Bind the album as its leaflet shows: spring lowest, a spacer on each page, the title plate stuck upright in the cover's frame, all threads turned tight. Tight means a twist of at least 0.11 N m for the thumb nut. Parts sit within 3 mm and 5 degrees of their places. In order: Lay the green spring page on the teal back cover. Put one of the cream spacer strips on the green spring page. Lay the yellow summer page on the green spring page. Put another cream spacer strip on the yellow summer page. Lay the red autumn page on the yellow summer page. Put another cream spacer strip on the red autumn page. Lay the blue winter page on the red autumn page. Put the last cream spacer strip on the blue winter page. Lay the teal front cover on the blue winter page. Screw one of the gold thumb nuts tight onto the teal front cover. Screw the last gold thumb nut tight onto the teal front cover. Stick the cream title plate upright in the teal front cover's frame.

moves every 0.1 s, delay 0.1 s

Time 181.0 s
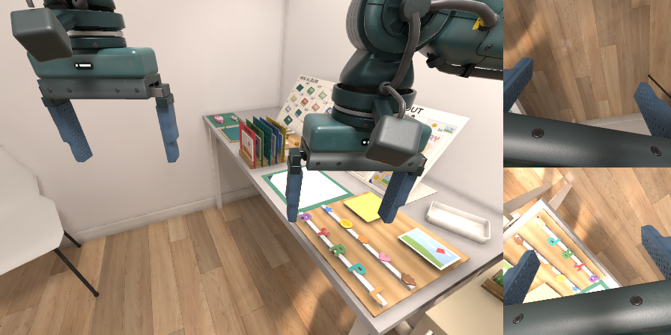C531 R527549305500600500400500501110e599506287 L457534316500600499400500499110e398492272 E501531

hold
R500498500 L500498500
R500493500e500493500 L500493500e500493500
R500486500e500485500 L500486500e500485500
R500480500e500479500 L500480500e500479500
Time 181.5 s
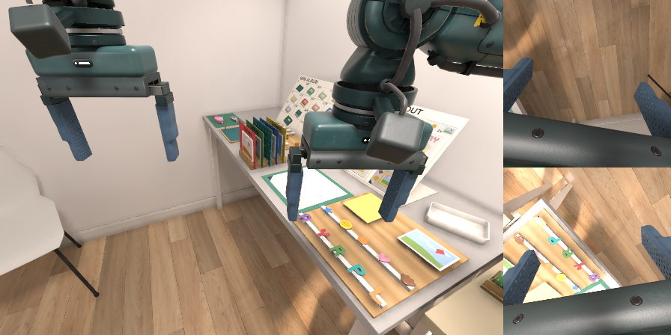C531 R527549304500600500400500501110e599507287 L457533316500600499400500499110e398492272 E501531

R500475500e500477500 L500475500e501478500
R500473500e499477500 L500473500e501477500
R500475500e499477500 L500475500e501478500
R500479500e500479500 L500479500e500479500
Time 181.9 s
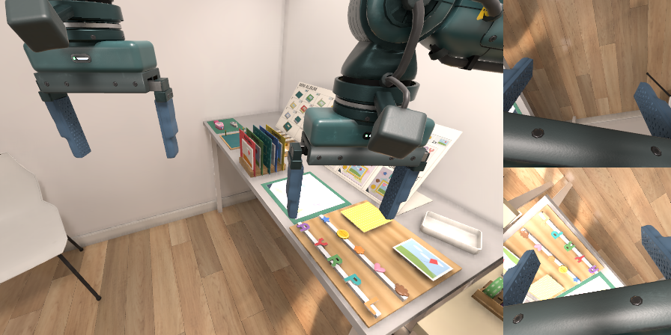C531 R527548305500600500400500501110e599507287 L457532316500600500400500499110e398492272 E501531

R500480500e500479500 L500480500e500479500
R500480500e500479500 L500480500e500479500
R500478500e500479500 L500478500e500479500
R500479500e500479500 L500479500e500479500
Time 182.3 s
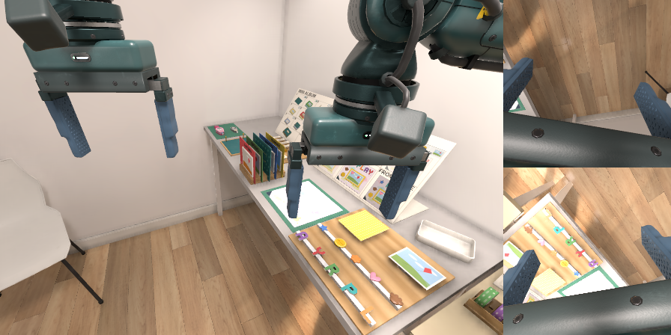C531 R527548305500600500400500501110e599507287 L457532316500600499400500499110e398492272 E501531

R500480500e500479500 L500480500e500479500
R500480500e500479500 L500480500e500479500
R500479500e500479500 L500480500e500479500
R500481500e501480500 L500482500e499480500
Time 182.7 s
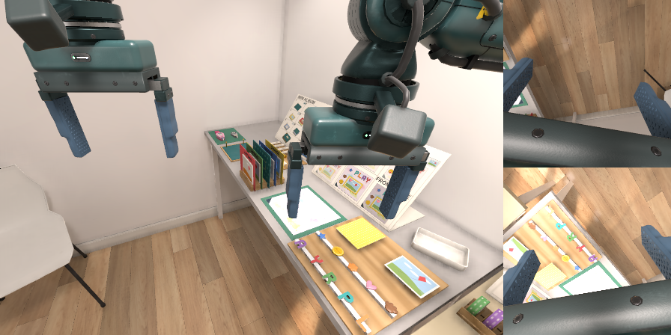C531 R527548305500600500400500501110e599507287 L457532316500600499400500499110e398492272 E501531

R500487500e501483501 L500487500e498482501
R500494500e501490501 L500493500e499490501
hold
hold
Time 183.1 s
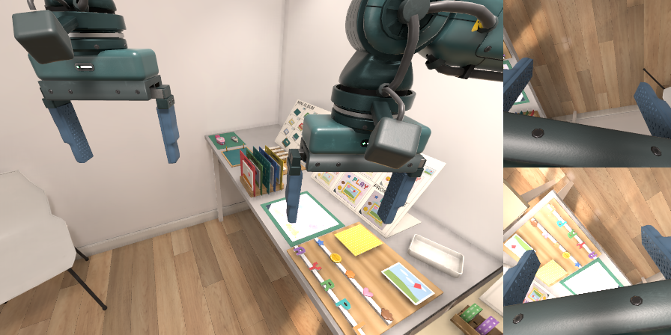C530 R527550305500600500400500501110e599506287 L457534316500600499400500499110e398492272 E501531

hold
hold
R504508508499514501500 L506506497499486499460
R507517516499527502500 L513512494499472498460
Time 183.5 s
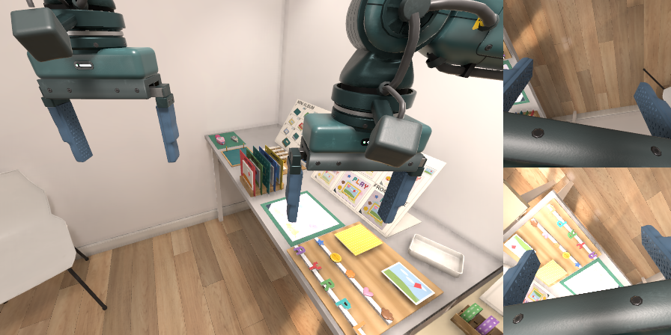C531 R527550305500600500400500502110e599506287 L457534316500600499400500498109e398492272 E501531

R509522519498533502500 L517515492498465498460e506492496
R509522519498533502500 L517514492498465497460e507490495
R509521519499533501500 L516514492498465497460e507491496
R509521519499533501500 L516515492498466497462e507492497
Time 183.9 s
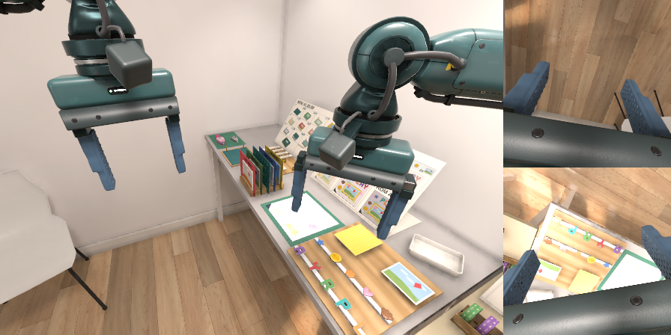C531 R530559313496600498413498548110e602510287 L464540313504600498414503450073e400489271 E501531

R509521519499534500500 L518515493497466497500
R510521520499534500500 L519515493497465497500e505499503
R509521520499533500500 L519516493498465496500
R509521520498533500500e500504502 L519517494498465496500
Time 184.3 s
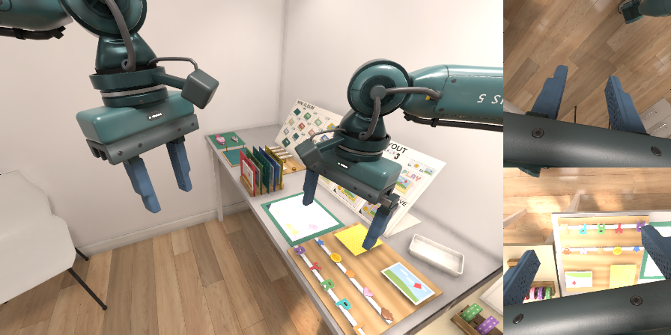C531 R534568321495600498446499584110e604512287 L472547309509600498449503414040e403486271 E501531

R509521520499533499500 L521516494497466495500e505499504
R510521519499533499500 L522516494496466493500e504502506
R510522520499533499500 L523517495496467491500
R510522520500533498500 L524517496495467490500
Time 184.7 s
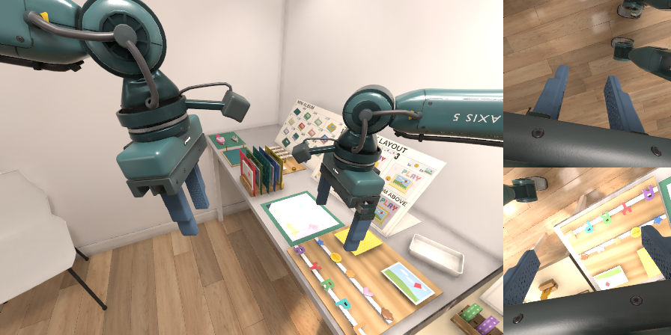C531 R538577329495600498492502600110e603514289 L481554307518598500497500400040e405486272 E501531

R510522520500533498500 L526517496493468488500
R510522520500533498500 L527517497492470485500
R510522520500533497500 L528516497491471483500e498508509
R510520519501531497500 L528515497490473481500e497509510
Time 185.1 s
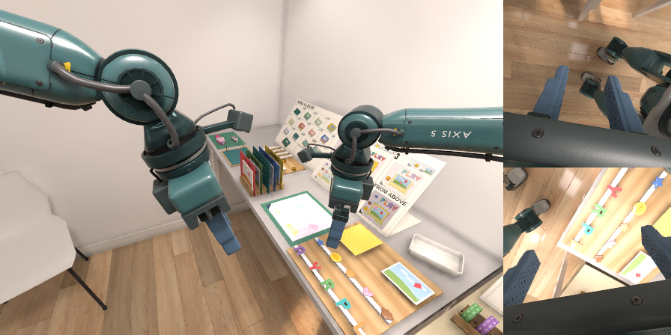C531 R542587338498600499540502592110e602518291 L492561306535593502540487409040e408485273 E501531

R506513512501520498500 L529515497488475479500
L530514497487477477500
R500500501 L530512497486479476500
L530511497486481474500
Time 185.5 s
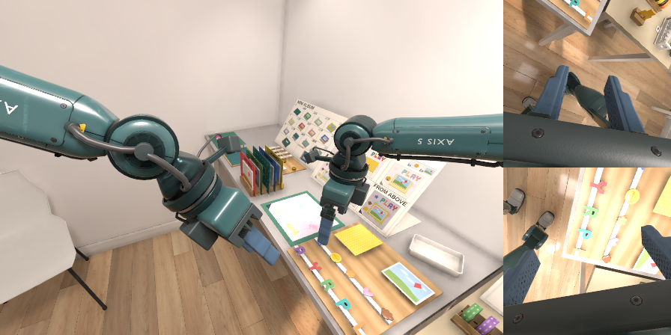C531 R545591342500600500560500580110e600519293 L505567305561579505561457433040e408489278 E501531

L531510496485483473500
L532509495485485472500
L533508493486488471500
L533508492487490470500
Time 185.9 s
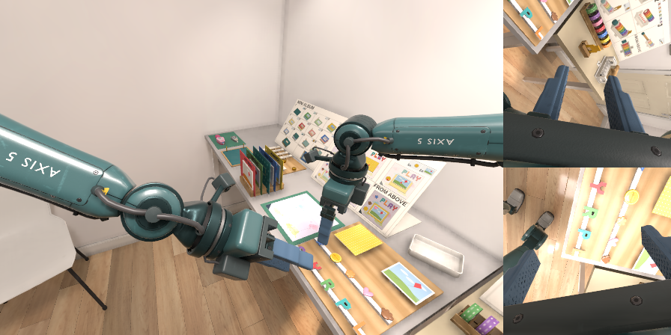C531 R544591342500600500560500580110e600519293 L518571303586551508550423460040e408500289 E501531

L532506491489493470500e501584533
L532505489491495470500e505590526
Re500500500 L532503487493498470500e510597515
L531503486496500470500e515598504
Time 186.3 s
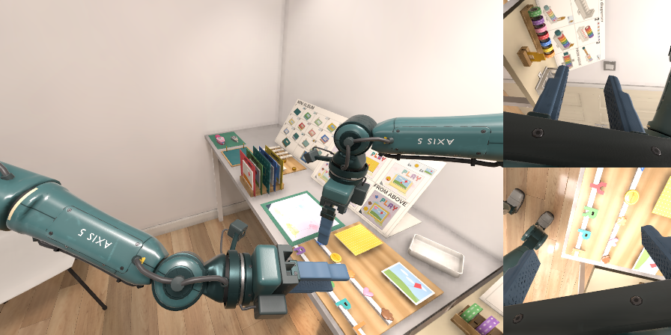C531 R545591342500600500560500580110e600519293 L532574298598512512515404477040e409532302 E501531

L530503486498501470500e523592494
L531503483500504470500e535578490
L533503480501506469500e548559492
L534503478503507468500e561543493
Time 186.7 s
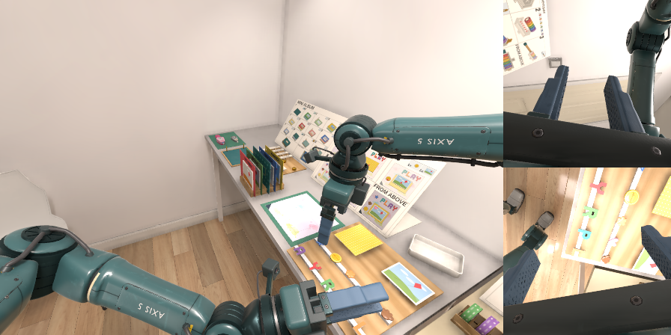C531 R545591342500600500560500580110e600519293 L545575292595470508472406480040e420569302 E501531

L530503477505508470500
L518502484504505482500
L506501493501502494500
L499499500
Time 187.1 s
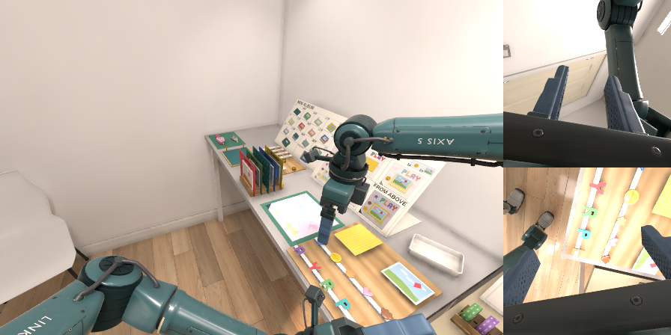C531 R544591342500600500560500580110e599519293 L555576285580440498441422479040e442582299 E501531

hold
hold
hold
L500500500
B502502499
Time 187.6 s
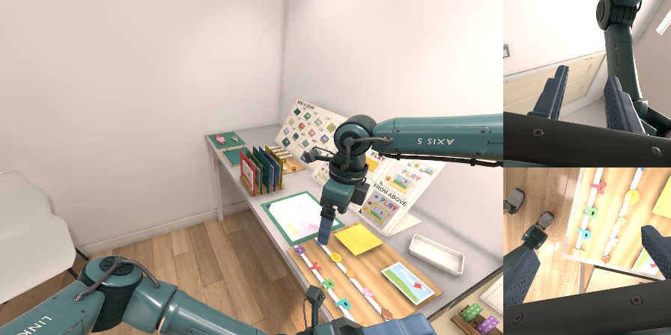C531 R545591342500600500560500580110e600519293 L555576285580440499441422479040e442583299 E501531

B504504498
B507506498
B508508497
B510510496
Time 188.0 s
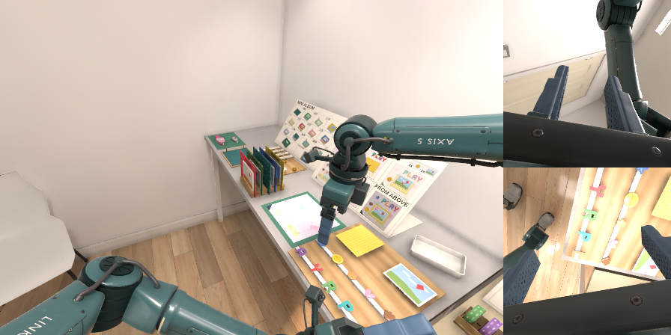C530 R545591342500600500560500580110e600519293 L555576285580440499441422479040e443583299 E501531

B512512496
R500500500 B515514495
B517516494
B518517493
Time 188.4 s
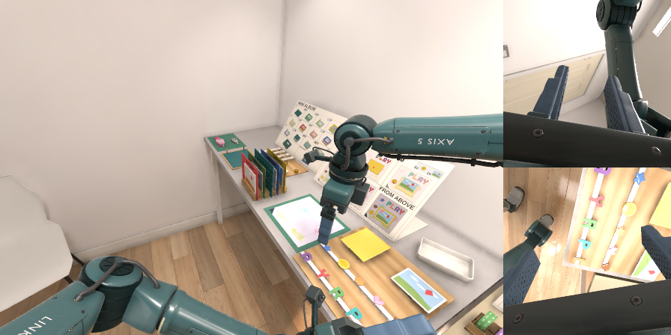C530 R545591342500600500560500580110e600519293 L555576285580440499441422479040e443583298 E501531

B520519493
B522521492
B524523491
B525524491
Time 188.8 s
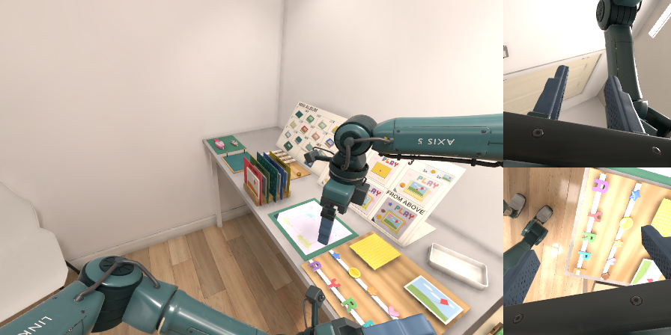C530 R545591342500600500560500580110e601519293 L555576285580440499441422479040e443583298 E501531

B527525490
B529527490
B531529489
B532530488
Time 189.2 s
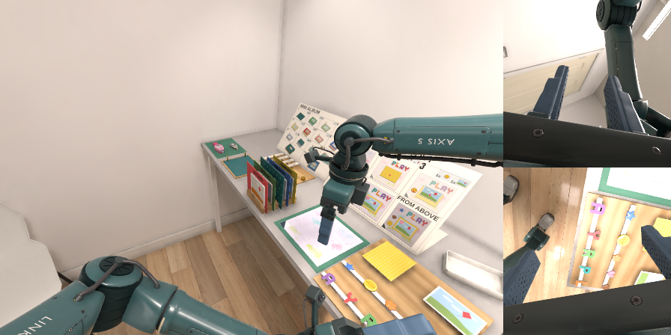C530 R545591342500600500560500580110e601519292 L555576285580440499441422479040e443583297 E501531

B533531488
B534533488
B536534487
B537535486
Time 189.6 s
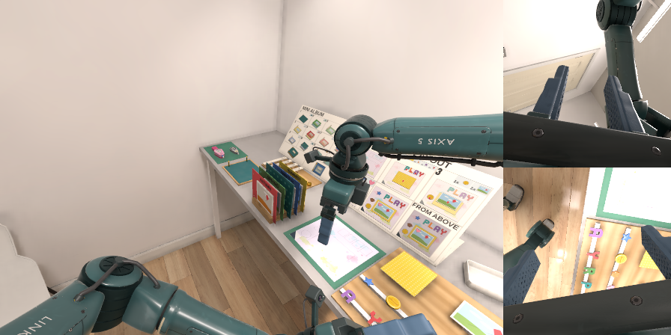C530 R545591342500600500560500580110e601519292 L555576285580440499441422479040e444583297 E501531

B538536486
B539537486
B541538486
B541538485
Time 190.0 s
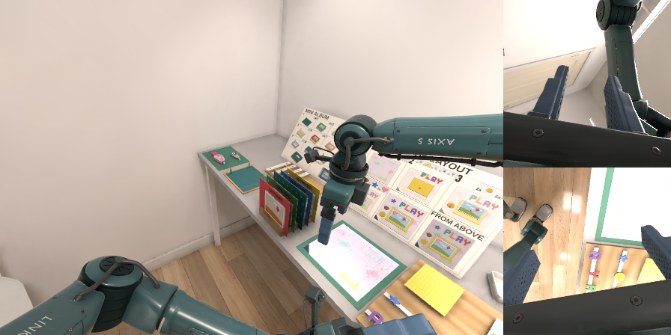C530 R545591342500600500560500580110e601519292 L555576285580440499441422479040e444583297 E501531

B542539485
B542540484
B543540484
B543540484
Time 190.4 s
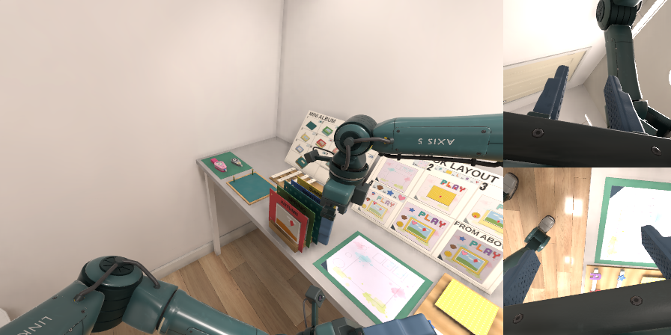C531 R545591342500600500560500580110e602519292 L555576285580440499441422479040e444583296 E501531

B544541485
B544541484
B544541484
B544542484
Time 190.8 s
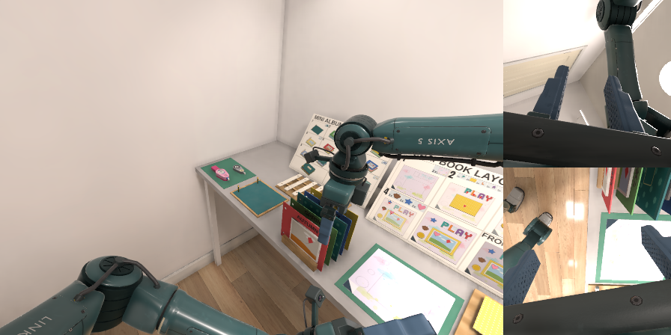C531 R545591342500600500560500580110e602519292 L555576285580440499441422479040e444583296 E501531

B544542484
B544541484
B544540484
B544540485
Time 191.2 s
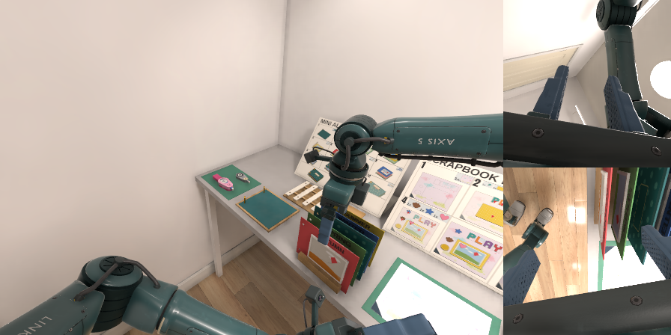C531 R545591342500600500560500580110e602519292 L555576285580440499441422479040e444583296 E501531

B543541485
B542540485
B541539485
B541538485
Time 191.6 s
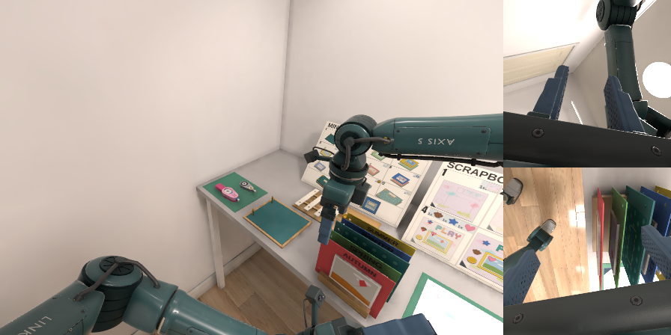C531 R545591342500600500560500580110e602519292 L555576285580440499441422479040e444583297 E501531

B540538485
B539537485
B538536486
B537535487
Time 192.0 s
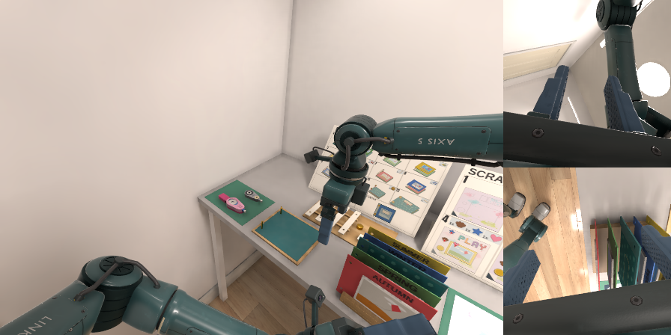C531 R545591342500600500560500580110e601519292 L555576285580440499441422479040e444583297 E501531

B536534487
B535532488
B533531488
B532530489
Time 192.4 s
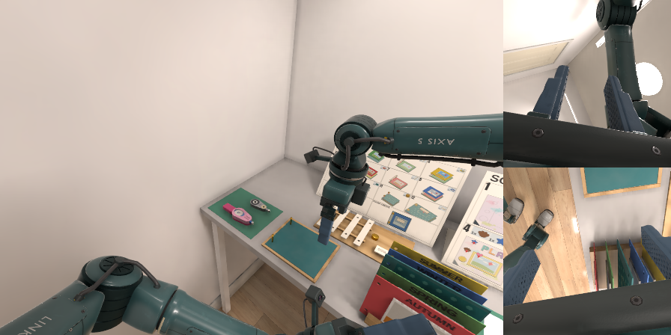C531 R545591342500600500560500580110e601519292 L555576285580440499441422479040e444583297 E501531

B530529489
B529527489
B527525490
B525524491
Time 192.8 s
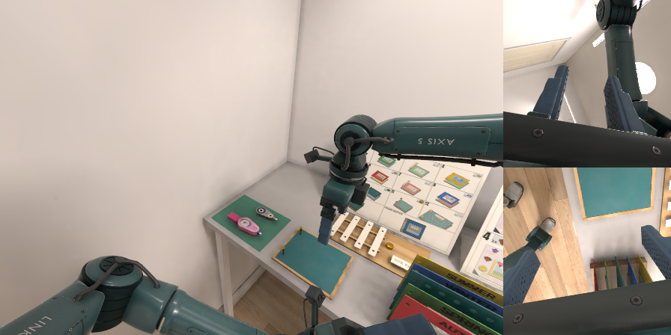C531 R545591342500600500560500580110e601519292 L555576285580440499441422479040e444583297 E501531

B523522492
B522521492
B520519493
B518517493
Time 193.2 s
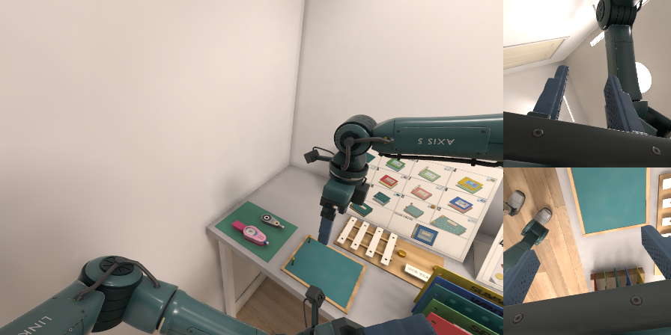C531 R545591342500600500560500580110e601519293 L555576285580440499441422479040e443583298 E501531

B516515494
B514513495
B512511496
B510510496
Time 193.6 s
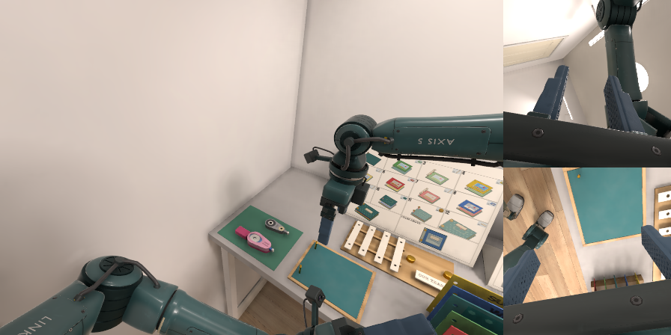C531 R545591342500600500560500580110e600519293 L555576285580440499441422479040e443583298 E501531

B508508497
B506506498
B504503499
hold
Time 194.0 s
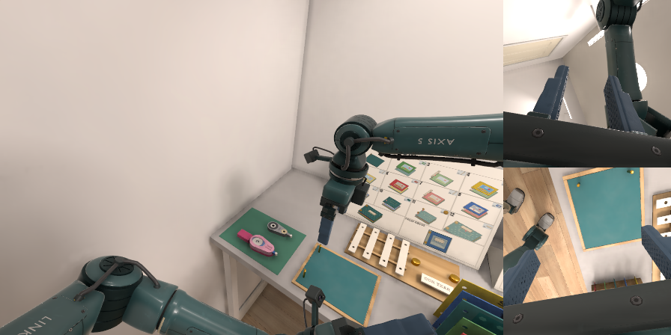C531 R545591342500600500560500580110e600519293 L555576285580440499441422479040e443583299 E501531

hold
hold
hold
hold
E495503
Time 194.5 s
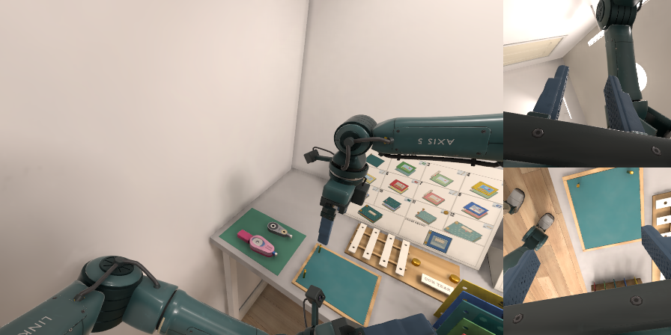C531 R545591342500600500560500580110e600519293 L555576285580440499441422479040e442583299 E501531

E474513
E442529
E409545
E388556
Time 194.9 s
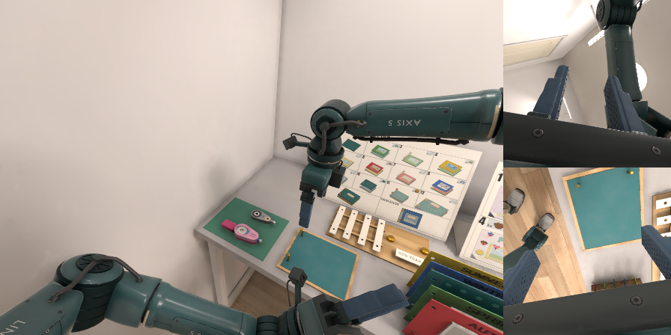C534 R529590348500600500549500587110e590518307 L547575292579440509444422472040e433581291 E493534

E384557
E399550
E430534
hold
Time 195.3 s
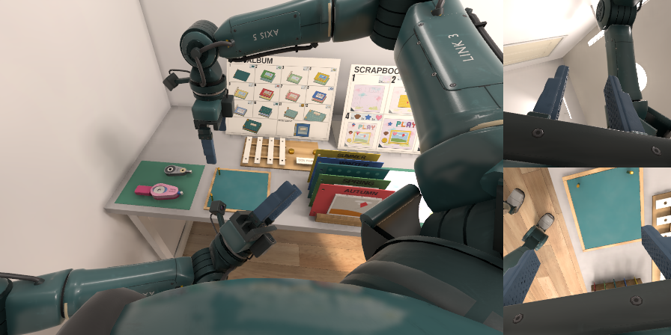C548 R473585351500600500505500600110e546513342 L514570310567440544463422450040e412576258 E466548

hold
hold
hold
hold
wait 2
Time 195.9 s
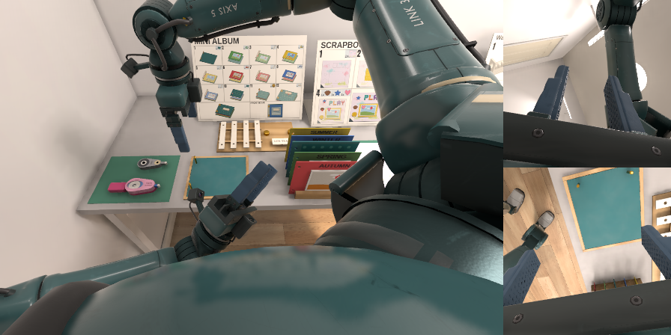C550 R462584349500600500496500600110e536512346 L507569311563440549467422447040e410576251 E461550

B506500498
B517500495
B527500492
B526500493
B515500496
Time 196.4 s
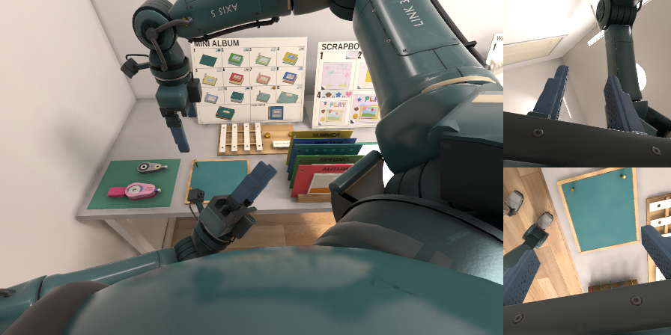C550 R462584349500600500496500600110e535512346 L507569311563440549467422447040e410576251 E461550

hold
hold
hold
hold
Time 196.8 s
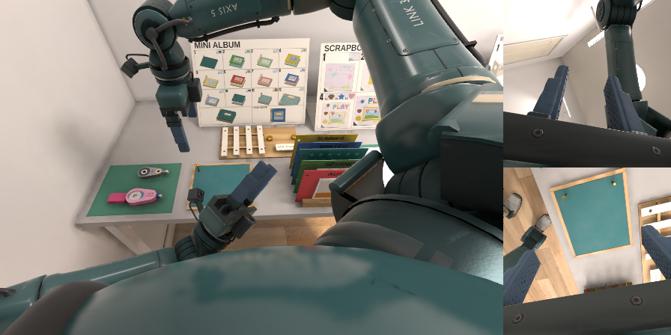C550 R462584349500600500496500600110e535512346 L507569311563440549467422446040e410576251 E461550

hold
hold
R525502499500500502460 L488508495490498493500
R550505498500500504460 L478516491481497488500
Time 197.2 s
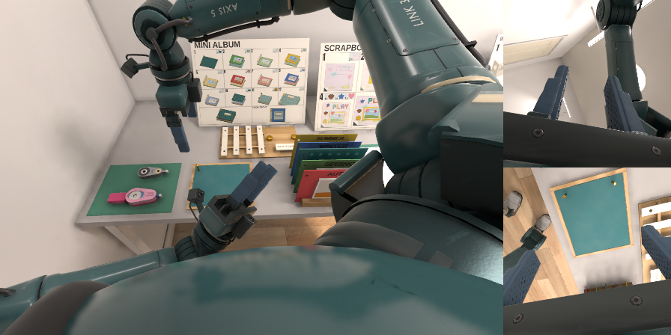C550 R462584349500600500496500600110e536512346 L507569311563440549467422447040e410576251 E461550

R563505497500501505460 L484513492485498491500
R562505497500501505461 L495504497
R561506498499500505500
R561506497499500504500
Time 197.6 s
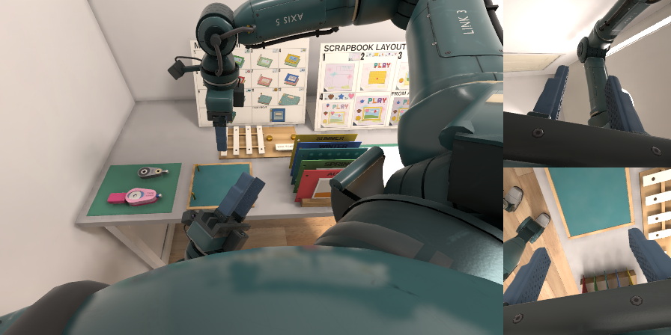C550 R485586348493600501497499600080e563517344 L501574308554443562459418460040e407581243 E461550

R562505496499500504500
R561505497500500504500
R561506497500500504500
R561505497500500504500
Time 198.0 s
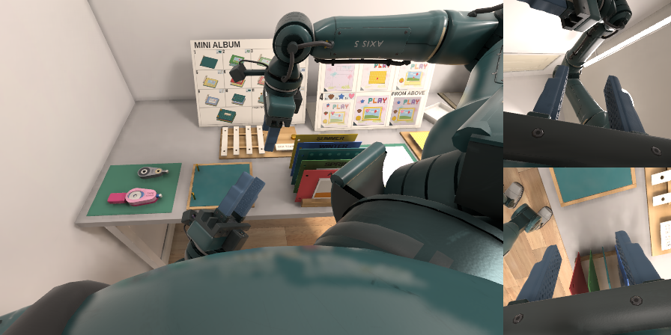C550 R511588347486599500497499600059e592530330 L501574309554443562459418460040e407581243 E461550

R561505497499500505500e540548438
R562505497499500505500e528548437
R561506498499500504500
R562506498500500504500
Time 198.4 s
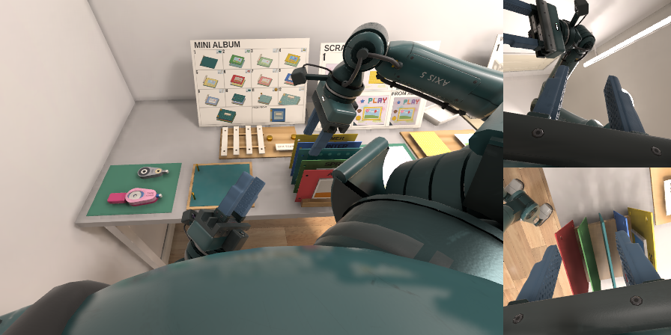C550 R536590346478598500497500600059e609550305 L501574309555443562459418460040e407580243 E461550

R562506497500500504500
R558505497499501504500e507507456
R537503498e505498475
R515501500500500500500e502496492
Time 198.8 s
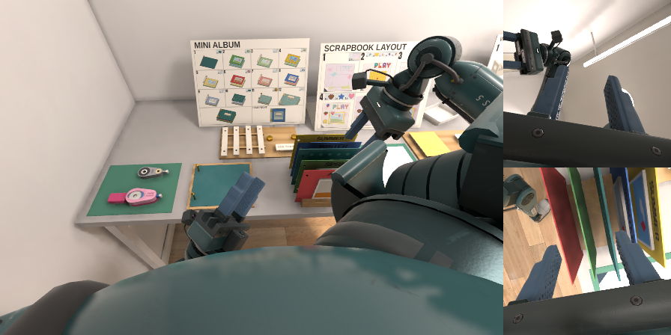C550 R562592345472596500498500600059e614559283 L501574309555443562459418460040e407581244 E461550

hold
hold
R496510499500499500463
R493519498
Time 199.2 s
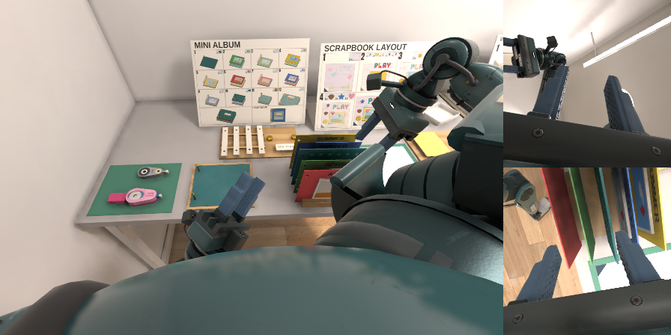C550 R566592345472596500498500600059e614558281 L501574309554443562459418460040e407581243 E461550

R492523498500499500500
R493522499e499503500
R493522500e499504501
R492527497e499504501
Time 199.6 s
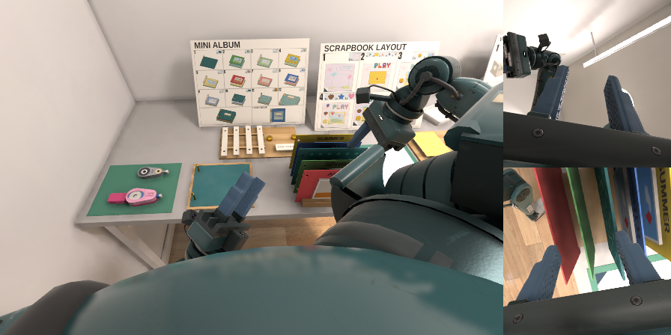C550 R563599345472596502497497600059e614558280 L501574309554443562459418460040e407581244 E461550

R492528495494498501460
R500503503499500500500
R500503503499500500509
hold
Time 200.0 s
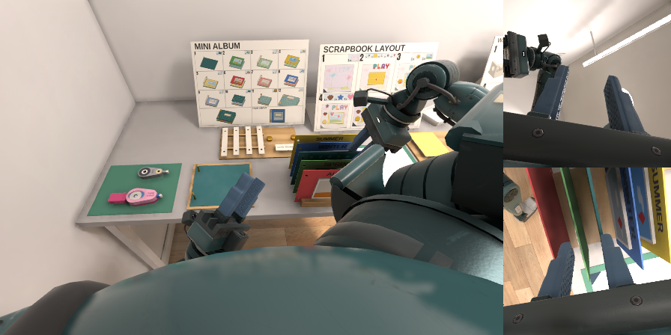C550 R563599347474596508499491600025e615558279 L501574309554443562459418460040e407581244 E461550

hold
hold
R499503500
R499502499
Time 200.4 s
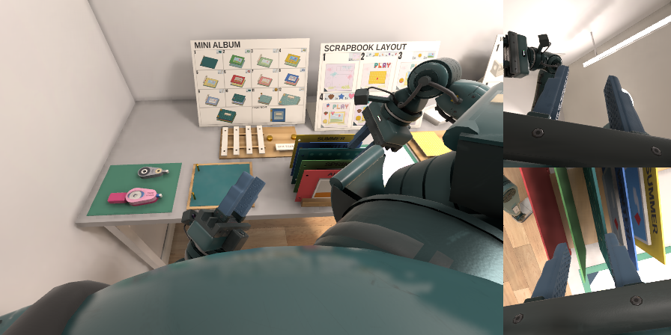C550 R563599347474596508499491600043e615558279 L501574309554443562459418460040e407581244 E461550

R500501499
R500500500
R500499500498500501478
R501496498498499501500
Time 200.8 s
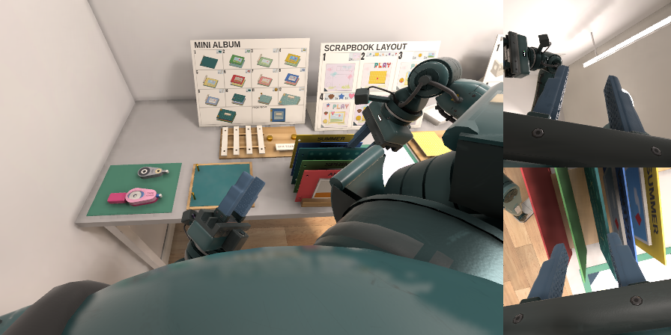C550 R563599347474596507498492600042e615558279 L501574309554443562459418460040e407581243 E461550

R501493497497499501500
R502494495494498501500
R502496494493498502500e499500505
R502498496
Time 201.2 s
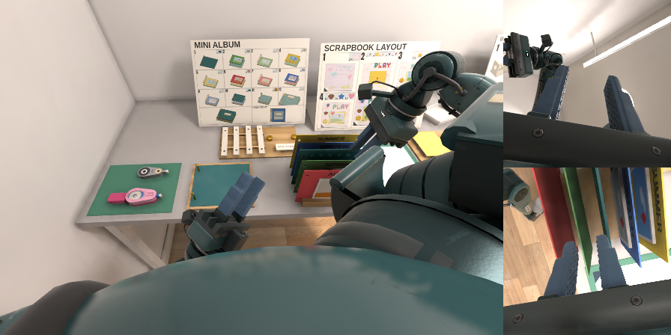C550 R564597345472596500497499600021e615557280 L501574309554443562459418460040e407581243 E461550

R501500498
R500500499499500500500
hold
hold
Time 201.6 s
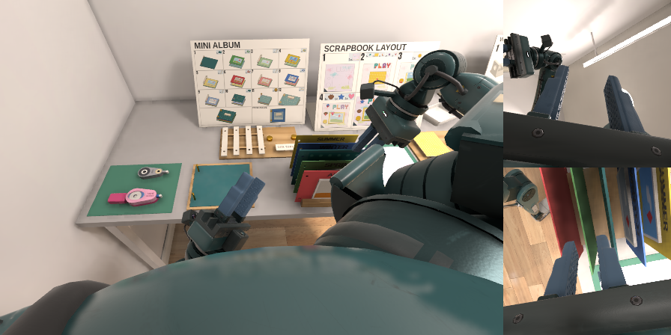C550 R564597344471596498496501600021e614558280 L501574309554443562459418460040e407581243 E461550

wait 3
R501501500
hold
hold
R500502500
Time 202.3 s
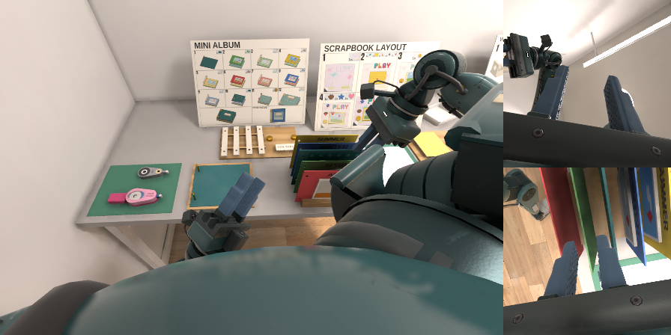C550 R564597344471596497496501600021e614557280 L501574309554443562459418460040e407581243 E461550

R497509500
R494518500
R493522499e499503500
R494521499e499503500
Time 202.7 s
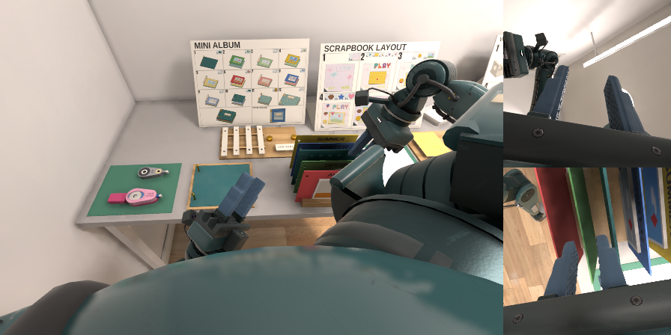C550 R563602344471596497496502600021e615557280 L501574309554443562459418460040e407581243 E461550

R496513500e499503500
hold
hold
R500500500500500500478
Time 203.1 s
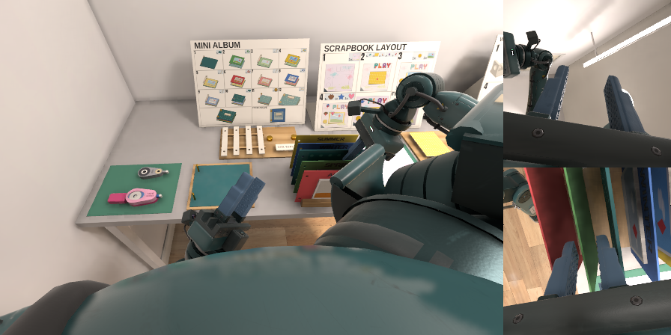C550 R561607344471596497496502600021e614558280 L501574309554443562459418460040e407581243 E461550

hold
hold
hold
hold
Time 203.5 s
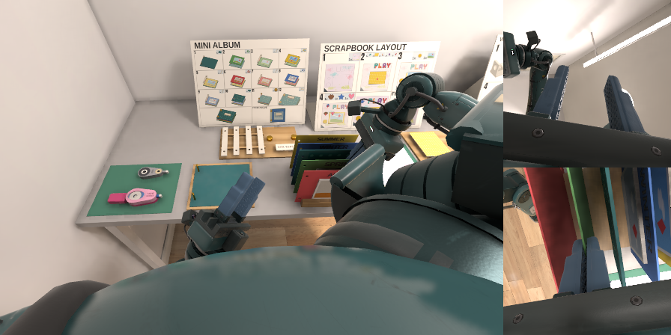C550 R561607344471596498496501600002e614558280 L501574309554443562459418460040e407581243 E461550

hold
hold
hold
R500487498
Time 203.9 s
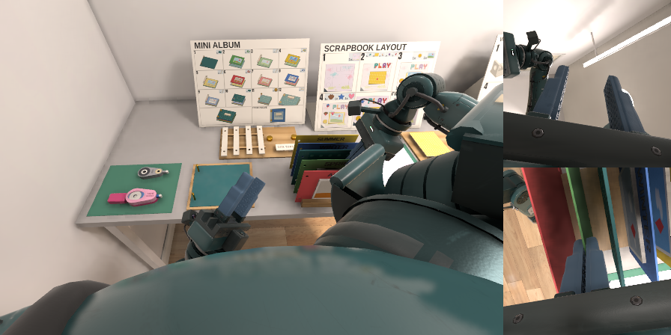C550 R561607344471596499497500600001e614559280 L501574309554443562459418460040e407581243 E461550

R500473499
R498462500e500496510
R497456500e499496514
R495449502e501487517
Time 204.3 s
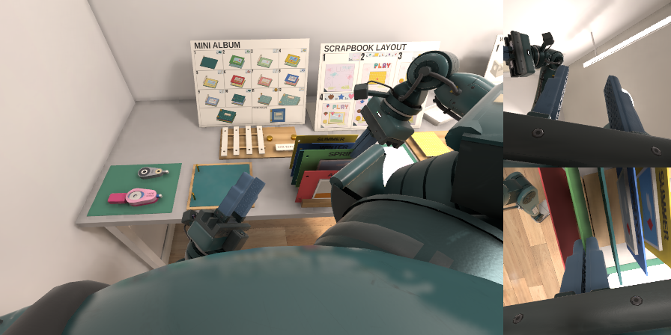C550 R561595344471596498496501600001e614557282 L501574309554443562459418460040e407581244 E461550

R493445503499501501500e503473520
R488446504495504502500e503464524
R483449505491507504500e498468530
R476452508486511506500
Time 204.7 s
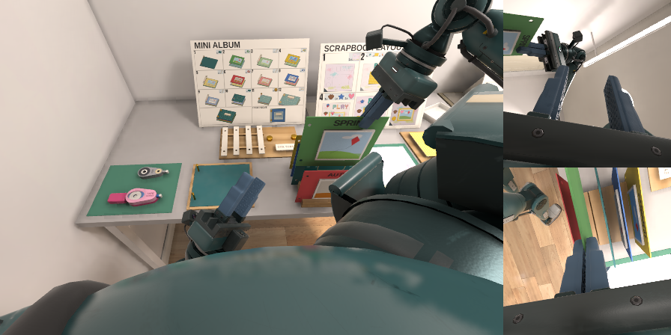C550 R557572346469595495500506600001e615548290 L501574309554443562459418460040e407581244 E461550

R470455510480515508500
R464460511474518509500
R459465510469520508500
R456475501466521506500
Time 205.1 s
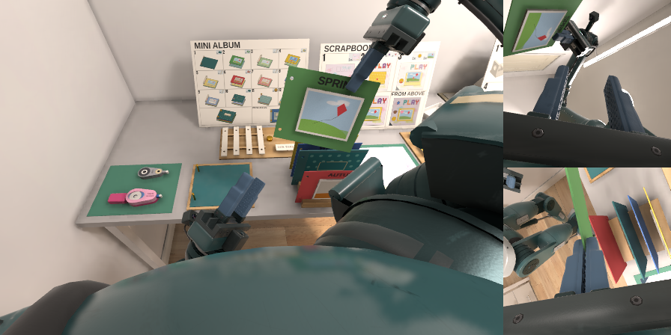C550 R543554350455586475520537591001e610539306 L501574309554443562459418460040e407581243 E461550

R455484490464520505500
R454495477463518503500
R457502470465514501500
R473503478478509500500
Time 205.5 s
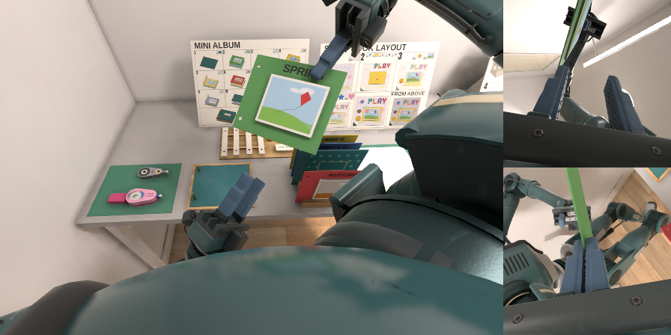C550 R524549343441563449538577551001e604535317 L501574309554443562459418460040e407581243 E461550

hold
R500501499499501501500
hold
hold
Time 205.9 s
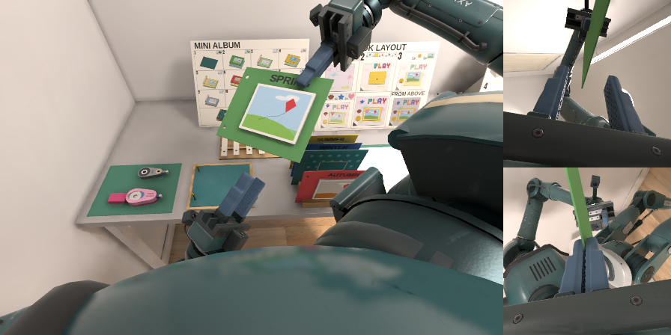C550 R519550340438556445540583538001e604535317 L501574309554443562459418460040e407581243 E461550

R500500500 L505492505499500500480
L511485511
L514483513499500500500
L513485513
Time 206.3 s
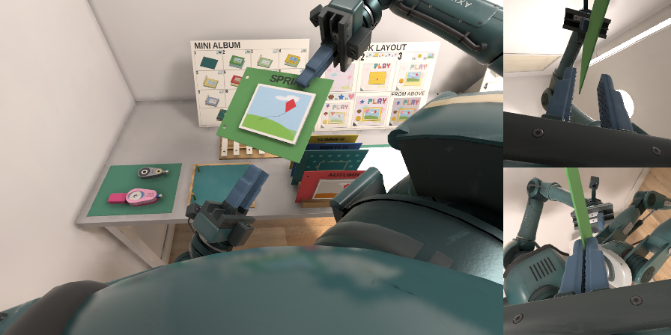C550 R520550340438556445540583538001e604535317 L504570312554444562459418461020e408580245 E461550

L512486513499500501500
L511488512
L507494508
hold
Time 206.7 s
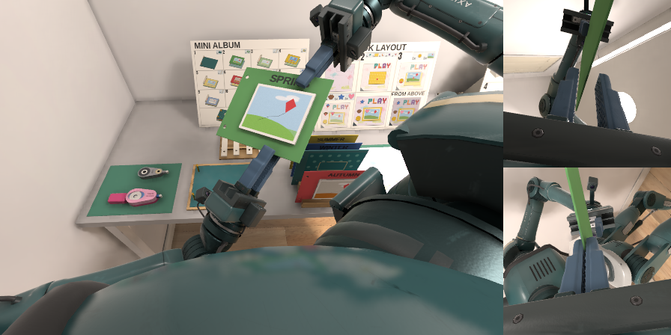C550 R520550340438556445540583538001e604535316 L508565317555445563460417462020e412579249 E461550

hold
L499500499500499499480
hold
L500500500500500500500
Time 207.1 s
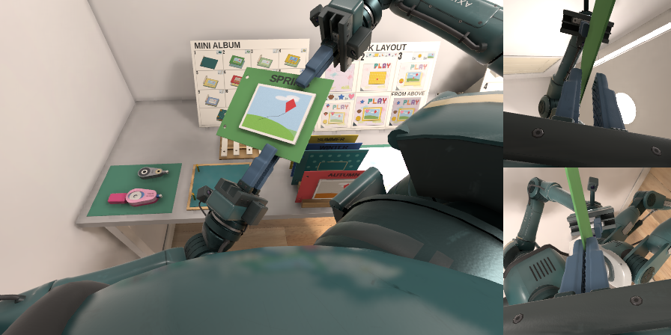C550 R520550340438556445540583538001e604535316 L509565317554444563459417462009e413580250 E461550

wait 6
L501499500
hold
hold
hold
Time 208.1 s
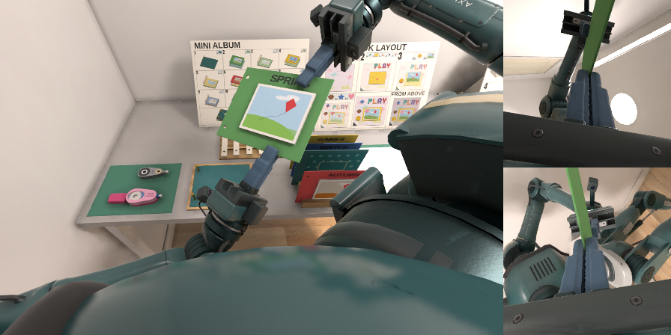C550 R520550340438556445541583538001e604535316 L509565317554445563460417462001e413580250 E461550

R499500500500499500529
hold
hold
hold
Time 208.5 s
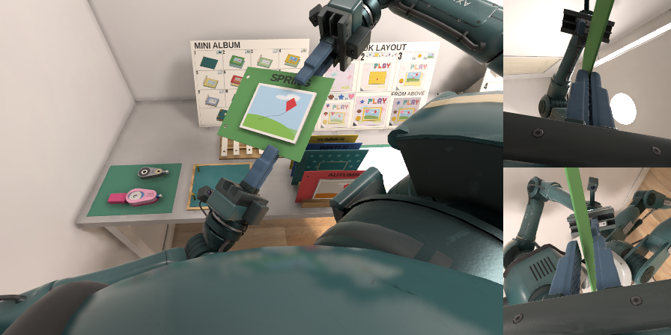C550 R519550340438556444540583538020e604535317 L509565317554445563460417462001e413580250 E461550

hold
hold
R505496504 L496506498499499500500
R514489511 L489516493498498501500
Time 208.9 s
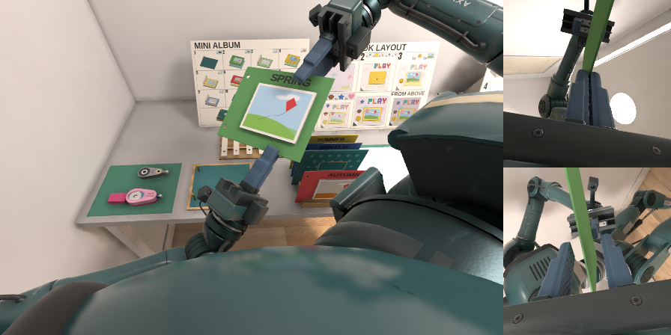C550 R520550340438556444540583538030e604535317 L509565317554445563460417462001e413580250 E461550

R513489514503500500520 L484529498494494502500
R503499514507498501500 L484542512489488503500
R487516510511496501500 L485551524485484504500e510522486
R472534507516494500500 L484555529483482505500e515521488
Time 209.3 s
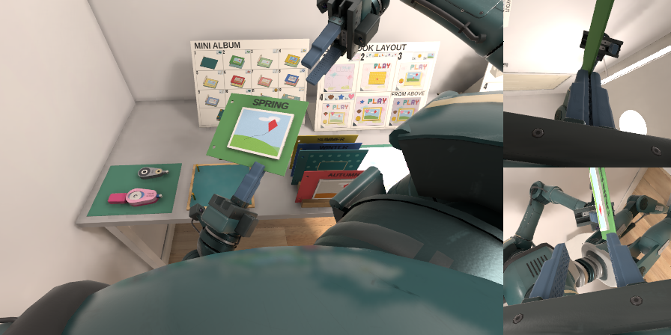C550 R522548346439559447539581545046e603535318 L503579319547455575467411467001e412585244 E461550

R462544505519493500500 L484556529482481506500e518520490
R458546504520492500500 L484557528482481506500e522519492
R458547504520491499500 L484557527482482506500e524517495
R459548505520491498500 L485556526483484505500e525513498
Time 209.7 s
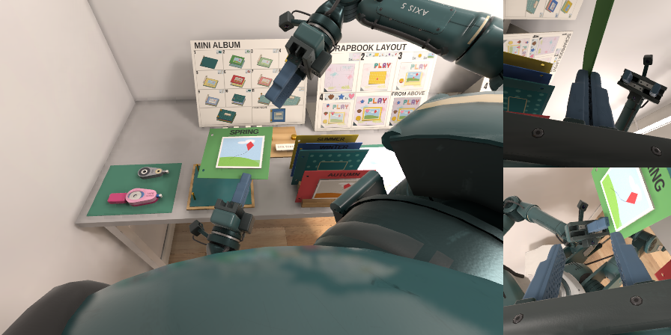C550 R507566347444572458532565569050e598534324 L496603331527480594481403484001e419593240 E461550

R459547505520490498500 L488550520486487504500e523510500
R459547504520489498500e470501525 L493542511491492503500
R459547504520489497540e465502526 L497529504
R459546505519489496540e460502526 L499513501499499500500
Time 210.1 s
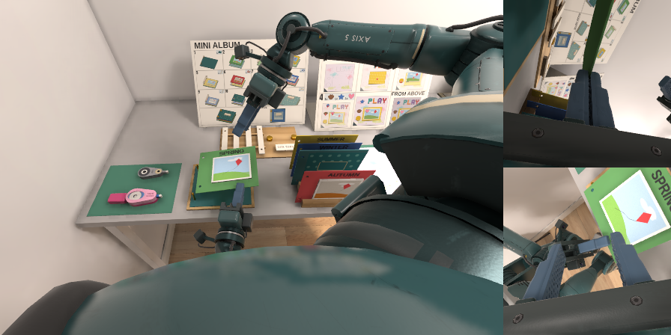C550 R490586349452583471520542588050e587535334 L491623338512497599488401499001e429598239 E461550

R458547505519489495540
R459546505518488495540
R459546505518488494539 L500500500
R459546506517488494500
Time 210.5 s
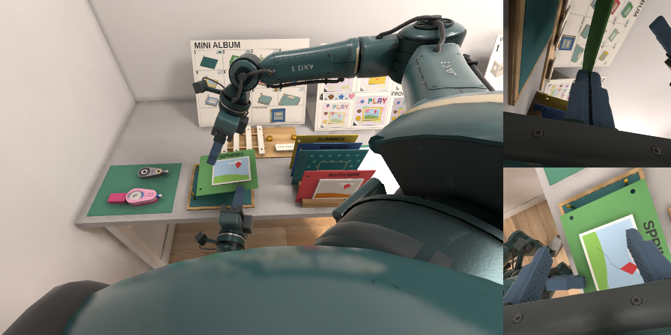C550 R472605350462592486505517598085e568537344 L491624338512498599487401499001e430598240 E461550

R468536504513490495500
R484518502507495497500
hold
hold
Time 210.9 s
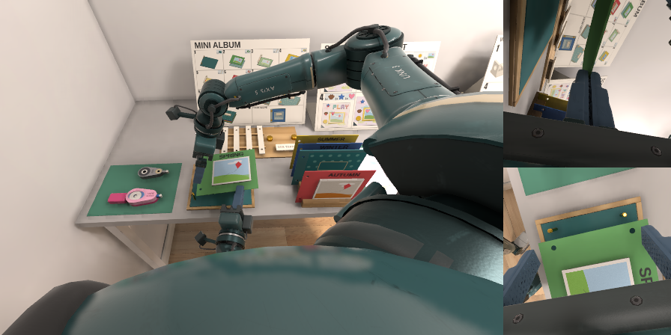C550 R462617351469595497494502600110e550541349 L491624338512498599487401499001e430598239 E461550

hold
R500500500
L499500500
L494501499
L488503497500501500500
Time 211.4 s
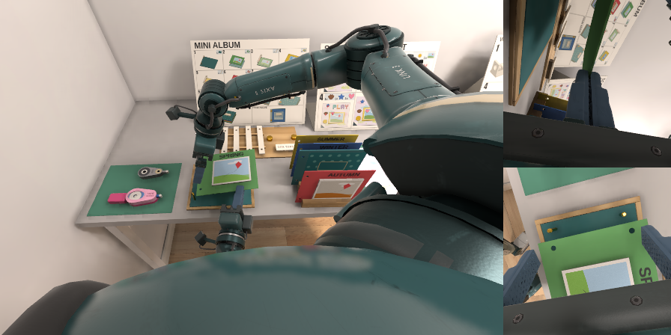C550 R462617351469595497494501600110e550541349 L491624338512498599487401499001e430598240 E461550

L485504496500502500500
L486503495
L492502497
hold
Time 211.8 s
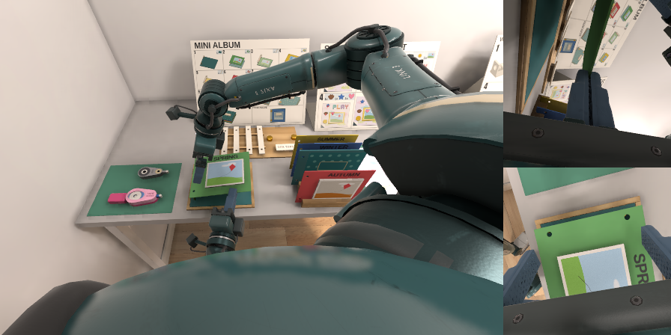C550 R462617351469595497494501600110e550541349 L486626336513498599487401500001e425597237 E461550

L500503501
L500505500
L500506500
L500506500
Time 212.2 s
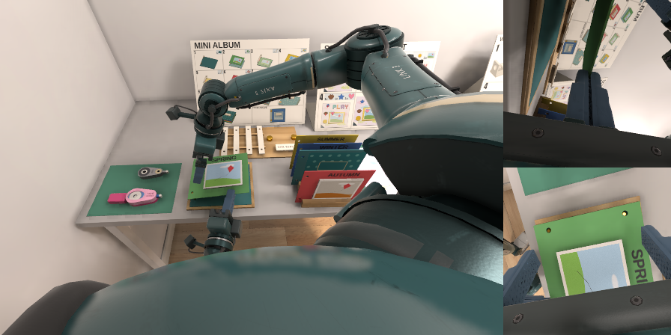C550 R462617351469595497494501600110e550541349 L485627336514498599487401499001e425597237 E461550

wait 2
L500500500
hold
L500501500
L500505500
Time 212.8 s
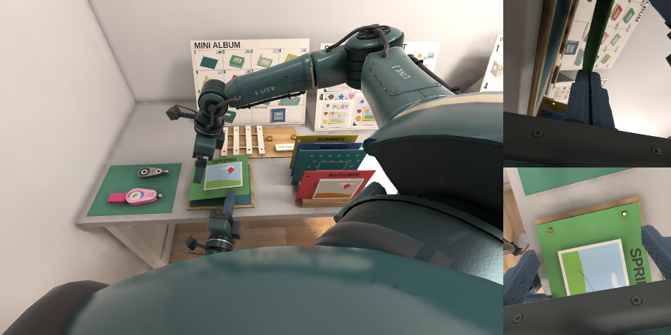C550 R462617351469595497494501600110e550541349 L485629336513498599487401499001e426598237 E461550

L500509500
L500511500
L500511500500500500513
hold
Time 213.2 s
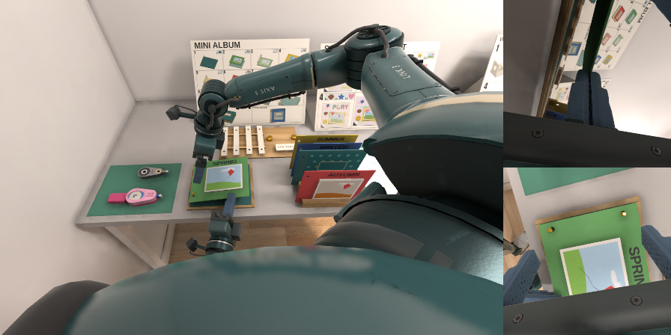C550 R462617351469595497494501600110e550541349 L485632336514498599487401499001e428598237 E461550

L500502500
hold
hold
hold
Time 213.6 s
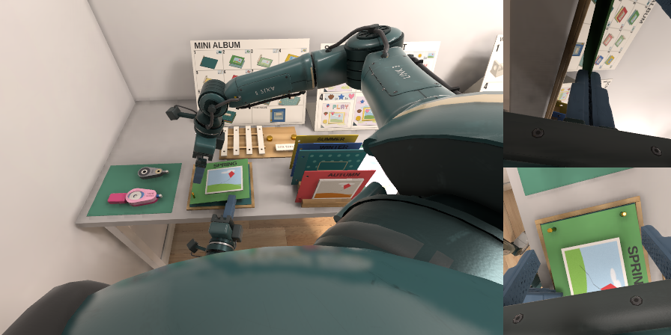C550 R462617351469595497494501600110e550541349 L485633336514498599487401500001e429599238 E461550

hold
hold
R501500503501497500460 L501500499
R506501516506481497460 L507500494
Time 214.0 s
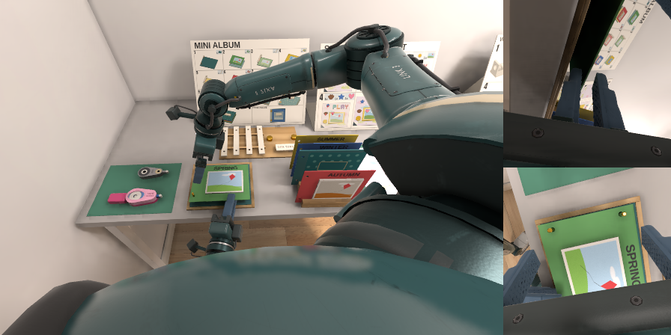C550 R462617351469595497494501600110e550541349 L485633336514498599487401500014e429599238 E461550

R511502531511464493460 L515500489500500500526
R513502539513454491464e486496502 L518498487500500501500
R514502540512451491500e485495502 L516495487500500502500
R514502541510449491500 L509488487500500504500
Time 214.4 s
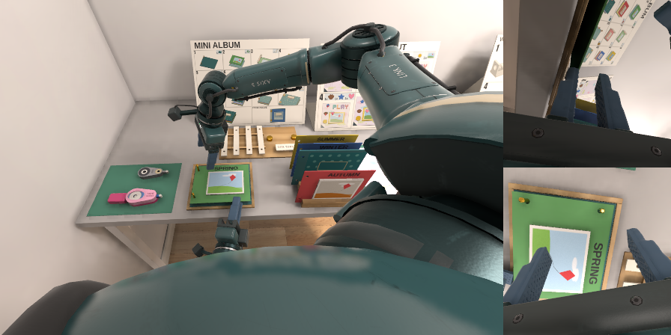C550 R465618362478597498452491587078e548540349 L490633332514498599488401499024e431600236 E461550

R514502541508449491500 L503481488500499505500e489499494
R514502541507449491500 L499476490500499506500e487496495
R515502541505449491500 L498475490499499507500e486496495
R512502532503460492500 L498480492500499506500
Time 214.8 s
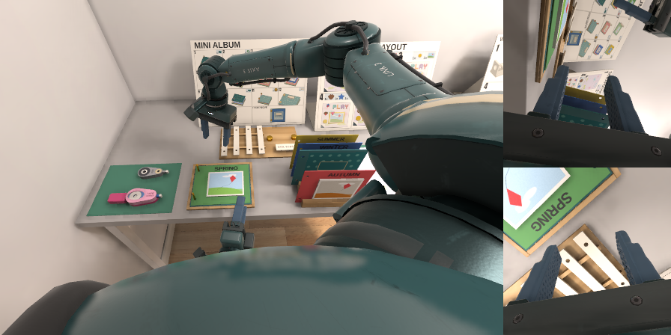C550 R471619380492600499405493531060e540540349 L493626327513499599495400500040e427600233 E461550

R505500516502479496500 L499489496
hold
hold
hold
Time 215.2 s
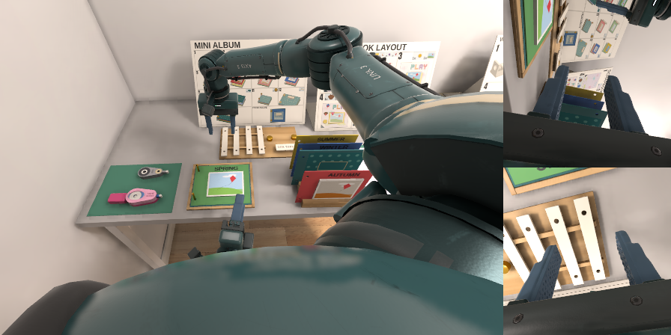C550 R474619388500600500400500494060e535541349 L492620325512500599500400500040e424600232 E461550

R500514507500500500467
R500528514
R499534515
R499531512
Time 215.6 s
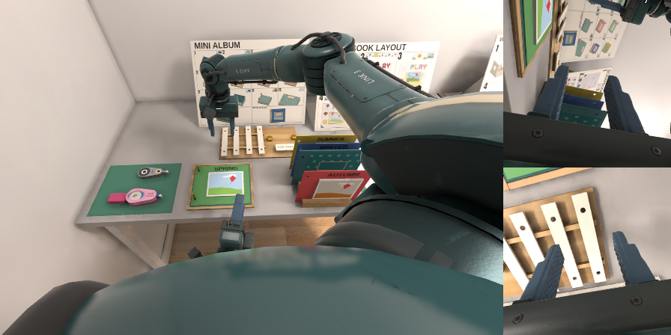C550 R474625391500600500400500494049e531545348 L492620325512500599500400500040e424600232 E461550

R500528507 L500500500
R500524503
R499514501
hold
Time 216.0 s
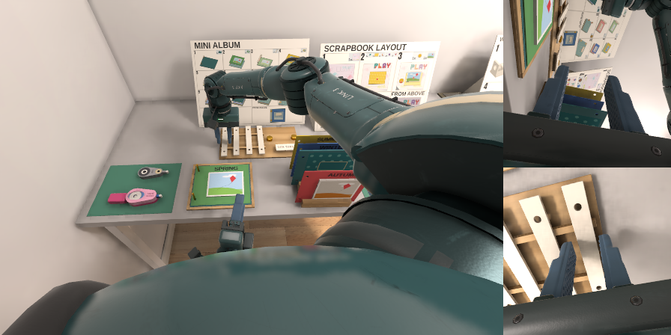C550 R474637394500600500400500494027e524553345 L492621325512500599500400500040e424600232 E461550

hold
R500500500500499500473
hold
R500500500500500500500
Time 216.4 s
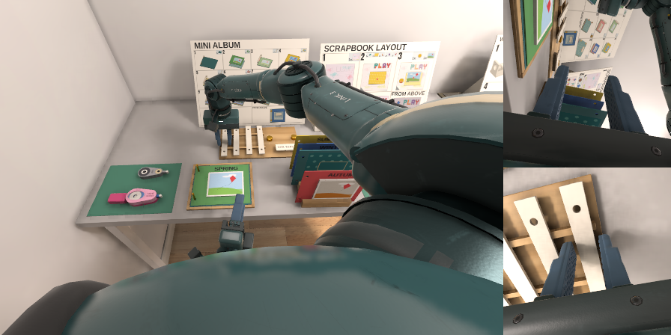C550 R474638394500600500400500493021e523554345 L492621325512500599500400500040e424600232 E461550

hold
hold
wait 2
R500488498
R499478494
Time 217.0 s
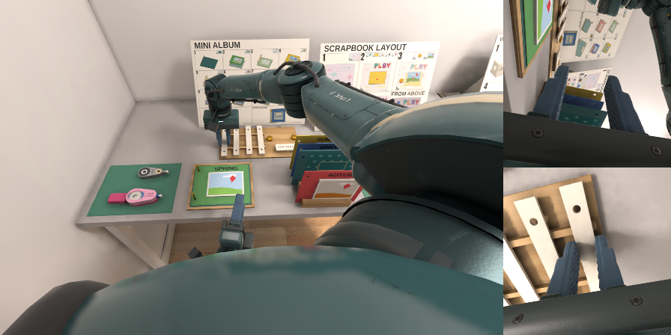C550 R474638394500600500400500494019e523554345 L492620325512500599500400500040e424600232 E461550

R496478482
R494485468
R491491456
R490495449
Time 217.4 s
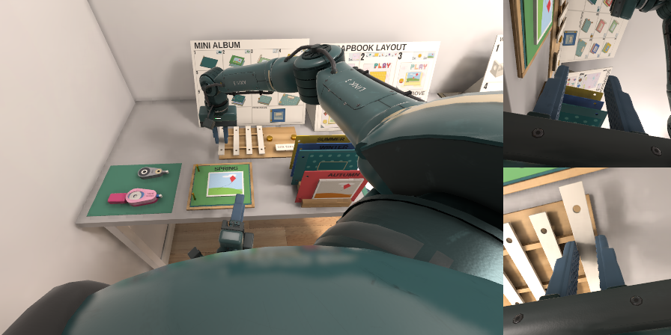C550 R473630387500600500400500494020e531547348 L492621325512500599500400500040e424600232 E461550

R489497446500501499500
R489497446
R488497445e497491501
R488497448e495495500
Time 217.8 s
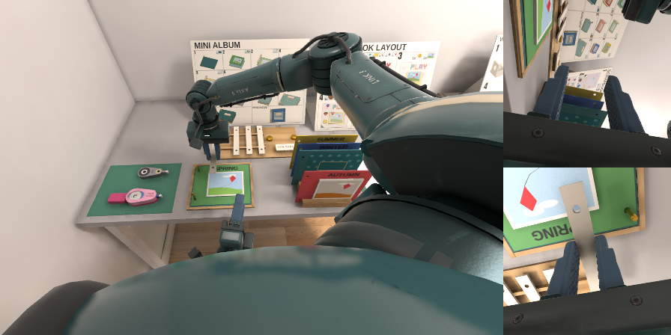C550 R468628365500600501400500495019e536543349 L492621325512500599500400500040e424600232 E461550

R487502461e489501499
R486507475e486505498
R491507488e490504499
hold
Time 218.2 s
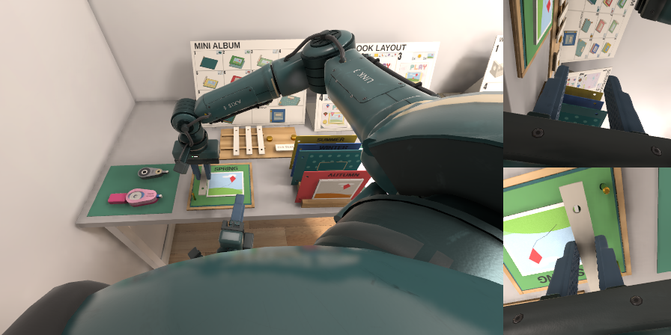C550 R463629348500600500400500495019e532543349 L492621325512500599500400500040e424600232 E461550

R500500500
hold
R499501500
R494501500
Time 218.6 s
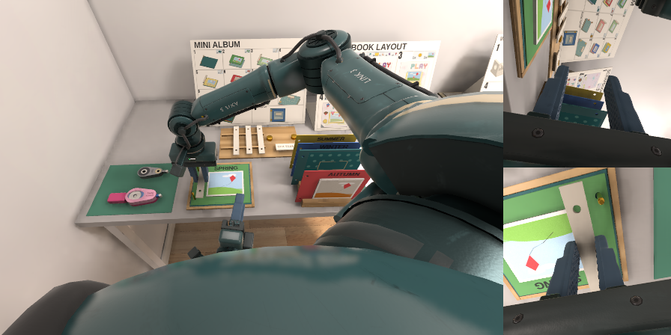C550 R462629347500600500400500495019e531543349 L492620325512500599500400500040e424600232 E461550

R489501500
R487501500
R487501500
R492500500
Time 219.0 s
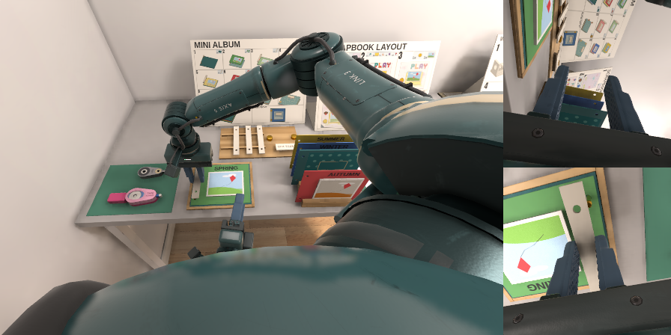C550 R458629347500600500400500495019e527543348 L492620325512500599500400500040e424600232 E461550

R497500500
R499504500
R500508500
R500512500
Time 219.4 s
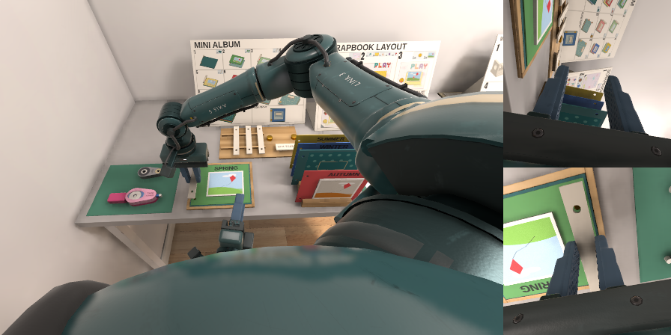C550 R456630347500600500400500495019e525544347 L492620325512500599500400500040e424600232 E461550

R500514501
R500517500
R500517500
R500512500
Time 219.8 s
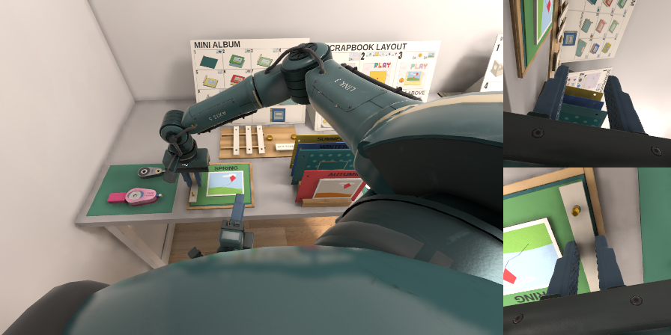C550 R456636347500600500400500495019e524547347 L492620325512500599500400500040e424600232 E461550

hold
hold
R500501500500500500510
hold
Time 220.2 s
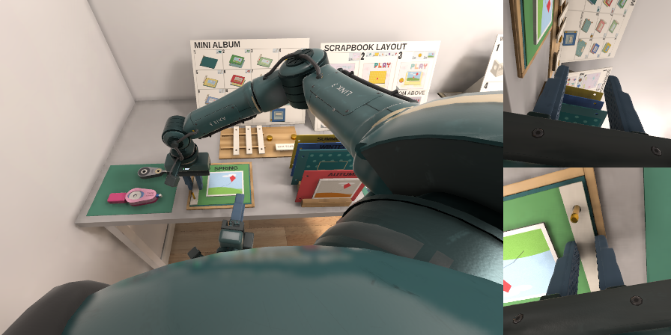C550 R456639347500600500400500494019e523549346 L492620325512500599500400500040e424600232 E461550

hold
hold
R500497500
R500484500
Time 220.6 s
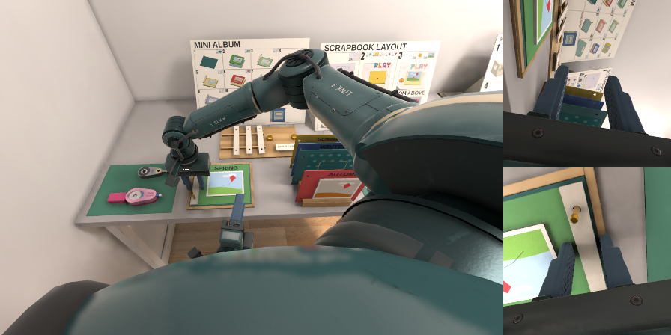C550 R456639347500600500400500494029e523549346 L492620325512500599500400500040e424600232 E461550

R500469501500500500531
R499457502500501500500
R502452502500503500500
R517457504500510501500
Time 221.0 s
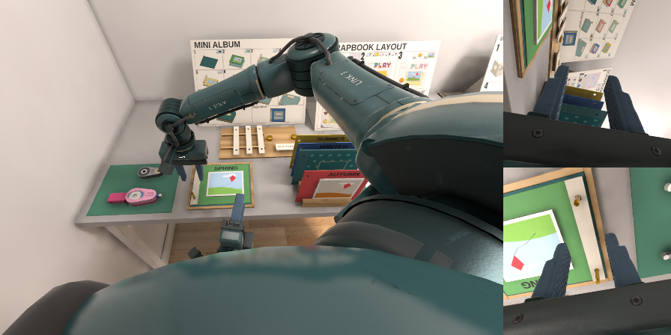C550 R456625347499600500400499496043e526543348 L492620325512500599500400500040e424600232 E461550

R535466507499517503500e544478506
R549474510499523504500
R555478510498527505500
R557480510498528505500
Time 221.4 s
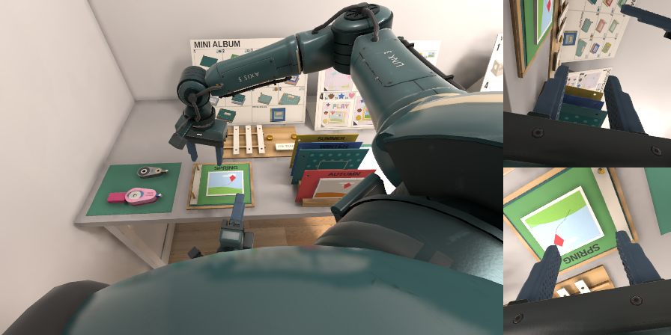C550 R471610351495600500403495522060e543534349 L492620325512500599500400500040e424600232 E461550

R557479510497528505500
R558479510496528504500
R558480510496528504500
R558480511496528504500
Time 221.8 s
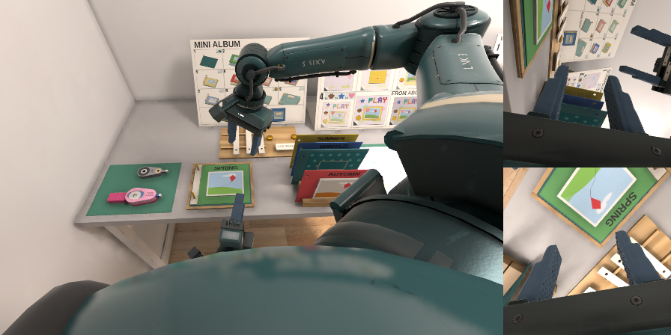C550 R496601355487599500420490560060e572532343 L492620325512500599500400500040e424600232 E461550

R557480511495527505500
R557482510494526504500
R558485510494525504500
R558489510495523504500
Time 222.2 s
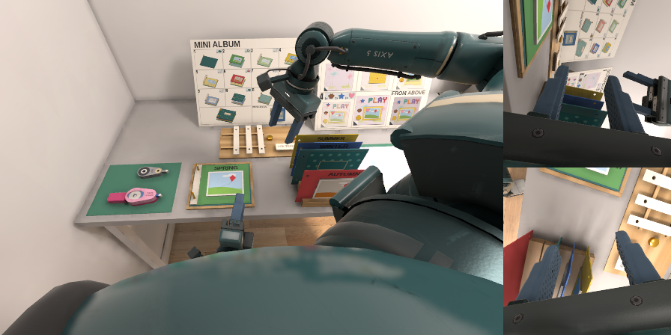C550 R520593360480598499451491586060e595535327 L492620325512500599500400500040e424600232 E461550

R559493511495521504500
R560497511495519503500
R560501511495518502500e517509468
R560503511495516502500
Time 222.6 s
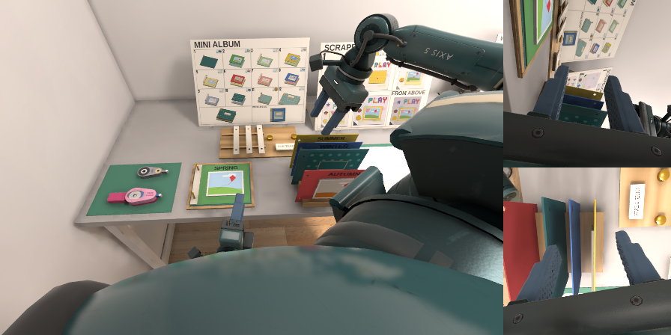C550 R545590365475597499479496598060e608537311 L492620325512500599500400500040e424600232 E461550

R556505510496514503500
R536504506497509501500
R513501502
hold
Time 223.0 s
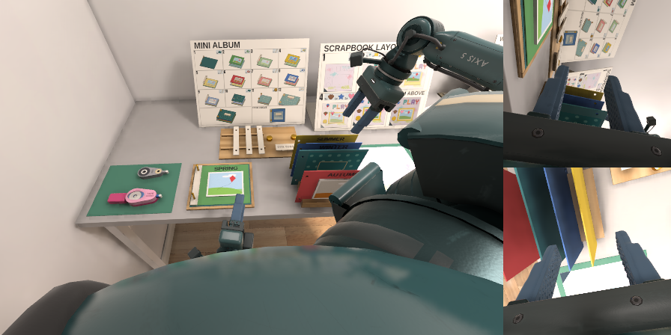C550 R564592368472596498497501600060e612540301 L492620325512500599500400500040e424600232 E461550

hold
R498505500501500500462
R497510499
R497513498
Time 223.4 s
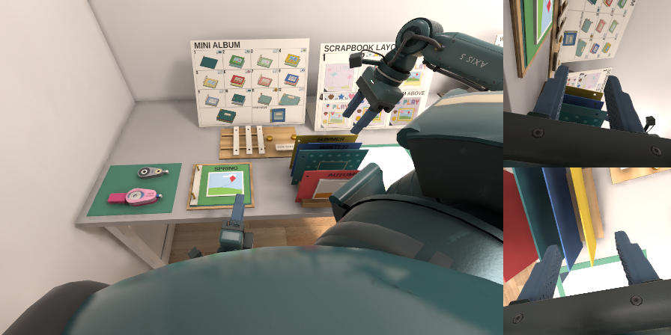C550 R564594368472596499496500600053e612540301 L492620325512500599500400500040e424600232 E461550

R497513498
R496515498
R494518499e499503502
R494521500
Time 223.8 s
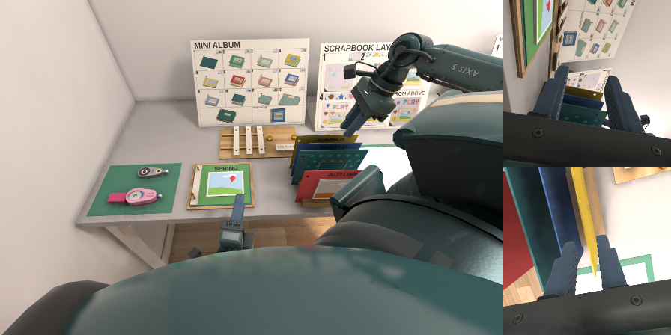C550 R562600367472596499496500600022e612540301 L492620325512500599500400500040e424600232 E461550

R494521500
R496514500
hold
hold
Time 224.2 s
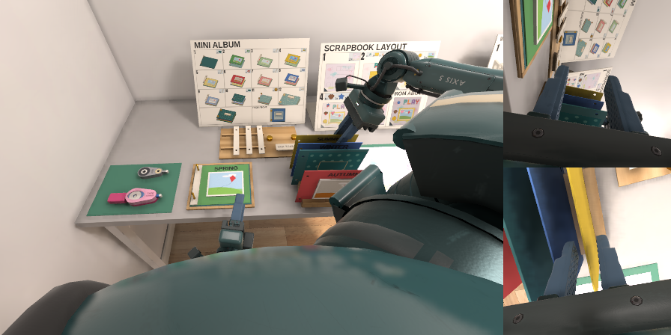C550 R560607367472596499496500600022e612540303 L492620325512500599500400500040e424600232 E461550

R501500500500500500478
hold
R500500500
hold
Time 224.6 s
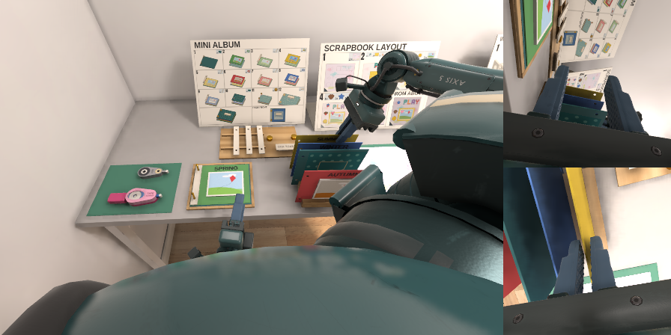C550 R560607367472596499496500600005e612540303 L492620325512500599500400500040e424600232 E461550

hold
hold
R500487498 L504477493508507495500
R499473499 L509454485516515491500e477487502
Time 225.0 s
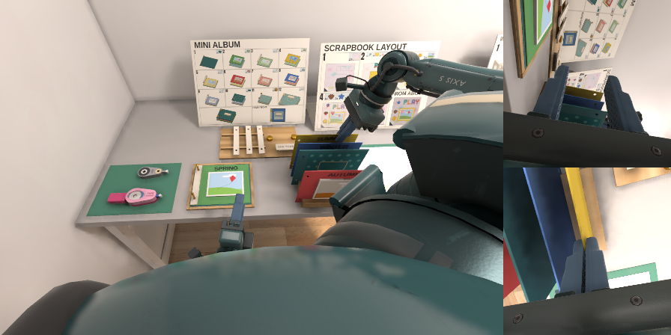C550 R560606368472596500497499600001e612540303 L492619325513499599499400499040e424600232 E461550

R494462501497501501500 L510445480519519490500e473482506
R489457503495502502500 L511445480519520490500e476480510
R485452507494504503500 L511445480519520490500e479479513
R483448509493505504500 L511444480519521490500e482476517
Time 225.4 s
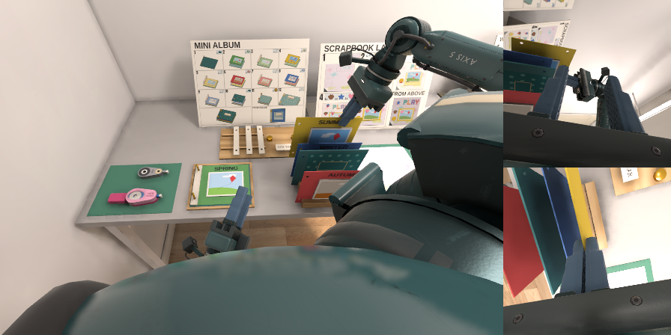C550 R557590369470595497499503600001e611540304 L497597317536469588481405475040e414594234 E461550

R480446510493506504500 L510445479519522491500e484473521
R479447508492506504500 L509450479517521492500e488473521
R477452498487509505500 L506469486510513495500e494482514
R474459486482512506500 L503488495504505498500
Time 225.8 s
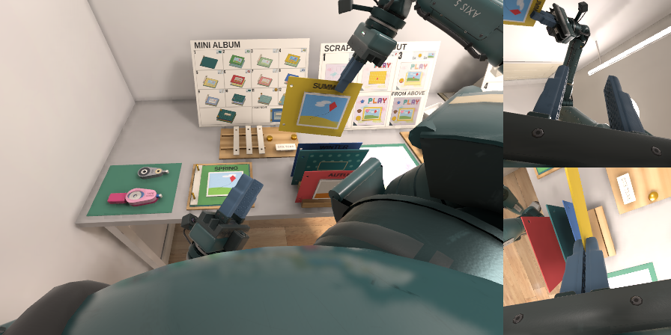C550 R549568372464593489509515598001e606537314 L501575309553445564461417461040e407583241 E461550

R469468472476516507500
R465476461471519507500
R463482454467519506500
R461486453466518504500
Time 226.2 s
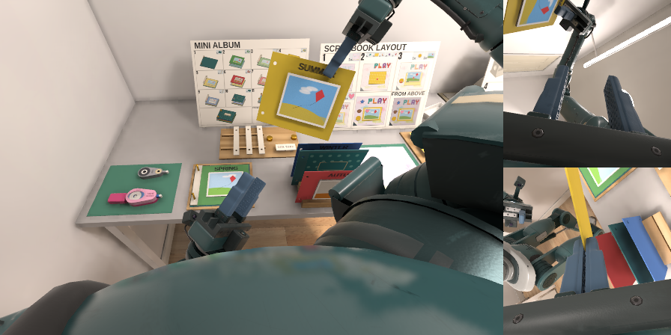C550 R535555359450580468529550582001e603535318 L501574309554443562459418460040e407581243 E461550

R460488453466516502500
R462490456468513501500
R476494472479508501500e501503498
R491498490e500503499
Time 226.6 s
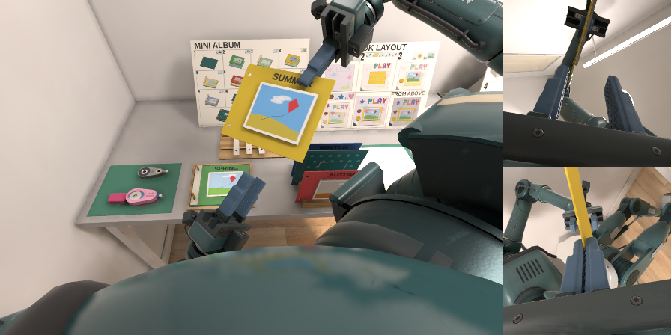C550 R519550340440559447541580543001e604535317 L501574309554443562459418460040e407581243 E461550

R499500500498501501500e500502499 L500500500
Re500500499
hold
hold
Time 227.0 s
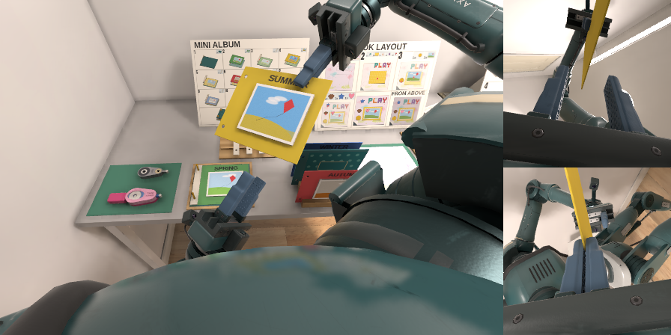C550 R519550339438557446541582539001e604536317 L501574309554443562459418460040e407581243 E461550

L504493506500500500480
L509486511
L512483513
L511485513
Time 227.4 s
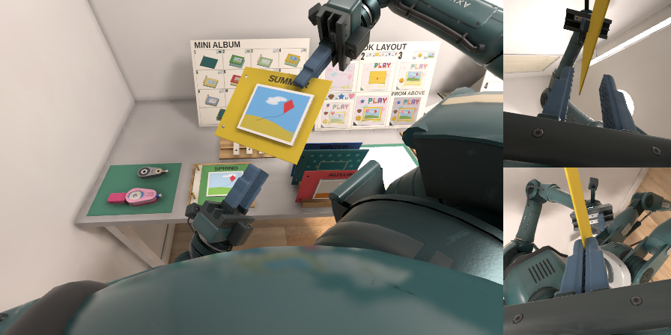C550 R519550339438557446541582540001e604536317 L503570312554443562459418460025e408581245 E461550

L511487513
L510489512
L506494507
L502497502
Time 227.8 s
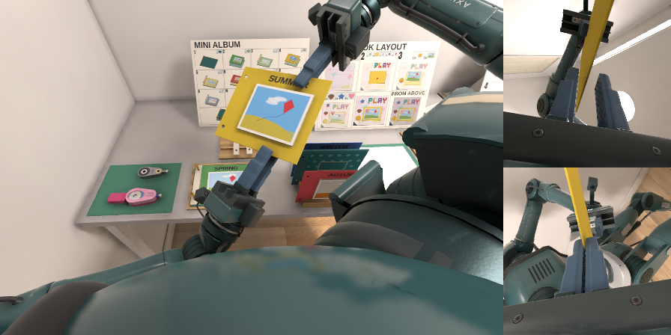C550 R519550339438557446541582540001e604536317 L508565317554443562459418460020e412580249 E461550

hold
L500500500499500500480
hold
hold
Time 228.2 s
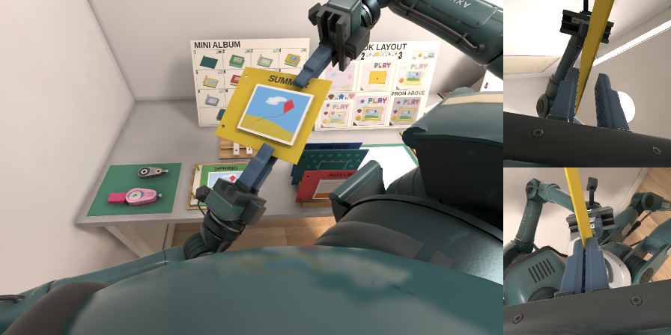C550 R519550339438557446541582540001e604536317 L508565317554444562459417461014e413580250 E461550

hold
hold
hold
R500500500
hold
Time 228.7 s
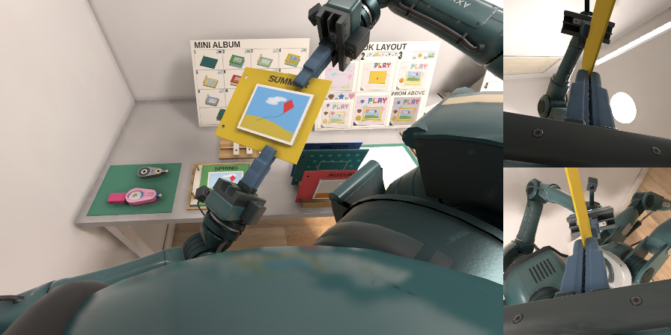C550 R519550339438557446541582539001e604536317 L508565317554444563460417461001e412580249 E461550

hold
R500500500501499500529
hold
hold
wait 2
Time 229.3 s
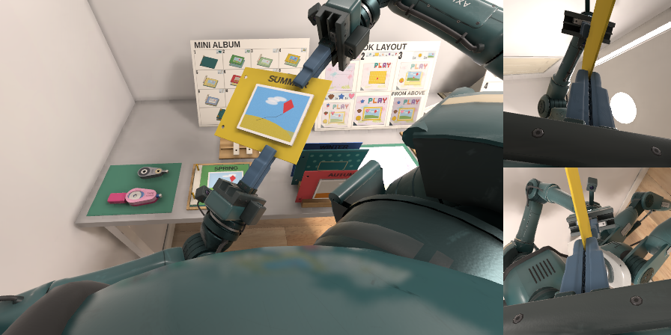C550 R518550339438557446541582539001e604536317 L508565317554444563460417461001e412580249 E461550

hold
R500500500500500500500
hold
hold
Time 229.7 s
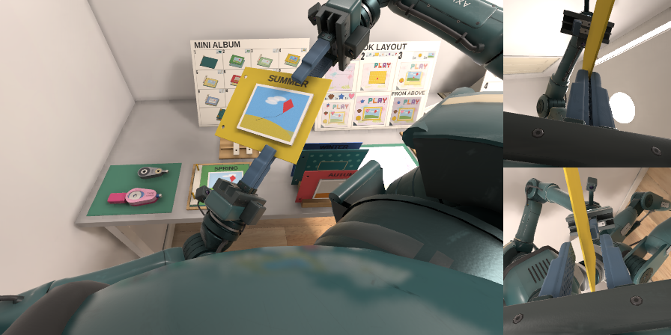C550 R519550339438557446541582540030e604536317 L508565317554444563459417461001e412580249 E461550

hold
R505496504 L496506497500499500500
R513489511 L489516493498498500500
R512489515503499501520 L485529498494494501500
R503499514506498501500 L484542511489488503500
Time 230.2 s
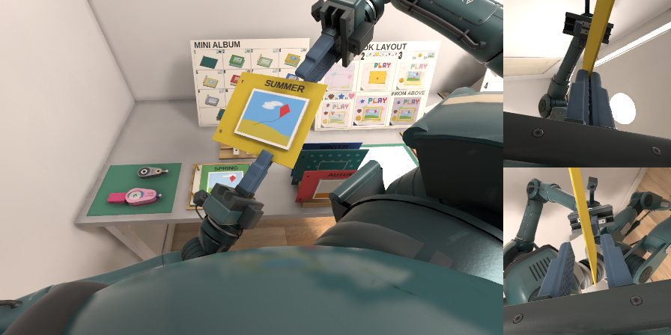C550 R521548341438557446541582540030e604536317 L506568316553445564460417461001e411581247 E461550

R488516511511496500500 L485552522485484505500e508519484
R472534508516494500500 L484556527482483506500e513519487
R462544505519492500500 L484556527482483506500e516519488
R459548505520492499500 L484557527481482506500e519520490
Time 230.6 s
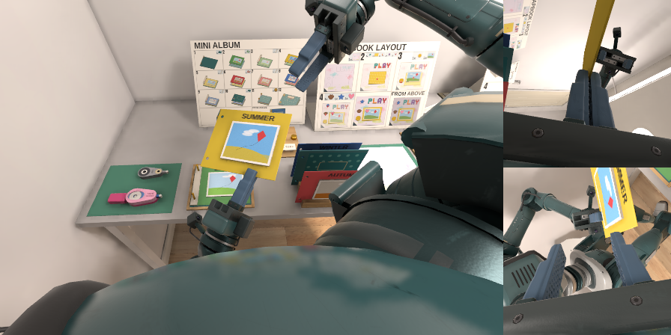C550 R517554346441564451537575554050e601535321 L499588323541462583472408472001e414589241 E461550

R459548505521492499500 L485556525481483506500e522517494
R459548505520491498500 L486555524482484506500e523514497
R459547505520490497500 L488550518486488505500e522510499
R459547505520489497500 L493543511491492503500e519508500
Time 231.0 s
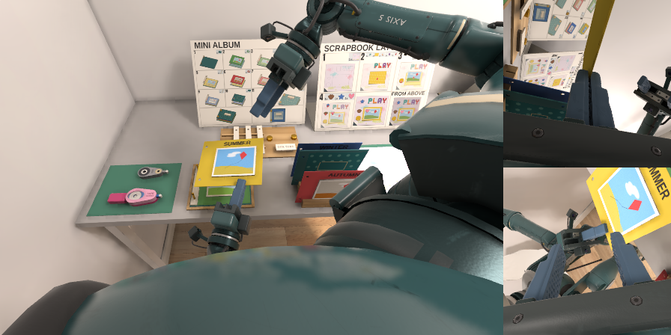C550 R500574348448577464529556578050e593534329 L492612333521489597485401492001e423596238 E461550

R459547505519489497540e464497525 L496529505
R459547506518489496540 L499513501
R459546507519488495540
R459547506518488494540
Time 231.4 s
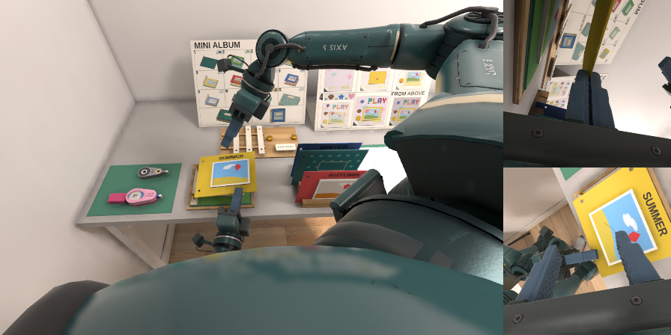C550 R482593350456587479516531594064e577533340 L490625336514497599488401499001e428598238 E461550

R460546505518488494537
R460546506517488494500
R468536505513490495500
R483518502507495497500
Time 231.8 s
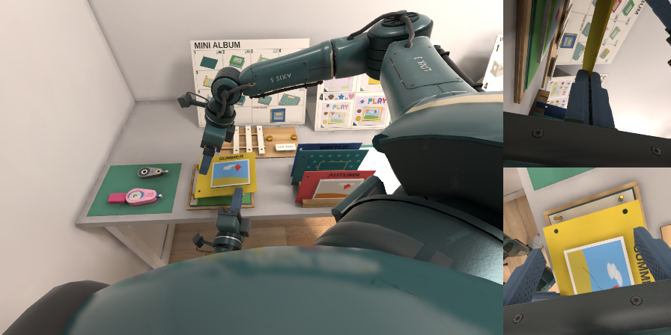C550 R466613352467594494499506600100e555537348 L490625336514498599488401499001e428598238 E461550

hold
hold
hold
hold
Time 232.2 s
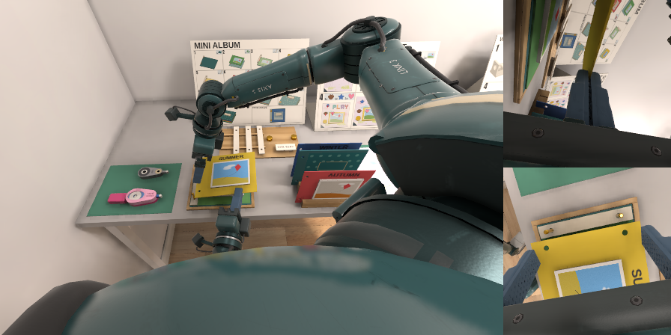C550 R461618352469595499494500600110e548538349 L490625336514498599488401499001e428598238 E461550

L495501500
L490502501500499500500
L487502501
L488502500
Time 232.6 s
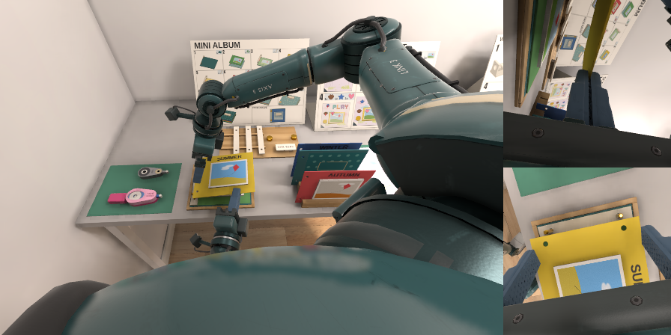C550 R461618352469595499494500600110e548538349 L488625336513498599488401499001e427598238 E461550

L493501500
L498501500
L500503500
L500505500
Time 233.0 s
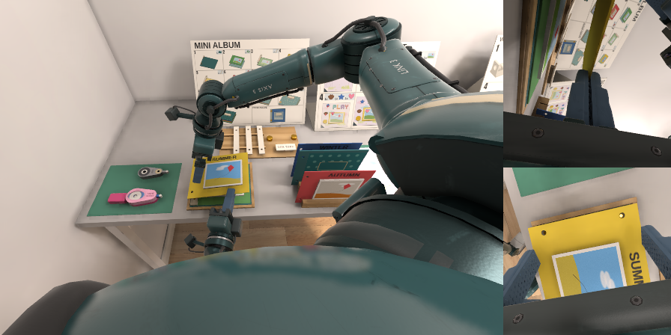C550 R461618352469595499495500600110e548538349 L485626336513498599488401499001e425598237 E461550

L500506500
L500506500
L500504500
hold
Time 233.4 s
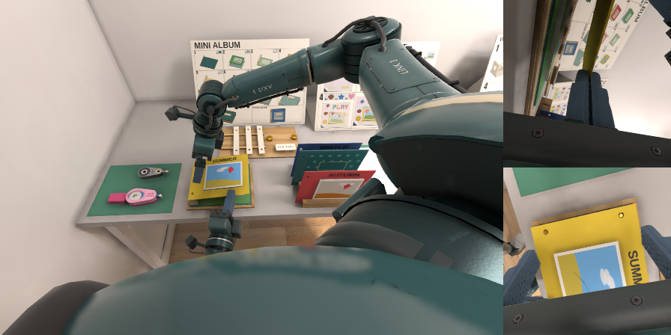C550 R461618352469595499495500600110e548538349 L485628336513498599488401499001e426598237 E461550

hold
L500505500
L500510500
L500513500
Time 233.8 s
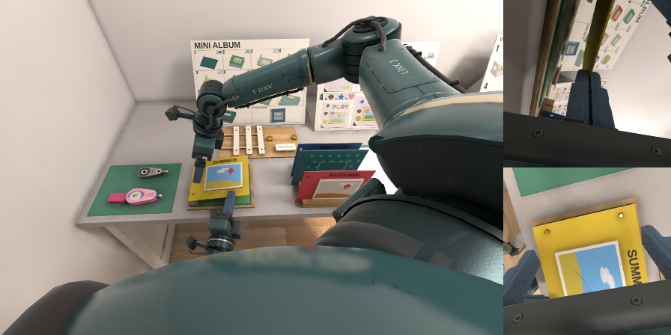C550 R461618352469595499495500600110e548538349 L485630336513498599488401499001e427598237 E461550

L500511500500500500513
L500507500
hold
hold
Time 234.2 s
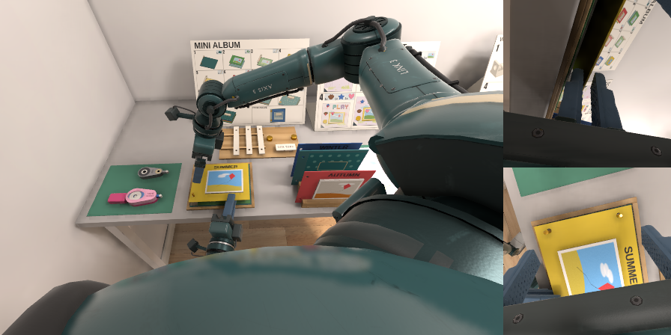C550 R461618352469595499495500600110e548538349 L485634337513498599488401499014e429599237 E461550

R502501503501497500460 L502500499
R511501516505481497460 L508500494
R520501531510464493460e502496500 L516500489500500500526
R525500539512454491464e498494501 L518497487500500501500
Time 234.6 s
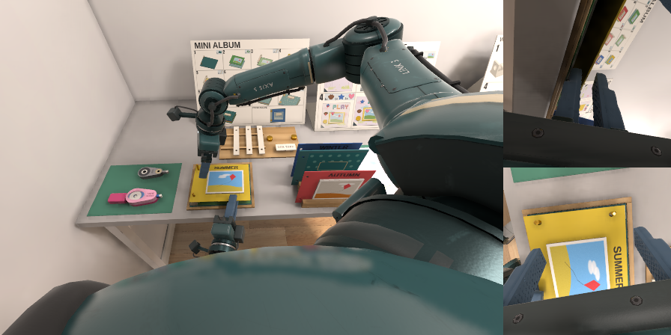C550 R464618357473596498476495597091e549538349 L487634335513498599488401500014e430599237 E461550

R526501541512450491500e498496500 L515493486500500502500e502503495
R526501541510449491500 L508488487500499503500e495501494
R527501541508449490500 L503481488500499505500e490499493
R527502540506449490500 L498477489499499506500
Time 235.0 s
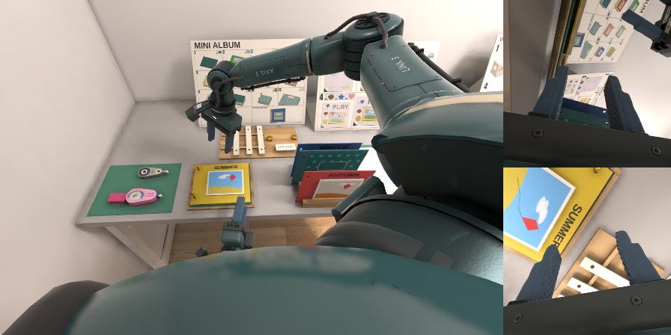C550 R475618374487599499418490556060e548536349 L493630329512498599491400500040e431601235 E461550

R526501541504449491500 L497473489500500507500
R521501532502460492500 L497479491500500506500
R511500516501479496500
hold
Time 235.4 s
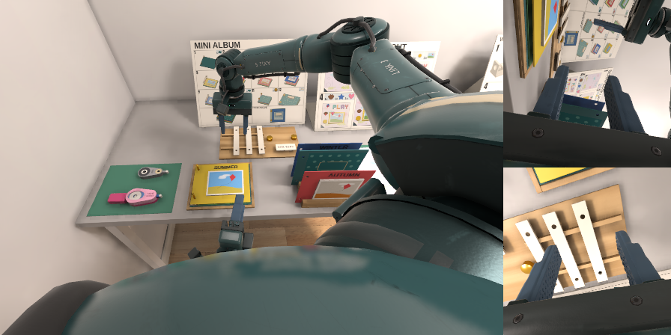C550 R485619389500600499400500497060e544538349 L492621325512501599500400501040e425600231 E461550

hold
R499500500501500500500 L501499500
hold
L500500500
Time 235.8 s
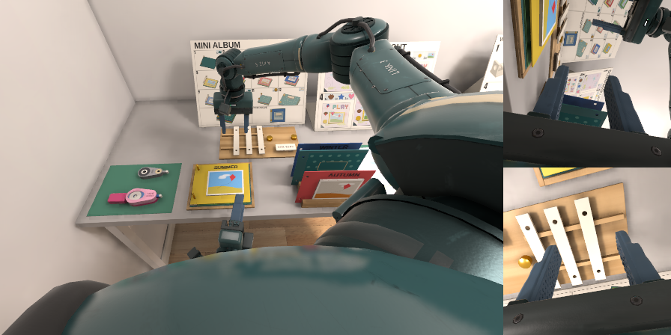C550 R485619389500600500400500494060e544538349 L492620325512500599500400500040e424600231 E461550

R500505503500500500467
R500516508
R499524512
R499526513
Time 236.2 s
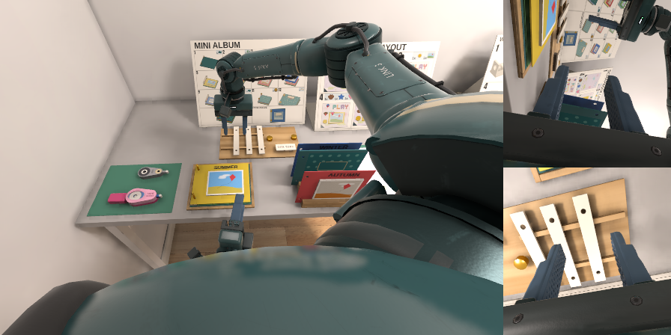C550 R485623391500600500400500494045e542540349 L492621325512500599500400500040e424600231 E461550

R499524512
R499523508
R499521505
R500519503
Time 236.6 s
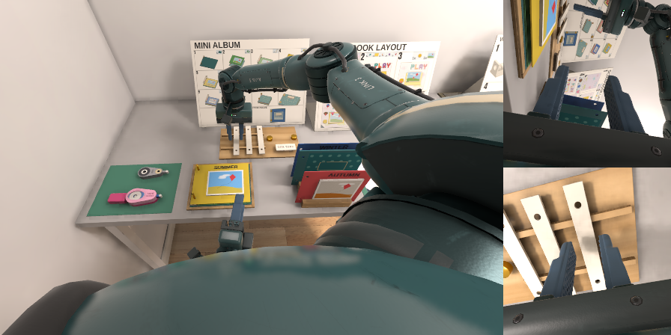C550 R485633395500600500400500494027e535547348 L492621325512500599500400500040e424600231 E461550

R500514501
R500507500
hold
hold
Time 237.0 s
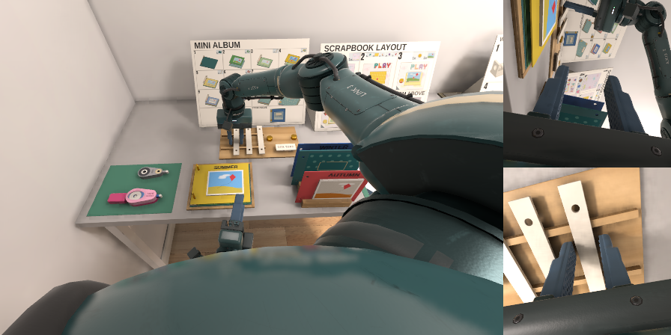C550 R485638396500600500400500494027e532551347 L492621325512500599500400500040e424600231 E461550

hold
R500500500500500500473
hold
hold
hold
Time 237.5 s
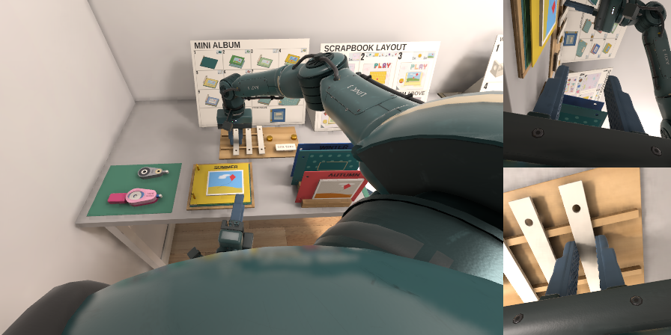C550 R485638396500600500400500494019e533551347 L492621325512500599500400500040e424600231 E461550

hold
hold
R499487498
R497476493
R492477480
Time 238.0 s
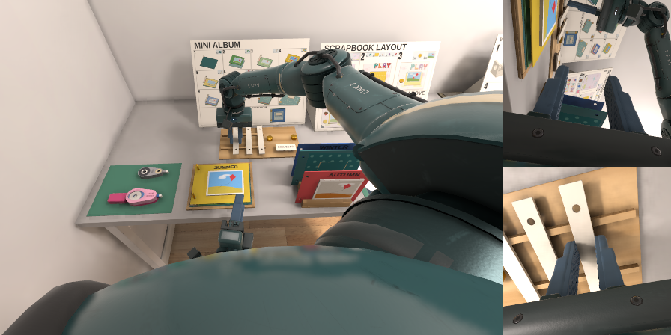C550 R484635395500600500400500494019e534550348 L492621325512500599500400500040e424600231 E461550

R487486466e513482503
R482492455
R479495448
R478497446500500499500
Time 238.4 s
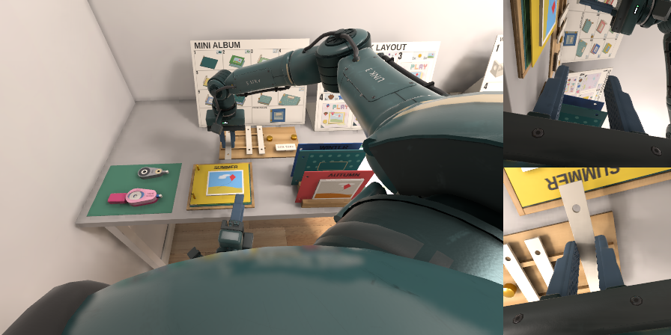C550 R478629380500600500400500494019e539542349 L492621325512500599500400500040e424600231 E461550

R478497446
R477496446
R477497448
R478502459
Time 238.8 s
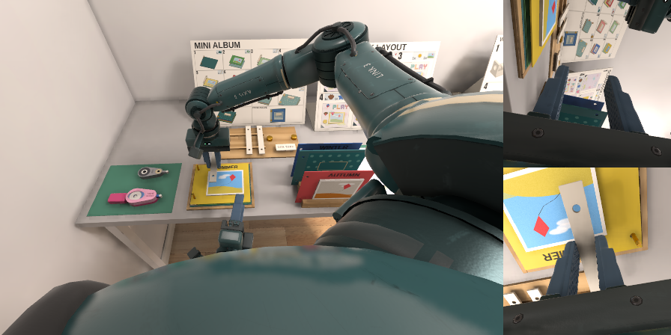C550 R469627357500600501400500494019e537540349 L492621325512500599500400500040e424600231 E461550

R481507474
R488507488
R496503496
hold
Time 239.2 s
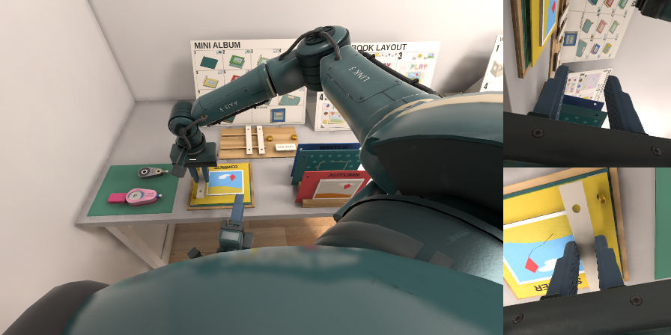C550 R462629347500600500400500494019e530541349 L492621325512500599500400500040e425600231 E461550

hold
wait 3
R500499501
hold
hold
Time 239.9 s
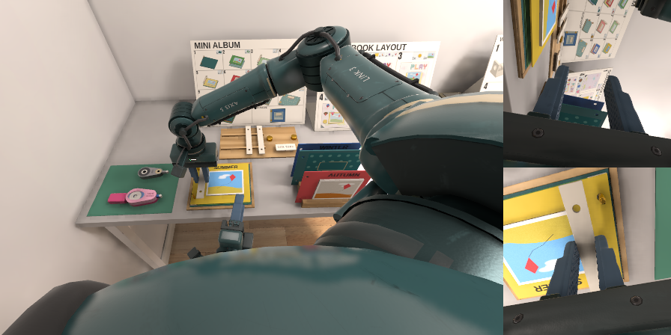C550 R462629347500600500400500494019e530541349 L492621325512500599500400500040e424600231 E461550

hold
R494501500
R488502500
R485502500
R486501501500501500500
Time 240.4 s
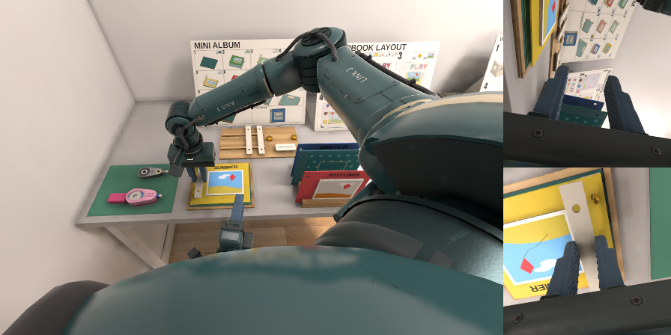C550 R460630347500600500400500494019e528542348 L492621325512500599500400500040e424600231 E461550

R491501500
R497501500
R500504500
R500507501e496500499
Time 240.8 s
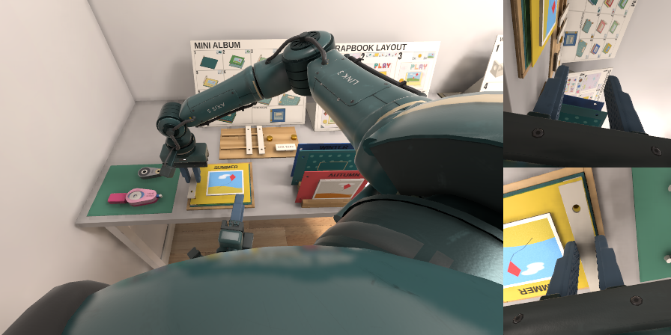C550 R456630347500600500400500495019e524543347 L492621325512500599500400500040e424600231 E461550

R500510500
R500512501
R500518501
R500518501
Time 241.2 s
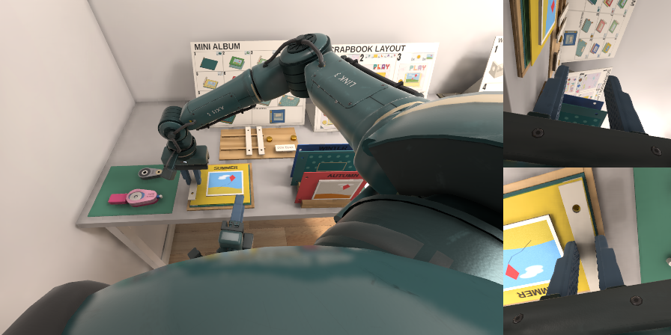C550 R456634348500600500400500495019e523544347 L492621325512500599500400500040e424600232 E461550

R500509500
hold
hold
R500500500
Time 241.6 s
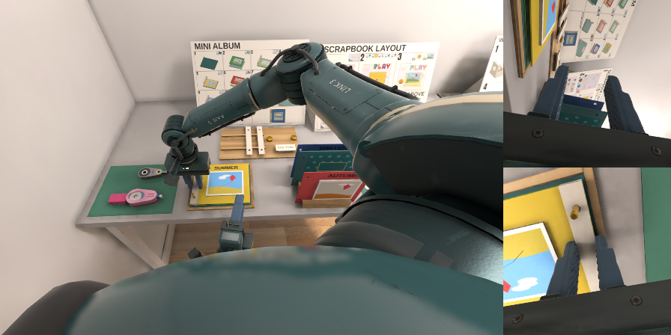C550 R456638347500600500400500495019e522547346 L492621325512500599500400500040e425600231 E461550

R500500500500500500510
hold
hold
hold
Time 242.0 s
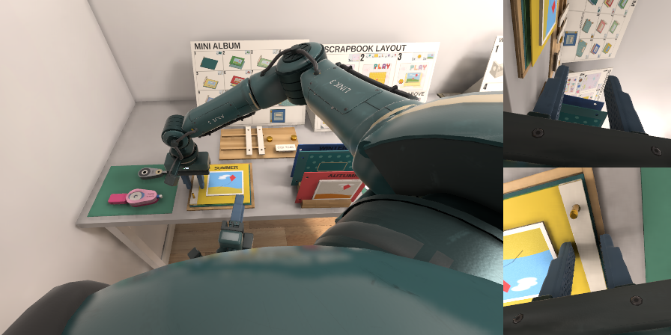C550 R456638347500600500400500495029e522547346 L492621325512500599500400500040e425600231 E461550

R500497500
R501485500
R502470501500503501531
R506460504500515503500
R514457506499526504500
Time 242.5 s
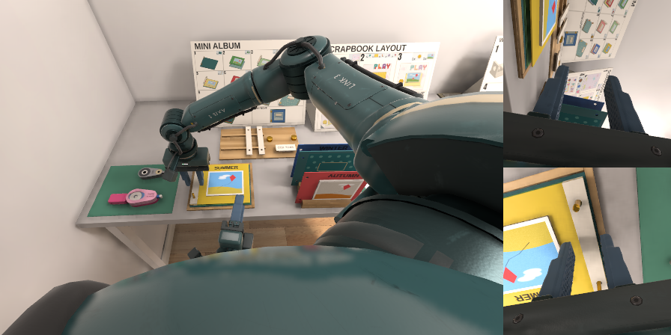C550 R457632348499600500400499497033e524543347 L492621325512500599500400500040e425600231 E461550

R531462505499527504500
R545470502499522504500
R553476499498517503500
R555477498498515503500
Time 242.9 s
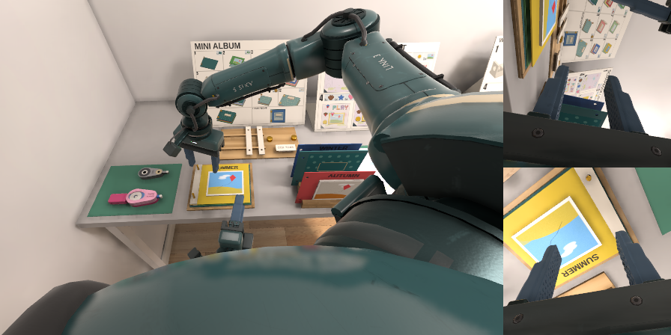C550 R468616350493600501405493531060e543535350 L492621325512500599500400500040e425600231 E461550

R556477498498515502500
R556478498498515502500
R556479497498515502500
R556480496497516502500
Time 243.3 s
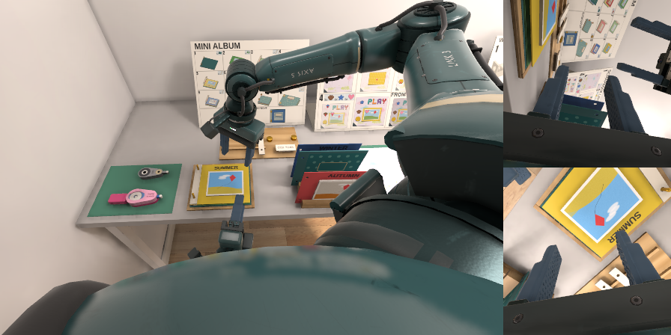C550 R491606349489599500415490552060e570532344 L492621325512500599500400500040e425600231 E461550

R556482495497517503500
R556484494497517503500
R557487492496519503500e551516446
R557489490495520503500e544522442
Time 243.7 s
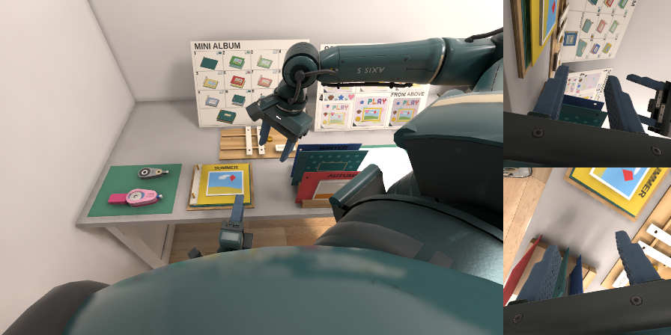C550 R515598347484599500431489572060e595535327 L492621325512500599500400500040e425600231 E461550

R557492488495521503500
R556495486495522504500
R557498484494524504500
R558499483493525504500e515519432
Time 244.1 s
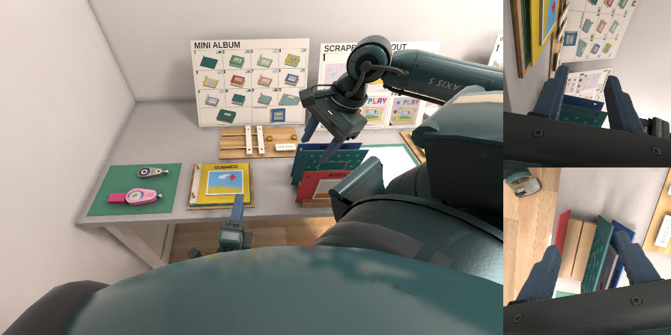C550 R539593343478598500457491590060e612543301 L492621325512500599500400500040e424600231 E461550

R558499483493524504500
R553499484493522504500
R534500490495515502500
R513501497
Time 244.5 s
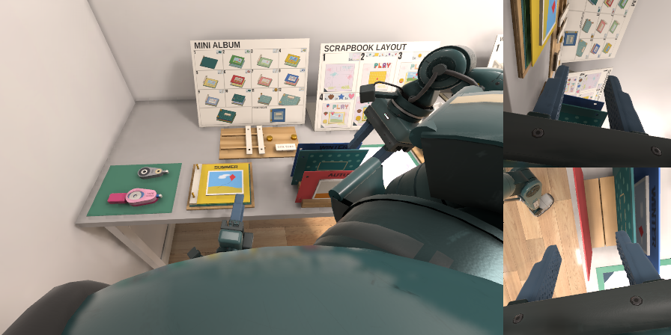C550 R562592336472596499491498600060e617549273 L492620325512500599500400500040e424600231 E461550

hold
hold
R499505500500500500462
R497510501e499504502
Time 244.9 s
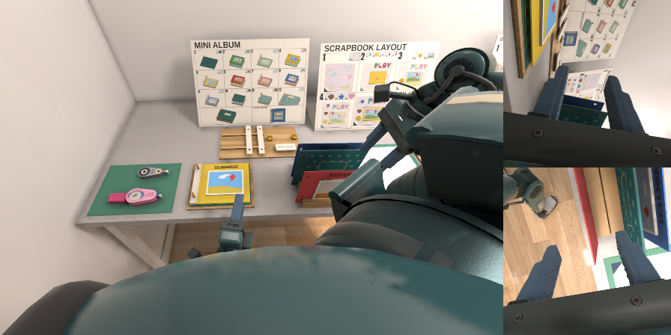C550 R566592335472596499497500600060e617549270 L492621325512500599500400500040e424600231 E461550

R496512501
R496512501500499499500
R496515501
R495518501
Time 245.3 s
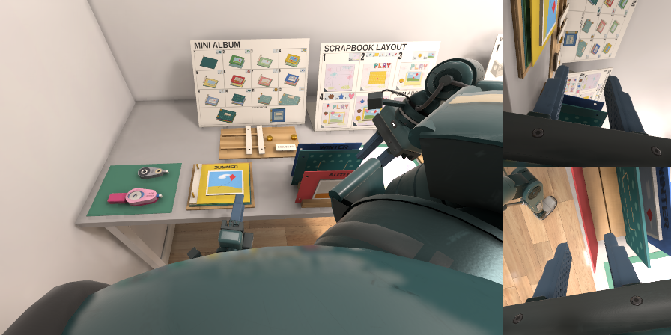C550 R564597335472596499496500600032e617550271 L492620325512500599500400500040e424600231 E461550

R494521500e500503501
R494521500e499505502
R496514500
hold
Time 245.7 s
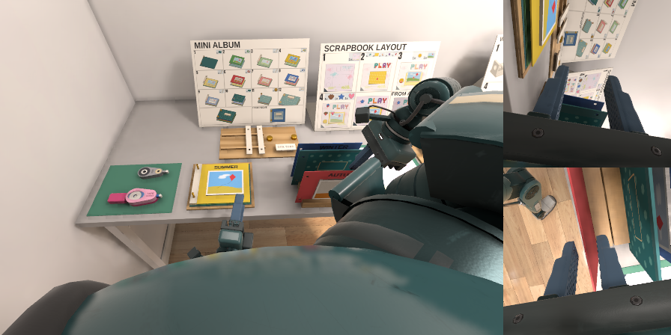C550 R562605336472596499496500600022e617551273 L492621325512500599500400500040e424600231 E461550

hold
R500500500500500500478
hold
hold
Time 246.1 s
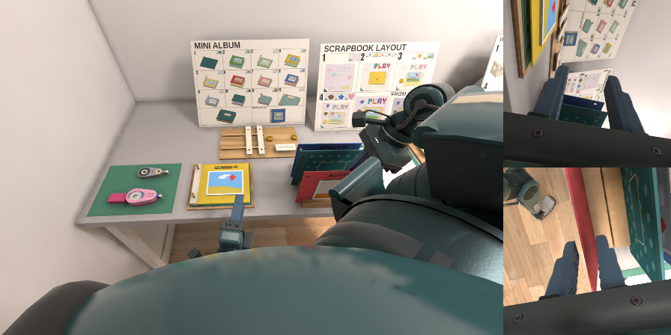C550 R562607336472596499496500600015e617551273 L492621325512500599500400500040e424600231 E461550

hold
R500500499500500500500
hold
hold
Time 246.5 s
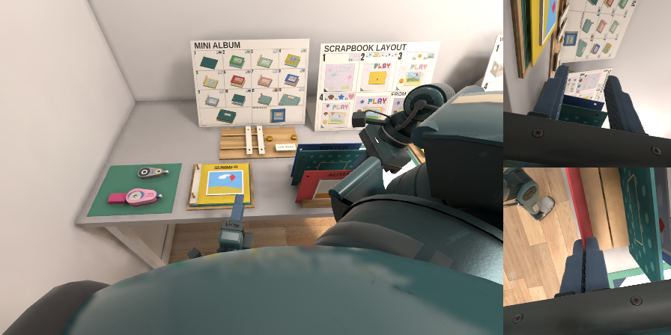C550 R562607336472596500496499600001e617551272 L492621325512500599500400500040e424600231 E461550

hold
R499486499 L505477493508507496500
R497472499497501501500 L509454485517515491500e477489503
R488463500492505504500 L510444481520519489500e473483507
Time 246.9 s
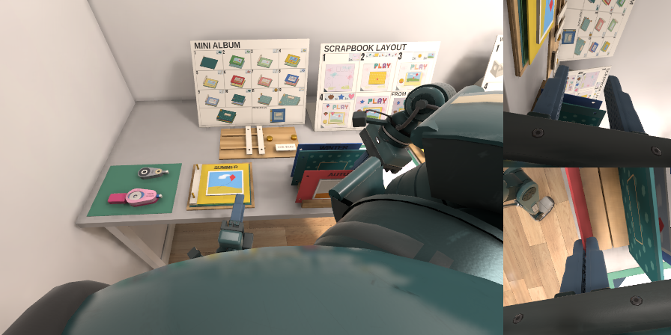C550 R561605336472596500497499600001e617551272 L493617324516496599498400496040e423600231 E461550

R477460501486510507500 L511445480519520490500e475481510
R466457504480515508500 L511445480519520490500e478478514
R460454504475519509500 L511445479519521490500
R457452504472519508500 L510445479518522491500
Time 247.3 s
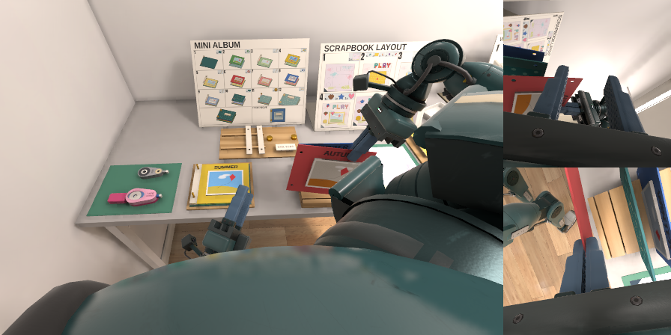C550 R552588336463592487510518598001e616548283 L497594316539465586478406472040e412592235 E461550

R457451504470518507500 L509449480517521492500
R457451504469517505500e484487547 L506469487511513495500
R457451504469517504500 L503489495
R457451504468515502500 L500498499
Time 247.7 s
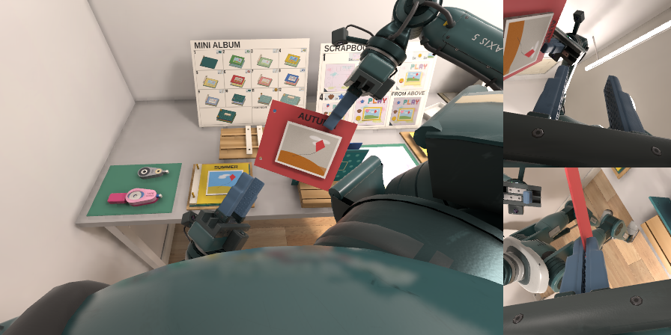C550 R534568338449577463531557576001e611542303 L501574309554444563460417461040e407582242 E461550

R460453504469513501500
R475470503480508501500 L499500500500500500500
L500501500
R500499499
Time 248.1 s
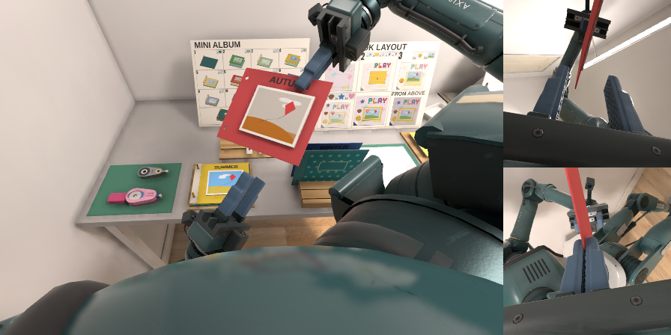C550 R519550339439558446541582541001e604537317 L501574308554443562459418460040e407582242 E461550

hold
L501499501500500500480
L505493506
L510487511
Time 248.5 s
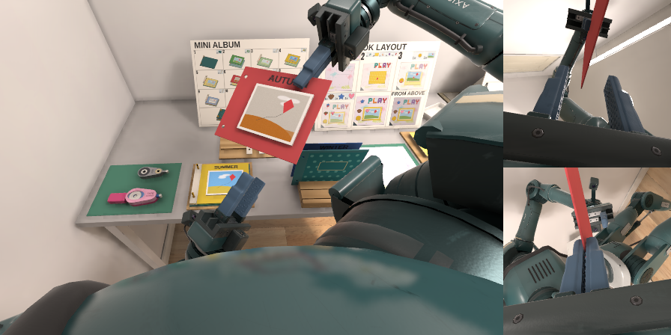C550 R518550339438557446541582540001e604537317 L501574309554443562459418460039e407582242 E461550

L512484513
L511486513
L510487513
L510490512e509496511
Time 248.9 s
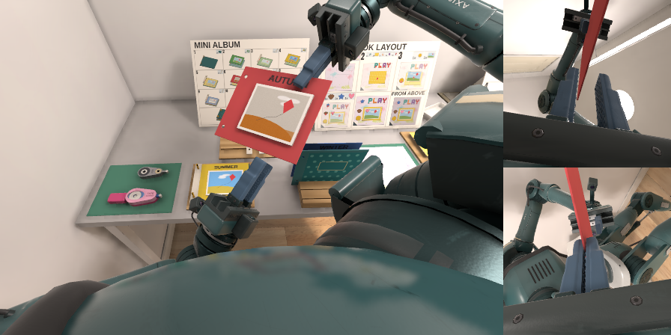C550 R518550339438557446541582540001e604537317 L505568314554443562459418460020e410581246 E461550

L506494507e506497507
Le502499502
L500500500
L500500500500500499480
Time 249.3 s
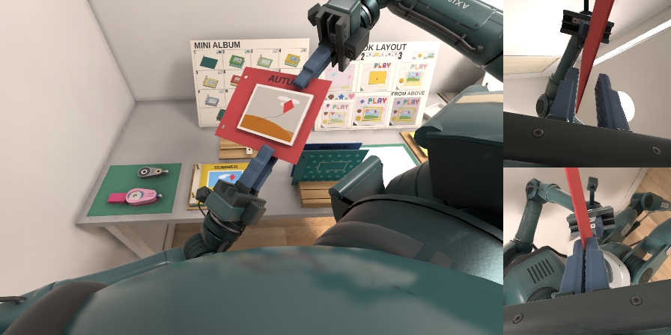C550 R518550339438557446541582540001e604537317 L508565317554443562459418460020e413580249 E461550

hold
L500500500500500500500
hold
hold
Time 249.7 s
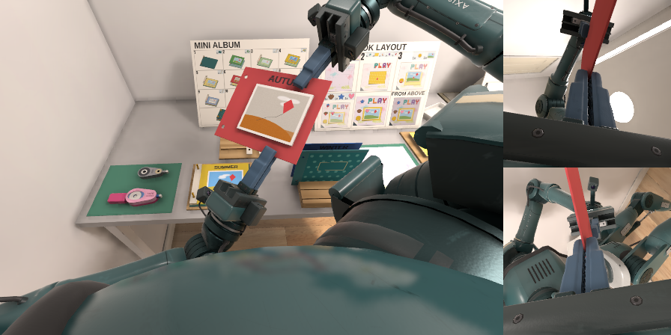C550 R518550339438557446541582540001e604537317 L508565317554443562459418460001e413580249 E461550

hold
R500500500500500500529
hold
hold
hold
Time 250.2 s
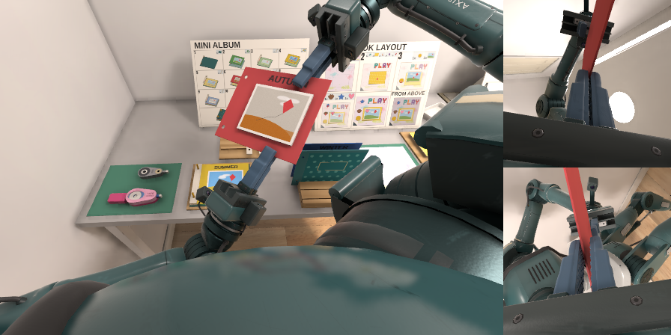C550 R518550339438557446541582539013e604537317 L508565317554443562459418460001e413580249 E461550

hold
hold
R502499502 L499502499
R509492508 L493510495498498500500
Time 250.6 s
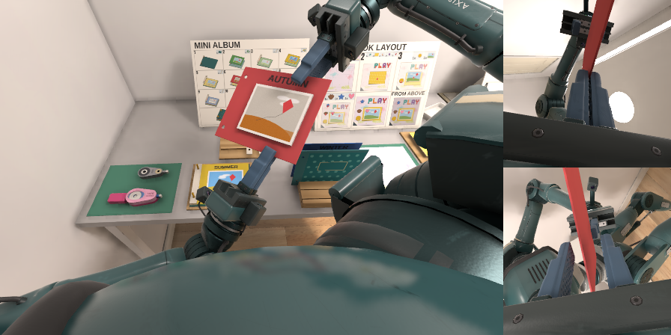C550 R518550339438557446541582540030e604537317 L508565317554443562459418460001e413580249 E461550

R515487514501499500520 L486522494496496501500
R509493515504498500500 L484536504492491503500
R496507512508497501500 L484547518487486504500e505518484
R479526509514495500500 L485553526483483505500e512521486
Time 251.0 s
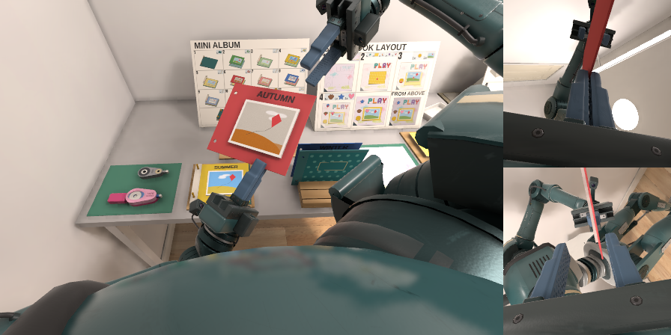C550 R522547344439558446541581542044e603536319 L503574316550448569463415463001e411584244 E461550

R466540506518493500500 L485556528482482506500e516521487
R459546505520492500500 L484557528481482506500e519520489
R459547505520492499500 L484557527481482506500e522518492
R459548505520491499500 L485555525481483506500e523515495
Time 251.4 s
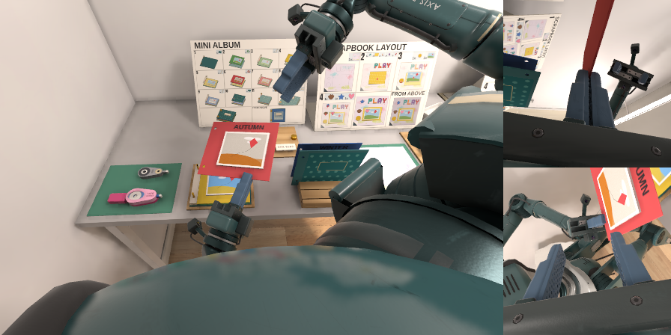C550 R510561347443570456535569564050e599534324 L497597327533472590478405479001e418593239 E461550

R459548505520490498500 L487553522483485505500e524512498
R459548505520489497500 L491546515488490504500
R459547505520489497540 L495536508494495502500
R459547505519489497540e462497525 L498521503
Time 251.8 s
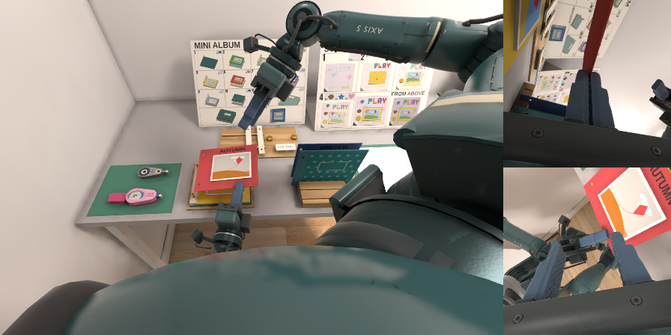C550 R493581349452582469525547585050e588533333 L491619336514496599487401498001e427598238 E461550

R459547505519489496540
R459546506519488495540
R459547506518488494538
R460546506517488494500
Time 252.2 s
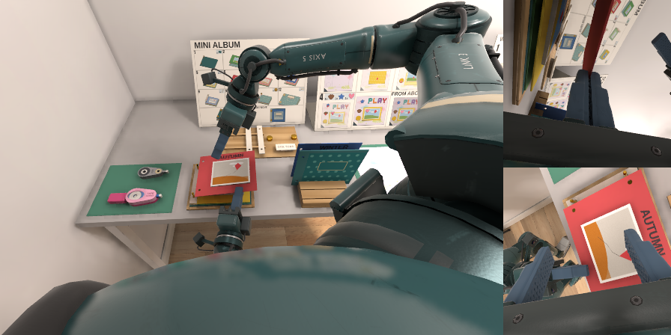C550 R476601350461591484510521597081e569533344 L491625337513498599488401499001e430599238 E461550

R462543506516488494500
R476527504510492496500
R491510501
hold
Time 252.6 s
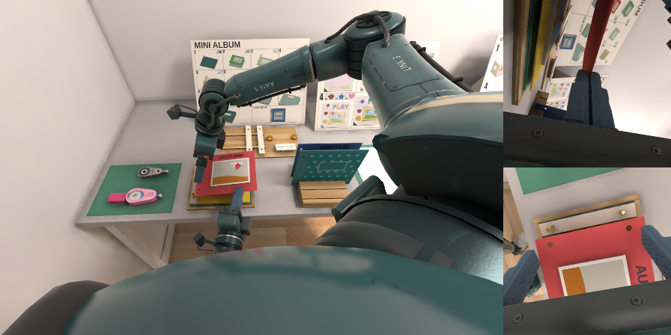C550 R462618352469595497494501600110e549536349 L491625337513498599488401499001e430599238 E461550

hold
L495501499
L490502498
L487502498
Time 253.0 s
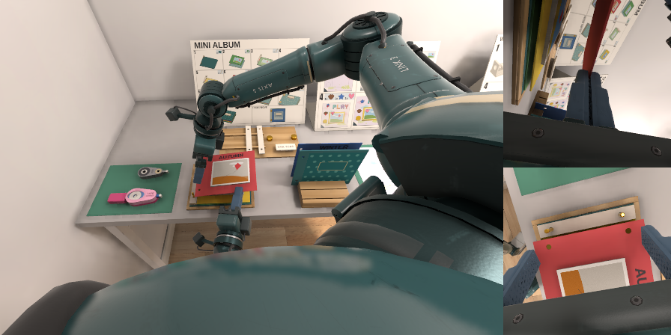C550 R462618352469595498494500600110e548536349 L490625337513498599488401499001e429599238 E461550

L488502498
L493501499500500500500
hold
L500502500
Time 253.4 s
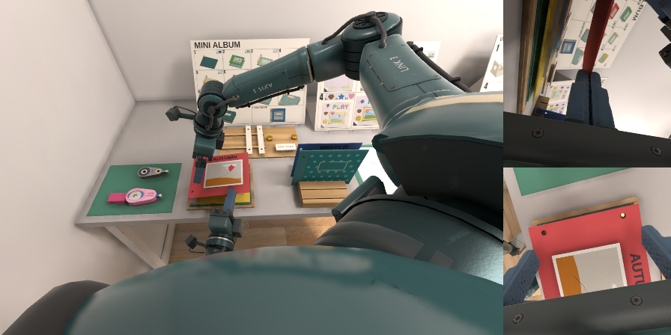C550 R462618352469595498494500600110e548536349 L486626336513498599488401500001e426598236 E461550

L500505500
L500507500
L500506500
L500504500
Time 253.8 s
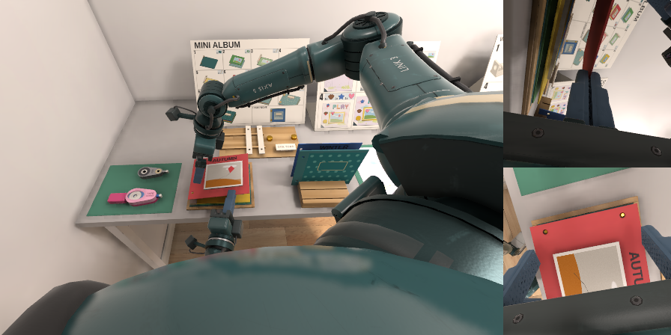C550 R462618352469595498494500600110e548536349 L486627336513498599488401500001e426599236 E461550

hold
hold
hold
L500507500
L500513500500500500513
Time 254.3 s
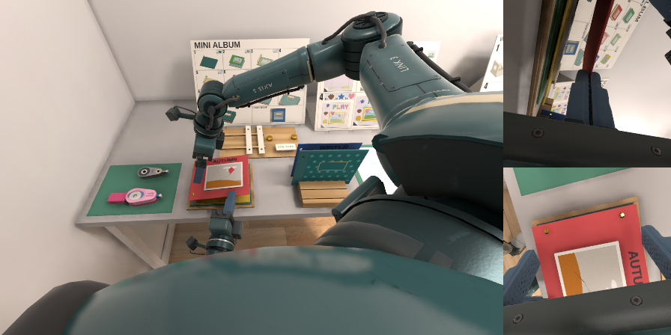C550 R462618352469595498494500600110e548536349 L486628336513498599488401500001e427599236 E461550

L500511500
hold
hold
R502500503501497499460 L502500499
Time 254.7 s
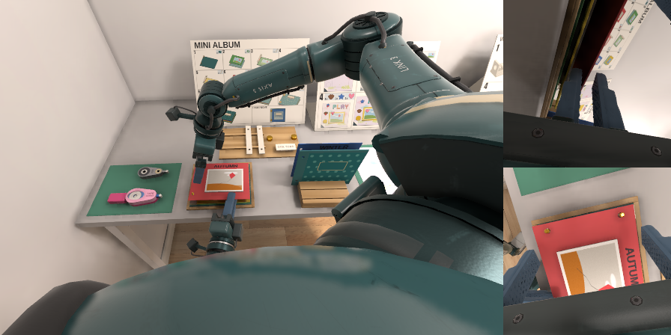C550 R462618352469595498494500600110e548536349 L485632336513498599488401499014e429599236 E461550

R514500516506482496460e504495500 L510500493
R528500530510465494460e509494500 L519499487500500500526
R536501538511456492463 L519494484500500502500
R537501539511453491500 L513488484499500504500
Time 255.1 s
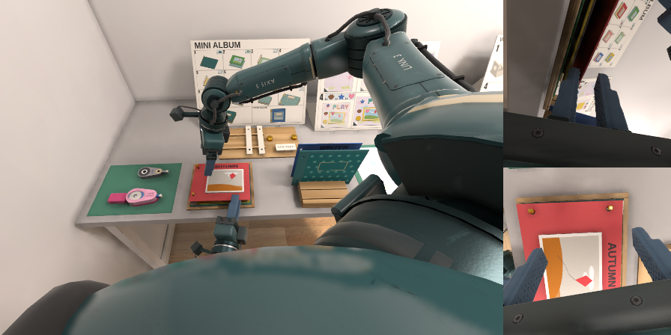C550 R467618358474597498469493595088e550535349 L489632333513498599488401499022e431600235 E461550

R537501540510451491500 L504481485500499506500e489500493
R538501541508450491500 L499473486500499508500e483497494
R540501541506449490500 L496475489500499508500
R539501541505449490500 L497485494
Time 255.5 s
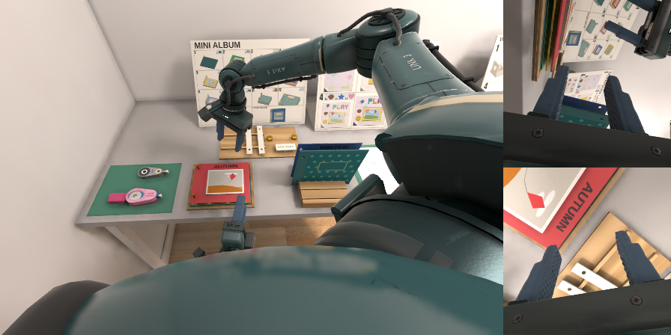C550 R483619376488599499415490551060e554535348 L493624327512500599496400500040e427601232 E461550

R533501535503456492500
R518500520501475495500
R505500506
L500500500500500500500
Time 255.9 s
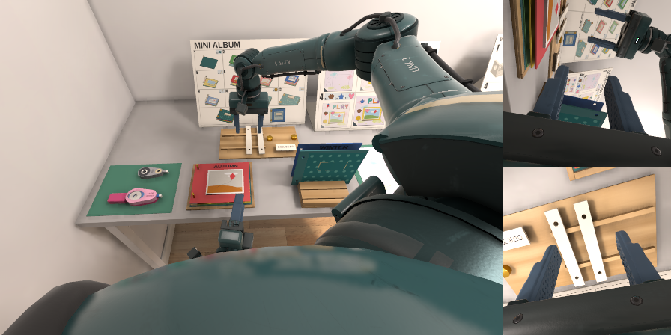C550 R496619390500600500400500495060e553537348 L492620325512500599500400500040e424600231 E461550

hold
hold
R500511506500500500467
R499521512
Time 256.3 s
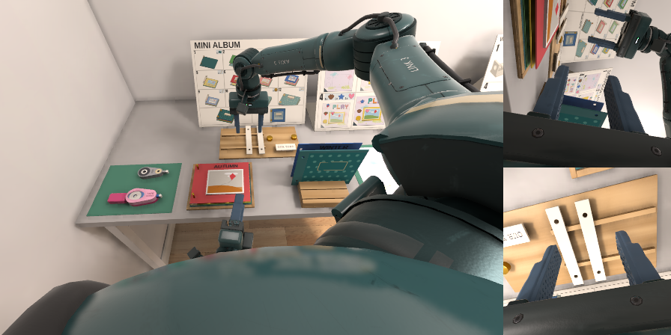C550 R496619390500600500400500495060e553536349 L492620325512500599500400500040e425600231 E461550

R500526514
R500525513501500501500
R499523511
R499521508
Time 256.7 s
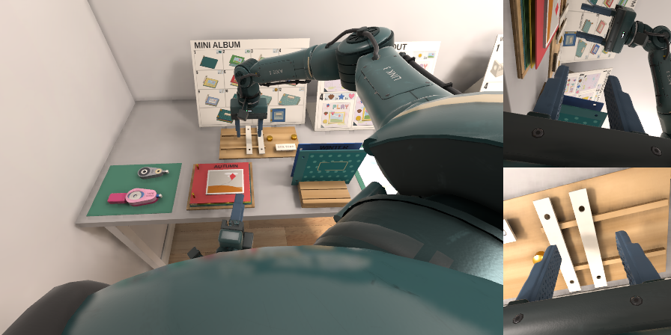C550 R496629395500600500400500494056e547542349 L492620325512500599500400500040e425600231 E461550

R499520504
R500518501
R500511500
hold
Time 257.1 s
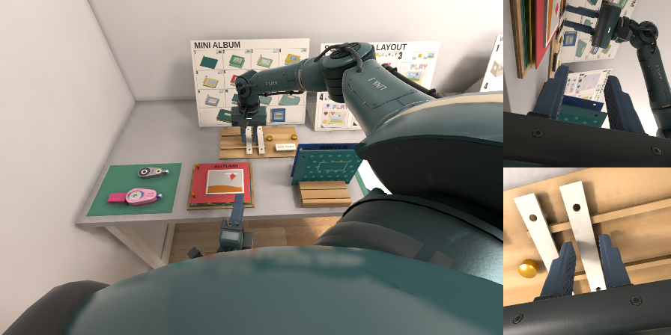C550 R496637397500600500400500494027e543548348 L492620325512500599500400500040e425600231 E461550

hold
R500500500500501500473
hold
hold
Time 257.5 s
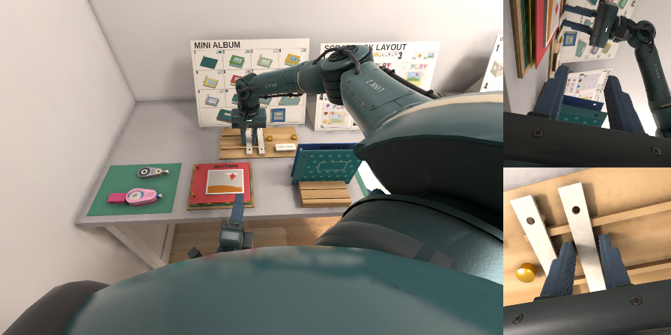C550 R496638397500600501400500495024e543548348 L492620325512500599500400500040e425600231 E461550

hold
hold
hold
R499487498e503488502
R496475492
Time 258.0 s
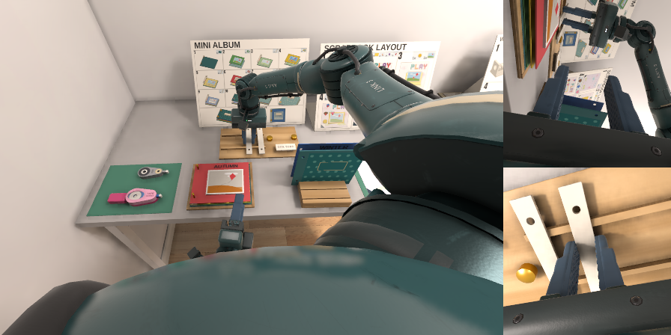C550 R496638397500600501400500495019e543548348 L492620325512500599500400500040e425600231 E461550

R486476478
R477486463
R470493453
R467496449499500499500
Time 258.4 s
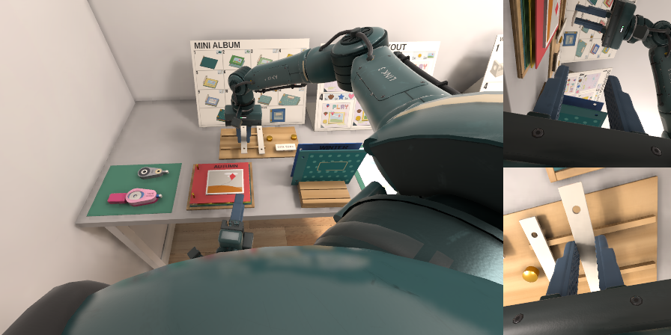C550 R490630388500600501400500495019e546541349 L492620325512500599500400500040e425600231 E461550

R466497446
R466496447
R465496446500500500500e479494500
R466498449e473495500 Le500500500
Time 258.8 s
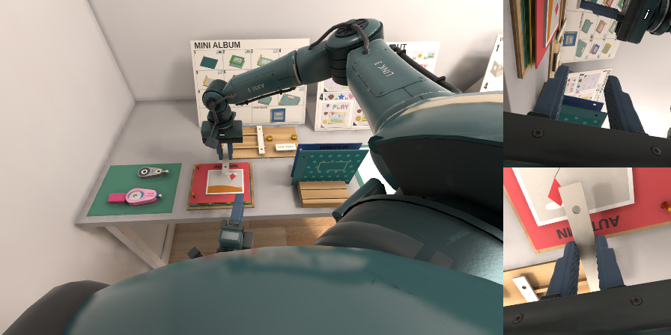C550 R477628366500600500400500495019e542539349 L492620325512500599500400500040e425600231 E461550

R469503459
R475508472
R484505486
hold
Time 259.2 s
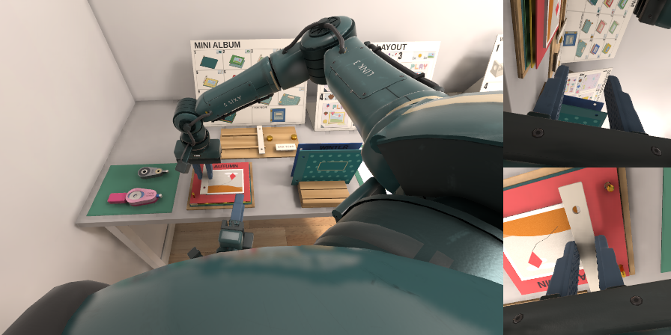C550 R464629348500600500400500495019e530538349 L492620325512500599500400500040e425600231 E461550

hold
hold
hold
R495500500
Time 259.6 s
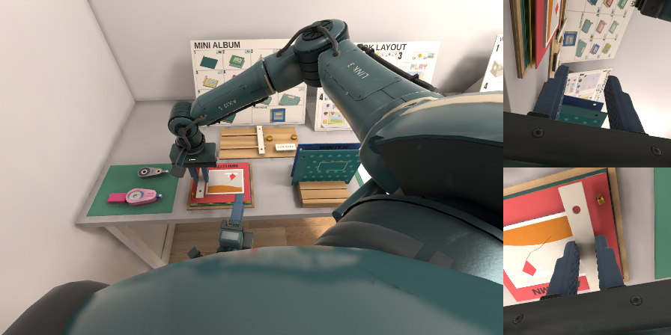C550 R462629347500600500400500495019e529539349 L492620325512500599500400500040e425600231 E461550

R489501500
R486502500
R487502500
R492501500
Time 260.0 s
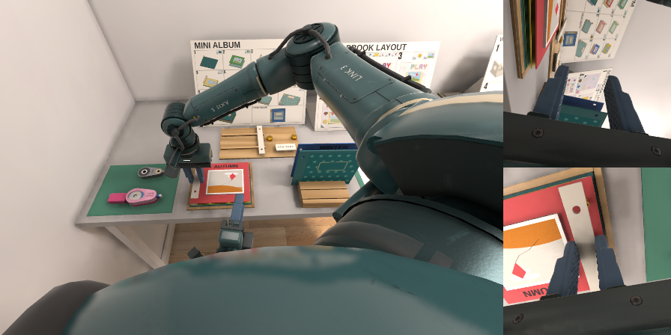C550 R458630347500600500400500495019e526540348 L492620325512500599500400500040e425600231 E461550

R497501500
R500504500
R500509500
R500514500
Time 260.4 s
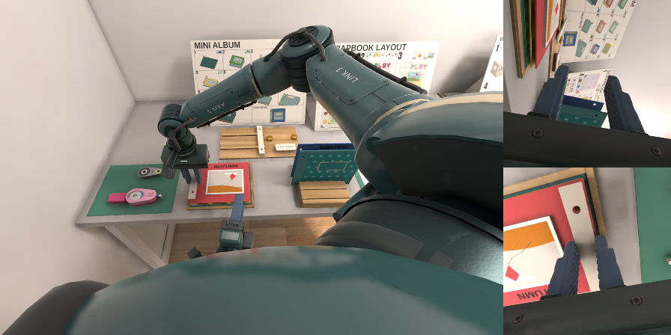C550 R456631347500600500400500495019e523541347 L492620325512500599500400500040e425600231 E461550

R500516500
R500510500
hold
hold
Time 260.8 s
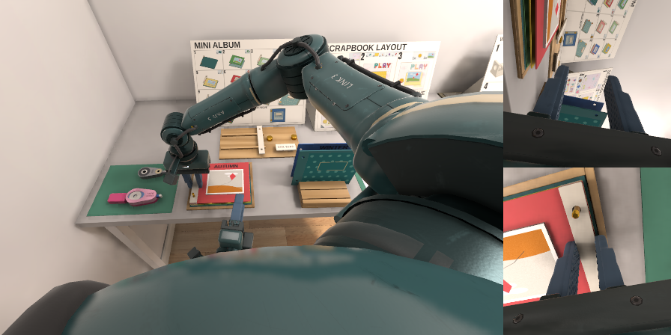C550 R456636347500600500400500495019e522544347 L492620325512500599500400500040e425600231 E461550

R500500500500500500510
hold
hold
R500500500
R500497500
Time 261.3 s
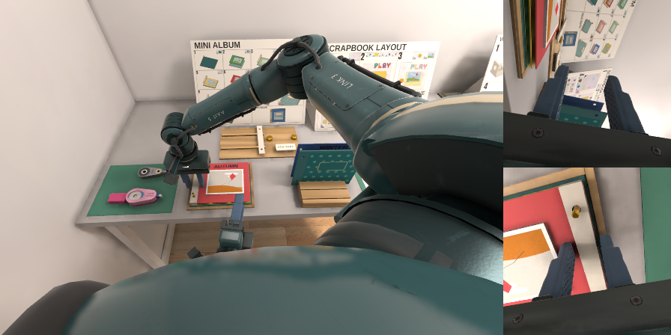C550 R457636347500600500400500495029e522544347 L492620325512500599500400500040e425600231 E461550

R501484500
R504470501500502501531
R521464504500510502500
R539466507500519503500
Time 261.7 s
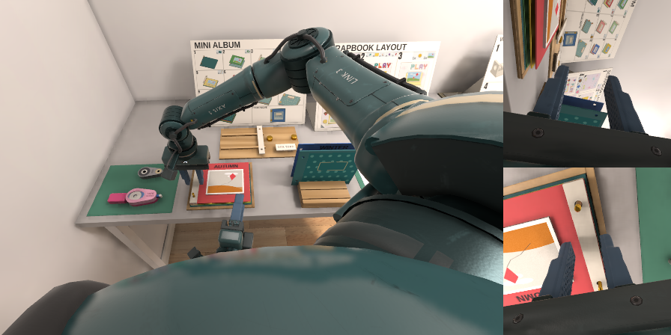C550 R457630347499600500400499496030e525540348 L492620325512500599500400500040e425600231 E461550

R551469507499524504500
R555470506498526505500e566483497
R556471505497527505500 Le500500500
R556472505497527504500
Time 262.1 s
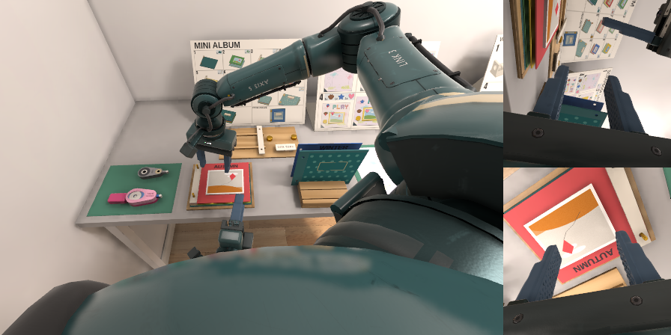C550 R476616350493600500404494528060e549533349 L492621325512500599500400500040e425601231 E461550

R556473505496526504500
R555470506496526504500
R556472505496526504500
R556474505496526504500
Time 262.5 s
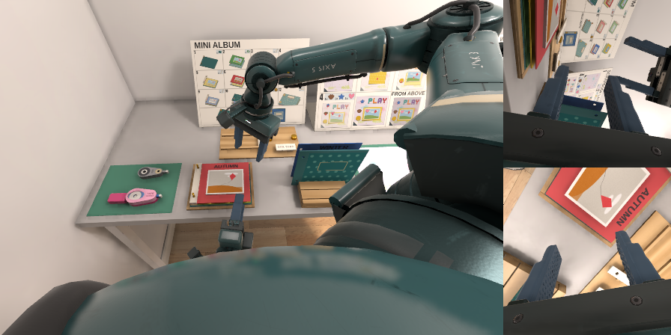C550 R499603353486599500422490562060e579531339 L492620325512500599500400500040e425600231 E461550

R557478506495525504500
R558482506494524504500
R559487505494522504500e536520452
R559491506495521504500e530521453
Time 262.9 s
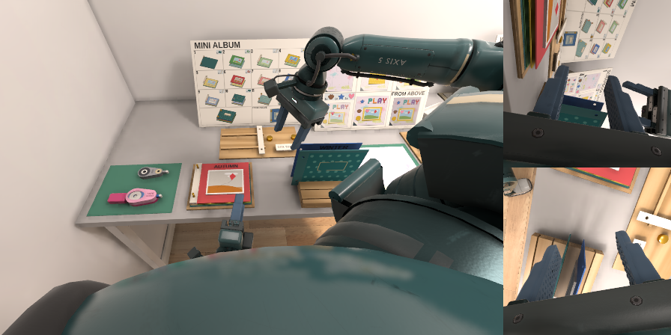C550 R523594355480598500451490587060e601536321 L492620325512500599500400500040e425600231 E461550

R560497506495521503500e523522455
R562501506494520503500
R562503506494519503500
R559505506495517503500
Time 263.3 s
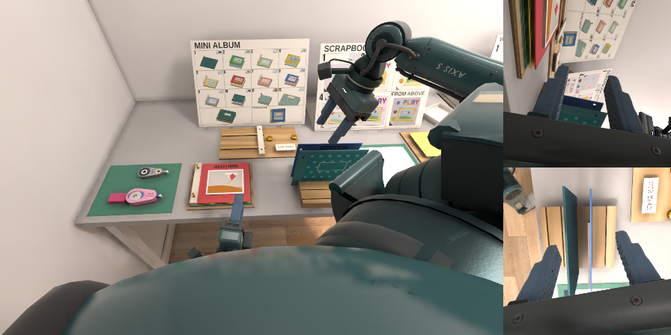C550 R549591358474597499480495598060e612545302 L492621325512500599500400500040e425600231 E461550

R537503504497511501500
hold
R501500501
hold
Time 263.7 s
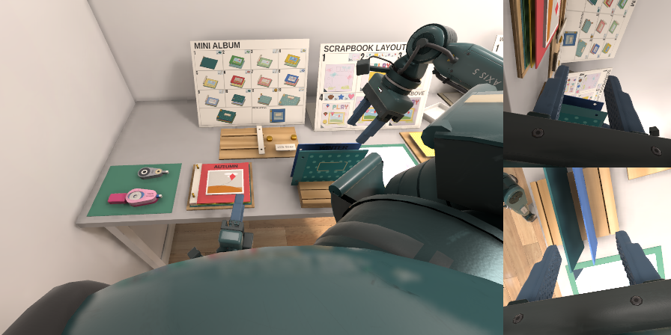C550 R565592360472596499497500600060e614547293 L492621325512500599500400500040e425600231 E461550

R500501500500500500462
R498505500
R497510500e500504499
R496512500
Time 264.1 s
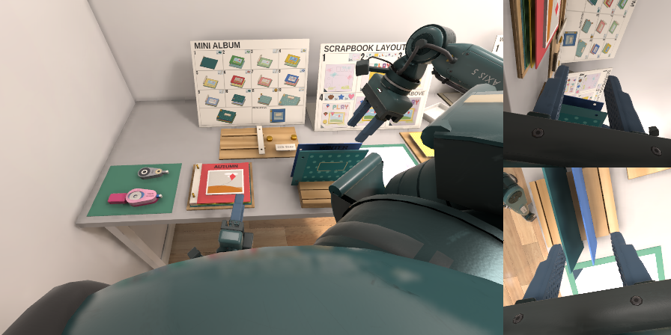C550 R565593360472596499497500600045e614547294 L492621325512500599500400500040e425601231 E461550

R496513500
R495515500
R495518500
R494521500
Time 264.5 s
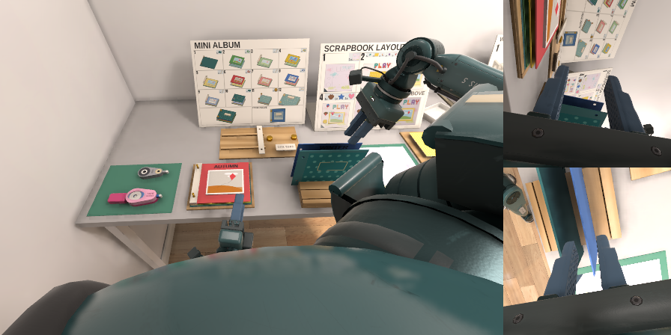C550 R563599360472596499497500600022e614547294 L492620325512500599500400500040e425600231 E461550

R494522500500501500500
R496514500e499503502
hold
R500500500
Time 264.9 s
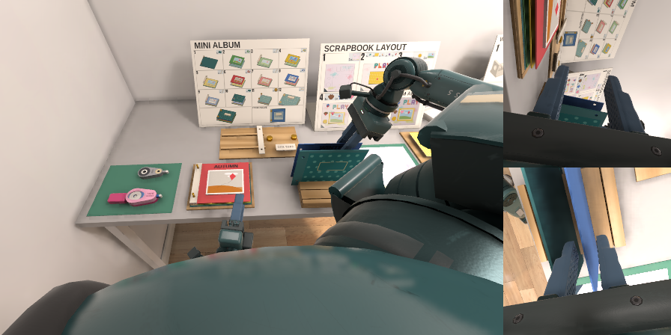C550 R561607359472596499497500600022e614547295 L492620325512500599500400500040e425600231 E461550

R500500500500500500478
hold
hold
hold
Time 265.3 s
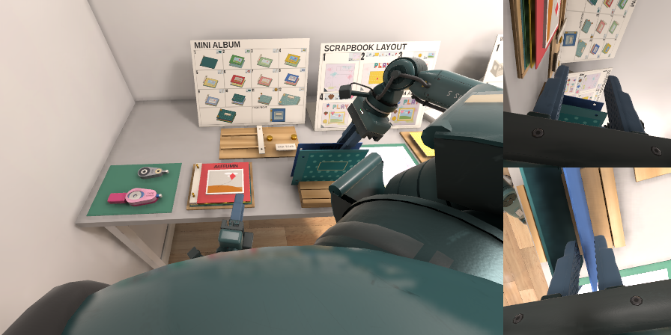C550 R561607359472596499497500600013e614548295 L492620325512500599500400500040e425600231 E461550

hold
hold
hold
hold
R500486499 L505477493508507496500
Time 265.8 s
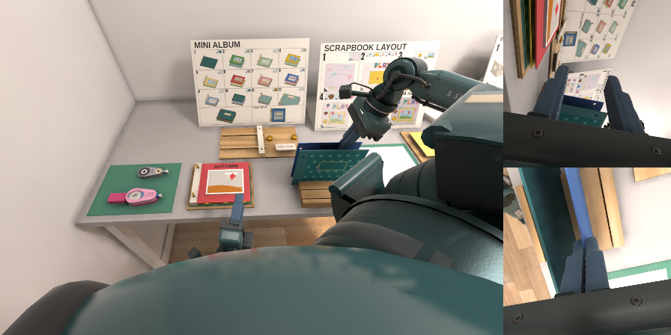C550 R561607360472596500497499600001e614548295 L492620325512500599500400500040e425600231 E461550

R499471499 L509454485516515491500e477488502
R494459502498501501500 L510444481520519490500e473482506
R490453506496503502500 L511445480520520490500e475480510
R486446510494504503500 L511445480519521490500e478478514
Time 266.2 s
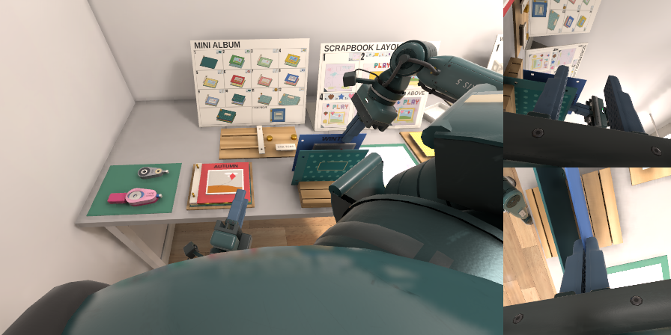C550 R560597360472596499498500600001e614547296 L495605321527480594489402483040e417596232 E461550

R483443511493505504500 L511445479518521490500e481476518
R480442508490507505500 L510445479518521491500
R476444503486510505500 L509449480517521492500
R468452490478515507500 L506468487511514495500
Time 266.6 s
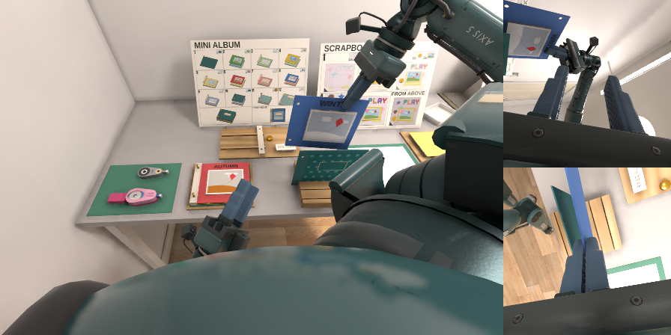C550 R553573364466594492506511599001e610543307 L499582312548452574468412464040e409587238 E461550

R460461476470520509500 L502488495
R454472464465522508500
R451480458462521506500 L500500500
R450484456461519504500
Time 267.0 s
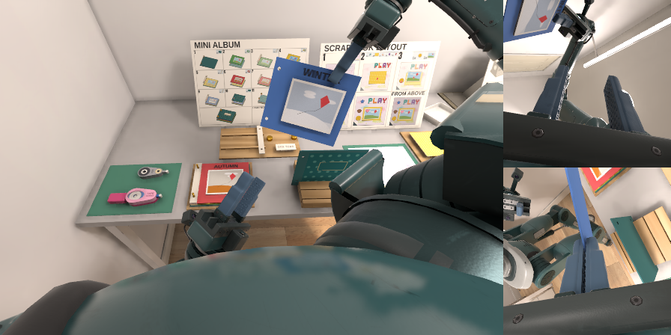C550 R537556355451581468528550582001e605538316 L501574309554443562459418461040e407582242 E461550

R454485460462516502500e496501503
R471490474475510501500
R489496490490504500500
hold
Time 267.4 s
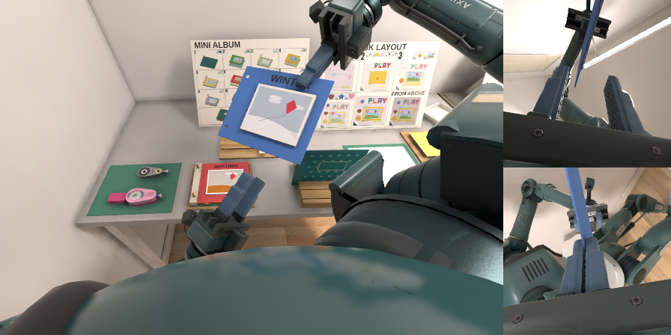C550 R519550339439558446541581541001e604537317 L501574309554443562459418461040e407582242 E461550

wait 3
R500501500
hold
R500501500
hold
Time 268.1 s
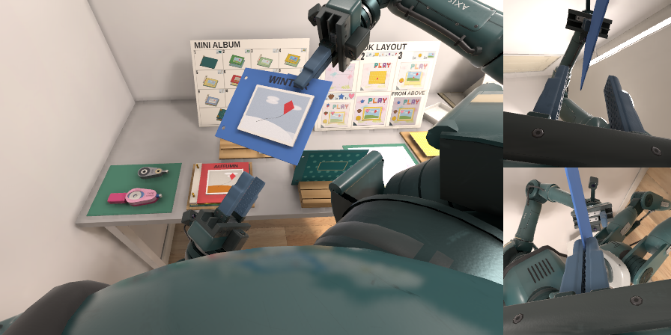C550 R519550339439557446541582540001e604537317 L501574309554443562459418461040e407582242 E461550

hold
hold
L505493505500500500480
L510487511
L512484513
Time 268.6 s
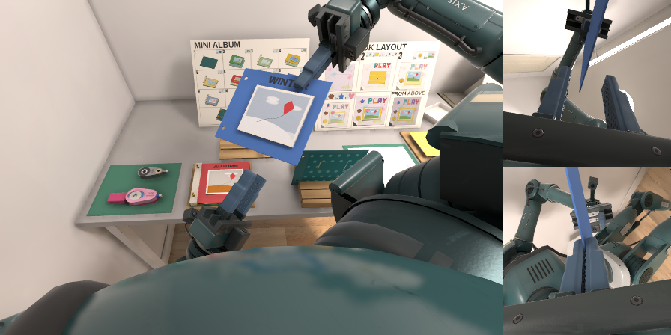C550 R519550339439557446541582540001e604537317 L502572310554443562459418460030e408582243 E461550

L511487513500500499500
L511488512
L510490511
L506493507
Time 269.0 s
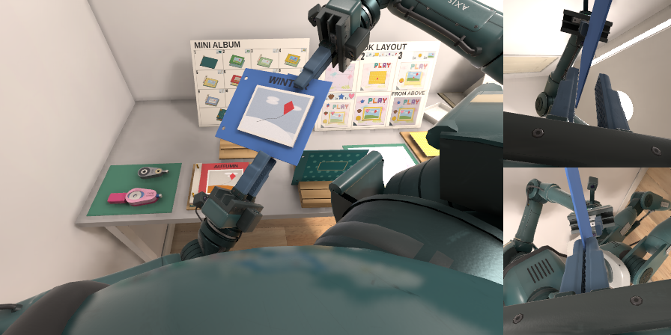C550 R519550339439557446541582540001e604537317 L507566316554443562458418460020e412581247 E461550

hold
hold
L500500499500500500480
hold
hold
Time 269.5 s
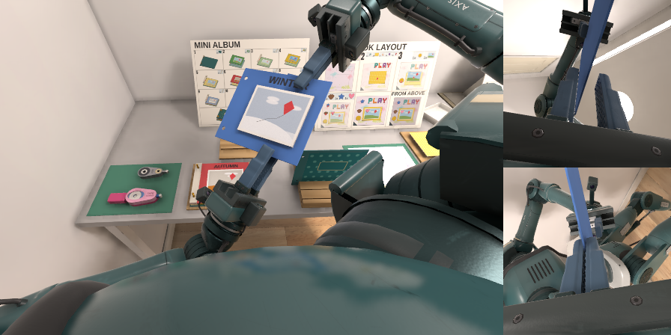C550 R519550339439557446541582540001e604537317 L508565317554443562458418460019e413581249 E461550

hold
L499500500
hold
hold
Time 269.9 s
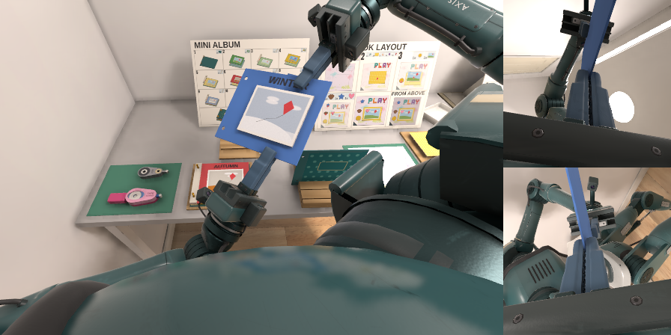C550 R519550339438557446541582539001e604537317 L508565317554443562459418460001e413581248 E461550

hold
R501500500501499501529
hold
hold
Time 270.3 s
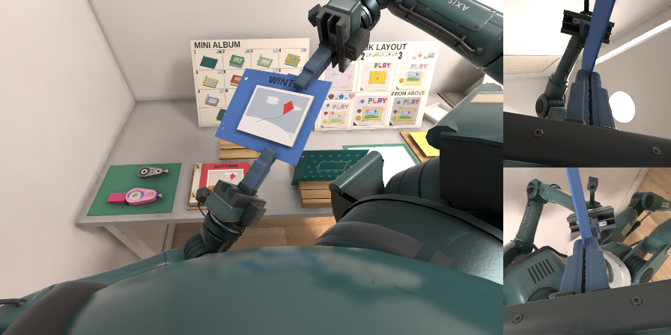C550 R519550339438557446541582540005e604537317 L508565317554443562459418461001e413581249 E461550

R500500500500500500500
hold
hold
R504496504 L497506498499499500500
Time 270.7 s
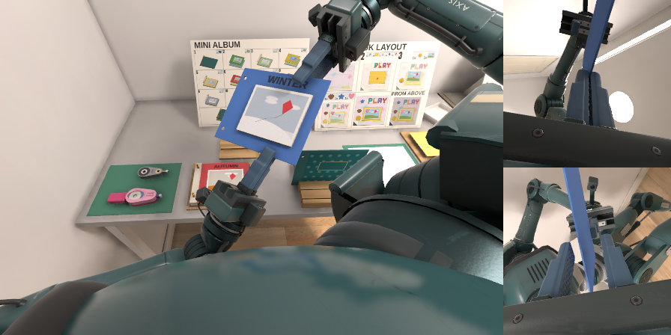C550 R519550339438557446541582540030e604537317 L508565317554443562459418460001e413581248 E461550

R513488511 L490516494498498501500
R513489515502499500520 L485529498494494502500e494508486
R503499514506498500500 L484541510489488503500
R487516511511496500500 L485550522485484505500
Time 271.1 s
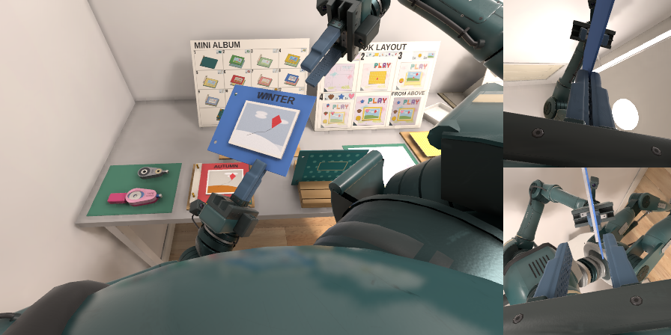C550 R523547344439558447540581542040e603537318 L503574316550448569463415463001e411583245 E461550

R472533507516494500500 L485555527483482506500
R462544505519492500500 L485556528481482506500e518521487
R459547505520492500500 L485557527481482506500e520518491
R459548505520491499500 L485556526481483506500e522515495
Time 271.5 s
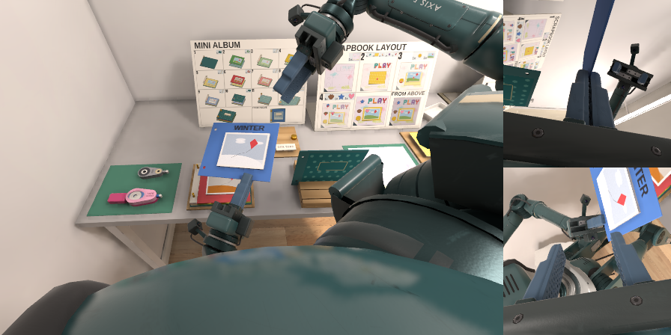C550 R511561346443569456535569564050e600535322 L497597327533472590477405479001e417592238 E461550

R459548505520491498500 L485554524482484506500e524513497
R459547505520490498500 L489549519486487504500e523510500
R459547505520489498500 L493542511491492503500
R459547506520489497540e461494527 L497529504
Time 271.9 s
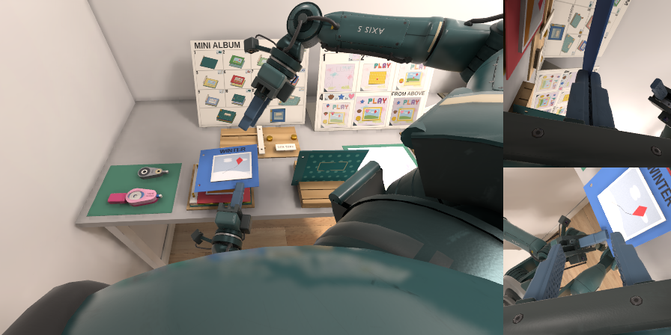C550 R493581348451581469524547585050e590532332 L491619336514495599487401497001e426598237 E461550

R459546505519489496540 L499513501
R459546506519489495540 L500503500499500500500
R459547506518488494540
R459546506517488494539
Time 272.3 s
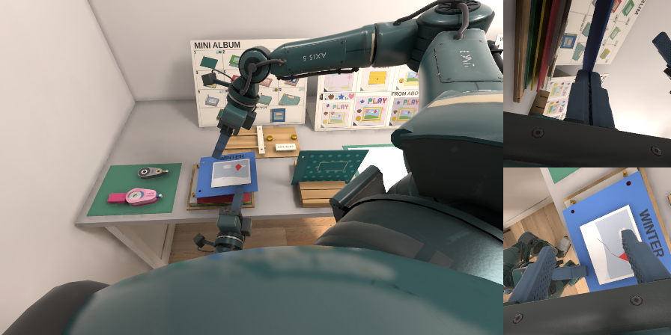C550 R476601350460591485510521597076e572531343 L491625336513498599488401500001e430599237 E461550

R459546506517487494500
R468535504514490495500e450505509
R484517502e474501504
hold
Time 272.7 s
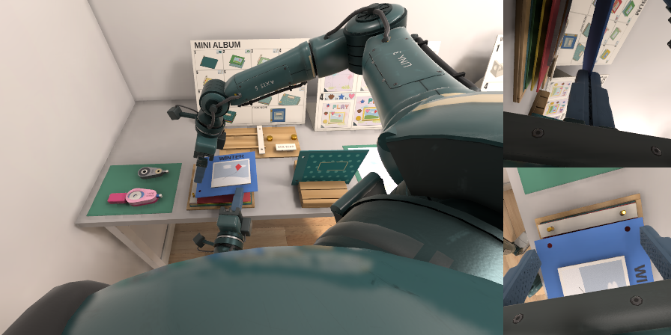C550 R462618351469595498494501600110e549534349 L491625336513498599488401500001e430599237 E461550

R501500501501500500500
hold
R499500500500500500500
L497500500
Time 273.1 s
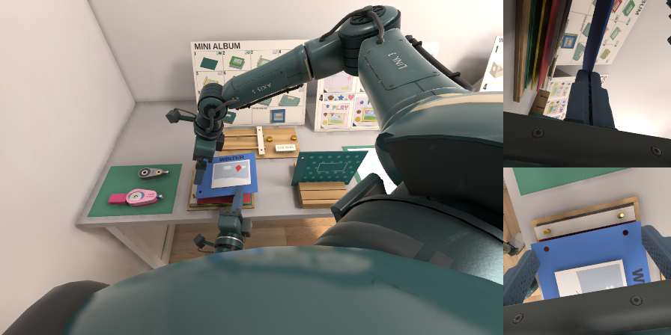C550 R462619352469595499494499600110e547534349 L491626336513498599488401500001e430599237 E461550

L492501500
L487502500
L486503500
L490502500
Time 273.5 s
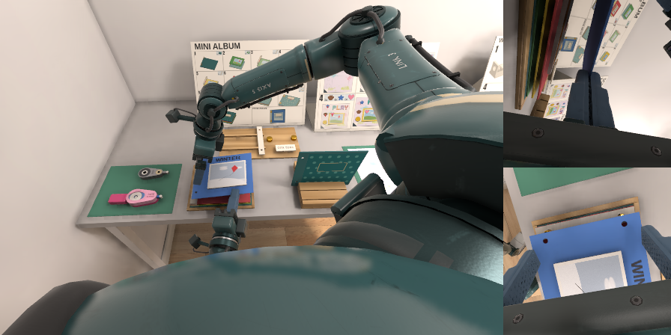C550 R461619352469595498494500600110e547535349 L487626336513498599488401500001e428599236 E461550

L495501500
L499501500
L500504500
L500506500
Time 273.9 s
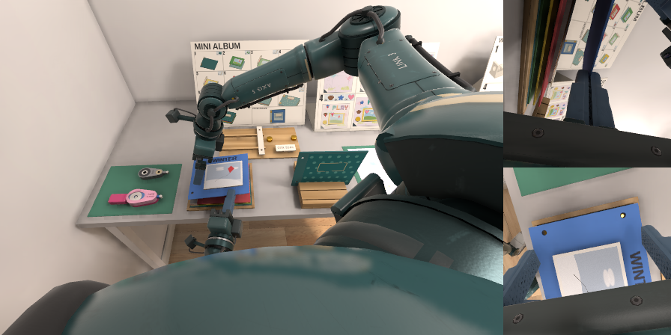C550 R461619352469595498494500600110e547535349 L485627336513498599488401500001e426598236 E461550

L500507500
L500505500
hold
hold
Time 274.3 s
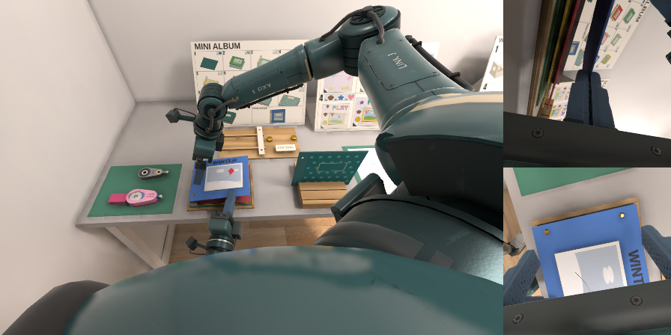C550 R461619352469595498494500600110e547535349 L485629336513498599488401500001e427599236 E461550

hold
R499513499 L500504500
R498526498 L500508500
R498533497
R498531498 L500502500500500500513
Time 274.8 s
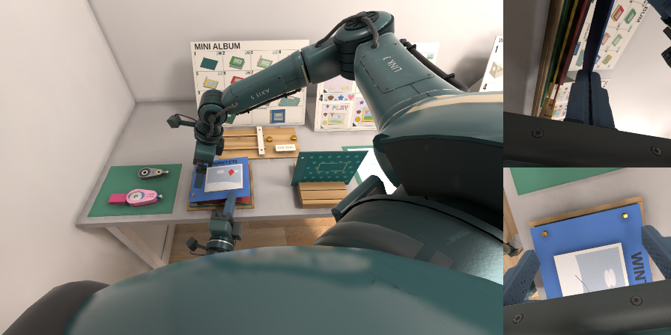C550 R461624351469595498494500600110e545537349 L485631336513498599488401500001e428599236 E461550

R499522498
R500513500
hold
L502500498
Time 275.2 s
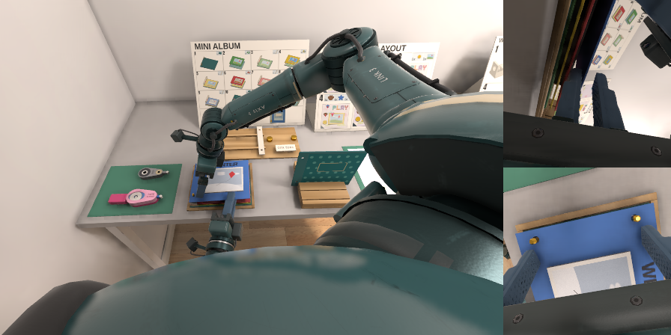C550 R461634350469595498494500600110e542542349 L485632336513498599488401500014e428599236 E461550

L511500492
L520499486500500500526
L520493483500500502500
R500498500500500500460 L513487482500500505500e495507492
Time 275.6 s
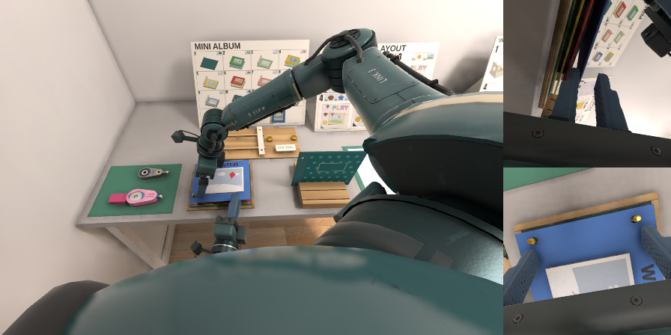C550 R461634350469595498494500600110e542542349 L489631333513498599488401499022e430601235 E461550

R503489502501497499460e503491501 L502478483500499508500e486503491
R508480506502493499460 L497474485500499509500e483500492
R520480517505482497462 L497480491500499506500
R533487526508470494500 L499493497
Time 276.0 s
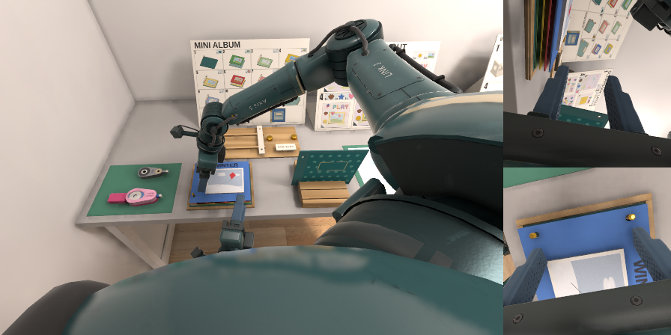C550 R462629352470595498489498599088e544538349 L492622326512500599498400500040e426601231 E461550

R540490533510463493500
R542492535510460492500
R543493536509458492500e517495498
R543493537507457492500e515493496
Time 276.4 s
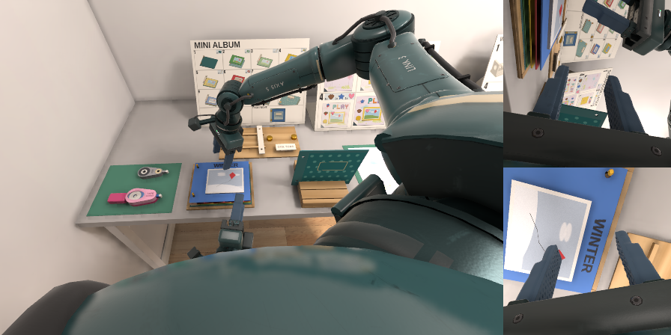C550 R477624365480598499443489582059e554536348 L492620325512500599500400500040e425601231 E461550

R544493537506457492500
R544492536505457492500
R544493536504458491500
R540493534502460492500
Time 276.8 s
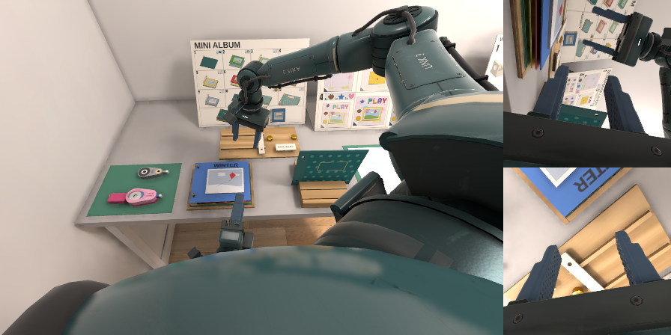C550 R496621380492600499406492532059e560534347 L492620325512500599500400500040e425601231 E461550

R525496521501474495500
R509499507
hold
hold
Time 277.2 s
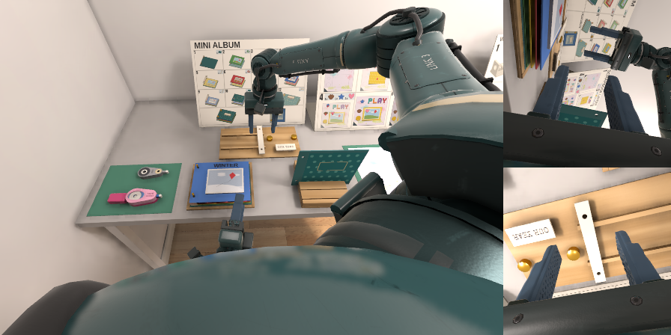C550 R507619390500600500400500494059e561534347 L492620325512500599500400500040e425601230 E461550

hold
R500514506500500500467
R499528512
R499535513
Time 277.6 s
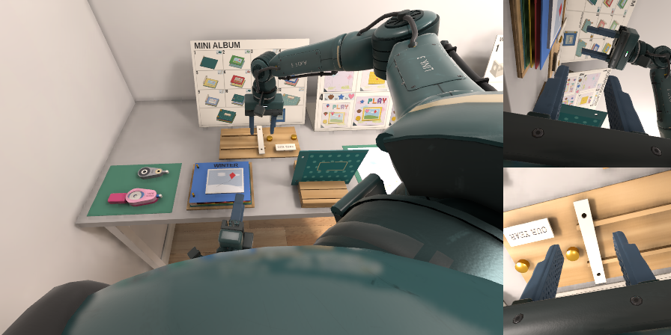C550 R507623391500600500400500495050e560535347 L492620325512500599500400500040e425601231 E461550

R499532511
R500528506501500500500
R500523503
R500514501
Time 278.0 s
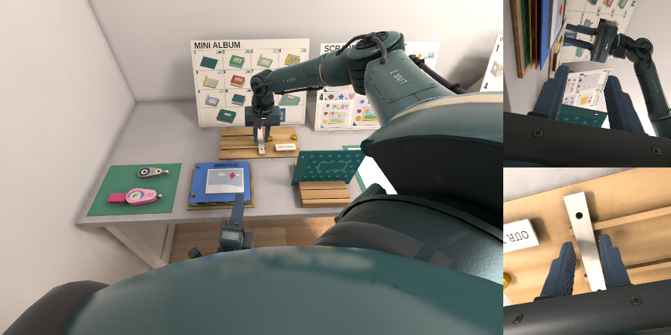C550 R507636395500600500400500494026e553543348 L492620325512500599500400500040e425601231 E461550

hold
hold
R500499500500500500473
R500500500
hold
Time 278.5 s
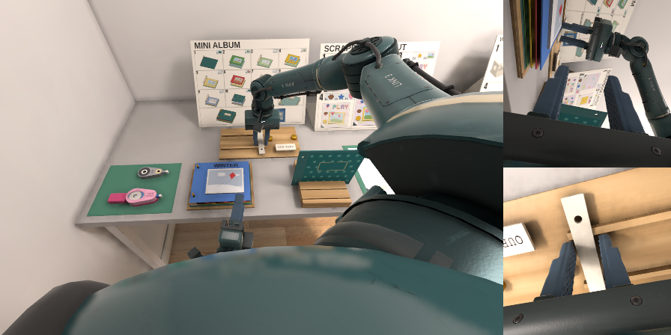C550 R507638395500600500400500494026e552545348 L492620325512500599500400500040e425601231 E461550

hold
hold
hold
R499488498e503491501
R496477494e507484501
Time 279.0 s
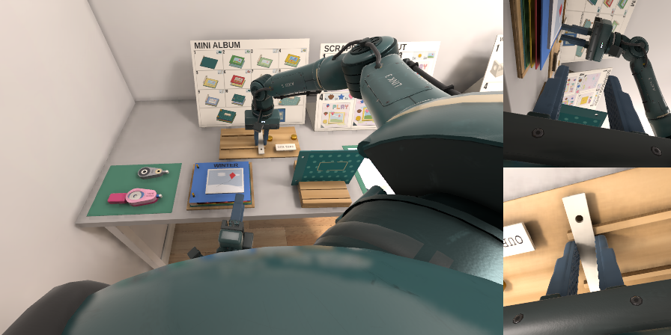C550 R507638395500600500400500494019e552545348 L492620325512500599500400500040e425601231 E461550

R487477484e506484501
R477486473e501489501
R468492464e494492502
R464495459e490493502
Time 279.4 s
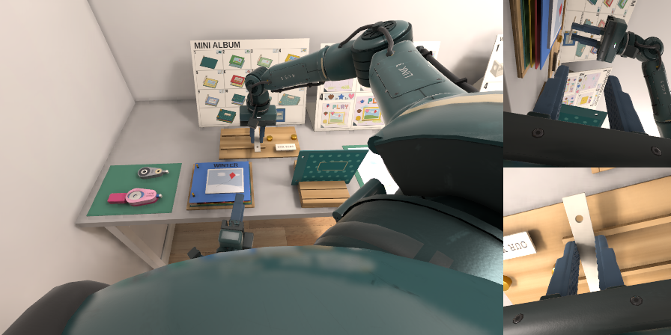C550 R501630389500600500400500495019e554538348 L492620325512500599500400500040e425601231 E461550

R462497457e483494503
R462498456500500499500
R462497457
R462497457
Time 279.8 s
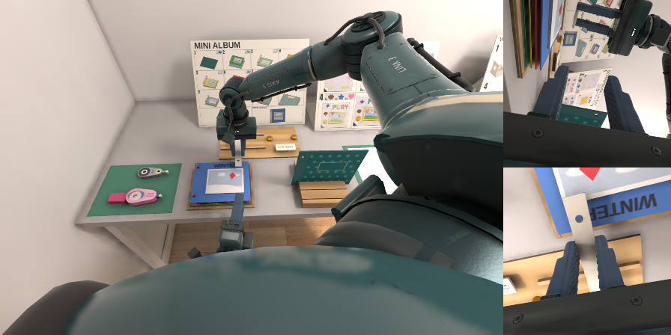C550 R486629371500600500400500494019e547536349 L492621325512500599500400500040e425601230 E461550

R462497457
R463498458
R467503468
R473507479
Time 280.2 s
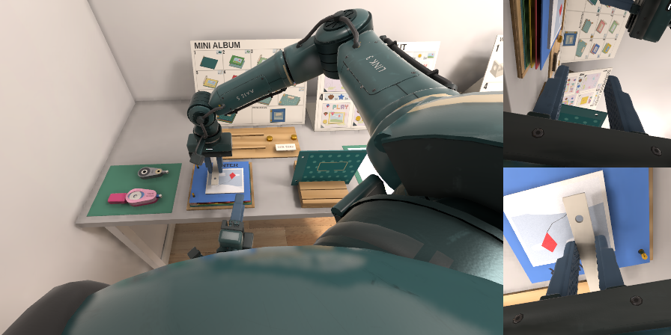C550 R470628352500600500400500494019e536536349 L492621325512500599500400500040e425601230 E461550

R485506491e483502498
R495503497
hold
hold
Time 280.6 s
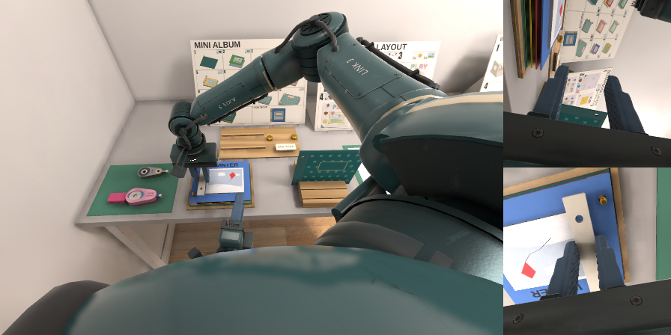C550 R463629347500600500400500494019e528537348 L492620325512500599500400500040e425601231 E461550

hold
hold
R500499501
hold
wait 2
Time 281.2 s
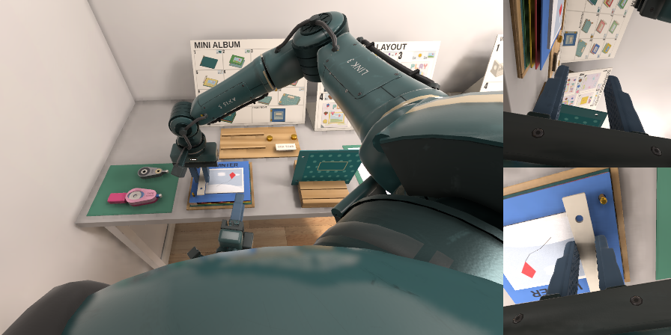C550 R463629347500600500400500494019e528537348 L492620325512500599500400500040e425601231 E461550

R495501498
R489502496
R485503495
R486502495
R491501497
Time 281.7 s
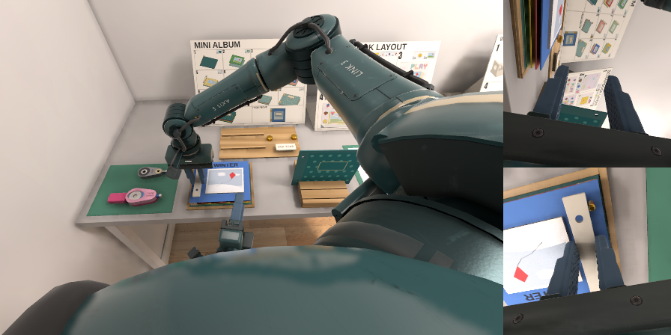C550 R459630346500600500400500494019e525538348 L492620325512500599500400500040e425601231 E461550

R496501499
R499504500
R500507500
R500510500
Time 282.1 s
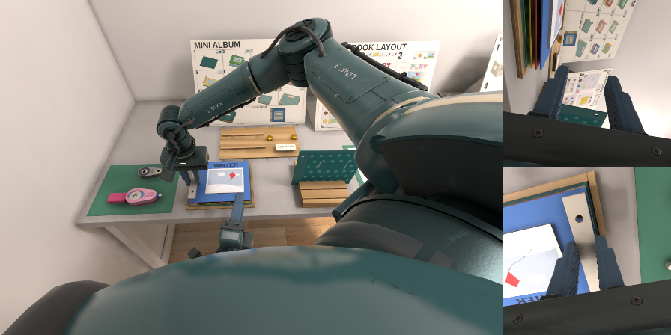C550 R457631345500600500400500494019e522538347 L492620325512500599500400500040e425601231 E461550

R501511500
R501507500
hold
R500501500
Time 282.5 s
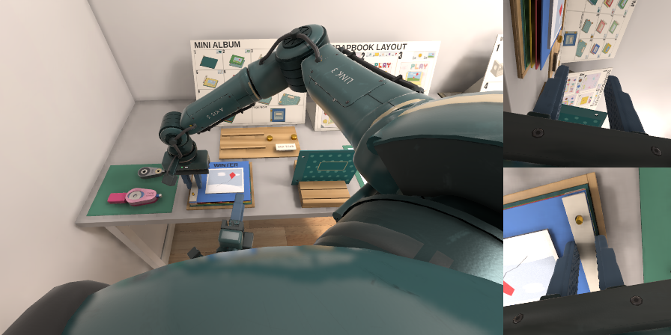C550 R457634345500600500400500494019e521541347 L492620325512500599500400500040e425601230 E461550

hold
hold
R500500500500500500510
hold
hold
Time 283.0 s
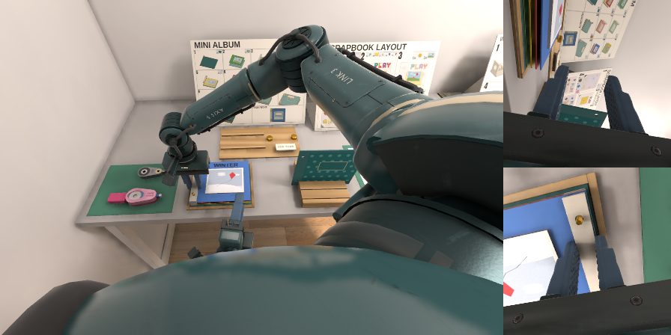C550 R457635345500600500400500494019e521541347 L492620325512500599500400500040e425601231 E461550

hold
R501498500500500500531
R502485501
R507471502500502500500
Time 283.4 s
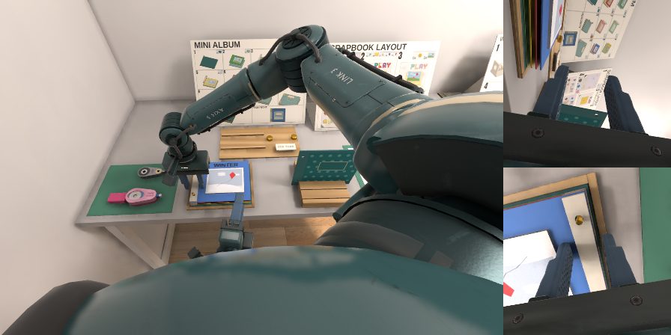C550 R457634345500600500400500494037e522541347 L492620325512500599500400500040e425601231 E461550

R525467502500511502500
R546472503499522503500
R554475503499528505500
R555477502498530505500e568485496
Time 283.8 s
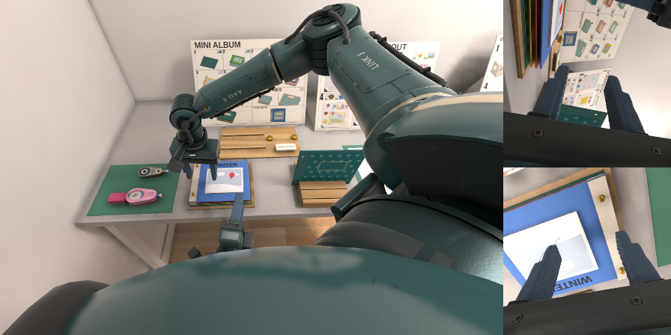C550 R466622346497600500401497510060e535533349 L492620325512500599500400500040e425601231 E461550

R555477501497530505500
R556477502497530505500
R556478502496530505500
R556477501495530505500
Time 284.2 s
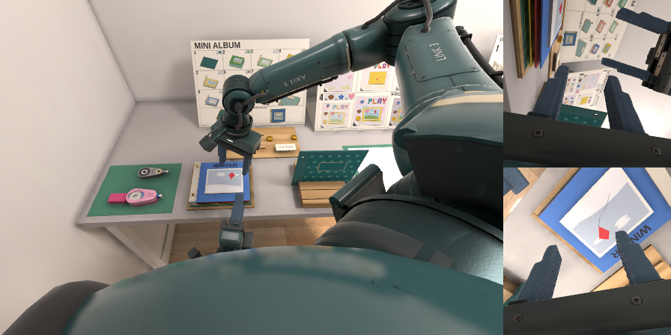C550 R490613347489599500415491551060e566529345 L492621325512500599500400500040e425601231 E461550

R555477501495530505500
R556478502495529504500
R556480502494527504500
R557481502494525504500
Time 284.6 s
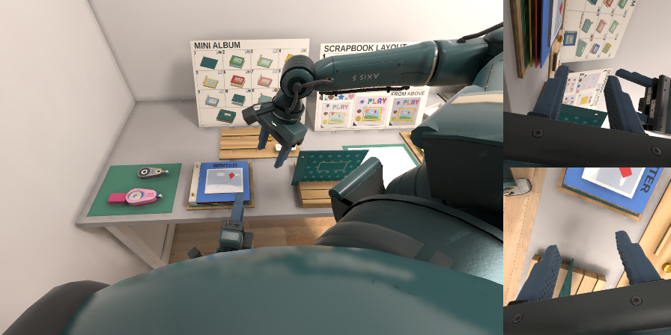C550 R513603348481598500445490583060e594534328 L492621325512500599500400500040e425601231 E461550

R557483503494522504500e535529444
R558485503495519503500e526527447
R559488504495516503500e519522451
R560490504496514502500e513515457
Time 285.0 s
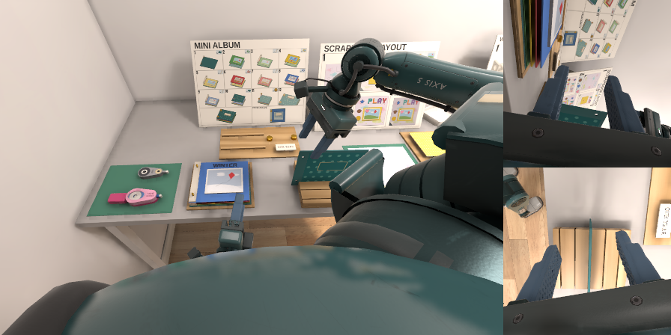C550 R537595350475597500476494597060e610545305 L492620325512500599500400500040e425601231 E461550

R560492504496512502500e509513462
R557493504496511501500e506509470
R537495503498507501500
hold
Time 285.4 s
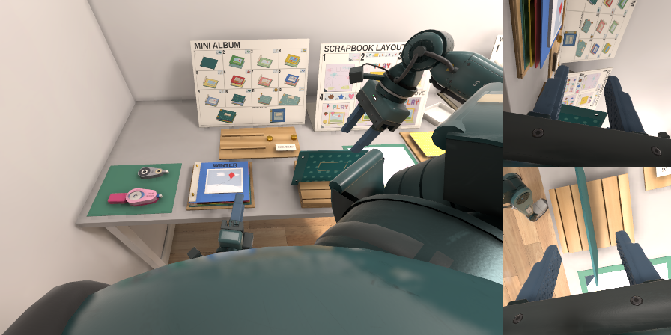C550 R561591351472596499495499600060e615551288 L492620325512500599500400500040e425601231 E461550

R502500501
hold
R500501500500500499462
R499505500
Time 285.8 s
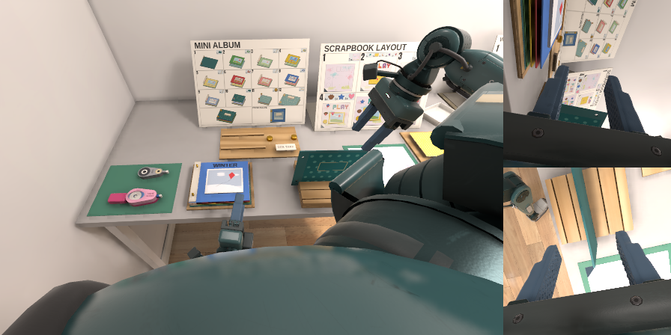C550 R565591352472596499497500600060e615551286 L492621325512500599500400500040e425601230 E461550

R498510500500501500500
R497512500
R497513500500502500500
R496515500
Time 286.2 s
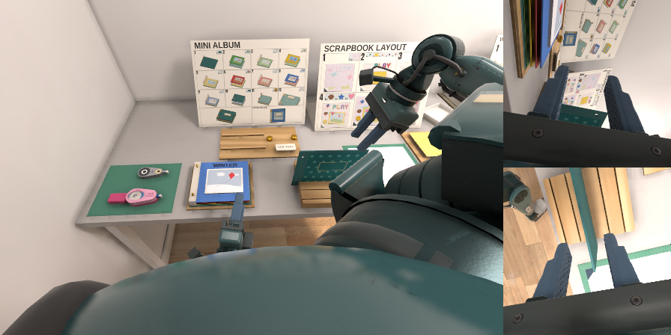C550 R564594352472596500498500600032e615551286 L492620325512500599500400500040e425601230 E461550

R495518500e499503501
R494521500e499504501
R494521501e499502503
R496513500
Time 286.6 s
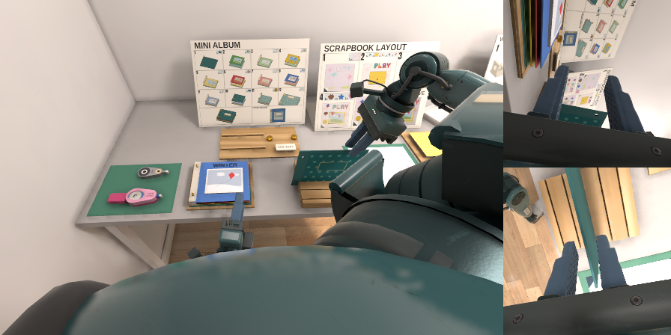C550 R562602351472596500499500600022e615552286 L492620325512500599500400500040e425601230 E461550

R499505500
hold
R500500500500500500478
hold
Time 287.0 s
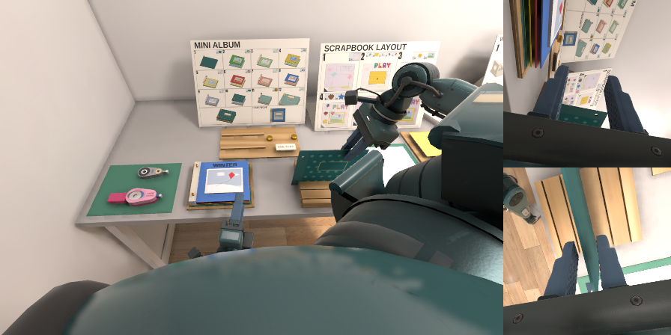C550 R561605352472596500499500600022e615552287 L492620325512500599500400500040e425601231 E461550

hold
hold
hold
hold
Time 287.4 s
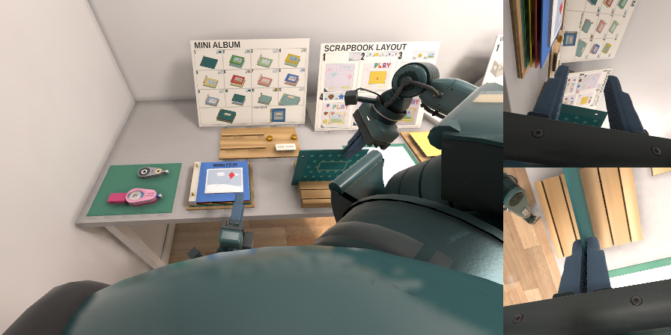C550 R561605351472596500499500600003e615552287 L492620325512500599500400500040e425601231 E461550

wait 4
R500500499499501500500
hold
hold
R500487499 L504477493508507496500
R497473498498502501500 L509455485517515491500
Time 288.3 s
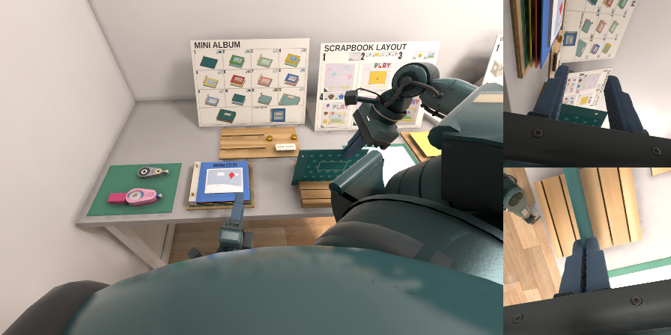C550 R561605352472596500499499600002e615552287 L492620325512500599500400500040e425601230 E461550

R488463496493506503500e498498511 L510445480520519489500e473483505
R477460493486510506500e496497520 L511445479519520490500e474479511
R467457492480514509500e494493528 L510445479519520490500e476477515
R460455489475517510500e492490532 L510445479519521490500
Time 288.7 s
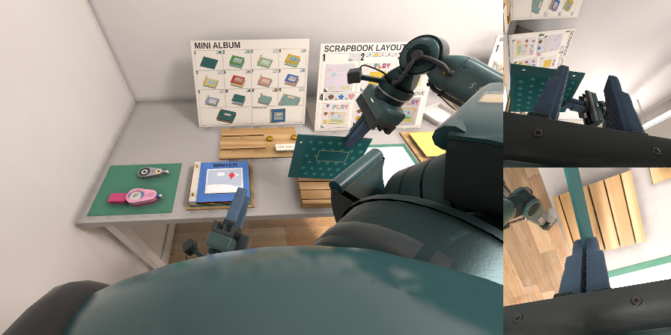C550 R556592350468594493508510599002e614551291 L496600318533473590484404477040e415595232 E461550

R457453488472518509500e491488532 L510446478519522491500
R457452488471518507500e489486532 L509449478517521492500
R457452489470517506500 L506468486511513495500
R458452488469515504500 L502488495504505498500
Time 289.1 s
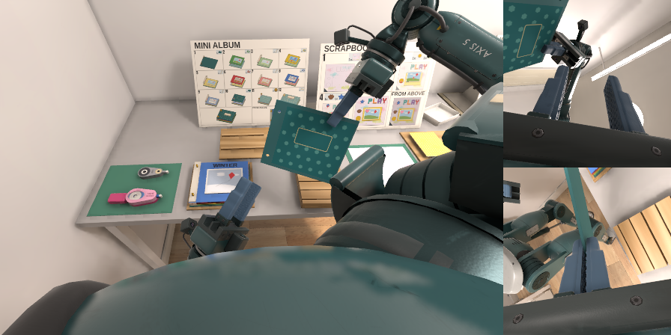C550 R539572345452582469529548583002e610546305 L500577309552446566462416462040e407584240 E461550

R458452488468514503500
R461454490469512502500
R476471494480507501500
R491489498
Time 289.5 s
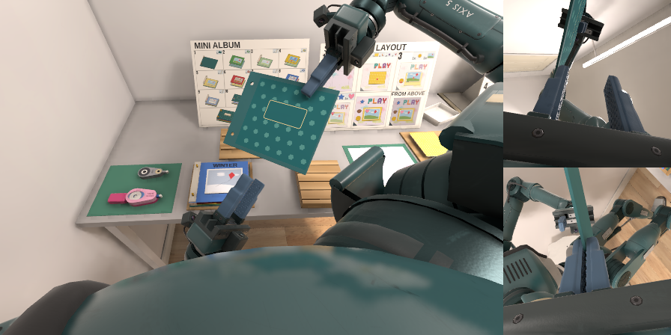C550 R521552340440561448540579546002e604538316 L500574308554443562459418460040e407582241 E461550

R499499499499501500500
hold
hold
hold
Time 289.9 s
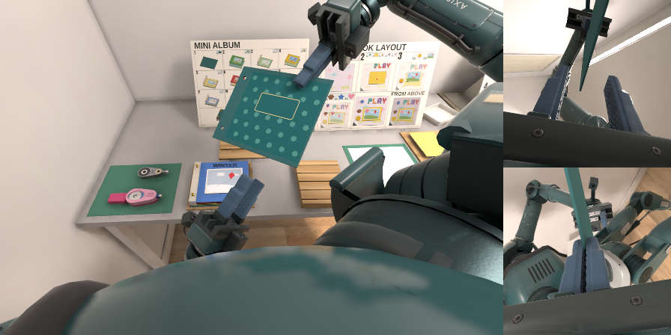C550 R519550340439557446541582540002e603538318 L500574308554443562459418460040e407582241 E461550

R501500500
L503497503500500500480
L507490508
L511485512
L512485513500500499500
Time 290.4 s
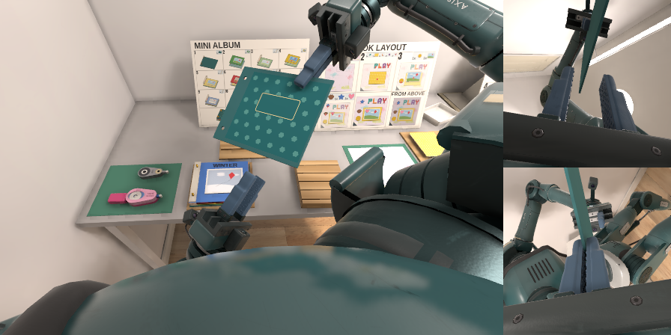C550 R519550340439558446542582540002e603538318 L502573310554443562459418460025e408582243 E461550

L511487512
L510489512
L508492509
L504496504
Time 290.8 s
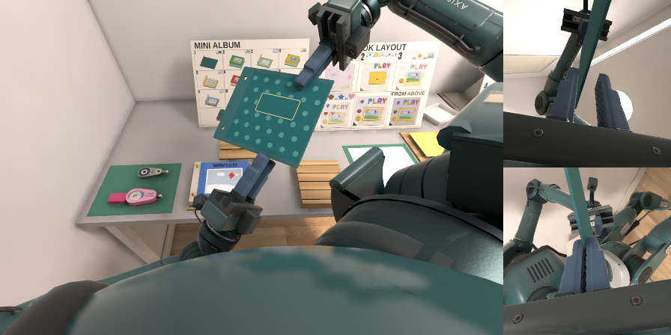C550 R519550340439558446541582540002e603538318 L506567315553443562458418460020e412582247 E461550

L501499501
hold
L500500500500500500480
hold
hold
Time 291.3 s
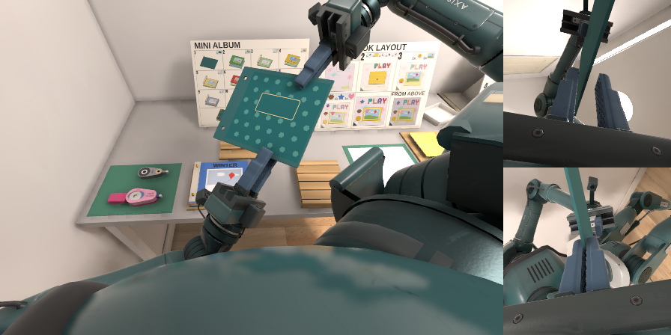C550 R519550340439558446541582540002e603538318 L507566316553443562458418460018e413582248 E461550

hold
hold
hold
hold
hold
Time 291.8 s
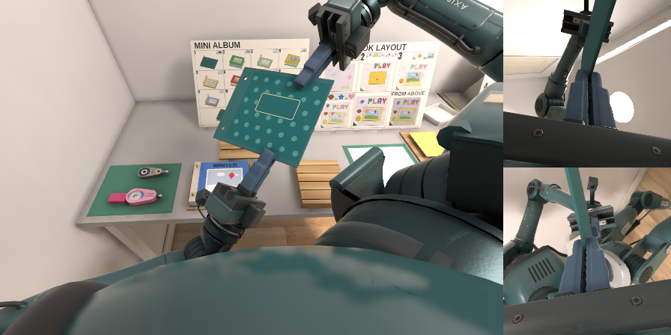C550 R519550339439557446542582539002e603538318 L507566316553443562459418460002e413582248 E461550

R500500501500500501528
hold
hold
hold
hold
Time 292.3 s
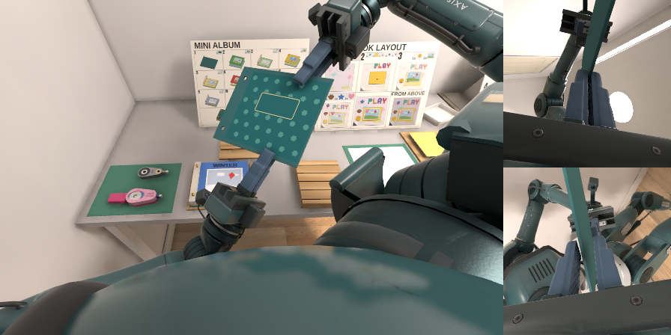C550 R519550340438557445541582539021e603538318 L507566316553443562458418460002e413582248 E461550

hold
R505495504 L496506498499499501500
R513488511 L490515493498498501500
R512489515503499500520 L485529498495494502500
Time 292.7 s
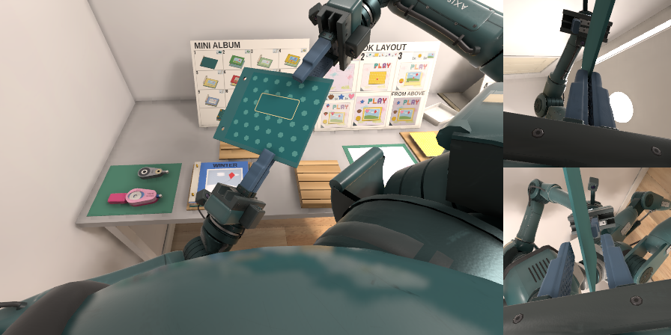C550 R520549340438557445541582539030e603538318 L507567316553443563459418461002e412582247 E461550

R503500514506497500500 L484541511489488503500
R487517510511496500500 L485550522484484504500
R471534507516494500500 L486555527482482505500e514521486
R462544505520492500500 L486557528482482506500
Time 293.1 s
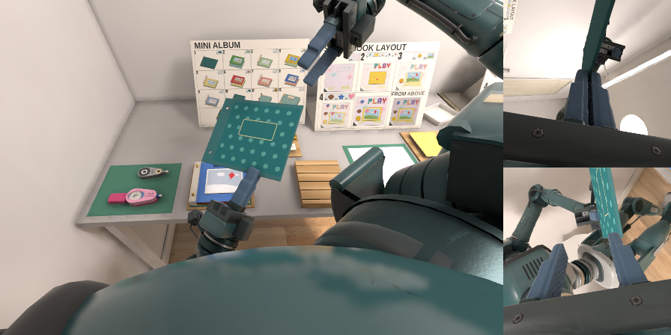C550 R521549346440561449539579548050e602536320 L501583319545456578468411468002e413589240 E461550

R459547505520492500500 L485556527481482507500
R458548504520491499500 L485556525481483507500
R459548504520491498500 L486554524482484506500
R459548505520490498500e473491523 L489549519486488505500e522508501
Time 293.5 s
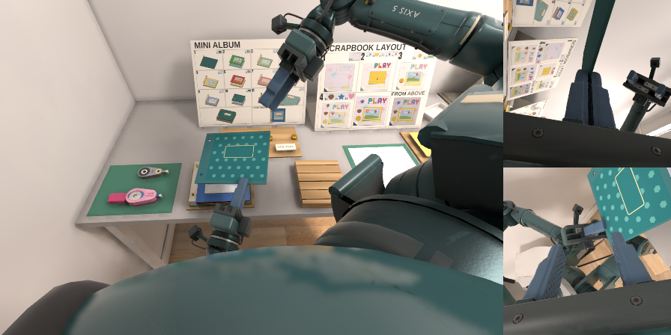C550 R504568348446575460532561572050e595533327 L494607330525483595482402487002e422597236 E461550

R459548505520489498500e468490525 L494542511491493503500e517505503
R459547505520489497540 L497528504496497501500e511503502
R459547505519489496540 L499513501
R459547505518488495540
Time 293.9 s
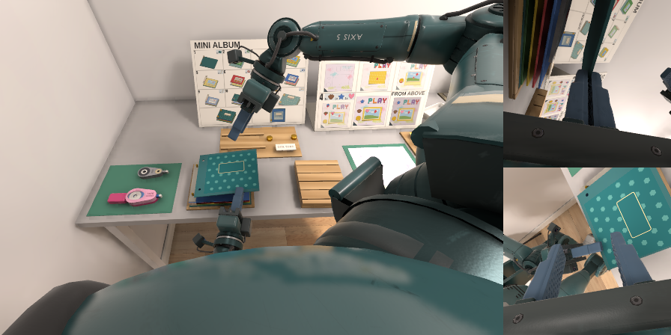C550 R487589349455585475520537591052e582530337 L491624336514497599488401499002e429600236 E461550

R459547505518488495540
R459546505518488494540
R460546505517487493500
R468536504513490495500
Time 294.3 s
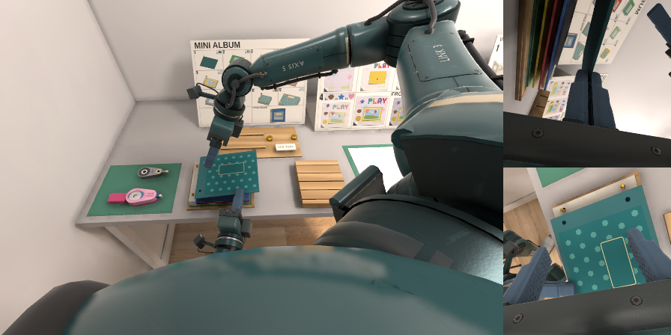C550 R470608351465593490503512599088e559530347 L491625336513498599488401499002e430600236 E461550

R484518502507495498500
R496504501
hold
hold
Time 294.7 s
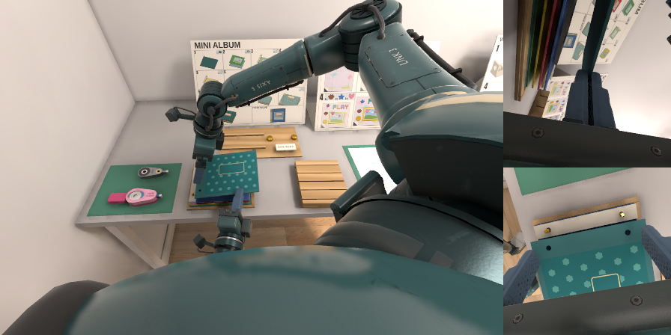C550 R462618352469595498494500600110e546532349 L491625336514498599488401499002e430600236 E461550

L494501499
L489502499
L487502499500499500500
L488501499
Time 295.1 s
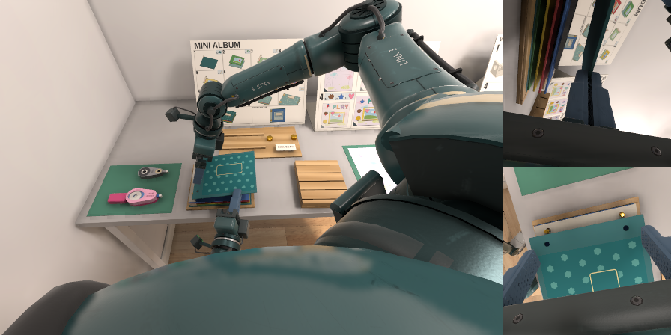C550 R461618352469595498494500600110e546532349 L489625335513498599488401499002e428599236 E461550

L492501499
L497501500
L501503500
L501505500
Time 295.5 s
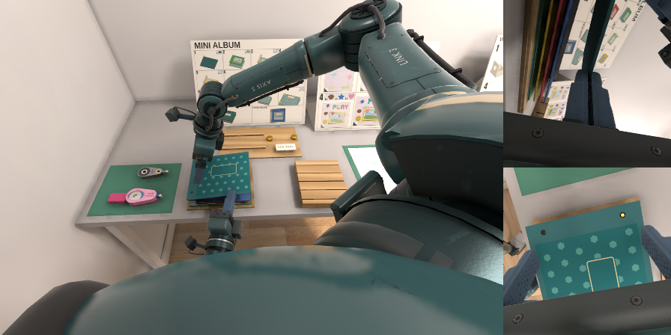C550 R461618352469595498494500600110e546532349 L485626335513498599487401499002e426599235 E461550

L500506500
L500507500
hold
hold
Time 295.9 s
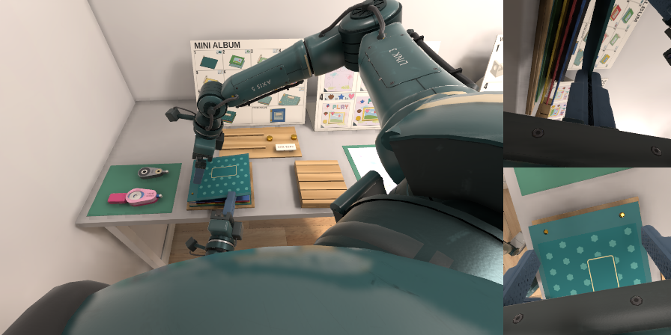C550 R461618352469595498494500600110e546532349 L486628335513498599487401499002e427599235 E461550

hold
hold
R499511499 L500501500
R498523498e490508501 L500502500
R498529497 L500502500
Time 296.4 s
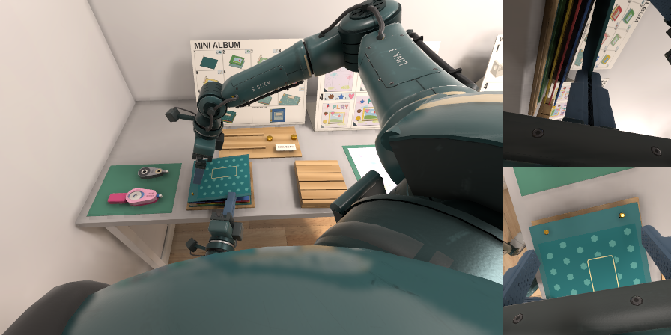C550 R461619352469595498494500600110e546533349 L485629335513498599487401499002e427600235 E461550

R497527498 L500501500500500500512
R499520499
R499512500
R500505500
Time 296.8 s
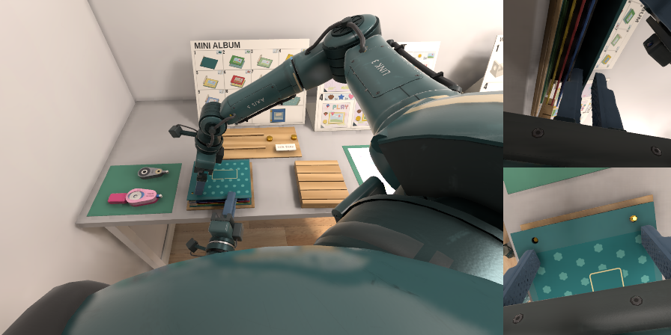C550 R460630350469595498494500600110e541538349 L486630335513498599488401499014e428600235 E461550

L501500499
L509500493
L518499487500500500526
L520495486500500501500
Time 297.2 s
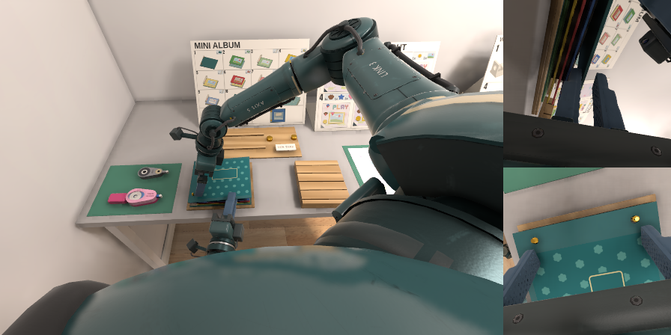C550 R460632350469595498494500600110e541539349 L487630334513498599488401499014e428600234 E461550

R501498501500500499460 L515490487500500502500
R503489503501498499460 L507482490500500503500
R507481507502494499460 L501476492500500504500e488498498
R519484519505484497460 L498471494500500505500e485496500
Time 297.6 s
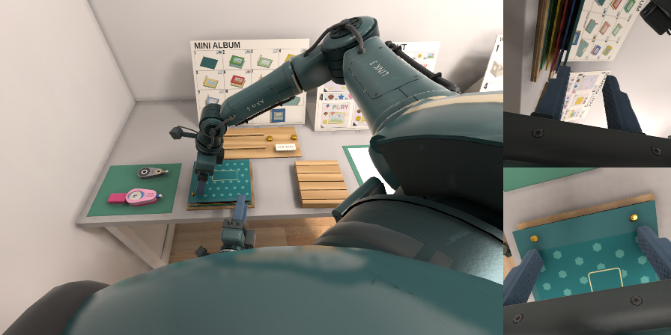C550 R461630351470595498493500600098e542538349 L493625329513498599490400500040e429602231 E461550

R531493530507475495461 L497470494500499505500e487496499
R539498537508469494500 L496469495500499505500e488495499
R541500539508467494500 L497471495500500504500e489495500
R541501540507465494500 L498482497500500503500e493497501
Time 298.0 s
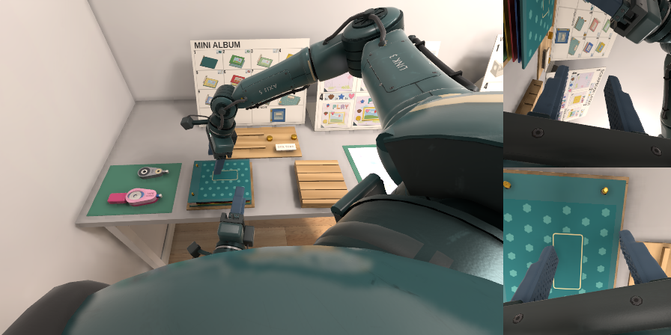C550 R472625362476597499461492592062e550535349 L492613326512500599497400500040e424600231 E461550

R542502541507465493500
R542501541506465493500 L500500500
R542501540505465493500
R541501540505464494500e502502500
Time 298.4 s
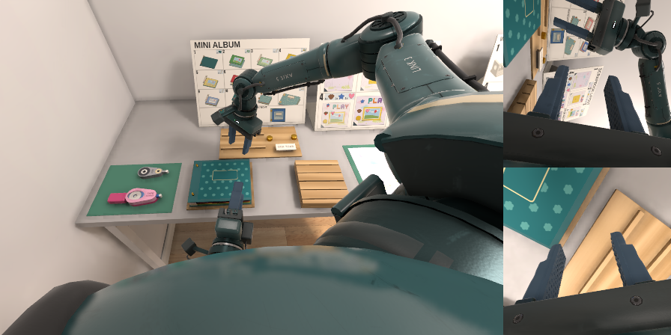C550 R490626380486599499421490561050e556536348 L492608325512500599500400500040e422599231 E461550

R542501540504464494500
R542500541503465493500
R539501538502467493500
R523501523501478496500
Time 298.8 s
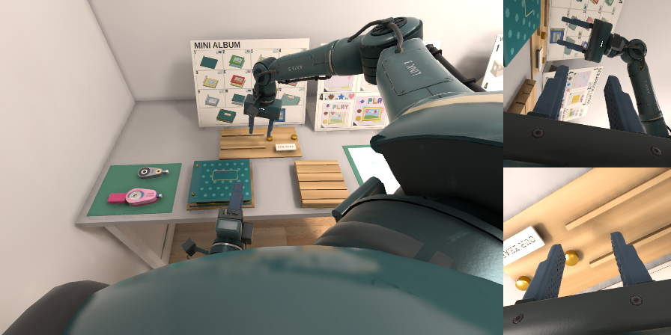C550 R508626397496600499401496514050e556538348 L492608325512500599500400500040e422599231 E461550

R508500508
hold
hold
R501511501501500500484
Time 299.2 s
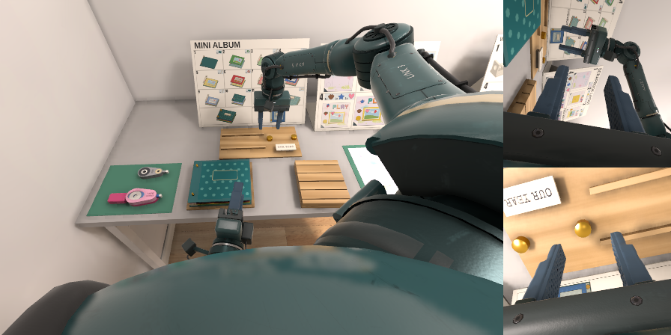C550 R514626403500600499400500494050e555540348 L492608325512500599500400500040e422599231 E461550

R503522501
R503526500
R502523500
R501519500
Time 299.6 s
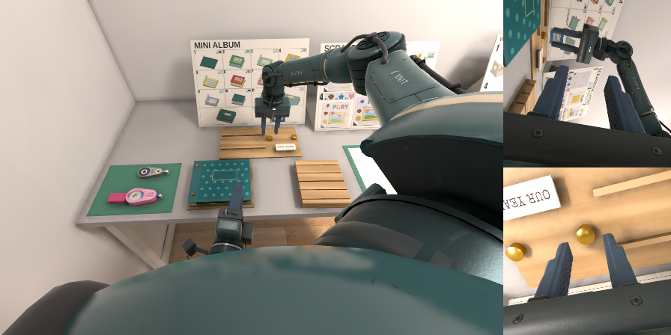C550 R515633403500600500400500494034e553544348 L492608325512500599500400500040e422599231 E461550

R500516501
R500510501
R500504500
R500501500500500500466
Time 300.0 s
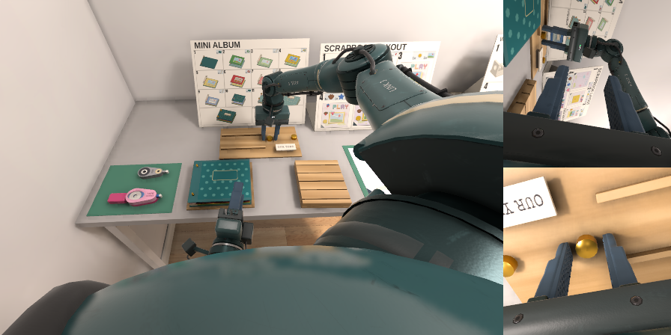C550 R515640403500600500400500494034e550548348 L492608325512500599500400500040e422599231 E461550

hold
R498501500500500500500
hold
hold
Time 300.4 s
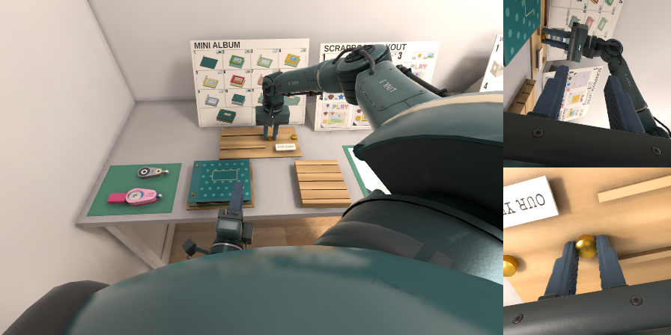C550 R516640403500600500400500495021e550548348 L492608325512500599500400500040e422599231 E461550

hold
R497489498500499500500
R492479495500497500500
R482477489500492500500
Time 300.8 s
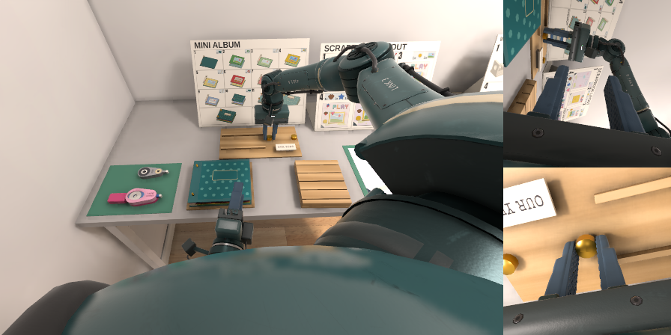C550 R514637403500600500400500494020e551547348 L492608325512500599500400500040e422599231 E461550

R469484482500486500500e496486502
R458490477500482500500e487489503
R452493474500480500500e481493503
R451494472500479500500e477495503
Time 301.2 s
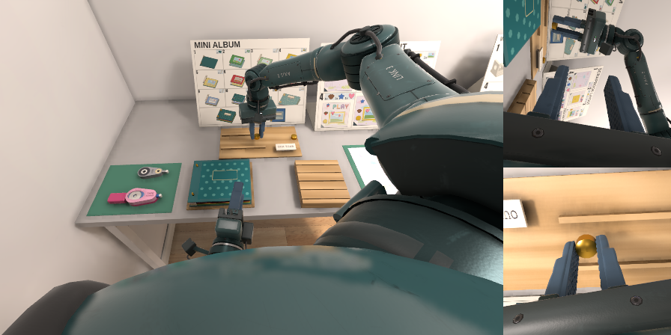C550 R500631395500600500404500473020e550541349 L492608325512500599500400500040e422599231 E461550

R451495472500478500500
R451495472500478500500
R451494472500479500500
R451494472500479500500
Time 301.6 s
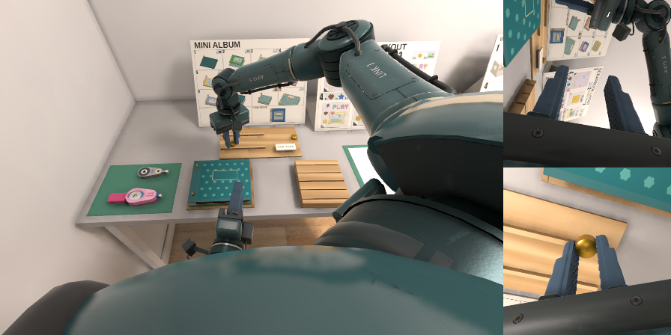C550 R480629383500600500417500444020e540539349 L492608325512500599500400500040e422599231 E461550

R451494473500479500500
R451494472499479500500
R454496473500480500500
R465503480500485500500
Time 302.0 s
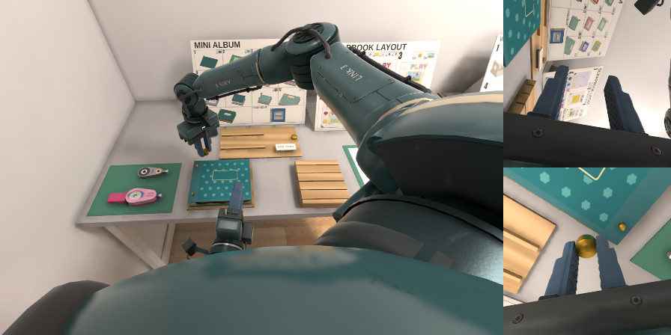C550 R459626371500600500438500421020e525540348 L492608325512500599500400500040e422599231 E461550

R479510488500491500500
R491509495500496500500
R497504499
hold
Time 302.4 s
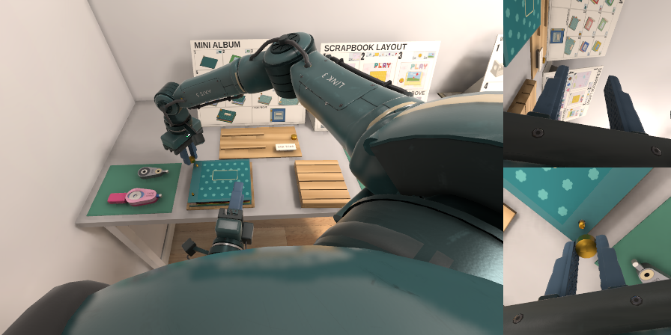C550 R451629366501600500448500414020e516543345 L492608325512500599500400500040e422599231 E461550

R500500500
hold
R504500498500499500500
R508501496500498500500
R510502495500498500500e509494503
R509502495500498500500
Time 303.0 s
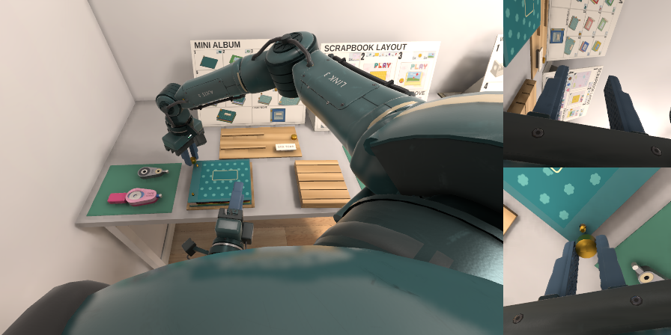C550 R453629365500600500450501414020e518542346 L492608325512500599500400500040e422599231 E461550

R505501497
hold
R500503500
R500505500
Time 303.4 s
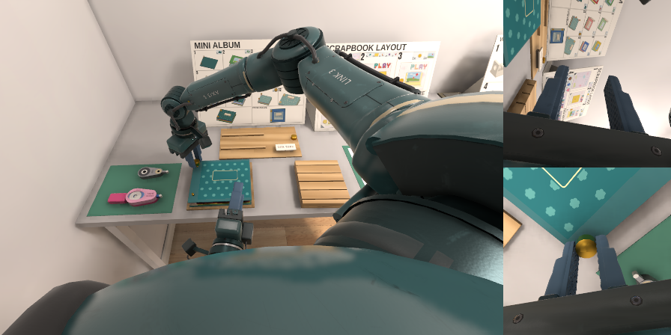C550 R455630364500600500451500413020e520541346 L492608325512500599500400500040e422599231 E461550

R500507500
R500506500
hold
R501502500500504500500
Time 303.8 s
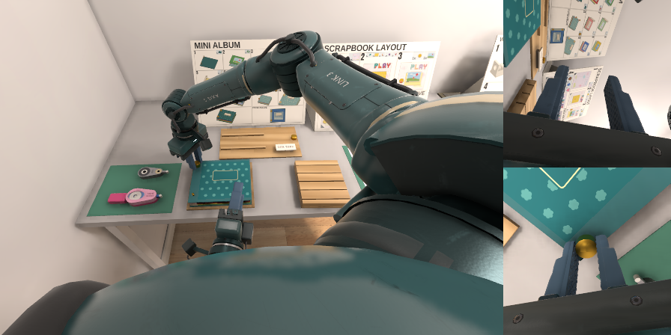C550 R455632364500600500451500413021e519543346 L492608325512500599500400500040e422599231 E461550

R501502500500524500500
R501502500500547500500
R502502500500559500500
R502502500500561500500
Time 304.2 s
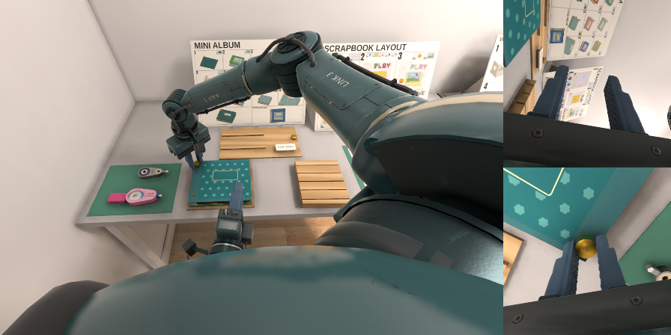C550 R455632364500600500425500434020e519542346 L492608325512500599500400500040e422599231 E461550

R502502500500561500500e499496500
R502502500500562500500
R502502499500562500500
R501502499500561500500
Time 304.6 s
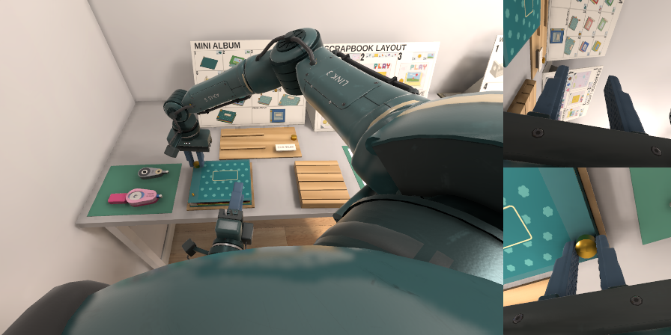C550 R456633365500600500401500516020e519541346 L492608325512500599500400500040e422599231 E461550

R501502499499561500500
R501502499500561500500
R501502498500561500500e498494500
R500502498500561500500
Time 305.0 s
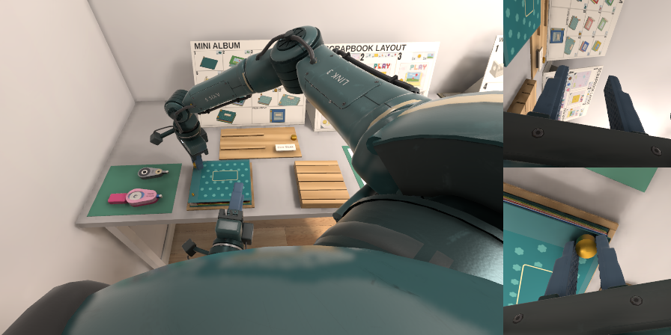C550 R456633364500600500450500587020e519541346 L492608325512500599500400500040e422599231 E461550

R500503498500561500500
R500503498500561500500
R499503499500561500500
R499503499500561500500
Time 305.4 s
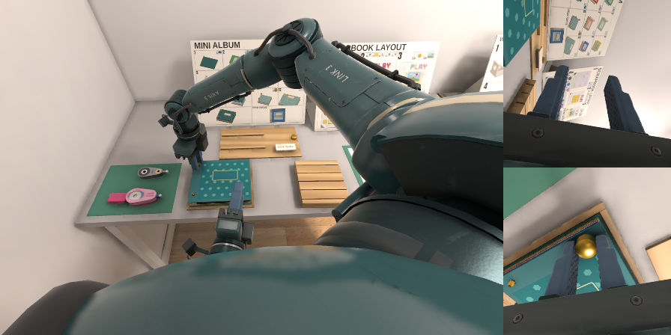C550 R456632364500600500535500594020e518538346 L492608325512500599500400500040e422599231 E461550

R499503499500561500500
R499503499500561500500e499503500
R499503500500562500500
R499503500500562500500
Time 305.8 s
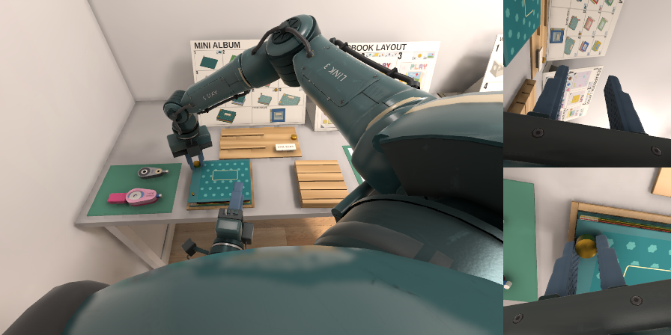C550 R456632363500600500595500532020e517537346 L492608325512500599500400500040e422599231 E461550

R499503500500561500500
R499503501500561500500e500502499
R499503501500561500500
R499503501500561501500
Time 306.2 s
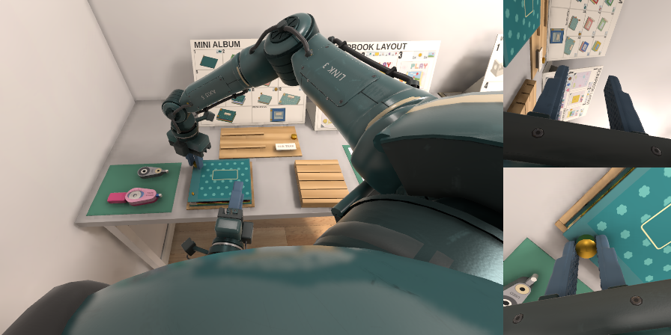C550 R455632363500600500585500447020e517537346 L492608325512500599500400500040e422599231 E461550

R500503501500561500500
R500503501500557500500
R500503501500537500500
hold
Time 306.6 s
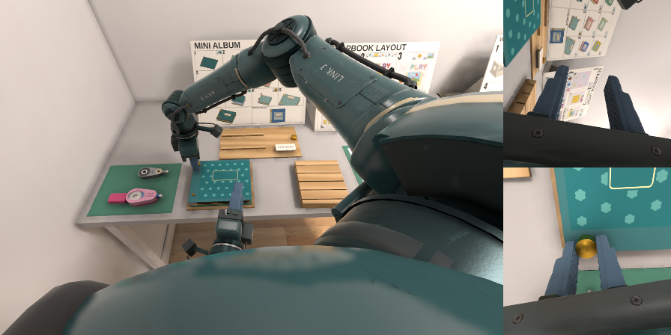C550 R455633364500600500515500401020e516537346 L492608325512500599500400500040e422599231 E461550

R500502500500503500500
hold
hold
hold
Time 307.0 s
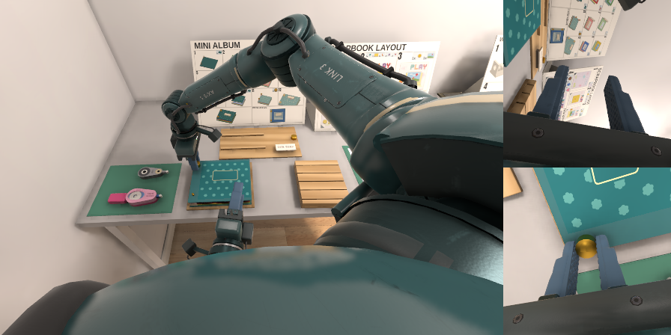C550 R455633364500600500501500400020e515537345 L492608325512500599500400500040e422599231 E461550

R500501500500499500510
R500501500500499500508
hold
hold
R500499500500496500500
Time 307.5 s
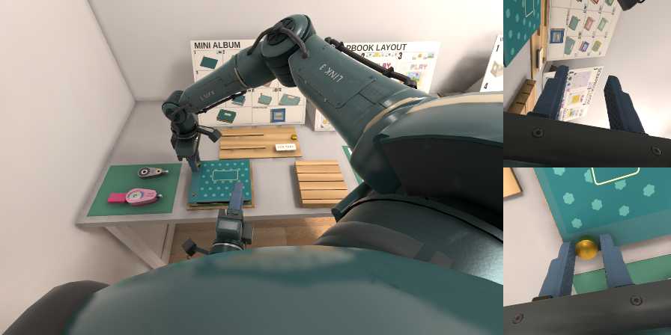C550 R455633364500600500502500400028e515537345 L492608325512500599500400500040e422599231 E461550

R500499500500476500500
R501500500500453500500
R501501499500441500500
R500500499500439500500
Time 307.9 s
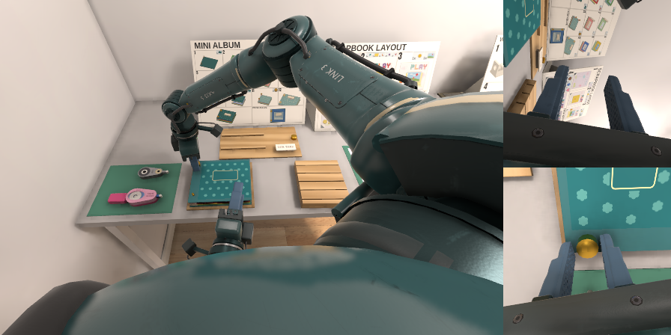C550 R455633364500600500535500406028e516538346 L492608325512500599500400500040e422599231 E461550

R500500500500439500500
R500500501500439500500
R501500500500439500500
R500500500500438500500
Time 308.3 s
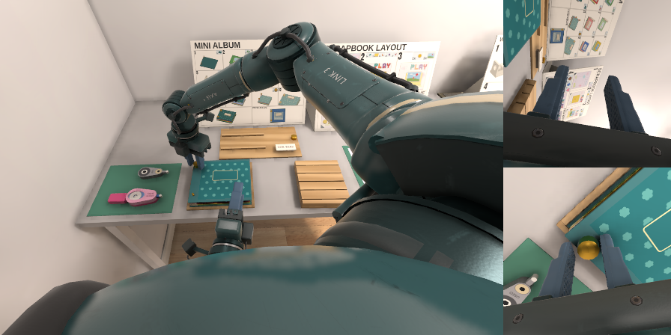C550 R455633364500600500595500468028e518540346 L492608325512500599500400500040e422599231 E461550

R500500500500438500500e501500500
R500500500500439500500
R500500500500439500500
R501500500500439500500
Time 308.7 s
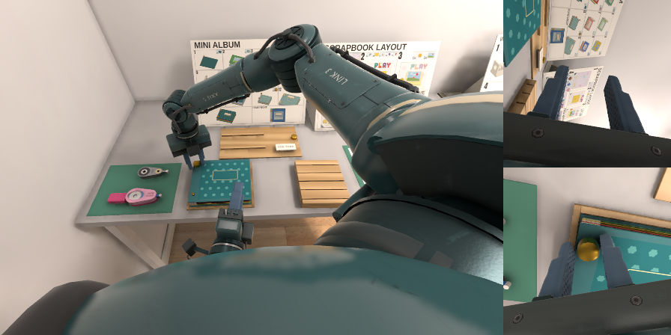C550 R455632364500600500584500555028e518540346 L492608325512500599500400500040e422599231 E461550

R501500501500439500500
R500500500500439500500
R500500500500439500500
R500500500500439500500e500500500
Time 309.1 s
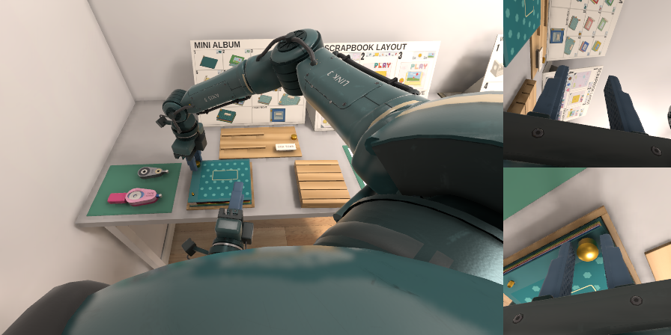C550 R455632364500600500510500599028e519542346 L492608325512500599500400500040e422599231 E461550

R500500500500439500500
R500500500500439500500
R501500500500439500500
R501500500500438500500
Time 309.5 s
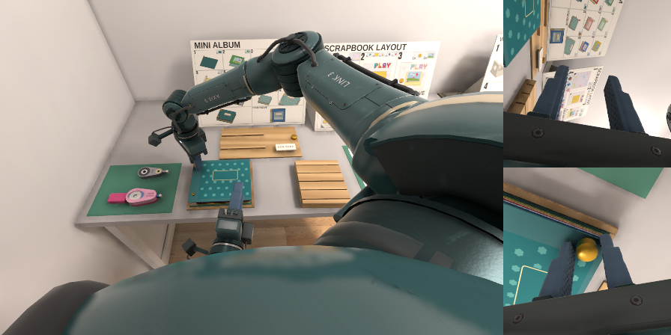C550 R455632364500600500429500571028e520543346 L492608325512500599500400500040e422599231 E461550

R500500500500438500500
R500500500500439500500e499499500
R500500500500439500500
R500499500500439500500
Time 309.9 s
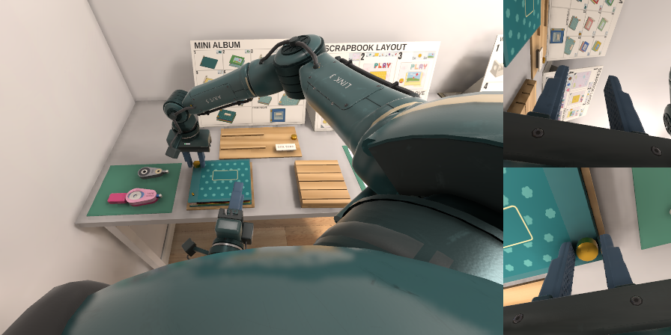C550 R456633364500600500401500489028e521544346 L492608325512500599500400500040e422599231 E461550

R501500500500439499500
R500500500500443500471
R500500500500463500500
hold
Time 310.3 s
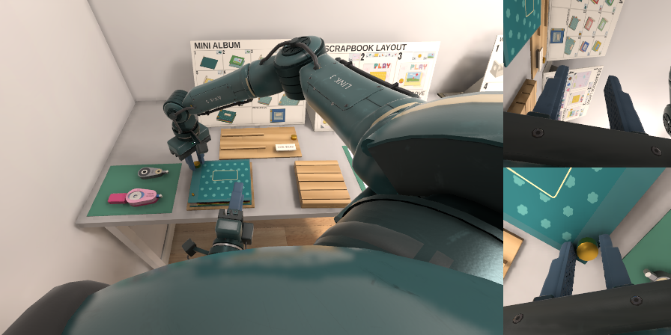C550 R455633364500600500444500417022e521544346 L492608325512500599500400500040e422599231 E461550

hold
R500500500500504500500
R500500500500525500500
R500500500500547500500
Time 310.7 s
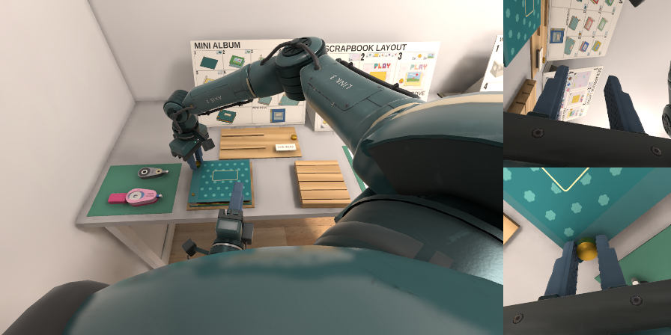C550 R456633364500600500454500411021e521545346 L492608325512500599500400500040e422599231 E461550

R500500500500558500500e498495500
R500500500500560500500
R500500500500561500500
R500500500500561500500
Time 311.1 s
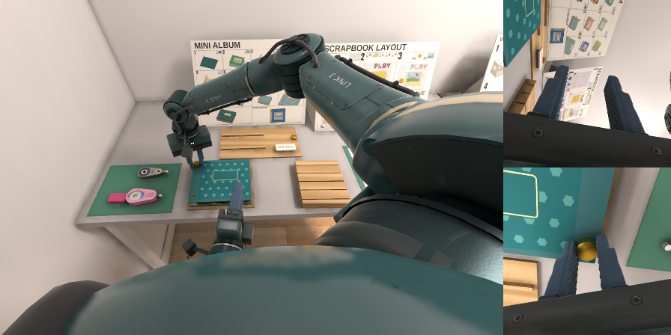C550 R456632364500600500405500468021e521543346 L492608325512500599500400500040e422599231 E461550

R500500500500561500500
R500500500500561500500
R500500500500561500500
R501500500499561500500e499496500
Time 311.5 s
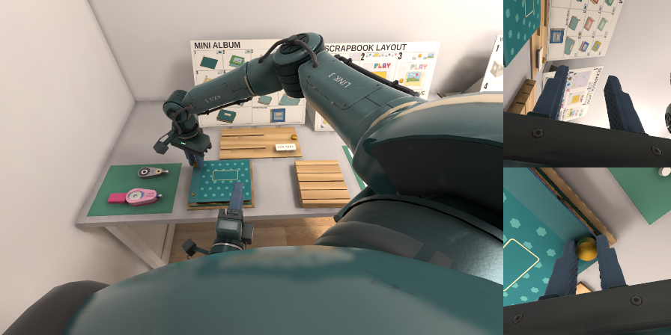C550 R455632364500600500416500554021e520543346 L492608325512500599500400500040e422599231 E461550

R501501500499561500500
R500501500500560500500
R500501500500560500500
R500501499500561500500
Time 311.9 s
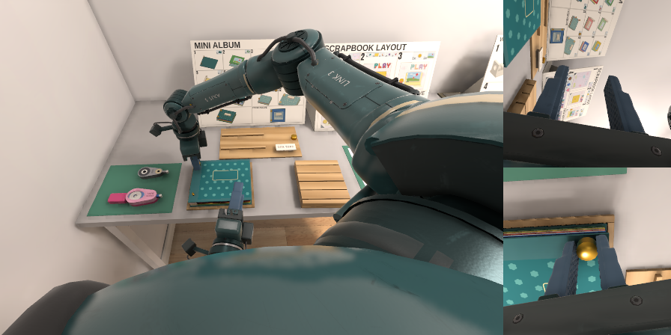C550 R455632364500600500488500599021e520542346 L492608325512500599500400500040e422599231 E461550

R500501499500561500500
R500501499500561500500
R500501499500561500500e497494499
R500501499500561500500
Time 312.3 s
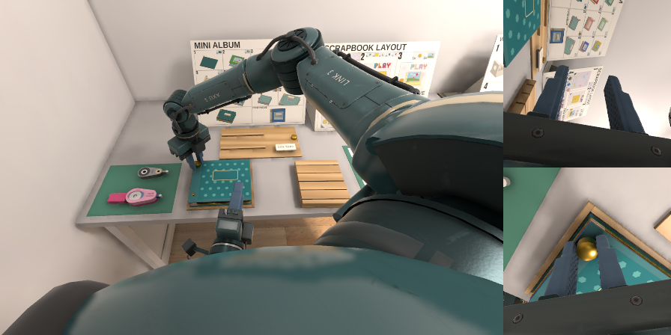C550 R455632364500600500569500572021e519541346 L492608325512500599500400500040e422599231 E461550

R500501500500561500500
R500501499500561500500
R500501499500560500500
R500501499500560501500
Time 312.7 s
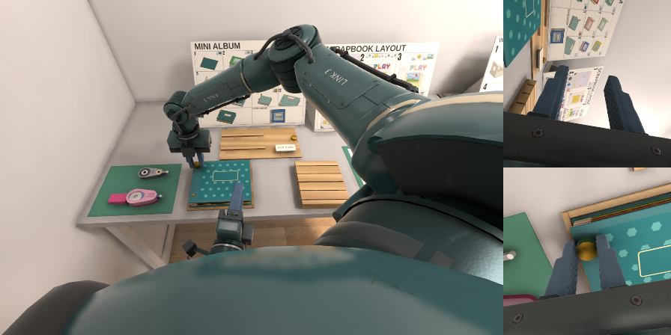C550 R456633364500600500600500492021e518540346 L492609325512500599500400500040e422599231 E461550

R500501499500561501500
R499501500500561500500
R499501500500561500500e494495499
R499501500500557501500 Le499502501
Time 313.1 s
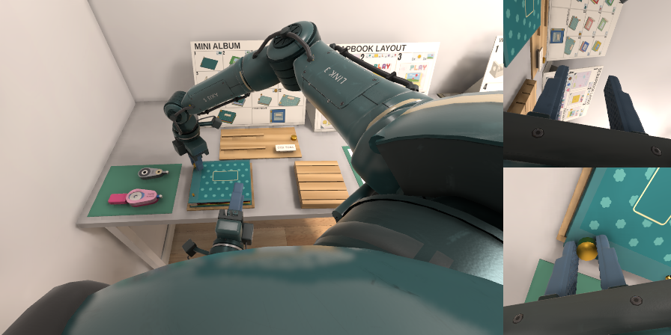C550 R456633364500600501557500418021e518539346 L492609325512500599500400500040e422599231 E461550

R500501500500536501500
R500501500500514500500
hold
hold
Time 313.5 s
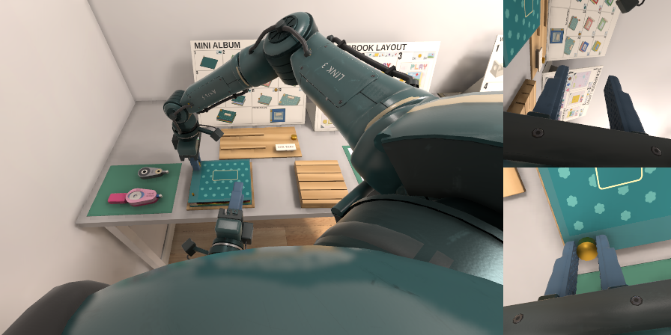C550 R456633364500600500506500400021e516536346 L492608325512500599500400500040e422599231 E461550

R499500500500499500510
R499500500500499500508
hold
R500500500
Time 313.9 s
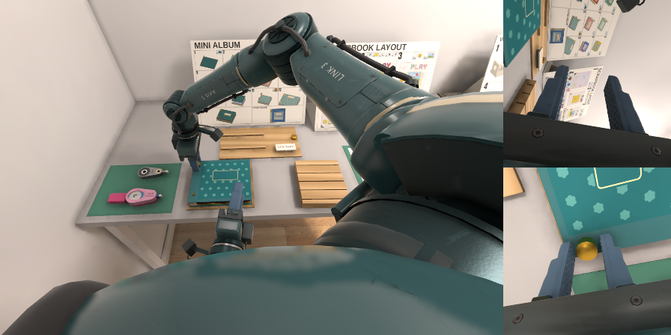C550 R455633364500600500506500400029e516536345 L492608325512500599500400500040e422599231 E461550

R500500500500496500500
R500500500500475500500
R500500501500453500500
R501500500500442500500
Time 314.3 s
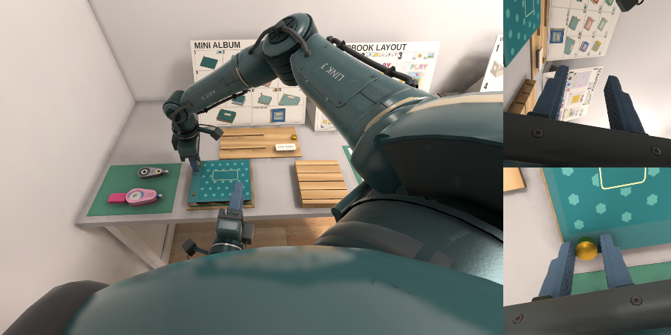C550 R455633364500600500520500402029e516537346 L492608325512500599500400500040e422599231 E461550

R501500500500440500500
R500500500500439500500
R500500501500439500500
R500500500500439500500
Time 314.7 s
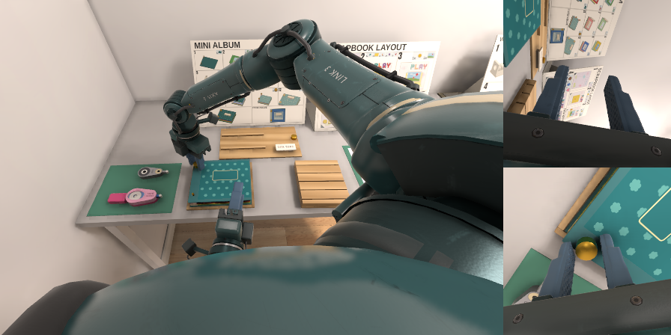C550 R455633364500600500588500452029e518539346 L492608325512500599500400500040e422599231 E461550

R500500500500439500500
R500500500500439500500
R500500500500439500500e500500500
R500500500501439500500
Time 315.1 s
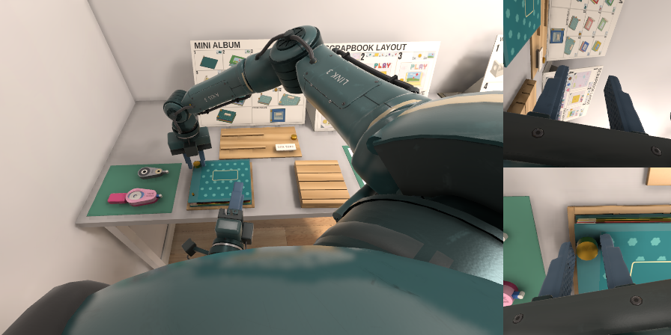C550 R455633364500600500593500537029e519541346 L492608325512500599500400500040e422599231 E461550

R500499500501439500500
R501500500500440500500
R500500500499440500500
R500500500500439500500
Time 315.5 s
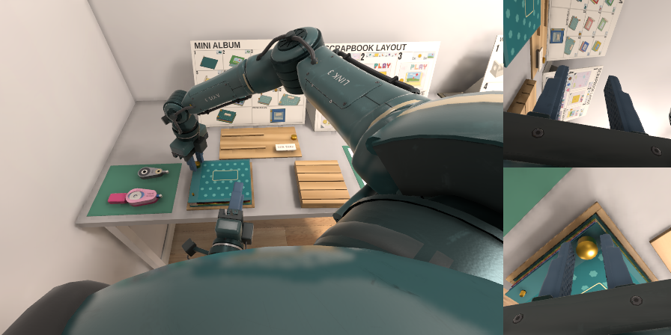C550 R456633364500600501530499595029e520541346 L492608325512500599500400500040e422599231 E461550

R500500500500439500500
R500500500500439500500e499499500
R500500500500439500500
R499500500500439500500
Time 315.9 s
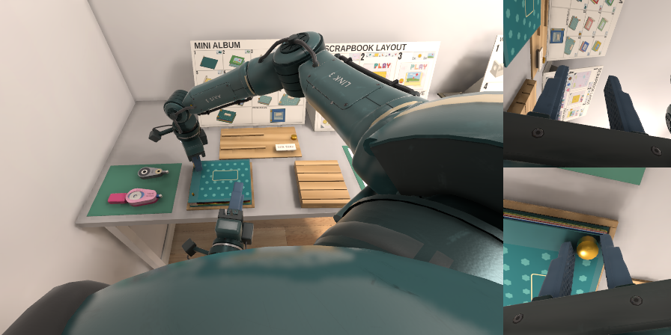C550 R456633364500600500445500583029e520542346 L492608325512500599500400500040e422599231 E461550

R500500500500439500500
R500500500500439500500
R500500500500439500500
R500500500500439500500
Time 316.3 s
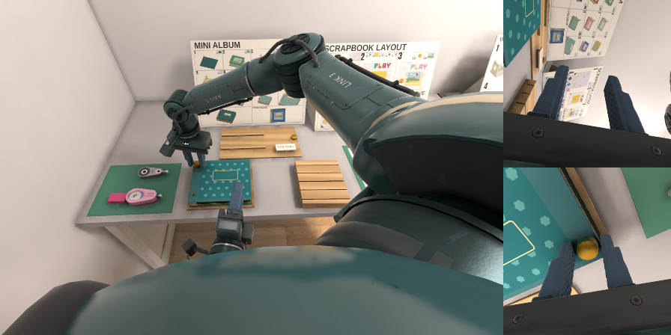C550 R455632364500600500400500509029e521543346 L492608325512500599500400500040e422599231 E461550

R500500500500439500500
R500500500500439500500e499498500
R500500500501444500471
R500499500501464500500
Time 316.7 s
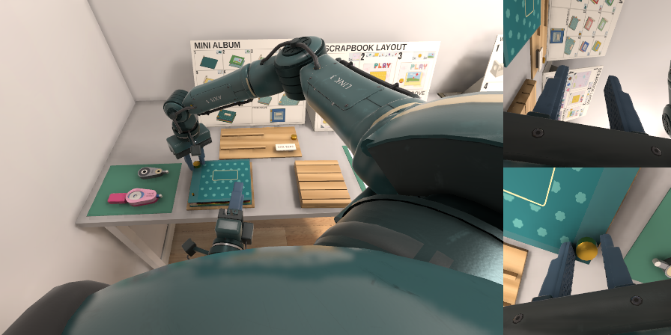C550 R456632364500600500430500429029e521544346 L492608325512500599500400500040e422599231 E461550

R500500500500486500500
hold
R500500500500504500500
R500500500500525500500
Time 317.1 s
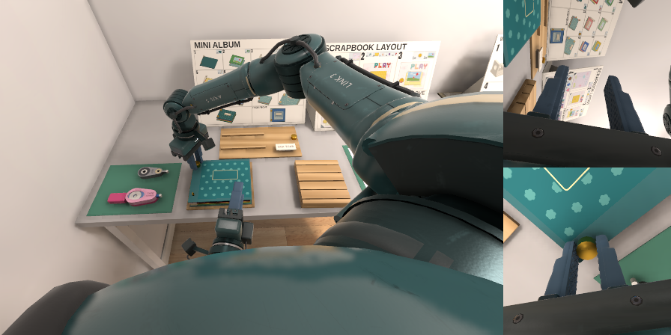C550 R455632364500600501456500410021e521544347 L492608325512500599500400500040e422599231 E461550

R500500500500547500500
R500500500500558500500
R500500500499561500500
R500500500499561500500
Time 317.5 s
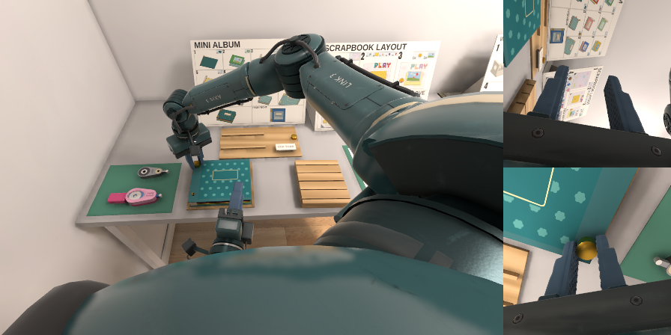C550 R455632364500600501415500447021e521544346 L492608325512500599500400500040e422599231 E461550

R500500500500561500500
R500500500500561500500e497497500
R500500500500561500500
R500500500500561500500
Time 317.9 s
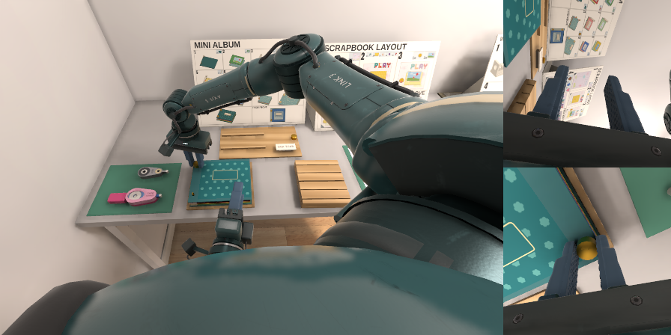C550 R455632364500600500406500533021e520543346 L492608325512500599500400500040e422599231 E461550

R500500500500560500500
R500500500500560500500
R500500500500561500500e498496500
R500500500500561500500
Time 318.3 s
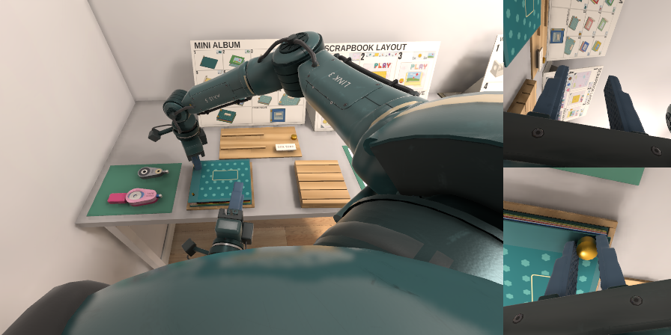C550 R455632364500600500465500594021e520543346 L492608325512500599500400500040e422599231 E461550

R500500500500561500500
R500500500500561500500
R500500500500561500500
R500500500500561500500e498496500
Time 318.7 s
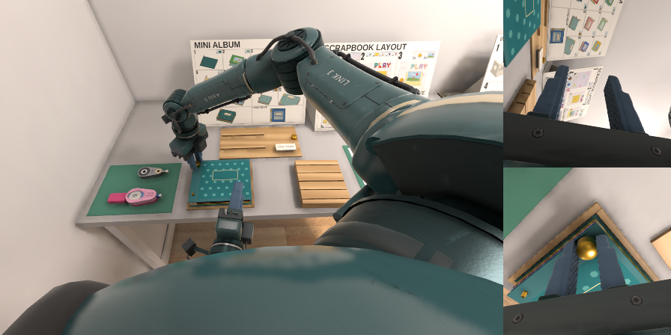C550 R455632364500600500551500586021e519541346 L492608325512500599500400500040e422599231 E461550

R500500500500560500500
R500500500500560500500
R500500500500561500500
R500500500500561500500
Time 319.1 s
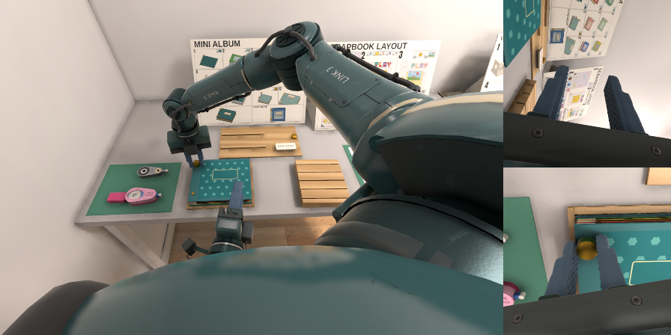C550 R455632364500600500599500515021e519539346 L492607325512500599500400500040e422599232 E461550

R500500500500561500500e497494499
R500500500500561500500
R500501500500561500500
R500500500500561500500
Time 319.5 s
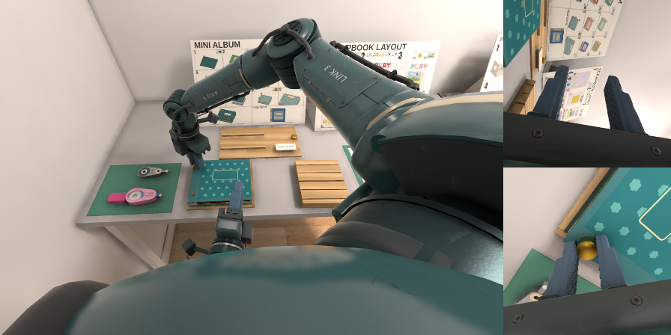C550 R456632364500600500574500433021e518538346 L492608325512500599500400500040e422599231 E461550

R500500500500557500500
R500500500500536500500
hold
R500500500500502500500
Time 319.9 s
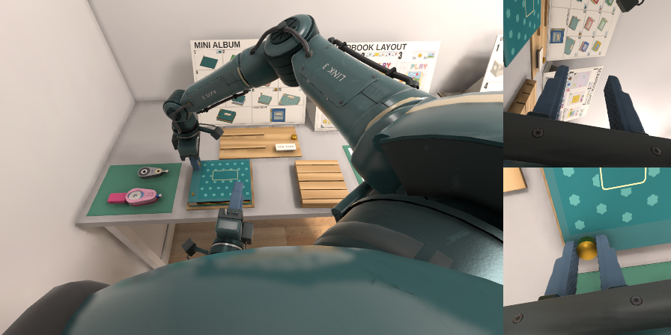C550 R456632364500600500509500400021e517537346 L492608325512500599500400500040e422599231 E461550

hold
hold
R500500500500500500510
R500500500500500500508
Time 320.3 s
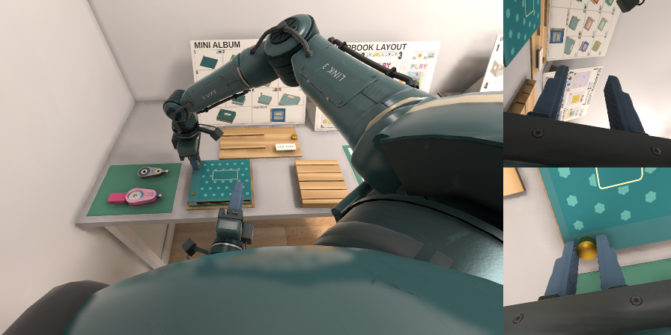C550 R456632364500600500507500400021e517537346 L492608325512500599500400500040e422599231 E461550

hold
hold
R500500500500496500500
R500500500500475500500
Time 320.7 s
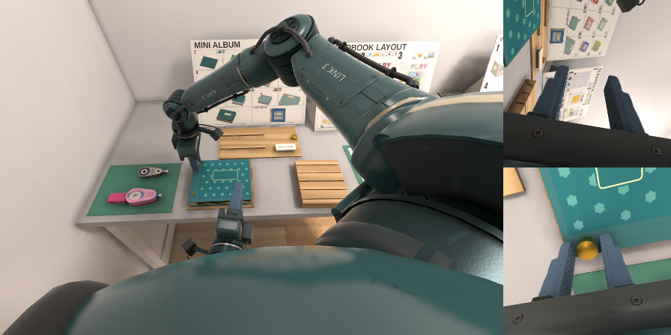C550 R455632364500600500507500400029e517537346 L492608325512500599500400500040e422599231 E461550

R500501500500453500500
R500501500500442500500
R500500500500440500500e502501500
R500499500500439500500
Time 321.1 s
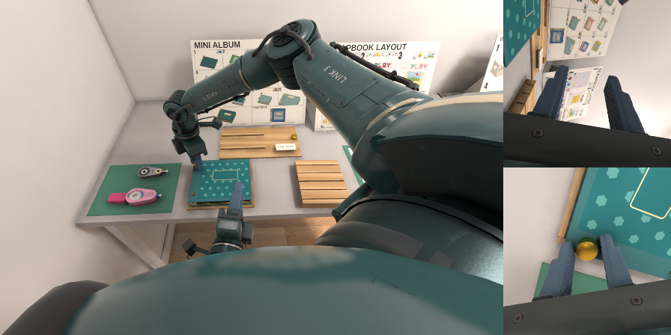C550 R455633364500600500568500426029e518539346 L492608325512500599500400500040e422599231 E461550

R500500500501439500500
R500501500500440500500
R500500500500440500500
R500499500500439500500
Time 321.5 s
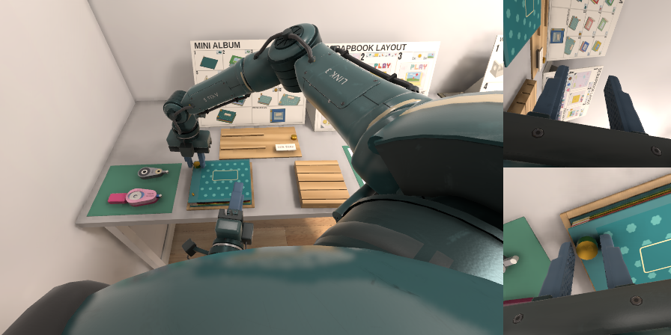C550 R455633364500600500600500505029e518540346 L492608325512500599500400500040e422599231 E461550

R500499500500439500500
R500500500500439500500e501500500
R500501500500439500500
R500500500500439500500
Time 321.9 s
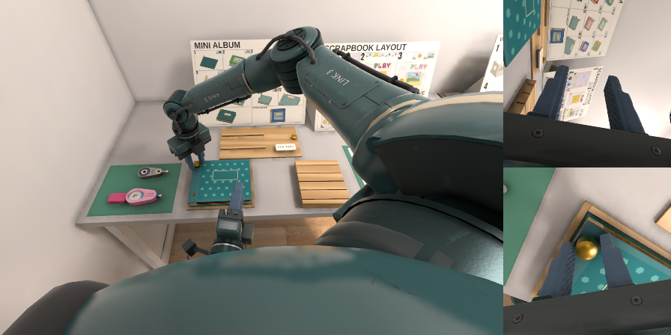C550 R455632364500600500559500581029e519541346 L492608325512500599500400500040e422599231 E461550

R501500500500440500500
R500500500500440500500
R500500500500439500500
R500499500500439500500e501499500
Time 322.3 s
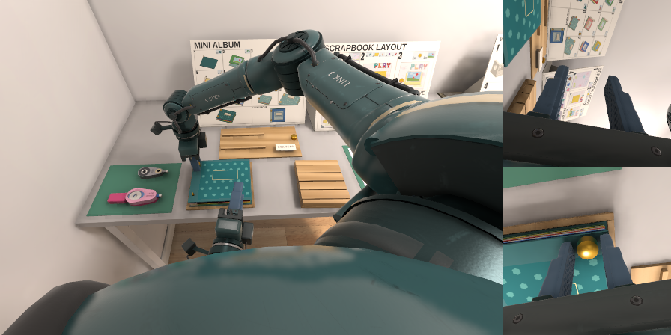C550 R455632364500600500475500597029e520542346 L492608325512500599500400500040e422599231 E461550

R500500500500439500500
R499500500500440500500
R500500500500440500500
R500500500500439500500
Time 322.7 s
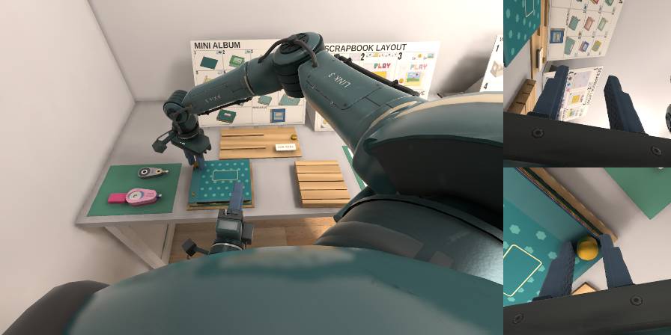C550 R455633364500600500409500542029e520543346 L492608325512500599500400500040e422599231 E461550

R500500500500439500500
R500500500500439500500
R500500500500440500500e500499500
R500500500500440500500
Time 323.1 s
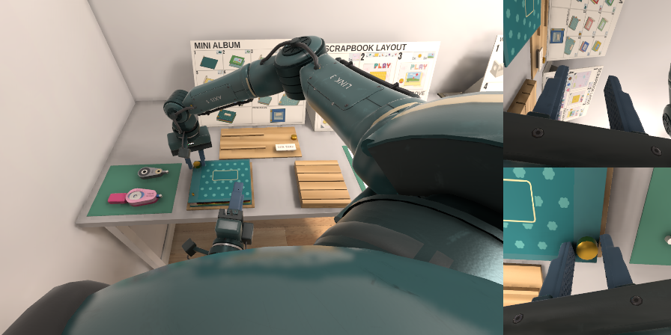C550 R455632364500600500410500456029e521544346 L492608325512500599500400500040e422599231 E461550

R500499500500443500471
R500500500500463500500
hold
hold
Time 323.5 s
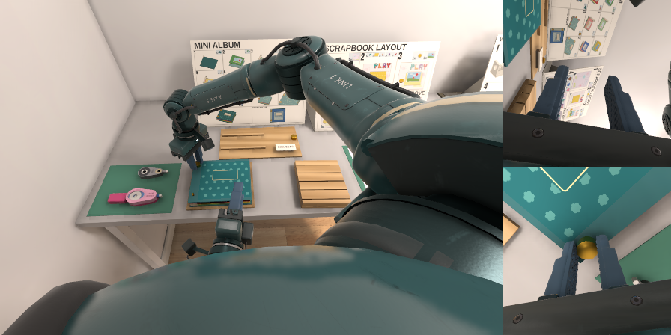C550 R455632364500600500456500410021e521544346 L492608325512500599500400500040e422599231 E461550

R500500500500504500500
R500501500500525500500
R500501500500547500500
R500501500500558500500
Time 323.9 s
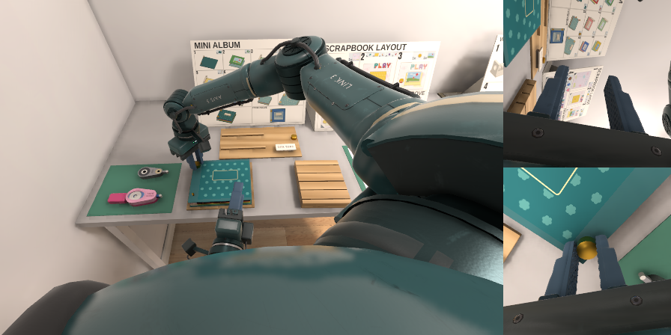C550 R455632364500600500436500424020e521544347 L492608325512500599500400500040e422599231 E461550

R500501500500560500500e497496500
R500501500500561500500
R500501500500561500500
R500501500500561500500
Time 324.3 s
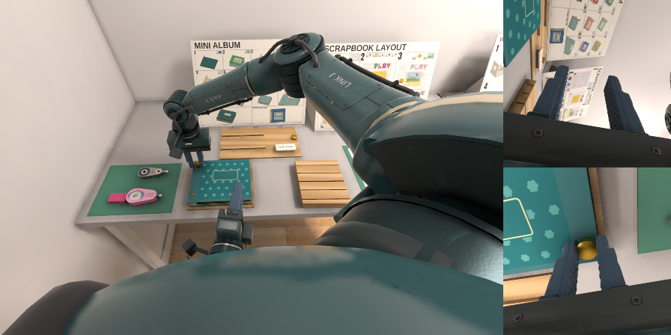C550 R455632364500600500400500501020e521543347 L492608325512500599500400500040e422599231 E461550

R501501500500561500500
R501501500500561500500
R501501500499560500500
R500501500499561500500e496497500
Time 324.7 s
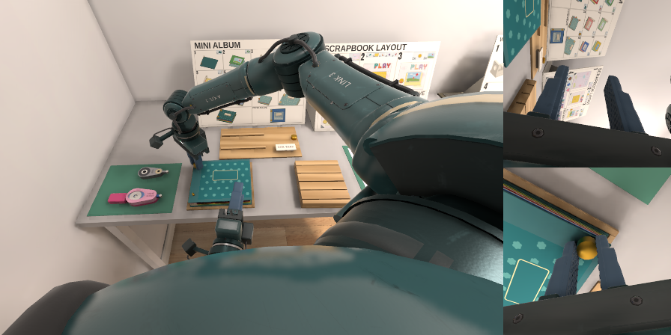C550 R455632364500600501437500578020e520543346 L492608325512500599500400500040e422599231 E461550

R500501500500561500500
R501501500500561499500
R501501500499561500500
R501501500499561500500
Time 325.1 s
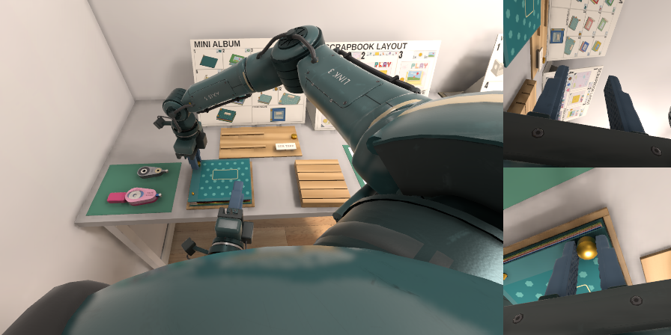C550 R455632364500600500521500598020e520541346 L492607325512500599500400500040e422599232 E461550

R500501500500561500500
R500501499500560500500
R500501499499560500500
R500501499499561500500e497495499
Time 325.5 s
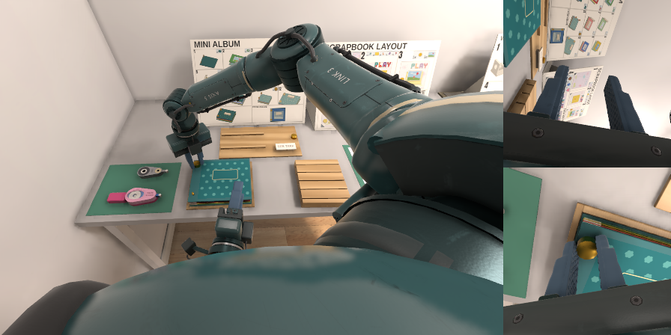C550 R455632364500600500589500546020e519540346 L492607325512500599500400500040e422599231 E461550

R500501499500561500500
R500501499500561500500
R500501499500561500500
R500501499499561500500
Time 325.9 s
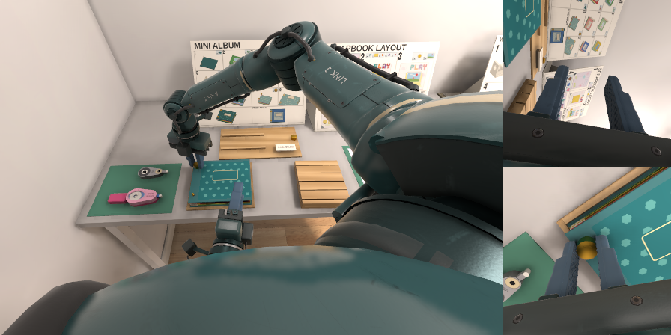C550 R456633364500600500592500460020e518539346 L492608325512500599500400500040e422599231 E461550

R500501499499561501500
R500501500500560500500
R499501500500556500500e494495499
R499501500500536500500
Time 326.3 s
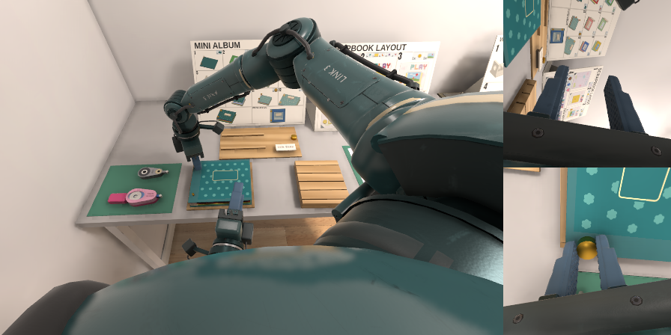C550 R456633364500600500528500404020e518538346 L492608325512500599500400500040e422599231 E461550

R499501500500514500500
hold
hold
R499501500500500500510
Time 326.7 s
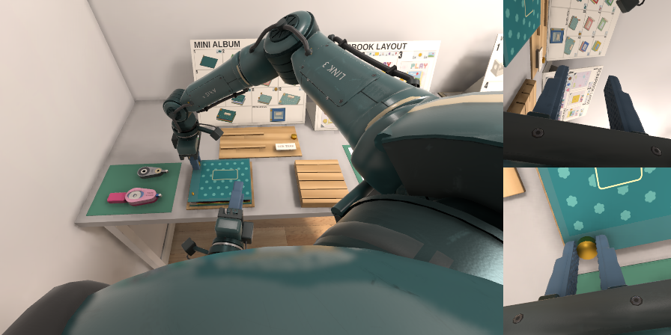C550 R456632364500600500506500400020e516536346 L492607325512500599500400500040e422599232 E461550

R499501500500500500509
hold
R500499500
R500499500500495500500
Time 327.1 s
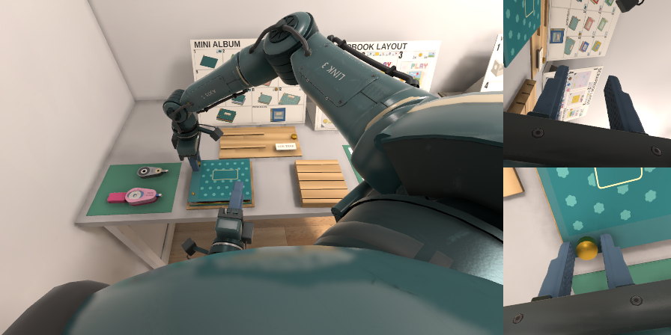C550 R456632364500600500506500400029e516536346 L492607325512500599500400500040e422599231 E461550

R500499501500475500500
R500500501500453500500
R500500500500442500500
R500500500500439500500
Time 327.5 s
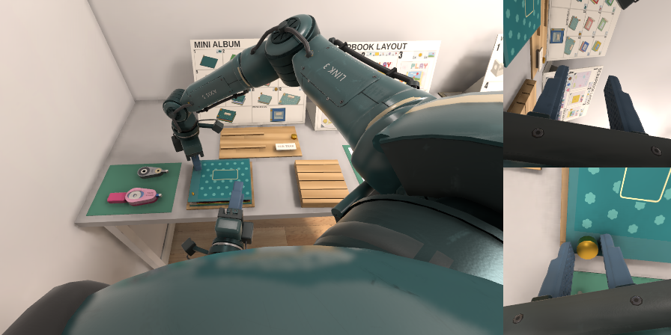C550 R455632364500600500549500413029e517537346 L492607325512500599500400500040e422599231 E461550

R500500500500439500500
R500500500500439500500e501502500
R500500500500439500500
R500500499500439500500
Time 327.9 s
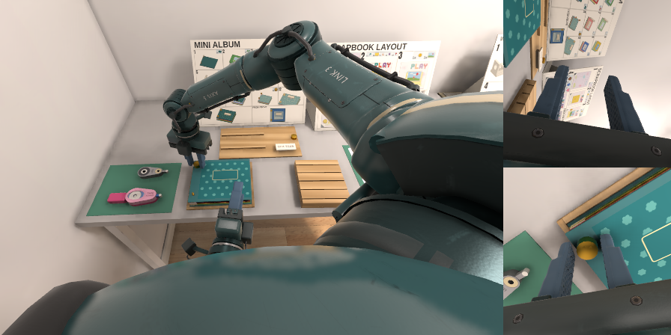C550 R456632364500600500599500484029e518539346 L492608325512500599500400500040e422599231 E461550

R500501499500440500500
R500500500500439501500
R500500501500439501500
R501500500501439500500e502499500
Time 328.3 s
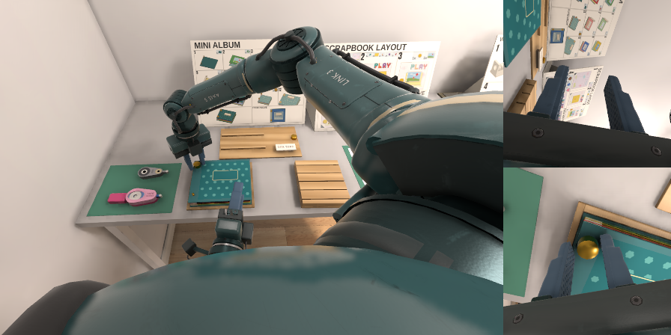C550 R456633364500600500575500566029e519541346 L492608325512500599500400500040e422599231 E461550

R500500500501440500500
R499500500500439500500
R500500500500439500500
R500499500500439500500
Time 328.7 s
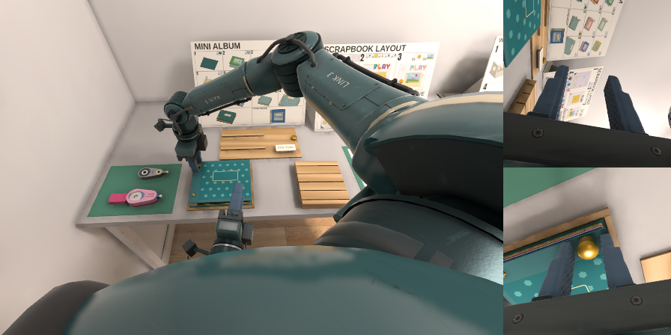C550 R455633364500600500496500600029e520543346 L492609325512500599500400500040e422599231 E461550

R500500500500440500500
R500501500500440500500
R500500500500439500500
R500500500500439500500e500498500
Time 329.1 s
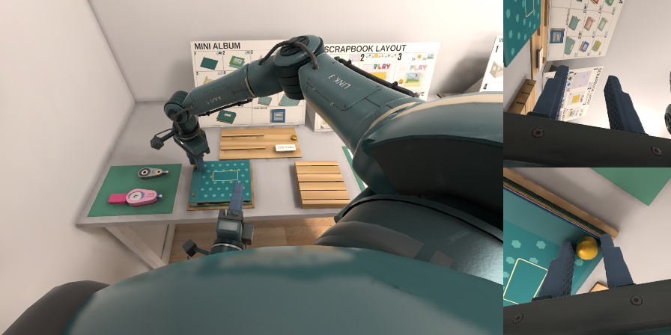C550 R455633364500600500421500561029e521544346 L492609325512500599500400500040e422599231 E461550

R500500500500439500500
R500499500501439500500
R500499500500439500500
R500500500500439500500
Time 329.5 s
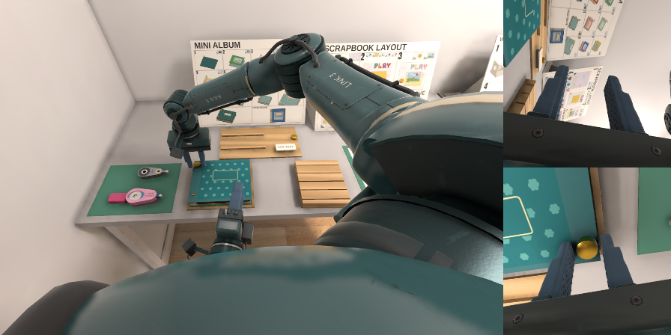C550 R456632364500600500403500476029e521543346 L492608325512500599500400500040e422599231 E461550

R500501500500440500500
R500500500500444500471
R501500500500464500500
R501500500501486500500
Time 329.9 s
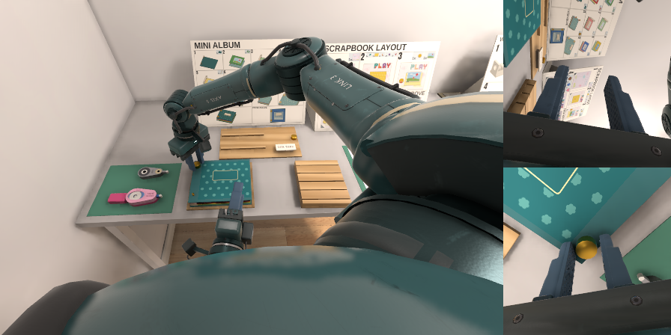C550 R455632364500600500451500413023e521545346 L492608325512500599500400500040e422599231 E461550

R500500500
R500500500500504500500
R500500500500523500500e498497500
R500500500500544500500
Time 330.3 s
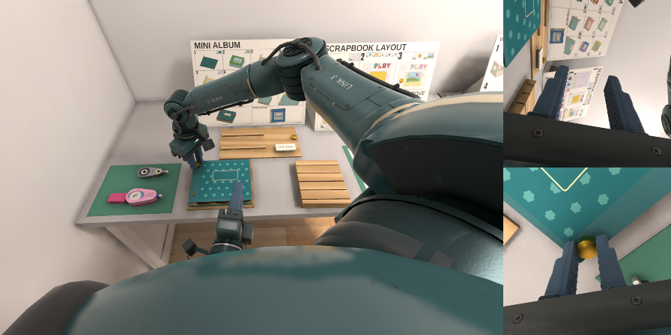C550 R455632364500600500451500413021e522545347 L492608325512500599500400500040e422599231 E461550

R500500500500555500500
R500500500500557500500
R500500500499558500500
R500500500499558500500e497497500
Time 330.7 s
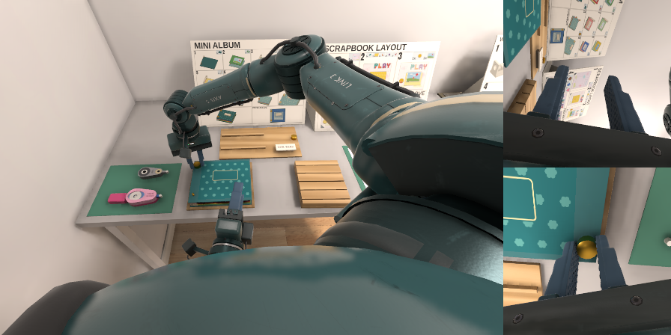C550 R455632364500600501404500473021e521544346 L492608325512500599500400500040e422599231 E461550

R500500500500558500500
R500500500500557500500
R500500500500557500500
R500500500500557500500
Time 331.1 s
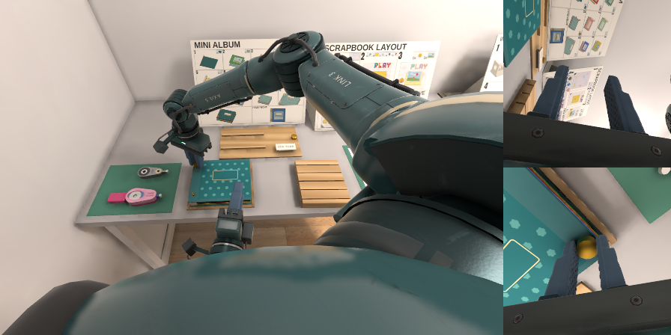C550 R456632364500600500416500554021e520543346 L492608325512500599500400500040e422599231 E461550

R500500500500558500500
R500500500500558500500
R500501500500558500500e496497500
R500501500500557500500
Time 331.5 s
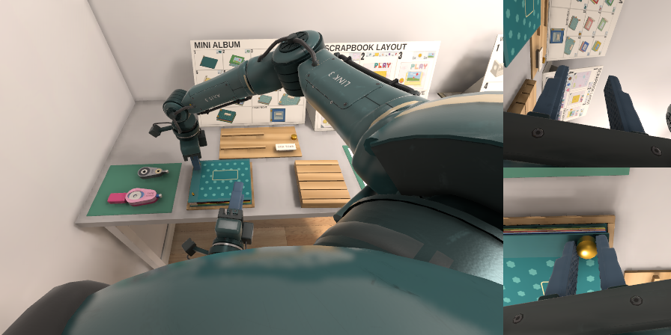C550 R455632364500600500484500599021e520542346 L492608325512500599500400500040e422599231 E461550

R500501500500558500500
R500501500500558500500
R500500500500558500500
R500500500500559500500
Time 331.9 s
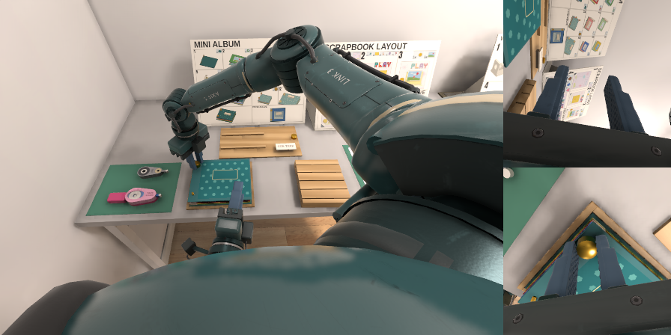C550 R455632364500600500561500579021e519541346 L492607325512500599500400500040e422599231 E461550

R500500500500559500500
R500500500500558500500e498494499
R500500500500554500500
R500500500500550500500
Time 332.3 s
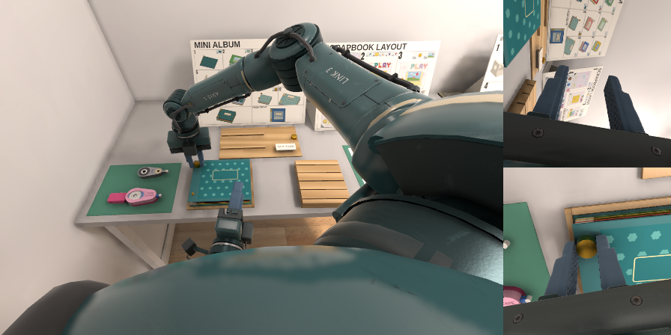C550 R456633364500600500600500508021e519540346 L492608325512500599500400500040e422599231 E461550

R500500500500547500500
R500500500500547500500
R500500500500547500500
R500500499500546500500
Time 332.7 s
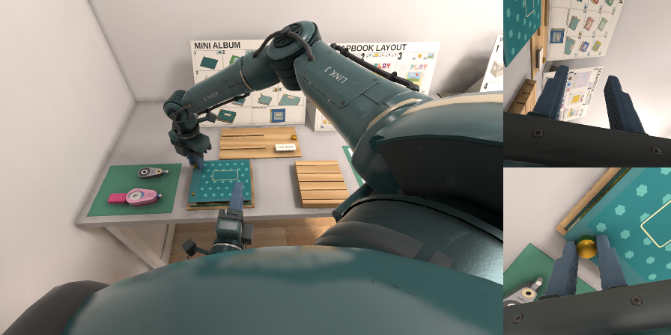C550 R455633364500600500583500444021e518539346 L492608325512500599500400500040e422599231 E461550

R501500500500546500500
R501500500499544500500
R501500499499529500500
hold
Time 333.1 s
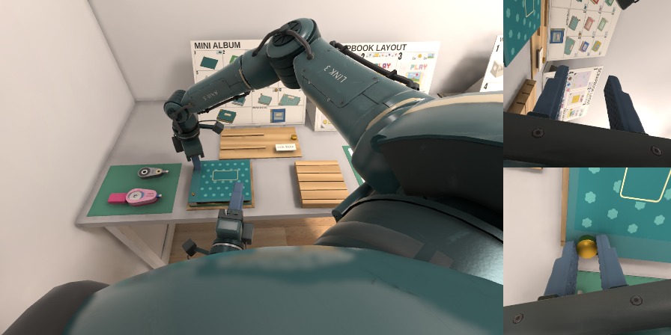C550 R455633364500600500534500406021e518538346 L492608325512500599500400500040e422599231 E461550

hold
hold
R500500499500507500500
R500500499500513500500
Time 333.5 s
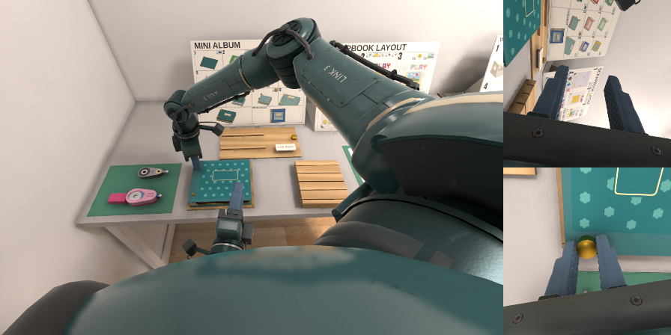C550 R455633364500600500530500405021e518538346 L492608325512500599500400500040e422599231 E461550

R501500499500510500500
hold
hold
R501500499499501499513
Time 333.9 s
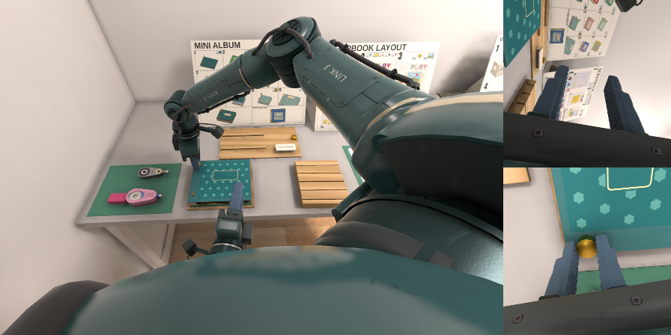C550 R455633364499600501519501402020e518538346 L492608325512500599500400500040e422599231 E461550

hold
R500500500500500500500
hold
R501499500500499500517
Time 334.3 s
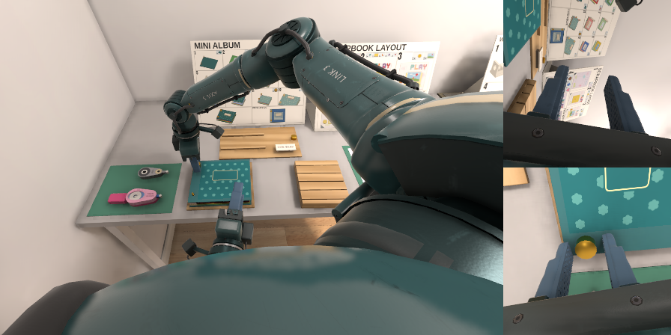C550 R455633364500600500519500402033e517538346 L492608325512500599500400500040e422599231 E461550

R503490501500495500500
R508482504500487500500e509486503 Le500501500
R518485509500471500500
R528494514500456500500
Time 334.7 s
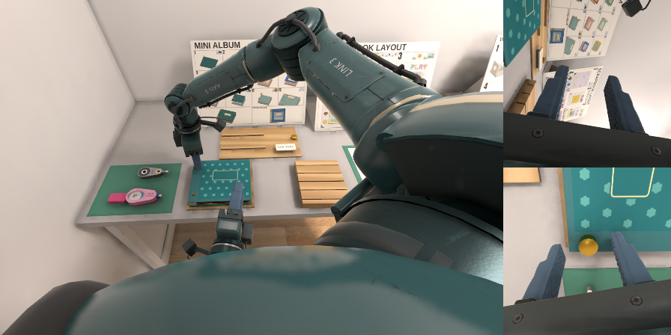C550 R458628365500600500532500405050e519535347 L492608325512500599500400500040e422599231 E461550

R533499517500447500500
R534500518500444500500
R535500518501444500500
R534500517500444500500
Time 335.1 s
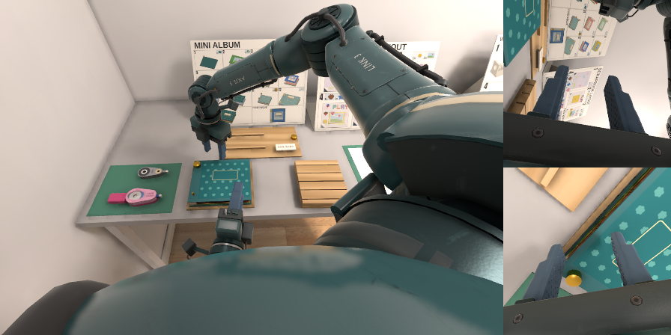C550 R472627372500600500589500454050e532534349 L492608325512500599500400500040e422599231 E461550

R534500517500444500500e527501501
R534500518500443500500e525499500
R535500518501443500500
R535500518501444500500
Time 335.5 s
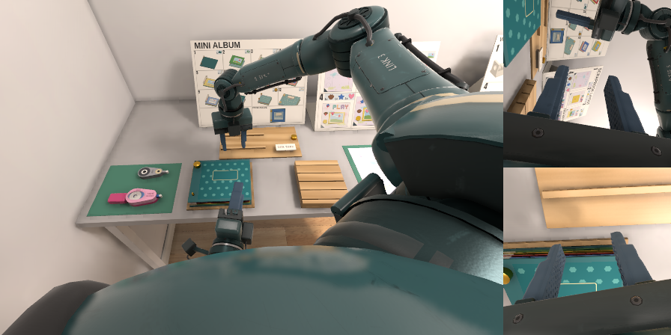C550 R486627380500600500594500533050e543535349 L492608325512500599500400500040e422599231 E461550

R534500517500444500500
R534500517500444500500
R535500518501443500500
R535500518501443500500e519500496
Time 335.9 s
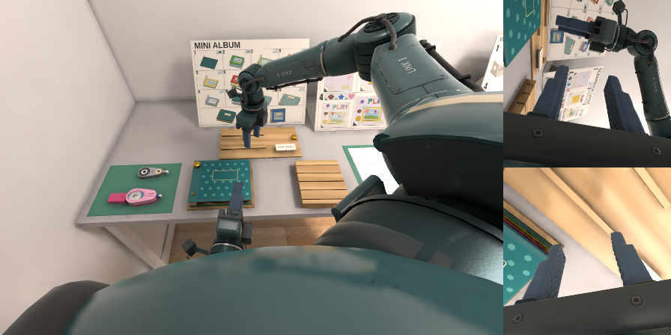C550 R501627387500600500540500592050e554536348 L492608325512500599500400500040e422599231 E461550

R534500517500444500500
R534500518500444500500
R534500518501443500500
R534500517501443500500
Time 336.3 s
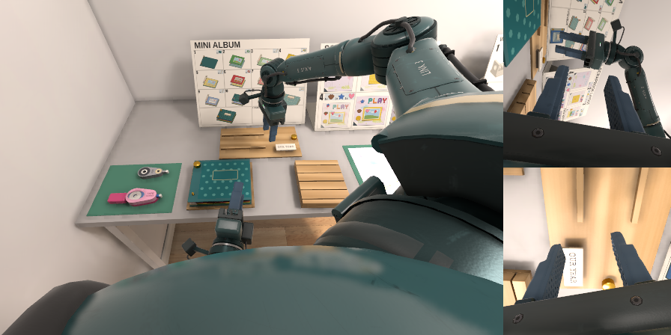C550 R515627395500600500461500592050e561537347 L492608325512500599500400500040e422599231 E461550

R534500518501444500500
R534500518500444500500
R534500517500444500500e505502498
R531500516501448500500
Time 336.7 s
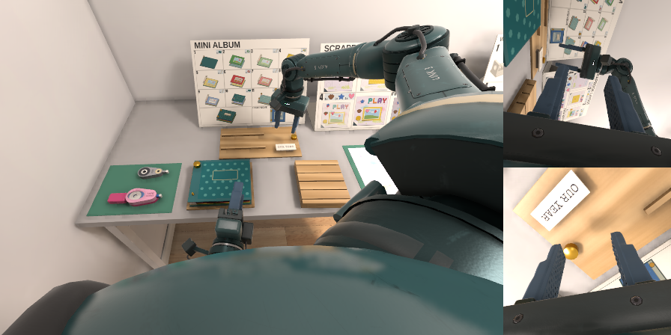C550 R530627403500600500406500534050e566540345 L492608325512500599500400500040e422599231 E461550

R520499511501466500500
R508500504500486500500
hold
hold
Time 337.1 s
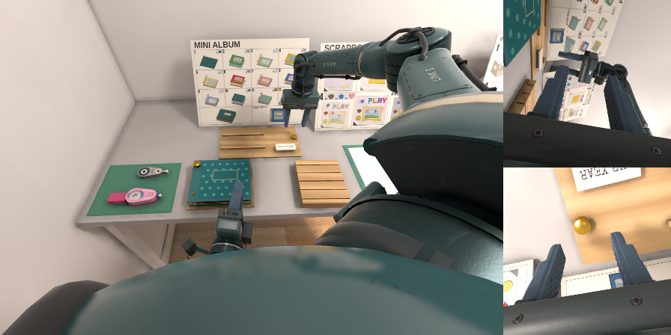C550 R537626406500600500400500494050e567540345 L492608325512500599500400500040e422599231 E461550

R501511498500500499483
R503521497
R503525497
R502523498
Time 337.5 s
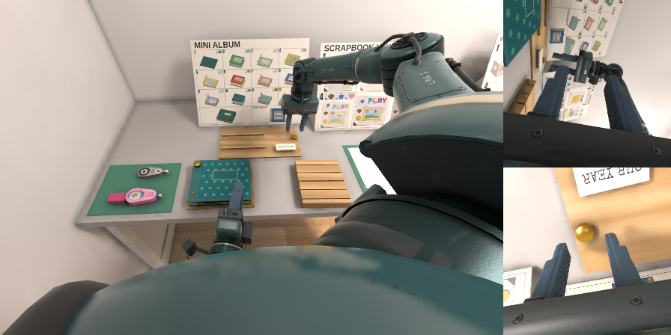C550 R538632405501600500400501494034e566542345 L492608325512500599500400500040e422599231 E461550

R501520499501500500500
R501517500
R499510500
hold
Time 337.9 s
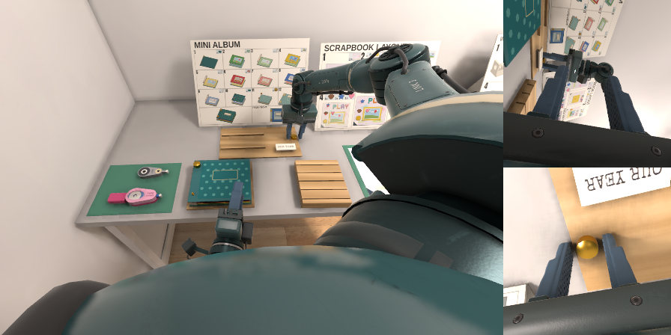C550 R538640405500600500400500494033e564546345 L492608325512500599500400500040e422599231 E461550

hold
R499502500500500500467
hold
hold
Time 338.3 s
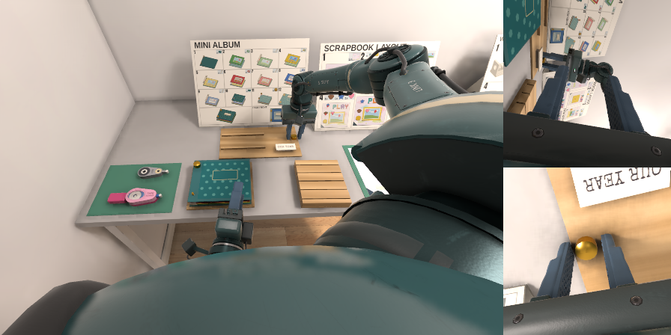C550 R538640405500600501400500494026e564547345 L492608325512500599500400500040e422599232 E461550

hold
hold
hold
R496490497500498501500
R491479493500496501500
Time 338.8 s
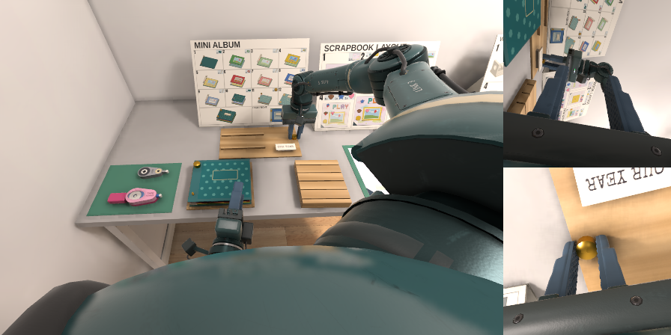C550 R538640405501600501400501494021e564547345 L492608325512500599500400500040e422599232 E461550

R480478484500491500500
R467485474499485499500
R457492466499480499500e498489502
R453495463500478500500
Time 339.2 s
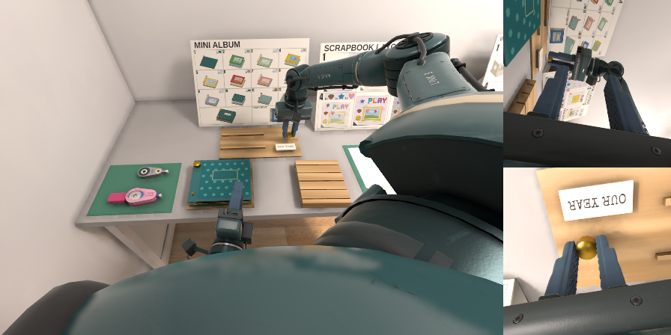C550 R530632399500600501402500481021e568541344 L492608325512500599500400500040e422599231 E461550

R451496462500478500500
R452496462500478500500
R452496463500478500500
R452496463499478500500e476496507
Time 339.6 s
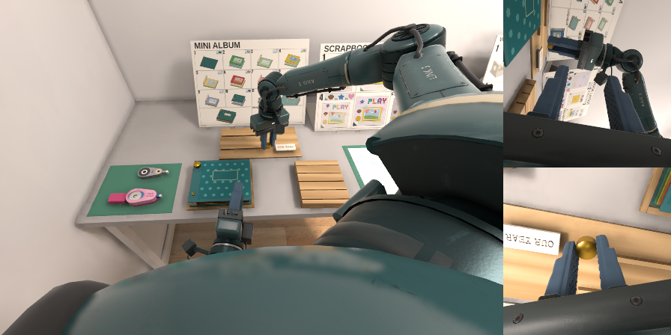C550 R510631383500600501413501451021e564539346 L492608325512500599500400500040e422599231 E461550

R451496462499478500500
R451496462500477500500
R452496462500477500500
R452496462500478500500
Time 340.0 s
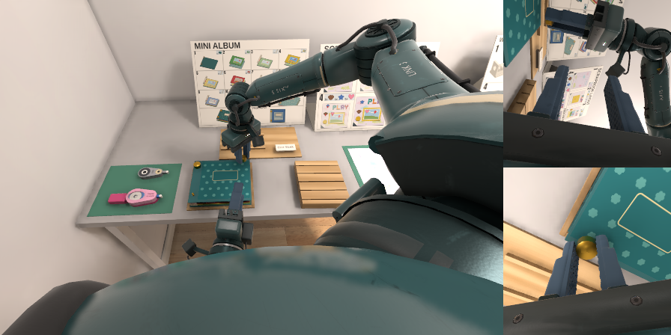C550 R489629366500600500434501425021e553539348 L492608325512500599500400500040e422599231 E461550

R451496462500478500500e459500502
R451496463500478500500e455498500 Le499501500
R451495463500478500500
R454497464500479500500
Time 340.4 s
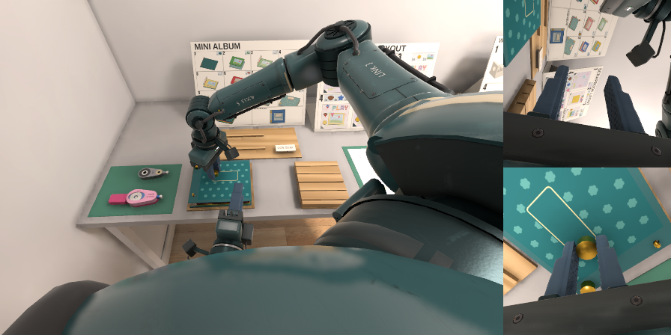C550 R468628350500600501462501408021e536539349 L492609325512500599500400500040e422599231 E461550

R464504472499483500500
R477511482499489500500
R489509492
hold
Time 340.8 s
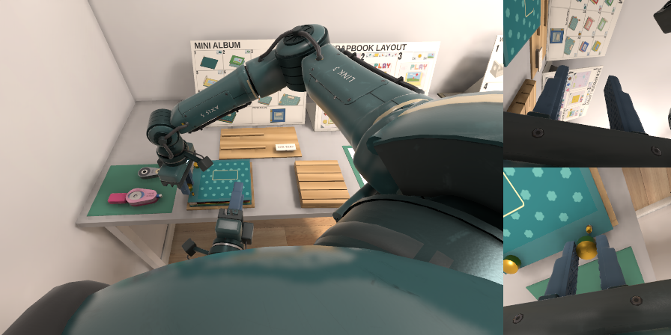C550 R453629338501600500486500401021e520541347 L492608325512500599500400500040e422599231 E461550

hold
hold
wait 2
R501501501
hold
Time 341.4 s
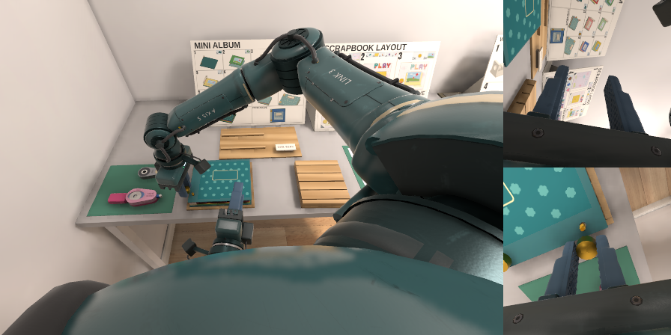C550 R452630337500600500486500401021e519541346 L492608325512500599500400500040e422599231 E461550

R500500501
hold
hold
R504501499501498500500
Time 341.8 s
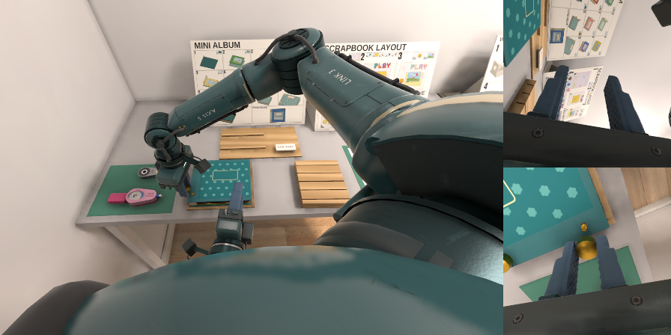C550 R452630338500600500486500401021e519541346 L492608325512500599500400500040e422599231 E461550

R508501499501496500500
R510501499500495500500
R509501498499496500500
R505501499500498500500
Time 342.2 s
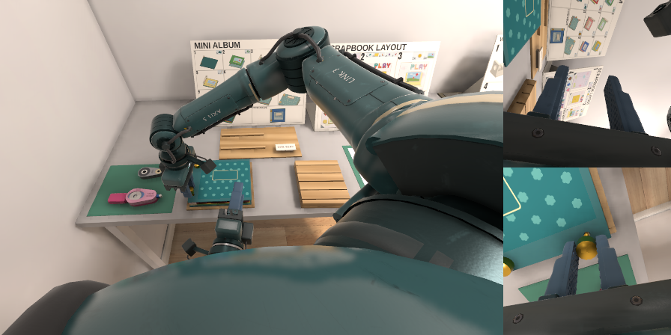C550 R456630337500600500492500400021e522541347 L492608325512500599500400500040e422599231 E461550

R502501499500499500500
R500503500
R500505500
R500506500
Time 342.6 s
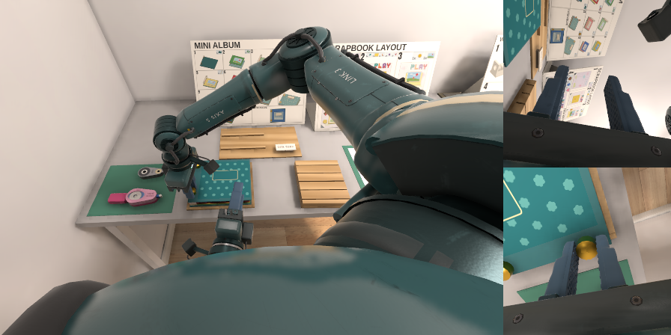C550 R456631337500600500493500400021e523541347 L492608325512500599500400500040e422599231 E461550

R500506500
hold
R500503501500504500500
R500503501500524500500
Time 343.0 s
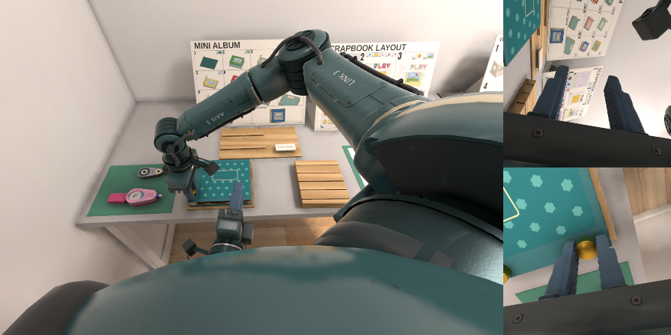C550 R456632337500600500492500400021e522542347 L492608325512500599500400500040e422599231 E461550

R500503501501547500500
R500503501501559500500e500501500
R500503501500561500500
R500503501500561500500
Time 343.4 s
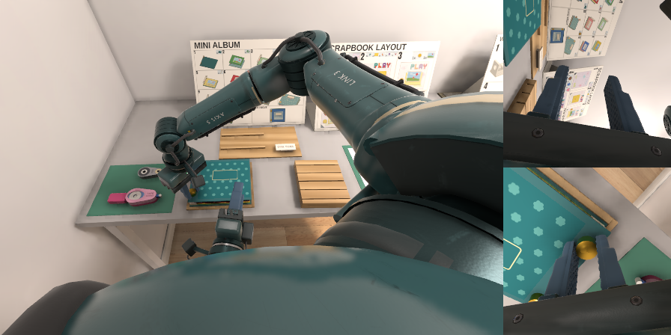C550 R456632337500600500433500426021e523542347 L492608325512500599500400500040e422599231 E461550

R500503501500562500500
R500503500500561501500
R500504500501561501500
R500504500500562500500
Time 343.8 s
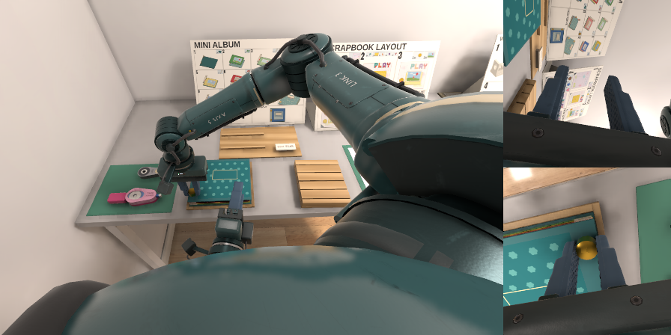C550 R457632337500600500400500505021e524543347 L492608325512500599500400500040e422599232 E461550

R500504500500562501500e502501500
R500504500500561501500e502501500
R500504500500561500500
R500504500500562501500
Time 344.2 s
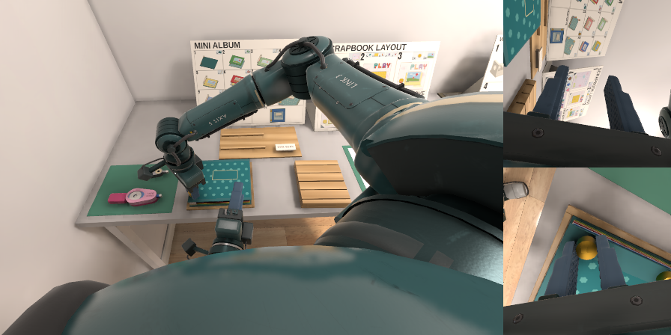C550 R457632337500600500441500580021e524544347 L492608325512500599500400500040e422599232 E461550

R499504500501562501500
R499504500501562500500
R499504500501561500500
R499504500500561501500
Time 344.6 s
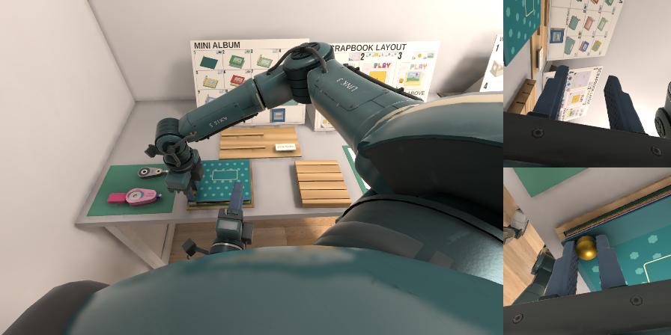C550 R457632337500600501525499597021e525547347 L492608325512500599500400500040e422599231 E461550

R499504501500562501500
R499504501501562500500e500504499
R499504501501562500500e500504499
R499504501501561500500e501505499
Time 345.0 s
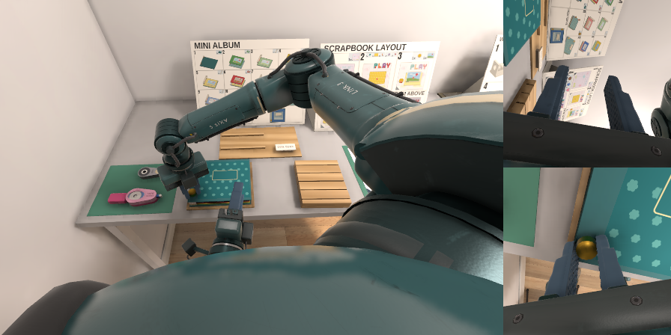C550 R457632337500600501591499542021e526549347 L492608325512500599500400500040e422599232 E461550

R500504501500561501500e501507499
R500504501500561501500
R500504501501562500500
R500504501500562500500
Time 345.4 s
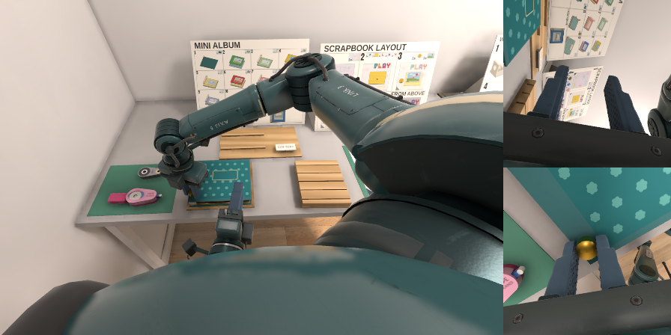C550 R456632337500600500590500456021e526551347 L492608325512500599500400500040e422599231 E461550

R500504501500558500500
R500504501500537500500
R500504501500514500500
R501504501500503500500
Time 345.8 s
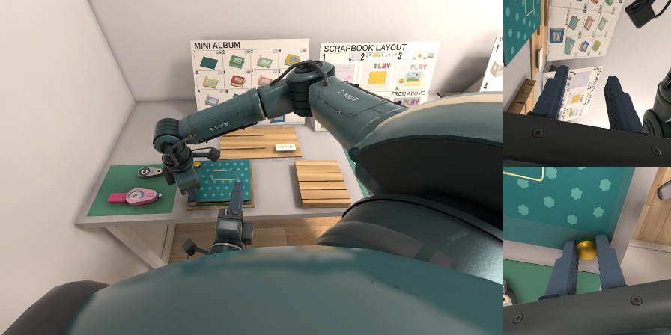C550 R456632337501600500545500411021e527554346 L492608325512500599500400500040e422599231 E461550

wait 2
R500502501
R500501501500500500510
R500501501500500500508
hold
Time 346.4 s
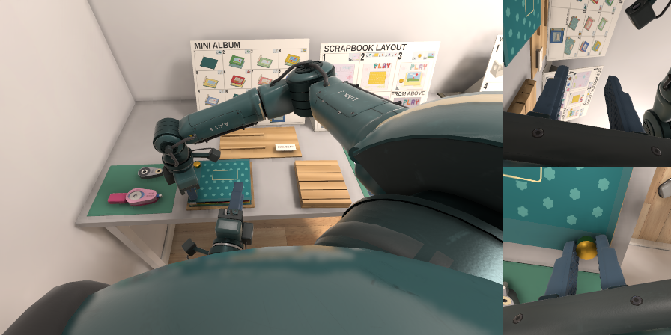C550 R456632337501600500544500410021e527554346 L492608325512500599500400500040e422599231 E461550

hold
R500499500500496500500
R500499500500476500500
R501500500500453500500e498491502
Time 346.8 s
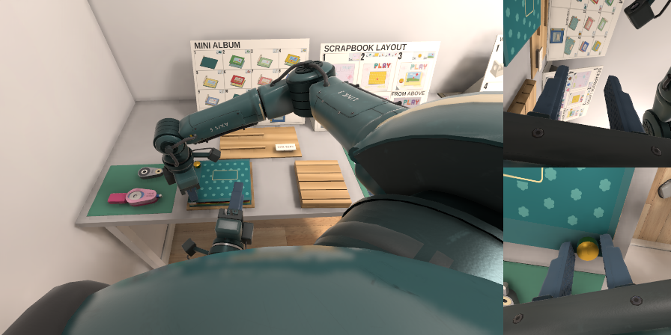C550 R456632337501600500546500411029e527554346 L492608325512500599500400500040e422599231 E461550

R501500500500442500500
R500500500500440500500
R499500500500439500500
R500500500500439500500
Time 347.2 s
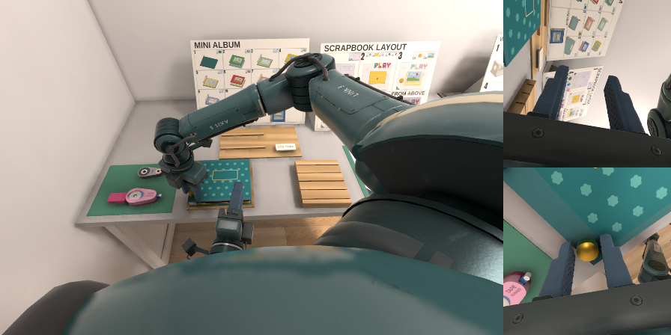C550 R457632337500600501594500467029e526551347 L492608325512500599500400500040e422599231 E461550

R500500500499439499500
R500500500499439499500
R500500500500439500500e497492501
R500500500500439500500
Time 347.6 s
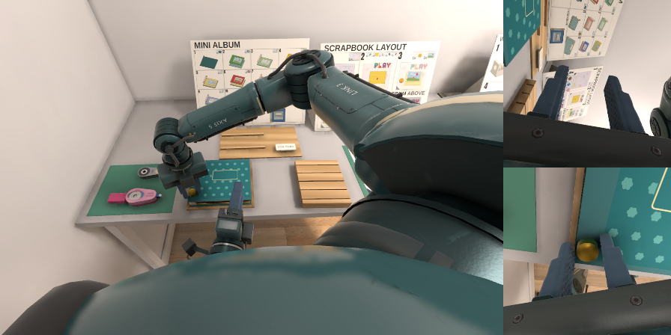C550 R456632337501600500585499553029e526549347 L492608325512500599500400500040e422599231 E461550

R500499500500439500500
R500499500499439500500
R500500500499440499500
R500500500500440499500
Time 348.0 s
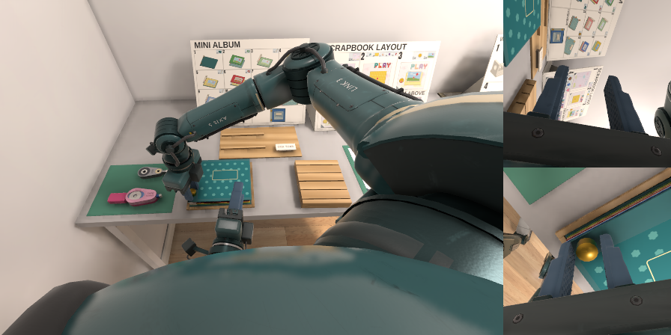C550 R457632337500600500512500599029e525547347 L492608325512500599500400500040e422599231 E461550

R500500500500439500500e497495500
R501500500500439500500
R500500500499439500500
R500500500499439499500
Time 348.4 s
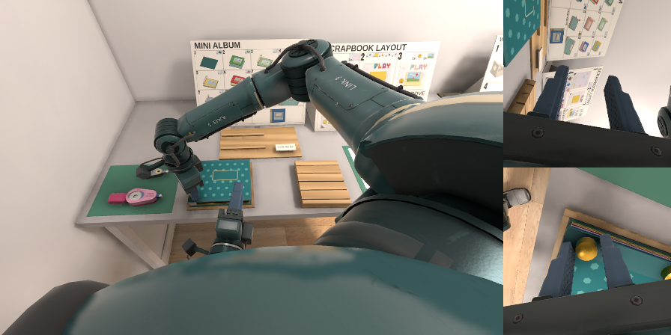C550 R457632337500600501431500573029e524545347 L492608325512500599500400500040e422599231 E461550

R500500500500439500500e496495500
R500500500500439500500
R500500500500439500500
R500500500500440499500
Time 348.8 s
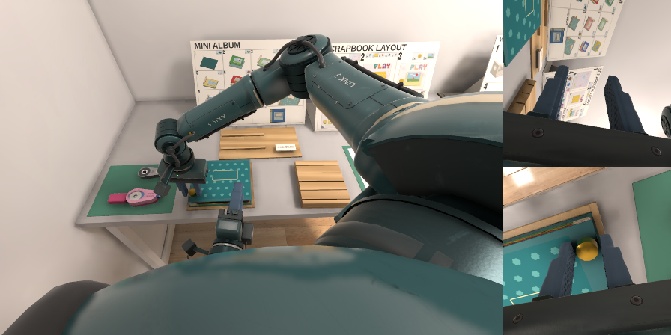C550 R457633337500600501400500492029e523544347 L492608325512500599500400500040e422599231 E461550

R500500500500440499500
R500499500499439499500
R500500500499439499500e498495500
R500500500500443500471
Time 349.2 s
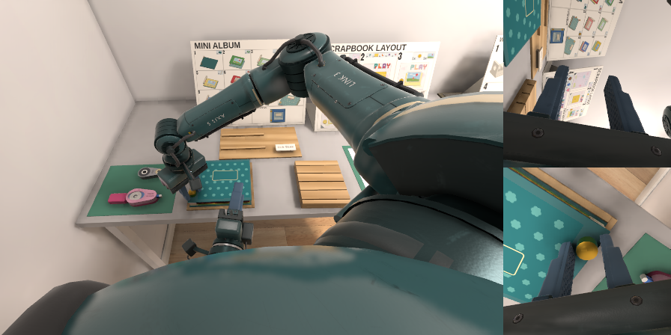C550 R457632337500600501443501418029e523543347 L492608325512500599500400500040e422599231 E461550

R500500500500464500500
R500500500500486500500
hold
R500500500500504500500
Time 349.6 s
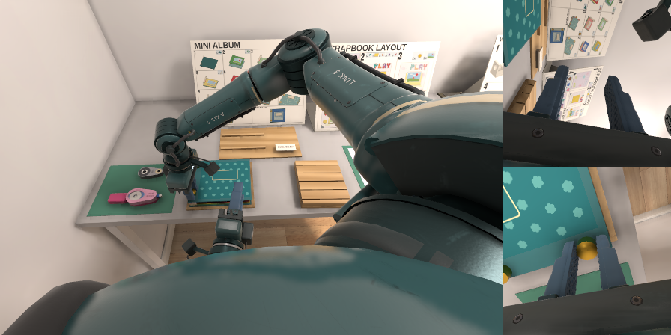C550 R457632337500600500494500400021e522542347 L492608325512500599500400500040e422599231 E461550

R500500500500525500500
R500500500500547500500
R500500500500558500500
R500500500500561500500
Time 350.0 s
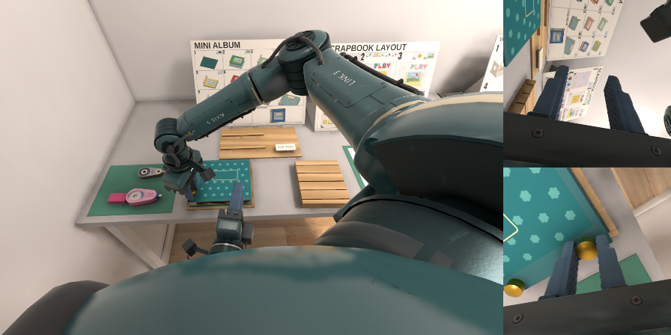C550 R457632337500600500461500408021e523543347 L492608325512500599500400500040e422599231 E461550

R500500500500561501500e500502500
R500500500500561501500
R500500500500561501500
R500500500500561501500
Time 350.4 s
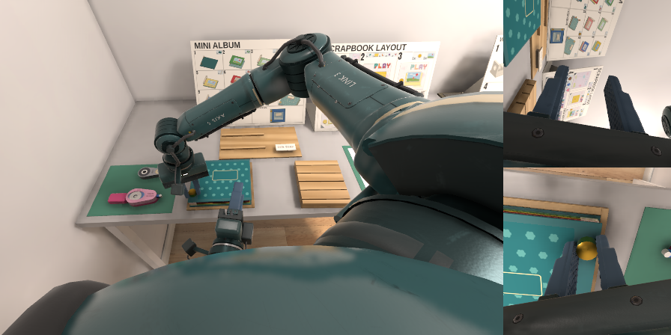C550 R457632337500600500404500472021e523544347 L492608325512500599500400500040e422599231 E461550

R500500500501560501500
R500500500501560501500e500502500
R500500500500561501500
R500500500500561501500
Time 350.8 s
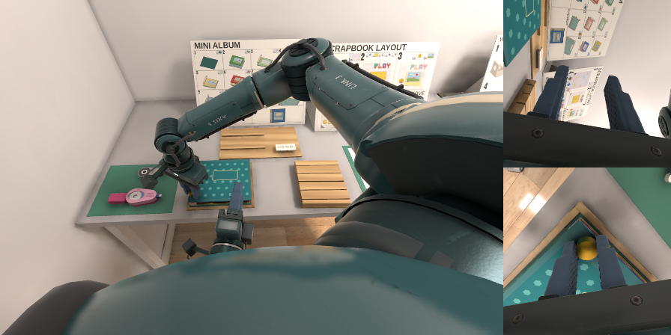C550 R457632337500600500418500557021e524545347 L492608325512500599500400500040e422599231 E461550

R500500500501561501500
R500500500501561501500
R499500500501561501500
R500500501501561500500e501501500
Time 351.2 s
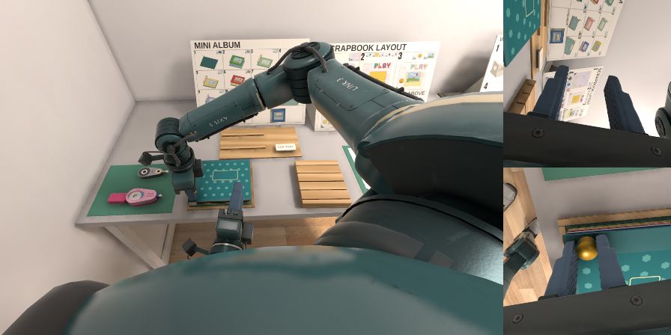C550 R457632337500600500492500600021e525547347 L492608325512500599500400500040e422599231 E461550

R500500501500561500500
R500501501501560500500
R500501501501561500500
R500501501501561500500
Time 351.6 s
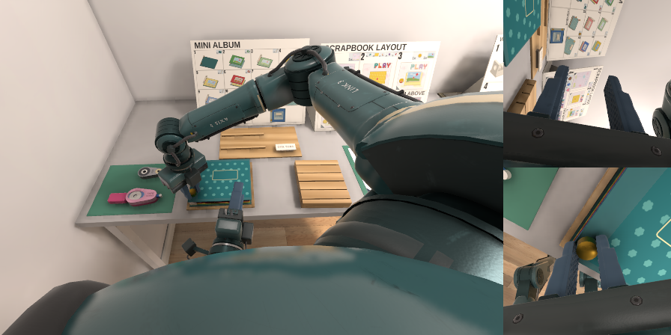C550 R457632337500600500572500569021e526548347 L492608325512500599500400500040e422599231 E461550

R500501501501561500500
R500501501500561500500e500504499
R500501501500561500500
R500501501501560500500
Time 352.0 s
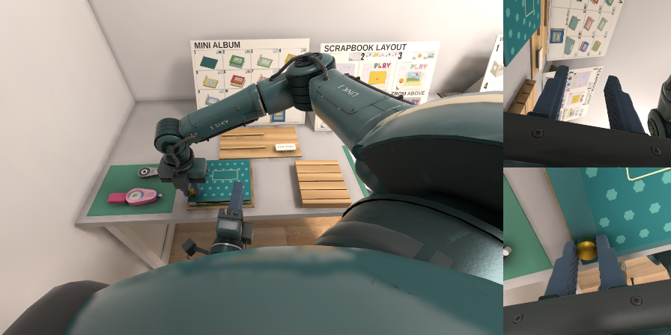C550 R457632337500600500599500488021e526551347 L492608325512500599500400500040e422599231 E461550

R500501501501561500500
R500501501500557501500
R500501500500536501500
R500501500501514500500
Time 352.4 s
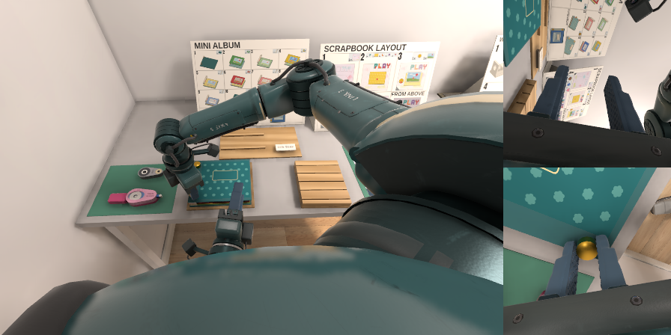C550 R457633337500600500555500416021e527554346 L492608325512500599500400500040e422599231 E461550

hold
hold
R500501501500499500510
R500501501500499500508
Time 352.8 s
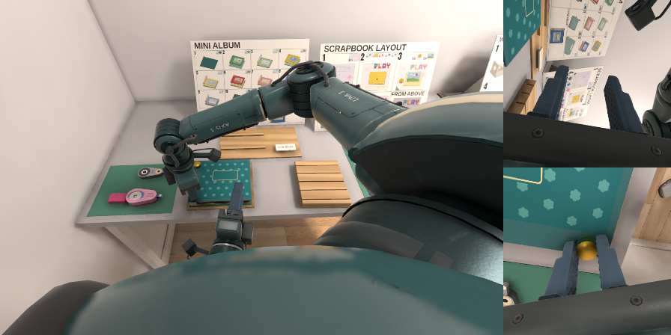C550 R457633337501600500544500410021e527554346 L492608325512500599500400500040e422599231 E461550

hold
R500500499
R500499499500496500500
R500499500500476500500e498495501
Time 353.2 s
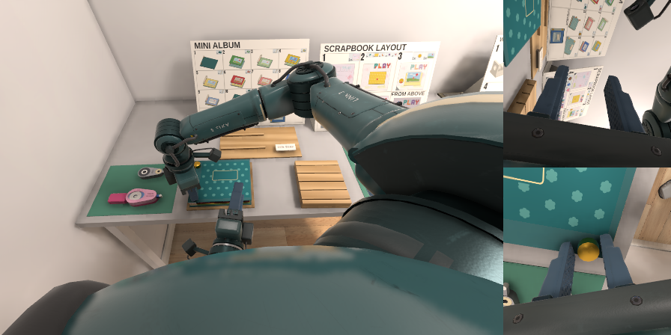C550 R457633337501600500545500411029e527554346 L492608325512500599500400500040e422599231 E461550

R500500500500453500500
R500500500500442500500
R500500500500439500500
R500500500500439500500e496493501
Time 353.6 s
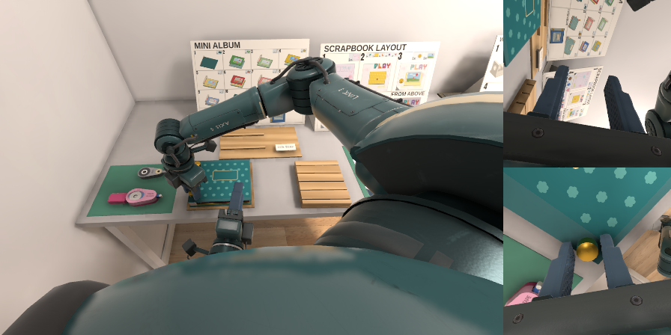C550 R457633337500600501585500448029e527552346 L492608325512500599500400500040e422599231 E461550

R500500500500439499500
R500499500500439499500
R500500500499439499500
R500500500499439500500
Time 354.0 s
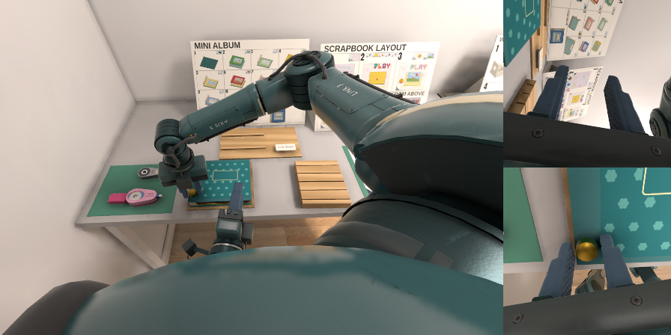C550 R457633337500600501594499534029e526550347 L492608325512500599500400500040e422599231 E461550

R500500500500439500500e497493501
R500499500500439500500
R499499500500439499500
R500500500499440499500
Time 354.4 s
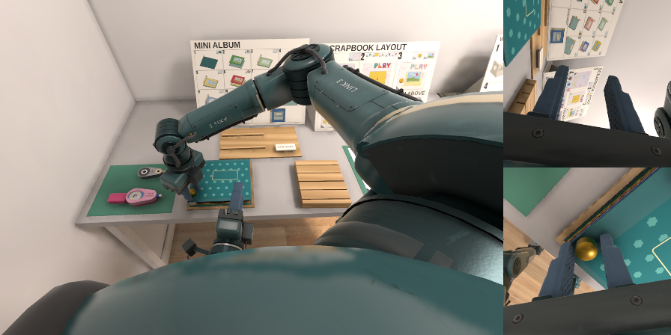C550 R457632337500600501533499594029e525547347 L492608325512500599500400500040e422599231 E461550

R500500500499440499500
R500500500500439500500e497495500
R500500500500439500500
R500500500499439500500
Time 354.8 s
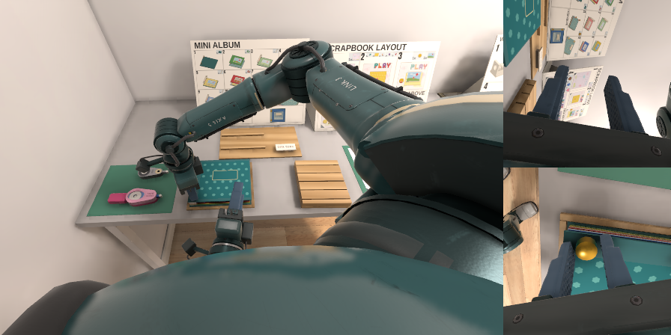C550 R457632337501600501448500585029e524546347 L492608325512500599500400500040e422599231 E461550

R500500500499439499500
R500500500500439499500
R500500500500439500500e497495500
R500500500500439500500
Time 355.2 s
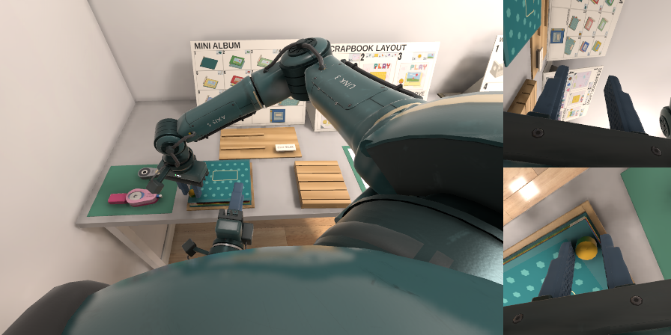C550 R457633337501600501401500514029e524545347 L492609325512500599500400500040e422599231 E461550

R500499500500439500500
R500500500500439499500
R500500500500440499500
R500500500499440499500
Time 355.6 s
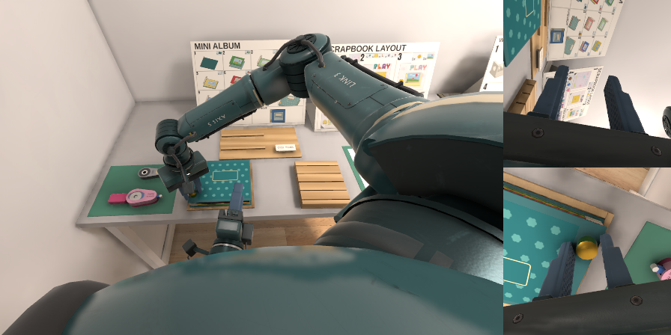C550 R457633337500600501427501432029e523543347 L492609325512500599500400500040e422599231 E461550

R500500500499443499471e497495500
R500500500500463500500
hold
R500499501500498500500
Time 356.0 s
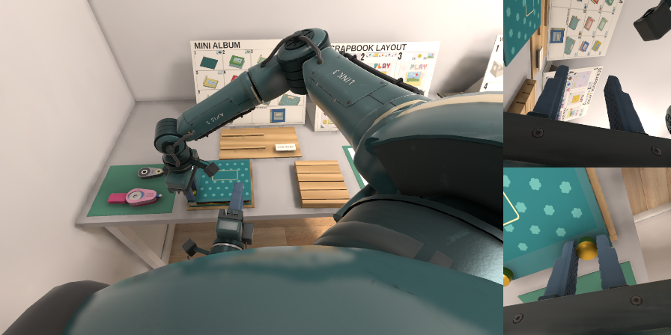C550 R457632337500600500493500400021e522542347 L492608325512500599500400500040e422599231 E461550

R500499501500504500500
R500500500500525500500
R500500500501547500500
R500500500500558500500
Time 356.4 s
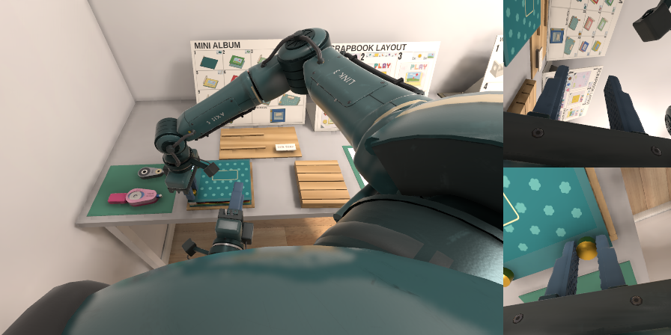C550 R457632337500600500481500402020e522542347 L492608325512500599500400500040e422599231 E461550

R500500500500560500500
R500500500500561500500
R500500500500561500500
R500500500501561500500e500500500
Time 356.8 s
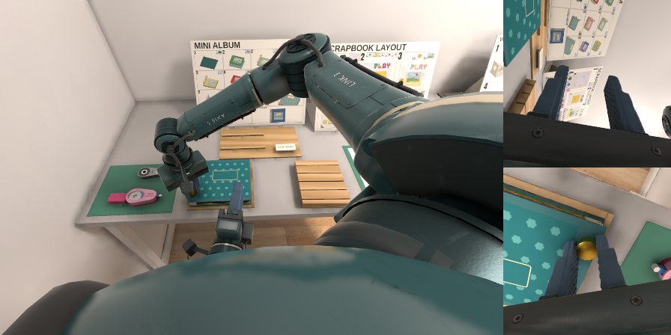C550 R457632337500600500413500451020e523544347 L492608325512500599500400500040e422599231 E461550

R500500500501561500500
R500500500500561501500
R500500500500561501500
R500500500500561501500
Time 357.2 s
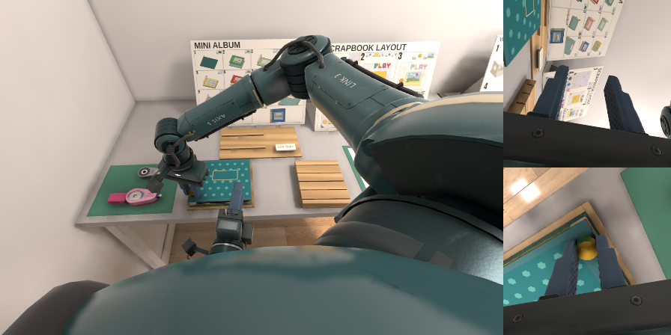C550 R457632337500600500407500536020e524544347 L492608325512500599500400500040e422599231 E461550

R500500500501561501500
R500500500501560500500
R500500500501560500500e501501500
R500500500501561501500
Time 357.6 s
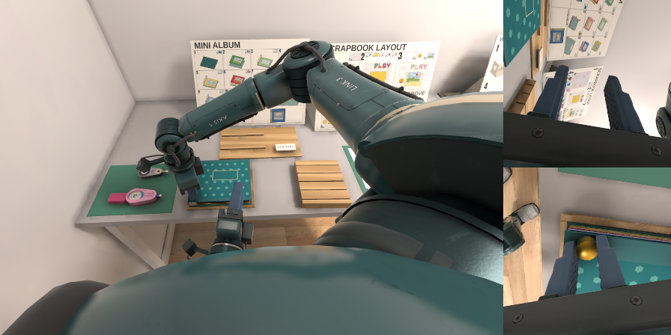C550 R457632337500600500469500595020e525547347 L492608325512500599500400500040e422599231 E461550

R500500500501561501500
R500500501501561500500
R500500501500561500500
R500500501500561500500e501501500
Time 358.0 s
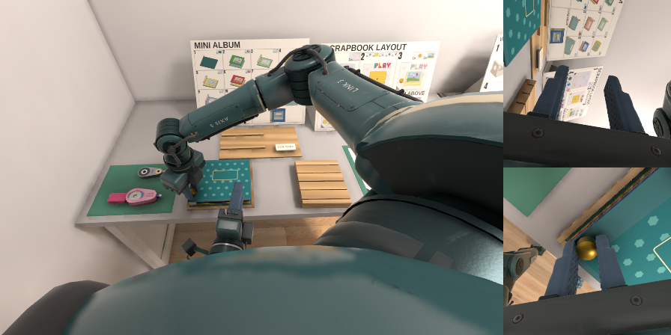C550 R457632337499600500554500584020e526548347 L492608325512500599500400500040e422599231 E461550

R500500501500561500500
R500500501500561500500
R500500501501561500500
R500500501501561500500
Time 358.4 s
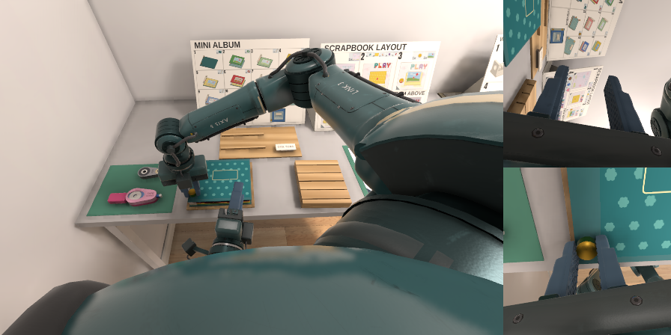C550 R457632337500600500599500511020e526549347 L492608325512500599500400500040e422599231 E461550

R500500501500561500500
R500500501500561501500
R500500501501557501500
R500500501501536500500
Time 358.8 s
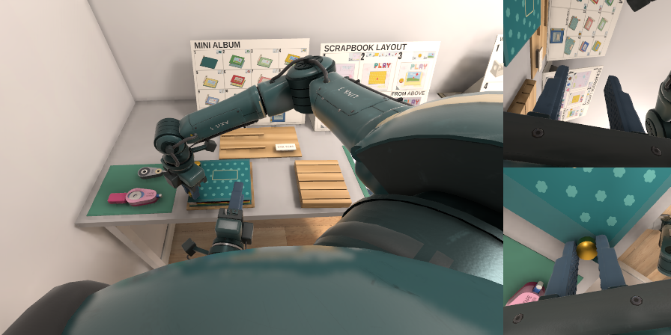C550 R457632337500600500571500430020e527552346 L492608325512500599500400500040e422599231 E461550

hold
R500500500500502500500
hold
hold
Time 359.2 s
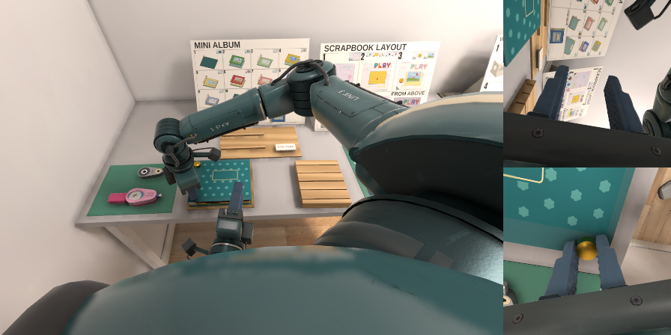C550 R457632337500600500545500411020e527554346 L492608325512500599500400500040e422599231 E461550

R500500500500500500510
R500500501500500500509
hold
hold
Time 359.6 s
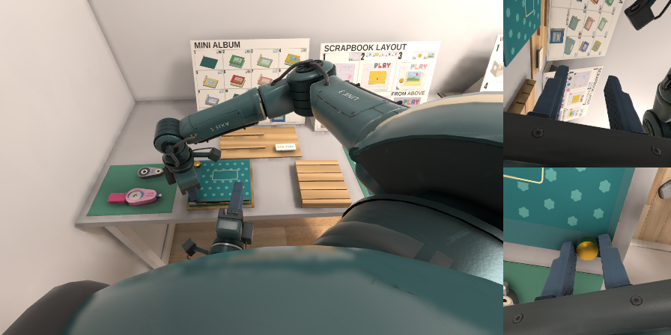C550 R457632337501600500545500411030e527554346 L492608325512500599500400500040e422599231 E461550

R500500499500496500500
R500500499500475500500e499494501
R500500500500453500500
R500500500500442500500
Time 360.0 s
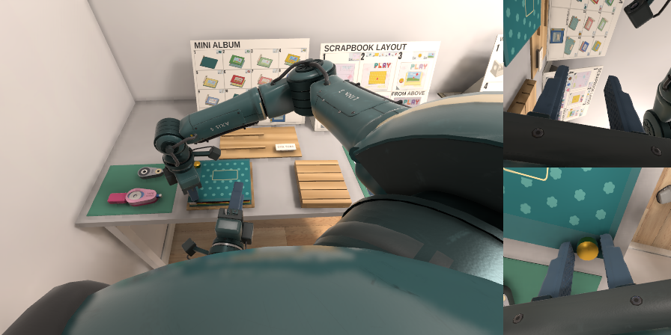C550 R457632337500600501557500418029e527553346 L492608325512500599500400500040e422599231 E461550

R500500499500440500500
R500499500500439499500
R500500500500439499500e497492501
R500500500500439499500
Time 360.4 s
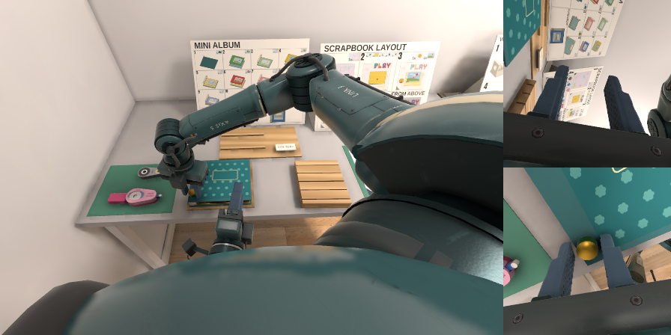C550 R457632337500600501600500490029e526551347 L492608325512500599500400500040e422599231 E461550

R500500500499439500500
R500500500499439500500
R500500500500439500500
R500499500500439499500e497492501
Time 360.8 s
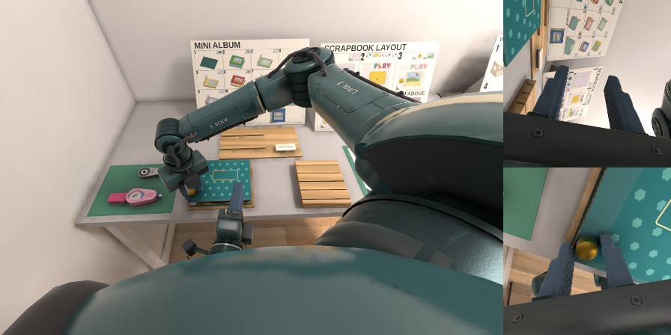C550 R457632337500600500570500571029e526548347 L492608325512500599500400500040e422599231 E461550

R500500500500439499500
R499500500500440500500
R500500500500440500500
R500499501500439499500
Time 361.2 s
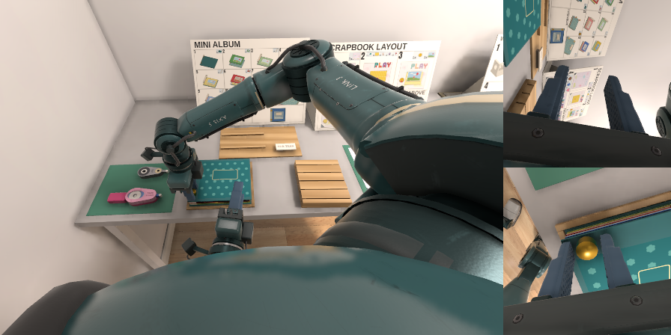C550 R457632337500600501489499599029e525546347 L492607325512500599500400500040e422599231 E461550

R500500500500439499500e497494500
R500500500499439499500
R500500500499439499500
R500500500500440500500
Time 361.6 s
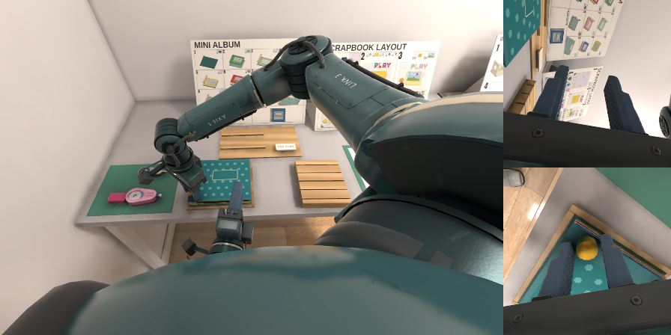C550 R457632337500600501416500554029e524544347 L492608325512500599500400500040e422599231 E461550

R500500500500440500500
R500500500500439499500e498494500
R500500500500439499500
R500499500500439499500
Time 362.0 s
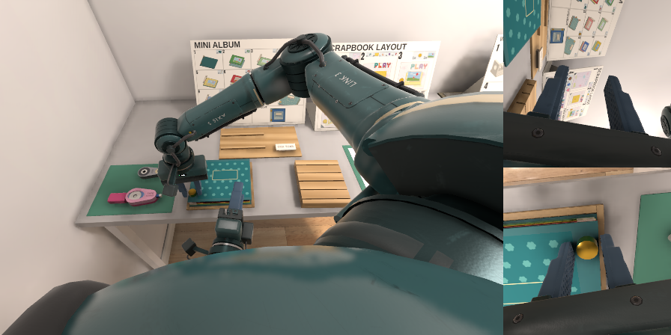C550 R457632337500600501405500470029e523543347 L492608325512500599500400500040e422599231 E461550

R500500500499439499500
R500500500499439499500
R500500500500444500470e498496500
R500500500500464500500
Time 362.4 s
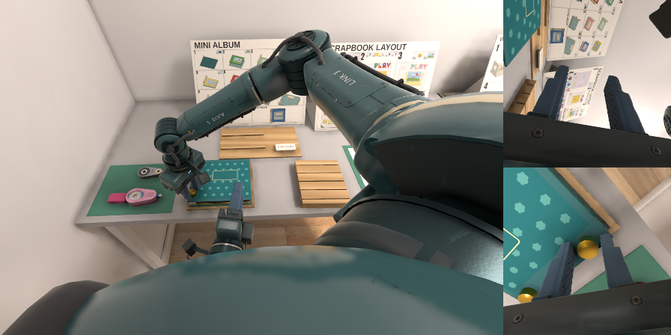C550 R457632337500600500463501407029e523542347 L492608325512500599500400500040e422599231 E461550

R499499500500486500500
hold
R500500501500504500500
R500500500500525500500
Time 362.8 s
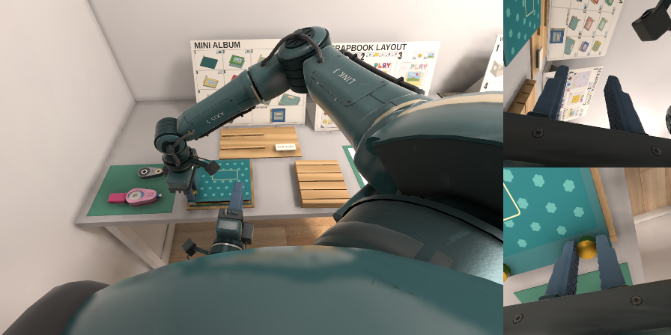C550 R457632337500600500495500400020e522541347 L492608325512500599500400500040e422599231 E461550

R500500500500547500500
R500500500500559500500
R500500500500561500500
R500500500500560500500
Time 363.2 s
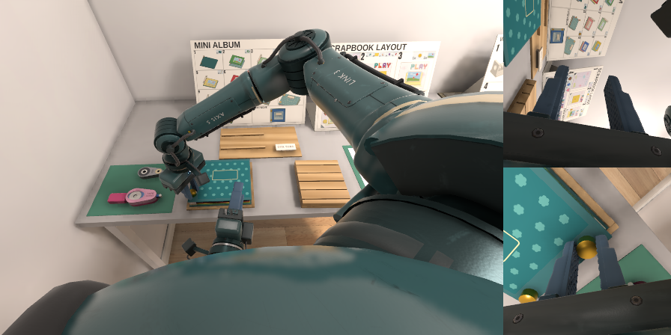C550 R457632337500600500442500418020e523542347 L492608325512500599500400500040e422599231 E461550

R500500500501560500500
R500500500501561500500e501500500
R500500500500561501500
R500500500500561501500
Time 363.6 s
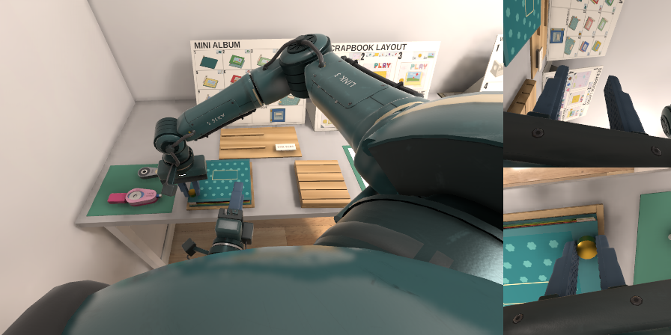C550 R457632337501600500400501493020e523544347 L492608325512500599500400500040e422599231 E461550

R500500500500561501500
R500500500500561501500
R499500500501560501500e500501500
R499500500501560501500
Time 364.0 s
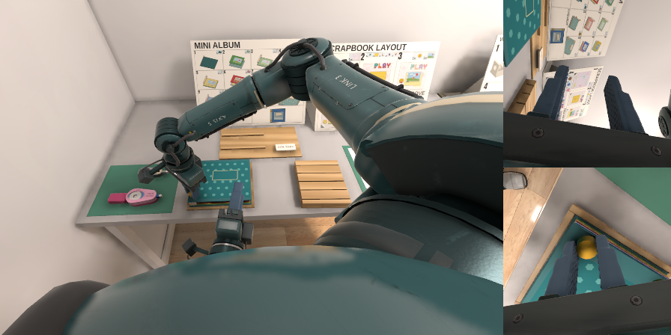C550 R457632337500600500432501573020e524545347 L492608325512500599500400500040e422599231 E461550

R499500500501561501500
R499500500501561501500
R499500500501561501500
R499500501501561500500
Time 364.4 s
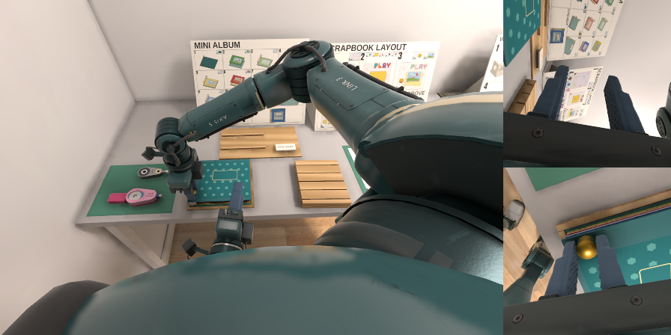C550 R457632337500600500513500599020e525546347 L492608325512500599500400500040e422599231 E461550

R500500501501561500500
R500500501501561500500e501501500
R500501501501560500500
R500501501501560500500
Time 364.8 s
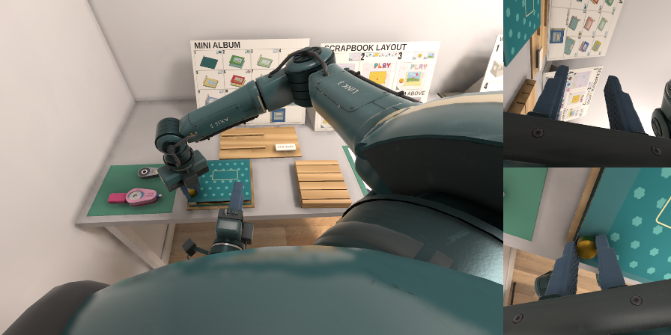C550 R457632337500600500585500552020e526548347 L492608325512500599500400500040e422599231 E461550

R500501501500561500500
R500501501500561500500
R500501501500561500500
R500501501501561500500
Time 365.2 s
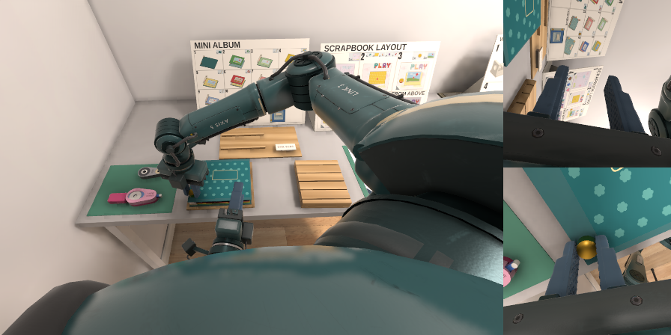C550 R457632337500600500595500468020e526551347 L492608325512500599500400500040e422599231 E461550

R500501501501557500500e501504499
R500501501500536501500
R500501501500514501500
hold
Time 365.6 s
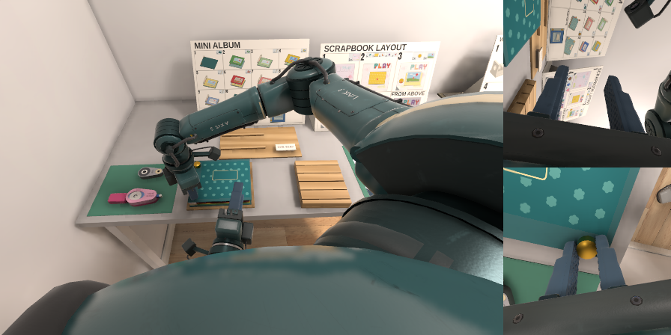C550 R457632337500600500547500412020e527553346 L492608325512500599500400500040e422599231 E461550

hold
R500501501501500500510
R501501501501500500509
R500500499500499500500
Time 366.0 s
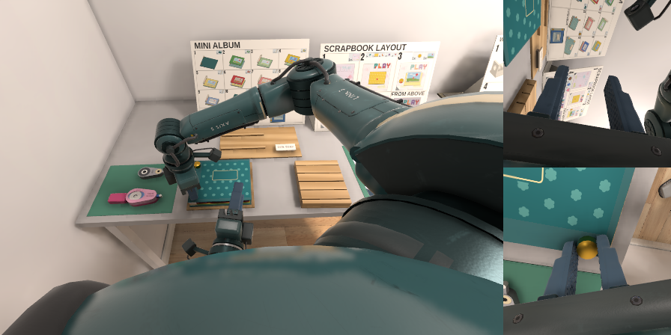C550 R457633337500600501545501411026e527553346 L492608325512500599500400500040e422599231 E461550

hold
R500500500500495500500
R500500500500475500500
R500500500500453500500
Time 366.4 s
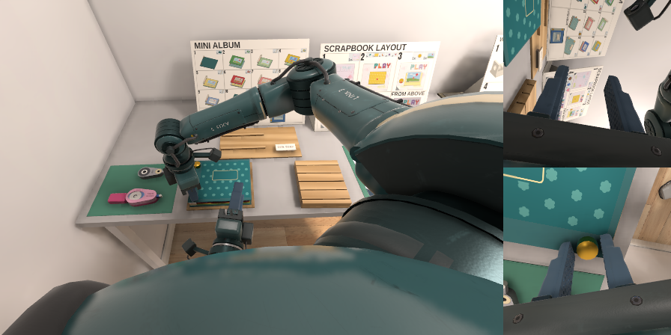C550 R457633337500600501548501412029e527553346 L492608325512500599500400500040e422599231 E461550

R500500500500442499500e496493501
R500500500500440499500
R500499500500439499500
R500500500500439500500
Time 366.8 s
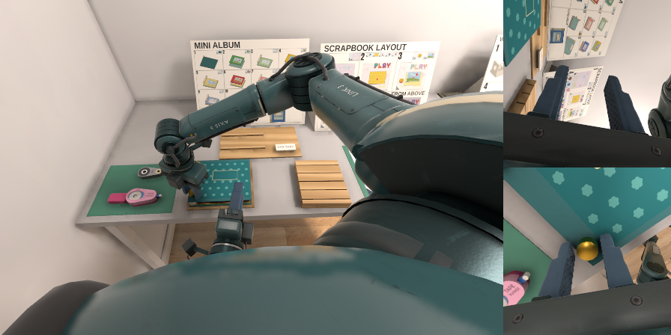C550 R457632337500600501595500469029e526550347 L492608325512500599500400500040e422599231 E461550

R500500500500439500500e497493501
R500500500500440499500
R500499499500440499500
R500499500500439499500
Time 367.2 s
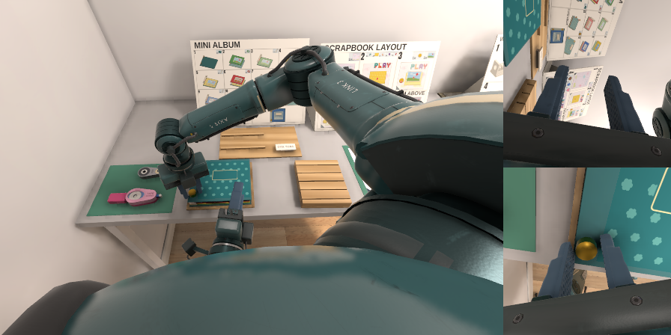C550 R457632337500600501584499554029e525548347 L492608325512500599500400500040e422599231 E461550

R500500500499439500500
R500500500499439500500e496495500
R500500500500439499500
R499500500500439499500
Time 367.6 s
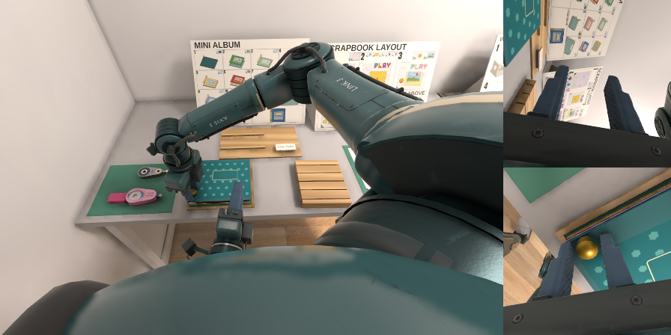C550 R457632337500600500511500599029e525546347 L492608325512500599500400500040e422599231 E461550

R500500500500439500500
R500500501500440500500
R501500501500440499500e497495500
R500500500500439499500
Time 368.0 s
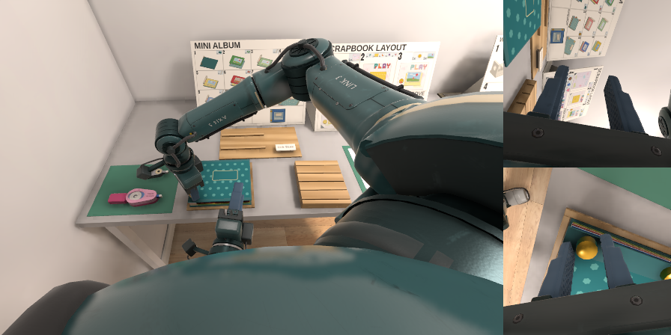C550 R457633337500600501430499572029e524545347 L492608325512500599500400500040e422599231 E461550

R500499500500439499500
R500500500500439499500
R500500500499439499500
R500500500499439499500e497496500
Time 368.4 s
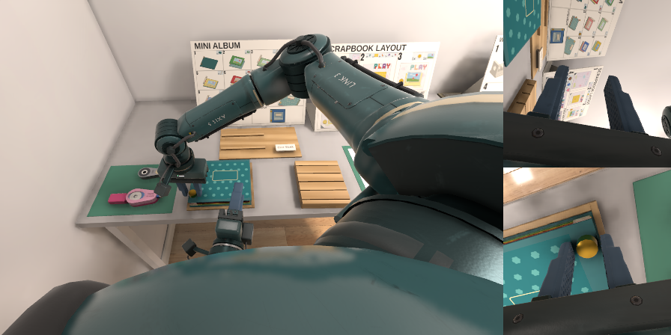C550 R457633337500600501400500491029e523544347 L492608325512500599500400500040e422599231 E461550

R500500500500439500500
R500500499500439500500
R500499500500440499500
R500499500500444499471
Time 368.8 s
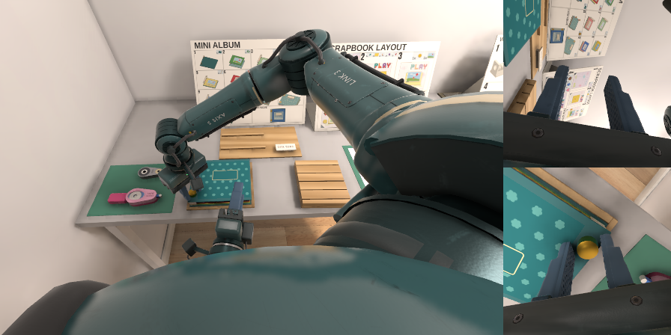C550 R457632337500600501444501417029e523542347 L492608325512500599500400500040e422599231 E461550

R499500500500464500500e499497500
R500500500500486500500
hold
R500500501500504500500
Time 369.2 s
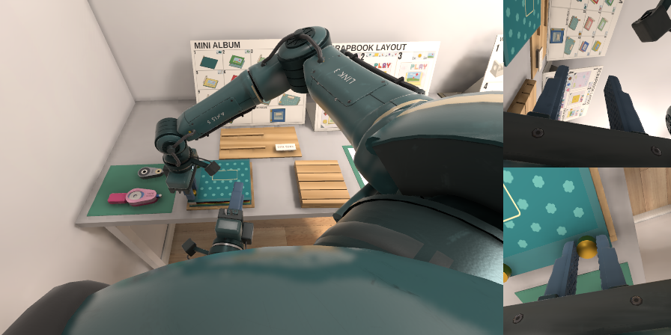C550 R457632337500600501495501400021e522541347 L492608325512500599500400500040e422599231 E461550

R500500501500523500500
R500500501500544500500
R500500501500555500500
R500501500500558500500
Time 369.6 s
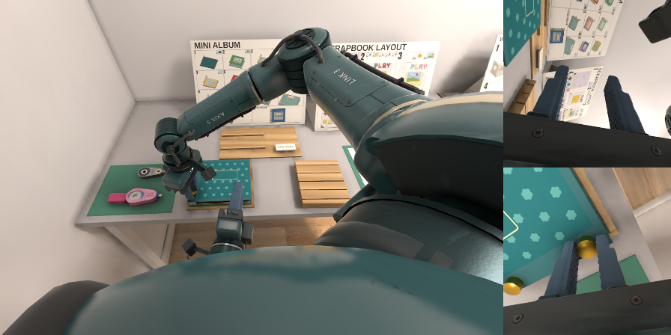C550 R457632337500600501464501407021e523542347 L492608325512500599500400500040e422599231 E461550

R500501500500558500500e500500500
R500501500500558501500
R500501500501557501500
R500501500500557500500
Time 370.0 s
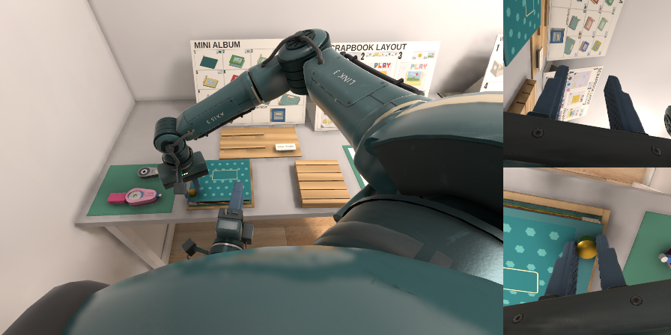C550 R457632337500600500406501465021e523542347 L492608325512500599500400500040e422599231 E461550

R500501500500557501500
R500501500500558501500
R500501500500558501500
R500501500500557501500e501501500
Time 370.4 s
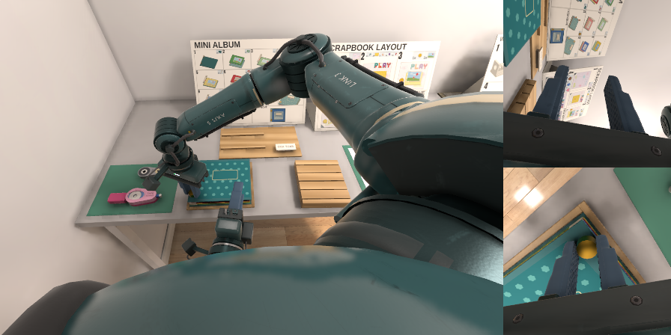C550 R457632337501600500411500546021e523544347 L492608325512500599500400500040e422599231 E461550

R500501500500557501500
R500501500501557501500
R500501500501558500500
R500501500500558500500
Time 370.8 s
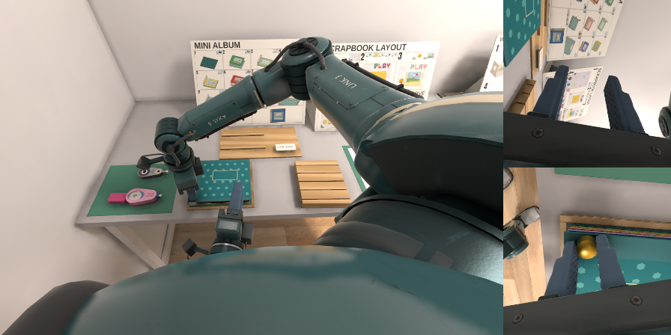C550 R457632337500600500474500597021e524545347 L492608325512500599500400500040e422599231 E461550

R500501500500558500500
R500501500500559501500
R500501500500559501500
R500501500500558500500e501501500
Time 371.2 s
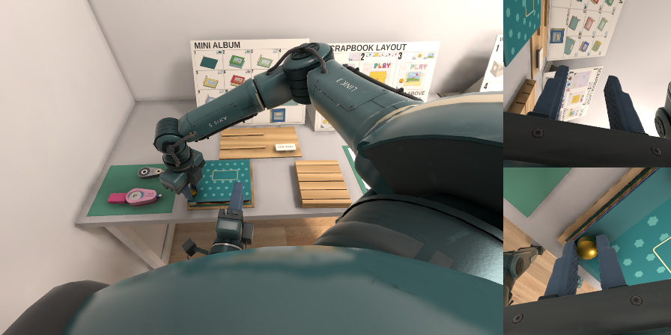C550 R457632337500600500554500584021e525547347 L492608325512500599500400500040e422599231 E461550

R500500500500554500500
R500500501500549500500
R500500500500547500500
R500500500500547500500
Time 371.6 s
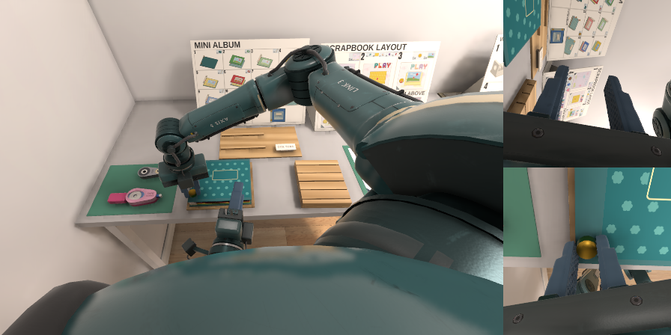C550 R457632337499600500597500523021e526548347 L492608325512500599500400500040e422599231 E461550

R500500500500547500500
R500500500500547500500
R500500501500546500500
R500500500500543501500
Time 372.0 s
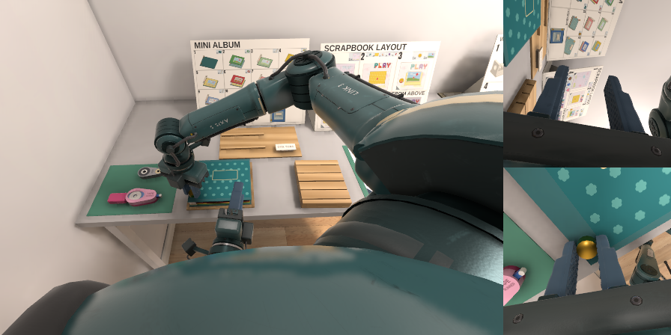C550 R457632337500600500591500458021e526550347 L492608325512500599500400500040e422599231 E461550

R500500500500528501500
R500500500500512500500
hold
hold
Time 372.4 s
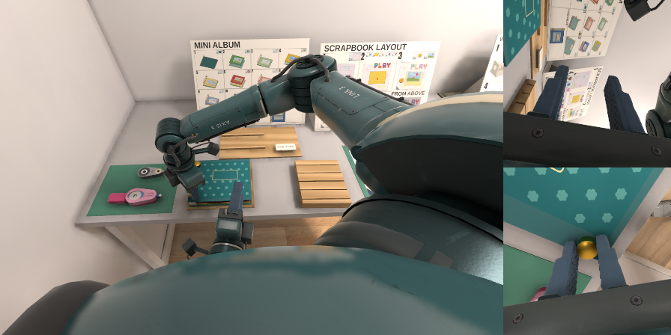C550 R457632337499600500566501425021e527552346 L492608325512500599500400500040e422599231 E461550

R500500500500501500513
hold
hold
hold
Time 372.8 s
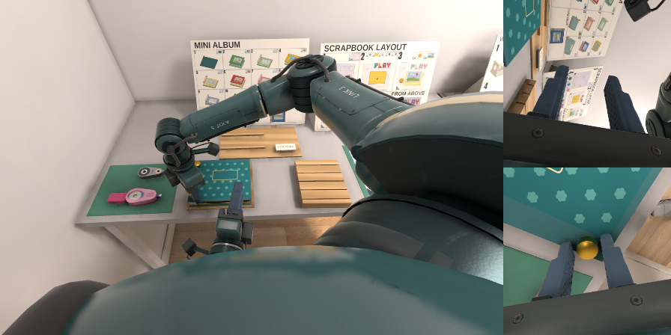C550 R457632337500600501566501425034e527552346 L492608325512500599500400500040e422599231 E461550

R500499501500499500526
R504490503500496500500e502492502
R510482507500490500500e511484505
R522484517500476500500
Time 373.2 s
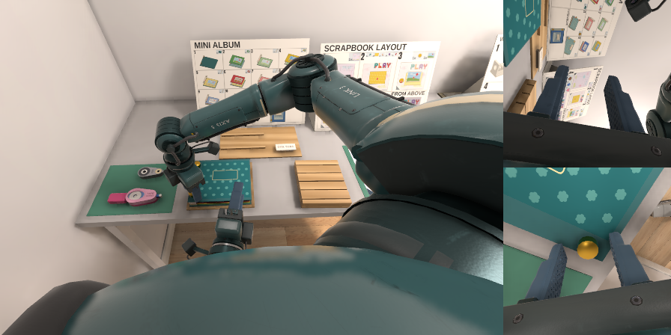C550 R457631337500600501567501426052e528550347 L492608325512500599500400500040e422599231 E461550

R535492527500463500500
R543497534500456500500
R545498535500453499500
R544498535500452499500
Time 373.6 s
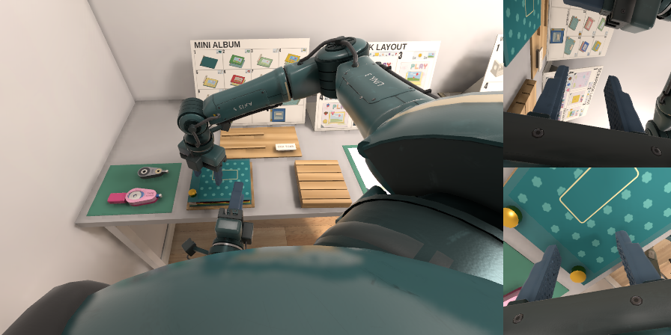C550 R470626348499600501593501464060e541545349 L492608325512500599500400500040e422599231 E461550

R544498535500452500500
R545499536500452500500e536492494
R545498536500452500500e532493493
R545498536500452500500e527494493
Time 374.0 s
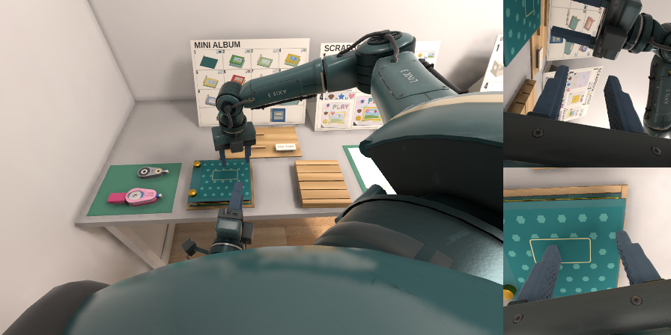C550 R489625363500600500595500533060e557542347 L492608325512500599500400500040e422599231 E461550

R545498535500452500500
R545498535501452500500
R544498535501452500500
R544498535501451500500
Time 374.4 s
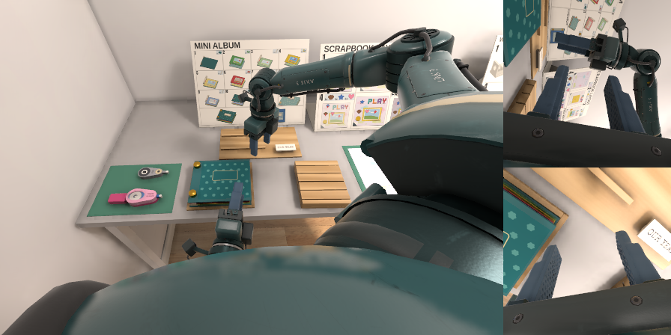C550 R508625378500600500552500586060e569541344 L492608325512500599500400500040e422599231 E461550

R542499533501454500500
R527499521500471499500
R510499508500489499500
hold
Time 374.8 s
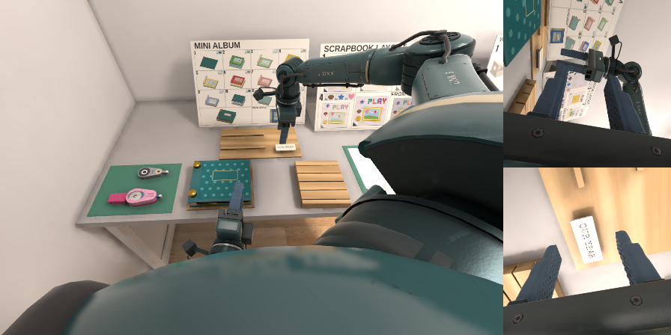C550 R524624391500600500495500600060e574541342 L492608325512500599500400500040e422599231 E461550

hold
hold
hold
R499500499
hold
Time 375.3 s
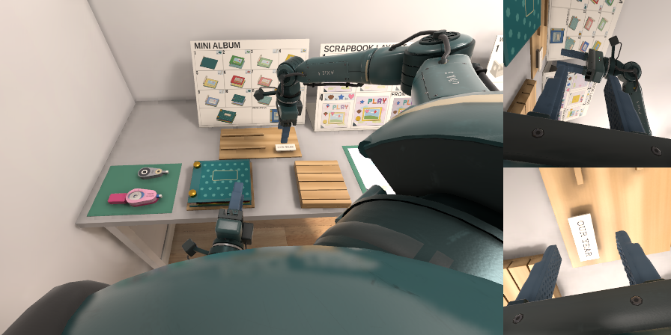C550 R524624391500600500493500600060e574541342 L492608325512500599500400500040e422599231 E461550

hold
hold
R505510499500500501482
R509520497500501501500
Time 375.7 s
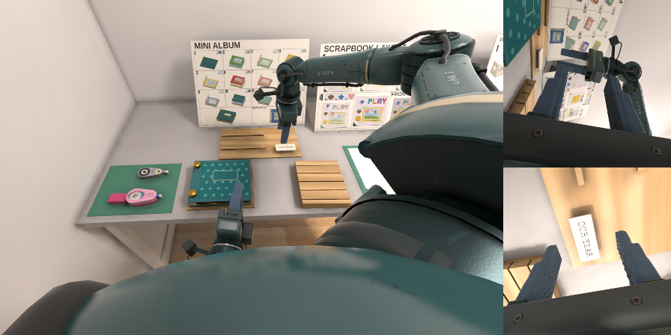C550 R524624391500600500493500600060e574541342 L492608325512500599500400500040e422599231 E461550

R511525497
R507522498
R504520499
R501518500
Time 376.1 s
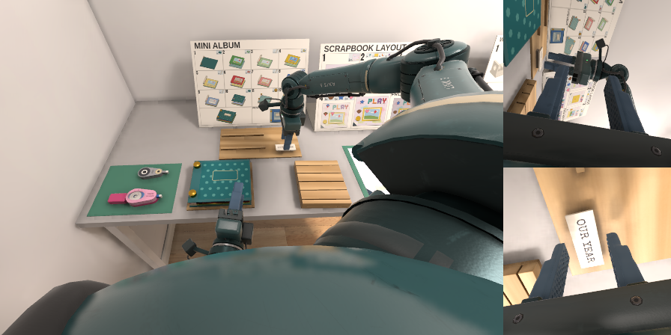C550 R528634390499600500494500600042e574543341 L492608325512500599500400500040e422599231 E461550

R501511500
hold
hold
hold
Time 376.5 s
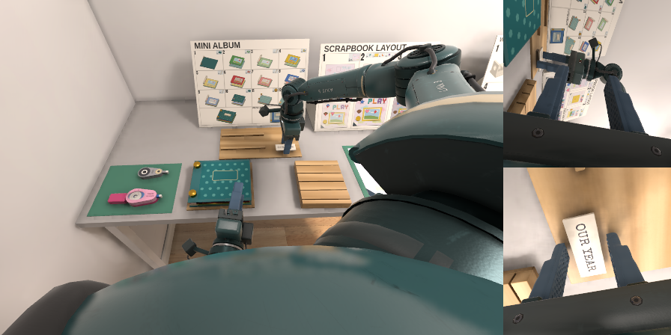C550 R528638390499600500494500600042e573545342 L492608325512500599500400500040e422599231 E461550

R499500501500500500460
R500500501500500500460
R500500500500500500460
hold
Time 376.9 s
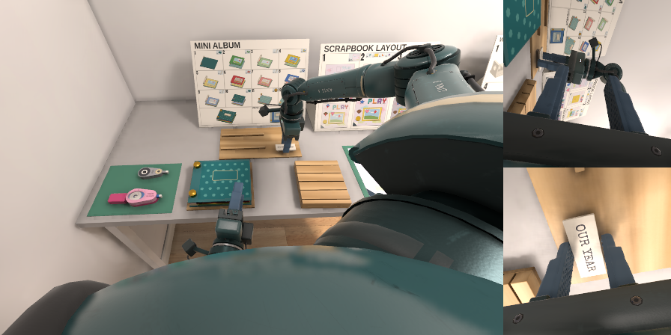C550 R528638390499600500494500600029e573545342 L492608325512500599500400500040e422599231 E461550

hold
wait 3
R499487499e503492500
R496476497
R485476489
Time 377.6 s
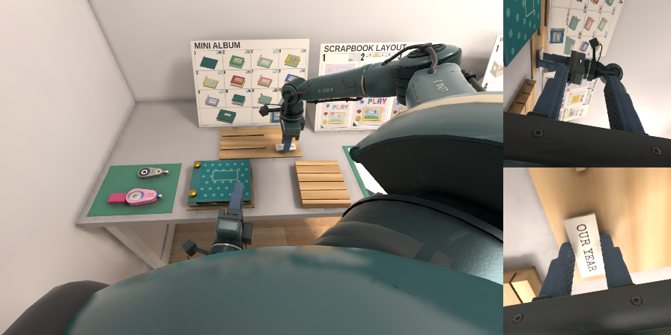C550 R528636390500600500494500600029e573544342 L492608325512500599500400500040e422599231 E461550

R474485480
R462492473
R456497468
R453499466
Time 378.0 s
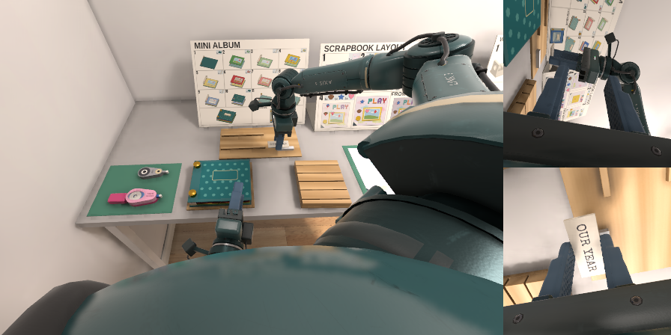C550 R518628383499600501494499600029e573541342 L492608325512500599500400500040e422599231 E461550

R453499466e475500510
R453499466499500499500
R453498466
R453499466500500500500
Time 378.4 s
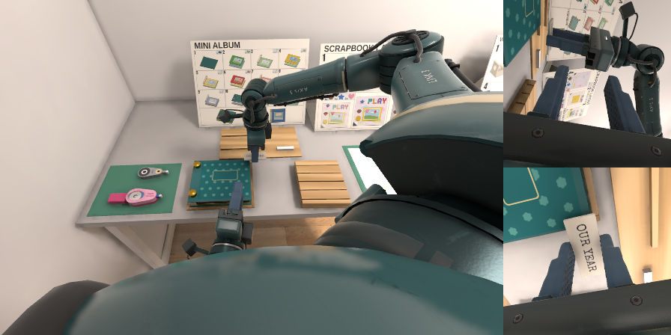C550 R498628368500600500494500600029e563542346 L492608325512500599500400500040e422599231 E461550

R456500468
R468506476
R481512486
R492510494
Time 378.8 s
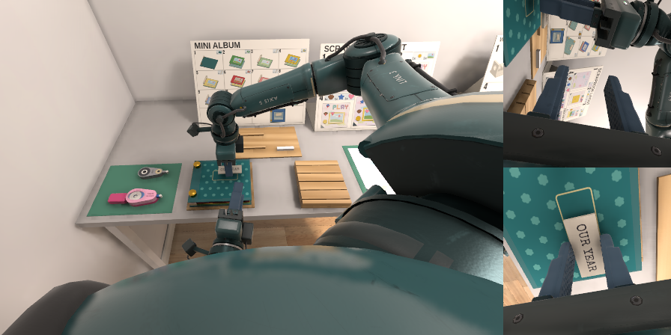C550 R481629355500600500494500600029e550544348 L492608325512500599500400500040e422599231 E461550

R497504498
hold
hold
R499501503
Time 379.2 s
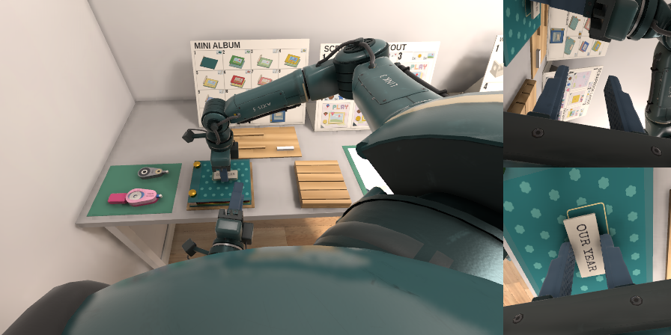C550 R478631353499600500494500600029e548546349 L492608325512500599500400500040e422599231 E461550

R497502506
R497503505
R498504502
R500503500
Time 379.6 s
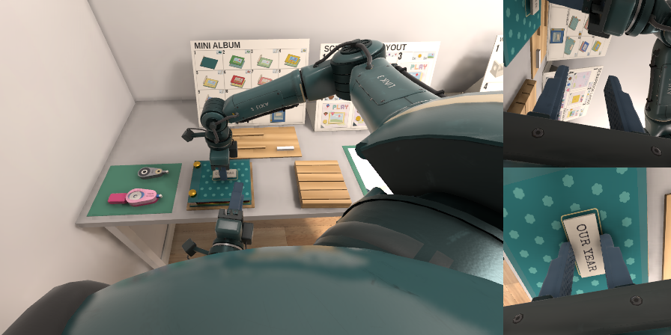C550 R478632355500600500494500600029e546546348 L492608325512500599500400500040e422599231 E461550

hold
hold
hold
R500500500500500500510
R500500500500500500509
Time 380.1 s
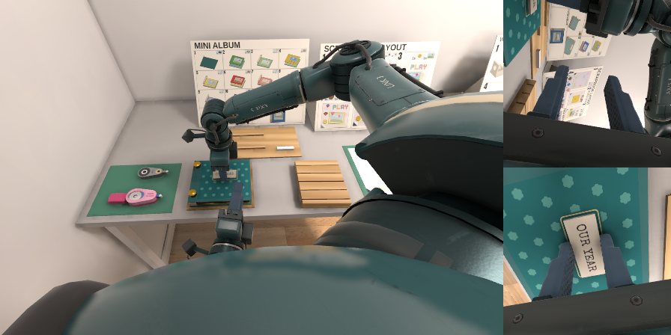C550 R478633355499600500494500600029e546546348 L492608325512500599500400500040e422599231 E461550

hold
hold
R501498500
R502493500
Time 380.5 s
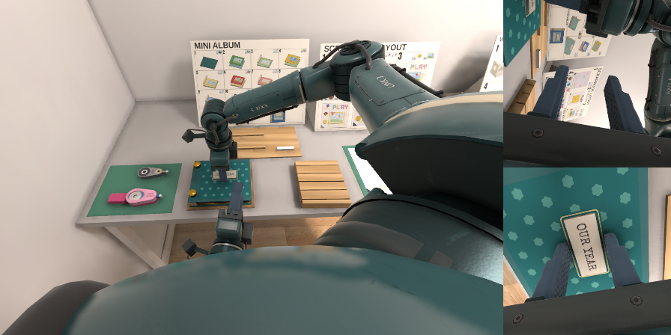C550 R478633355499600500494500600038e546546348 L492608325512500599500400500040e422599231 E461550

R501492500
R500495500
hold
hold
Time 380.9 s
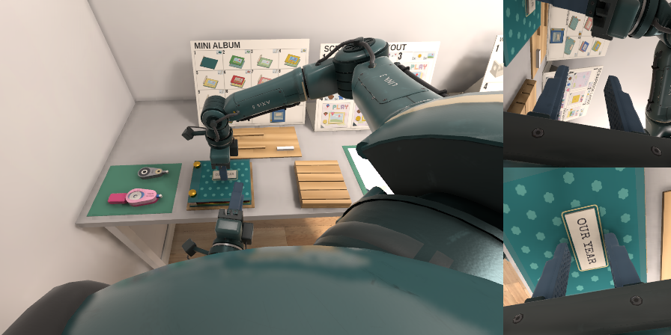C550 R478630355499600500494500600038e547545349 L492608325512500599500400500040e422599231 E461550

R500500500500500500462
Re498495501
hold
hold
R500500500
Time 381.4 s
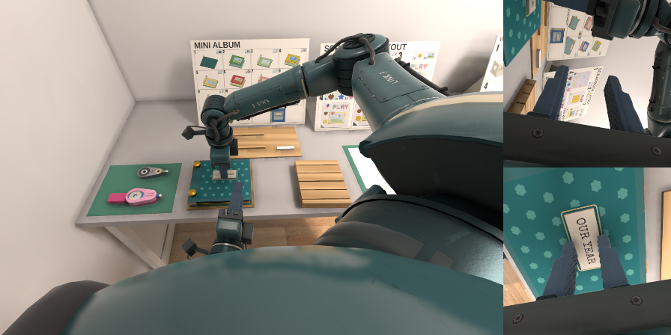C550 R478630355499600500494500600019e547544349 L492608325512500599500400500040e422599231 E461550

hold
hold
hold
R500501500
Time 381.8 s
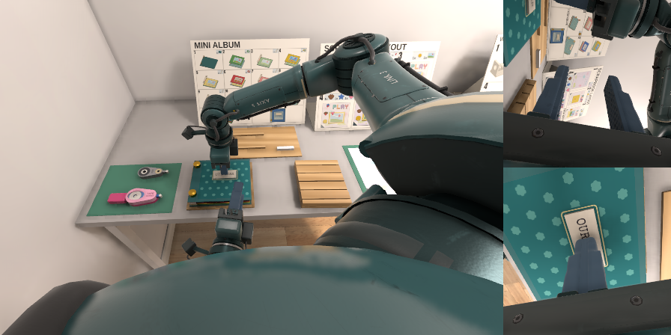C550 R478630355499600500494500600000e547544349 L492608325512500599500400500040e422599231 E461550

R500503500
R500506500
R500507500
R500507500
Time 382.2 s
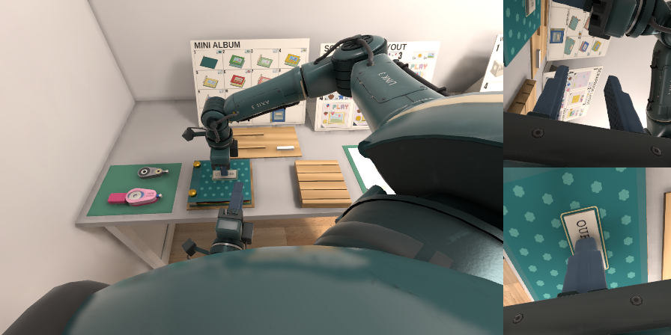C550 R478632355499600500494500600000e546544349 L492608325512500599500400500040e422599231 E461550

hold
hold
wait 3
R500494500
R500482500500500500540
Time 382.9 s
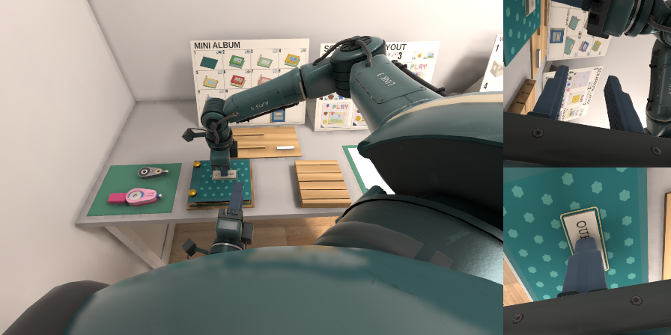C550 R478632355500600500494500600000e546545349 L492608325512500599500400500040e422599231 E461550

R498468500500500500540
R495460499500500500540
R493453500500500500540
R492449499500500500540
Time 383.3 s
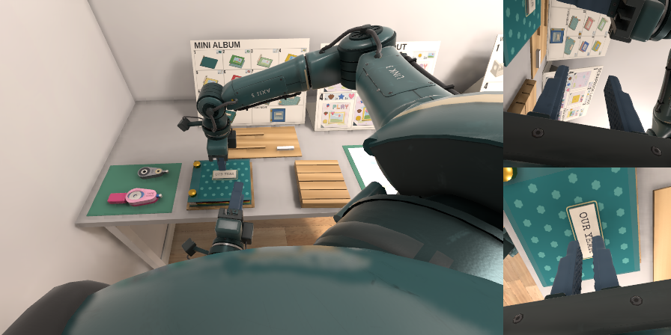C550 R477620355500600500494500600017e548540349 L492608325512500599500400500040e422599231 E461550

R492446499500500500534
R492449499
R495468499
R498489499
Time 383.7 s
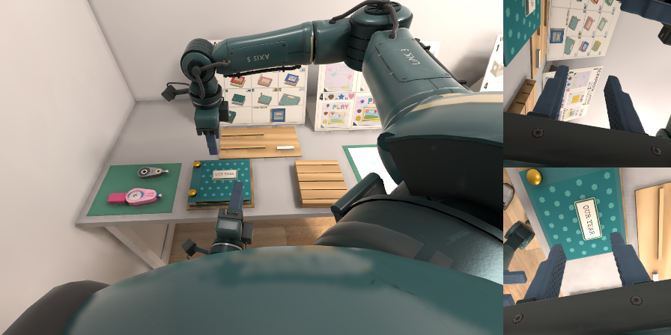C550 R474598355499600501495499600053e548532349 L492608325512500599500400500040e422599231 E461550

hold
hold
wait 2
R500500501
hold
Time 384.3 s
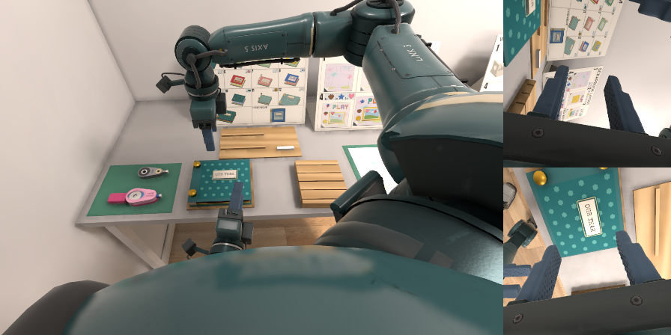C550 R473596355500600500494500600060e548531349 L492608325512500599500400500040e422599231 E461550

hold
hold
hold
hold
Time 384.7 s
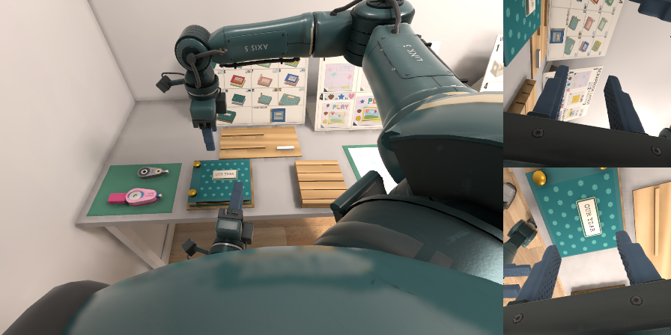C550 R473596355500600500494500600060e548531349 L492608325512500599500400500040e422599231 E461550

hold
hold
hold
hold
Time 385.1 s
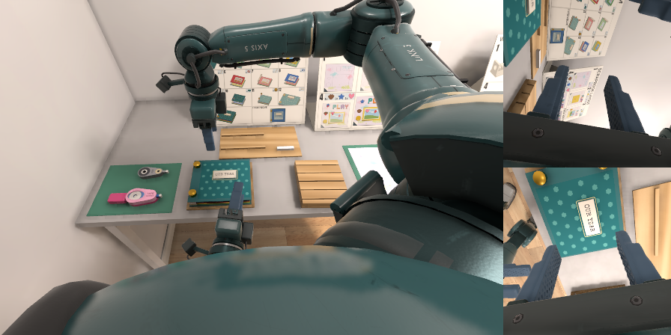C550 R473596355500600500494500600060e548531349 L492608325512500599500400500040e422599231 E461550

done
